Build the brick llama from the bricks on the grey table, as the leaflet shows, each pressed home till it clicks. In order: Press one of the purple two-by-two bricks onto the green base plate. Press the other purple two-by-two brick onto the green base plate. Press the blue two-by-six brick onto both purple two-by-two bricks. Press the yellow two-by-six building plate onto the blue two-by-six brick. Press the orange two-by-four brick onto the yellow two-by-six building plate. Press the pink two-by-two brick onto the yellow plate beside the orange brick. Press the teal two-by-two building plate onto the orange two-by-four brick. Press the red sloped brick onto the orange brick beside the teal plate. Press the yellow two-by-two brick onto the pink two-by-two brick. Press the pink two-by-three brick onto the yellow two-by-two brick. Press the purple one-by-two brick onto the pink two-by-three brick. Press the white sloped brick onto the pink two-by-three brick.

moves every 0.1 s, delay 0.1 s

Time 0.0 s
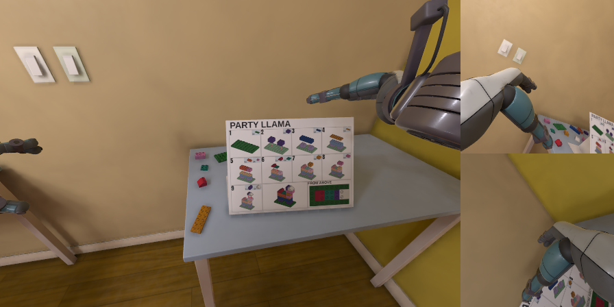C533 R566529356461534586590497543119t521486652i530630654m506630655e661551261 L398556312577533555541541419119t521513652i530370654m506370654e387648204 E499533

hold
R500498500 L500499500e498497497
R500494500e498501502 L500495500e494491491
R500489499e497500503 L500489499e490484487
R500485499e497496502 L500484499e489478486
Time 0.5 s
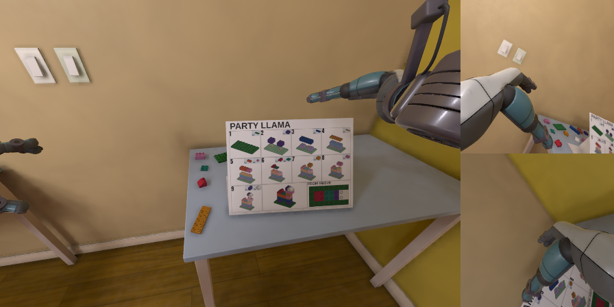C533 R566529356461534585590497543119t521486652i530630654m506630655e661552261 L398556313577533555541541419119t521513652i530370654m506370654e386648202 E499533

R500480499e497491502 L500480499e490474487
R500475500e496487502 L500476500e490471489
R500471500501500500500e496485503 L500472500e488469491
R500471500e496483503 L499471500501500500500e488470493
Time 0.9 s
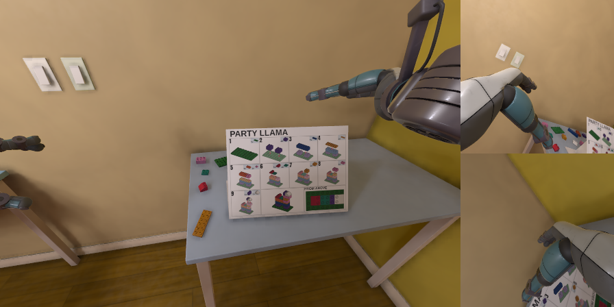C533 R566528358460534585590497543119t521486652i530630654m506630655e660558265 L398555314577533555541541418119t521513652i530370654m506370654e381645200 E499533

R500475500e497483502 L499475500e492473494
R500477500e497483501 L500478500e495476495
R500478500e498483501 L500478500e496476496
R500479500e498482500 L500479500e497477496
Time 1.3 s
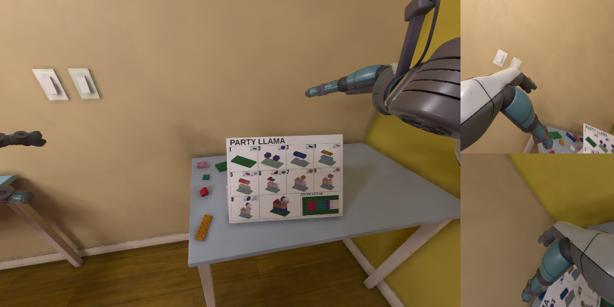C533 R566526360460533586590497543119t521486652i530630654m506630655e658560267 L398553317577532555540542419119t521513652i530370654m506370654e377643199 E499533

R500478500e498481500 L500477500e497476497
R500477499e498480500 L500476500e497476497
R500475499e498480500 L500475500e496475497
R500477499e498479498 L500478500e498476496
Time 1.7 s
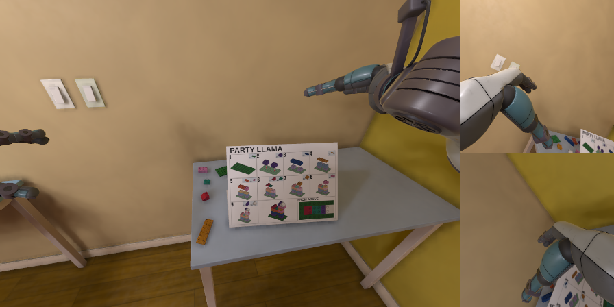C533 R566526362460533586590497543119t521486652i530630654m506630655e657562270 L398553319577532555541542419119t521513652i530370654m506370654e375642201 E499533

R500477500e499479498 L500478500e499476496
R500476500e499478497 L500477499e499476496
R500474500e498477498 L500474499e497474497
R500475499501500500500e498477497 L500475500e498475497
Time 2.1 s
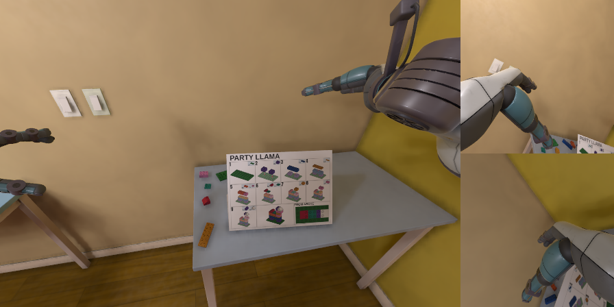C533 R565527365460533586590497543119t521486652i530630654m506630655e657564272 L398554322577532555541542419119t521513652i530370654m506370654e374643202 E499533

R500476499e498478496 L500476500e499475496
R500477499e498477495 L500477500501500500500e500475496
R500477500e498476495 L500477500e500475495
R500479500e498477495 L500479500e500476495
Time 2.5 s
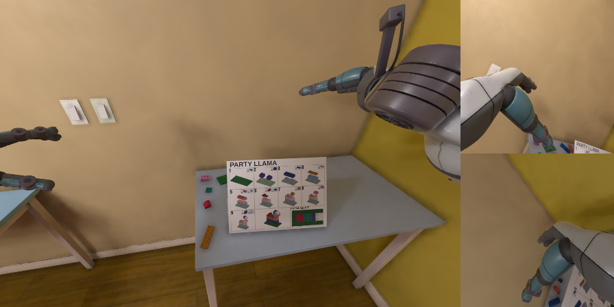C533 R565528369460532586590496543119t521486652i530630654m506630655e656565275 L398555327577532555540543419119t521513652i530370654m506370654e373643206 E499533

R500480500e498479494 L500480500e500476495
R500483500e497480493 L500482500e501477494
R500486501499500500500e497481492 L500485500499499500500e502477493
R500491502e498484491 L500491501e503481492
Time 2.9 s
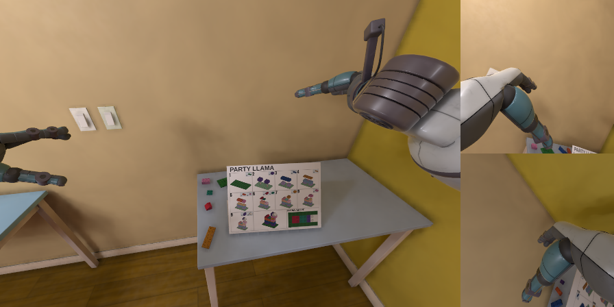C533 R565531376460532586590496543119t521486652i530630654m506630655e655568279 L398558333577532555541543419119t521513652i530370654m506370654e373645210 E499533

R500498502499500500500e498492494 L500497501499500500500e500486492
R500503502e498501499 L500501501499500500500e497492494
R500503501499500500500 L500502501e497497497
Le498499501
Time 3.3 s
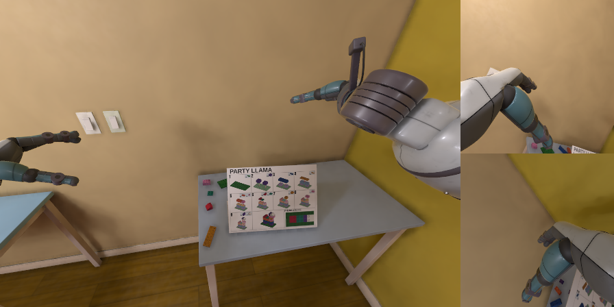C533 R565537381460534585590497543119t521486652i530630654m506630655e654569280 L398563338577533555541541419119t521513652i530370654m506370654e374644211 E499533

hold
hold
B500500499
B503500493
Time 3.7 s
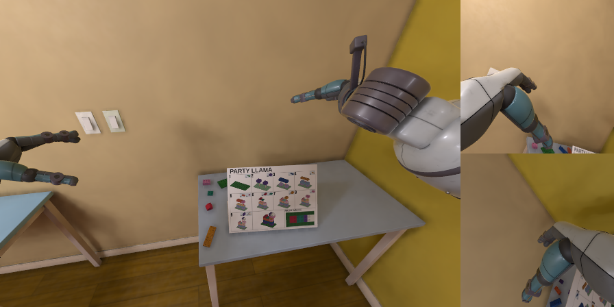C533 R565536381460534585590497543119t521486652i530630654m506630655e654570280 L398563337577532555541541419119t521513652i530370654m506370654e373644211 E499533

B506501484
B511502472
B515503462
B519503452
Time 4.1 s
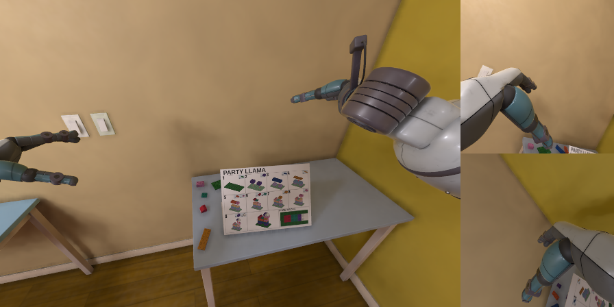C533 R565536381460534585590497543119t521486652i530630654m506630655e653570282 L398562337577532555541541419119t521514652i530370654m506370654e373644209 E499533

R500500502 B522503444
B525503436
B527504429
B530504423
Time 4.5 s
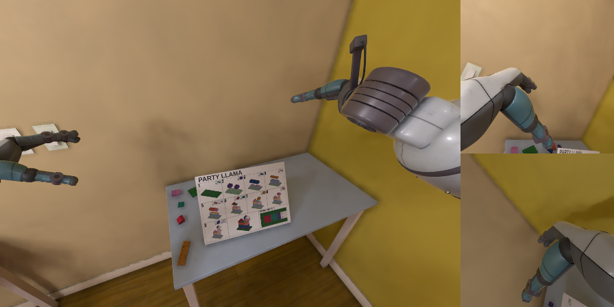C533 R565536381460534585590497543119t521486652i530630654m506630655e653570283 L398562337577532555541541419119t521514652i530370654m506370654e374644206 E499533

B531504419
B533503417
B533503416
B533504416
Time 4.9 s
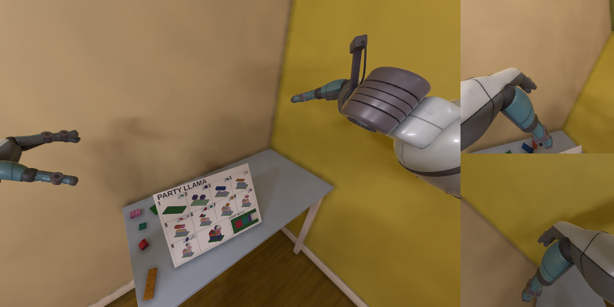C533 R565536381460534585590497543119t521486652i530630654m506630655e653569283 L398563337577532555541541419119t521514652i530370654m506370654e374644205 E499533

B532504417
B531504420
B529503424
B527503430
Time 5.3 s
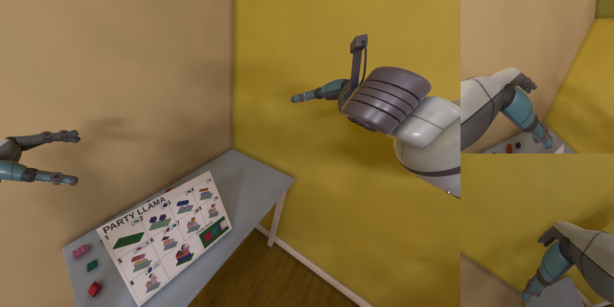C533 R565536381460534585590497543119t521486652i530630654m506630655e653569283 L398562337577532555541541419119t521514652i530370654m506370654e374644206 E499533

B524503437
B521503445
B518503454
L500499498500500500500 B514503464
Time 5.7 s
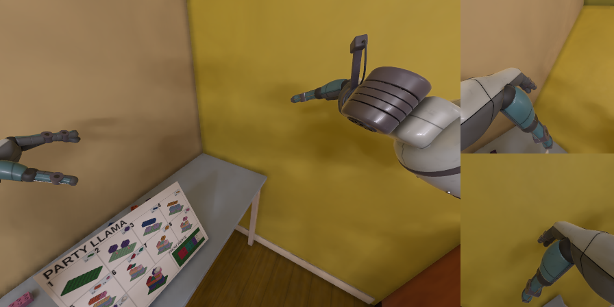C533 R565536381460534585590497543119t521486652i530630654m506630655e653569281 L398562337577533555541541419119t521514652i530370654m506370654e373644207 E499533

B510502474
B506501485
hold
hold
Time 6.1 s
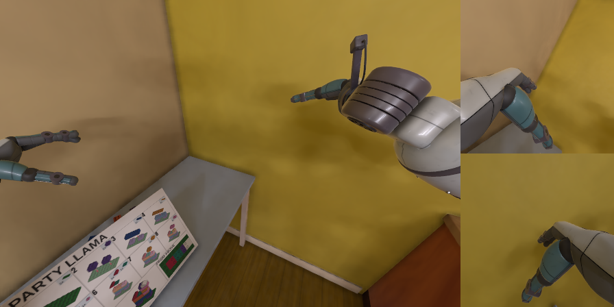C533 R565536381460534585590497543119t521486652i530630654m506630655e654569280 L398562337577533555541541418119t521514652i530370654m506370654e373644210 E499533

hold
hold
hold
L500500501
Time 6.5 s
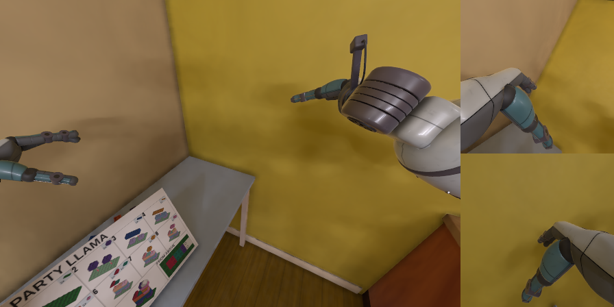C533 R565536381460534585590497543119t521486652i530630654m506630655e654569280 L398562337577533555541541419119t521514652i530370654m506370654e373644211 E499533

hold
hold
hold
E505501
E523506
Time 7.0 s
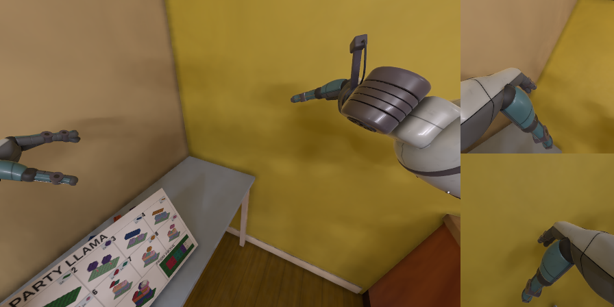C533 R565536381460534585590497543119t521486652i530630654m506630655e654569280 L398562337577533555541541419119t521514652i530370654m506370654e373644211 E499533

E553514
E588523
E620531
E641537
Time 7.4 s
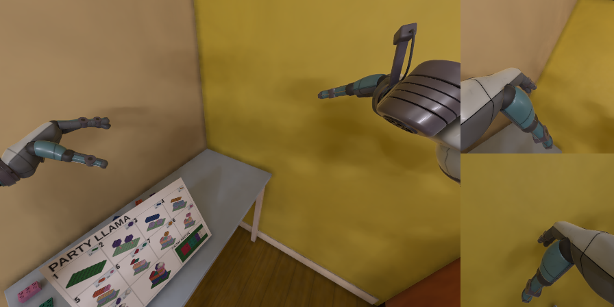C535 R590535368475534591596497528119t521486652i530630654m506630655e661568254 L417561353585533542527541413119t521514652i530370654m506370654e372643232 E509535

E650539
E644538
E626533
E596525
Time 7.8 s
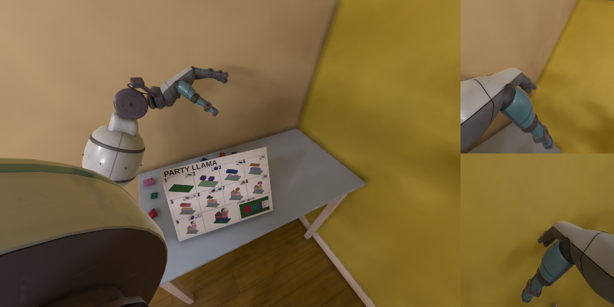C544 R653531295530534589595497469119t521486652i530630654m506630655e648565161 L501558379594533487474541413119t521514652i530370654m506370654e396639304 E543544

E559516
hold
hold
hold
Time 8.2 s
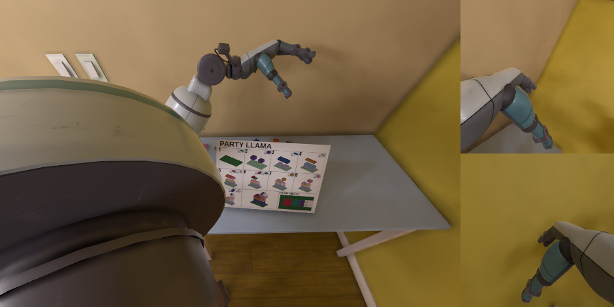C549 R666530243557534575580497440119t521486652i530630654m506630655e618563118 L550556371584533457447541426119t521514652i530370654m506370654e426638334 E562549

hold
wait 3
Li499500500m500508500
Li496500500m500532494
Li493500499m501562471
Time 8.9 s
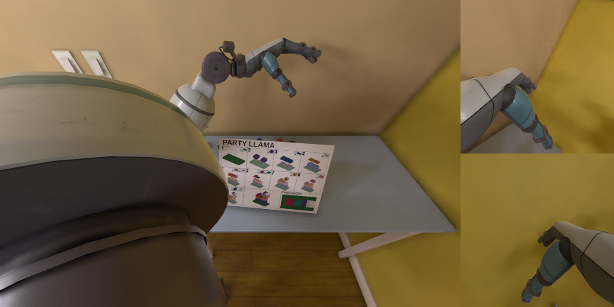C549 R666529241558534574579497439119t521486652i530630654m506630655e617563116 L551556370584533456446541427119t521514652i529370654m506375654e427638335 E562550

Li493500499m502563446
Lm502538452
Lm501513473
Lm501503491
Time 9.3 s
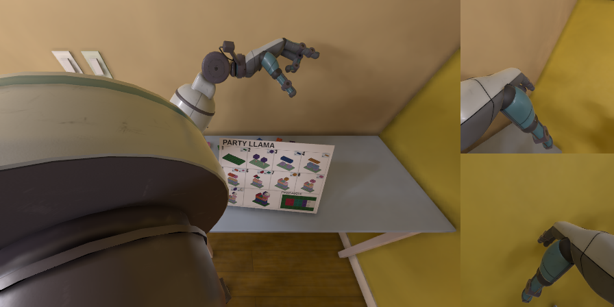C549 R666529241558534574579497439119t521486652i530630654m506630655e617563116 L551556370584533456446541427087t521514652i522371653m508443605e427638335 E562550

Lm501501493
hold
hold
L506503498504502503500t500497501i500510502
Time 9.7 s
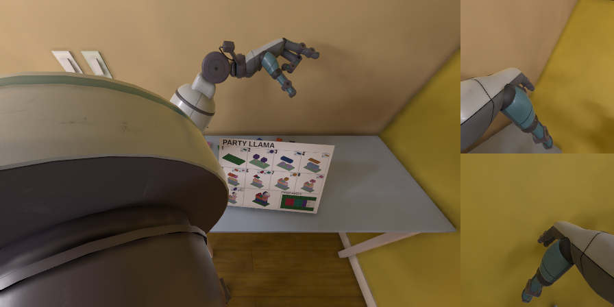C549 R666529241558534574579497439119t521486652i530630654m506630655e617563116 L551556370584533456446541427085t521514652i522371653m509445593e427638335 E562550

L512507496508504506500t500493501i500514502
L517510497511507508500t500490501i500515501
L519513500512508510500t500490500i500512500
L520514502513509511500t500490500i500510500
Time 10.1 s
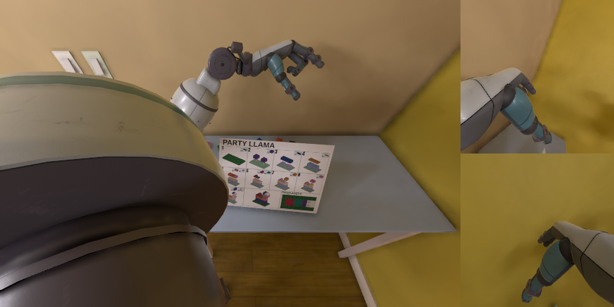C549 R666529241558534574579497439119t521486652i530630654m506630655e617563116 L556560369577545455437544436069t522505653i522387654m509445593e427633341 E562550

L519516504514510511500t500490500i500510500
L518516505514510511500t500489500i500511500
L517516506514510511500t500489500i500511500
L516517507515510510500t500489500i500505500
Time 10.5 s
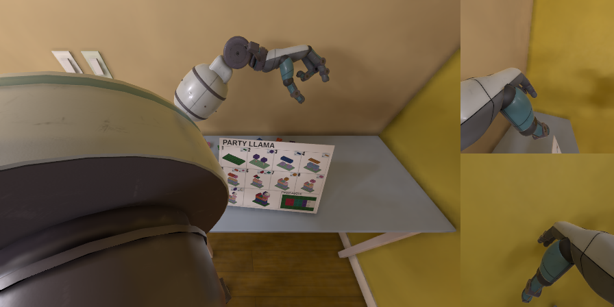C549 R666529241558534574579497439119t521486652i530630654m506630655e617563116 L563567371562565456422544454049t522492653i522400654m509445593e427621354 E562550

L515518508515510510500t500489500i500505500
L514519508514510509500t500489500i500504500
L513519508514511509500t500496500i500507500m500500499
L512520508514511508500t500502500i500501500m499500500
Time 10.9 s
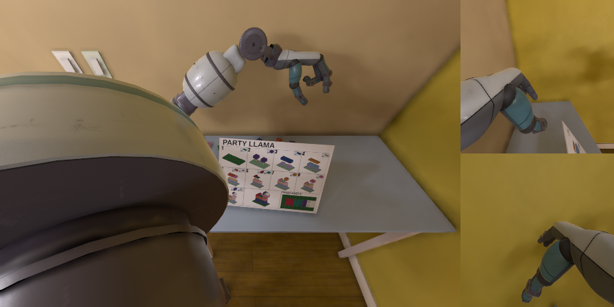C549 R666529241558534574579497439119t521486652i530630654m506630655e617563116 L568574374548579462413540473035t522481653i522406655m509445593e429609365 E562550

L511520508515511507500t499500500i500501500
L510522508515512507500t500499500i500501500m500500501
L509522508515512507500t501488499i502511499m500500498
L508522508515512506500t500499500i500499500m501500500
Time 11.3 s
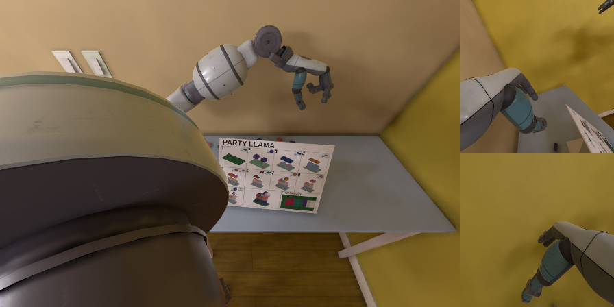C549 R666529241558534574579497439119t521486652i530630654m506630655e617563116 L573585378531592475405532499031t521479653i522409655m508446593e433599373 E562550

L507523507515513505500t500498500i500499500
L506524507515513504500t500502500i499494500m500500501
L505524507514513503500
L504525507514514502500i499498500
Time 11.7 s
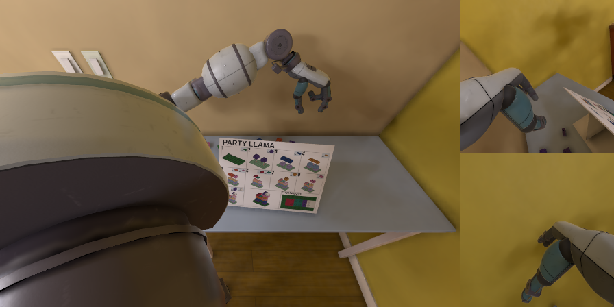C549 R666529241558534574579497439119t521486652i530630654m506630655e617563116 L575595382522597490405523522028t522476653i522409654m509446592e438595377 E562550

L503525507514515501500t500501500
L502526506514515501500
L501527506514515500500
L500528505513515499500
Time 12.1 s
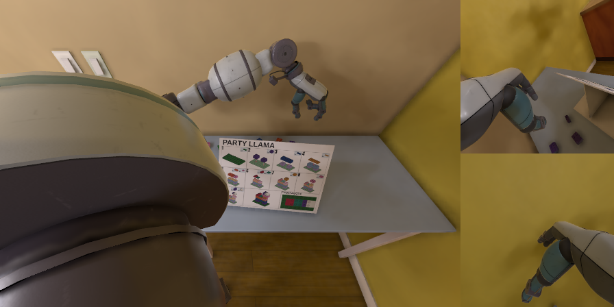C549 R666529241558534574579497439119t521486652i530630654m506630655e617563116 L576606386519598505412515546029t522476653i522408654m509446592e442596377 E562550

L499528505512515498500
L498528505512515497500
L497529504512516496500
L495530504511516495500
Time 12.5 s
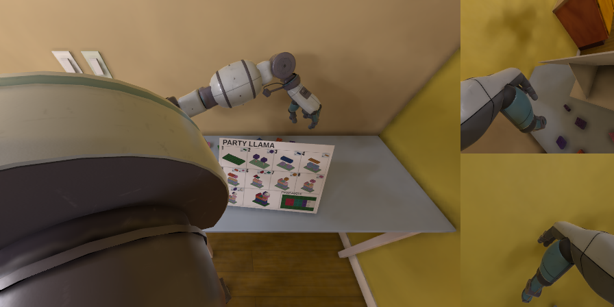C549 R666529241558534574579497439119t521486652i530630654m506630655e617563116 L576617389525595518425508566029t522476653i522408654m509446592e441598376 E562550

L495529504510517494500
L494530503509517494500
L493531502508517493500
L492532502507516492500
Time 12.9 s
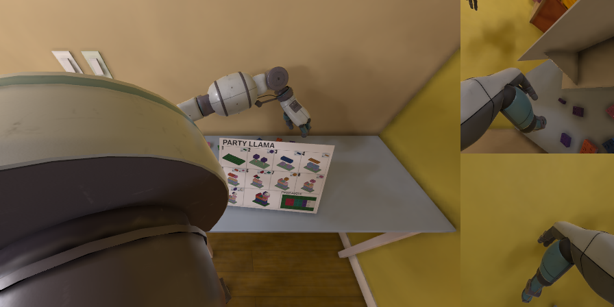C549 R666529241558534574579497439119t521486652i530630654m506630655e617563116 L574629390538590523444503583029t522476653i522408654m509446592e438602372 E562550

L491532501506516491500
L491533500506517491500
L491533500505517491500
L490534499503517490500
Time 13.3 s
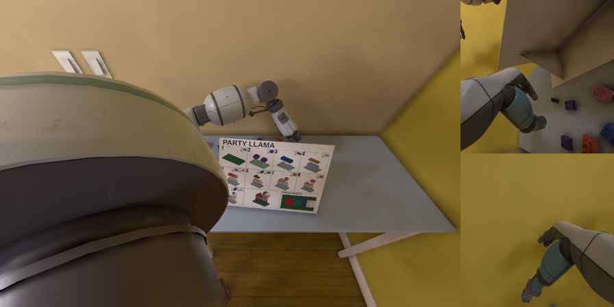C549 R666529241558534574579497439119t521486652i530630654m506630655e617563116 L572641390553583520463502593029t522476653i522408654m509446592e434609367 E562550

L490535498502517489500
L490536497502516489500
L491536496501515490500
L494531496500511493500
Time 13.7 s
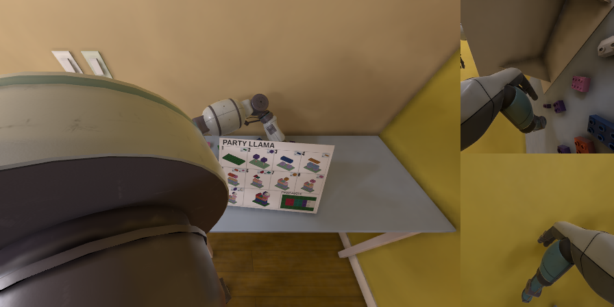C549 R666529241558534574579497439119t521486652i530630654m506630655e617563116 L568656389570571506489502599029t522476653i522408654m509446592e433617361 E562550

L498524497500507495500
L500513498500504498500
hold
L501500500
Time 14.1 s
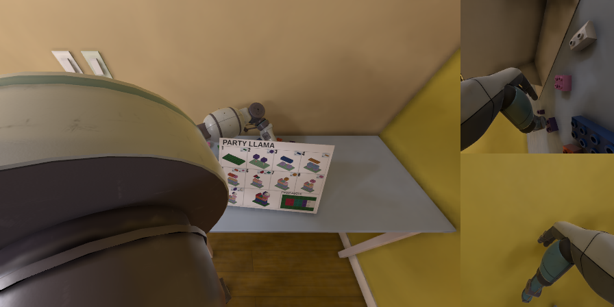C549 R666529241558534574579497439119t521486652i530630654m506630655e617563116 L567664387575566498499503600029t522476653i522408654m509446592e436622357 E562550

L500501500
L500500500
L500496501498496501500
L501492502496493503500
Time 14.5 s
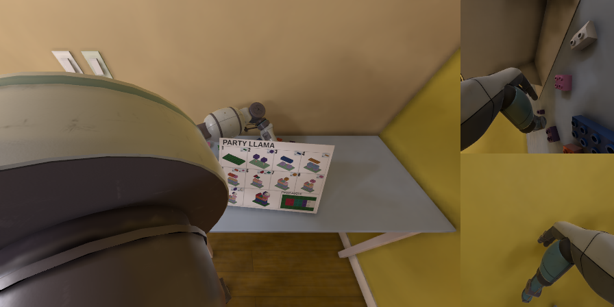C549 R666529241558534574579497439119t521486652i530630654m506630655e617563116 L567664387574567499499503600029t522476653i522408654m509446592e436622357 E562550

L502491502493489505500
L503490503492486506500
L502493503491485507500
L501493503491485508500
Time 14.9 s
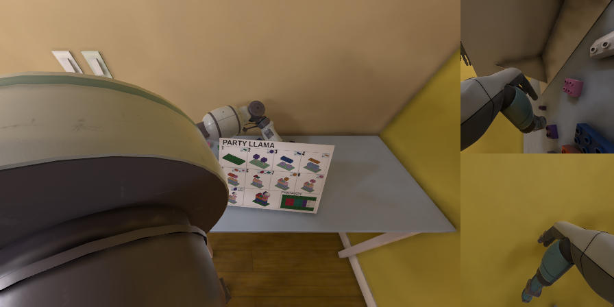C549 R666529241558534574579497439119t521486652i530630654m506630655e617563116 L568661389569573504481512597029t522476653i522408654m509446592e434622357 E562550

L501494503491485509500
L501493504491485510500
L502493504491485510500
L502493504491485510500
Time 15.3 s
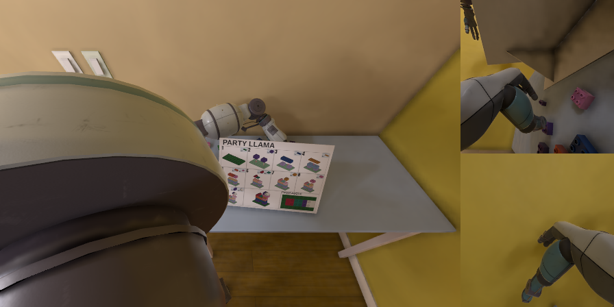C549 R666529241558534574579497439119t521486652i530630654m506630655e617563116 L568659390557582508459520589029t522476653i522408654m509446592e432620358 E562550

L503494504492485510500
L504493505492486511500
L506494505492486511500
L507495506493485511500e505486512
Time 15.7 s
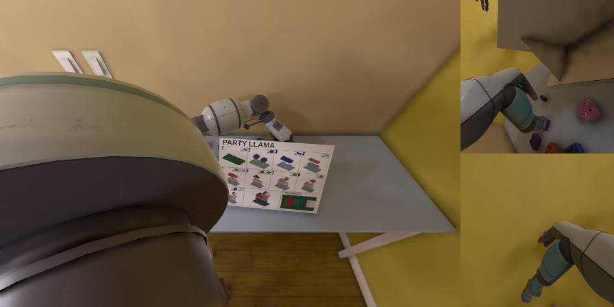C549 R666529241558534574579497439119t521486652i530630654m506630655e617563116 L568656392541591508438522575029t522476653i522408654m509446592e432615362 E562550

L509496506494484511500
L511496506495484511500
L515498506495484511500
L518500507496484510500
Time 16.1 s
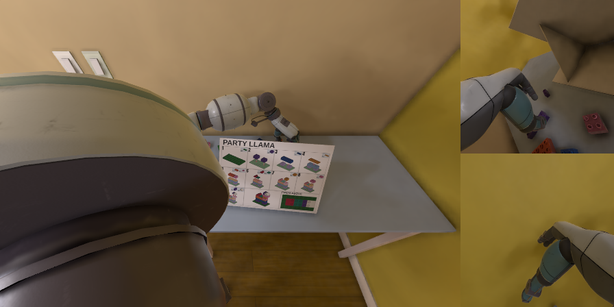C549 R666530241558534574579497439119t521486652i530630654m506630655e617563116 L571656394527596507422517560029t522476653i522408654m509446592e436611367 E562550

L522504507498485510500
L523509507500486509500
L520513505501489506500
L513515503501493503500
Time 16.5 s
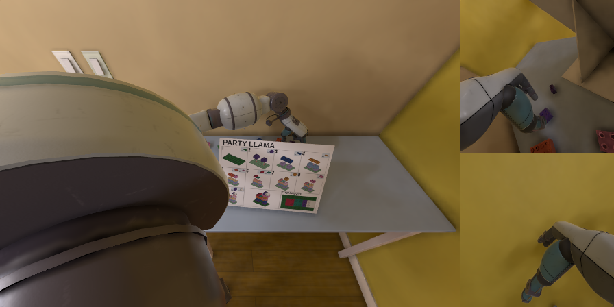C549 R666530241558534574579497439119t521486652i530630654m506630655e617563116 L580658398509599508408506538029t522476653i522408654m509446592e446610369 E562550

L506511501
hold
L500501500
hold
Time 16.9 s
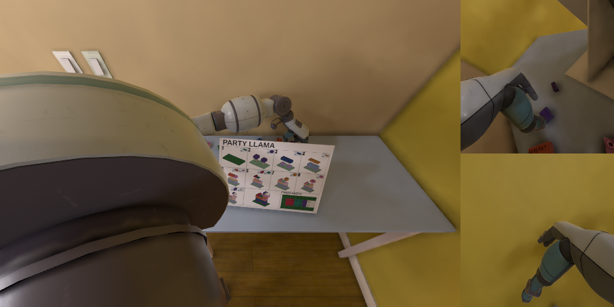C549 R666529241558534574579497439119t521486652i530630654m506630655e617563116 L582661398507599509406504535029t522476653i522408654m509446592e450612369 E562550

L500501500
L500506501
L499513502
L498518503
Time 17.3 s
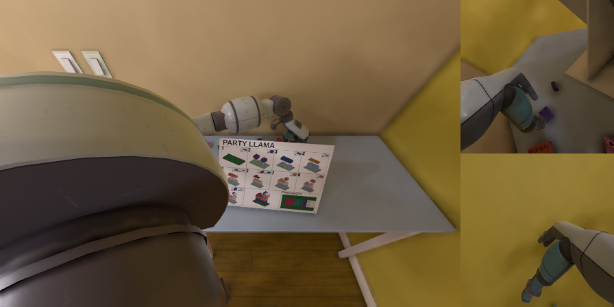C549 R666530241558534574579497439119t521486652i530630654m506630655e617563116 L582663399508599509406504535029t522476653i522408654m509446592e450612369 E562550

L499518503
L500516503
L500514502t500499500i500501500
L500509501500499501500t500495500i501505500
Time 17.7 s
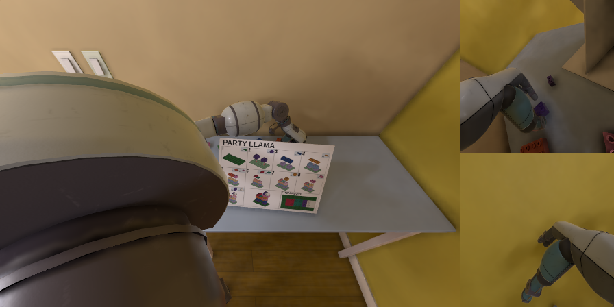C549 R666530241558534574579497439119t521486652i530630654m506630655e617563116 L582670400508599509406504535029t522476653i522408654m509446592e451615367 E562550

L500506500t500492500i501508500
L501502500t500490500i501510500
Lt500495499i500505499
Lt500502500i500499500
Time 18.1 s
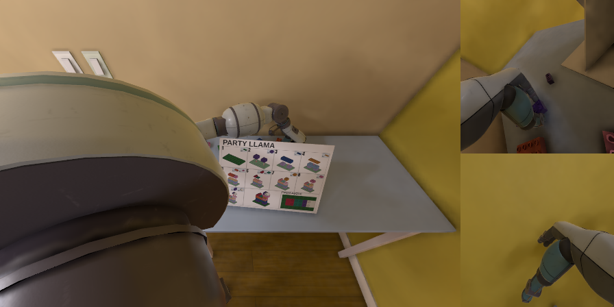C549 R666530241558534574579497439119t521486652i530630654m506630655e617563116 L582672400507599509406503534016t522468653i523416655m509446592e451616366 E562550

Lt500498499i501504499
Lt501486497i502515497m500500497
Lt502475493i504525492m500501496
Lt503474492i504525491m500500496
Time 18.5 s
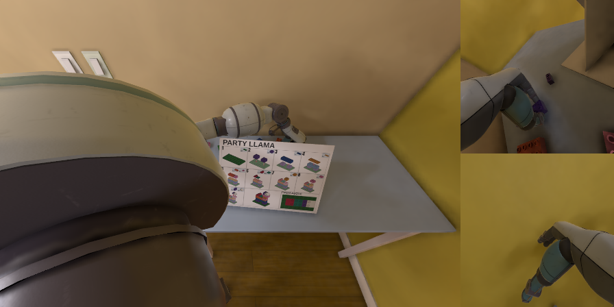C549 R666530241558534574579497439119t521486652i530630654m506630655e617563116 L582672400507599509406503534014t521467652i523419654m509446591e451616366 E562550

Lt503474492i504525492m500500496
Lm500500496
Li504524492m500500496
Lt503477494i503522493m500500496
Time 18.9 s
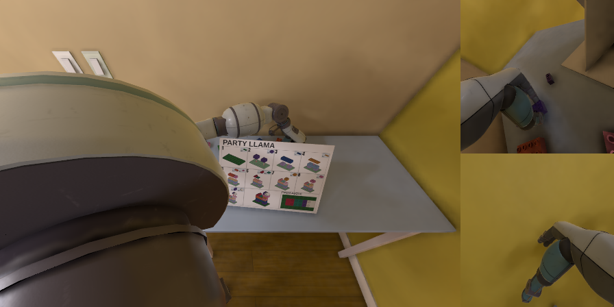C549 R666530241558534574579497439119t521486652i530630654m506630655e617563116 L582672400507599509406503534013t521466652i524420654m509446586e451616366 E562550

Lt504480495i503519494m500500496
L500499500m500500496
L499495501t504479494i503519494
L496489502m500499498
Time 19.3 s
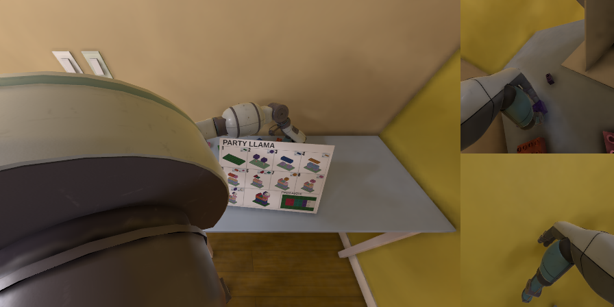C549 R666530241558534574579497439119t521486652i530630654m506630655e617563116 L582672400507599509406503534013t521466653i524420654m509446581e451616366 E562550

L491485504500498500500m500499498
L485484506500497500500
L477485508500496500500t504478494i503520494
L470486510500495500500t504476493i503522493
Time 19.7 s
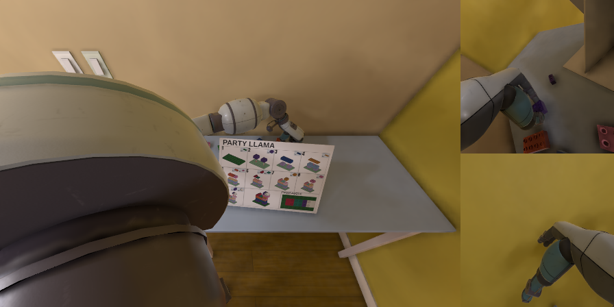C549 R666530241558534574579497439119t521486652i530630654m506630655e617563116 L578666402507599509405503531013t521466652i524420654m509445578e447613368 E562550

L463488512500493500500t504474492i503524492
L458491513500491500500t505472491i504527490
L456496511500490500500i505527491e454467504
L457499510500490500500e455465503
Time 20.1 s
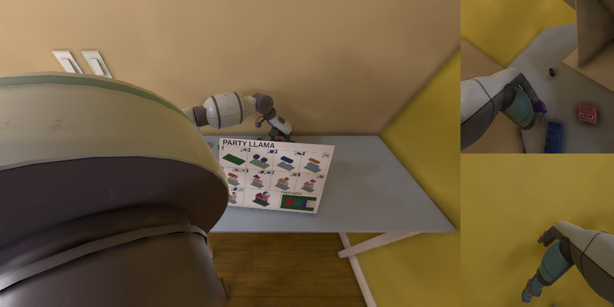C549 R666530241558534574579497439119t521486652i530630654m506630655e617563116 L562662407506599510402503521013t521466652i523420654m509445578e432605369 E562550

L458501507500489500500
L461503503499489500500e463486489
L462504501500489500500e466507477
L459507498500489500500e467529463
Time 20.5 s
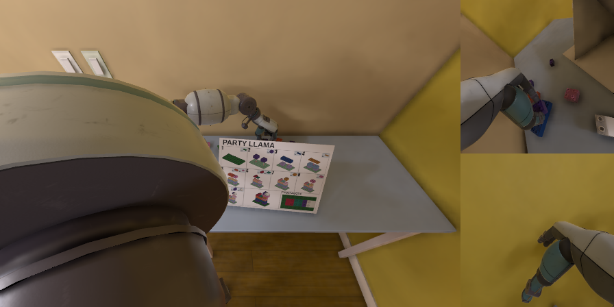C549 R666529241558533574579497439119t521486652i530630654m506630655e617563116 L545662409505599510400504506013t521466653i525421655m509445578e415593368 E562550

L451509495500487500500e463537452
L445507494500486501500e460527451
L442505494500488501500e459513454
L442502496500490501500
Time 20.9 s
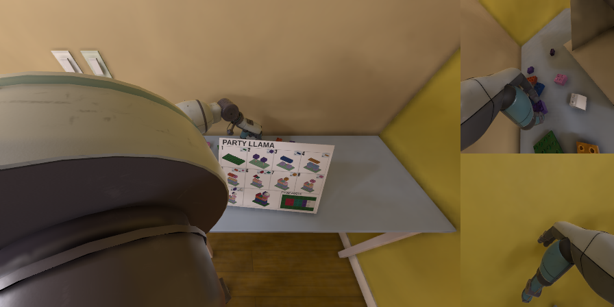C549 R666529241558534574579497439119t521486652i530630654m506630655e617563116 L528664407503599511401505490013t521466653i525421655m509445578e399605350 E562550

L442502498500492501500
L446501500500494501500
L453501502
L462504503500498501500t506472491
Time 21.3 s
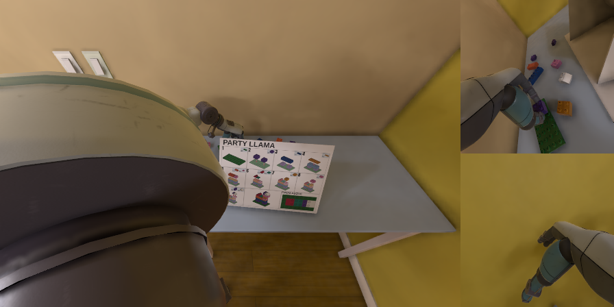C549 R666530241558534574579497439119t521486652i530630654m506630655e617563116 L505665406502599511403505478013t521466653i525421655m509445578e385606334 E562550

L472508503
L483509502
L493505501500499500500
hold
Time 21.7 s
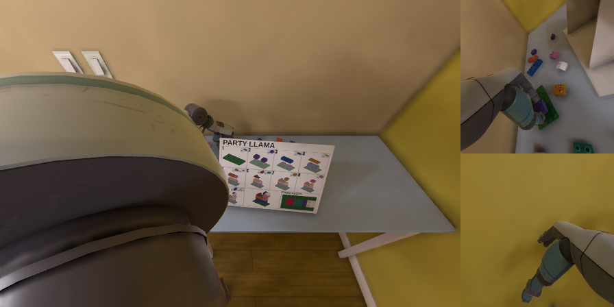C549 R666530241558534574579497439119t521486652i530630654m506630655e617563116 L492667407502599512403504476013t522466653i525421655m509445578e379605326 E562550

hold
L500500500500500501500
hold
hold
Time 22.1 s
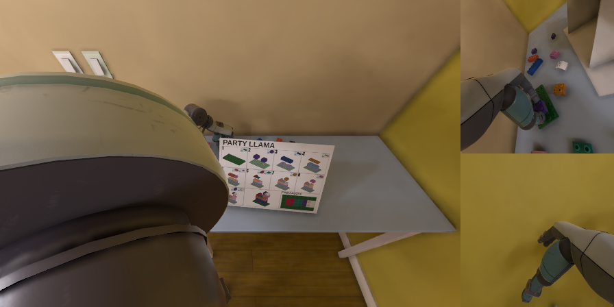C549 R666530241558534574579497439119t521486652i530630654m506630655e617563116 L492667407501599512403504476013t522466653i525421655m509445578e379605326 E562550

L499503500501500500500
L499506501502500500500
L499507500
L500505500t506471491i502526491
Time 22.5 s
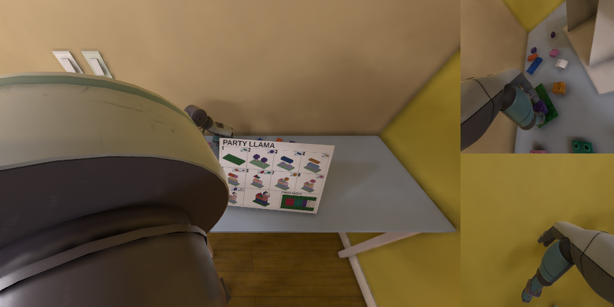C549 R666530241558534574579497439119t521486652i530630654m506630655e617563116 L492669408501599513403504476013t522466653i525421655m509445578e379605325 E562550

L500503501
L500502502
L499502501t505472491i504525491
L499502499
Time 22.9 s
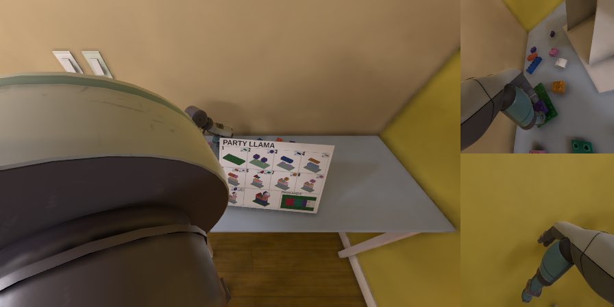C549 R666530241558534574579497439119t521486652i530630654m506630655e617563117 L492670408501599513403504476013t524466653i523420655m509445578e379606325 E562550

L500502499t504474492i504525492
L501503499
L501507500
L500512500500499500500
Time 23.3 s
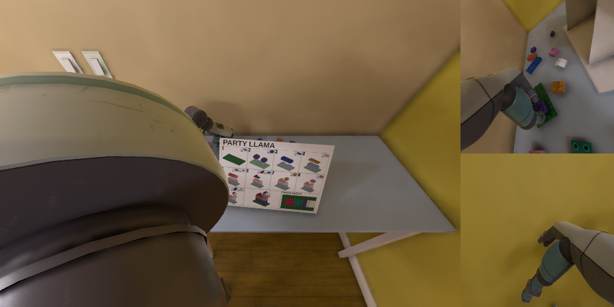C549 R666530241558534574579497439119t521486652i530630654m506630655e617563116 L492670408501599513403504476013t523466653i523420655m509445578e379606325 E562550

L499516500t505475493i504523492
L499520500t501475493i504524492
L499520501
Lt503473492i505526491
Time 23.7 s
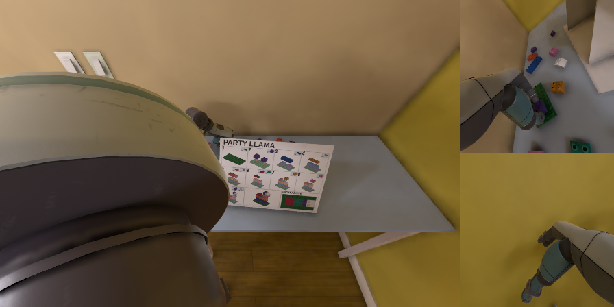C549 R666530241558533574579497439119t521486652i530630654m506630655e617564118 L492671408501599514403505475013t520466653i523420654m509445578e380607326 E562550

hold
hold
L499512501t502478494i502520493
L499508501t500493498i500507498
L500505501t500501500i499500500
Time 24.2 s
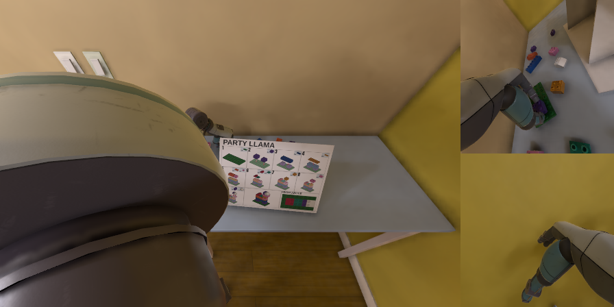C549 R666530241558534574579497439119t521486652i530630654m506630655e617563117 L492671408501599514403504474013t521466653i524420654m509445578e379607326 E562550

L500502501500501500500i501500500
L499501501t500501500i500499500
L499500501i500499500
L500498501t500502500i500497500
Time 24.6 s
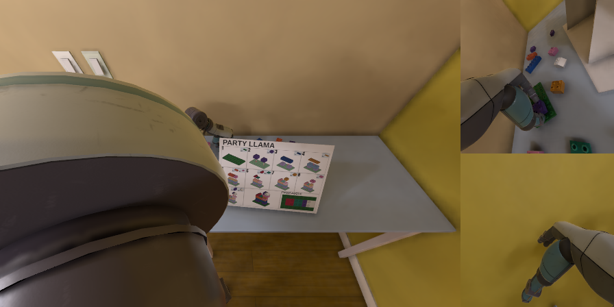C549 R666529241558534574579497439119t521486652i530630654m506630655e617563116 L492671407501599514403504475017t521469653i524419654m509445578e379606325 E562550

L500495500t500506500i499492500m500501504
L501491499t500509500i498490500m500501507
L501487499t501506500m500499509
L503482498499501501500m500500508
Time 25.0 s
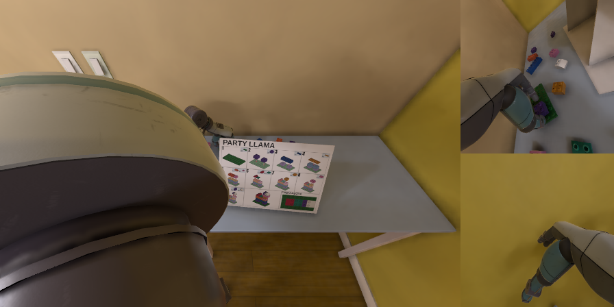C549 R666529241558534574579497439119t521486652i530630654m506630655e617563116 L492669407501599514403504475025t521474653i523411654m509446582e379606325 E562550

L506478496498501502500t501499500i500501500m500500507
L513474495497501502500m500501505
L520472494497502503500
L529472494497503504500
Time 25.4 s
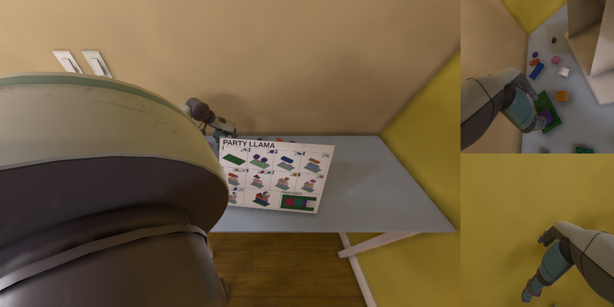C549 R666529241558534574579497439119t521486652i530630654m506630655e617563116 L496659406499599511403502476027t522475653i522409654m509446592e379602329 E562550

L536473495496504505500
L544475496496505505500
L551477498496505504500
L555482499496506503500
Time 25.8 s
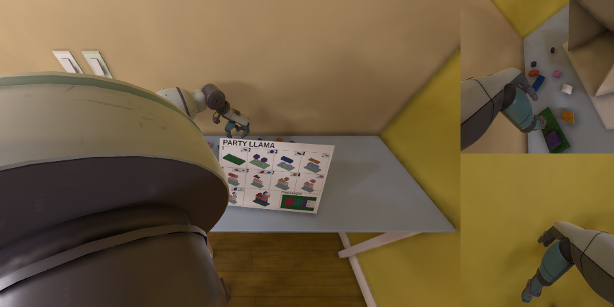C549 R666530241558534574579497439119t521486652i530630654m506630655e617563116 L511648403493599507402494483027t522475653i522409654m509446592e386595344 E562550

L556485501497506502500e541463554
L551489503499505501500e539459548
L545492503499505500500e536458540
L539494503499505500500e534456534
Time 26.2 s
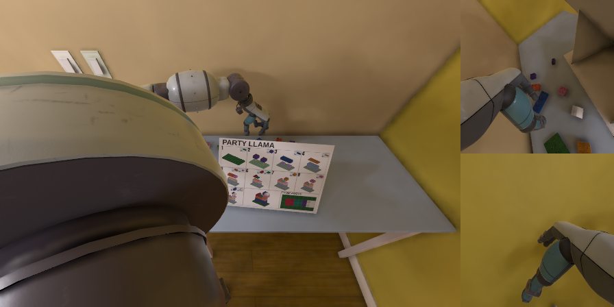C549 R666529241558534574579497439119t521486652i530630654m506630655e617563116 L532642403489599504401489490027t522475653i522409654m509446592e402580366 E562550

L528497503500504499500e525458525
L517500503e517467516
L512501502e511487508
L513500501500501499500e510505504
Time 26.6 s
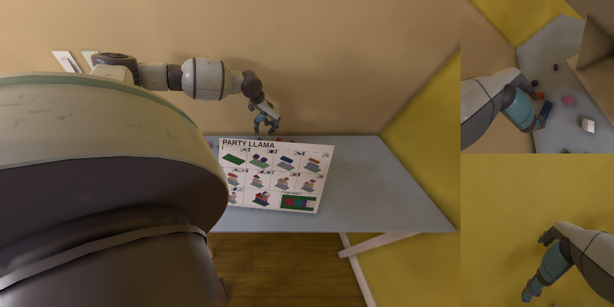C549 R666530241558534574579497439119t521486652i530630654m506630655e617563116 L542641405489599504401489495027t522475653i522409654m509446592e413562378 E562550

L514501501500502499500
L515501502501502499500
L514500501500502499500e510530497
L514500501500502500500e512531497
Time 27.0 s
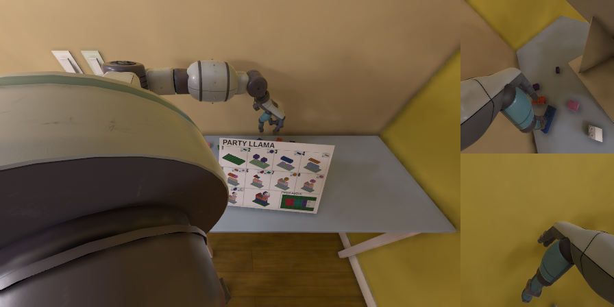C549 R666529241558534574579497439119t521486652i530630654m506630655e617563116 L548641405490599505401490497027t522475653i522409654m509446592e418568379 E562550

L521501502501503500500e520544495
L533503504502505499500e534555494
L543504505503506498500e543551495
L550507507505507497500e548541497
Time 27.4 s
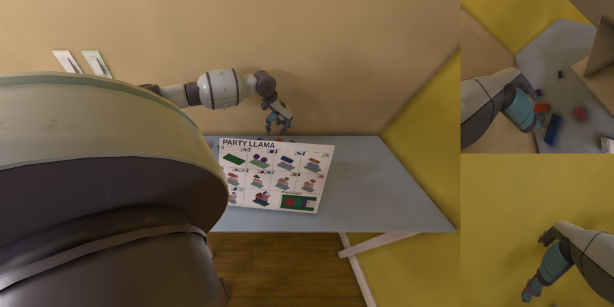C549 R666529241558534574579497439119t521486652i530630654m506630655e617563116 L556641407491599506400491501027t522475653i522410654m509446592e427586377 E562550

L553512507506509496500
L552518506508510494500
L547524505510511492500
L534532502512510492500
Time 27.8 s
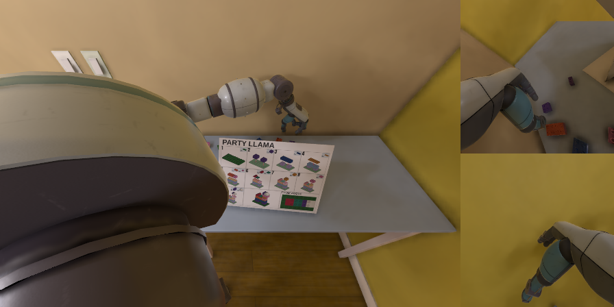C549 R666529241558534574579497439119t521486652i530630654m506630655e617563116 L579646410499599516401497514027t522475653i522409654m509446592e446601375 E562550

L521535501512509492500
L509531500509506494500
L502525500505503496500
L499515500
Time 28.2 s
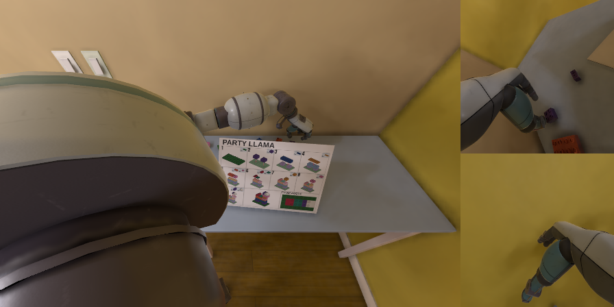C549 R666529241558534574579497439119t521486652i530630654m506630655e617563116 L588659411510595528403503525027t522475653i522410654m509446592e452609371 E562550

L499506501501501499500
L499501501
hold
hold
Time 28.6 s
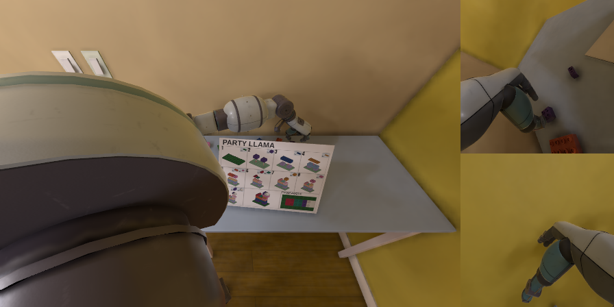C549 R666529241558534574579497439119t521486652i530630654m506630655e617563116 L588662412511595529404504526027t522475653i522410654m509446592e451610370 E562550

hold
L499506502
L499513504500499500500
L499519505
L499519505
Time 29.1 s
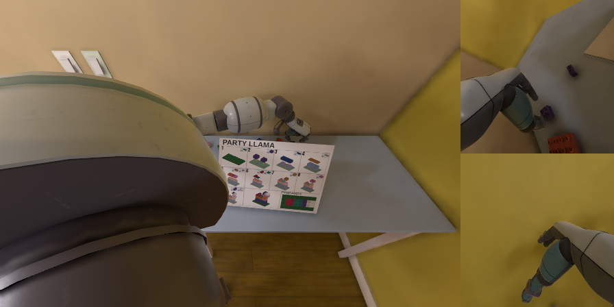C549 R666529241558534574579497439119t521486652i530630654m506630655e617563116 L588663412511595529404503526027t522475653i522410654m509446592e452611370 E562550

L499517504
L500514503500499500500
L501509502t500496500i500504500
L501505501t500493501i501507501
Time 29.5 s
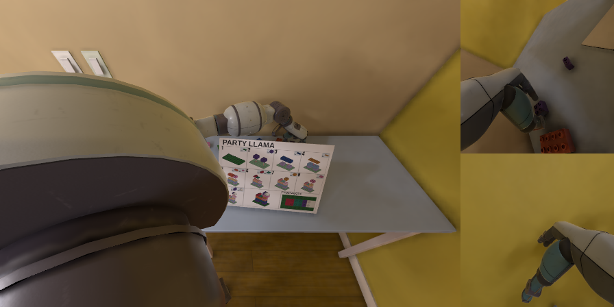C549 R666529241558534574579497439119t521486652i530630654m506630655e617563116 L588671414511595529403504525027t522475653i522410654m509446592e452614368 E562550

hold
Lt500494499i501506499m500500499
Lt499500500i500502500m500500501
Lt500498500i500502500
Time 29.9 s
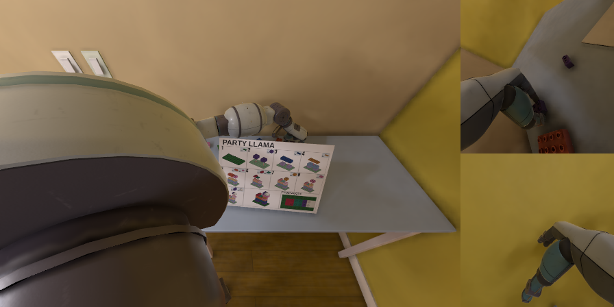C549 R666529241558534574579497439119t521486652i530630654m506630655e617563116 L588672414511595529403504525017t522468653i523417655m509446592e453614368 E562550

Lt500495499i500506499m500499500
Lt501482496i502518495m500500496
Lt502476493i504524492
Lt502480495i503520494m500500496
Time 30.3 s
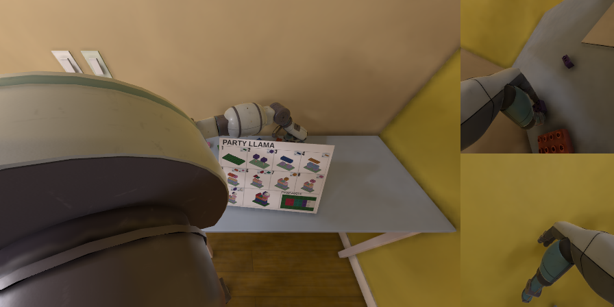C549 R666529241558534574579497439119t521486652i530630654m506630655e617563116 L588672414511595529403504525014t521466653i523419655m509445592e453614368 E562550

Lt502482495i503517495m500500496
Lt502485496i502515496m500500496
L500499500t502484496i503516496m500500496
L499494500t502481495i503519494m500500496
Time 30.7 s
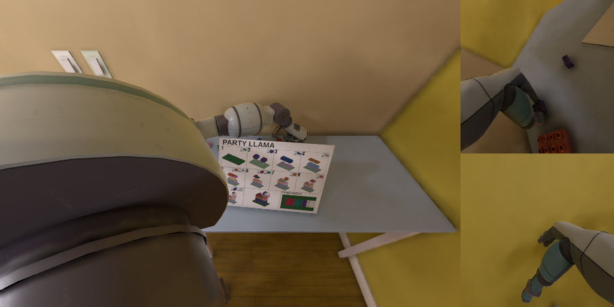C549 R666529241558534574579497439119t521486652i530630654m506630655e617563116 L588672414511595529403504525013t521466653i523420654m509446586e453614368 E562550

L496489501m500500496
L490484501t502482495i502518494m500500496
L484482500500499499500
L476481500500498499500i502517495m500499498
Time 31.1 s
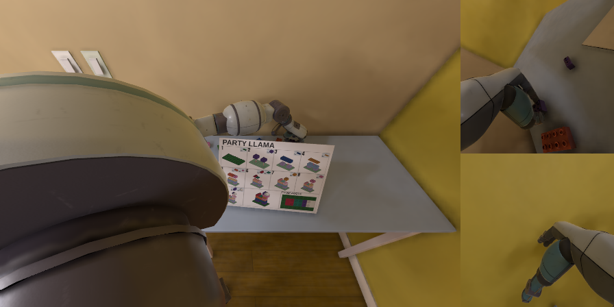C549 R666529241558534574579497439119t521486652i530630654m506630655e617563116 L586668414511595530403503525013t521466653i524420654m509446581e450612369 E562550

L468484501500497499500t502479494i503521494
L460486503500496498500t503473492i504526491m500499499
L454490504500495498500t504472491i505527490
L454494504499493498500i505528490e452464503
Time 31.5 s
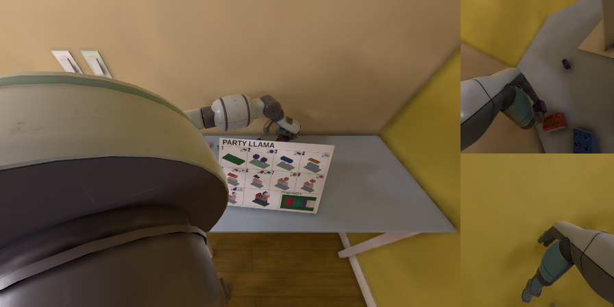C549 R666529241558534574579497439119t521486652i530630654m506630655e617563116 L574661415512594531402505521013t521466653i523420655m509444579e436605371 E562550

L456498504499492498500i505527490
L458501504500492499500
L460504502500491499500t503473492i503526491
L462505501499490500500e468496485
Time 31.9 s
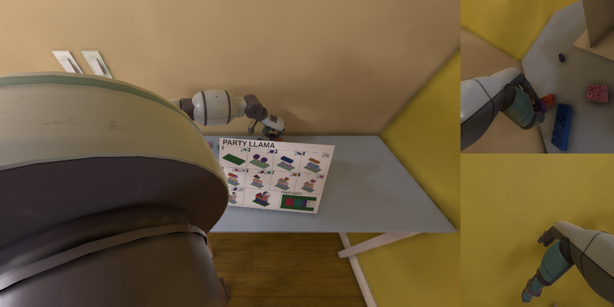C549 R666529241558534574579497439119t521486652i530630654m506630655e617563116 L556660416511594532401508510013t521465653i524420655m509444579e418591371 E562550

L460506500499488500500t504474492i504525491e468523470
L452507498499486501500t503475493i504524492e465534459
L445507496499484502500e462529455
L442505495500485503500t503477493i503523492e462520456
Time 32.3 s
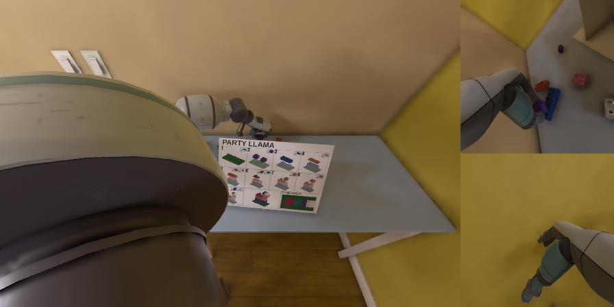C549 R666529241558534574579497439119t521486652i530630654m506630655e616563116 L538662416507595532401509494013t521465653i524420655m509444579e404595360 E562550

L443506493500487503500
L449507492500489503500t503478493i504522493
L458507493500492503500
L470510494500495503500
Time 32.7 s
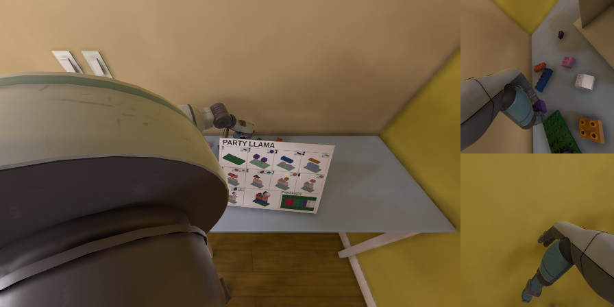C549 R666530241558534574579497439119t521486652i530630654m506630655e617563116 L518664414499595532403507477013t521465653i523420655m509444579e389602343 E562550

L482511496500497502500t503477493i503523492
L492508499
hold
Lt504476493i504524492
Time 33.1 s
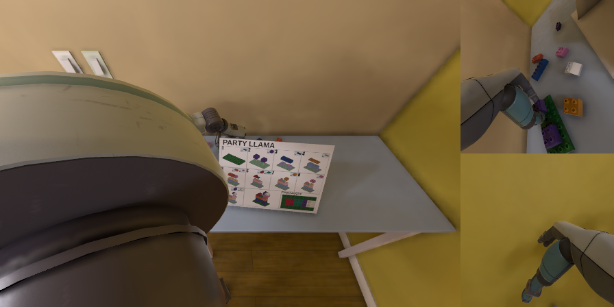C549 R666529241558534574579497439119t521486652i530630654m506630655e617563116 L507668412495595531405504470013t521465653i523420655m509444579e385604336 E562550

hold
L500500499500499500500
L501503499
L502505499500499500500
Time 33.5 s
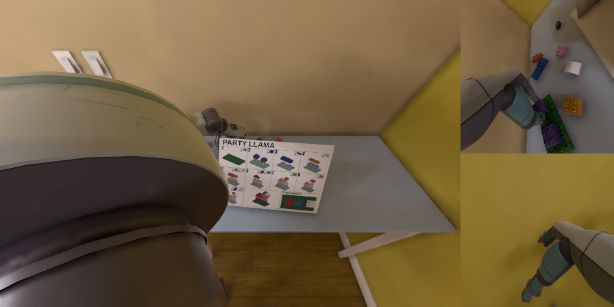C549 R666529241558534574579497439119t521486652i530630654m506630655e617563116 L506668412494595531405504470013t522465653i523420655m509444579e385604336 E562550

L502506500500499500500
L501505500
L501504501
L500502501
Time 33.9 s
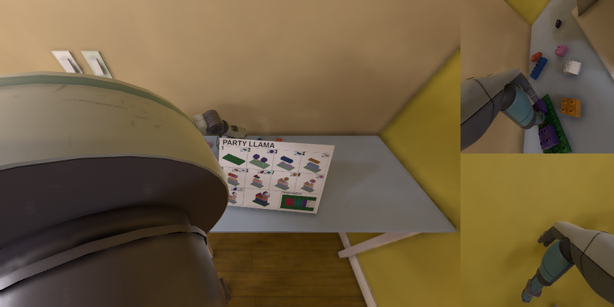C549 R666529241558534574579497439119t521486652i530630654m506630655e617563116 L507670412494595531405504469013t522465653i523420655m509444579e385606335 E562550

L499502500
L499502499
L500502499
L501503499
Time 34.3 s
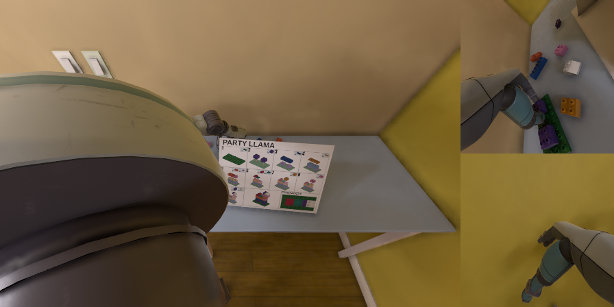C549 R666530241558534574579497439119t521486652i530630654m506630655e617563116 L507670412494595531405504469013t522465653i523420655m509444579e385606335 E562550

L501508499500499500500
L500512500500499499500
L499516500500499499500
L499517500t503476493
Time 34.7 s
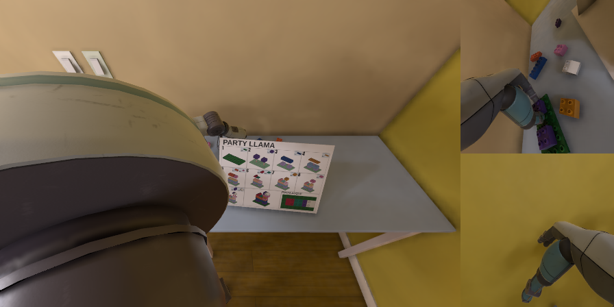C549 R666529241558534574579497439119t521486652i530630654m506630655e617563117 L507671412494595532405505468013t521466653i523420655m509444579e386607335 E562550

L499518501499499500500
hold
Lt504475492i504526491
Lt505474492
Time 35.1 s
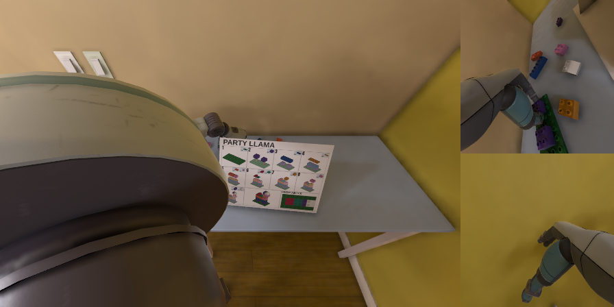C549 R666530241558533574579497439119t521486652i530630654m506630655e617564118 L508672412494594532406505466013t519465653i523420655m509444579e387609334 E562550

Li505527491
L499518502498501499500t505473492
L499518502497501499500
L499519502496501499500
L499520502
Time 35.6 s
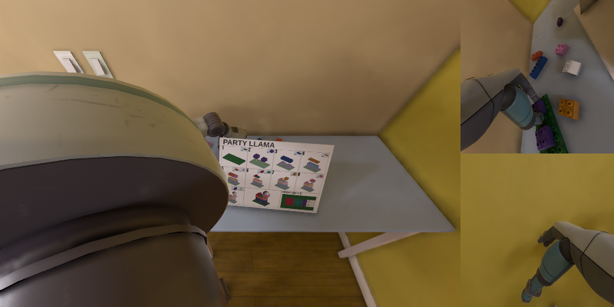C549 R666530241558533574579497439119t521486652i530630654m506630655e617563118 L507672412494595531406505466013t519465652i524420655m509444579e387609335 E562550

hold
hold
L499515501499502500500t503482496i502518495
L499510501501502500500t501496499i501504499
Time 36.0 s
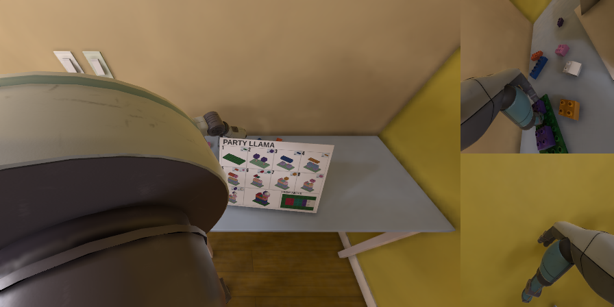C549 R666530241558533574579497439119t521486652i530630654m506630655e617563118 L507672413494595530406505465013t519465652i524420655m509444579e387608336 E562550

L500506501501503500500t500501500i501500500
L500502500i500499500
L500500501500502500500t500501500
L499499501i500499500
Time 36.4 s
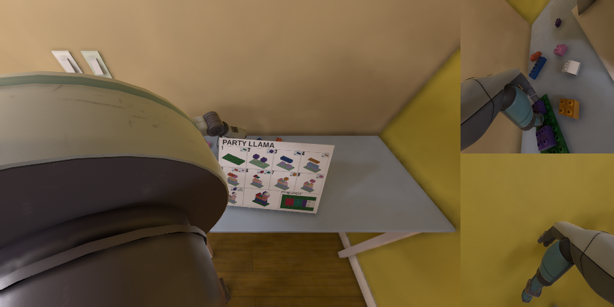C549 R666529241558534574579497439119t521486652i530630654m506630655e617563116 L507671411494595531405504468016t519468652i523418655m509444579e386607334 E562550

L499498500t500503500i500497500
L500496499t501507500i499491500m500501505
L500492499t502508501i499491500m500500507
L500489500t502504501i499494500m500500507
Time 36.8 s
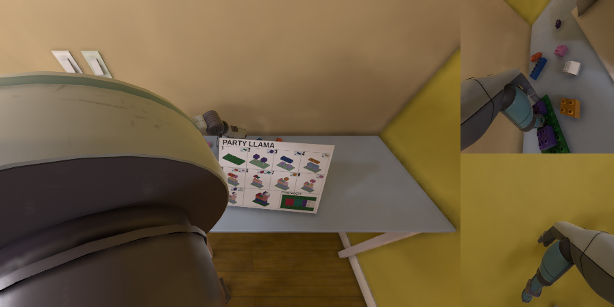C549 R666529241558534574579497439119t521486652i530630654m506630655e617563116 L507670411494595531405505469023t519472653i523412655m509445582e385606335 E562550

L500484500i499499500m500500507
L500480500m500501506
L500481500m500501505
L500487500m500500503
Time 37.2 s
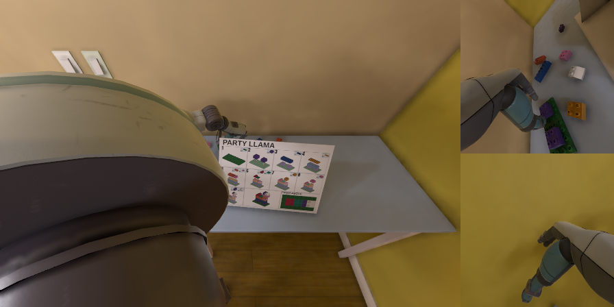C549 R666529241558534574579497439119t521486652i530630654m506630655e617563116 L507663411494595531405505469027t521475653i522409655m509446590e384604336 E562550

L499494500
hold
hold
hold
Lt501500500i500499500
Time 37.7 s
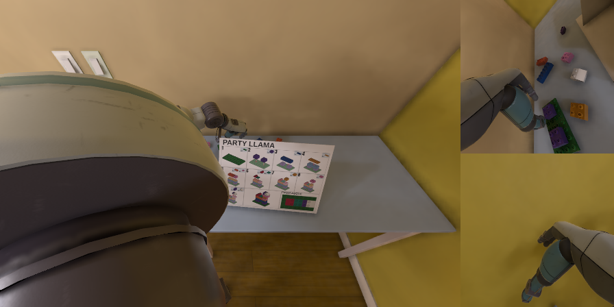C549 R666529241558534574579497439119t521486652i530630654m506630655e617563116 L507660411494595531405504469027t521475653i522409655m509445592e384602336 E562550

Lt519492500i500486500m499501505
Lt551468491i499458494m498488537
Lt564443472i510431478m495436562
Lt545425452i514437472m498382537
Lt501424444i512459473m500384497
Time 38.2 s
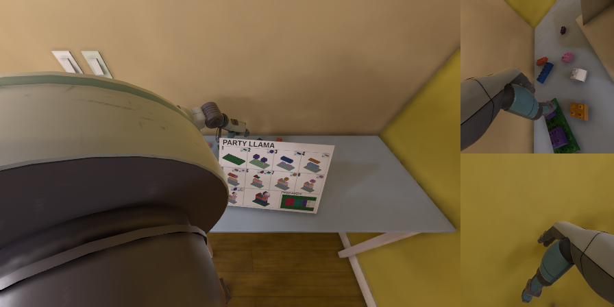C549 R666529241558534574579497439119t521486652i530630654m506630655e617563116 L507660411494595531405504469027t571447646i523367649m507432634e384602336 E562550

Lt483450462i508482484
L500500500t488480485i503496496m501480486
Lt496500502i498509509m499500500
Lt498518513i490546531m499545522
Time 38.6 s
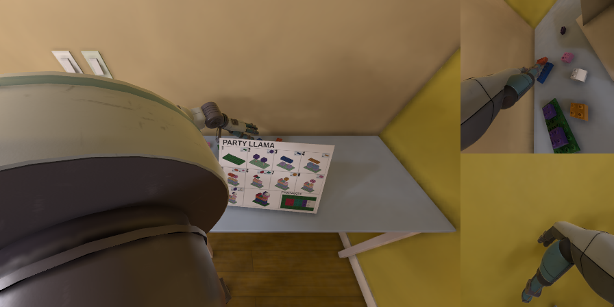C549 R666529241558534574579497439119t521486652i530630654m506630655e617563116 L507660411494595531405504469032t576374592i537326623m506317633e384602336 E562550

Lt486534516i489587533m500604507
Lt468547510i494597518m502614464
Lt449550496i499570501m503577443
Lt454549495i501528496m502526458
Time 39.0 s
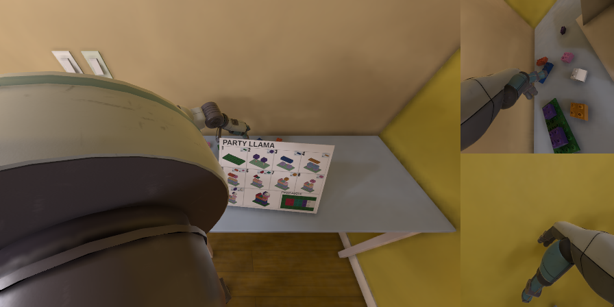C549 R666529241558534574579497439119t521486652i530630654m506630655e617563116 L507660411494595531405504469000t579394607i525406659m506420640e384602336 E562550

Lt453551494i500508498
Lt458549489i499503499m500501493
L500501500t462547488i499505499m500500495
L498504503500501500500t462547489i499505499
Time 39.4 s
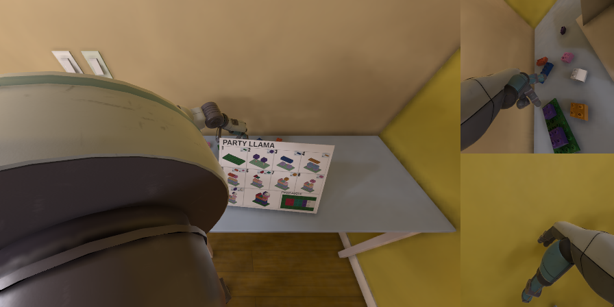C549 R666529241558534574579497439119t521486652i530630654m506630655e617563116 L507660411494595531405504469000t573396612i524429656m508445598e384602336 E562550

L496507506500502500500t463547489i498506498
L496510505499502500500t463548488i497505498
L499512502t463548489
L500512500t462548491i496503498
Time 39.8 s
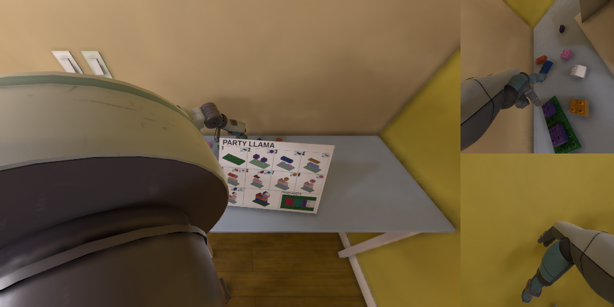C549 R666529241558534574579497439119t521486652i530630654m506630655e617563116 L506663413495595531405504471000t576395610i524428657m508445593e384601337 E562550

L500510500t459551495i495502498
L500508500t458552496i496502498
L500509500t456554494i496502498
L500512500500500500500t458553495i497502499
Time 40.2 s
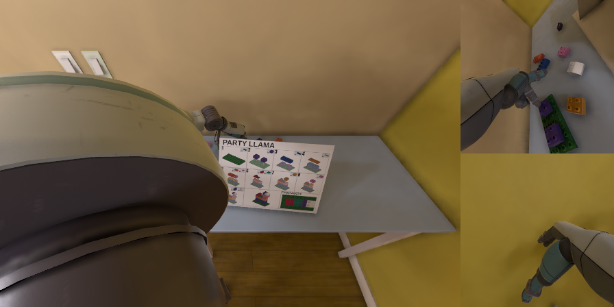C549 R666529241558534574579497439119t521486652i530630654m506630655e617563116 L506667413495595531404504471000t581393604i524430656m508445593e384602337 E562550

L499514499t457554495i497504499
L498514500t457554495i498505498
L497513501t455556493i498506498
Lt456554494i499508497
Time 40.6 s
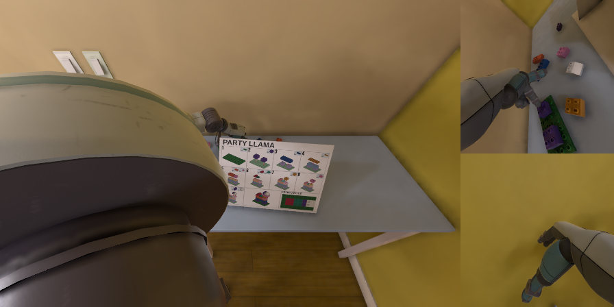C549 R666530241558534574579497439119t521486652i530630654m506630655e617563117 L507668413496595532404506471000t581393604i524430656m508445593e385603337 E562550

Lt456554494i499509497
L496511500t456554494i499510497
L497508500499500501500t454557492i500511497
L498504500500500500500t455555494
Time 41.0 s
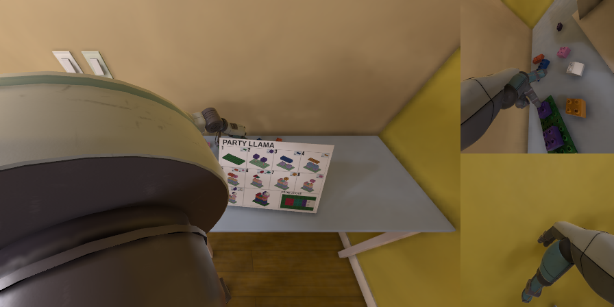C549 R666530241558534574579497439119t521486652i530630654m506630655e617563117 L507668413496595532404506471000t581393604i524432656m508445593e385603337 E562550

L499499500t455555493i500511496
L500495499t455555494i501511496
L500491499499498501500t453557492i501510496
L500487499499497502500t454555493i499498500
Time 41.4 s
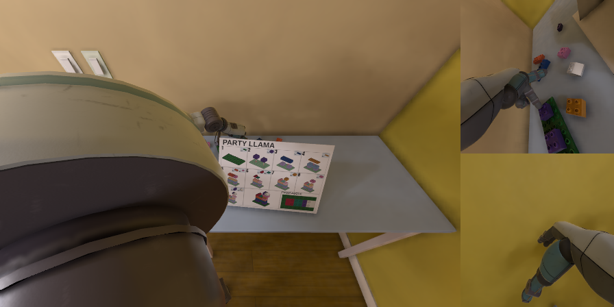C549 R666529241558534574579497439119t521486652i530630654m506630655e617563116 L507666412497595532404506471000t581393604i525438654m508445593e384603336 E562550

L498483500499497502500t454555493i499497501
L498481502498498501500t454555494i499496502
L498487502t452557492i499499501
L499495502t452557492i500501500
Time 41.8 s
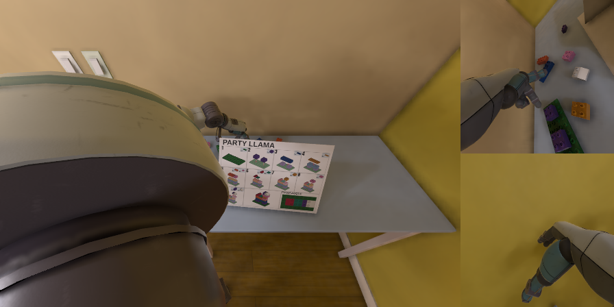C549 R666529241558534574579497439119t521486652i530630654m506630655e617563116 L507660413494595530405504468000t581393604i525433656m508445593e384602337 E562550

Lt454555493i500502499
Lt454555493
Lt456552496i499498501
Lt455554505i498488502
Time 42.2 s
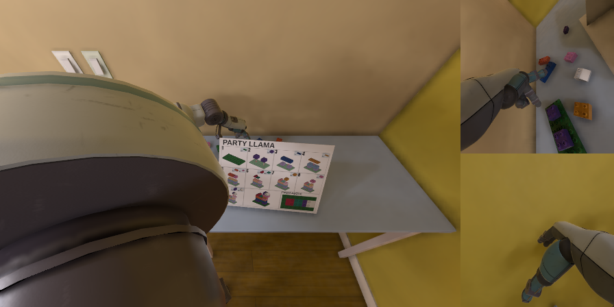C549 R666529241558534574579497439119t521486652i530630654m506630655e617563116 L506659413494595529406504467000t581393604i524431656m508445593e384601337 E562550

Lt451564528i497470502
Lt450584540i498456498
Lt453604542i498457495
Lt445625543i500467493
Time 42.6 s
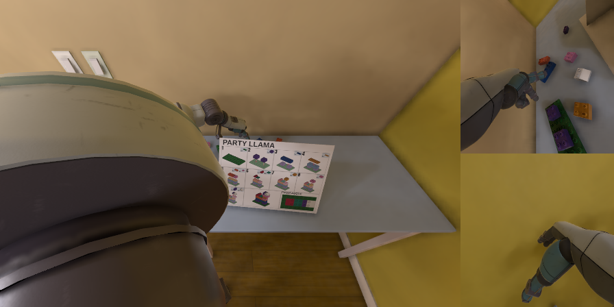C549 R666529241558534574579497439119t521486652i530630654m506630655e617563116 L506659413494595529406504467000t580393605i521401659m508445593e384601338 E562550

Lt448626546
Lt446618534i500493498
Lt434564507
Lt480515497i500501500
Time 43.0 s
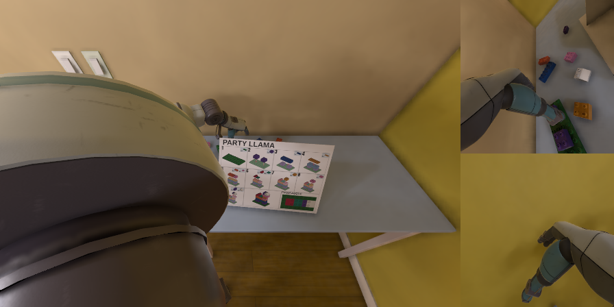C549 R666529241558534574579497439119t521486652i530630654m506630655e617563116 L506659413494595530406504467073t545501652i521368652m508445593e384601338 E562550

Lt494502500
L500497501t498488503i500502501
L499490504499499500500t498484502i500503501
L498479508497497500500t499483502i500505502
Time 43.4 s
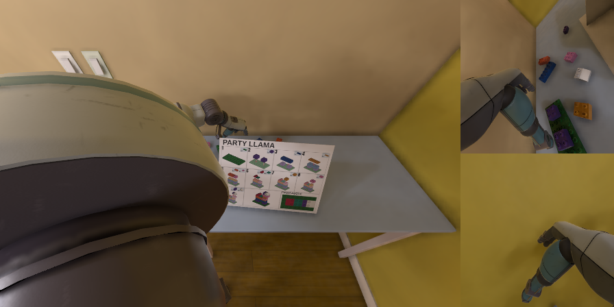C549 R666529241558534574579497439119t521486652i530630654m506630655e617563116 L506658413494595529406504467082t523512651i521374654m508445593e384601338 E562550

L499469512495495501500t500486501i500509502
L504461515493494501500t500488500i500511501
L512454517491491501500t500488500i500507500
L522453516490489501500t499488501i500504498
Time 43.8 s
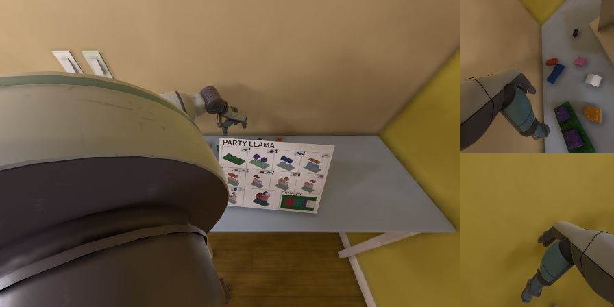C549 R666529241558534574579497439119t521486652i530630654m506630655e617563116 L506647417492597523408501462057t522492653i521384657m508445593e386596343 E562550

L533457511490488501500t499488501i500504499
L542465505492487500500i500507499e533464546
L550475498494487500500t500499500i500509500e536458546
L550487493496488500500t500499500i500510500e534455541
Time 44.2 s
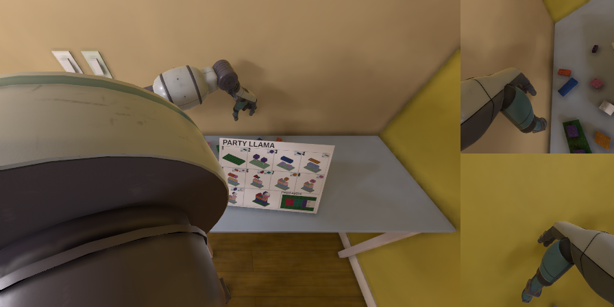C549 R666529241558534574579497439119t521486652i530630654m506630655e617563116 L516631421489599509414495449041t521480653i521390655m508445593e397585360 E562550

L545499491498490499500t500499500i500510500e532456534
L539507490500491498500i500510500e529451529
L530511490501493498500t500498500i500505500e524450523
L519512493501496498500t500501500i500501500e519456516
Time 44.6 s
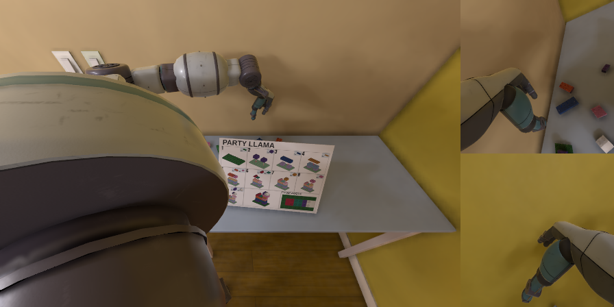C549 R666529241558534574579497439119t521486652i530630654m506630655e617563116 L537627418488599502425492434032t521477653i521404655m508445593e411565376 E562550

L511513496501497498500t501495499i501506499m500500498e518450513
L508514496501497498500t500499500i500502500m500500499e524440512
L508512496501498498500t500497500i500505500e527445510
L509513495501498499500t500502500i500499500m500500501e527460508
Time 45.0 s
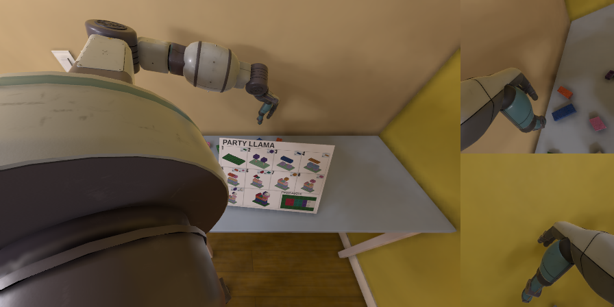C549 R666529241558534574579497439119t521486652i530630654m506630655e617563116 L543632416489599504429495430027t521475653i522409654m508446592e420541382 E562550

Re499500499 L509514496501498499500e526474507
L510521496502497498500e533478508
L509532496503496497500e542476509
Re500503500 L504548494503496498500e546489510
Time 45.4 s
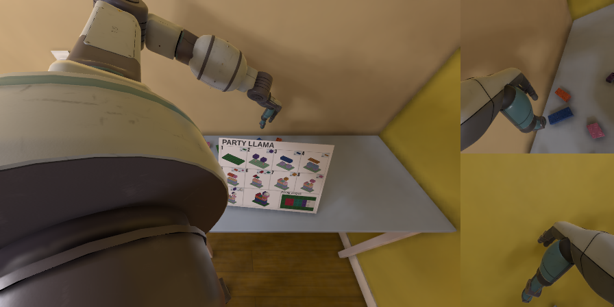C549 R666528241558533574579497439119t521486652i530630654m506630655e617563116 L547638414492599505431498427029t521476653i522408654m508446593e432528385 E562550

L502546496503496498500e531508507
L500538498503497498500e519515506
Re499499499 L495531500e513515504
L495522501501500499500e506512502
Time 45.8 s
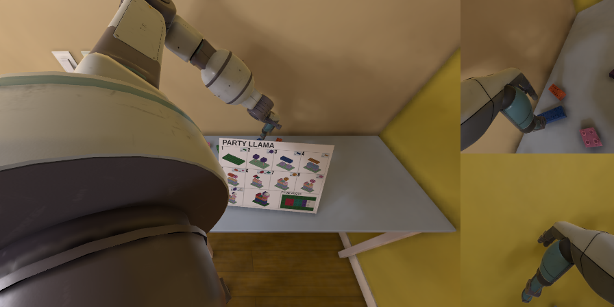C549 R666529241558534574579497439119t521486652i530630654m506630655e616563116 L549656412493599509435503424029t521476653i522408654m508446593e446527389 E562550

L499507501e503504501
Re501501500 Le502502501
hold
hold
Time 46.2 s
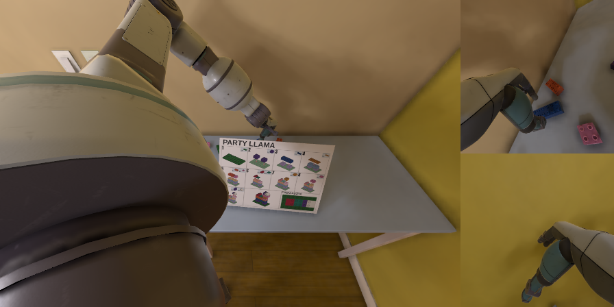C549 R666530241558535574579497439119t521486652i530630654m506630655e617564116 L546662412493599509435503424029t521476653i522408654m508446593e449529390 E562550

hold
L498501497501504501500t500498500i500502500
L500496495502509501500t500496500i500503500m500500499
L499497494502514502500t500499500i499500500m501500500
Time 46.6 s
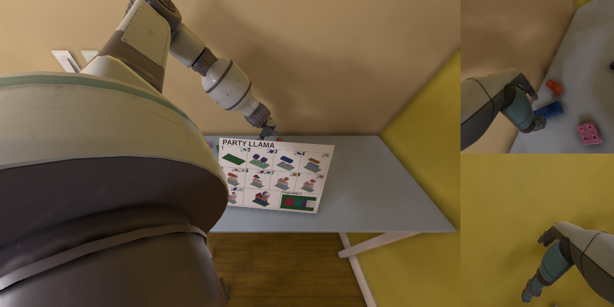C549 R666529241558534574579497439119t521486652i530630654m506630655e617563116 L548661412494599510434504425029t521476653i522408654m508446593e448530389 E562550

L499499495502517502500t500497500i500503500m501500500
L499501496502519502500t500501500i499500500m500500501
L499502497502519502500
L500503497502519502500i500499500
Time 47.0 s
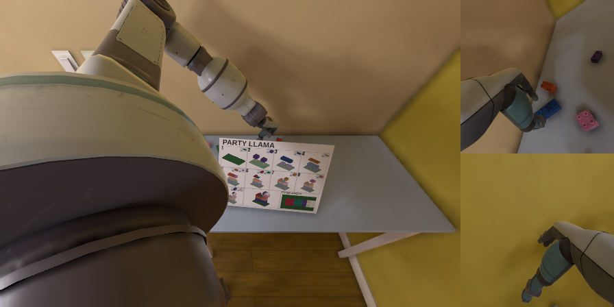C549 R666529241558534574579497439119t521486652i530630654m506630655e617563116 L547660411494599514421504439025t521474653i522410655m509446592e444529389 E562550

L500503498502519501500
L500504497502519501500
L500504497503519501500
L501503497503519501500
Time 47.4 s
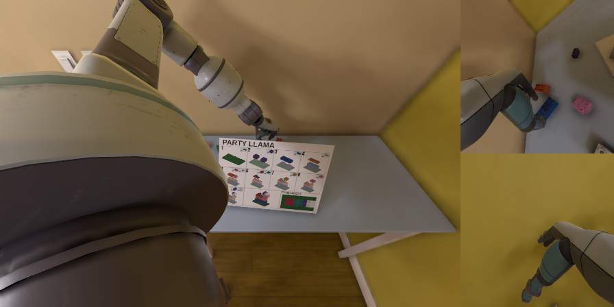C549 R666529241558534574579497439119t521486652i530630654m506630655e617563116 L547662409497598520406504466027t521475653i522410655m509446593e443528388 E562550

L501504497503519501500
L501503496503519500500
L501503495503519500500
L501503494502519500500
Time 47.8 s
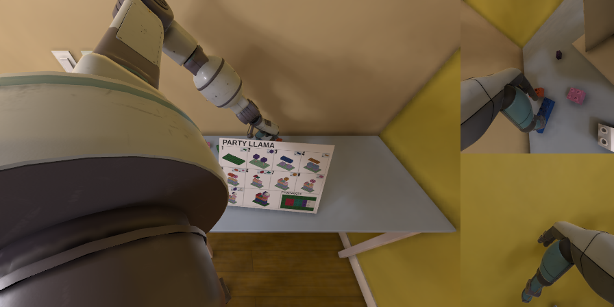C549 R666529241558534574579497439119t521486652i530630654m506630655e617563116 L548663408502597525400503494027t521475653i522409655m509446593e443528388 E562550

L501502493502519500500
L501502492503519500500
L502501492503519499500
L502501491503519499500
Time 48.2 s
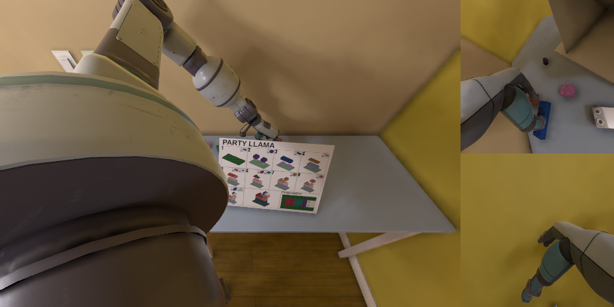C549 R666529241558534574579497439119t521486652i530630654m506630655e617563116 L549664405509596528402503521027t521475653i522409655m509446593e443528388 E562550

L501501490502519499500
L501501488502519499500
L502500487502519498500
L503499486503519498500
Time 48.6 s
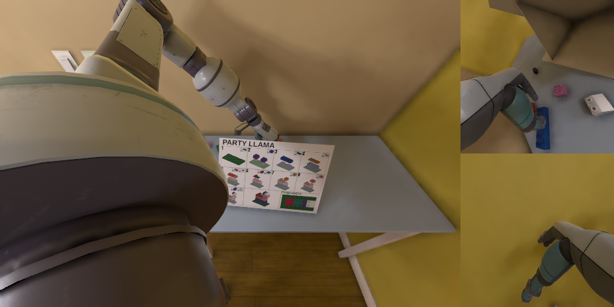C549 R666529241558534574579497439119t521486652i530630654m506630655e617563116 L550664401518594528412503547027t521475653i522409655m509446593e442530388 E562550

L502500485502518498500
L503499484502518498500e499505500
L502501483502517498500e501508501
L502503485501514498500e502507501
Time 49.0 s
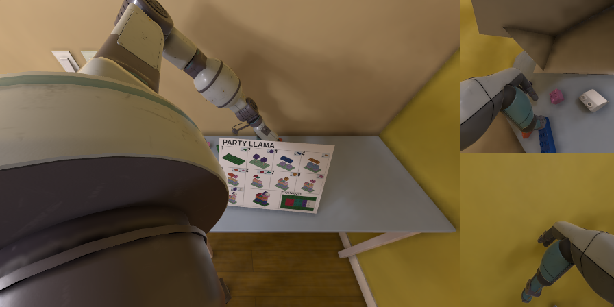C549 R666529241558534574579497439119t521486652i530630654m506630655e617563116 L551664396527593526425503566027t521475653i522409655m509446593e442533389 E562550

L499509488500510500500e505509502
L503503495501506499500e503505501
L500503498500502500500
hold
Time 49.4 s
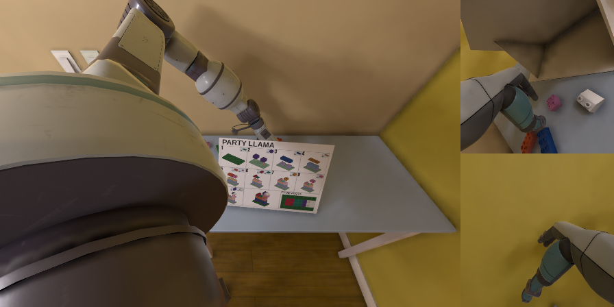C549 R665529241558534574579497439119t521486652i530630654m506630655e617563116 L552665390533592522439503579027t521475653i522409655m509446593e443535389 E562550

hold
L500496500
L501491500
L503490500
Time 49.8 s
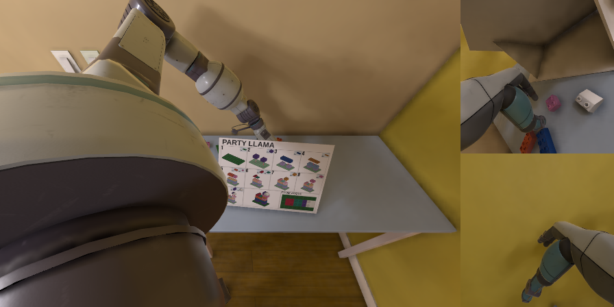C549 R665529241558534574579497439119t521486652i530630654m506630655e617563116 L552665390534592522439503579027t521475653i522409655m509446593e443534389 E562550

L502495499
L501502500500500499500
L500507501
L499507501
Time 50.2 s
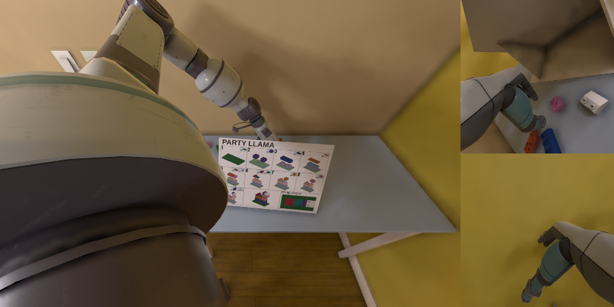C549 R665529241558534574579497439119t521486652i530630654m506630655e617563116 L553662390534591522439504579027t521475653i522409655m509446593e442533389 E562550

hold
hold
hold
L500495501
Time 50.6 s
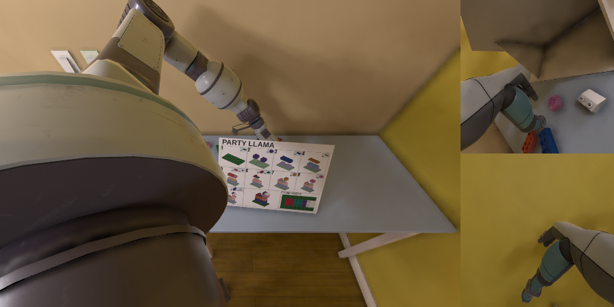C549 R665529241558534574579497439119t521486652i530630654m506630655e617563116 L553664390534591522439504579027t521475653i522409655m509446593e442535389 E562550

L501491502
L501493502
L500500501
L499506500
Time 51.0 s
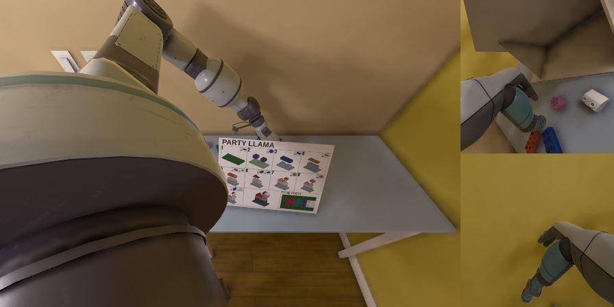C549 R665529241558534574579497439119t521486652i530630654m506630655e617563116 L553662390535591522439504579027t521475653i522409655m509446593e442533389 E562550

L499508498
L500506498
hold
hold
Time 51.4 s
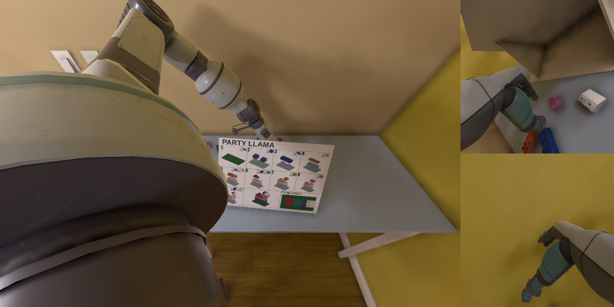C549 R665529241558534574579497439119t521486652i530630654m506630655e617563116 L552664390534591522439504579027t521475653i522409655m509446593e442535389 E562550

hold
L502497506500497501500t500501500i500498500
L505494514499493501500
L507493522499488501500
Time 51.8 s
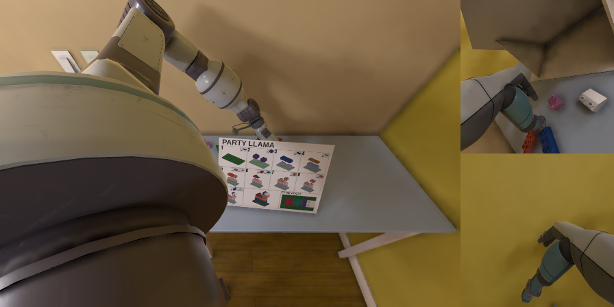C549 R665529241558534574579497439119t521486652i530630654m506630655e617563116 L553664391534591522438504578027t521475653i522409655m509446593e443534389 E562550

L506496525498484502500
L506497526498481502500
L505497525498480502500
L503498521498481502500
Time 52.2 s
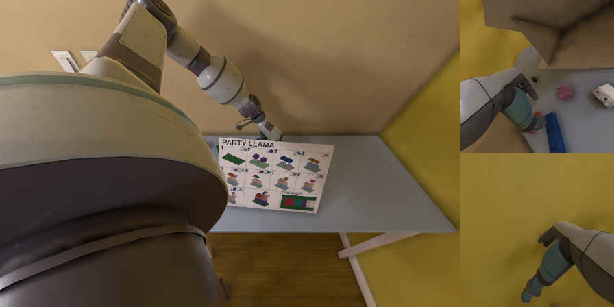C549 R665529241558534574579497439119t521486652i530630654m506630655e617563116 L555662402525593527421504561028t521476653i522408655m509446593e445532389 E562550

L502498518498481501500
L501497516497480501500
L498497514497480501500
L498497511497481501500
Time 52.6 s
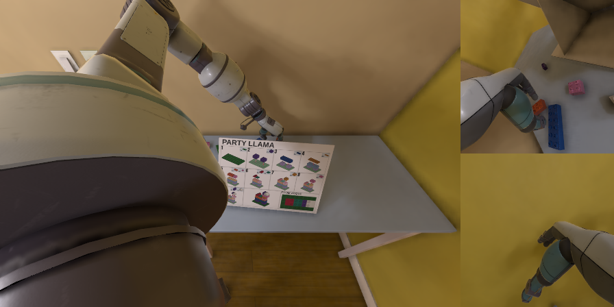C549 R665529241558534574579497439119t521486652i530630654m506630655e617563116 L556661409515595528407504536028t521476653i522408655m509446593e447529389 E562550

L497497509498481501500
L497496508498480500500
L496496506497480500500
L495496505497481500500
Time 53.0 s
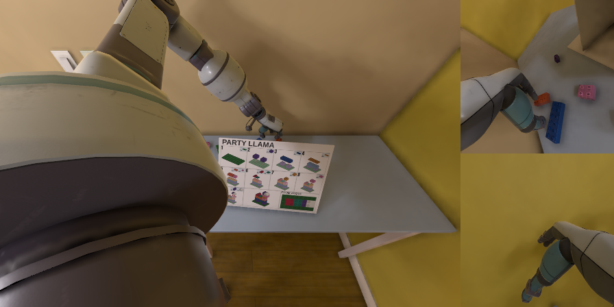C549 R665529241558534574579497439119t521486652i530630654m506630655e616563116 L554659413507596527400505508028t521476653i522408655m509446593e448525389 E562550

L495496504497481500500
L495496502497481500500e501494499
L495496501497480500500e500493499
L495495500497480499500e498495499
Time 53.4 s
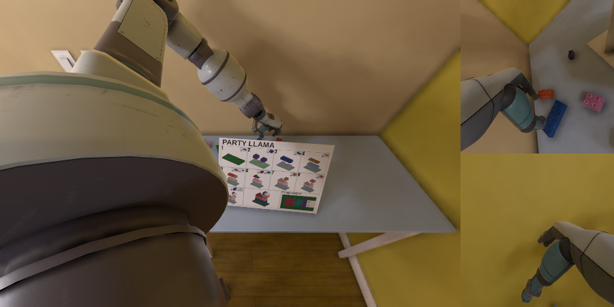C549 R666529241558534574579497439119t521486652i530630654m506630655e617563116 L552658415500597523402504481028t521476653i522408655m509446593e448524389 E562550

L494498499497481499500e498500500
L495497499497481499500e495503500
L495497498497481499500e495504499
L496497498497480499500
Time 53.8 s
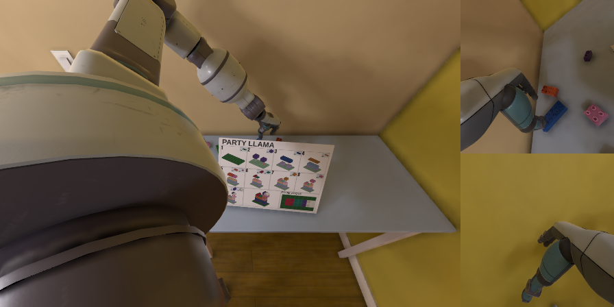C549 R665529241558534574579497439119t521486652i530630654m506630655e616563116 L549657414495598517411504454028t521476653i522408655m509446593e446523388 E562550

L497498498498481498500
L495506496498481499500
L499505498498483498500
L501508499499487498500
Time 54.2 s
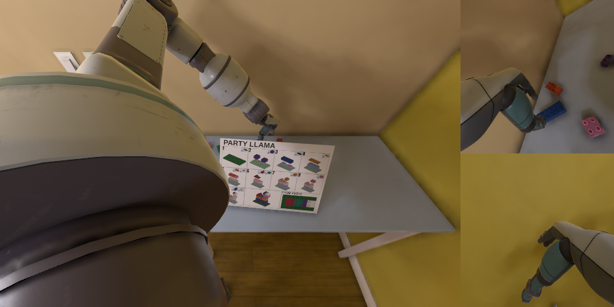C549 R666530241558534574579497439119t521486652i530630654m506630655e617564116 L548658413494599512428504431029t521476653i522407655m509446593e447527389 E562550

L499514500499491499500
L500510500
hold
hold
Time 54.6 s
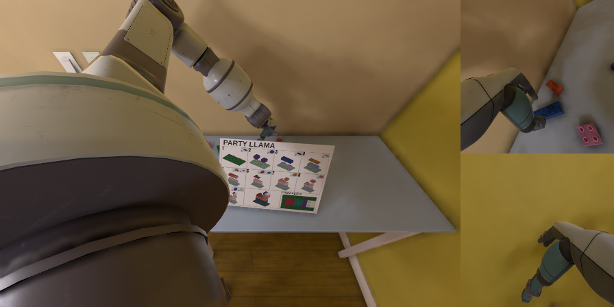C549 R666530241558534574579497439119t521486652i530630654m506630655e617563116 L548662413494599510436504424029t521476653i522407655m509446593e450529390 E562550

hold
L500507500500499500500
L500514501
L500519502
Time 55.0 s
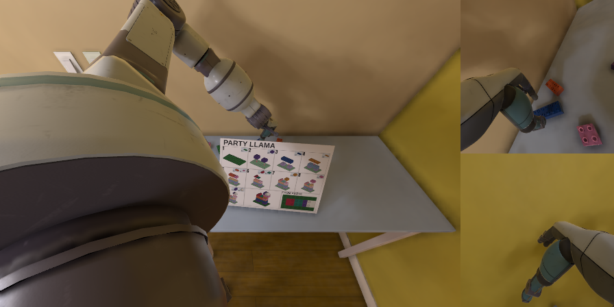C549 R666530241558534574579497439119t521486652i530630654m506630655e617563116 L549663413494599510436504423029t521476653i522407655m509446593e451530390 E562550

L501519502
L500518501
L500514501t500499500i500501500
L500509500t500495500i500505500
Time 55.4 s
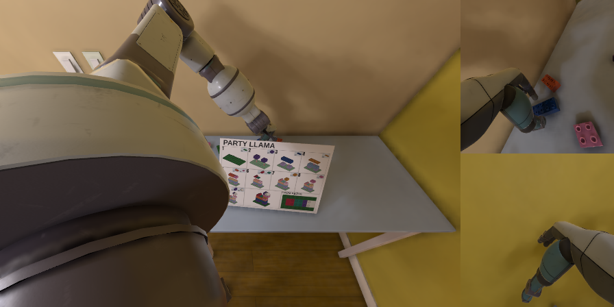C549 R666530241558534574579497439119t521486652i530630654m506630655e617563116 L549671413494599510436504423028t521476653i522407655m509446593e456533391 E562550

L500506500t500492500i500508500
Lt500491500i501510500
Lt501494499i501506499m500500499
Lt500502500i500501500m500500499
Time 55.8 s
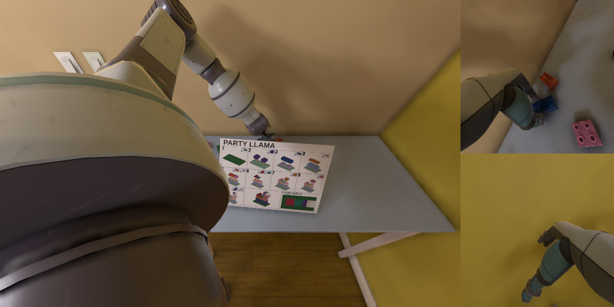C549 R666530241558534574579497439119t521486652i530630654m506630655e617563116 L549674414494599510436504423016t521467653i523416655m509446593e458535391 E562550

Lt500497499i500506499
Lt501485497i502516496m500500497
Lt502474493i504526492m500501496
Lt502474492i504525491m500500496
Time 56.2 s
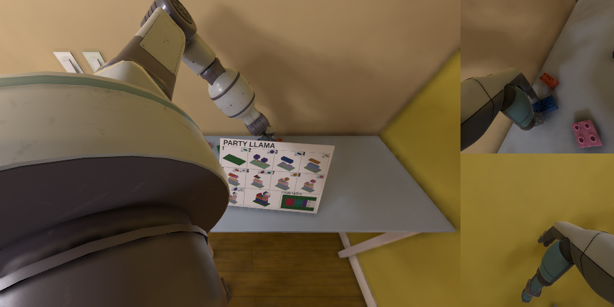C549 R666530241558534574579497439119t521486652i530630654m506630655e617563116 L549673414494599510436504423014t522467653i523419654m509446592e457534391 E562550

Li504525492m500500496
Lt502477493i504522493m500500496
Lt502480495i503521494m500500496
Lt502482495i503519494m500500496
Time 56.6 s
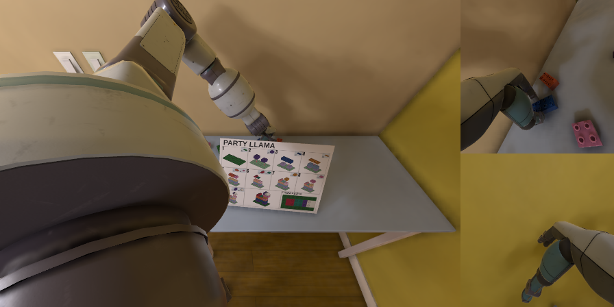C549 R666530241558534574579497439119t521486652i530630654m506630655e617563116 L549673414494599510436504423012t522465652i523419654m509446586e457534391 E562550

Lt501484496i502517495m500500496
L500499500m500500496
L500495500t502481495i503519494m500499497
L499489500500499500500m500499498
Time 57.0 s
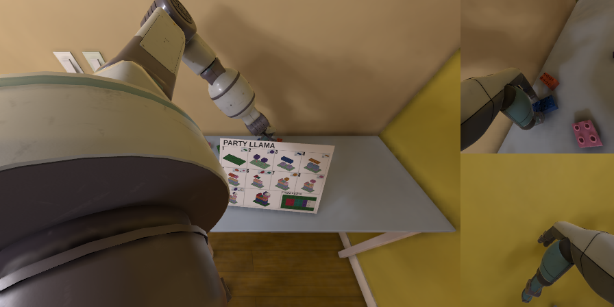C549 R666530241558534574579497439119t521486652i530630654m506630655e617563116 L549673414494599510436504423013t522466653i523419654m509446581e457534391 E562550

L495484501500496500500
L491482502500494500500t502480495i503520494m500499499
L485484504500489500500
L479488505500485500500t502477493i504523492
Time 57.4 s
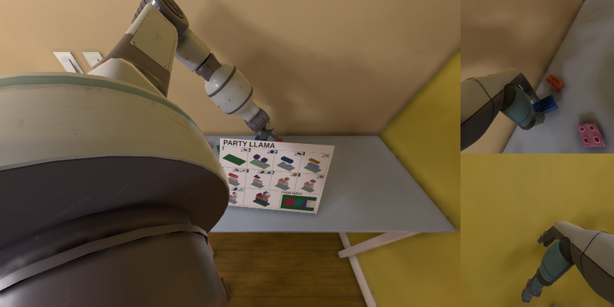C549 R666530241558534574579497439119t521486652i530630654m506630655e617563116 L546667414494599510441504419013t522466653i523420654m509444579e452532390 E562550

L476492505500483501500t503474492i505526491
L474495506500482501500t503472491i505528490
L474498504500481500500
L472499504500481500500
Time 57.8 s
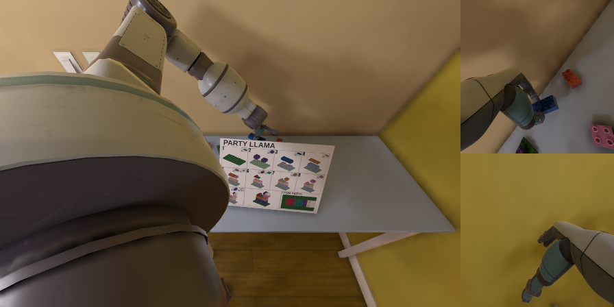C549 R666530241558534574579497439119t521486652i530630654m506630655e617563116 L536663416492599508463504407013t522465653i524420654m509444579e444533389 E562550

L473498503501481500500
L472498501501481501500
L471498499500481501500
L471497498500482501500
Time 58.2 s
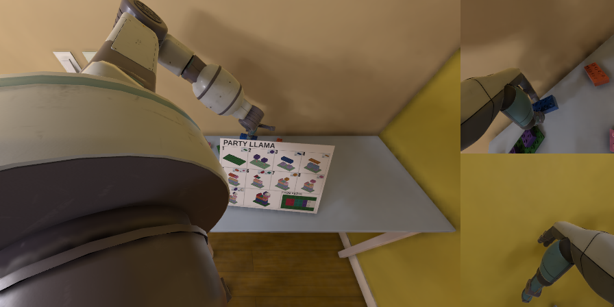C549 R666530241558534574579497439119t521486652i530630654m506630655e617563116 L526663417491599506486505401013t522466653i524420654m509444579e437536388 E562550

L471496497500482501500
L470496495500482501500
L469497492500481500500
L469497490500481500500e474519491
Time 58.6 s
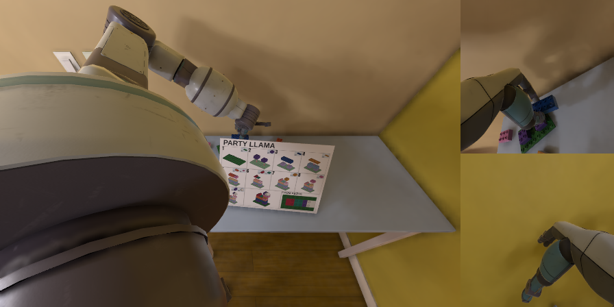C549 R666530241558534574579497439119t521486652i530630654m506630655e617563116 L512661415489599503515505401013t522466653i524420654m509444579e428541386 E562550

L469499488500482501500e475521490
L472502487500485501500e479519491
L480507489501489501500e492507496
L488511492500493501500e505496503
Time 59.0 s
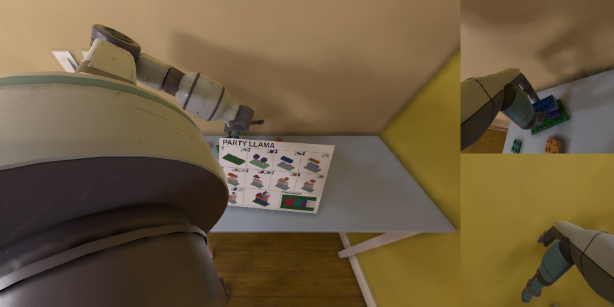C549 R666529241558534574579497439119t521486652i530630654m506630655e617563116 L499660410489599501538505408013t522465653i524420654m509444579e417549381 E562550

L494509496500497501500e509493504
Le504496502
hold
hold
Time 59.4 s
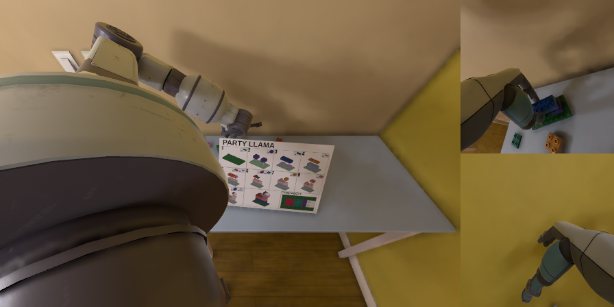C549 R666530241558534574579497439119t521486652i530630654m506630655e616563116 L497663409489599500542505409013t522466653i524420654m509444579e418548381 E562550

L500502501499499500500t504472491
L501504502498498499500
L501506502
L500505501
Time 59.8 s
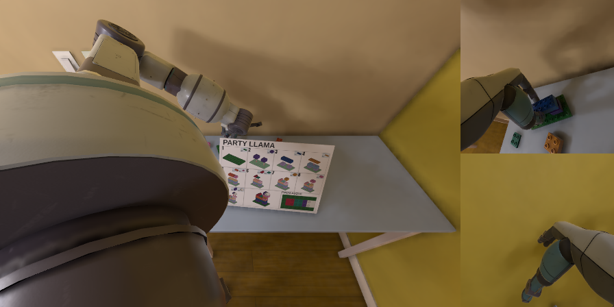C549 R666530241558534574579497439119t521486652i530630654m506630655e617563116 L497664409489599499544503410013t522466653i524420654m509444579e419547382 E562550

L500503501
L500502501
L499501500
L498501499
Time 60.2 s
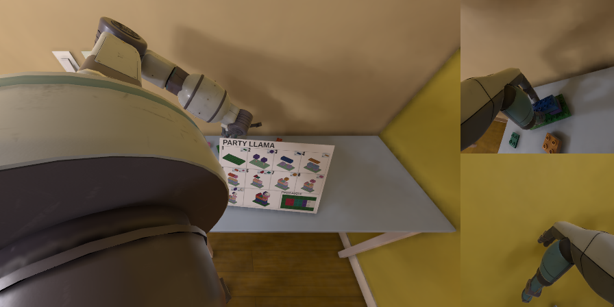C549 R666529241558534574579497439119t521486652i530630654m506630655e617563116 L497666409489599499543503410013t522466653i524420654m509444579e421546383 E562550

L500501499
L502502499
L501505500
L500509500
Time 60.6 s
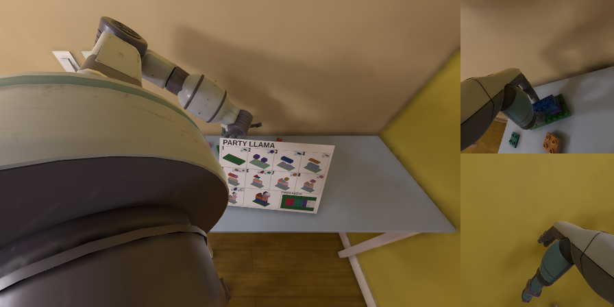C549 R666529241558534574579497439119t521486652i530630654m506630655e617563116 L498666409489599499544504410013t522465653i524420654m509444579e422546383 E562550

L499512501500499500500
L499516501t502472491e522488508
L500518501e523489508
L499520500e521492507
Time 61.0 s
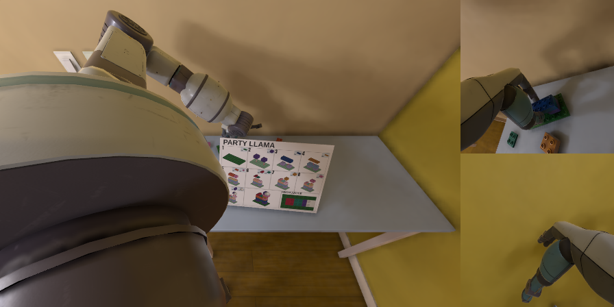C549 R666530241558533574579497439119t521486652i530630654m506630655e617563117 L498667410489599500544504410012t520464652i523419654m509444579e426543386 E562550

L498520501e519494506
hold
hold
hold
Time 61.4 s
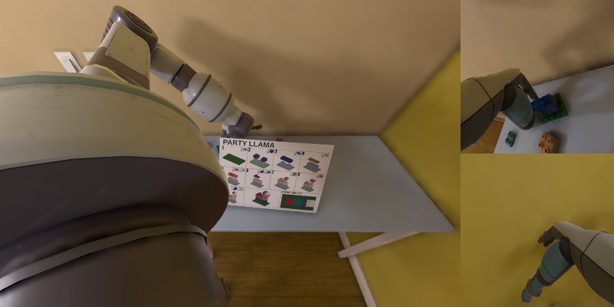C549 R666530241558534574579497439119t521486652i530630654m506630655e617563117 L498668410489599500544504411011t518463652i523418654m509444579e429541387 E562550

L497511501t504481495i503522494
L498507501t501493499i501508499
L498505501499501500500t500501500i501500500
L498503500i500499500
L499501500
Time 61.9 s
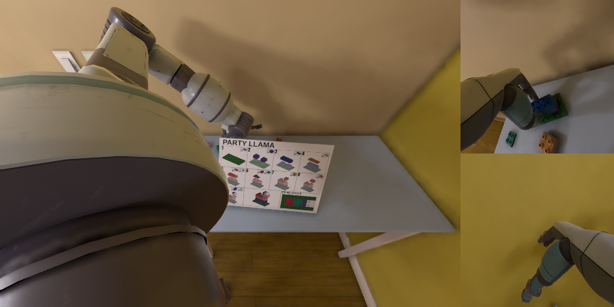C549 R666530241558534574579497439119t521486652i530630654m506630655e617563117 L498668410489599499544504411013t518464652i523418655m509444579e427542386 E562550

L500498500t500500499i499499500
L500496500t500502500i500497500
L500495499t501508500i499493499m500501504
L499491500t503510501i499492499m500502508
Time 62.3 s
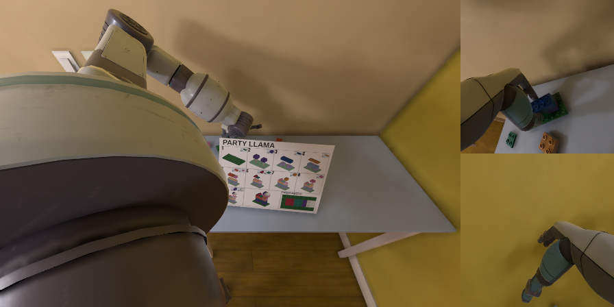C549 R666529241558534574579497439119t521486652i530630654m506630655e617563116 L498668409489599499544504410016t518466652i523415655m509444579e426543385 E562550

L499488502500501500500t503508501i499495500m500502509
L498483504500503499500t502504501m500501509
L497479507500506499500m500500506
L493475510500510498500m500499504
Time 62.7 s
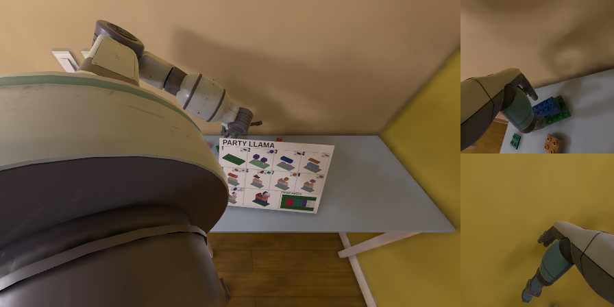C549 R666529241558534574579497439119t521486652i530630654m506630655e616563116 L497662410490599499542503409028t521476653i522408654m509446588e416550380 E562550

L490472513500514497500e445548458
L485473513500517496500t501500500
L485476511501519495500
L484482507501519495500
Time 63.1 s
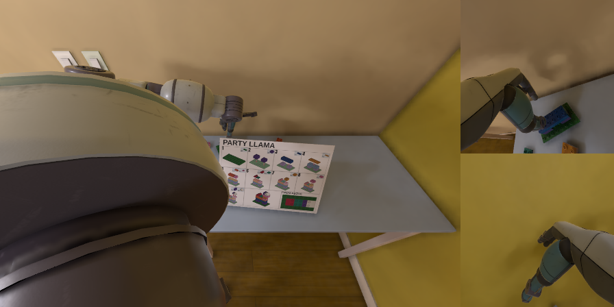C549 R666529241558533574579497439119t521486652i530630654m506630655e617563116 L495651415493600499525501403029t521476653i522408655m509446592e395569364 E562550

L485486503500519495500m500500501
L485490500500519494500e467510461
L486493498500518494500
L491496497500512496500
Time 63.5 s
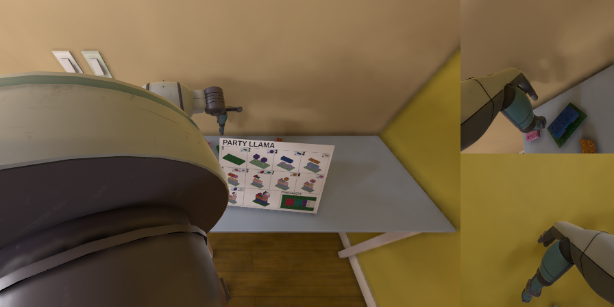C549 R666529241558533574579497439119t521486652i530630654m506630655e617563116 L489645417499600500501500400029t521476653i522408655m509446593e380576348 E562550

L497498499500505498500
hold
hold
hold
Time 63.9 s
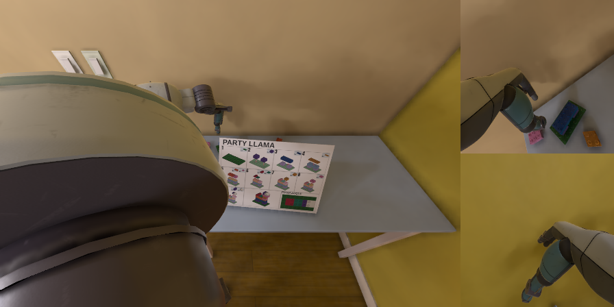C549 R666529241558533574579497439119t521486652i530630654m506630655e617563116 L486643416504600500487500401029t521476653i522408655m509446593e375577342 E562550

hold
Lt500501501i500498501
Lt500509502i499489502
L500500500t500522502i499476501
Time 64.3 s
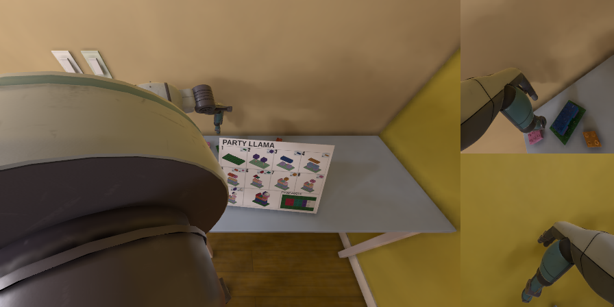C549 R666529241558534574579497439119t521486652i530630654m506630655e617563116 L486643416504600500487500401030t521477653i522407655m509446593e375576342 E562550

Lt500531499i500473499
Lt501524498i501475496
Lt500517497
hold
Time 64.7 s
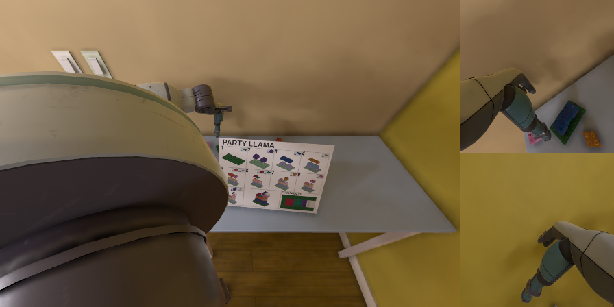C549 R666529241558534574579497439119t521486652i530630654m506630655e617563116 L486643416504600500487500401074t521506654i521378655m509446593e375577342 E562550

hold
hold
hold
L497500498500505499500t500494501i500508502
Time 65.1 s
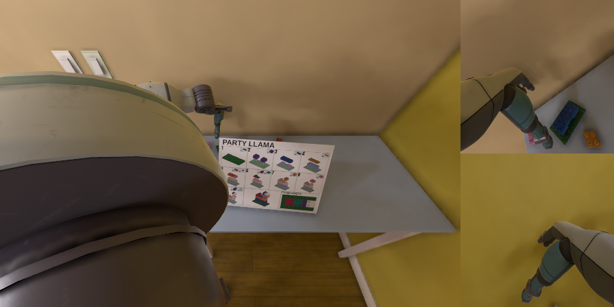C549 R666529241558534574579497439119t521486652i530630654m506630655e617563116 L486643416504600500487500401085t521514652i522371653m509446593e375577342 E562550

L493499495499510498500t500490501i500512502
L489500491498514496500t500488501i500514501e483507473
L487500488498516495500t500489500i500512500e483516466
L486502486498518495500t500490500i500510500e484517462
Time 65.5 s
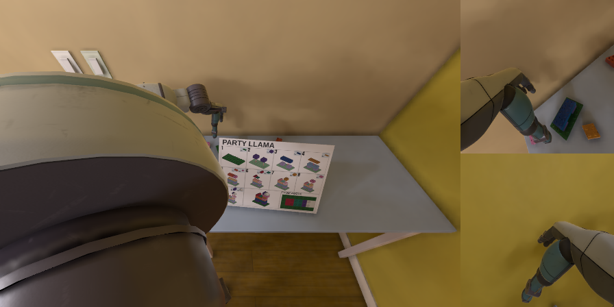C549 R666529241558534574579497439119t521486652i530630654m506630655e616563116 L485643414505600498478500402072t522506653i522381655m509446593e371577336 E562550

L487504483498519495500t500490500i500510499e487515465
L488505482497519495500t500490499i500510493e489513468
L488506480497518495500t500490495i501511488e491513470
L488507478497518495500t501489487i502509484e492511472
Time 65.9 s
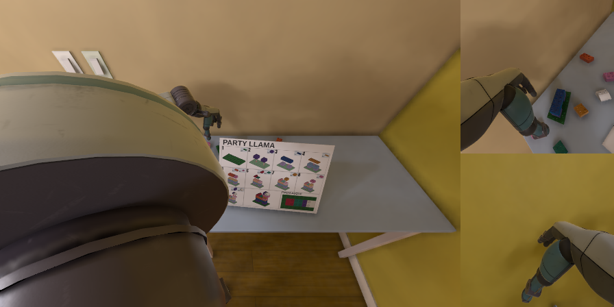C549 R666530241558534574579497439119t521486652i530630654m506630655e617563116 L479645407511599493451499413050t522491653i522397652m509446593e365584322 E562550

L488508476496518495500t502489482i501503492e493511473
L488510474496519495500t501495489i501503493e493505478
L490510473496519495500t501496492i500500501
L490511471496519496500t501496496i500502501m500500499
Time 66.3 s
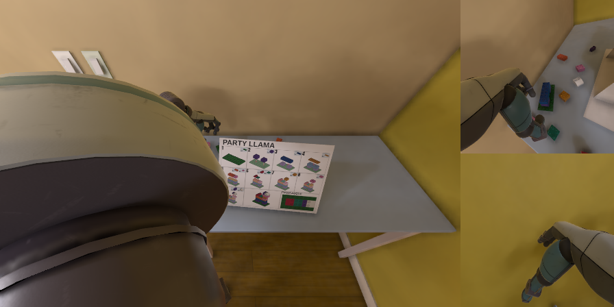C549 R666529241558534574579497439119t521486652i530630654m506630655e617563116 L474648397515598485430500429032t524478637i524406638m509446593e362588311 E562550

L490512469495519497500t500499499i500501498m499500500
L490513467495519497500t500501503i501502499
L491512466495519497500t500498502i501504498m500500497
L491513465494519498500t500500498i500499498m501500500
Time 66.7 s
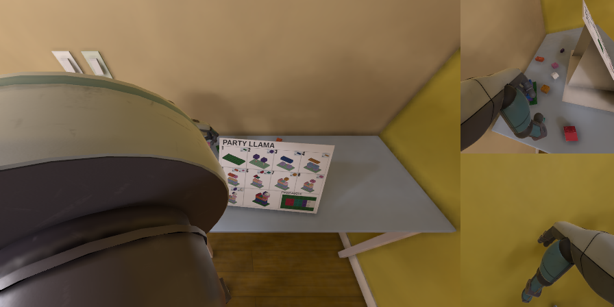C549 R666529241558534574579497439119t521486652i530630654m506630655e617563116 L470652384515596477413501450029t524476635i524408637m508446593e360587306 E562550

L491513464494519498500t500499499i500500499m501500500
L492513462494519498500t500502498i500498499m500500502
L493513461495519499500i500499500
L493513460495520499500
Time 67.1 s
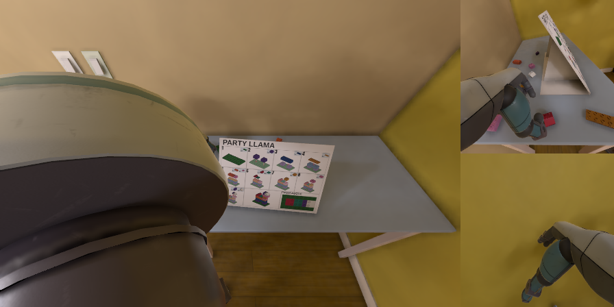C549 R666529241558534574579497439119t521486652i530630654m506630655e617563116 L467657369511594467403502474028t524475634i525408636m509446592e359588302 E562550

L494513459495520500500
L494512459494520500500e500495507
L495511459494519500500e500492510
L495510459495519501500
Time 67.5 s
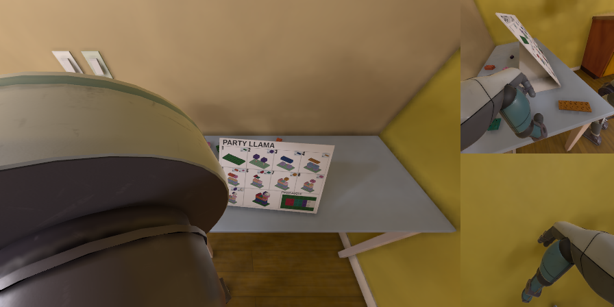C549 R666529241558534574579497439119t521486652i530630654m506630655e617563116 L464662352502592461400503502029t524476633i525408635m509446593e359588302 E562550

L496509459496520501500
L498508459496520501500e505510503
L498508459495520502500e506515501
L500506461496519502500
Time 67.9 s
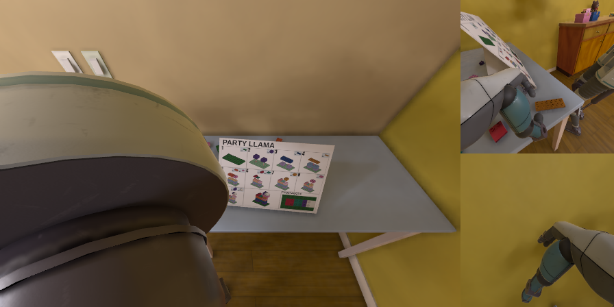C549 R666530241558534574579497439119t521486652i530630654m506630655e617563116 L462666336490590457404503528029t524476633i525408635m509446593e359587304 E562550

L500506465496518503500
L503505476497515502500
L503508485498511502500
L502506493499506501500
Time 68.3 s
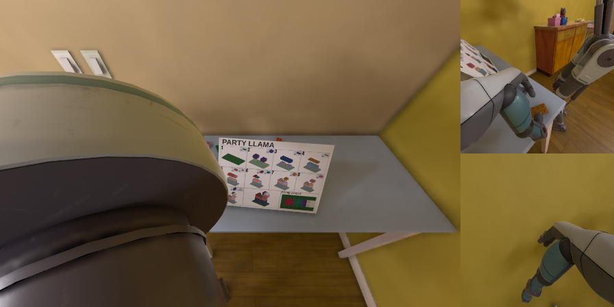C549 R665529241558534574579497439119t521486652i530630654m506630655e617563116 L461668322478587457414503551029t524476633i525408635m509445593e361588309 E562550

hold
hold
hold
L501505502
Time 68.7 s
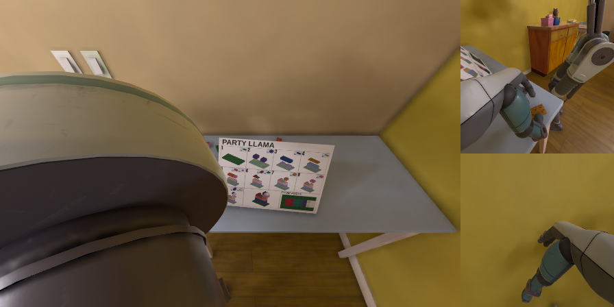C549 R665529241558534574579497439119t521486652i530630654m506630655e617563116 L461669320475587457417503555029t524476633i525408635m509445593e362589311 E562550

L503510504
L505514507501499501500
L505515508
L504513506
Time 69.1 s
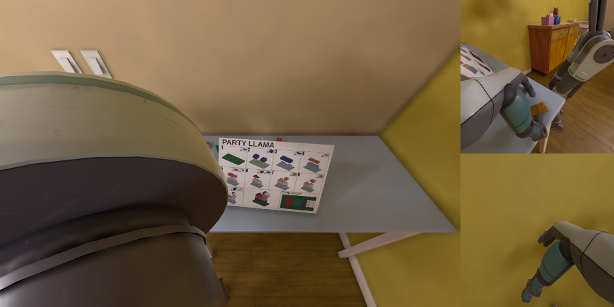C549 R665529241558534574579497439119t521486652i530630654m506630655e617563116 L462673321474587458416502555029t524476633i525408635m509445593e364590313 E562550

L504511505t500498500i500501500
L503507503t500495500i500505500
L501504502t500492500i501508500
L500502501t500492500i501505500
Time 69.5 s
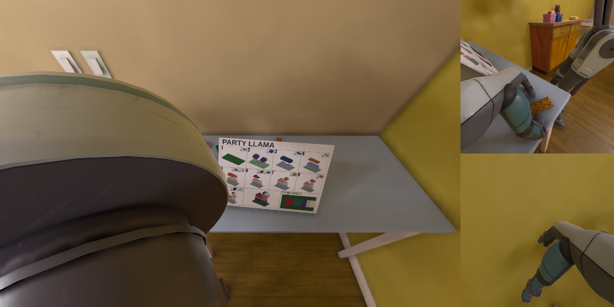C549 R665529241558534574579497439119t521486652i530630654m506630655e617563116 L464677324474587458416501554027t524474633i525409635m509445593e366593315 E562550

Lt500497500i501505500
Li500504500
Lt501500500i500504500
Lt500498500
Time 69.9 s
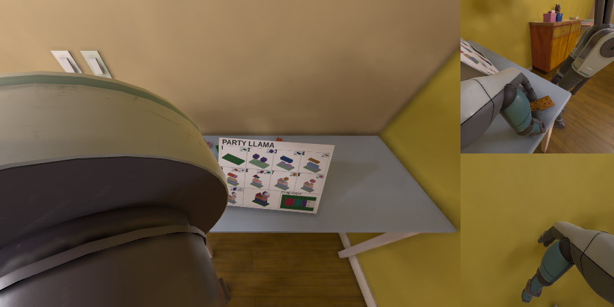C549 R665529241558534574579497439119t521486652i530630654m506630655e617563116 L464678324474587458416501554017t524468633i526417635m509445593e366593315 E562550

Lt500499500
Lt500498499i501503499m500500499
Lt500499500i500501500m500501500
hold
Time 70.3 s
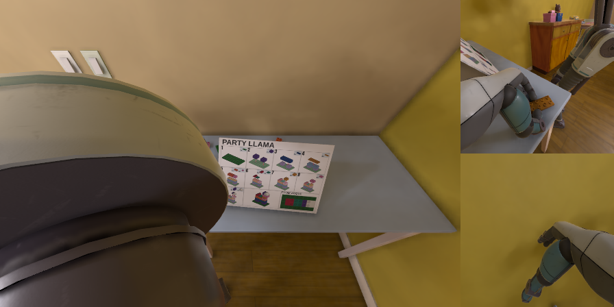C549 R665529241558534574579497439119t521486652i530630654m506630655e617563116 L464678324474587458416501554014t524467633i526420635m509446593e366593315 E562550

Lt500498499i500502499m500500499
Lt500497499i500503499m500501496
Lt500499499i500502499
L500499500m500500496
L498494500500498500500t500498499i500503499m500500496
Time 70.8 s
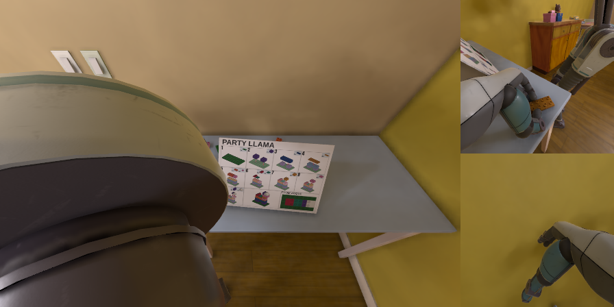C549 R665529241558534574579497439119t521486652i530630654m506630655e617563116 L464678324474587458416501554012t524466633i526419635m509447589e366593315 E562550

L496490500500495500500t500497499m500500496
L495489503500490500500i501504498m500500496
L495490507500485500500t500496499i501505498m500500496
L496492512500482500500m500500496
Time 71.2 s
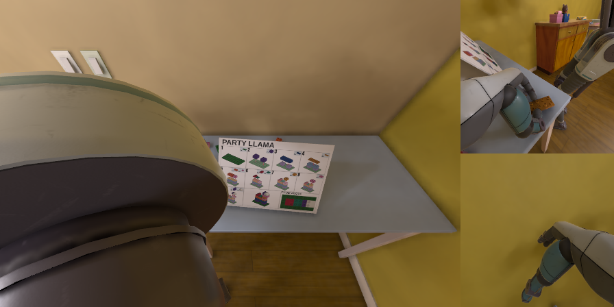C549 R665529241558534574579497439119t521486652i530630654m506630655e617563116 L463674325478587456411501546012t524466633i526419635m509447584e364592311 E562550

L496495515500481500500t501494498i501506498m500499497
L498496518500480500500t501491497i501509497
L499496519500480500500t501489496i502511496m500498498
L500496520500480500500t501488495i502512495
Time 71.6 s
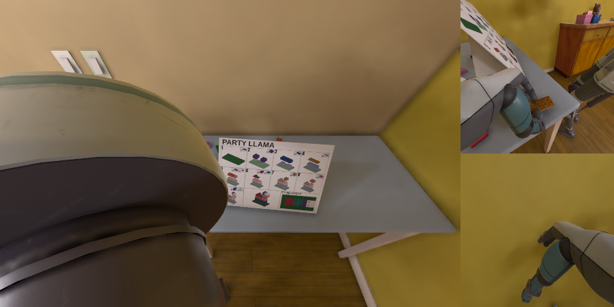C549 R665529241558534574579497439119t521486652i530630654m506630655e617563116 L462672330490587452403501523013t524466634i526420635m509446581e360592299 E562550

L500496520500480500500t501487494i502513494
L501496521501480500500t502487495i502512495m500500499
L502495522501480500500t501488495
L503495523500480500500e498503483
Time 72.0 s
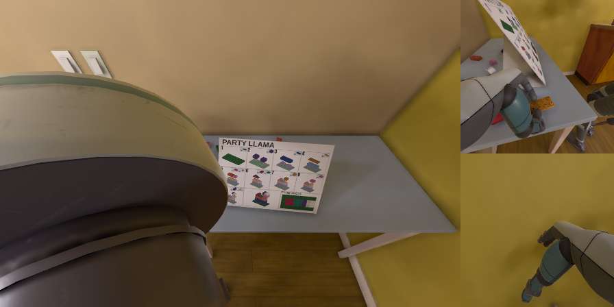C549 R665529241558534574579497439119t521486652i530630654m506630655e617563116 L463670340505587451400501491013t524466634i526420636m509444579e359594290 E562550

L504495524500479500500i502511495e499503484
L504495524501479500500
L504495524501480500500t501489496
L507492525501480499500t502489496i501510495
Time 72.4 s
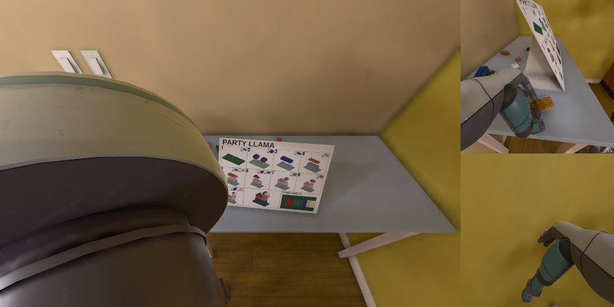C549 R666529241558534574579497439119t521486652i530630654m506630655e617563116 L465668350519587454407501462013t524466634i527420636m509445579e359596284 E562550

L507493525501480499500
L508493526501480500500
L509493527501480500500
L509494527500480500500
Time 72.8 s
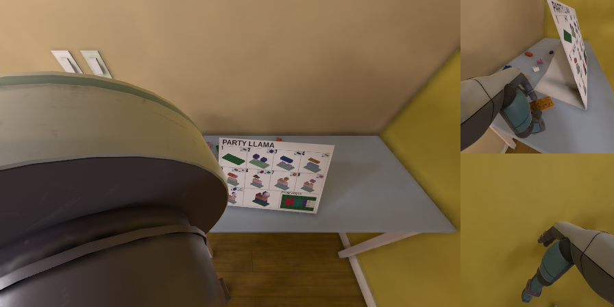C549 R666529241558534574579497439119t521486652i530630654m506630655e617563116 L469665361532587462422501438013t524466634i526420636m509445579e360599280 E562550

L510493527500479500500
L512492527501479500500
L513493528501480500500
L514493528501480500500
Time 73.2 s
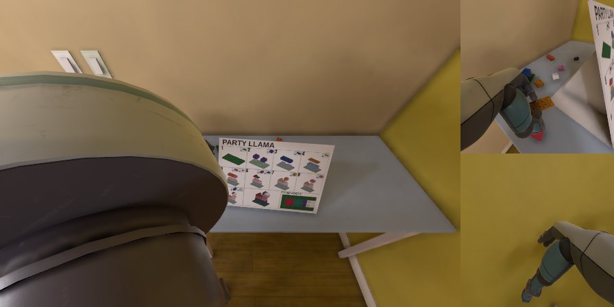C549 R666529241558534574579497439119t521486652i530630654m506630655e617563116 L473662373542587472443501418013t524466634i526420636m509445579e362602280 E562550

L515494529501480500500
L517494529501480500500
L518495530501480501500
L520496530501479501500
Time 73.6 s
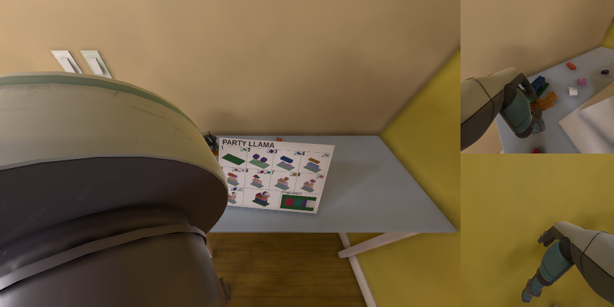C549 R666529241558534574579497439119t521486652i530630654m506630655e617563116 L480659385548586485468502405013t524466634i526420636m509445579e368612281 E562550

L521497530501479501500
L522499530500479501500
L524501530500480501500
L525505529501481501500
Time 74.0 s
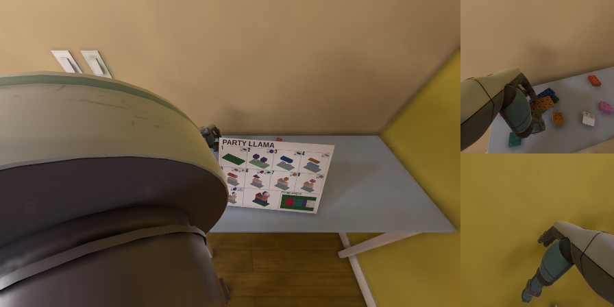C549 R666529241558534574579497439119t521486652i530630654m506630655e617563116 L488658399550586500497501400013t524466634i526420636m509445579e385631283 E562550

L524509526501482501500
L519513519500486501500
L514514512500491501500
L507511505
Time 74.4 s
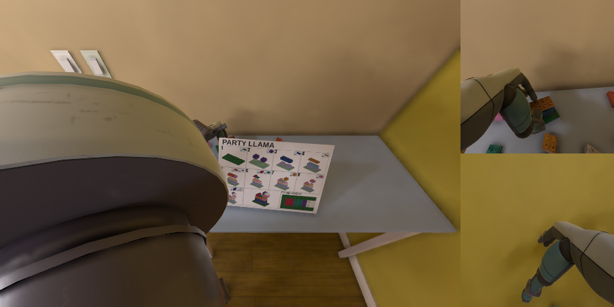C549 R666529241558534574579497439119t521486652i530630654m506630655e616563116 L496662409549586511519501402013t524466634i526420636m509445579e405646287 E562550

hold
hold
L500500500
hold
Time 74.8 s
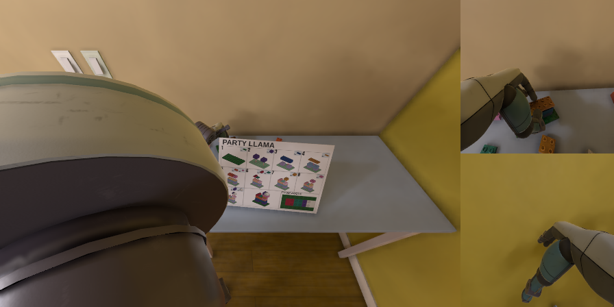C549 R666529241558534574579497439119t521486652i530630654m506630655e617563116 L497663410548587512521502402013t524466634i526420636m509445579e409648287 E562550

L500502501499500500500
L499503501498499500500
L498504501
L499504501
L500504501
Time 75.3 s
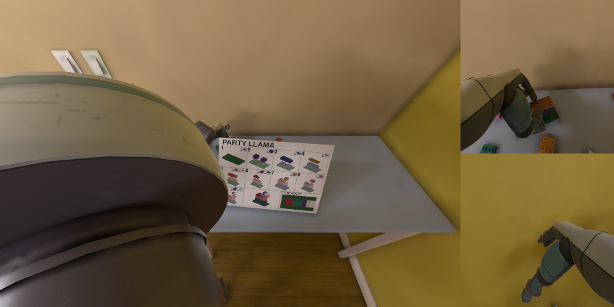C549 R666529241558534574579497439119t521486652i530630654m506630655e617563116 L497664410548587511522500402013t524466634i526420636m509445579e410648287 E562550

L501502501
L499501500
L498501499t501487495i502511495
L500501498t502483492i503515493
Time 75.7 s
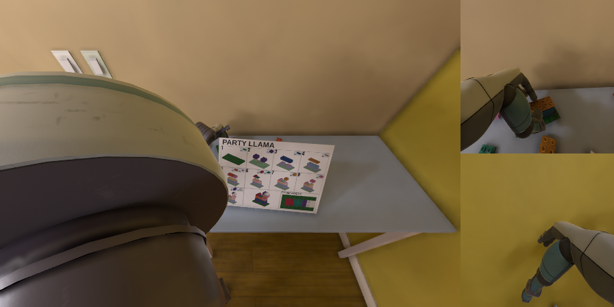C549 R666529241558534574579497439119t521486652i530630654m506630655e617563116 L497665410548587511522500402013t525466634i526420635m509445579e410648287 E562550

L502501498t501482492i503516492
L502505500501501500500t501481492i503517492
L500509501
L499513501501502500500
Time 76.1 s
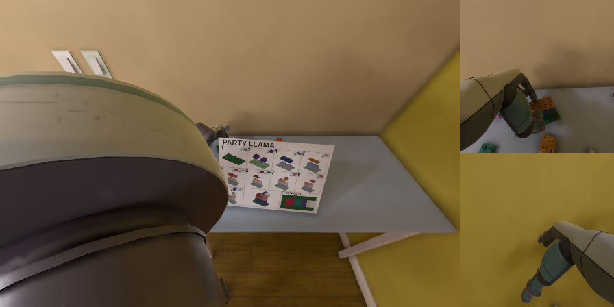C549 R666529241558534574579497439119t521486652i530630654m506630655e617563116 L497666410548587511522501402013t525466634i526420635m509445579e410648286 E562550

L499517501500502501500
L500520500500502501500
L500521500500502501500
L500520500
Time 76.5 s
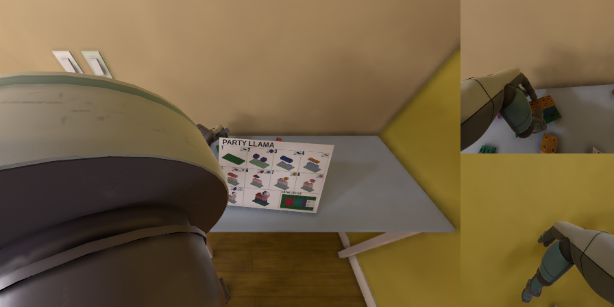C549 R666529241558534574579497439119t521486652i530630654m506630655e617563117 L497667411548587512519503402013t527466633i526420634m509445579e409648287 E562550

hold
hold
hold
L500514501498499500500t498487496i502514495
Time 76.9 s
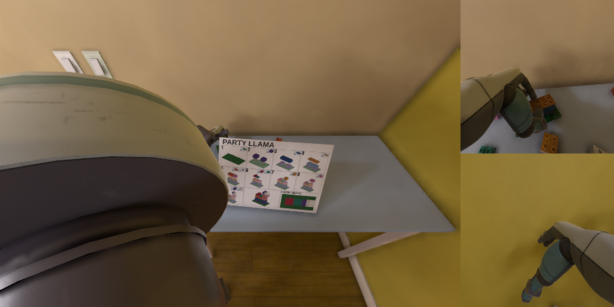C549 R666530241558534574579497439119t521486652i530630654m506630655e617563117 L497668411548587512518504402013t528465632i526419634m509445579e408648287 E562550

L500509501498497500500t500495499i501505499
L500504501497497500500t499501500i500501500
L501501501497497499500i500499500
L501500501t499502500
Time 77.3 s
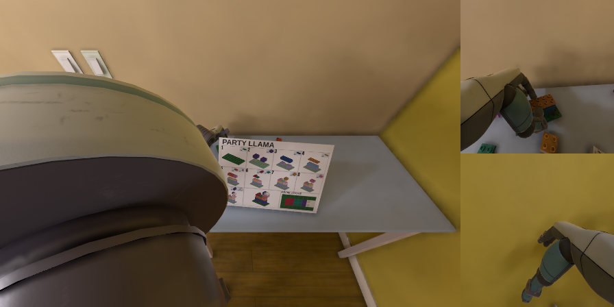C549 R666529241558534574579497439119t521486652i530630654m506630655e617563117 L496668410548587512521502402013t529465631i526419635m509445579e409648286 E562550

L500499501i500499499
L500498501t500504501i500497500
L500496500t499508503i499492500m500501504
L500492500t497510503i499491501m500502508
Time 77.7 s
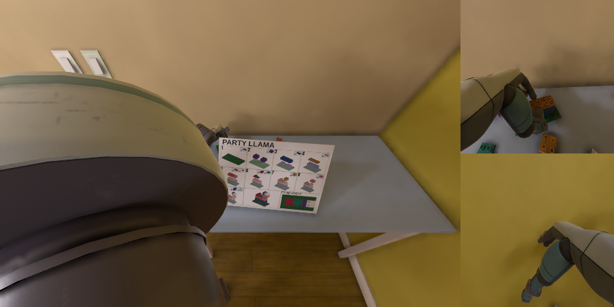C549 R665529241558534574579497439119t521486652i530630654m506630655e617563116 L496667410549587511522500402017t528468632i526417634m509445579e410649286 E562550

L500489499t497506501m500502509
L500483500m500500508
L499480500m500499506e495495509
L499481500t499499499m500499504
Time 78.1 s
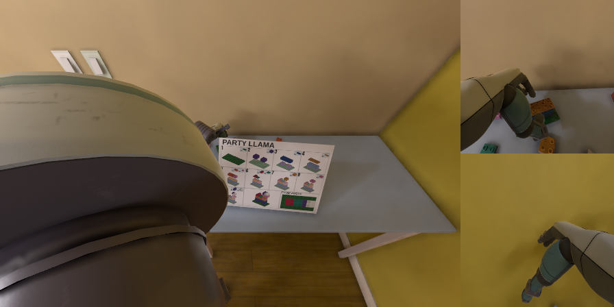C549 R665529241558534574579497439119t521486652i530630654m506630655e617563116 L497662410549587511522500402029t525477634i525408635m509447588e410648287 E562550

L500486500
L500494500t499500500i499499500m500500501
Lm500500501
L500500500
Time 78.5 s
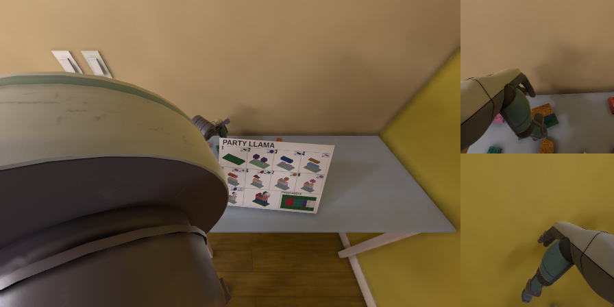C549 R666529241558534574579497439119t521486652i530630654m506630655e617563116 L497657410549587511522500402029t524476633i525408635m509446592e409647290 E562550

hold
hold
Lt516491504i500491503m500500507
Lt546468501i501466509m498486538
Lt560443487i506436499m496434561
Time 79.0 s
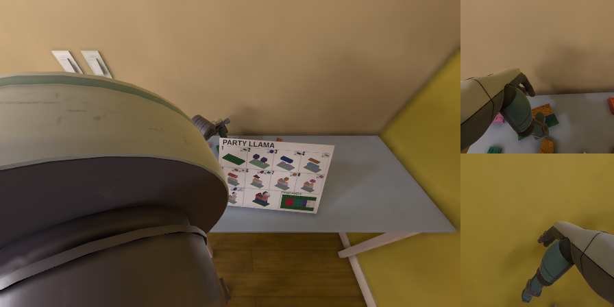C549 R666529241558534574579497439119t521486652i530630654m506630655e617563116 L497656410549587511522500402028t533472636i524402637m509446598e409647290 E562550

Lt546426467i509435486m498380534
Lt507426457i510453477m500382492
Lt487448465i508482487
Lt489476480i505493493m501486490
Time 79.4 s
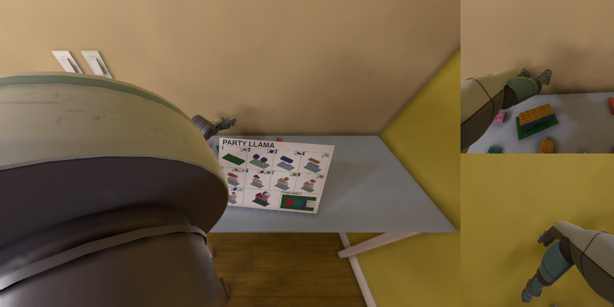C549 R666529241558534574579497439119t521486652i530630654m506630655e617563116 L497657410549587511522500402040t588388601i533330627m506326640e409647290 E562550

Lt494496497i499509509m500503501
Lt496517513i491545529m499550517
Lt485535519i490585533m501604497
Lt471550513i493591519m502606459
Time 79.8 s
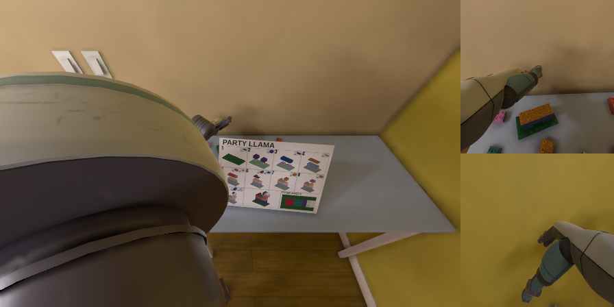C549 R666529241558534574579497439119t521486652i530630654m506630655e617563116 L497656410549587511522500402008t575383600i529354646m505354652e409647290 E562550

Lt461553497i499568501m503567443
Lt470537492i501535495
Lt483518495i501512497
Lt490505494i501506498m500501493
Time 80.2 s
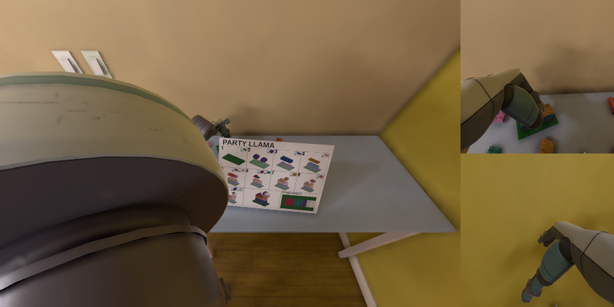C549 R666529241558534574579497439119t521486652i530630654m506630655e617563116 L497656410549587511522500402000t537443605i525434655m508445599e409647290 E562550

L499500500500501500500t496501497m500500495
L495499498502505500500
L490499497503509500500t499499498i500501500
L491504497502507500500t499498498
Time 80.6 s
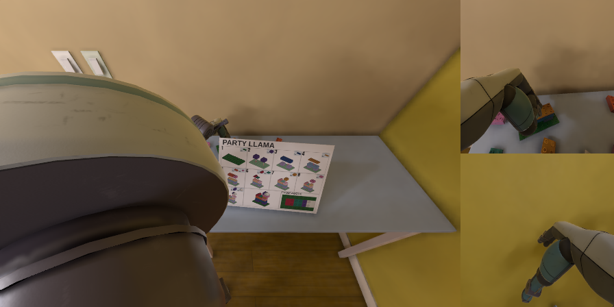C549 R666529241558534574579497439119t521486652i530630654m506630655e616563116 L495656409549587510518502402000t531447602i526440654m508446593e407646290 E562550

L496509499501503500500
L500512500
L501511500
L500510500i500501500
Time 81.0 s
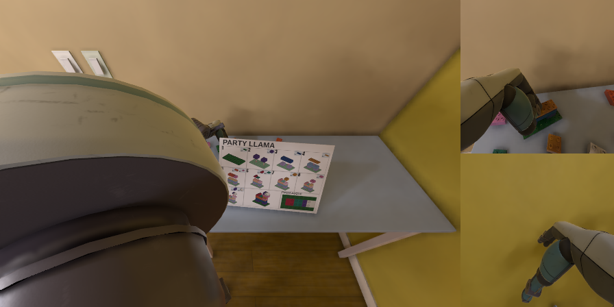C549 R666529241558534574579497439119t521486652i530630654m506630655e617563116 L494660409549587509513503401000t530445600i526440654m509446593e403644288 E562550

L499510500
L499512499
L499515499
Li499498501
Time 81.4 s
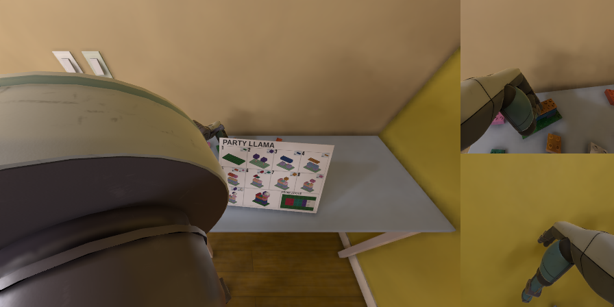C549 R666529241558533574579497439119t521486652i530630654m506630655e617563117 L494661409550586510513504401000t530446600i526442653m509446593e404645287 E562550

L499515500
hold
hold
L500516499i499499501
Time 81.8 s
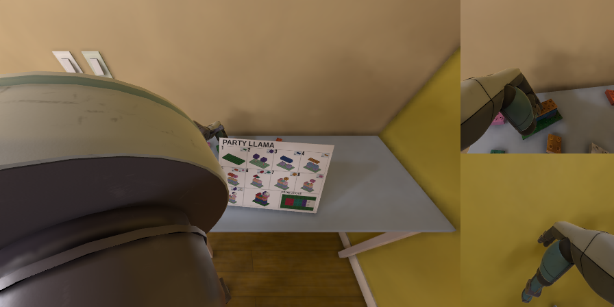C549 R666530241558534574579497439119t521486652i530630654m506630655e617563117 L494661410550586511513505401000t530445600i526442653m509446593e403645287 E562550

L500518498
L499520498i499497501
L499521499i499496501
L499520500i499496501
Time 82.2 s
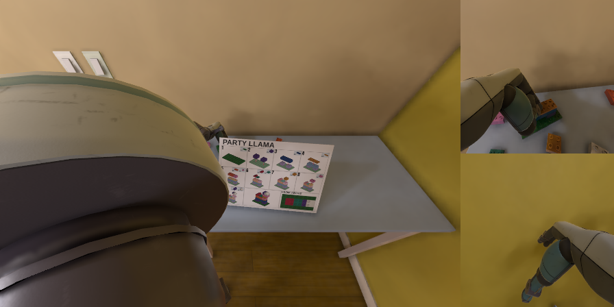C549 R666530241558534574579497439119t521486652i530630654m506630655e617563117 L494662410550586511513505401000t530446600i526442653m509446593e404645287 E562550

Li499495502
hold
Li498494502
L500519499i498495502
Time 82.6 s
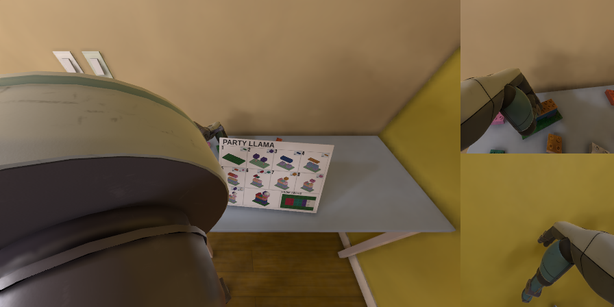C549 R666530241558534574579497439119t521486652i530630654m506630655e617563117 L494662410551586511513505401000t530446600i527443653m509446593e404645287 E562550

L500513499499500501500
L499506499500500500500i498494502
L499500499i499496501
L500494501499499501500
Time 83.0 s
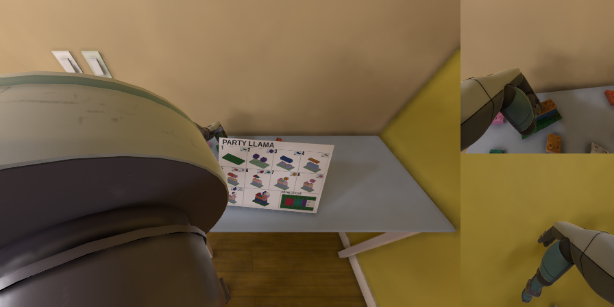C549 R666530241558534574579497439119t521486652i530630654m506630655e617563117 L494661409551585512513506401000t530445600i526441653m509446593e403645285 E562550

L502489502496496502500i499497501
L504485503494494503500i499500500
L503485503496500505500i500502500
L501486503498508507500
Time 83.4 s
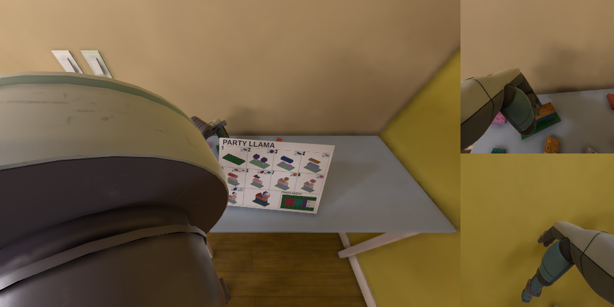C549 R666529241558533574579497439119t521486652i530630654m506630655e617563116 L495657409548587510518501402000t530445600i525438654m509446593e406646288 E562550

L501490503499515508500e473475532
L502493503500516508500i500501500e474474531
L501497502500511506500i500501500
hold
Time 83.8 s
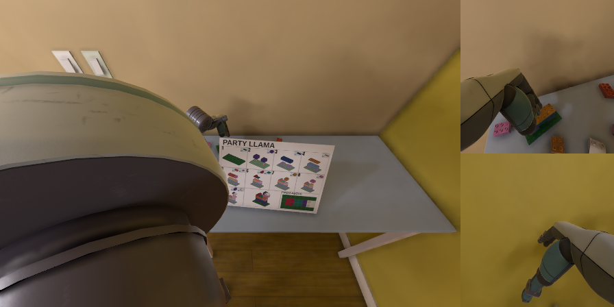C549 R666529241558533574579497439119t521486652i530630654m506630655e617563116 L496653410539592501499502400000t530445600i526439654m509446593e399638300 E562550

L501500499500501500500
hold
hold
Lt500499509i499490503
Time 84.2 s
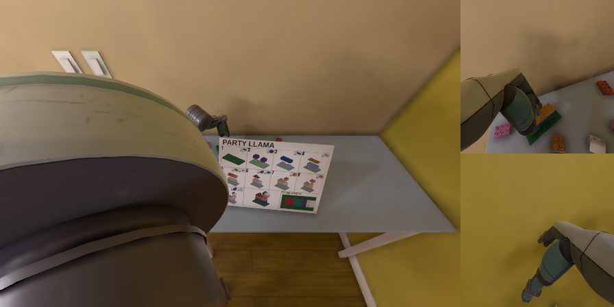C549 R666529241558534574579497439119t521486652i530630654m506630655e617563116 L495653410538592500497502400000t530446600i526440654m509446593e397636302 E562550

Lt497508533i497474505
Lt494537551i496450503
Lt493560542i497443496
Lt495558519
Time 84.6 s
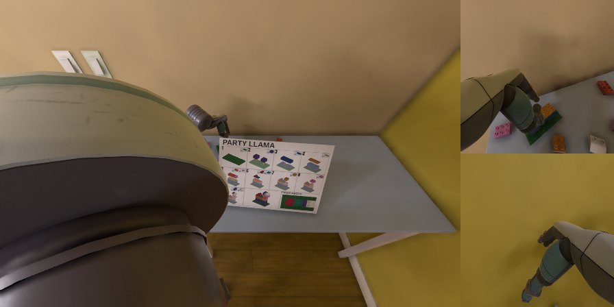C549 R666529241558534574579497439119t521486652i530630654m506630655e617563116 L495653410538592500497502400020t525465644i522402659m509446593e397636302 E562550

Lt498534502i500478495
Lt499514497
Lt500506498
hold
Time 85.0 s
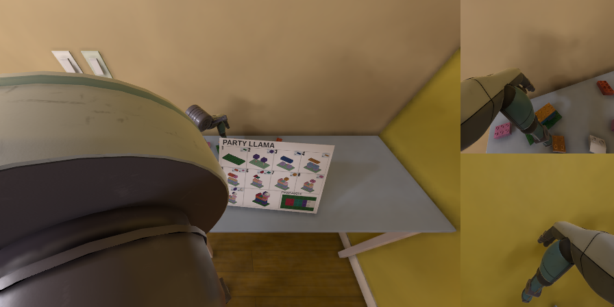C549 R666529241558534574579497439119t521486652i530630654m506630655e617563116 L495653410538592500497502400082t522511652i522373654m509446593e397636302 E562550

hold
L501500501500504502500t500491501i500504501
L503500502501509505500t500487502i500507502
L505499503502513507500t500485501i500509501
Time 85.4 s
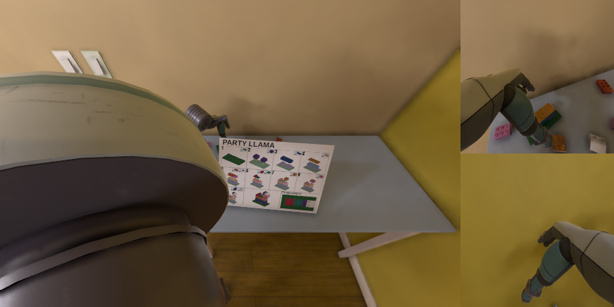C549 R666529241558534574579497439119t521486652i530630654m506630655e617563116 L496653410537593499494502400077t522509652i522376655m509446593e396636303 E562550

L507500503502516508500t500488500i500508499
L508500502503517508500t500489500i500506498
L509500502503517508500t500489500i500503498
L511500502504517508500t499489500i499504499
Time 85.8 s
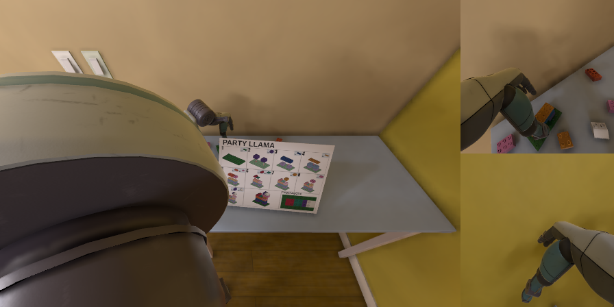C549 R666529241558534574579497439119t521486652i530630654m506630655e617563116 L498653411525597496471504404055t522493653i522388655m509446593e391628313 E562550

L512501502504517508500t499489500i499507500
L512502501505517508500t500489500i500510500
L513501502505517508500t500491500i500510500
L514501501505518507500t500499500i500511500
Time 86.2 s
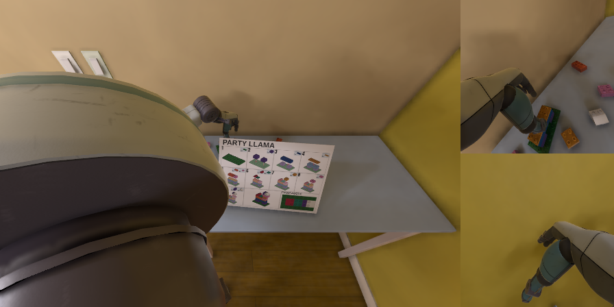C549 R666529241558534574579497439119t521486652i530630654m506630655e617563116 L502653412514599497451505413040t521481653i521395655m509446593e389619324 E562550

L515501502506518507500t500499500i500511500
L515502501506517506500t500499500i500505500
L516501501507517506500i500504500
L517501500507517506500t500501500i500501500
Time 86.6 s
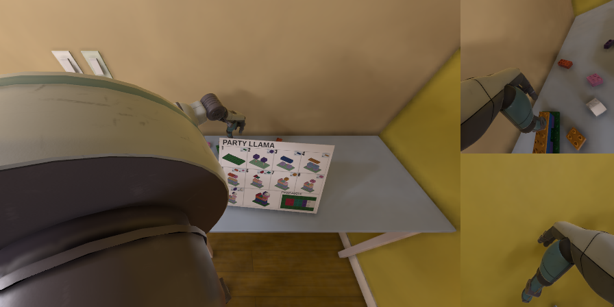C549 R666529241558534574579497439119t521486652i530630654m506630655e617563116 L508654412502600504428505431030t521477653i521407655m509446593e389611334 E562550

L518501500507517505500t501496499i501507499m500500499
L519501500507517504500t500499500i500502500m500500499
L520501500508517504500t500498500i500502500e506479523
L521500500508517504500t500493499i501507499m500500498
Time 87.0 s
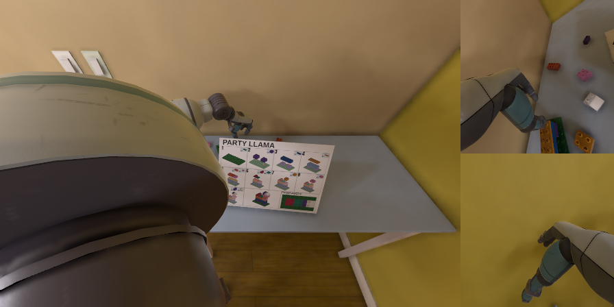C549 R666529241558534574579497439119t521486652i530630654m506630655e617563116 L516655413497599515413505451026t521475653i522411654m509446592e390603343 E562550

L522501500508518504500t500499500i500499500m500500501
L523501500508518503500
L524500500508517502500t500503501
L525500499508517501500
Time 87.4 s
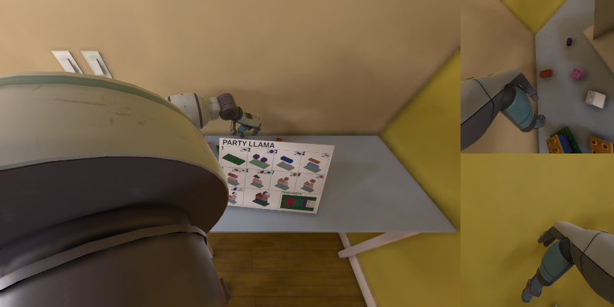C549 R666529241558534574579497439119t521486652i530630654m506630655e617563116 L525655414497596528403504475025t521473653i522410654m509446593e394594353 E562550

L527500499508518501500
L529500499508518501500
L531500499508518500500
L533501498507518500500
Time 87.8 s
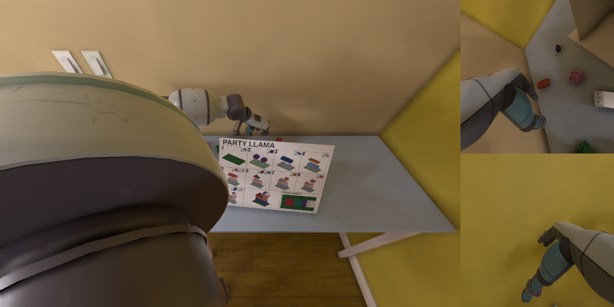C549 R666529241558534574579497439119t521486652i530630654m506630655e617563116 L537655414503592539400503500026t521474653i522410655m509446593e401585363 E562550

L534501498506518499500
L533500499505516499500e524495516
L531502499504514499500e520522503
L531504496503513498500e519537496
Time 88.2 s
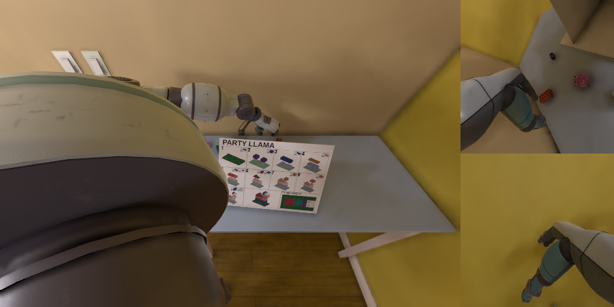C549 R666529241558534574579497439119t521486652i530630654m506630655e617563116 L550655413513588545403502524026t521474653i522410655m509446593e411577373 E562550

L534506496503513498500e524534498
L533513496502512499500e528530500
L527515498500508499500
L516515500499504500500
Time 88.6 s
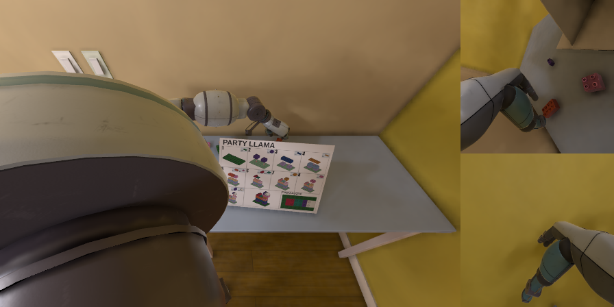C549 R666529241558534574579497439119t521486652i530630654m506630655e617563116 L564658412523586545409503541026t521474653i522410655m509446593e421591372 E562550

L506510500
hold
hold
hold
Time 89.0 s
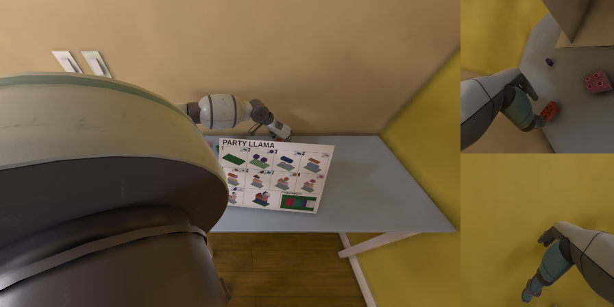C549 R666529241558534574579497439119t521486652i530630654m506630655e617563116 L567662412524587544409503542026t521474653i522410655m509446593e425596372 E562550

L501507502
L502513504
L502519506
L502519507501499499500
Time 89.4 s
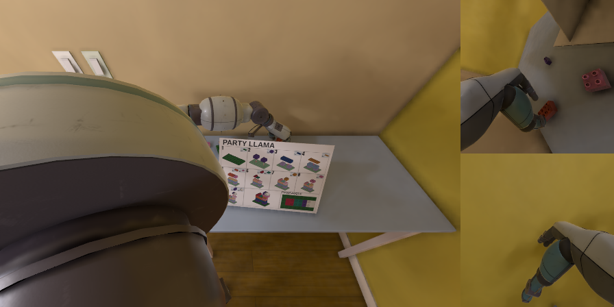C549 R666530241558534574579497439119t521486652i530630654m506630655e617563116 L567665413524587544409503542026t521474653i522410655m509446593e426597371 E562550

L502517505
L502514503t500497500i500501500
L502508503t500494500i500505500
L501506502t500494500i501508500
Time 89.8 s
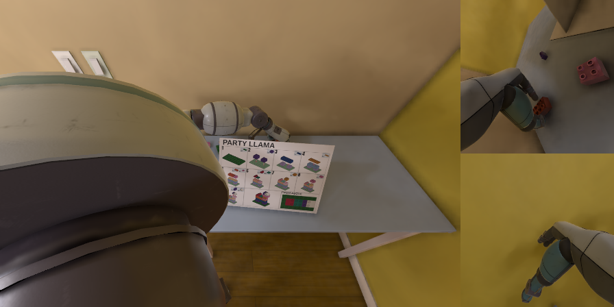C549 R666529241558534574579497439119t521486652i530630654m506630655e617563116 L568672416524586545409504542025t522473653i522410655m509446593e428602369 E562550

L501503501t500495500i501504500
Lt500496500i501504500
Lt500498500i500502500
Lt501490498i501511498m500500497
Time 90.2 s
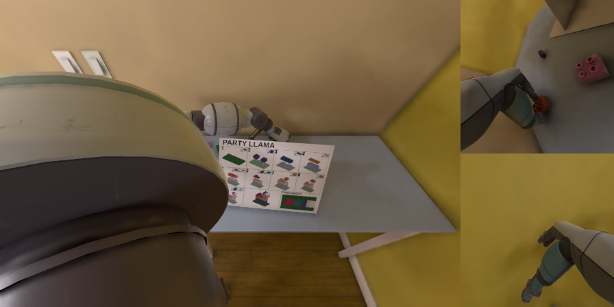C549 R666529241558534574579497439119t521486652i530630654m506630655e617563116 L569673416524586545409504542016t522467653i523416655m509446593e429603369 E562550

Lt502480494i503520494m500501496
Lt502478493i503522493
Lt501481494i503518494m500500496
Lt501482495i503518495m500500496
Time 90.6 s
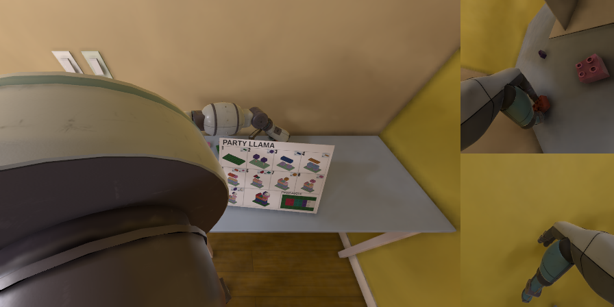C549 R666529241558534574579497439119t521486652i530630654m506630655e617563116 L569673416524586545409504542011t522465653i523419654m509446589e429603369 E562550

Lt501483495i503517495m500500496
Lt502483496i502517496m500500496
L499499500t502481495i502519495m500500496
L499494500t502476493i503523493m500500496
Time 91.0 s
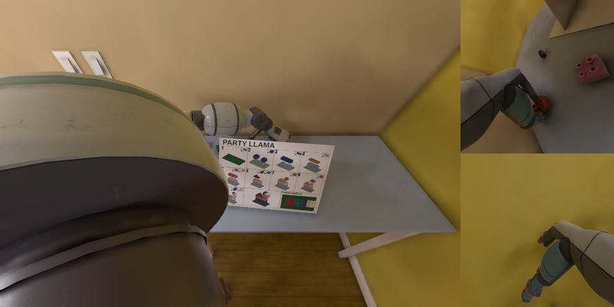C549 R666529241558534574579497439119t521486652i530630654m506630655e617563116 L569673416524586545409504542012t521465653i523419655m509446584e429603369 E562550

L498488500499499500500t503477493m500500497
L495482500499498501500t502479494i503521493m500499497
L490478501498496501500t502481495i503520494
L486472502497494501500i503519494m500498498
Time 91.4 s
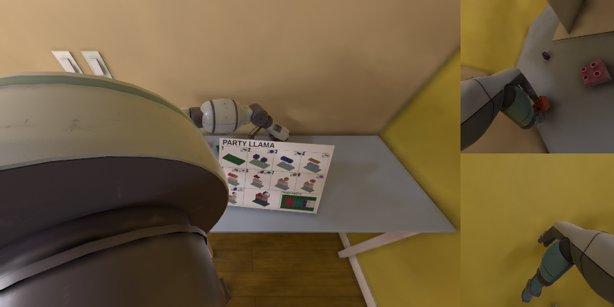C549 R666529241558534574579497439119t521486652i530630654m506630655e617563116 L567668416522587545408503540012t521465653i523419654m509445580e427600370 E562550

L482469502496492502500t503478493i504522493
L478465502495490503500t503474491i504526491
L474462502494487503500t504472491i505528491
L471460501494484504500i505528490e478459506
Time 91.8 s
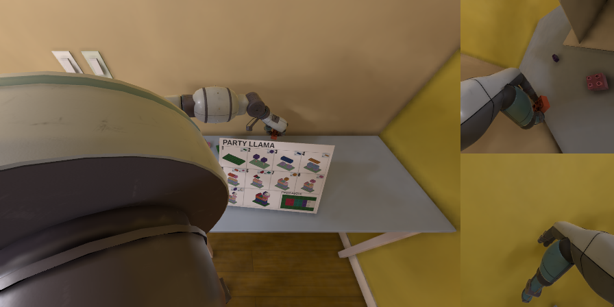C549 R666529241558534574579497439119t521486652i530630654m506630655e617563116 L559654416515590542404503528012t521464653i523419654m509444578e421589373 E562550

L471459500494483505500e481462504
L472462499494482505500e483472500
L474464500495481505500t503474492i503526491e486485497
L476469499495480506500
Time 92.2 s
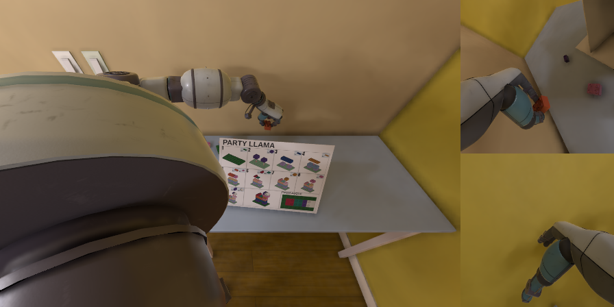C549 R666529241558533574579497439119t521486652i530630654m506630655e617563116 L547638416500593536400498503012t521465653i525419655m509444578e412574374 E562550

L478472498496480506500t504475492i503525491
L480474498497480506500
L481478498498481507500t503476493i503524492
L482480498499481507500
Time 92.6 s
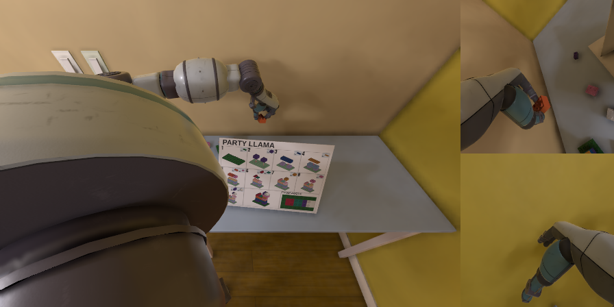C549 R666529241558534574579497439119t521486652i530630654m506630655e617563116 L537627415484594528403491476013t522465653i524419655m509444578e408573372 E562550

L483483497500480507500
L484487496500480507500
L485489496501481507500
L486492497501481506500
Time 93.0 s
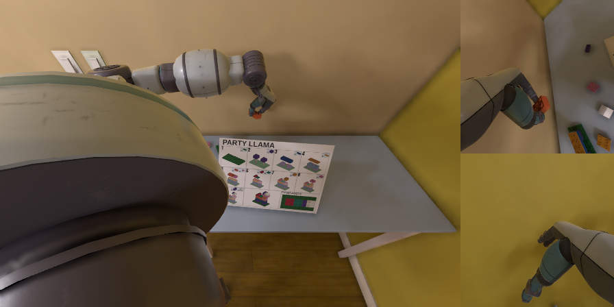C549 R666529241558534574579497439119t521486652i530630654m506630655e617563116 L529620413469593522415483451013t522465653i523420655m509444578e410569374 E562550

L486495497502480506500
L486498497502480506500e511467511
L486501497503480506500
L487503497503481505500
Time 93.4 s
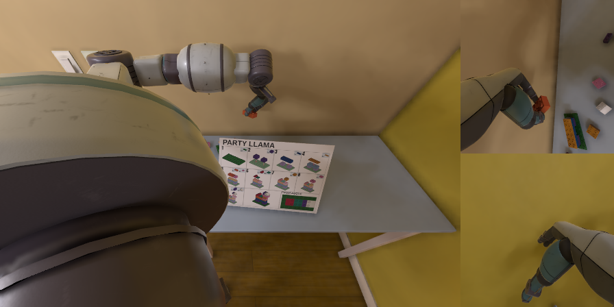C549 R666529241558534574579497439119t521486652i530630654m506630655e617563116 L524618411458590515431479431013t522465653i523420655m509444578e413561378 E562550

L487506497504481505500e518449511
L486509497505481504500e522445510
L485511497505481504500e525448510
L485513497505481503500e525461508
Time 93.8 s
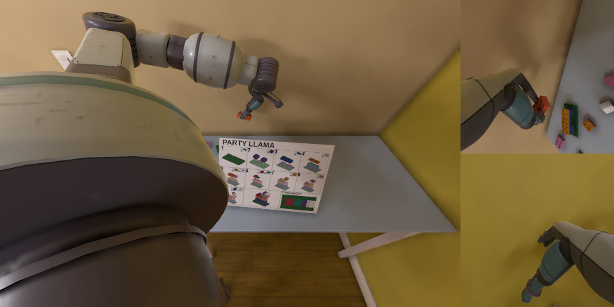C549 R666529241558534574579497439119t521486652i530630654m506630655e617563116 L517621410449586506457481412013t522465653i523420655m509444578e420541382 E562550

L484517497505480503500
L484521498506480502500
L483522499506481502500
L482526499506482501500
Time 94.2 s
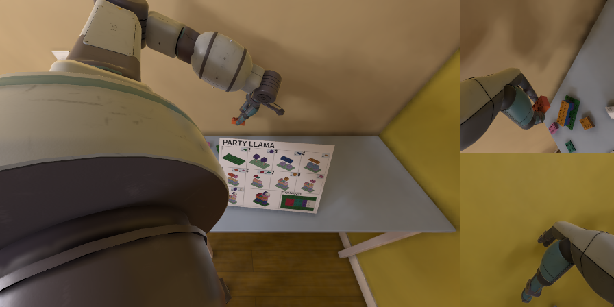C549 R666529241558534574579497439119t521486652i530630654m506630655e617563116 L511627408446584499480486403013t522465653i523420655m509444578e430528385 E562550

L480528500507481500500
L478533500508481500500
L477536500508482499500
L478538501507484499500
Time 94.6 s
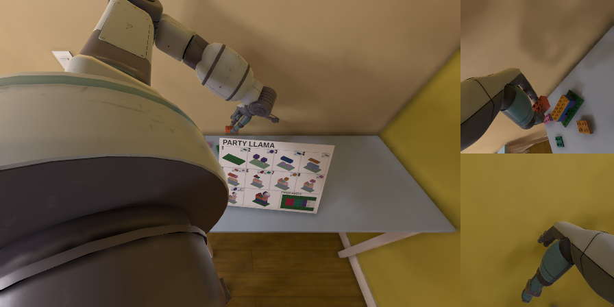C549 R666529241558534574579497439119t521486652i530630654m506630655e617563116 L502641408447584492510497401013t522465653i523420655m509444578e438527387 E562550

L480536501506486498500
L485530501505490499500
L490523501503494499500
L496512501
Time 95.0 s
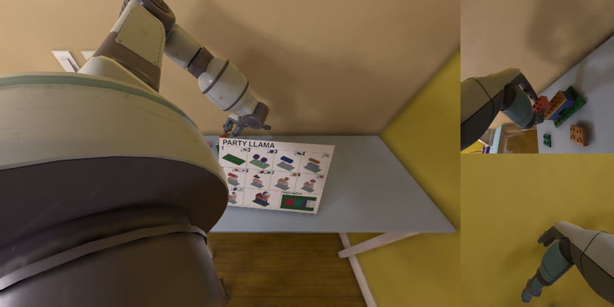C549 R666529241558534574579497439119t521486652i530630654m506630655e617563116 L495655408450586490528505404013t522465653i523420655m509444578e444530389 E562550

L499504500
hold
hold
L500503500500499500500
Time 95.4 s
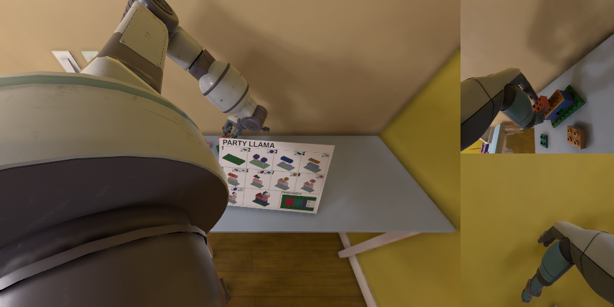C549 R666529241558534574579497439119t521486652i530630654m506630655e617563116 L494657408451586490529505404013t522465653i523420655m509444578e446531389 E562550

L500506500
L501506500
L500505500
L500503501
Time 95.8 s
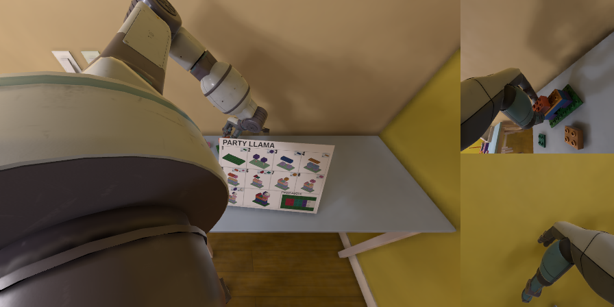C549 R666530241558534574579497439119t521486652i530630654m506630655e617563116 L494659408451586489530505405013t522465653i523420655m509444578e448531390 E562550

L500502502
L499501501
L498501499
L500501498
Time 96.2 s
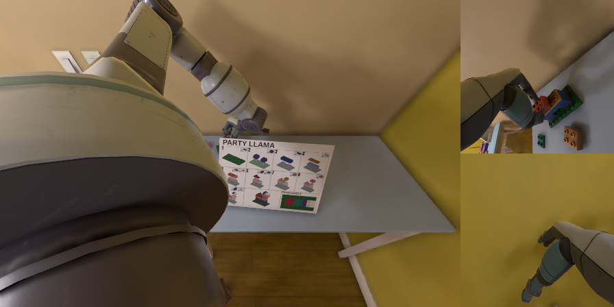C549 R666529241558534574579497439119t521486652i530630654m506630655e617563116 L494660408451586489530505405013t521465653i523420655m509444578e449532390 E562550

L502502499
L501505500500499501500
L500509500
L499513500501498500500
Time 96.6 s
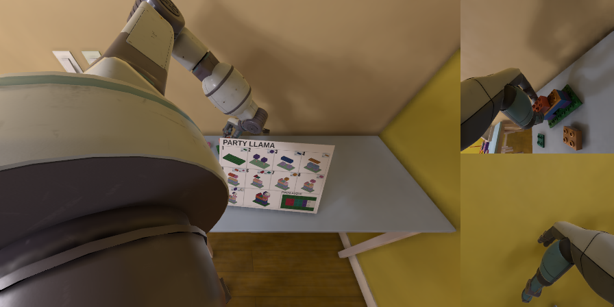C549 R666529241558534574579497439119t521486652i530630654m506630655e617563117 L495660408450586489531506405013t520465653i523419655m509444578e450532390 E562550

L499516500501498500500
L498518500501498500500t505475493i504525492
L498519501500498500500t506475492i505526491
L497518501t508474492i505528490
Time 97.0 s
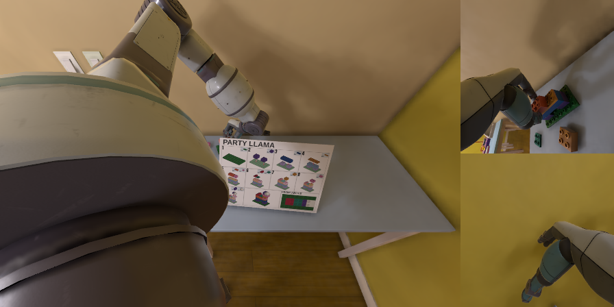C549 R666530241558534574579497439119t521486652i530630654m506630655e617563117 L495663409450586490533508406011t516463652i523418655m509444578e455532392 E562550

hold
hold
hold
L497510501499502499500t505487497i502515496
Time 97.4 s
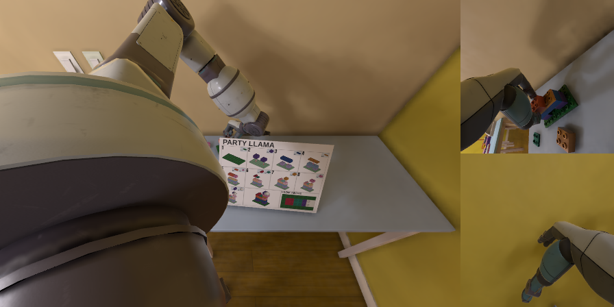C549 R666530241558534574579497439119t521486652i530630654m506630655e617563117 L495663409450586489534508406011t514462651i523418654m509444578e456532392 E562550

L497506501498503499500t500499500i500501500
L498504501497504499500t500501500i500499500
L498502500
L498499500499502499500t501500500
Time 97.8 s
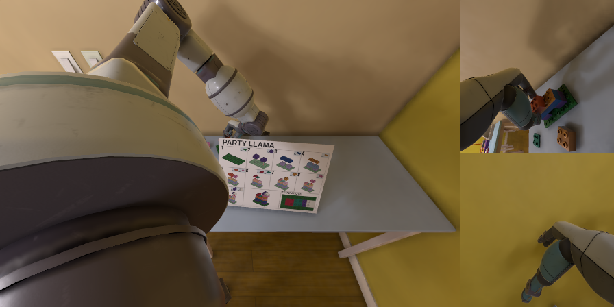C549 R666530241558534574579497439119t521486652i530630654m506630655e616563116 L495663408450586489531506405014t513465652i523416655m509444578e454532390 E562550

L499497500t501500500i500499500
L500496499t500504500i499496500m500500501
L501495499t504510501i499492500m500501506
L501492500t506509501i499494500m500501507
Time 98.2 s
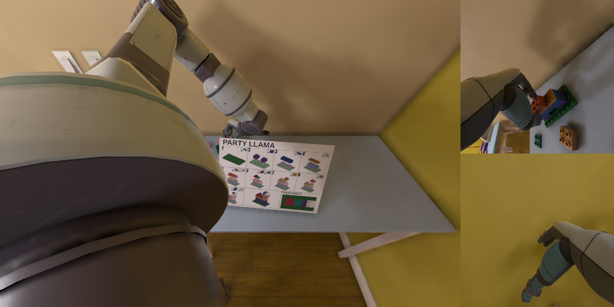C549 R666529241558534574579497439119t521486652i530630654m506630655e617563116 L495662408450586489530505405018t514467652i522413655m509444579e452532390 E562550

L502488502499501500500t506503501i500501500m500500507
L506482504499503498500t503502501i500499500m500500507
L509479506499504497500t502502501m500500506
L514477509499507494500t501503500m500500503
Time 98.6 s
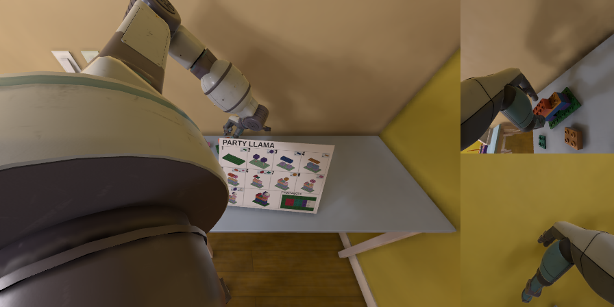C549 R666529241558534574579497439119t521486652i530630654m506630655e617563116 L497656409452587490528504404026t520474653i522410655m509445588e447531389 E562550

L519477512498511492500m500500502
L523480512498514489500m500500502
L524485510497515488500
L523491506497515487500m500501502
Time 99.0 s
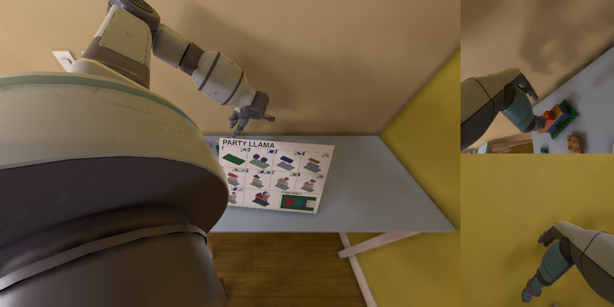C549 R666529241558534574579497439119t521486652i530630654m506630655e617563116 L505647414462592494512499401029t521476653i522408655m509445592e434532387 E562550

L523493504497515486500
L522496501496515485500
L521498499496514485500e459560478
L520500497496514485500
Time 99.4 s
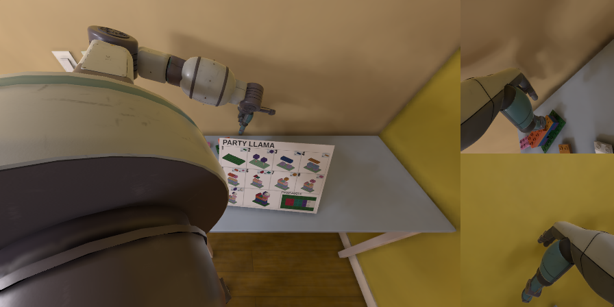C549 R666529241558534574579497439119t521486652i530630654m506630655e617563116 L515644415479598495490493401029t521476653i522408655m509446593e417549381 E562550

L519501496496514485500
L518502494495514485500
L517502493495514485500
L516504492495514485500
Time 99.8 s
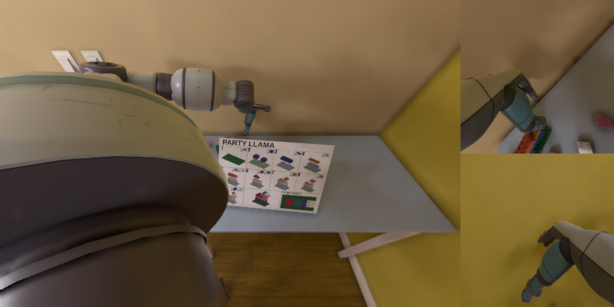C549 R666529241558534574579497439119t521486652i530630654m506630655e617563116 L524644413497600491469490405029t521476653i522408655m509446593e405566373 E562550

L516505490494514485500
L515507489494514486500
L515508488494514486500
L514509487493515486500
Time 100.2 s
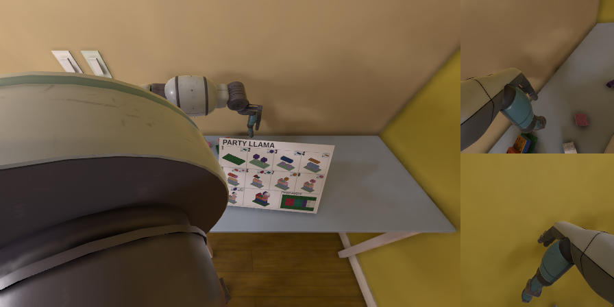C549 R666529241558534574579497439119t521486652i530630654m506630655e617563116 L532646409513598483449492415029t521476653i522408655m509446593e400576366 E562550

L513510486493515486500
L513511486493515487500
L512513485492515488500
L512514485492515488500
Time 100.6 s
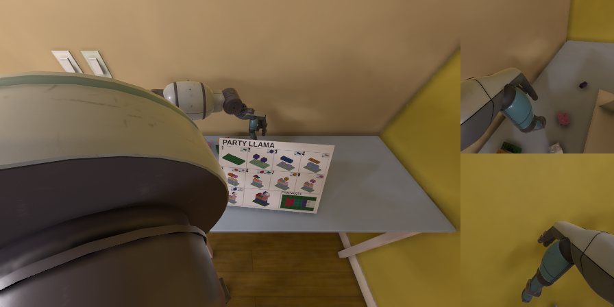C549 R666529241558534574579497439119t521486652i530630654m506630655e617563116 L538650402525592470430495429029t521476653i522408655m509446593e398579364 E562550

L510518485492515489500
L509520486493515490500
L508522486494515491500e512533494
L507522487495511494500
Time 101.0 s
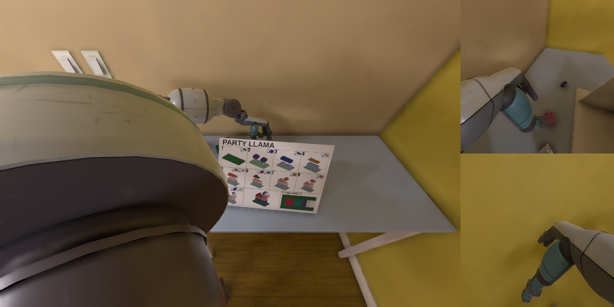C549 R666529241558534574579497439119t521486652i530630654m506630655e617563116 L542656395529585455416500446029t521476653i522408655m509446593e401582365 E562550

L505520490497507496500
L503513494
hold
L500500500500500500500
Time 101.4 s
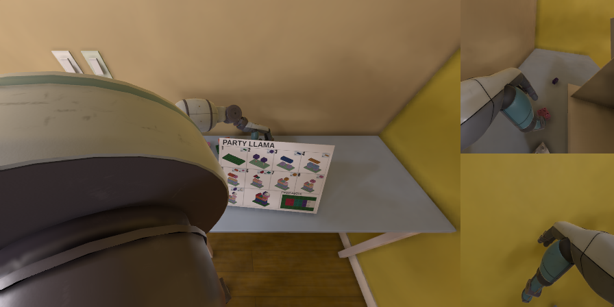C549 R666529241558534574579497439119t521486652i530630654m506630655e617563116 L544663392529581450411503454029t521476653i522408655m509446593e405593362 E562550

L499500500
L499501499
L501506497
L503512495
L504516493499500500500
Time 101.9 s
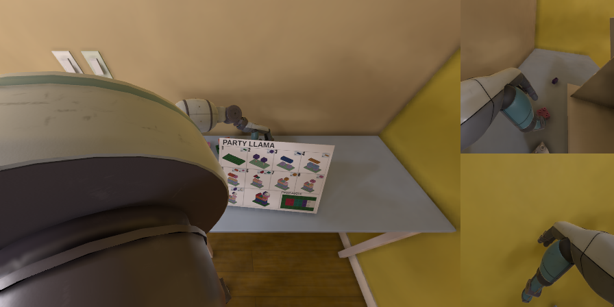C549 R666529241558534574579497439119t521486652i530630654m506630655e617563116 L544664391529581449411503454029t521476653i522408655m509446593e405594362 E562550

L504517493
L503516493
L503513495t500498500i500502500
L502508497500501500500t500495500i500506500
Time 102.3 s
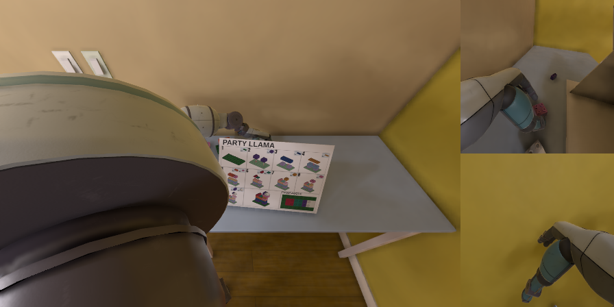C549 R666529241558534574579497439119t521486652i530630654m506630655e617563116 L546670389529581449411502454029t521476653i522408655m509446593e407599360 E562550

L501505498t500492500i501509500
L501502499t500491500i500506500
Lt500497500i501506500
Lt500497500
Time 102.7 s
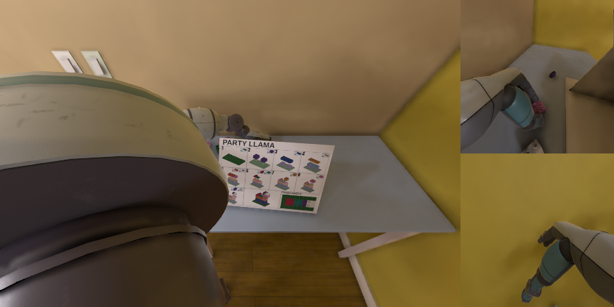C549 R666529241558534574579497439119t521486652i530630654m506630655e617563116 L546673388528581448411502455018t521469653i523415655m509446593e408601360 E562550

Lt501497499i501505499m500500499
Lt502486496i502514496m500500497
Lt502477494i503522493m500501496
Lt502479494i503520494m500501496
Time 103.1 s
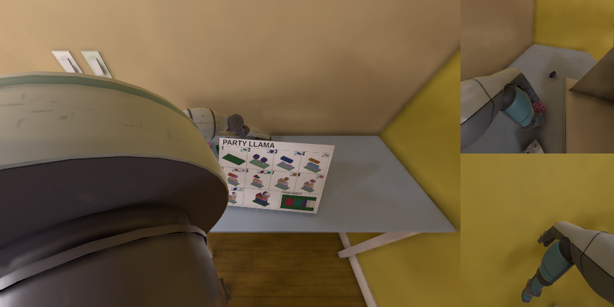C549 R666529241558534574579497439119t521486652i530630654m506630655e617563116 L547673388528581448411502455014t521467653i523418655m509446592e408601360 E562550

Lt502480495m500500496
Lt503482496i503519495m500500496
Lt503483496i503517495m500500496
Lt502485496i502516495m500500496
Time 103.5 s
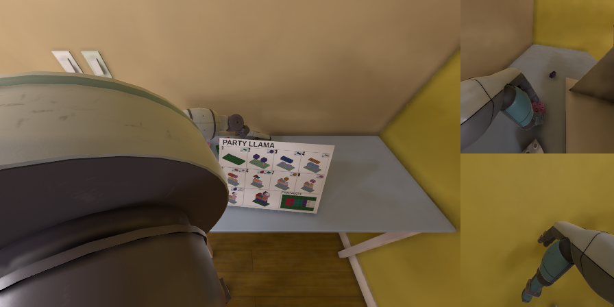C549 R666529241558534574579497439119t521486652i530630654m506630655e617563116 L547673388528581448411502455012t521465653i523419655m509446587e408601360 E562550

Lt503487497i502514496m500500496
Lt503486496m500500496
L499495500t503480494i503519494m500499497
L498490501500499500500i503520494m500499498
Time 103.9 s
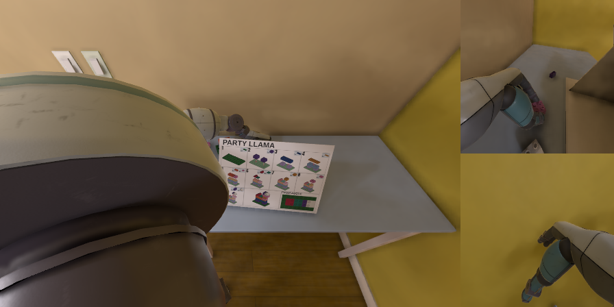C549 R666529241558534574579497439119t521486652i530630654m506630655e617563116 L547673388528581448411502455013t521466653i523419654m509446582e408601360 E562550

L495487505500495500500t503478494i503522493m500498498
L490490510500491500500t503477494i503523493e486479503
L483497514500486500500e482477501
L479503517500483500500t503475493i504525492e480478498
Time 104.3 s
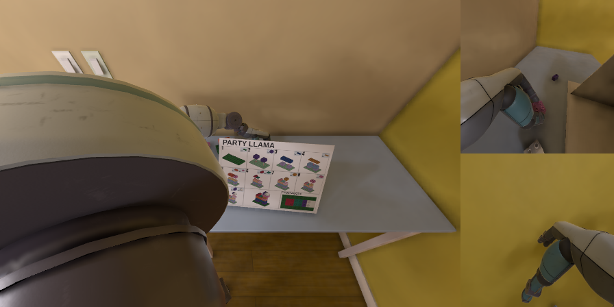C549 R666529241558534574579497439119t521486652i530630654m506630655e617563116 L545669389530581450413502451013t521465653i523419654m509445579e404595361 E562550

L477506517500481501500t504473491i505528490e481477498
L478503517500481500500e483474499
L479501515500482500500e483479496
L479498513500482500500e480502482
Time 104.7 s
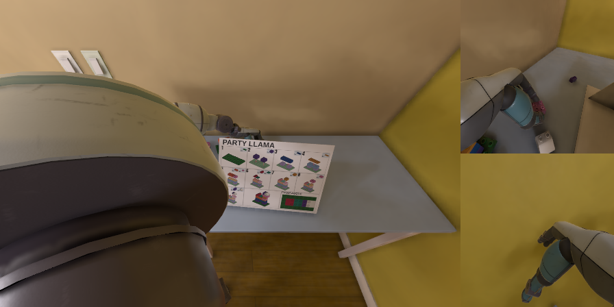C549 R666529241558534574579497439119t521486652i530630654m506630655e617563116 L536670397543581460430501429013t521465653i524419655m509444579e396585360 E562550

L478497512500481500500e476530463
L478493513500481500500e477551448
L478489512500481500500e483554445
L478488511500481500500e489550447
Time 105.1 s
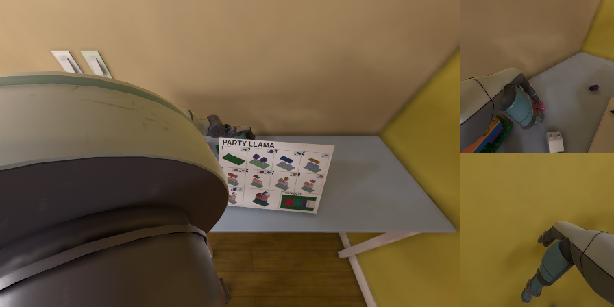C549 R666529241558534574579497439119t521486652i530630654m506630655e617563116 L528668403552581472451501413013t521465653i524419655m509444579e387593347 E562550

L479485510500481500500e494544451
L479484509500481501500e499540455
L479482507500480501500e503536459
L479481506500480500500e505532463
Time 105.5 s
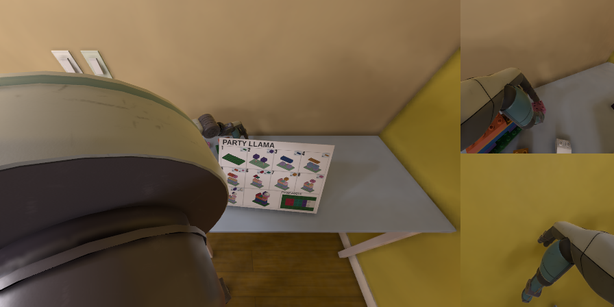C549 R666529241558534574579497439119t521486652i530630654m506630655e617563116 L519662408558581486476501403013t521465653i524419655m509444579e384611327 E562550

L479481504500481500500e507529466
L480482504499482500500
L482488502499483501500t505474492i504527491
L484497501500485501500
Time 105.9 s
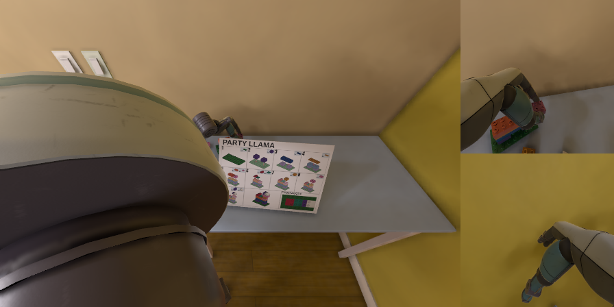C549 R666529241558533574579497439119t521486652i530630654m506630655e617563116 L510654411560580502503501400013t521465653i524419655m509444579e386623313 E562550

L490507499500490500500
L495514499500495500500
L499512499
L500505500500499501500t505475492i503526491
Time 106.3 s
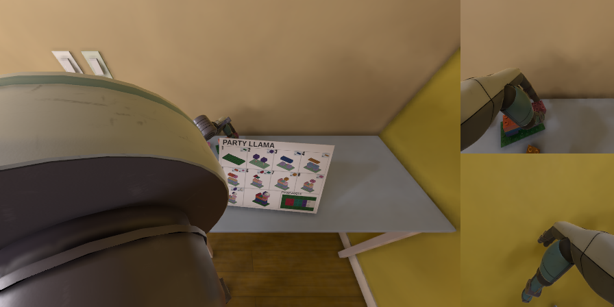C549 R666529241558534574579497439119t521486652i530630654m506630655e617563116 L505655412558580511518500402013t521465653i524419655m509444579e390630305 E562550

hold
hold
L498501499
L496502499
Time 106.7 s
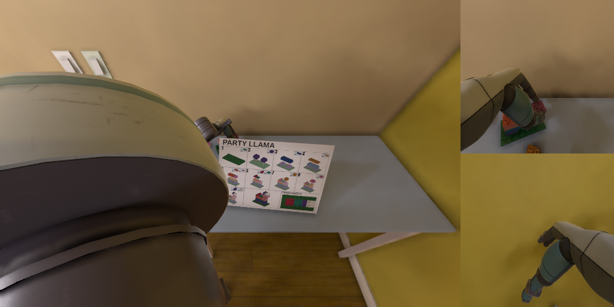C549 R666529241558534574579497439119t521486652i530630654m506630655e617563116 L505657412558581512519501402013t522465653i523419655m509444579e391631304 E562550

L494502499
L495502499500501499500
L496502499
L497503499
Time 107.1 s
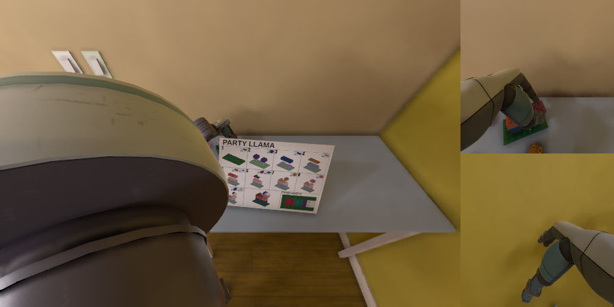C549 R666529241558534574579497439119t521486652i530630654m506630655e617563116 L503657412558581512519501402013t522465653i523419655m509444579e390630303 E562550

L498503500
L499504500
L500503501
L500502501
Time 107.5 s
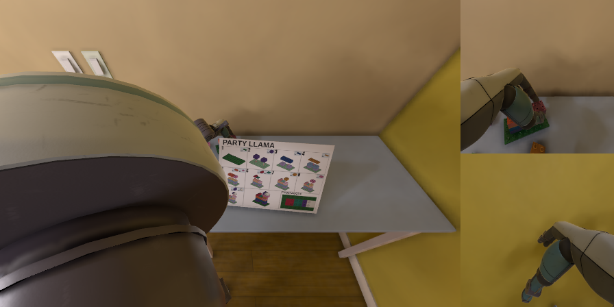C549 R666529241558534574579497439119t521486652i530630654m506630655e617563116 L502659411558580511518501402013t522465653i523419655m509444579e389630302 E562550

L499502500
L499502499
L500502498
hold
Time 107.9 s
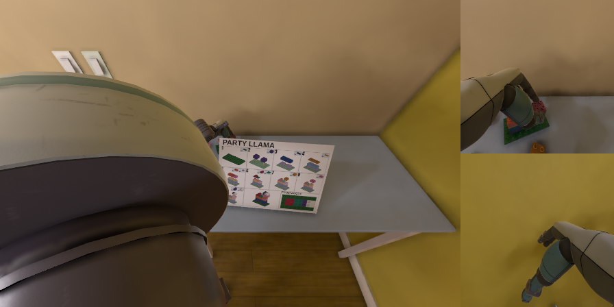C549 R666529241558534574579497439119t521486652i530630654m506630655e617563116 L502659412558580512518501402013t523465653i523419655m509444579e389630302 E562550

L500505499
L500508500500501500500
L500511500501501500500e498498499
L500513500501501501500t503474492i505527491e498499499
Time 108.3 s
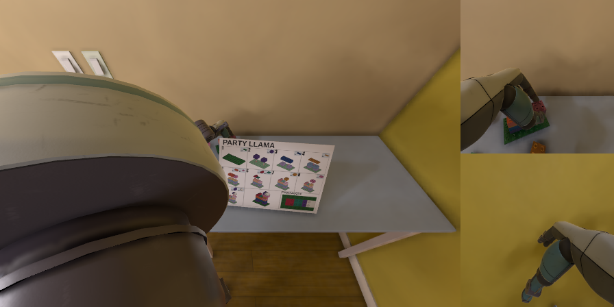C549 R666529241558534574579497439119t521486652i530630654m506630655e617563116 L502660412559580512518501402013t523465653i523419655m509444579e389631301 E562550

L500514500501502501500e500501498
L501516500t501473491i504528490e501502497
L502516500e502503498
Le503503498
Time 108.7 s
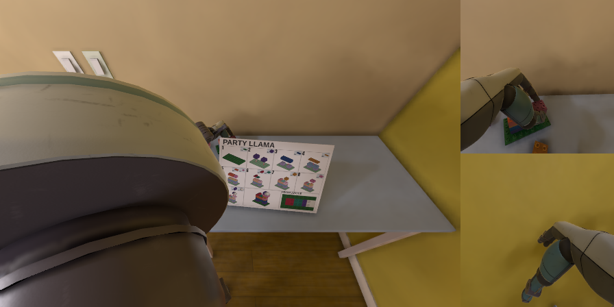C549 R666530241558534574579497439119t521486652i530630654m506630655e617563117 L502661412559580512515504401013t525464653i524419655m509444579e388630302 E562550

hold
hold
L501511500498499501500t500480494i503522493
L501507500497498500500t500493498i501508498
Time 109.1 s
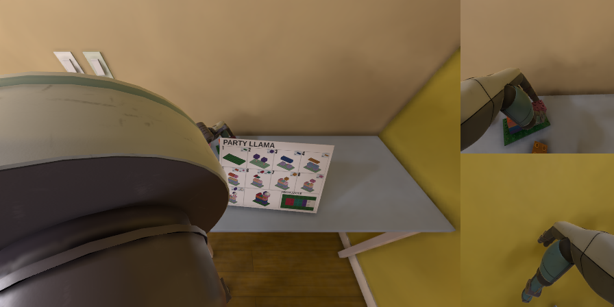C549 R666530241558534574579497439119t521486652i530630654m506630655e617563117 L502661412559580513515504401012t524464652i523419654m509444579e388630302 E562550

L501504501497497500500t500501500i500501500
L501502500497497501500i500499500
L501500500t500501500
L501498500i500499500
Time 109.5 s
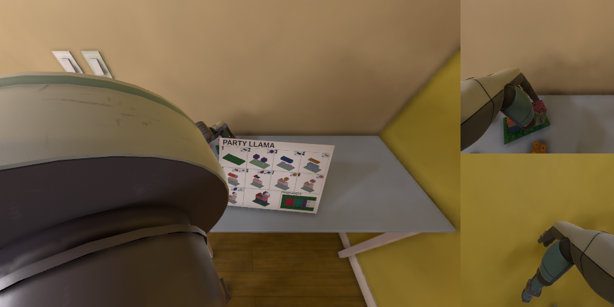C549 R666530241558534574579497439119t521486652i530630654m506630655e617563116 L502661411558580512518501402015t524466653i523417655m509444579e389630301 E562550

L500496500t500502500i500498500
L500494500t499507500i499493500m500501504
L499492500t498510501i499491500m500500507
L498489499t498507501i499494500m500500507
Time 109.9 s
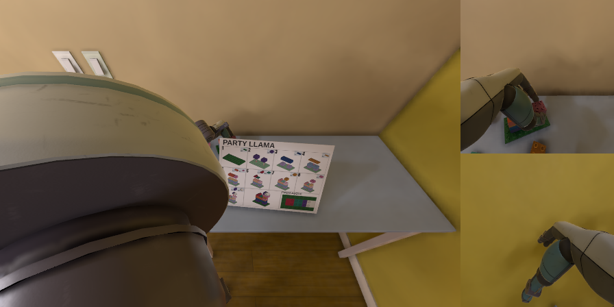C549 R666529241558534574579497439119t521486652i530630654m506630655e617563116 L502660411558581512519501402019t524469653i523414655m509445580e389630302 E562550

L495483498m500500508
L492480497500501500500t499499500i500501500m500501506
L486478495500503500500m500501505
L481480493500505500500m499500503
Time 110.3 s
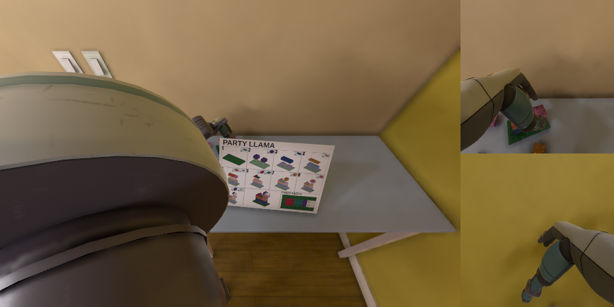C549 R666530241558534574579497439119t521486652i530630654m506630655e617563116 L500653410558581512518501402029t522476653i522408655m509445590e387628302 E562550

L486487494e480481498
L494496497m500500501
hold
hold
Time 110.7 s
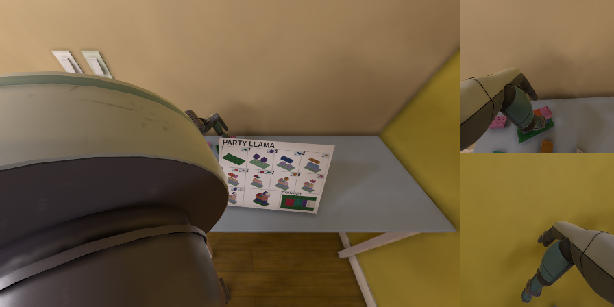C549 R666529241558534574579497439119t521486652i530630654m506630655e617563116 L495647408558581509514501401027t522475653i522409655m508446592e380621301 E562550

hold
hold
hold
L499501500
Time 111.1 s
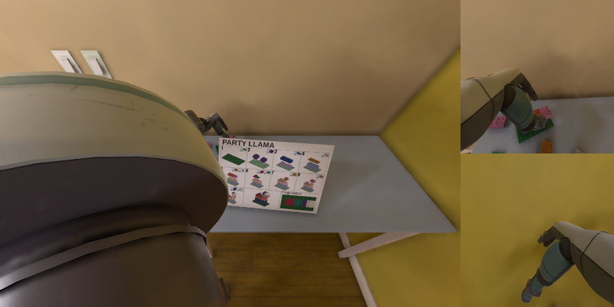C549 R666529241558534574579497439119t521486652i530630654m506630655e617563116 L495647408558581509514501401027t522475653i522409655m509446593e379621301 E562550

hold
hold
hold
Lt500501500i500499500
Lt499509502i499489502
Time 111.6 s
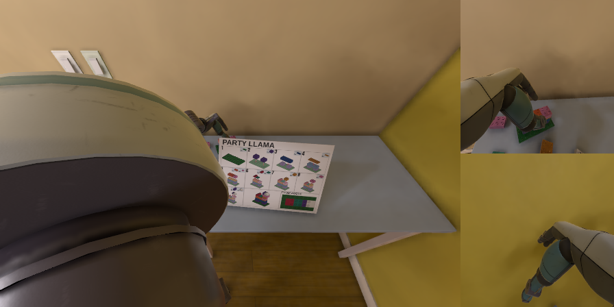C549 R666529241558534574579497439119t521486652i530630654m506630655e617563116 L495647408558581509514501401027t522475653i522409655m509446593e379621301 E562550

Lt499523502i499477502
Lt500531499i500468498
Lt501526498i501475496
Lt501518496i501485496
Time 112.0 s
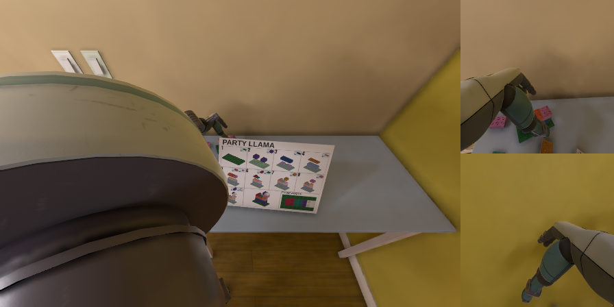C549 R666529241558534574579497439119t521486652i530630654m506630655e617563116 L495647408558581509514501401067t521501655i521380655m509446593e379621301 E562550

Lt500509498
hold
hold
hold
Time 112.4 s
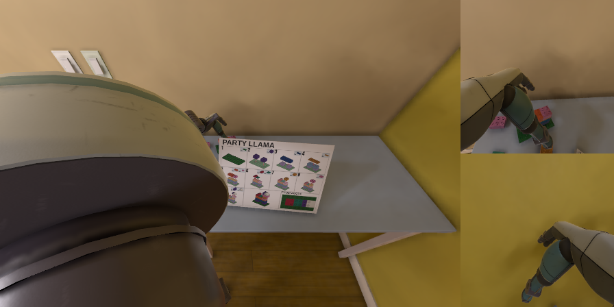C549 R666529241558534574579497439119t521486652i530630654m506630655e617563116 L495648408558581509514501401085t521514652i522371653m509446593e379621301 E562550

L497499499500501500500t500494501i500509502
L494498497500502500500t500491501i499512502
L491498496500503500500t500489501i500514502
L488499495500503499500t500489500i500512500
L486501494500503499500t500489500i500511500
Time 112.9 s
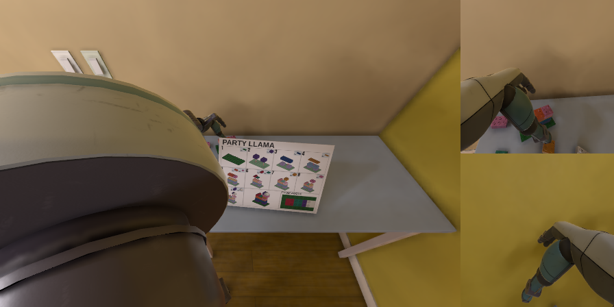C549 R666529241558534574579497439119t521486652i530630654m506630655e617563116 L493647407559581508511501401070t521505653i521382655m509446593e377618300 E562550

L484503492500504500500t500489500i500510498
L482503491500505500500t500490499i500510492
L479505490501506500500t500490494i501510487
L477508490501507500500t502489487i503509484
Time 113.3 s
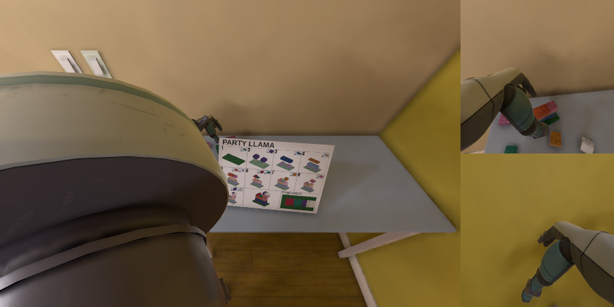C549 R666529241558534574579497439119t521486652i530630654m506630655e617563116 L486648404559580504506501400049t522491653i522398652m509446593e371612295 E562550

L477510489500507500500t502489483i501504492e478467492
L477512489500507499500t501495489i501504494e479464495
L477513489500507499500t501496492
L478514489500507499500t500497499i500503499m500500499
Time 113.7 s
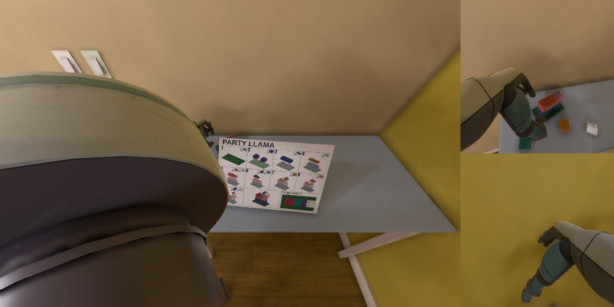C549 R666529241558534574579497439119t521486652i530630654m506630655e617563116 L477652399559580499496502400031t524477637i524407638m509446593e362599291 E562550

L479515489500506500500t500500499i500500499m500500501
L481515490500505500500t500500501i500501499e489476497
L484515491500505500500t500496500i501506498m500500498e494485498
L488515492500505500500t500499498i500500499m499500500e497494496
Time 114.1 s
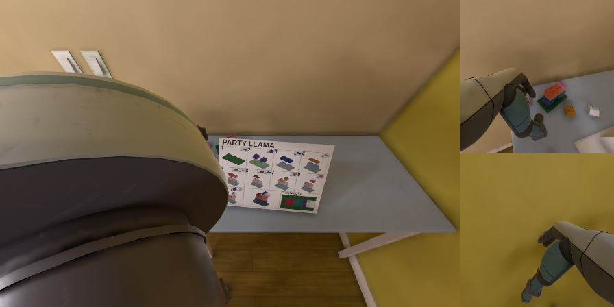C549 R666529241558534574579497439119t521486652i530630654m506630655e617563116 L469658394559580494487502401028t524476635i525409635m509446593e356586290 E562550

L491515494500504500500i500498500e499501494
L495514495m500500501e501505495
L498513496500502500500e502508495
L500511498e504512495
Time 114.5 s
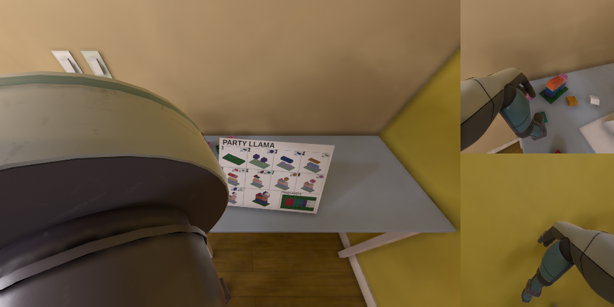C549 R666529241558534574579497439119t521486652i530630654m506630655e617563116 L465664391559580491482502402027t524475633i525409635m508446593e356586289 E562550

L501509499e505514494
L502505499
hold
hold
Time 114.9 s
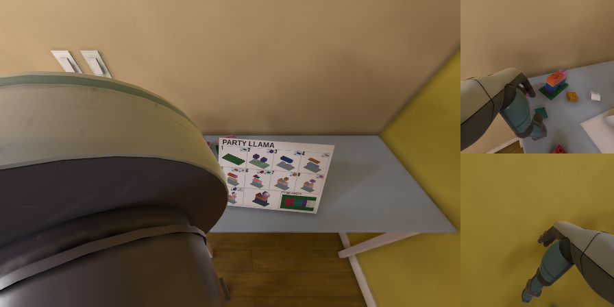C549 R666529241558534574579497439119t521486652i530630654m506630655e617563116 L465667391559580490480502402027t524475633i525409635m509446593e357590286 E562550

hold
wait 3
L500499501
hold
hold
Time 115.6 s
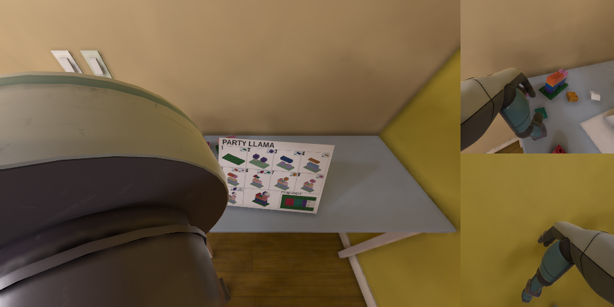C549 R666529241558534574579497439119t521486652i530630654m506630655e617563116 L465667391559580490480502402027t524475633i525409635m509446593e357590287 E562550

hold
L503506499
L506512499
L509517499
L509518499
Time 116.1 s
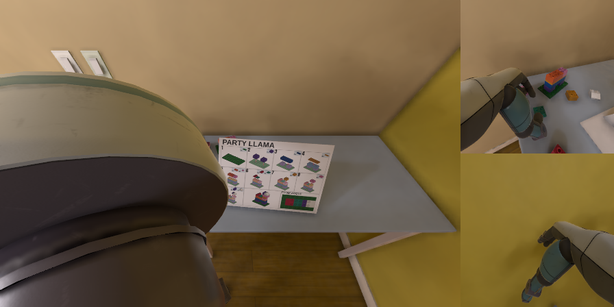C549 R666529241558534574579497439119t521486652i530630654m506630655e617563116 L467670391559580490480502402027t524475633i525409635m509446593e358592287 E562550

L508517498
L506513499t500498500i500501500
L504509499t500495500i500505500
L502506500t501492500i501508501
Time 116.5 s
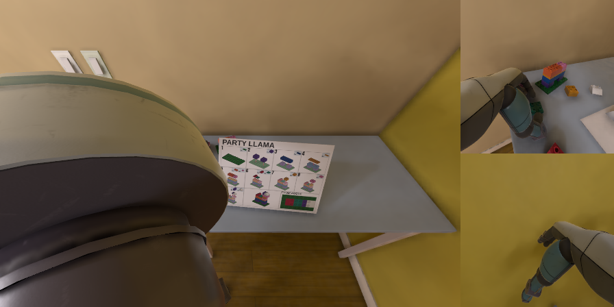C549 R666529241558534574579497439119t521486652i530630654m506630655e617563116 L470676390559580490480502402026t524474633i525409635m509446593e361599287 E562550

Lt500496500i500504501
Lt500498500i500505500
hold
Lt500499500
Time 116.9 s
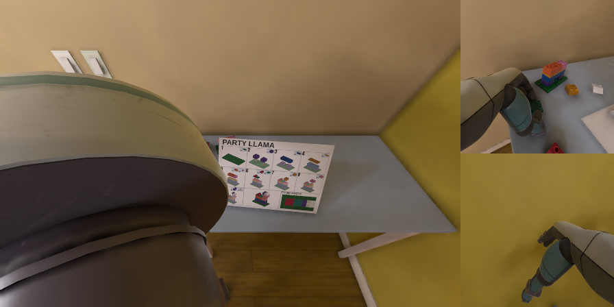C549 R666529241558534574579497439119t521486652i530630654m506630655e617563116 L470678390559580490480502402017t524469633i525416635m509446593e361600287 E562550

Lt500497500i500502500
Lt500497500i500501500
Lt500500499i500502499
Lt500497498i501505498m500500497
Lt500499500i500500501m500500501
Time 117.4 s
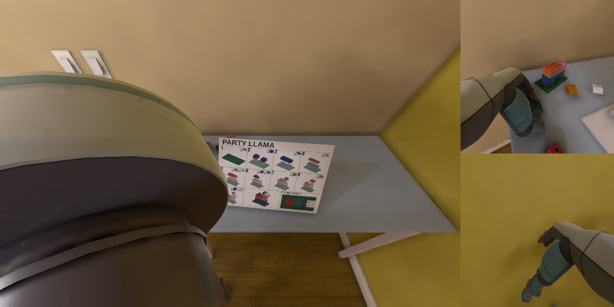C549 R666529241558534574579497439119t521486652i530630654m506630655e617563116 L470677390559580490480502402013t524466633i526419635m509446593e361600287 E562550

Lt500498500i500501500m500500499
L500499500t500496499i500504499m500500497
L501494500t500493498i501507497
L501488500m500500496
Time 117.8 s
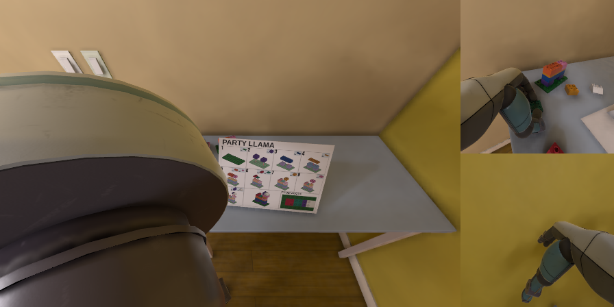C549 R666529241558534574579497439119t521486652i530630654m506630655e617563116 L470677390559580490480502402013t524466633i526419635m509446591e361600287 E562550

L502481502500499500500t501492497i502508497m500500496
L504477503500497500500i501508497m500500496
L510472506500495500500i501507497m500500496
L515470509500493500500t501491497i501508497m500500496
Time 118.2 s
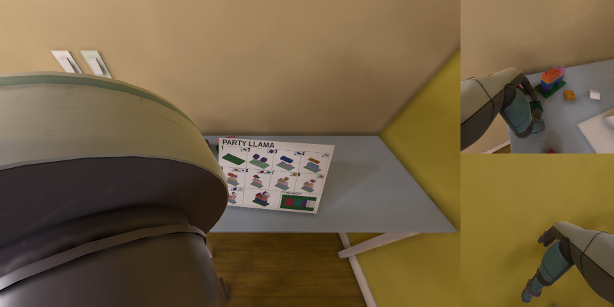C549 R666529241558534574579497439119t521486652i530630654m506630655e617563116 L471672390559580491481502402013t524466633i526420635m509446586e362601284 E562550

L522470515500489500500t501488495i502511495m500500496
L528472519500486500500i502512495m500500497
L535476523500483500500t501487495m500499497
L538480525501481501500
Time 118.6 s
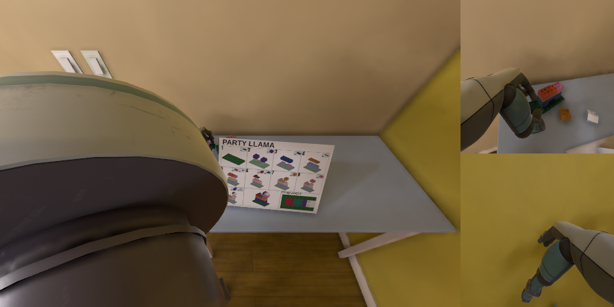C549 R666529241558534574579497439119t521486652i530630654m506630655e617563116 L479658397560580500497502400013t524466633i526420635m509446581e372617281 E562550

L537488525501481501500
L533496522501483501500
L524507515500488500500e543530507
L515514508500493500500
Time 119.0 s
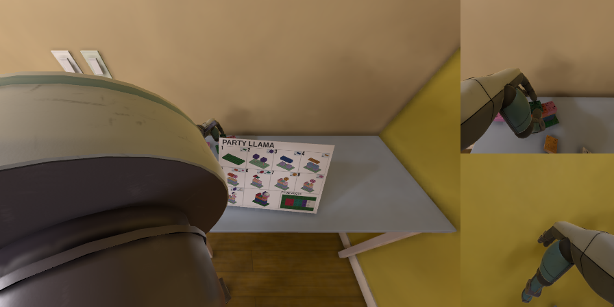C549 R666529241558534574579497439119t521486652i530630654m506630655e617563116 L492653407558580516522503403013t524466634i526420635m509445579e396640285 E562550

L506512503
hold
hold
Lt501488495i502511495
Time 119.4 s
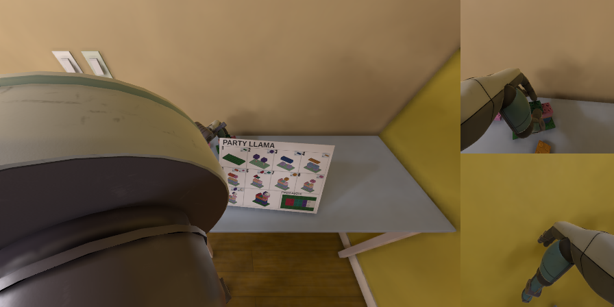C549 R666530241558534574579497439119t521486652i530630654m506630655e617563116 L497657410557580519529503404013t524466634i526420635m509445579e403645286 E562550

hold
L500502500498500499500
L499504500497500499500
L499505501
L500505501
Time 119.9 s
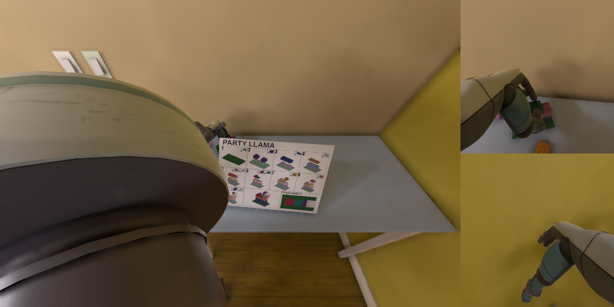C549 R666530241558534574579497439119t521486652i530630654m506630655e617563116 L497658410558580518529501404013t524466634i526420635m509445579e403644286 E562550

L500504501
L500502501
L499501500
L499501499t501486494i502512495
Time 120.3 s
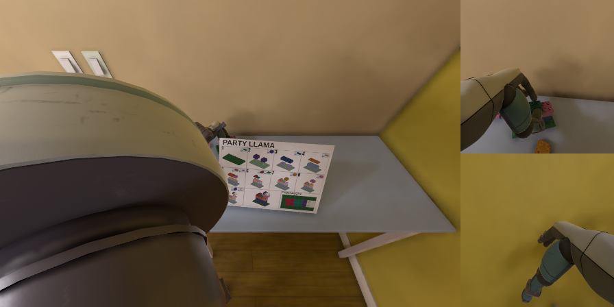C549 R666530241558534574579497439119t521486652i530630654m506630655e617563116 L497659410557580517529500404013t524466634i526420635m509445579e403645286 E562550

L500501498t502482492i503516493
L502502499i503517492
L502505499t502481492
L500510500501501500500
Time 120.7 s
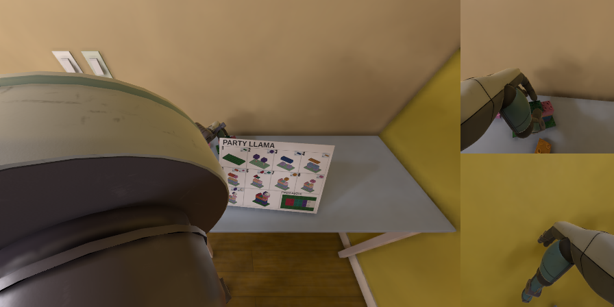C549 R666529241558534574579497439119t521486652i530630654m506630655e617563116 L497659410557580517529500404013t524465634i526420636m509445579e403645286 E562550

L500514500501502500500
L500516500501502500500
hold
L501512500
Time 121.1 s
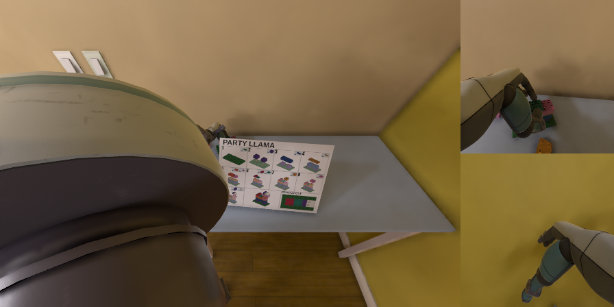C549 R666530241558534574579497439119t521486652i530630654m506630655e617563117 L496661410558579518527502404013t526465633i526420635m509445579e403644285 E562550

hold
hold
L501508500t500486495i502514495
L501505500498498500500t500495499i501505499
L501503500497498500500t500501500i500500501
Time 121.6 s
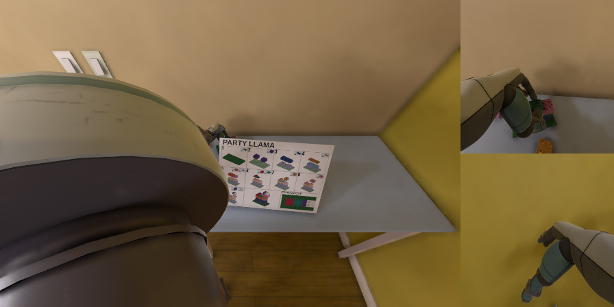C549 R666530241558534574579497439119t521486652i530630654m506630655e617563117 L496661410558580518526503404013t526465633i526420635m509445579e402644285 E562550

L501501500497498500500i500499500
Lt500502500
L501499500i500498500
L500497500t500504500i499496500
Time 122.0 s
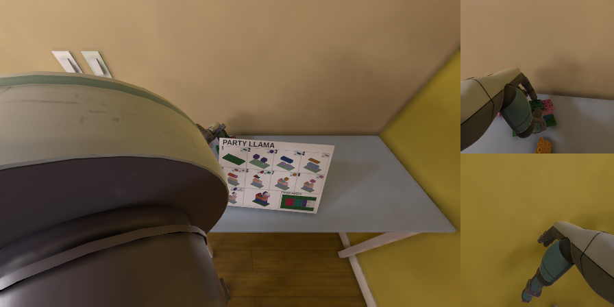C549 R666529241558534574579497439119t521486652i530630654m506630655e617563116 L496661410557580517529500404015t526467633i526419635m509445579e404645285 E562550

L500495500t499507500i498491500m500501504
L499491500t499507500i499491500m500501508
L498487499t498504500i499494500m500502509e495497503
L495483497t499502500m500500508e491494502
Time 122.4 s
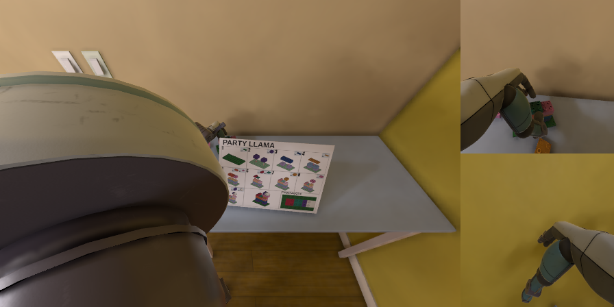C549 R666529241558534574579497439119t521486652i530630654m506630655e617563116 L496658410558580517529500404026t525474633i525410635m509446585e403645285 E562550

L492480494500500499500m500500506e489493499
L487478488m500499504e486492492
L483481484e484492486
L488487488e488494489
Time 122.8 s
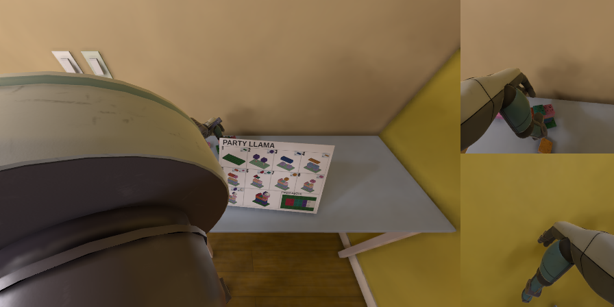C549 R666530241558534574579497439119t521486652i530630654m506630655e617563116 L492650406558580517529500404027t525475633i525409635m509446592e399642285 E562550

Lm500500501e495497496
L500500500500500500500
L501501501
hold
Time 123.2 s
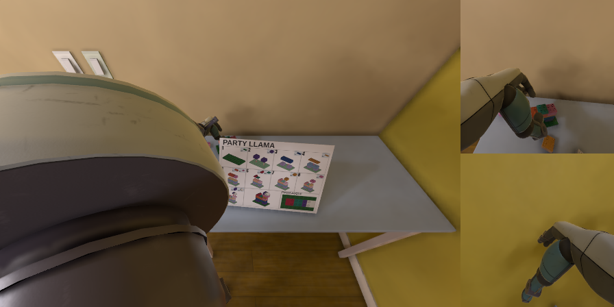C549 R666529241558534574579497439119t521486652i530630654m506630655e617563116 L490648404558579517529500404027t525475633i525409635m509446593e397641282 E562550

Lt500502504i499496506
Lt500512515i497484516
Lt500525519i497471517
Lt498533513i499472510
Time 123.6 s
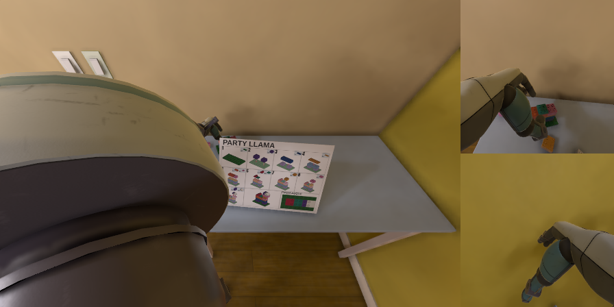C549 R666529241558534574579497439119t521486652i530630654m506630655e617563116 L490648404558579517529500404040t525482644i522397648m509446593e397641282 E562550

Lt497526504i500480501
hold
hold
Li500499500
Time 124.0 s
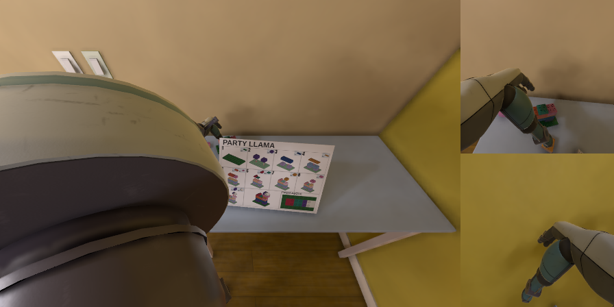C549 R666530241558534574579497439119t521486652i530630654m506630655e617563116 L490648404558579517529500404084t522513652i521371652m509446593e397641282 E562550

Lt500501500
hold
L499499499t500492501i500511502
L496498496t500488501i500514502
L493497492t500487501i500515501
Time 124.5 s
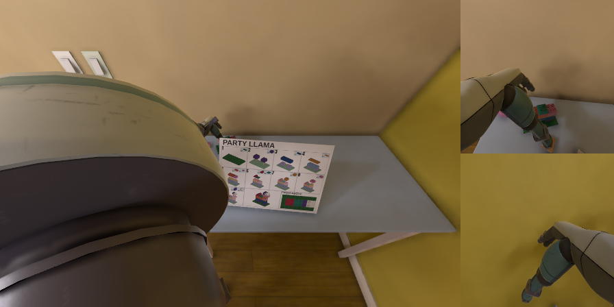C549 R666530241558534574579497439119t521486652i530630654m506630655e617563116 L490648404558579517529500404079t522511652i521377654m509446593e397641282 E562550

L490497488501500499500t500490501i500511500
L487498485i500510500
L484499482t500497498i500510500
L482500480t500495499i500511500e484488473
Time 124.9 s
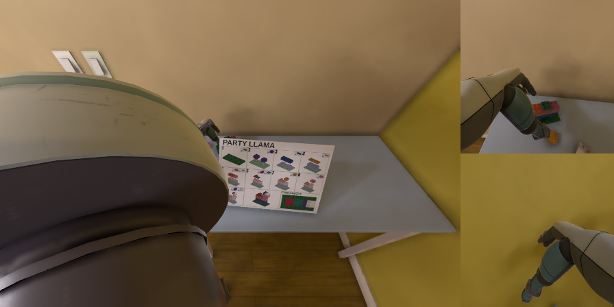C549 R666530241558534574579497439119t521486652i530630654m506630655e617563116 L486647399559579518529500404058t522498654i521393655m509446593e394639276 E562550

L480502477501501499500t500492500i500511500e479482469
L479504475t499490500i500511500e467470470
L477506474501501499500t499489500i500505500e459458474
L478505474t500489500i501504500e456451478
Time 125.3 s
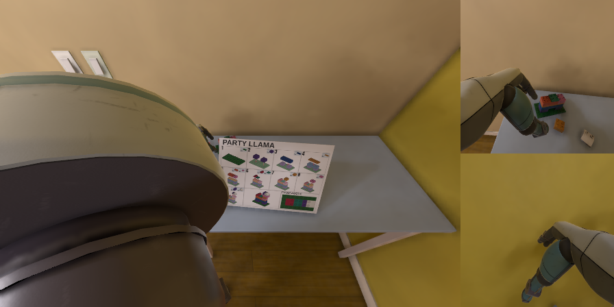C549 R666530241558534574579497439119t521486652i530630654m506630655e617563116 L477647389560578518528501404042t521488653i521406655m509446593e385631264 E562550

L478508473500500499500t500489500e462453475
L479509473500501498500t500499500i500504500e475462470
L480510474501501498500t501491499i501513498m500500497e487472465
L480512474t500499500i499500500m499500500
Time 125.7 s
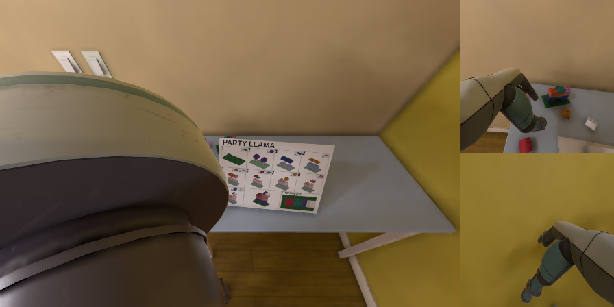C549 R666529241558534574579497439119t521486652i530630654m506630655e617563116 L470650379561577519527502404031t521478653i522409655m509446593e371613253 E562550

L481512475501500499500t500496500m500500501
L482513477i499494501
L485514480t500499500
L490515484500501499500
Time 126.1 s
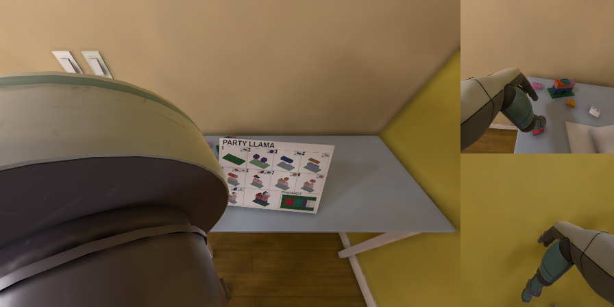C549 R666530241558534574579497439119t521486652i530630654m506630655e617563116 L461656368562576520527503404027t521475653i522410655m509446593e369606238 E562550

L494515488
L497514493
L499512496
L501509498
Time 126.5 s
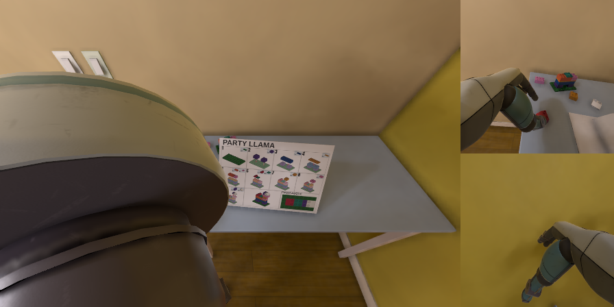C549 R666529241558534574579497439119t521486652i530630654m506630655e617563116 L459662364563576519526503404027t521475653i522409655m509446593e370603232 E562550

hold
hold
hold
L503506501
L507512502
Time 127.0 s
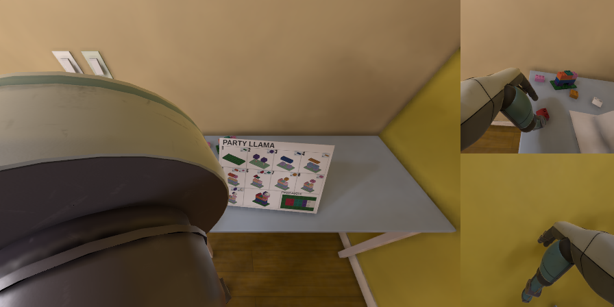C549 R666529241558534574579497439119t521486652i530630654m506630655e617563116 L459663363563576519526503404027t521475653i522409655m509446593e371604231 E562550

L509517503
L510518504
L509516503499500500500
L507513502t500498500i500502500
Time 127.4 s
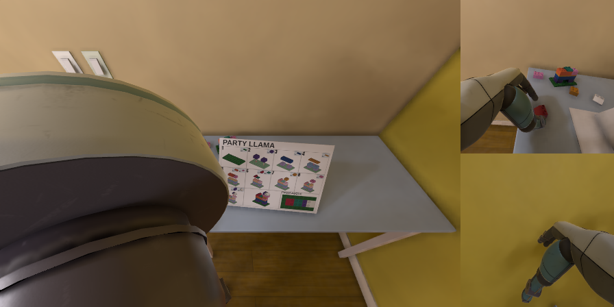C549 R666529241558534574579497439119t521486652i530630654m506630655e617563116 L462669364563576519526503404027t521475653i522409655m509446593e375610232 E562550

L504508501t500495500i501505500
L503505501t500495500i501505500
Lt500495500i501505500
Lt500496500i500505500
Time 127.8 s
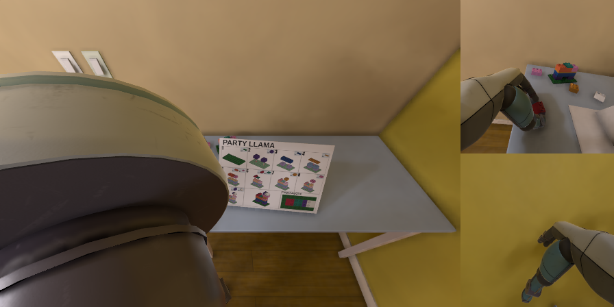C549 R666529241558534574579497439119t521486652i530630654m506630655e617563116 L464673365563576519526502404021t522471653i523413655m509446593e377613233 E562550

Lt500496500i500505500
Lt500501500i500501500
Lt500494499i501506499m500500498
Lt501486497i502513497m500501496
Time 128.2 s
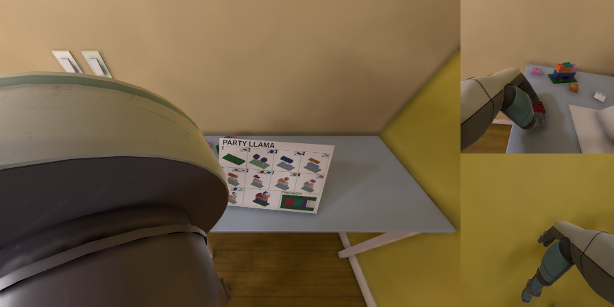C549 R666529241558534574579497439119t521486652i530630654m506630655e617563116 L465673365563576519526502404016t522468653i523417655m509446593e377613233 E562550

Lt501482495i502517495
Lt501485496i502515496m500500496
Lt501486497i502514496m500500496
Lt501488498i502513497m500500496
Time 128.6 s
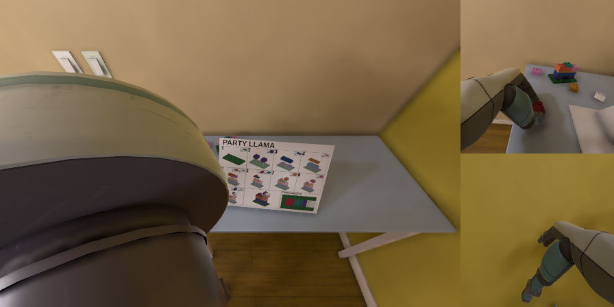C549 R666529241558534574579497439119t521486652i530630654m506630655e617563116 L465673365563576519526502404012t521466653i523419655m509446589e377613233 E562550

L500499500t502486497i502514496m500500496
L500494500t502482495i503517495m500500496
L501488501t502483495m500500496
L502482503t502484496i502516496m500500496e493494507
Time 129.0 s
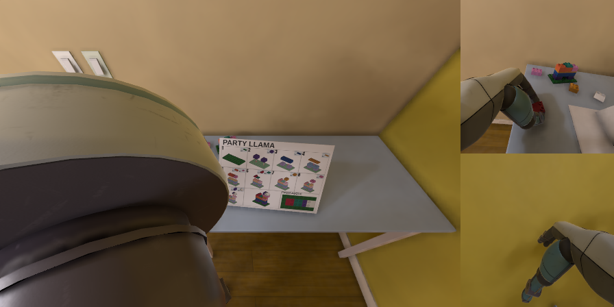C549 R666529241558534574579497439119t521486652i530630654m506630655e617563116 L465673365563576518526502404013t521466653i523420655m509446584e377613233 E562550

L504477507m500499497
L505473512
L509470518t502482495i503519494m500498499
L513471525t503478494i504522493
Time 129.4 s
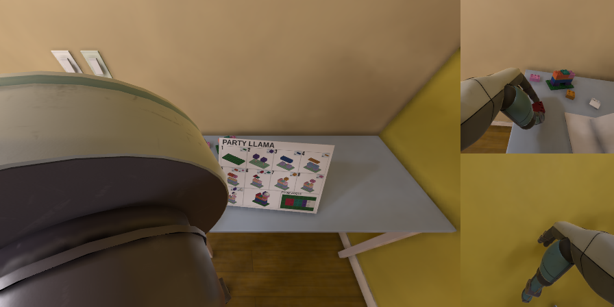C549 R666529241558534574579497439119t521486652i530630654m506630655e617563116 L466663368563576519526502404013t521466653i523419655m509445580e373611237 E562550

L517473532t503477493i504523492m500499499
L520475540501499500500t503476493i504524492e499514555
L523478545e501514563
L525482549t503475493i504524492e507517565
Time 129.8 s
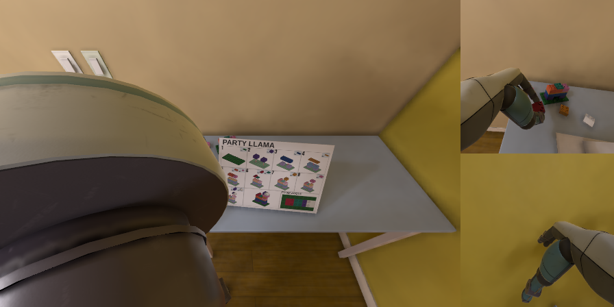C549 R666529241558534574579497439119t521486652i530630654m506630655e617563116 L471653378563576518526502404013t521465653i524420655m509444579e372616254 E562550

L525487549e514520561
L523495544501499500500e517518552
L519505536t503476493
L512513523
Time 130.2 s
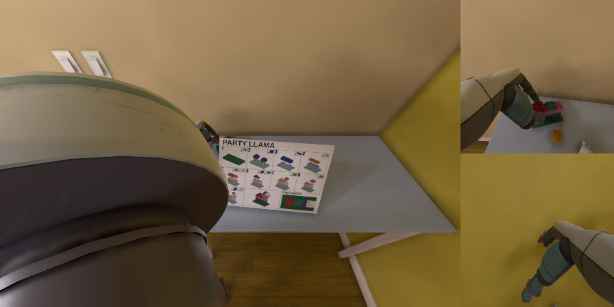C549 R666529241558534574579497439119t521486652i530630654m506630655e617563116 L482647400563575520527502404013t521465653i525420655m509444578e376622279 E562550

L506516512t503477493i502523492
L502512503
Lt504478494i503522493
hold
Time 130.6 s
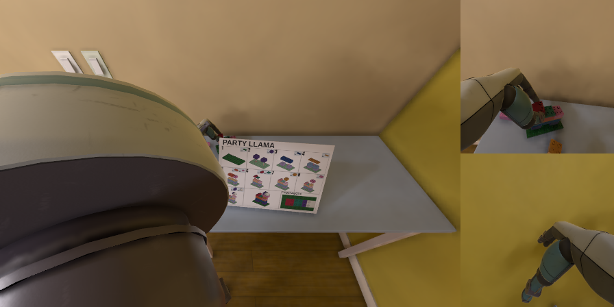C549 R666529241558534574579497439119t521486652i530630654m506630655e617563116 L486652406563575520528503404013t521465653i523420655m509444578e381626285 E562550

hold
L502502501499499500500
L505503501498498500500
L505504501498498500500
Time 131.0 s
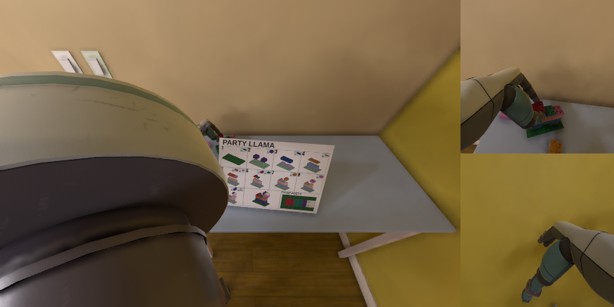C549 R666529241558534574579497439119t521486652i530630654m506630655e617563116 L486652406562575520528503404013t522465653i524420655m509444578e381627285 E562550

L504504500499498499500
L502505500
L501504500
L500503501
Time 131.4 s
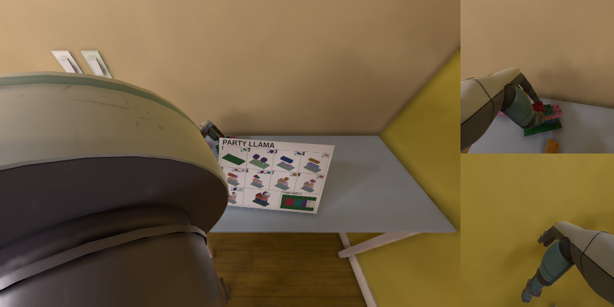C549 R666529241558534574579497439119t521486652i530630654m506630655e617563116 L487654407563575521531501405013t522465653i524420655m509444578e384630285 E562550

hold
hold
L501502500
L501502499
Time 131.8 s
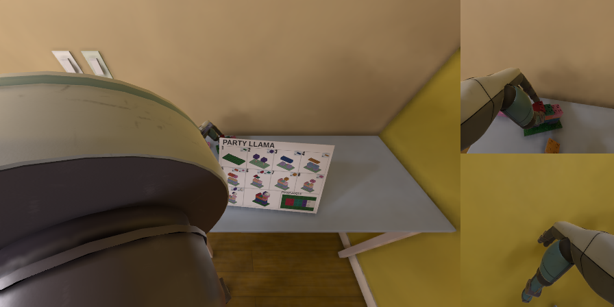C549 R666529241558534574579497439119t521486652i530630654m506630655e617563116 L487654407563575521531501405013t522466653i524420655m509444578e384630285 E562550

L501503498
L500506499500501501500
L500509500
L500512501501502501500
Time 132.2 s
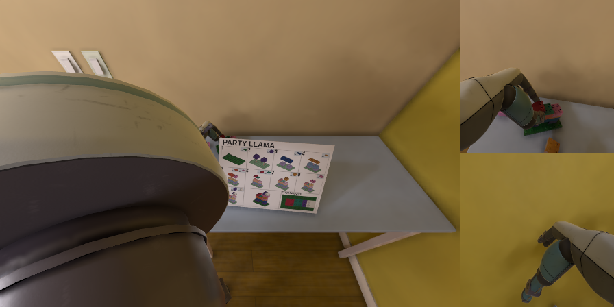C549 R666529241558534574579497439119t521486652i530630654m506630655e617563116 L488655407563575521531501405013t523465653i524420655m509444578e384630284 E562550

L500515501501502501500e498498499
L500518501500502501500t499477493i502523493
L501520501500501501500t499475492i503524492
L501520501t498474492i503526491
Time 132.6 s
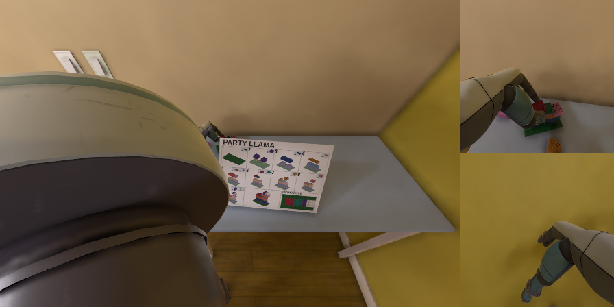C549 R666530241558533574579497439119t521486652i530630654m506630655e617563117 L488656408563575521528504404013t526465653i524420655m509444578e383629285 E562550

Lt498473492i504527491
Lt497472491i503529490
Li504529490
L501517502
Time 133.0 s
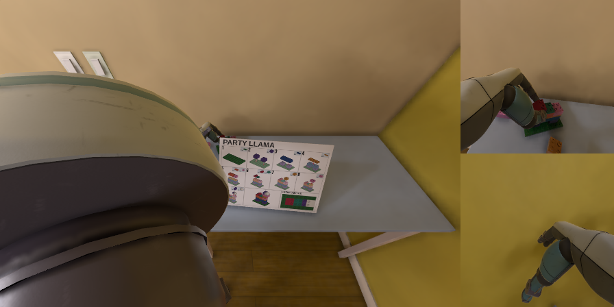C549 R666530241558534574579497439119t521486652i530630654m506630655e617563117 L488656408564574522527506404012t527464653i524419655m509444578e383629285 E562550

L501513502496499501500
L502508502496498501500
L502504502496497501500
L501500501496497500500
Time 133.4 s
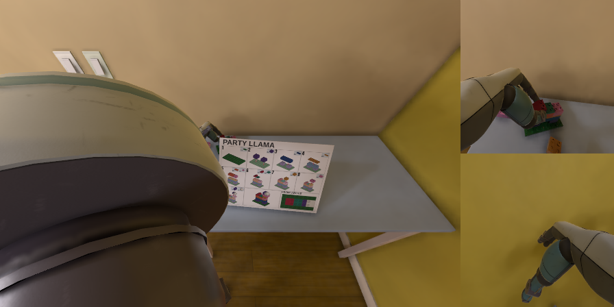C549 R666530241558534574579497439119t521486652i530630654m506630655e617563117 L487655407563575521527504404012t527464653i524419655m509444578e383629285 E562550

L501498501
L501497501499499500500t500474492i504527491
hold
Lt502477493i503525492
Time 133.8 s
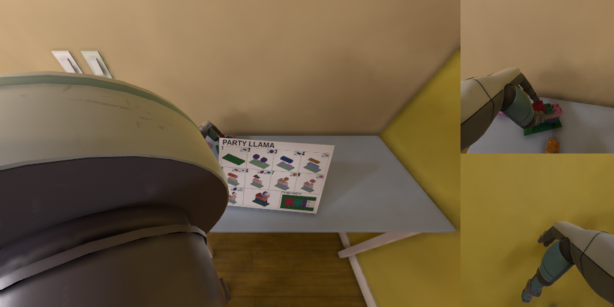C549 R666529241558534574579497439119t521486652i530630654m506630655e617563116 L488654407563575520530500405012t523464653i524419655m509444578e384629285 E562550

Li503524492
Lt503478494i504523493
Lt503479494i504522493
hold
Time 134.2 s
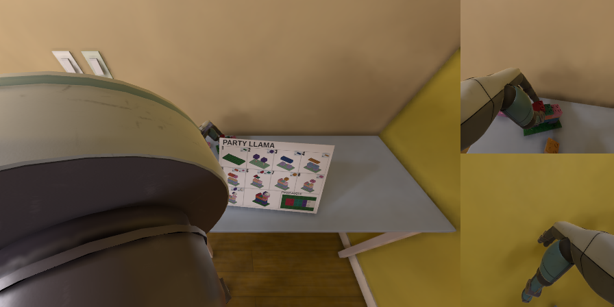C549 R666529241558534574579497439119t521486652i530630654m506630655e617563116 L488654407563575520530500405013t523465653i523419655m509444578e384630285 E562550

Li503521493
L499501500t502480494
hold
Lt502479494i503522493
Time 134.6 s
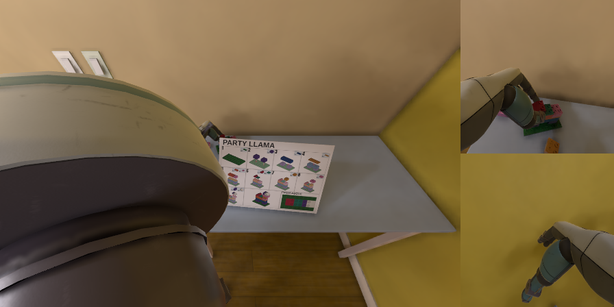C549 R666529241558534574579497439119t521486652i530630654m506630655e617563116 L488654407563575520530500405013t524465653i523419655m509444578e384630285 E562550

Lt502478494
hold
L500500500500500502500
L499500500499502503500
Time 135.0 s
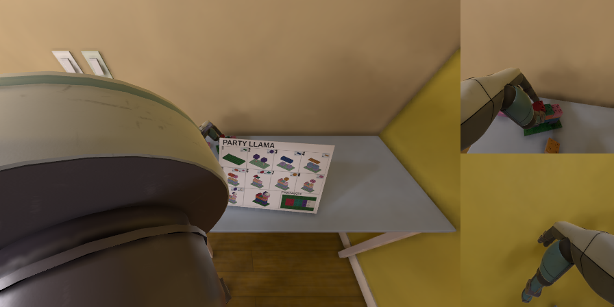C549 R666529241558534574579497439119t521486652i530630654m506630655e617563116 L488654407563575520530500405013t524465653i523419655m509444578e384630285 E562550

L499501500498502503500
L499503500499501502500
L500504501
L500503501
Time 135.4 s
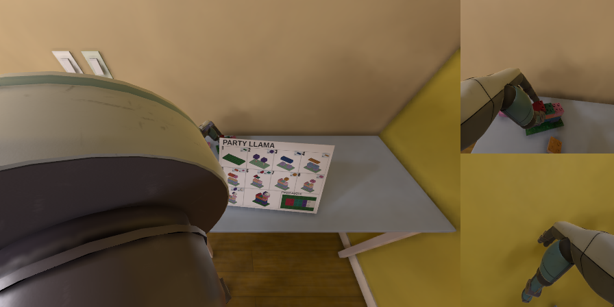C549 R666529241558534574579497439119t521486652i530630654m506630655e617563116 L487655407560578518529500404013t524465653i523419655m509444578e382628287 E562550

hold
L500502500
L501502499
hold
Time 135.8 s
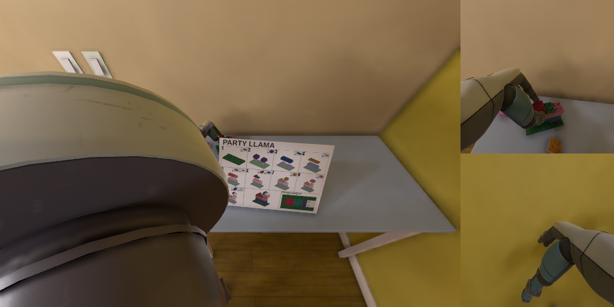C549 R666529241558534574579497439119t521486652i530630654m506630655e617563116 L487655407560578518529500404013t524465653i523419655m509444578e383628287 E562550

L500504499t503478494
L500507500500501500500
L500510500501502501500
L500513500501502501500
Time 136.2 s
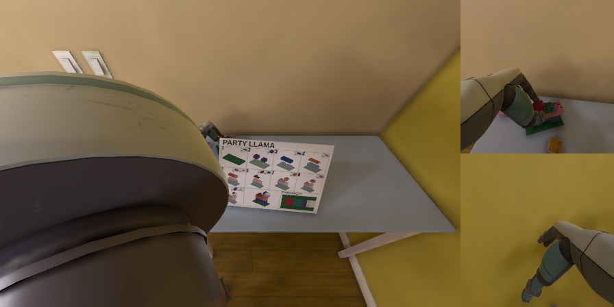C549 R666530241558534574579497439119t521486652i530630654m506630655e617563117 L487656407561577518528501404013t525465653i523419655m509444578e383628287 E562550

L500514500e498499498
L501516500500501501500t498479494e499500498
L501517500500501501500
L501517500t497477493i503524492
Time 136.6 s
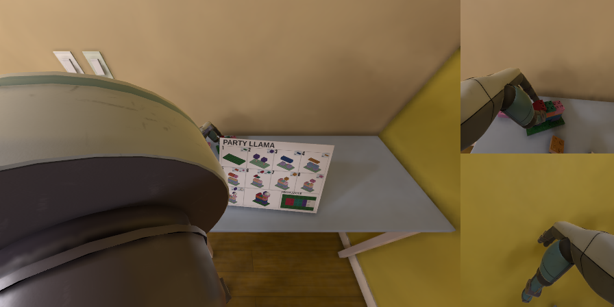C549 R666530241558533574579497439119t521486652i530630654m506630655e617563117 L487657408561577519525504403012t527464653i523419655m509444578e382627288 E562550

Lt497475492i504526491
Lt498474491i505528490
Lt498473491i505529490
L501514501t498486496i501515496
L501509501497498501500t499500500i499500500
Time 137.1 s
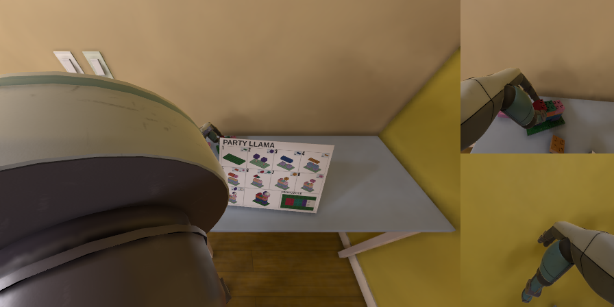C549 R666530241558534574579497439119t521486652i530630654m506630655e617563117 L487657408561577519525504403012t528464653i525419655m509444578e381627287 E562550

L501506501497497500500t499501500i499500500
L502502501497497500500i499500500
L502496501498498500500t499500500i499500500
L501495500t499500500i500499500
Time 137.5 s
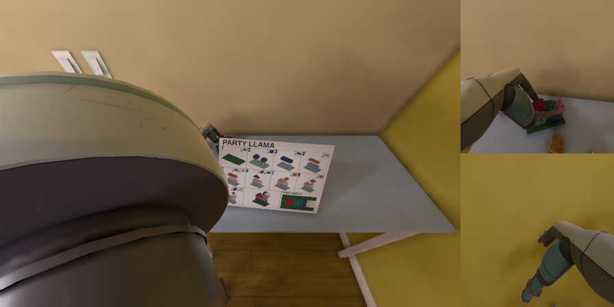C549 R666529241558534574579497439119t521486652i530630654m506630655e617563116 L487658406561577519528501404015t527466653i523417655m509444578e382628285 E562550

L500496499t499504500i499495500m500500501
L499496500t497509500i499492499m500501506
L499493500t496508500m500500507
L498490500499501501500t496504500i499497500m500500507
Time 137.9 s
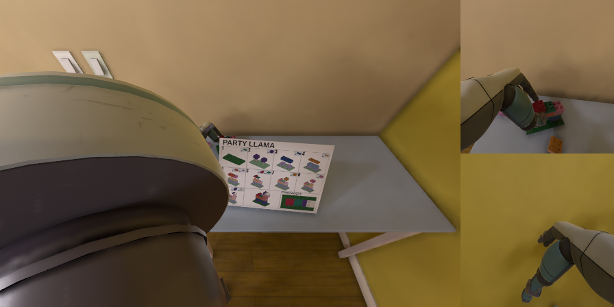C549 R666529241558534574579497439119t521486652i530630654m506630655e617563116 L487656407560578519529501404024t525472653i522411654m509445582e383628287 E562550

L498485499499503502500m500500507
L498481499499507503500m500501506
L500481498499511505500t499500500m500501505e474464526
L501485498499515506500
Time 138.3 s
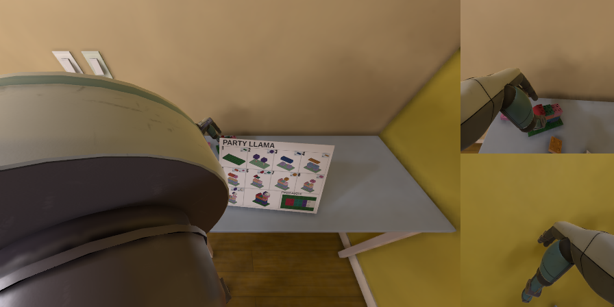C549 R666529241558534574579497439119t521486652i530630654m506630655e617563116 L486649406559580514522501403027t522475653i522409655m509445591e379623291 E562550

L502491498499518507500
L503494499500519508500
L504497498501519508500
L505499498501518508500
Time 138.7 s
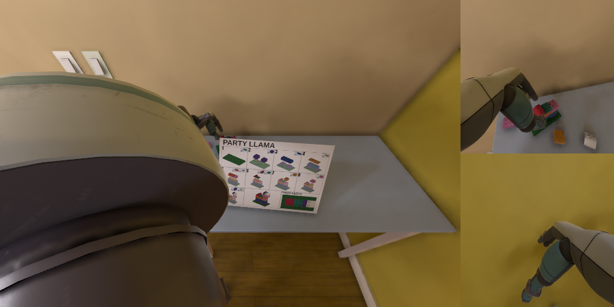C549 R666529241558534574579497439119t521486652i530630654m506630655e617563116 L488646404551586500497501400027t521475653i522409655m509446592e368605304 E562550

L505500497501518508500
L505501497502518508500
L505502497502518507500e498471524
L506503497503518507500e503483520
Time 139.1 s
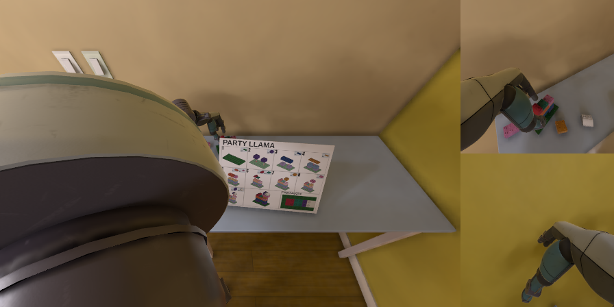C549 R666530241558534574579497439119t521486652i530630654m506630655e617563116 L489647403539591490471502404027t521475653i522409655m509446592e365588316 E562550

L506504497503518507500e504486519
L506505497504518507500e506493516
L506504496504518507500e506494515
L506505496505518507500e506494515
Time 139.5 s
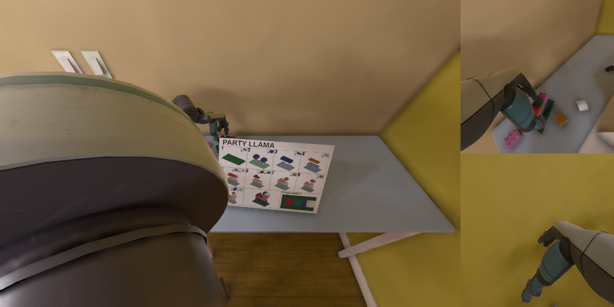C549 R666529241558534574579497439119t521486652i530630654m506630655e617563116 L491648401527595486447502415027t521475653i522409655m509446592e365582324 E562550

L507504496505518506500e506499512
L507505495505518506500e506500511
L506506495506518506500e506494513
L506505496506518505500e506500510
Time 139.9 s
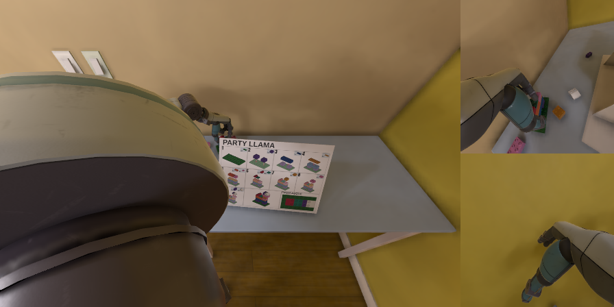C549 R666530241558534574579497439119t521486652i530630654m506630655e617563116 L493650399514598488427502432027t521475653i522409655m509446592e368581329 E562550

L506506495506518504500e506504507
L506506495507518504500e506500509
L507504495507519504500
L506506494507518504500
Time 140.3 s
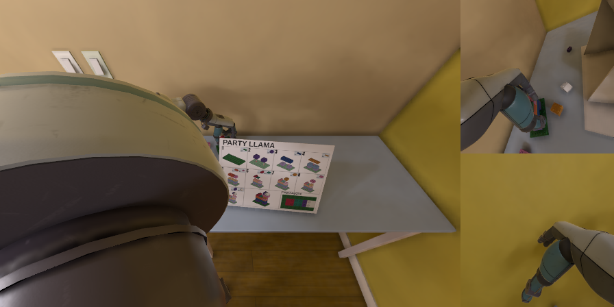C549 R666529241558534574579497439119t521486652i530630654m506630655e617563116 L495653398506600496412503453027t521475653i522409655m509446592e370581333 E562550

L507505494507518502500
L505506494508518502500
L505506494508518502500e504507502
L505506494508518501500e504512499
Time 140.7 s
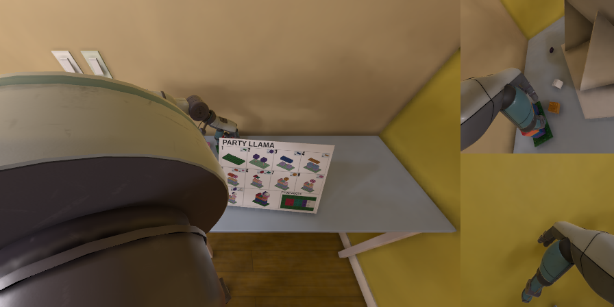C549 R666529241558534574579497439119t521486652i530630654m506630655e617563116 L497655396502600506402503478027t521475653i522409655m509446592e372576338 E562550

L506506494507518500500e503505502
L506505494507518500500
L504509494507518500500
L505507495508518499500
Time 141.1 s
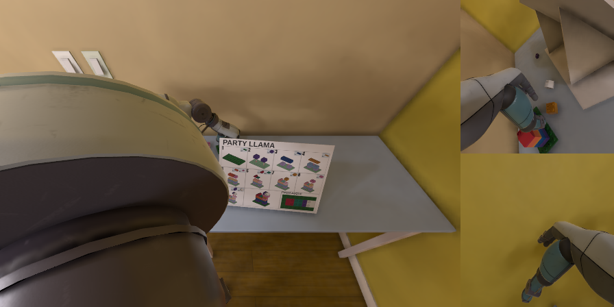C549 R666530241558534574579497439119t521486652i530630654m506630655e617563116 L500658393504599516400503504027t521475653i522409655m509446592e374579339 E562550

L505507495508518499500
L504508494508518498500
L504510495506515498500
L503514496504511498500
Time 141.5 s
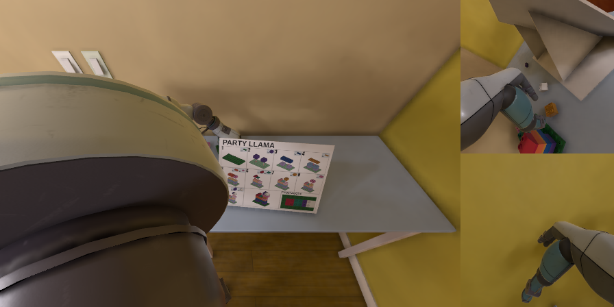C549 R666529241558534574579497439119t521486652i530630654m506630655e617563116 L502660392510596525404503527027t521475653i522409655m509446592e375578341 E562550

L502511498503507499500
L500507499
L500501500500501500500
hold
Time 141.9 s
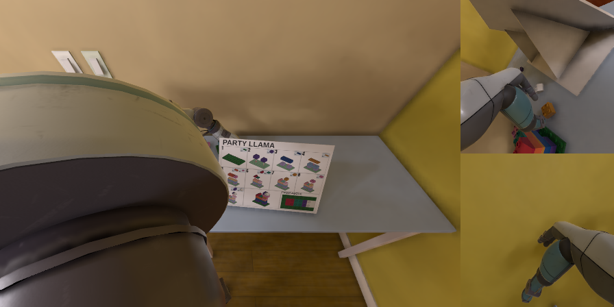C549 R666529241558534574579497439119t521486652i530630654m506630655e617563116 L503664391515595528408503538027t521475653i522409655m509446592e376580341 E562550

hold
L500506500
L500511500e503499504
L500515500
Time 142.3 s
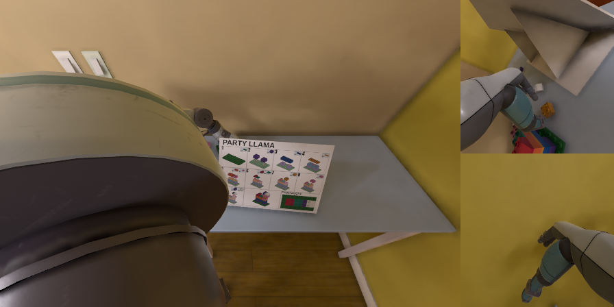C549 R666529241558534574579497439119t521486652i530630654m506630655e617563116 L503666391515595527408504538027t521475653i522409655m509446592e376580341 E562550

L500515500
L500514499
L501510499t500499500i500502500
L500507499t500495500i501506500
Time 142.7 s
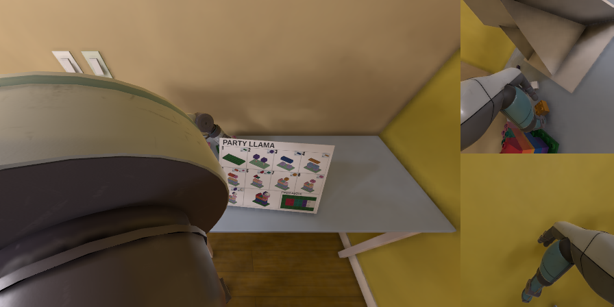C549 R666530241558534574579497439119t521486652i530630654m506630655e617563116 L503671391515595527408504538027t521475653i522409655m509446592e377581342 E562550

L500505500
Lt500496500i501506500
Lt500496500i501505500
Li500504500
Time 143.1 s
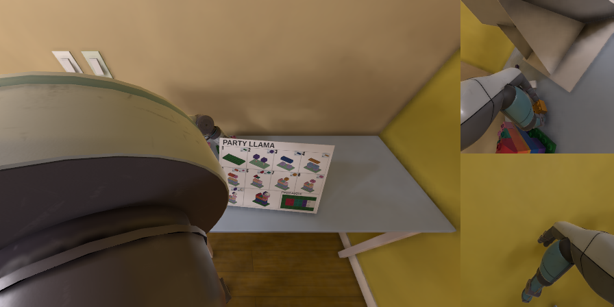C549 R666529241558534574579497439119t521486652i530630654m506630655e617563116 L503673391515595527408504538019t522470653i523416655m509446592e378582343 E562550

Lt500496500
Li500504499
Lt501490498i502511497m500500498
Lt501484496i503518495m500501496
Lt501485496i502515496
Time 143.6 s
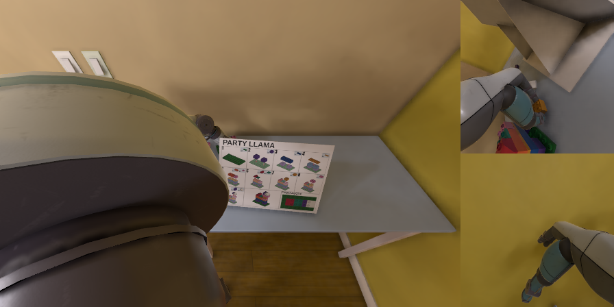C549 R666530241558534574579497439119t521486652i530630654m506630655e617563116 L503673391515595527408504538014t522467653i523419654m509446592e378582343 E562550

Lm500500496
Lt501487497i502513497m500500496
Lt501488497i502512497m500500496
Lt501489497i502511497m500500496
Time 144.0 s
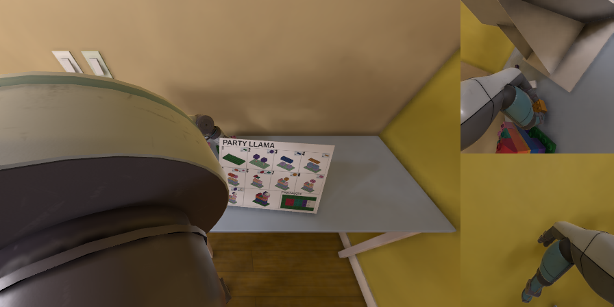C549 R666530241558534574579497439119t521486652i530630654m506630655e617563116 L503673391515595527408504538013t521466653i523420654m509446587e378582343 E562550

L500497500499500500500t501485496i502516496m500500496
L500492501499499500500t502483496m500500496
L501485503499497500500t502482496i503518495m500499497
L502480505498495500500i503517495m500499498
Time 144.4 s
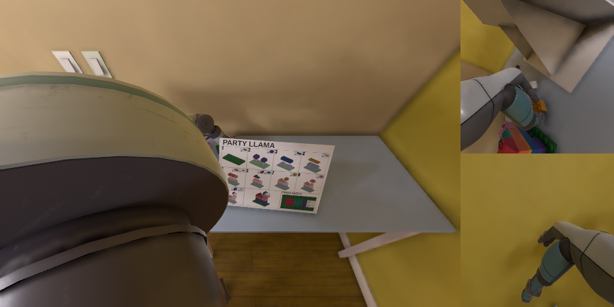C549 R666530241558534574579497439119t521486652i530630654m506630655e617563116 L503672391515595527408504538013t521467653i523420655m509446582e378582343 E562550

L503475508497492501500t502484496i502516495m500498498
L503471511496489501500t502486497i502515496e500489505
L504468513495486502500t502481495i503519494e500488506
L505469513494483502500t502479494i503521493e501490506
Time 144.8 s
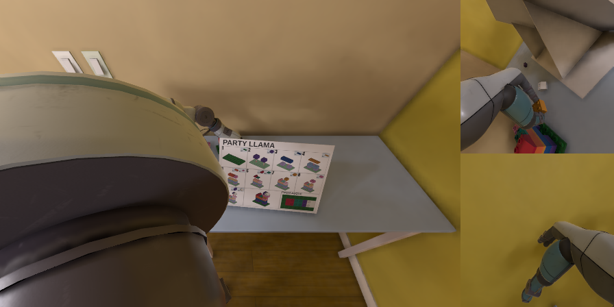C549 R666529241558534574579497439119t521486652i530630654m506630655e617563116 L504662394511596524404504527014t521466653i523420655m509444579e377579343 E562550

L505470512495481502500t502477494i503522493
L503474511495481503500
L503476510496481503500t503476493i504523493
L504478509497481503500t503477494
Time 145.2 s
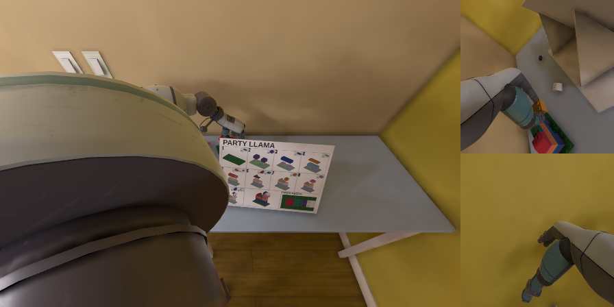C549 R666530241558534574579497439119t521486652i530630654m506630655e617563116 L505650398503598518400502502013t521466653i523420655m509444579e377576345 E562550

L504482508497481504500t503478494i504522493
L503483507498481504500
L503485507499481504500t503480495i503520494
L502487505499481504500t503481495i502519494
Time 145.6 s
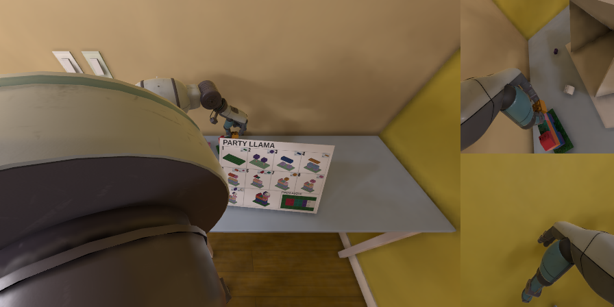C549 R666530241558534574579497439119t521486652i530630654m506630655e617563116 L506642402493599513403497475013t521466653i524420655m509444579e379576348 E562550

L502489505499481504500t503482495i502518494e508496511
L502490505499481504500
L502491504500481504500i502517495
L502493504501481504500t503481495i503518495
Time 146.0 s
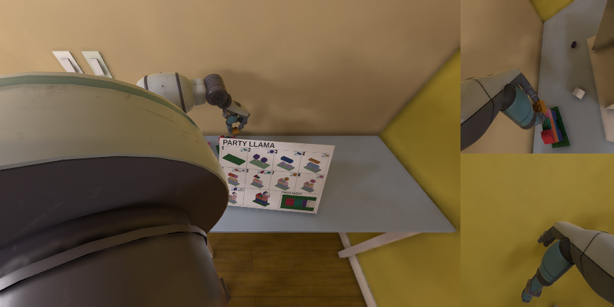C549 R666530241558534574579497439119t521486652i530630654m506630655e617563116 L507637404485598509414491450014t521466653i524421655m509444579e383575352 E562550

L501495504501481504500t503480494i503519494
L502496503501481504500
L501498503502481505500
L501499503503481505500e517485520
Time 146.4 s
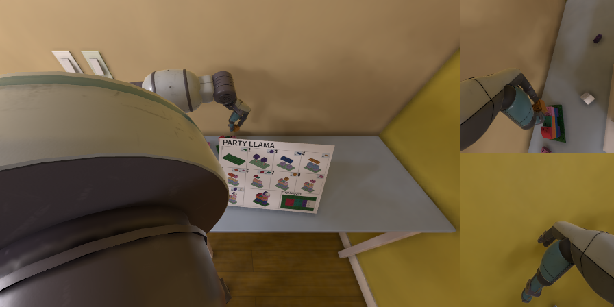C549 R666530241558534574579497439119t521486652i530630654m506630655e617563116 L507635405478597504432488428014t522466653i523420655m509444579e388574357 E562550

L501501503503481504500t502479494i503521493
L501502503502481504500
L501502504503481503500
L500504504503482503500t503478494
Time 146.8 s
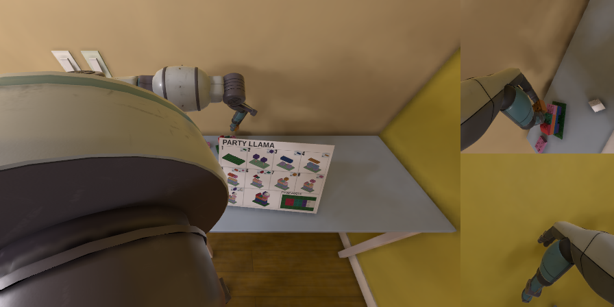C549 R666529241558534574579497439119t521486652i530630654m506630655e617563116 L506634406472596501455487412014t522466653i523420655m509444579e395568365 E562550

L500506503504482503500e523477520
L500507504504481503500
L501509504504481503500
L500511504504481502500
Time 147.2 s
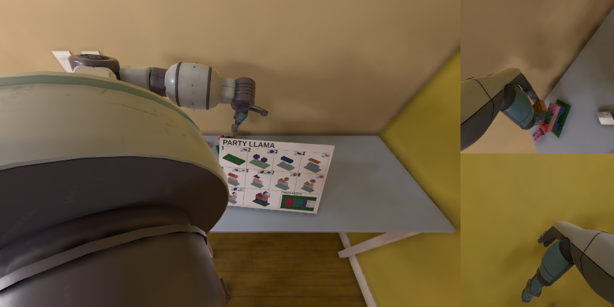C549 R666529241558533574579497439119t521486652i530630654m506630655e617563116 L507637408469595498480491402013t522466653i523420655m509444579e404560373 E562550

L500512505505481502500
L500514505506481501500
L500516505506482501500e540468518
L500519506505483501500e541473516
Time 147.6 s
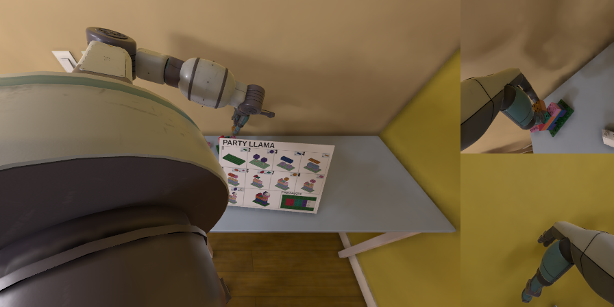C549 R666530241558534574579497439119t521486652i530630654m506630655e617563116 L506642410468595496508498400013t522466653i523420655m509444579e418547381 E562550

L500521505504486500500
L501520504503490500500
L500516502502494500500
L500508501
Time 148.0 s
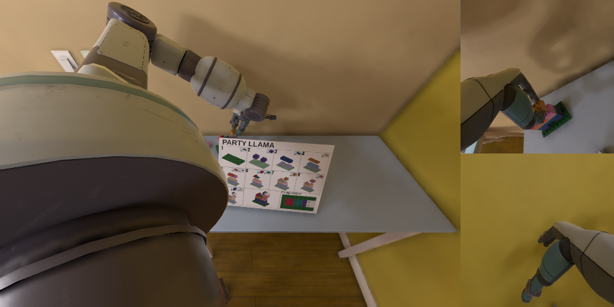C549 R666529241558534574579497439119t521486652i530630654m506630655e617563116 L506650411469595495528504404013t522466653i523420655m509444579e432538387 E562550

hold
hold
hold
hold
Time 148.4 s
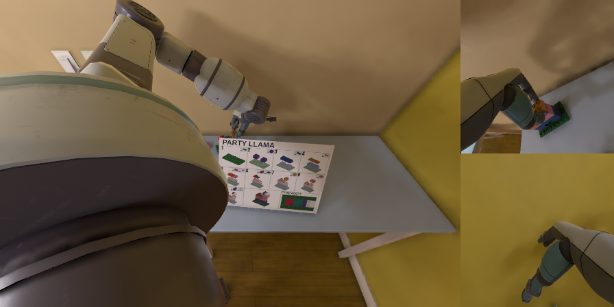C549 R666529241558534574579497439119t521486652i530630654m506630655e617563116 L506652412469595495530505405013t522466653i523420655m509444579e436537387 E562550

hold
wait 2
L498501500
L496503500
L496504499
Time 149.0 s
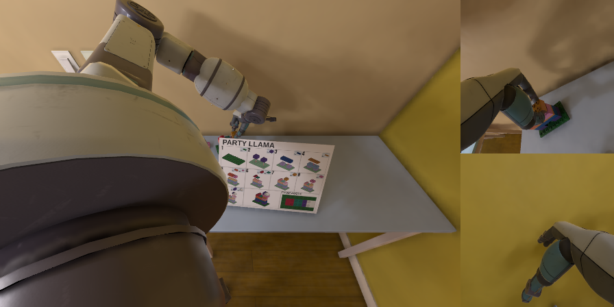C549 R666529241558534574579497439119t521486652i530630654m506630655e617563116 L506652412469595495530505405013t522466653i523420655m509444579e435537387 E562550

L497504499
L498504500
L499504500
L500503501
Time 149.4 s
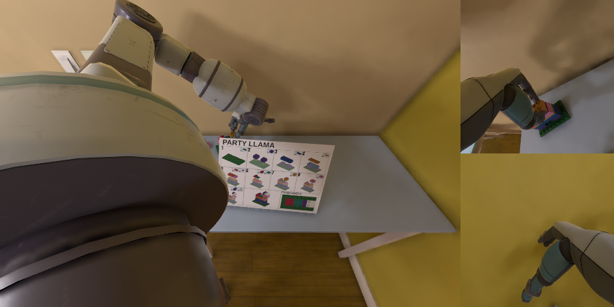C549 R666529241558534574579497439119t521486652i530630654m506630655e617563116 L505654412469595495530505405013t522466653i523420655m509444579e434538387 E562550

L500502501
hold
L499501499
hold
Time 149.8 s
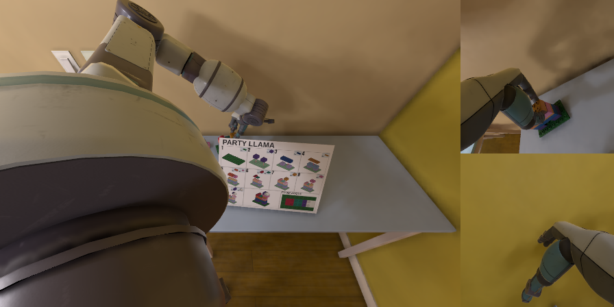C549 R666529241558534574579497439119t521486652i530630654m506630655e617563116 L505655412469595495530505405013t522466653i523421655m509444579e435538388 E562550

L501502499
L501505499
L500508500
L499510501500499499500
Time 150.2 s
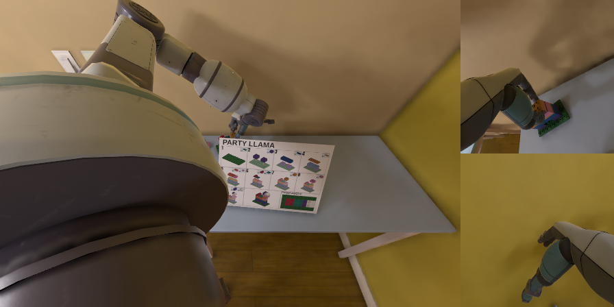C549 R666529241558534574579497439119t521486652i530630654m506630655e617563116 L505655412469595495530505405013t521466653i523420655m509444579e436537388 E562550

L499512501t503478494i504523493
L499513500500499500500t503478494
L499516501t503477493i504524492
L499516501499499500500i504525492
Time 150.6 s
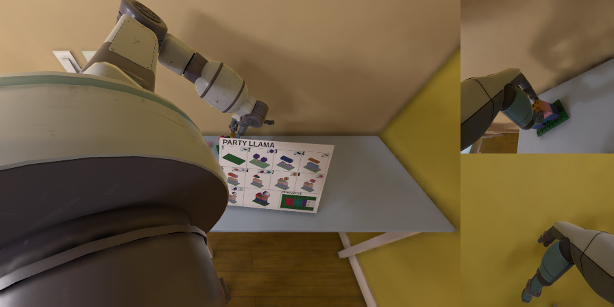C549 R666529241558533574579497439119t521486652i530630654m506630655e617563117 L505656412470595496531506405013t520465653i523420655m509444579e438537389 E562550

hold
Lt506476493i505528490
Lt506475493i505529490
L497513501t505481495i504522493
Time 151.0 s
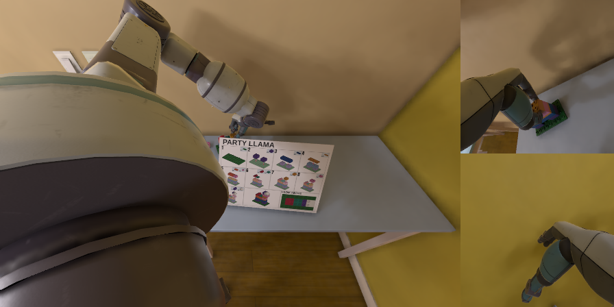C549 R666530241558534574579497439119t521486652i530630654m506630655e617563117 L506657413469595495532506405012t517464652i523419655m509444579e440537390 E562550

L498510501499501500500t501493499i501508499
L498506501499502500500t500501500i500499500
L498503501499502500500
L499500501499502500500t500501500
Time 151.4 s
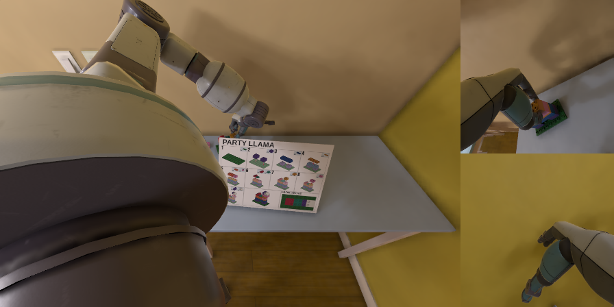C549 R666530241558534574579497439119t521486652i530630654m506630655e617563117 L505657412469595495531505405014t517465652i523417655m509444579e439537389 E562550

L500497500i500499500
L500496499t500502500i499497500
L500496500t502507500i499492499m500501504
L500495500t503510501i499492500m500502508
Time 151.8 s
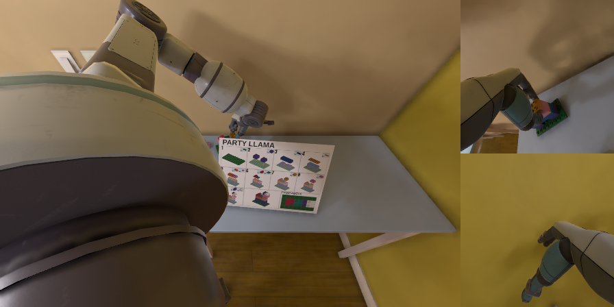C549 R666529241558534574579497439119t521486652i530630654m506630655e617563116 L505656411469595495530504405017t517467652i523416655m509444579e437537388 E562550

L500492500t503506501i499495500m500502509
L500489500t502502501i500499500m499501509
L499484500500501499500
L496480500t501500500m500499504
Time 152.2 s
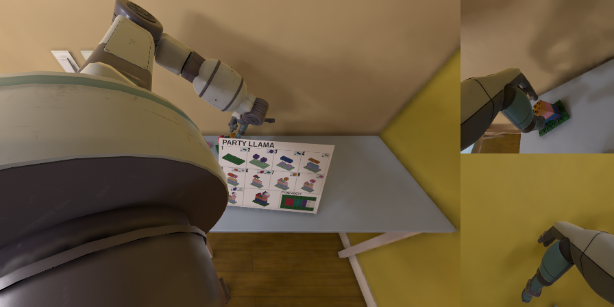C549 R666529241558534574579497439119t521486652i530630654m506630655e617563116 L505653411469595495530504405027t520475653i522409655m509446588e434538387 E562550

L489477500500503498500m500499502
L482479500501505498500
L474487499501507497500m500500501e437550469
L470495499501508496500e440548463
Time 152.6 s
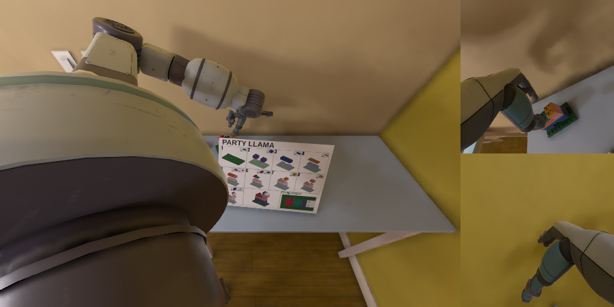C549 R666529241558534574579497439119t521486652i530630654m506630655e616563116 L501644412471596497526504403027t521475653i522409655m508446592e417548381 E562550

L465501500501508495500e441538458
L462506500501509495500e441537451
L457511500501510494500e441534443
L453518500502511494500e441528437
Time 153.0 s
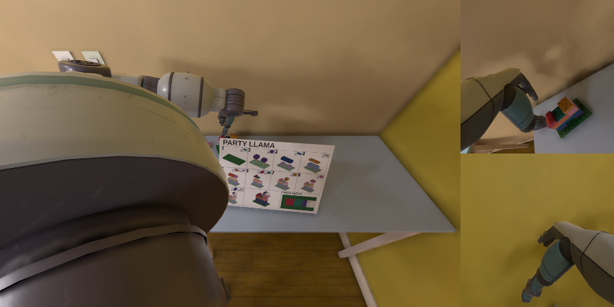C549 R666529241558533574579497439119t521486652i530630654m506630655e617563116 L489643412478598500514504401027t521475653i522409655m509446593e393565364 E562550

L452521500502511493500e447521436
L456525500501510494500e458524437
L465527500500508495500e469526445
L479525500500505496500e483519464
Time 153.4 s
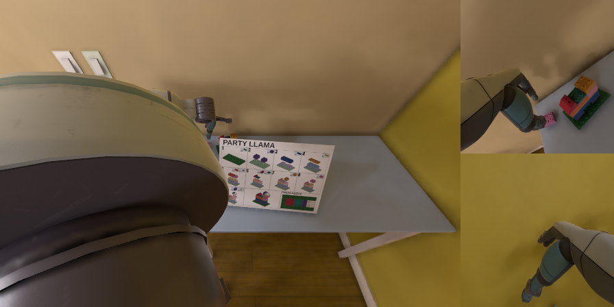C549 R666529241558534574579497439119t521486652i530630654m506630655e617563116 L471652412486599504500504400027t521475653i522409655m509446593e373576339 E562550

L489523500500503498500
L496514501
L498506501
hold
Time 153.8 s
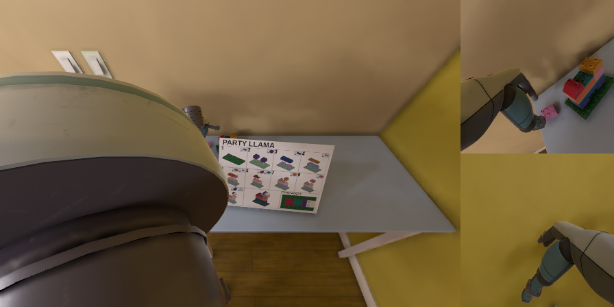C549 R666529241558534574579497439119t521486652i530630654m506630655e617563116 L465660412490599505495504400027t521475653i522409655m509446593e368581330 E562550

hold
L500507500
L500515500
L499521500
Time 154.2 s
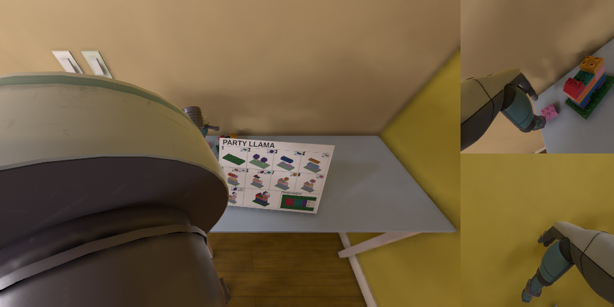C549 R666529241558534574579497439119t521486652i530630654m506630655e617563116 L464661413490599505495504400027t521475653i522409655m509446593e368581330 E562550

L498521501501500499500e502504500
L499519500e502503501
L499515500t500499500i500502500e502503501
L499512499t500495500i500505500e502506499
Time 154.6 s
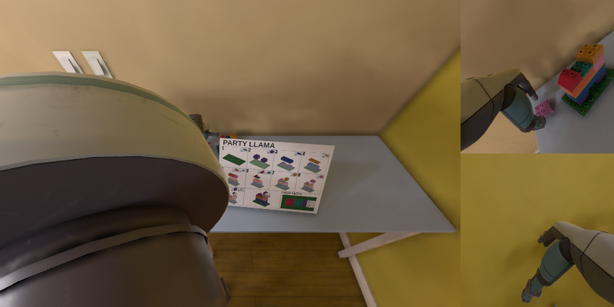C549 R666529241558533574579497439119t521486652i530630654m506630655e617563116 L465670413491599506495505400027t521475653i522409655m509446593e370584330 E562550

L500505501t501492500i501508500
L499503500t500496500i500505500
L500501500t500496500i501505500
Lt500497500i501504500
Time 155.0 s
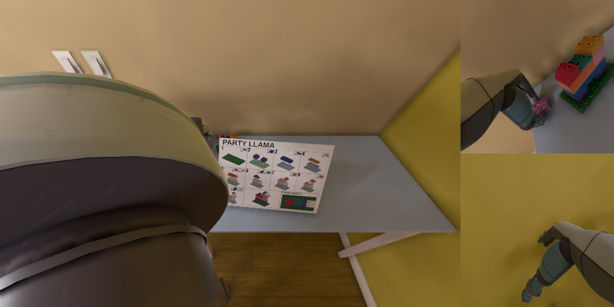C549 R666529241558534574579497439119t521486652i530630654m506630655e617563116 L464672413491599506495505400018t522469653i523415655m509446593e369585329 E562550

Li500503500
Lt500497499i500504499
Lt501488497i502512497m500500497
Lt501481495i503519494m500501496
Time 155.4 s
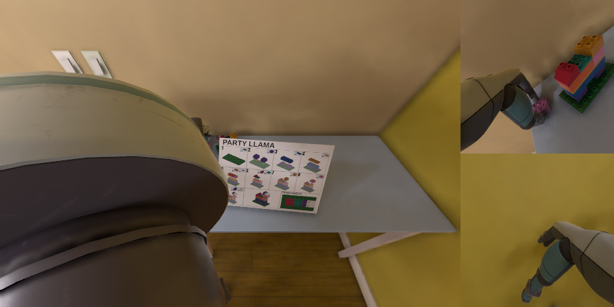C549 R666529241558534574579497439119t521486652i530630654m506630655e617563116 L464673413491599506495505400015t522467653i523418655m509446593e370585329 E562550

Lt501483495i502517495
Lm500500496
Lt502484496m500500496
L500499500t502481495i503518495m500500496
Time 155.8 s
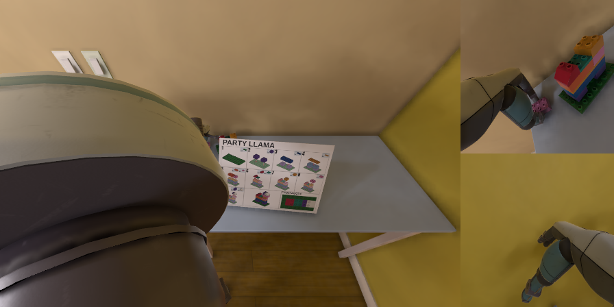C549 R666529241558534574579497439119t521486652i530630654m506630655e617563116 L464673413491599506495505400012t521466652i523420654m509446588e370585329 E562550

L501494500t503475493i504524492m500500496
L501488500m500500496
L503481500m500500496
L504477500500499500500t503477493e498493502
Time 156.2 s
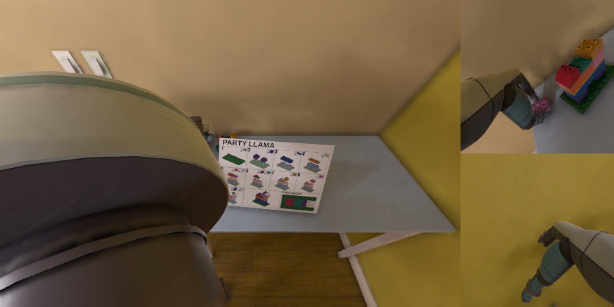C549 R666529241558534574579497439119t521486652i530630654m506630655e617563116 L464670413491599506495505400012t521465653i523420654m509446583e369584329 E562550

L507471500500497501500i504522493m500499498e501493507
L512467500500496501500t503475493i504525492m500499498e504494511
L518463501500494501500t503473492i504527491m500498498e509495518
L524460502500492501500e517496527
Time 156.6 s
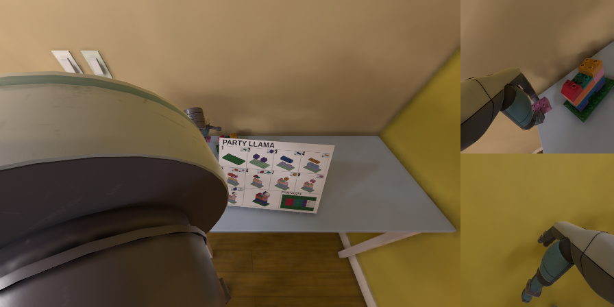C549 R666530241558534574579497439119t521486652i530630654m506630655e617563116 L467659412490599505498505400012t521465653i524420654m509445580e369582331 E562550

L533464502499489501500t504473491e527497539
L544468502500487500500e538492551
L553480501500486500500t503474492i504526491e547486560
L556492499499488501500e553477563
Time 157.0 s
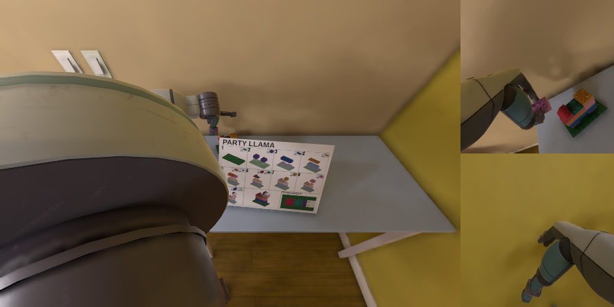C549 R666529241558534574579497439119t521486652i530630654m506630655e617563116 L480644413490599504512505401013t521465653i523420655m509444578e379581345 E562550

L551502497499491501500e555470558
L544505497500493500500t503475492i504525491e549462549
L529512497e538465535
L518513498500498499500t503476493i504524492e526471523
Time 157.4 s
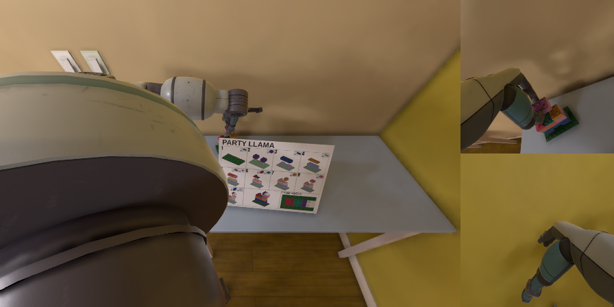C549 R666529241558534574579497439119t521486652i530630654m506630655e617563116 L498643412489599503525505403013t521465653i523420655m509444578e400569368 E562550

L507509499
hold
L500500500
hold
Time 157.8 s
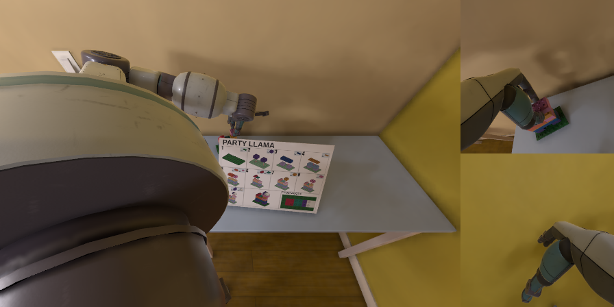C549 R666529241558534574579497439119t521486652i530630654m506630655e617563116 L505647412489599503528506404013t521465653i523420654m509444578e408561375 E562550

hold
L500503500500499499500
L499506500500498499500
L499507500500498499500
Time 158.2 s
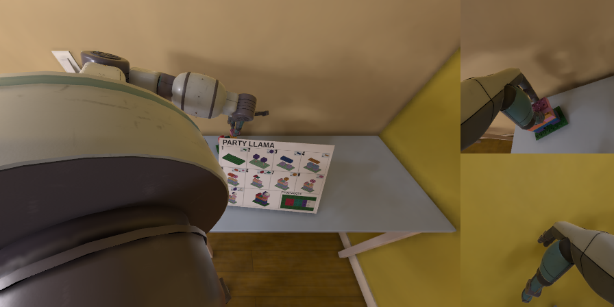C549 R666529241558534574579497439119t521486652i530630654m506630655e617563116 L505648412490599502529505404013t521465653i523420654m509444578e407561375 E562550

L500505501
L500503501
L500502502
L499501500
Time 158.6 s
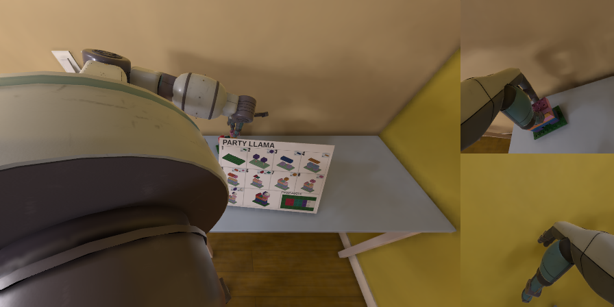C549 R666529241558534574579497439119t521486652i530630654m506630655e617563116 L505649412491600502530505405013t521465653i523420654m509444578e408560375 E562550

L499501499
L500501498
L502502499
L501505500
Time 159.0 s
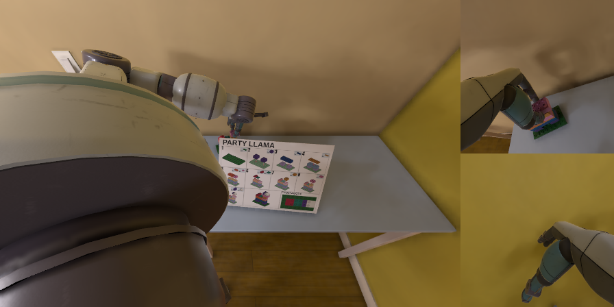C549 R666529241558534574579497439119t521486652i530630654m506630655e617563116 L505649412491600502531505405013t521465653i523420654m509444578e408561375 E562550

L500508500
L499510500
L499513500t505476493
L499514499
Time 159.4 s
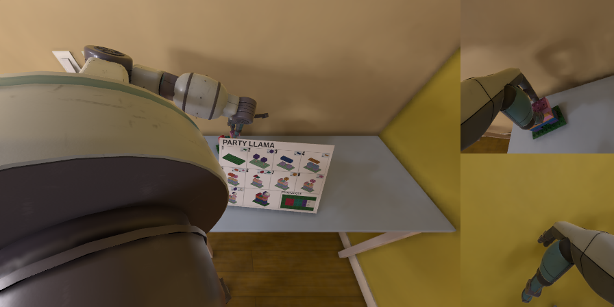C549 R666529241558534574579497439119t521486652i530630654m506630655e617563117 L505651412491600503531506405013t520465653i523420654m509444578e410559377 E562550

L499516500499499500500t504475492i504526491e512483508
L499516500t504474492i505527491
hold
Li505528490
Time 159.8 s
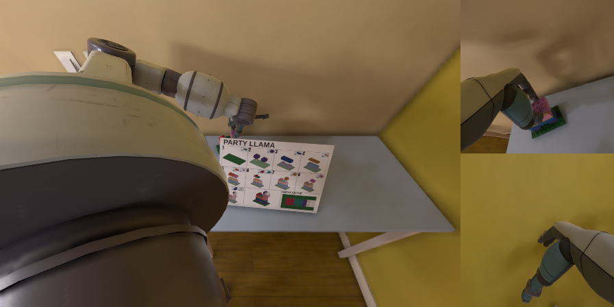C549 R666530241558533574579497439119t521486652i530630654m506630655e617563117 L506652413491600503532506405012t519463652i523419654m509444578e413555380 E562550

hold
Lt504481494i503522493
L499511501499501500500t501493499i501508499
L499507501t500501500i501500500
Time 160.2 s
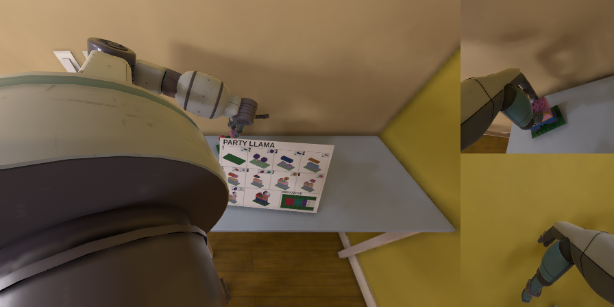C549 R666530241558534574579497439119t521486652i530630654m506630655e617563117 L506652413491600503532506405012t519463652i523418654m509444578e413555380 E562550

L499504501i501500500
L499499500499501500500t501501500i501500500
L500496500t501500500
L499496499t501502500i500498500
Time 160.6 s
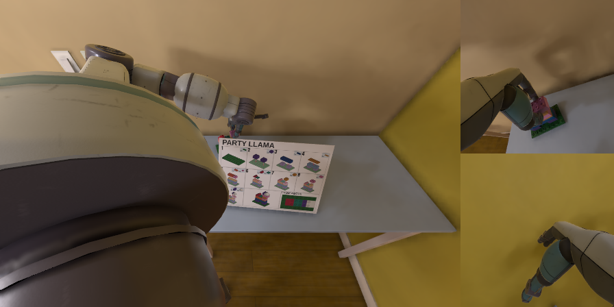C549 R666529241558534574579497439119t521486652i530630654m506630655e616563116 L505652412491600502531505405015t518466652i524416655m509444578e410558376 E562550

L500495500t501507500i498494499m500501504
L500495500t502509501i498492500m500502508
L502492500t502507501i499495500m500502509
L503488499500501500500m500501509
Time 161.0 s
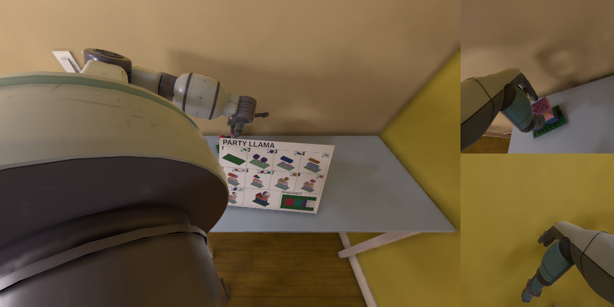C549 R666529241558534574579497439119t521486652i530630654m506630655e617563116 L505650412491600502531505405023t520472652i522411654m509445582e409560376 E562550

L509484498500504500500m500500506
L515484496500507500500m500499504
L525486496500512499500
L532491495499516499500
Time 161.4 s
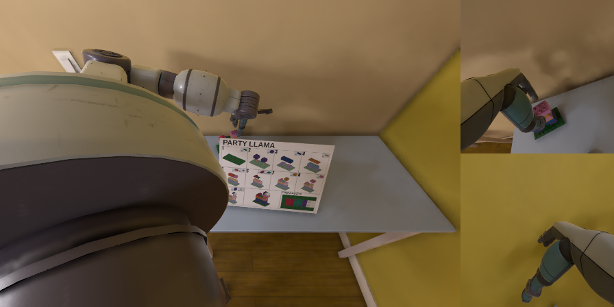C549 R666529241558534574579497439119t521486652i530630654m506630655e617563116 L510643411491600503524505403027t521475653i522409655m509446592e409560376 E562550

L536496495499518499500m500500501
L537499495499519499500
L537502496498520498500e527465512
L536504496498521498500e523475508
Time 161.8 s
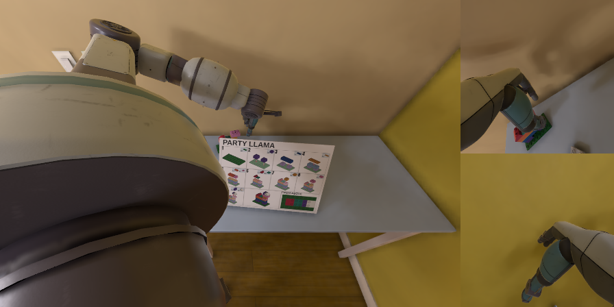C549 R666529241558534574579497439119t521486652i530630654m506630655e617563116 L524642409493600504498503400027t521475653i522409655m509446593e419546382 E562550

L533506496498521498500e520481507
L532505497498520497500e519483505
L531506498498520497500
L531506497498520497500
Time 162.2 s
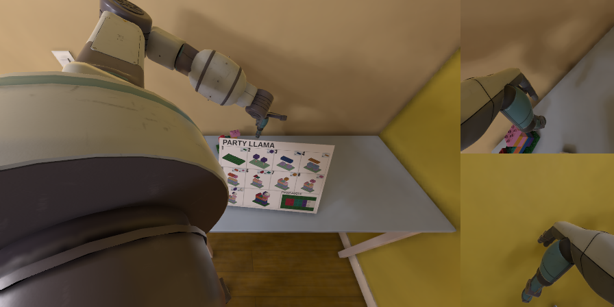C549 R666529241558534574579497439119t521486652i530630654m506630655e617563116 L538644407496600502470501405027t521475653i522409655m509446593e429535385 E562550

L530507496498520497500
L528507497498520497500
L527507497498521497500
L526507496498521497500
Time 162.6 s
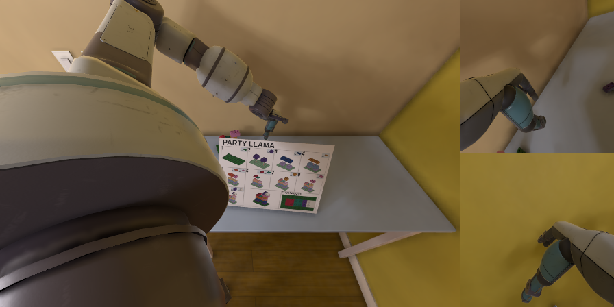C549 R666529241558534574579497439119t521486652i530630654m506630655e617563116 L550646406499600501444500417027t521475653i522409655m509446593e438529387 E562550

L526506495498520497500
L525506495498520497500
L524506495498520498500
L523506494498520498500
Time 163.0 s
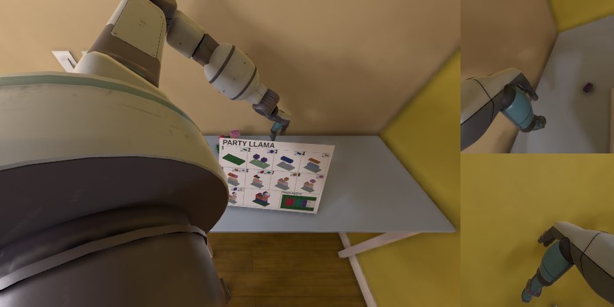C549 R666529241558534574579497439119t521486652i530630654m506630655e617563116 L560648404501600499425500434027t521475653i522409655m509446593e447525389 E562550

L523505494498520498500
L522505493497520498500
L522505492498520498500
L522505491498520498500
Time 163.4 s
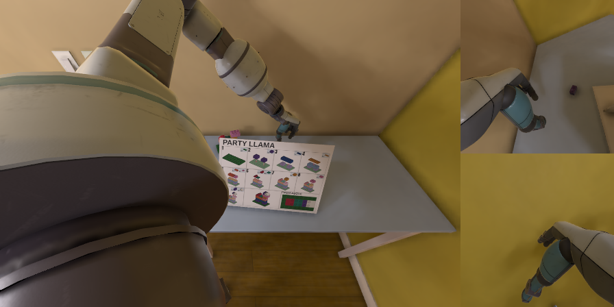C549 R666529241558534574579497439119t521486652i530630654m506630655e617563116 L570651401502600495409500459027t521475653i522409655m509446593e461518389 E562550

L520505490498520498500
L520504489498520499500
L519505488498520499500
L520504486498520499500
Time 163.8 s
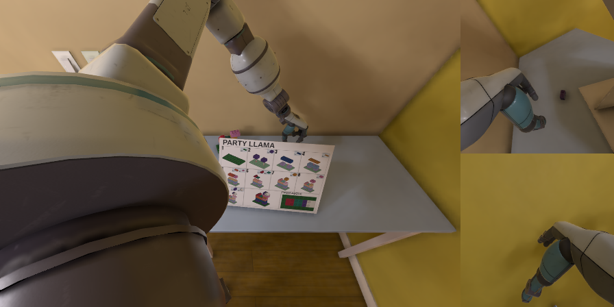C549 R666529241558534574579497439119t521486652i530630654m506630655e617563116 L579653396502600492401502490027t521475653i522409655m509446593e479512387 E562550

L518506485499520499500
L518505484499520499500
L517506483499520500500
L516506481499520500500
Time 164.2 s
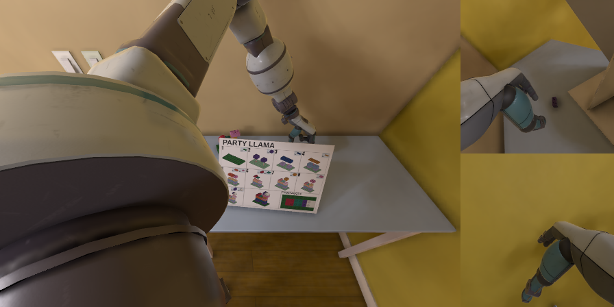C549 R666529241558534574579497439119t521486652i530630654m506630655e617563116 L586655390501599490401503515027t521475653i522409655m509446593e496512384 E562550

L516507479499519500500
L514509479499518500500e523513495
L511512482500514500500e513516499
L506514487500510500500
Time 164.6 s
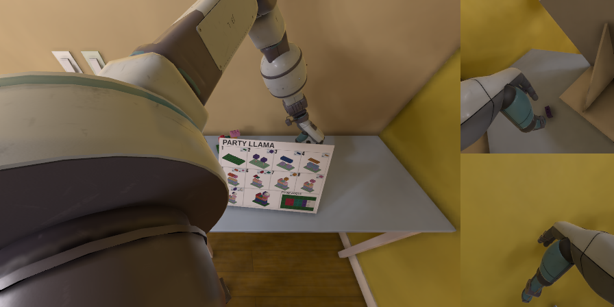C549 R666530241558534574579497439119t521486652i530630654m506630655e617563116 L593658381498599489410503544027t521475653i522409655m509446593e509515380 E562550

L503509494
L501503498
hold
hold
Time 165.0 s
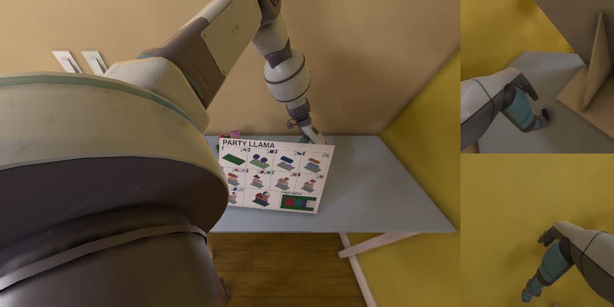C549 R666529241558534574579497439119t521486652i530630654m506630655e617563116 L594662378497599489413503550027t521475653i522409655m509446593e512519380 E562550

L500507500
L499514500
L499520499
L499520500
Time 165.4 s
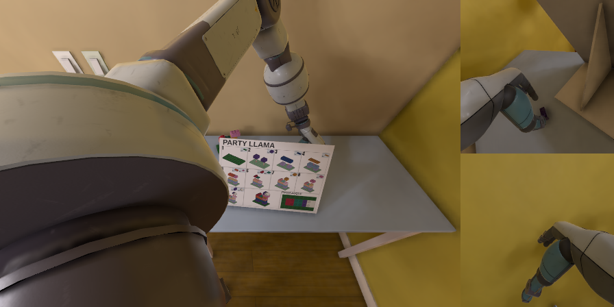C549 R666530241558534574579497439119t521486652i530630654m506630655e617563116 L594665378497599489413503550027t521475653i522409655m509446593e512521380 E562550

L499518500
L499515499t500498500i499501500
L500509498t500495500i500505500
L500506499t500492500i500508500
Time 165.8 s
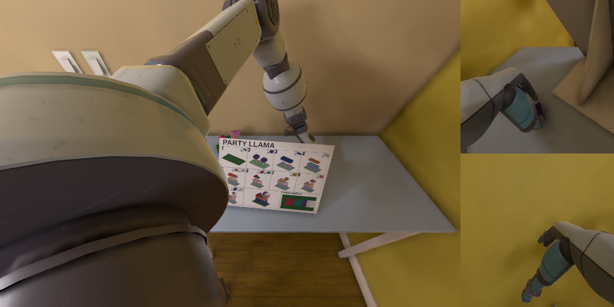C549 R666529241558534574579497439119t521486652i530630654m506630655e617563116 L594672377497599489413503549026t521474653i522409655m509446593e513527381 E562550

Lt500496500i500505500
Lt500496500i500505500
Lt500497500i500504500
hold
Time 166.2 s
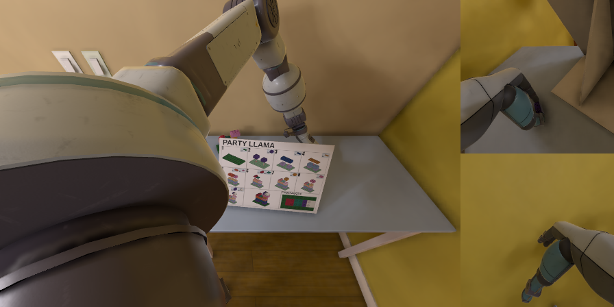C549 R666529241558534574579497439119t521486652i530630654m506630655e617563116 L594673377497599489413503549017t521469653i523416655m509446593e513529381 E562550

Lt501497499i501504499
Lt501489497i502512497m500500497
Lt502482495i503518495m500501496
Lt501484496i502516496
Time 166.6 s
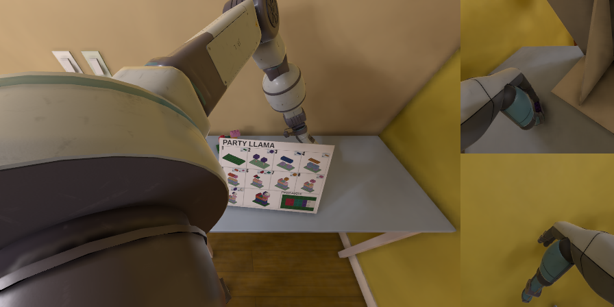C549 R666529241558534574579497439119t521486652i530630654m506630655e617563116 L594673377497599489413503550013t522466653i523419654m509446591e513529381 E562550

Lt501484496m500500496
Lm500500496
Lt502483496i503516495m500500496
L499495500500499500500t502481495i503519494m500500496
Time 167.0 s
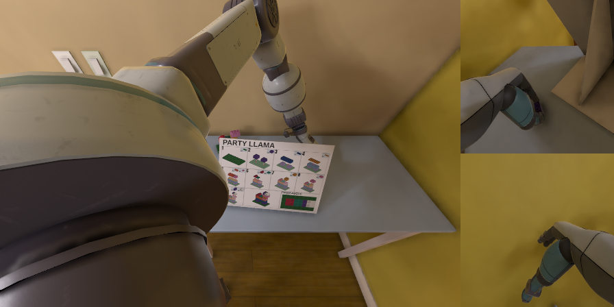C549 R666529241558534574579497439119t521486652i530630654m506630655e617563116 L594673377497599489413503550013t521466653i523420655m509446586e513529381 E562550

L498488501m500500496
L496481503500496500500m500500496
L492479505500493500500t503481495i503518495m500500497
L485477508500489500500
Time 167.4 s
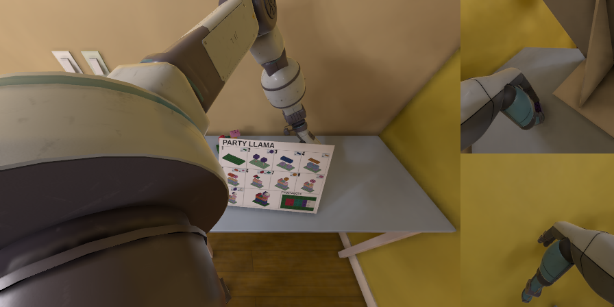C549 R666529241558534574579497439119t521486652i530630654m506630655e617563116 L593669378498599489412503547012t521466653i523420654m509446582e511525381 E562550

L480476511500486500500t503477493i503521493m500498498
L477477513499483500500t503473492i504526491
L475480514499481500500t503473491
L474483514500480500500t504472491i505528490
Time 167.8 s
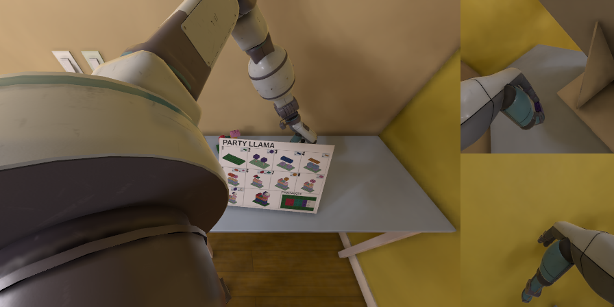C549 R666529241558534574579497439119t521486652i530630654m506630655e617563116 L586659382500599489405503530013t521465653i523420655m509445579e497516384 E562550

L474484513500480500500i505527490
L474486513500481500500
L474487513500481500500
L475489513500481500500
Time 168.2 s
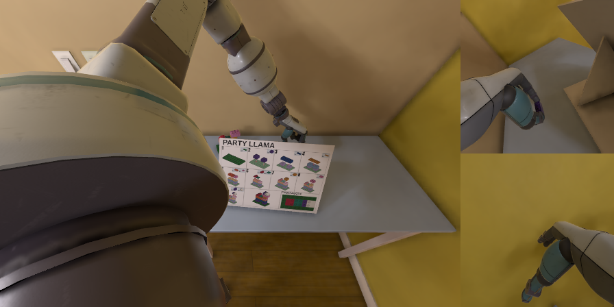C549 R666529241558534574579497439119t521486652i530630654m506630655e617563116 L574652389504599489400504498013t521465653i525420655m509444579e477512387 E562550

L475490513500480501500
L474491513500480501500t504473492i503526491
L474490512500481500500
L474492511500481500500
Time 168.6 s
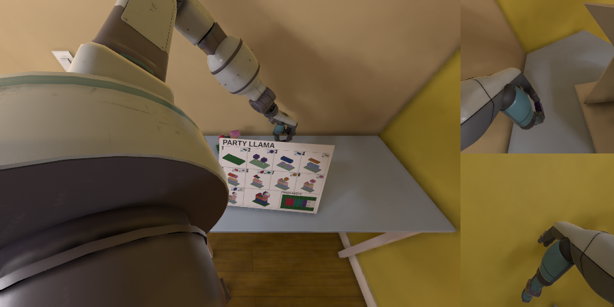C549 R666529241558534574579497439119t521486652i530630654m506630655e617563116 L563648394507599490405503470013t521465653i524420655m509444579e457514387 E562550

L474492511501481500500t504474492i504525491
L474493510501480500500t504475493i504525492e451521493
L474494509500480501500e464514493
Re499497499 L475494509500481501500t503476493i503524492e473504493
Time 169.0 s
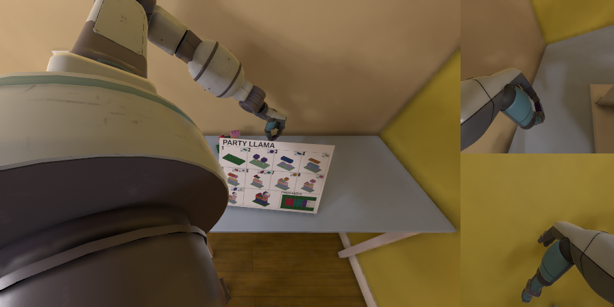C549 R666529241558534574579497439119t521486652i530630654m506630655e617563116 L552644399510599493417504445013t522465653i524420655m509444579e435522385 E562550

L476492510501481500500t503477493i503523492e477499492
L473497509500480501500t503478494i503522493e482496493
L473495510500480501500t503479494i503521493
L473491511501480501500
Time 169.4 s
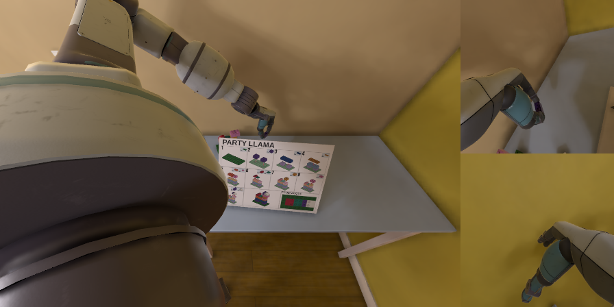C549 R666529241558534574579497439119t521486652i530630654m506630655e616563116 L541642402511599495435503424013t522465653i523420655m509444579e425523382 E562550

L472495509501480501500i503520494
L472496509501480501500t503479494
L472496508500481501500
L472496508500481501500
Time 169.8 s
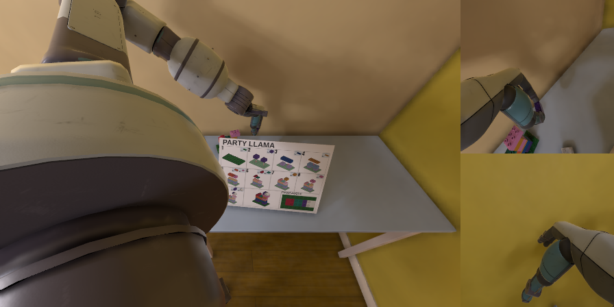C549 R666529241558534574579497439119t521486652i530630654m506630655e617563116 L531640406512599499459504409013t522465653i523420655m509444579e421518380 E562550

L472496508500480501500
L471497507501480501500
L471498506501480501500
L471499506500480501500
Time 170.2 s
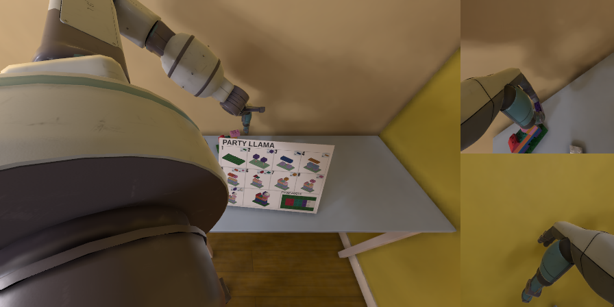C549 R666529241558534574579497439119t521486652i530630654m506630655e617563116 L520638409512599502483504402013t522465653i523420655m509444579e420513378 E562550

L471500506500480501500
L472501505500481501500
L473504503500482501500
L478508503500486501500
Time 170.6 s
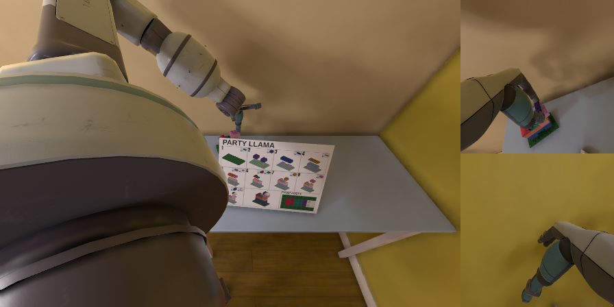C549 R666529241558534574579497439119t521486652i530630654m506630655e617563116 L507639411511599505514504401013t522465653i523420655m509444579e418511377 E562550

L485511502500491501500
L493508501500495501500
hold
hold
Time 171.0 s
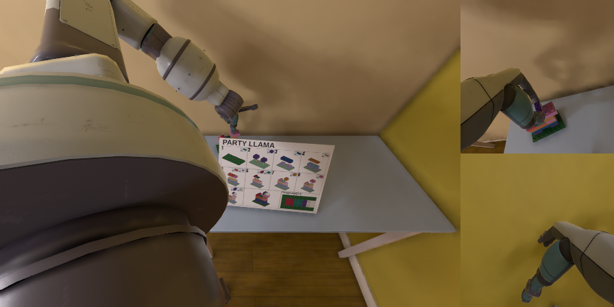C549 R666529241558534574579497439119t521486652i530630654m506630655e617563116 L502642411510599506526504403013t522465653i523420655m509444579e418513377 E562550

hold
L500503500
L499506500500499501500
L499507500
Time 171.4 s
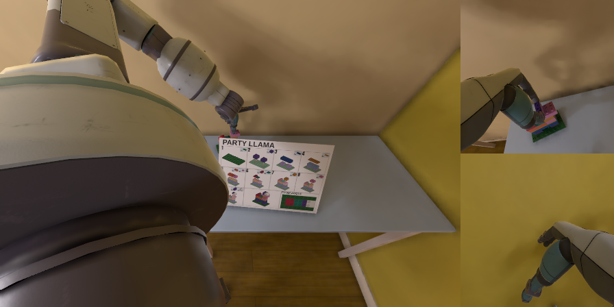C549 R666529241558534574579497439119t521486652i530630654m506630655e617563116 L502642411509599507526504403013t522465653i523420655m509444579e418514378 E562550

L500505501
L500504501t502480494
L500502501
L499502500
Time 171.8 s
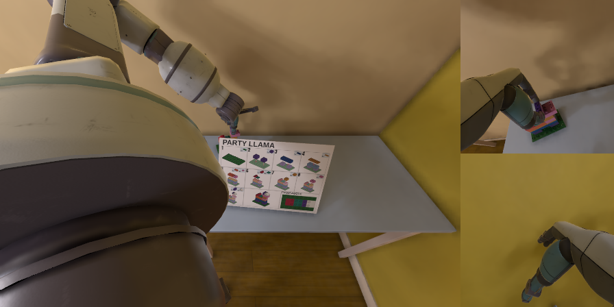C549 R666529241558534574579497439119t521486652i530630654m506630655e617563116 L502644412509599507527504404013t522465653i523420655m509444579e418516378 E562550

L498502499t502478494i504521493
L500502499
L502502499i504522493
L501505500t502477493i503523492
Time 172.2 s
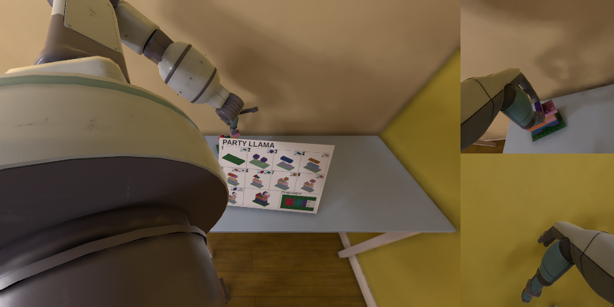C549 R666529241558534574579497439119t521486652i530630654m506630655e617563116 L502644411509599507527504404013t522465653i524420655m509444579e418517378 E562550

L500509500
L499512500500501500500
L499513500t503476493
L499514500t502474492i504526491
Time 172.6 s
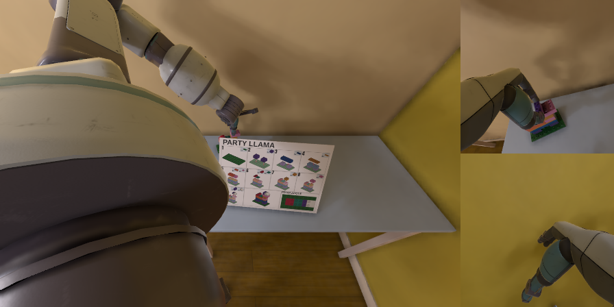C549 R666529241558533574579497439119t521486652i530630654m506630655e617563117 L502646412509599507526505404013t522465653i523420654m509444579e418518379 E562550

Lt503473491i505528490
Lt503473491
hold
Lt502479494i503522493
L500510501t500493498i500507498
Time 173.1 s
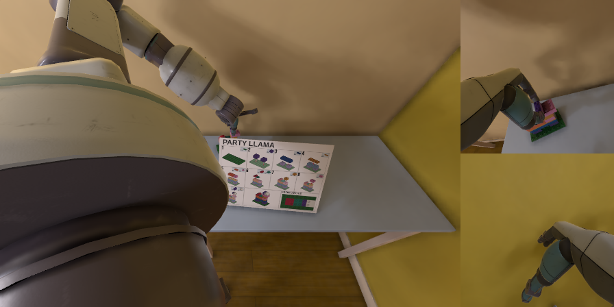C549 R666530241558534574579497439119t521486652i530630654m506630655e617563117 L502646412509599508526505404012t522465652i524420654m509444579e418519379 E562550

L500508501t499500500i499500500
L500505500t500501500i500499500
L500502500
L500497500t500501500i500499500
L500496500t500502500i500498500
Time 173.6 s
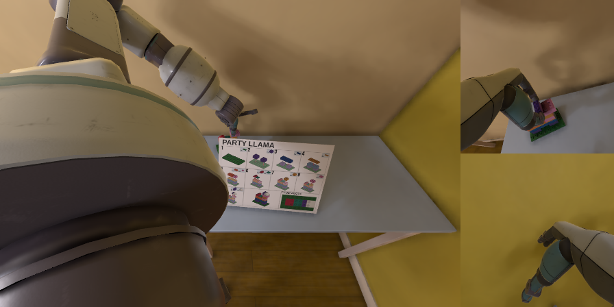C549 R666529241558534574579497439119t521486652i530630654m506630655e617563116 L501647411509599507526504404016t521467653i523417654m509444579e418518378 E562550

L500495500t500507500i499493500m500501504
L500495500t500507500i499492500m500500507
L500492500i499495500m500500507
L500488500499501500500t500502501m500500508
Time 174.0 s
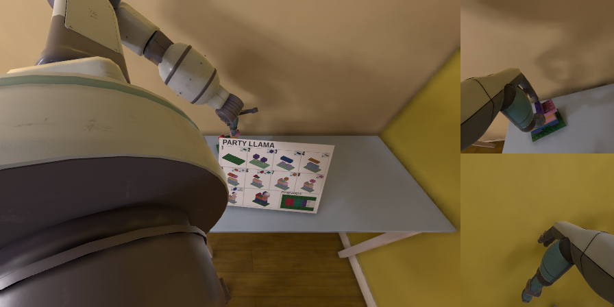C549 R666529241558534574579497439119t521486652i530630654m506630655e617563116 L502645412509599507526504404024t521473653i522411655m509445583e418517378 E562550

L501483499499505500500m499501506e503473494
L501481498500509499500m499501505
L502484497500514499500
L503489496499518500500m500500502
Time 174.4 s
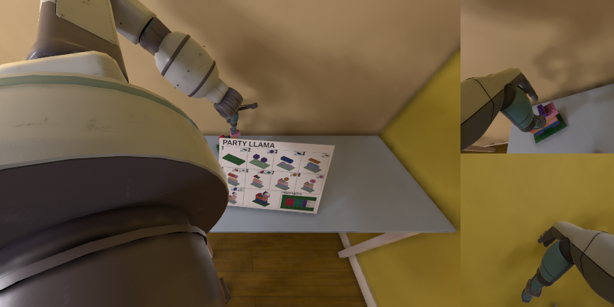C549 R666529241558533574579497439119t521486652i530630654m506630655e617563116 L502639411509599506520504402027t521475653i522409655m508446591e419508376 E562550

L504494497499519500500
L504498497500519499500
L504502496500520499500
L504503495500520499500
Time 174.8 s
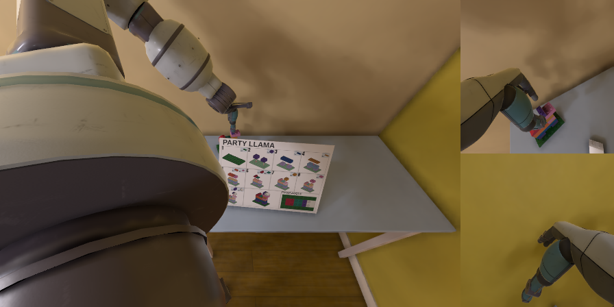C549 R666529241558534574579497439119t521486652i530630654m506630655e617563116 L504636410511599503494503400027t521475654i522409655m508446592e419499372 E562550

L504504495499519499500
L505505495499519499500
L505506495500519499500e497500499
L505507495500520499500
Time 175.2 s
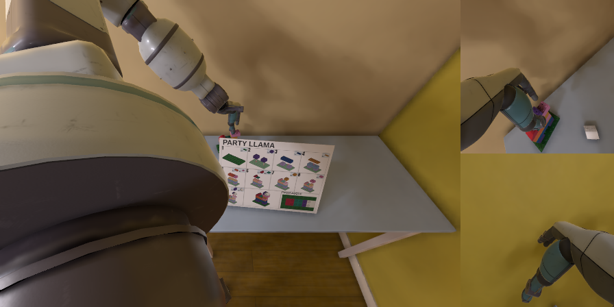C549 R666529241558534574579497439119t521486652i530630654m506630655e617563116 L506637407512599499466503406027t521475654i522409655m508446593e417497371 E562550

L506508495500520499500
L506509494499519499500
L506509493499519499500
L506508494500519499500
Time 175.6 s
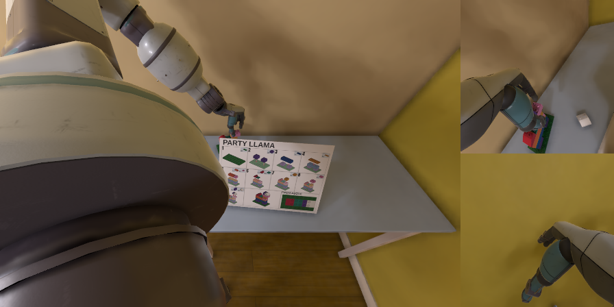C549 R666530241558534574579497439119t521486652i530630654m506630655e617563116 L508641405512599496441503419027t521475654i522409655m508446593e416500371 E562550

L506509494500519499500
L506509494500519499500
L506510493500520500500
L507510493500520500500
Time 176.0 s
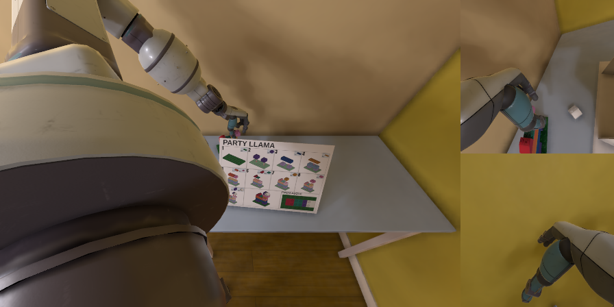C549 R666530241558534574579497439119t521486652i530630654m506630655e617563116 L511644403511599493424504436027t521475654i522409655m508446593e413505372 E562550

L508509493500519499500
L507509494500519499500
L507509493500519499500
L507509492500519500500
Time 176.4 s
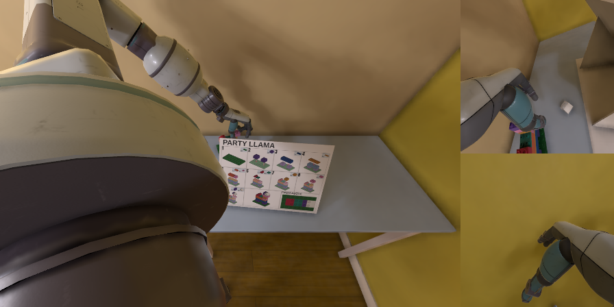C549 R666530241558534574579497439119t521486652i530630654m506630655e617563116 L514648399509599491407505463027t521475654i522409655m508446593e412511374 E562550

L508509492500519500500
L509508492500519500500
L509508492500519500500e503519506
L508508492500519500500e503521506
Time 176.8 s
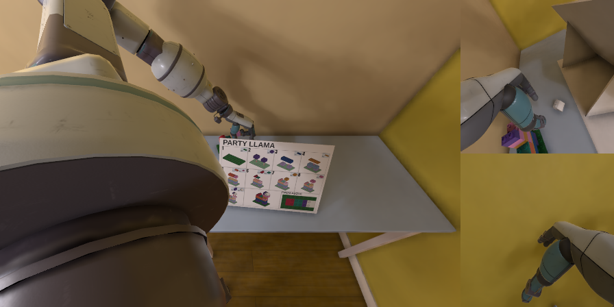C549 R666530241558534574579497439119t521486652i530630654m506630655e617563116 L517652396506599489401505489027t521475654i522409655m508446593e415517377 E562550

L508507492500519500500e504520506
L508506492500519500500e505519506
L508506490500520500500
L509506491500520500500
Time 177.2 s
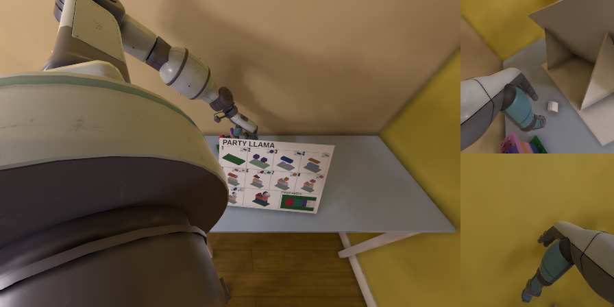C549 R666529241558534574579497439119t521486652i530630654m506630655e617563116 L520654392503599488402505517027t521475654i522409655m508446593e416525379 E562550

L510505491500519500500
L508505491500519501500
L508505490500519501500
L508506491501517501500
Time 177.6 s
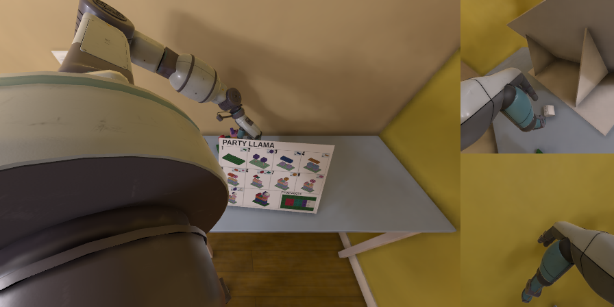C549 R666529241558534574579497439119t521486652i530630654m506630655e617563116 L523656389500599489409505541027t521475654i522409655m508446593e417537381 E562550

L506509493501513501500
L504511496500509501500
L502508497
L501503498500501500500
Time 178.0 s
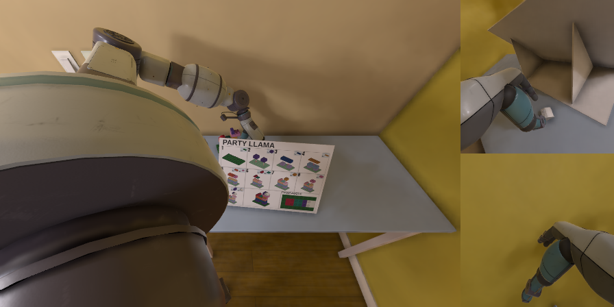C549 R666529241558534574579497439119t521486652i530630654m506630655e617563116 L526660386496599490421503561027t521475654i522409655m508446593e417552381 E562550

hold
hold
hold
hold
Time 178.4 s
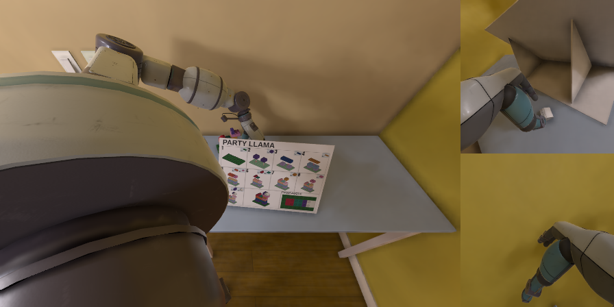C549 R666529241558534574579497439119t521486652i530630654m506630655e617563116 L526661385496599490421503562027t521475654i522409655m508446593e417554381 E562550

L500507500
L500514499
L499520498499501500500
L499520498
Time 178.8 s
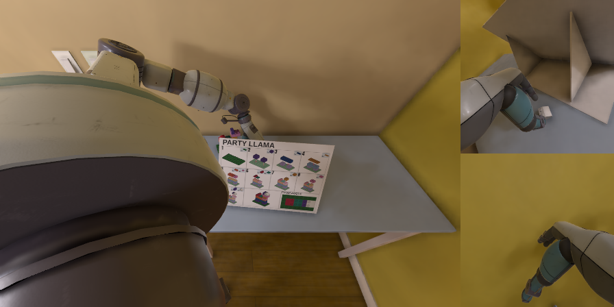C549 R666529241558534574579497439119t521486652i530630654m506630655e617563116 L526664385496599490421503562027t521475654i522409655m508446593e417556381 E562550

L499519498
L500515498t500497500i500501500
L500510499500500499500t500494500i500505500
L500506499i501508500
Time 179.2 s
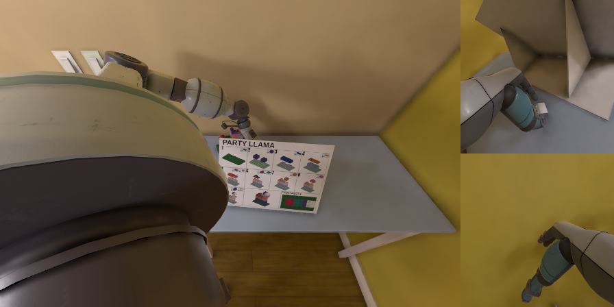C549 R666529241558534574579497439119t521486652i530630654m506630655e617563116 L526671384496599489422504562025t521473654i522410655m508446593e418564379 E562550

L500503500500500500500t500495500i501505500
Lt500495500i501505500
Lt500497499
Lt501489497i501511497m500500498
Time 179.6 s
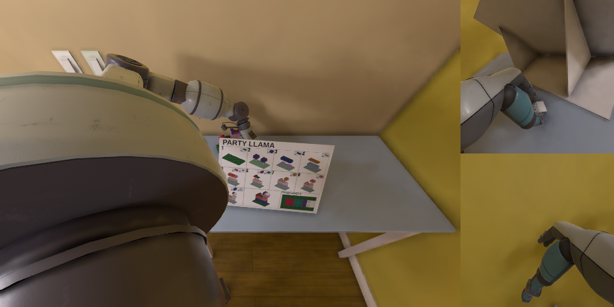C549 R666529241558534574579497439119t521486652i530630654m506630655e617563116 L526673384496599489422504562015t521467654i523416655m508446593e418565379 E562550

Lt501482495i502518495m500501496
Lt501482495i502518495
Lt502481495i503518495m500500496
Lt502482495m500500496
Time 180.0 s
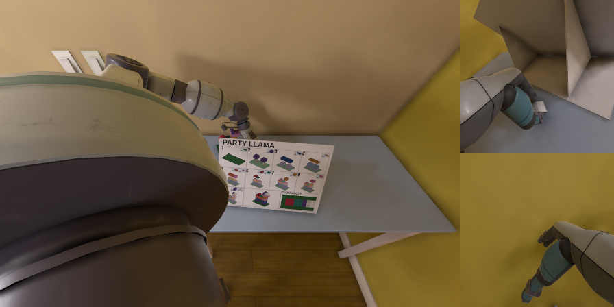C549 R666529241558534574579497439119t521486652i530630654m506630655e617563116 L526672384496599489422504562012t521465653i523419654m508447589e418565379 E562550

Lt502483496i502516496m500500496
Lt502484496i502515496m500500496
L500499500t503482495i503517495m500500496
L500494501t503479494i504520494m500500496
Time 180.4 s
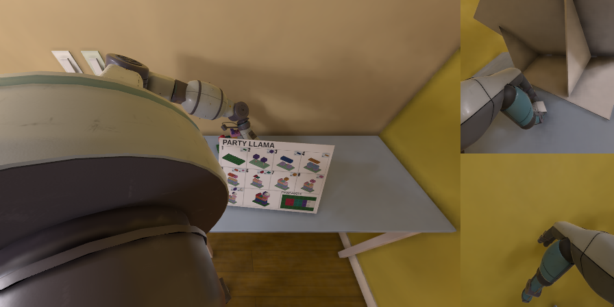C549 R666529241558534574579497439119t521486652i530630654m506630655e617563116 L526672384496599489422504562012t521465653i523419654m509446584e418565379 E562550

L500488502500498500500i503521494
L499482505500495500500t502478494m500499498
L498479507500491500500m500499498
L497477511500487500500
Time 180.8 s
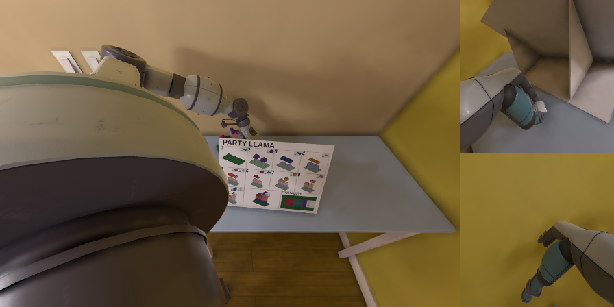C549 R666529241558534574579497439119t521486652i530630654m506630655e617563116 L525667385497599489419504559012t521464653i523419655m509446580e417560380 E562550

L496477513500483500500t503476493i504524492m500499499
L496480514500481500500t503475492i504526491
L496483514500480500500
L495486513500480500500
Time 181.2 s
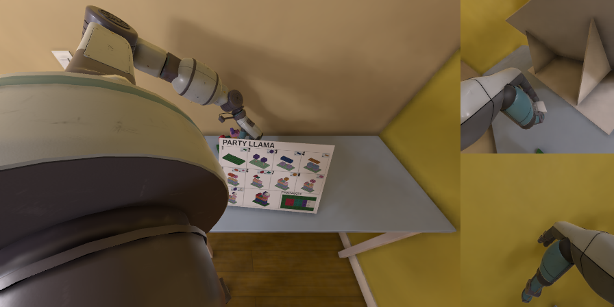C549 R666529241558534574579497439119t521486652i530630654m506630655e617563116 L524658391499599488407504538012t521464653i523419654m509445579e418540381 E562550

L494486512500480499500
L494487512500480499500t504474492
L494488511500480500500
L495489510500481500500
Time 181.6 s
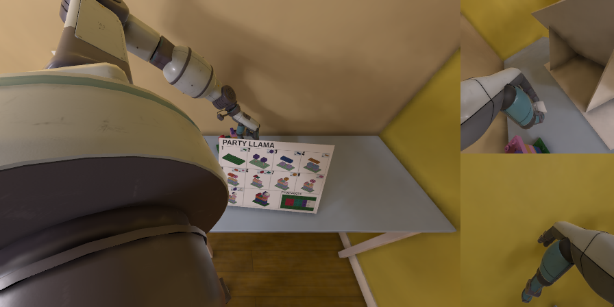C549 R666529241558534574579497439119t521486652i530630654m506630655e617563116 L522653396503599488401504509012t521464653i523419654m509445579e418525380 E562550

L495489509500481500500
L495490509501480500500
L494490508501480500500
L494491507500481500500
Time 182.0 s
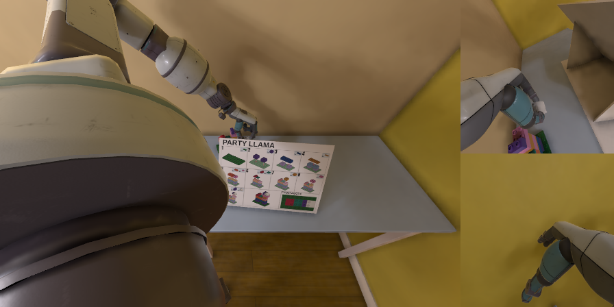C549 R666529241558534574579497439119t521486652i530630654m506630655e617563116 L520648400506599490402504481012t521464653i523419654m509445579e418515377 E562550

L495490507500481500500
L495491507501480500500
L495491506501480500500
L494492506500480500500
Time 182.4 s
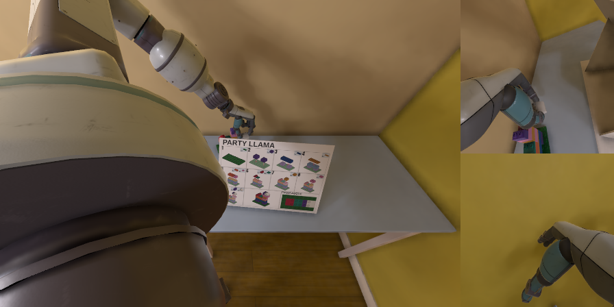C549 R666529241558534574579497439119t521486652i530630654m506630655e617563116 L518644403509599492411504454012t521464653i523419654m509445579e419507375 E562550

L494492506500481500500
L495492506500481501500e513481498
L495492506501481501500e514480498
L495492505501480500500e513483498
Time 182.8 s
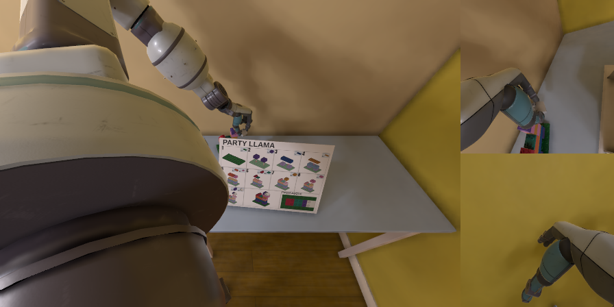C549 R666529241558534574579497439119t521486652i530630654m506630655e617563116 L515641405510599494427504431012t521464653i523419654m509445579e422500374 E562550

L495493504500480500500e511488499
L496492505500480500500e511489499
L495494505500481501500e512491500
L495495505500481501500e513494501
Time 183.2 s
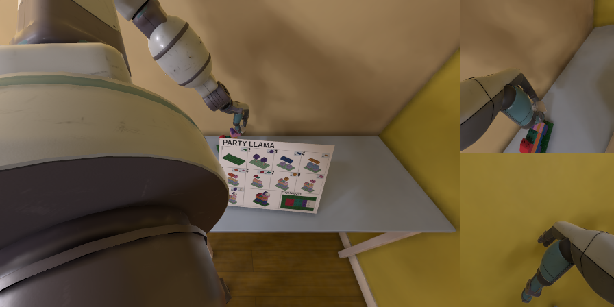C549 R666529241558534574579497439119t521486652i530630654m506630655e617563116 L513638407512599498450504414012t521464653i523419654m509445579e426494373 E562550

L496493505501480500500e511493501
L496495504501480500500
L496497504500480501500
L496497505500481501500
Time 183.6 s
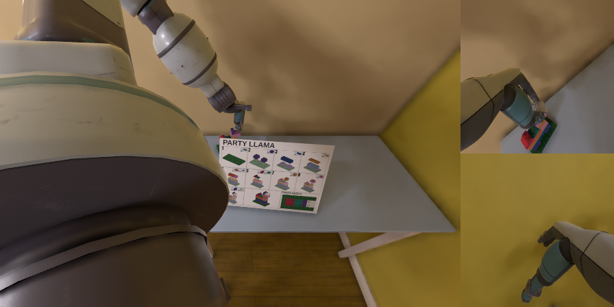C549 R666530241558534574579497439119t521486652i530630654m506630655e617563116 L511636410512599501476504403012t521464653i523419654m509445579e430492374 E562550

L497498505500481500500
L497500504500480500500e508506505
L497502505500480501500
L498507505500482501500
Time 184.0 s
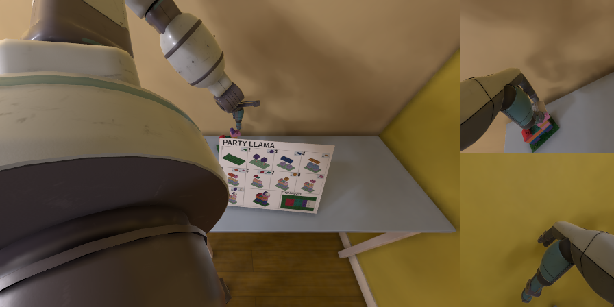C549 R666529241558534574579497439119t521486652i530630654m506630655e617563116 L510635411511599504501504400012t521464653i523419654m509445579e433493375 E562550

L499511505500484500500
L499516504500488500500
L499518503500492501500e501524510
L499512501
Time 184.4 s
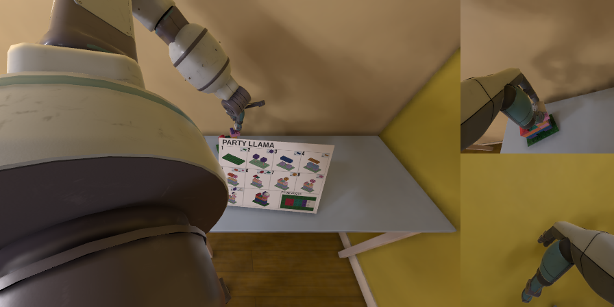C549 R666529241558534574579497439119t521486652i530630654m506630655e617563116 L509640413510599506525503403012t521464653i523419654m509445579e433502379 E562550

hold
hold
hold
L499502499501500500500
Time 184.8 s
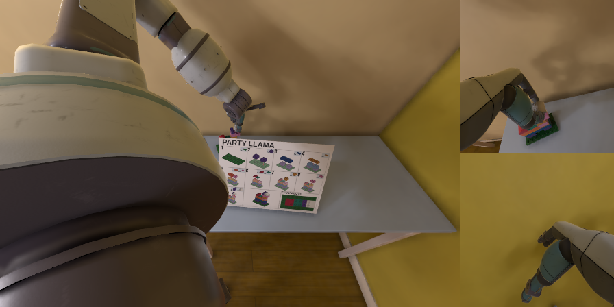C549 R666529241558534574579497439119t521486652i530630654m506630655e617563116 L509642413509599506526504404012t521464653i523419654m509445579e434505381 E562550

L497503499502499500500
L497504498
L498503499501499499500
L499504499
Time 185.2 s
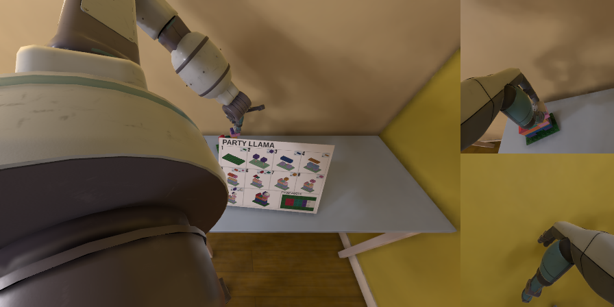C549 R666529241558534574579497439119t521486652i530630654m506630655e617563116 L508643413509599508527505404012t521464653i523419654m509445579e433506381 E562550

L499504499
L499503500
L500502501
hold
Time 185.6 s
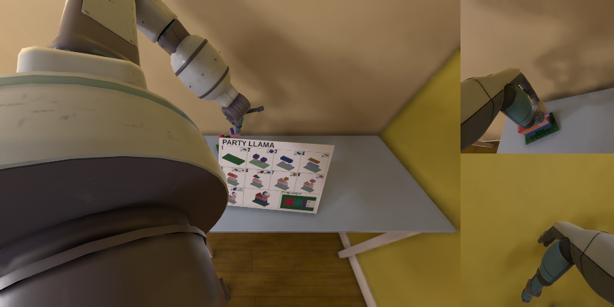C549 R666529241558534574579497439119t521486652i530630654m506630655e617563116 L508644413510599509528506404012t521464653i523419654m509445579e433508381 E562550

L500501499
L500501498
L500502498
L499506499
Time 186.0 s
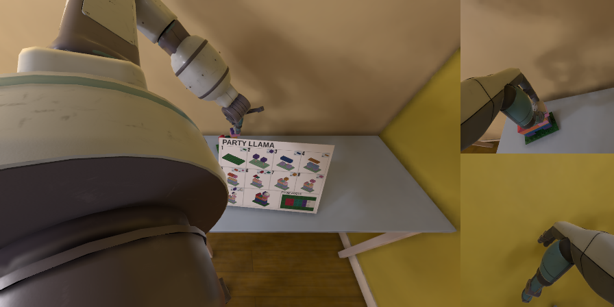C549 R666529241558534574579497439119t521486652i530630654m506630655e617563116 L508644413510599509528506404012t521464653i523419654m509445579e432509381 E562550

L498511500
L497514500e498511503
L496516499e501511504
Re499501500 L495516499499500501500t503474491i505527491e499511503
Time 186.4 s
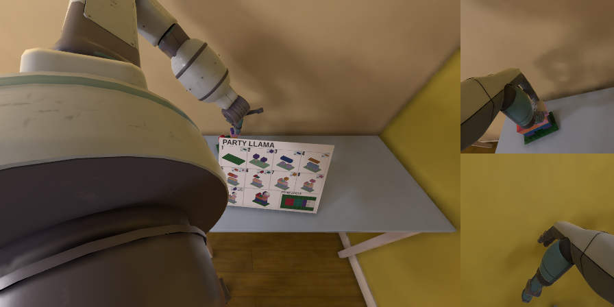C549 R666529241558534574579497439119t521486652i530630654m506630655e617563117 L508646413510599509527506404012t522464653i523419654m509445579e432511382 E562550

hold
L496515499
hold
Lt501480494i502522493
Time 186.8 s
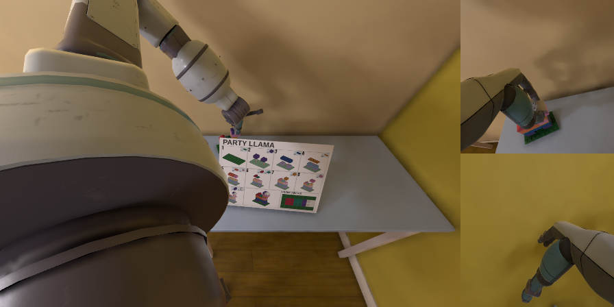C549 R666530241558534574579497439119t521486652i530630654m506630655e617564117 L508647414510599510527507404011t523463652i525418654m509445579e433511383 E562550

L498512500t500493498i500508498
L498509500499500500500t500501500i500499500
L499506500
L500502501t500501500
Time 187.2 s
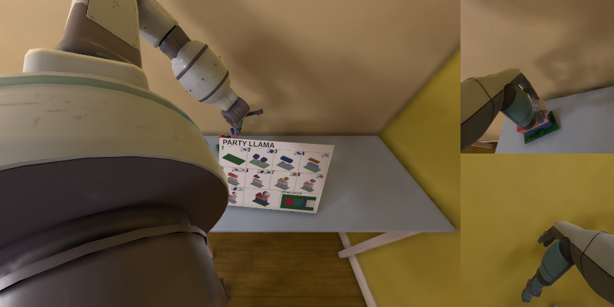C549 R666530241558534574579497439119t521486652i530630654m506630655e617564117 L507647413510599509527506404013t523464652i524417654m509445579e433511383 E562550

L501496501i501500500
L501495500499499501500t500502500i500498500
L501494499t500508500i499493500m500501504
L501495500t499509501i497493500m500501508
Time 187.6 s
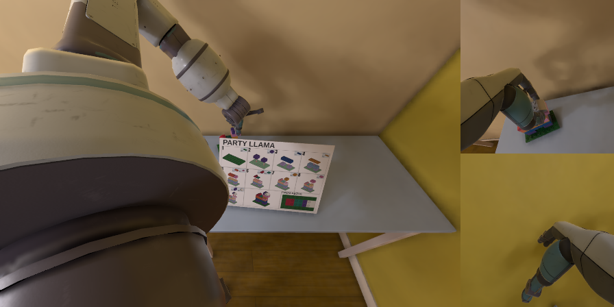C549 R666529241558534574579497439119t521486652i530630654m506630655e617563116 L508647413510599508528505404016t523466652i525415655m509445579e433511382 E562550

L500492500i498496500m500502509
L499488500t499503501m500500508
L500482499t499504500i499497500m500500506e505478494
L500479497t499506500i499494500m500499504e505474492
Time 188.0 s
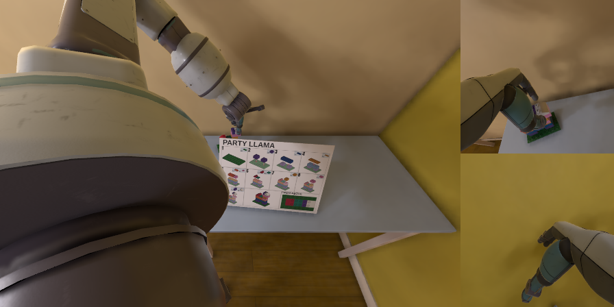C549 R666529241558534574579497439119t521486652i530630654m506630655e617563116 L508642412509599508528505404027t522475653i522409655m509446589e433507381 E562550

L500473494e504470489
L499470491500501500500e502467486
L499465486501501500500e501463483
L498464481e500464481
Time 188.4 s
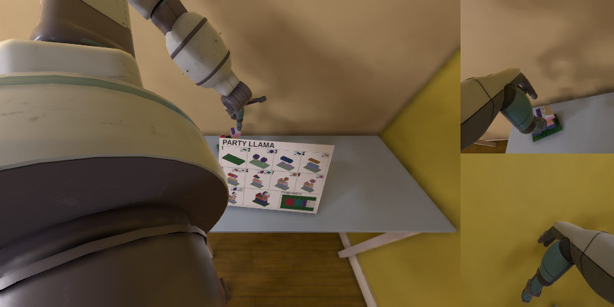C549 R666529241558533574579497439119t521486652i530630654m506630655e617563116 L507631410510599509527506404035t521480653i522403655m509446592e434495376 E562550

L498466477e499466481
L499469476500500500500e498470481
L499477479e498478485
L498484485e499484488
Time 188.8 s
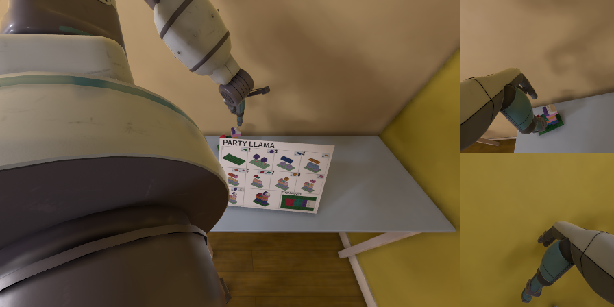C549 R666529241558533574579497439119t521486652i530630654m506630655e617563116 L507618402510599510527507404036t521481653i522403655m509446592e434481369 E562550

L499491493e500490493
Le500496497
hold
hold
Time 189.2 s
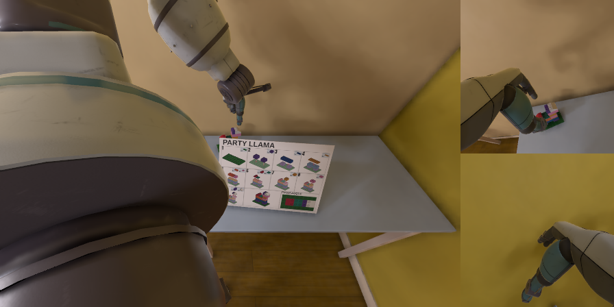C549 R666529241558534574579497439119t521486652i530630654m506630655e617563116 L506614398510599509527506404036t521481653i522403655m509446592e433476365 E562550

hold
L500500499
hold
hold
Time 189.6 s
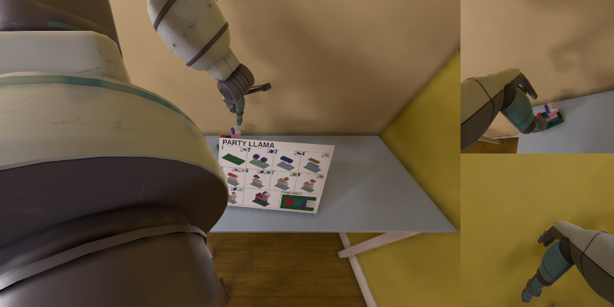C549 R666529241558534574579497439119t521486652i530630654m506630655e617563116 L506614398510599509527506404036t521481653i522403655m509446592e433476365 E562550

hold
hold
hold
hold
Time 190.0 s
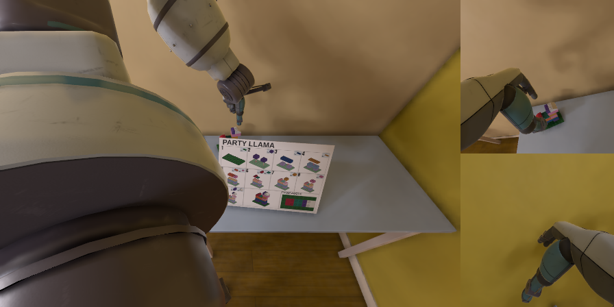C549 R666529241558534574579497439119t521486652i530630654m506630655e617563116 L506614397510599509527506404036t521481653i522403655m509446592e433476365 E562550

hold
hold
hold
hold
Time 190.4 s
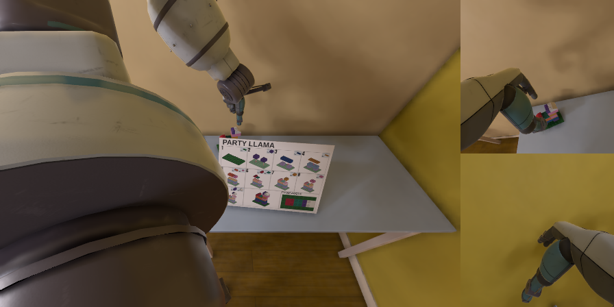C549 R666529241558534574579497439119t521486652i530630654m506630655e617563116 L506614397510599509527506404036t521481653i522403655m509446592e433476365 E562550

done
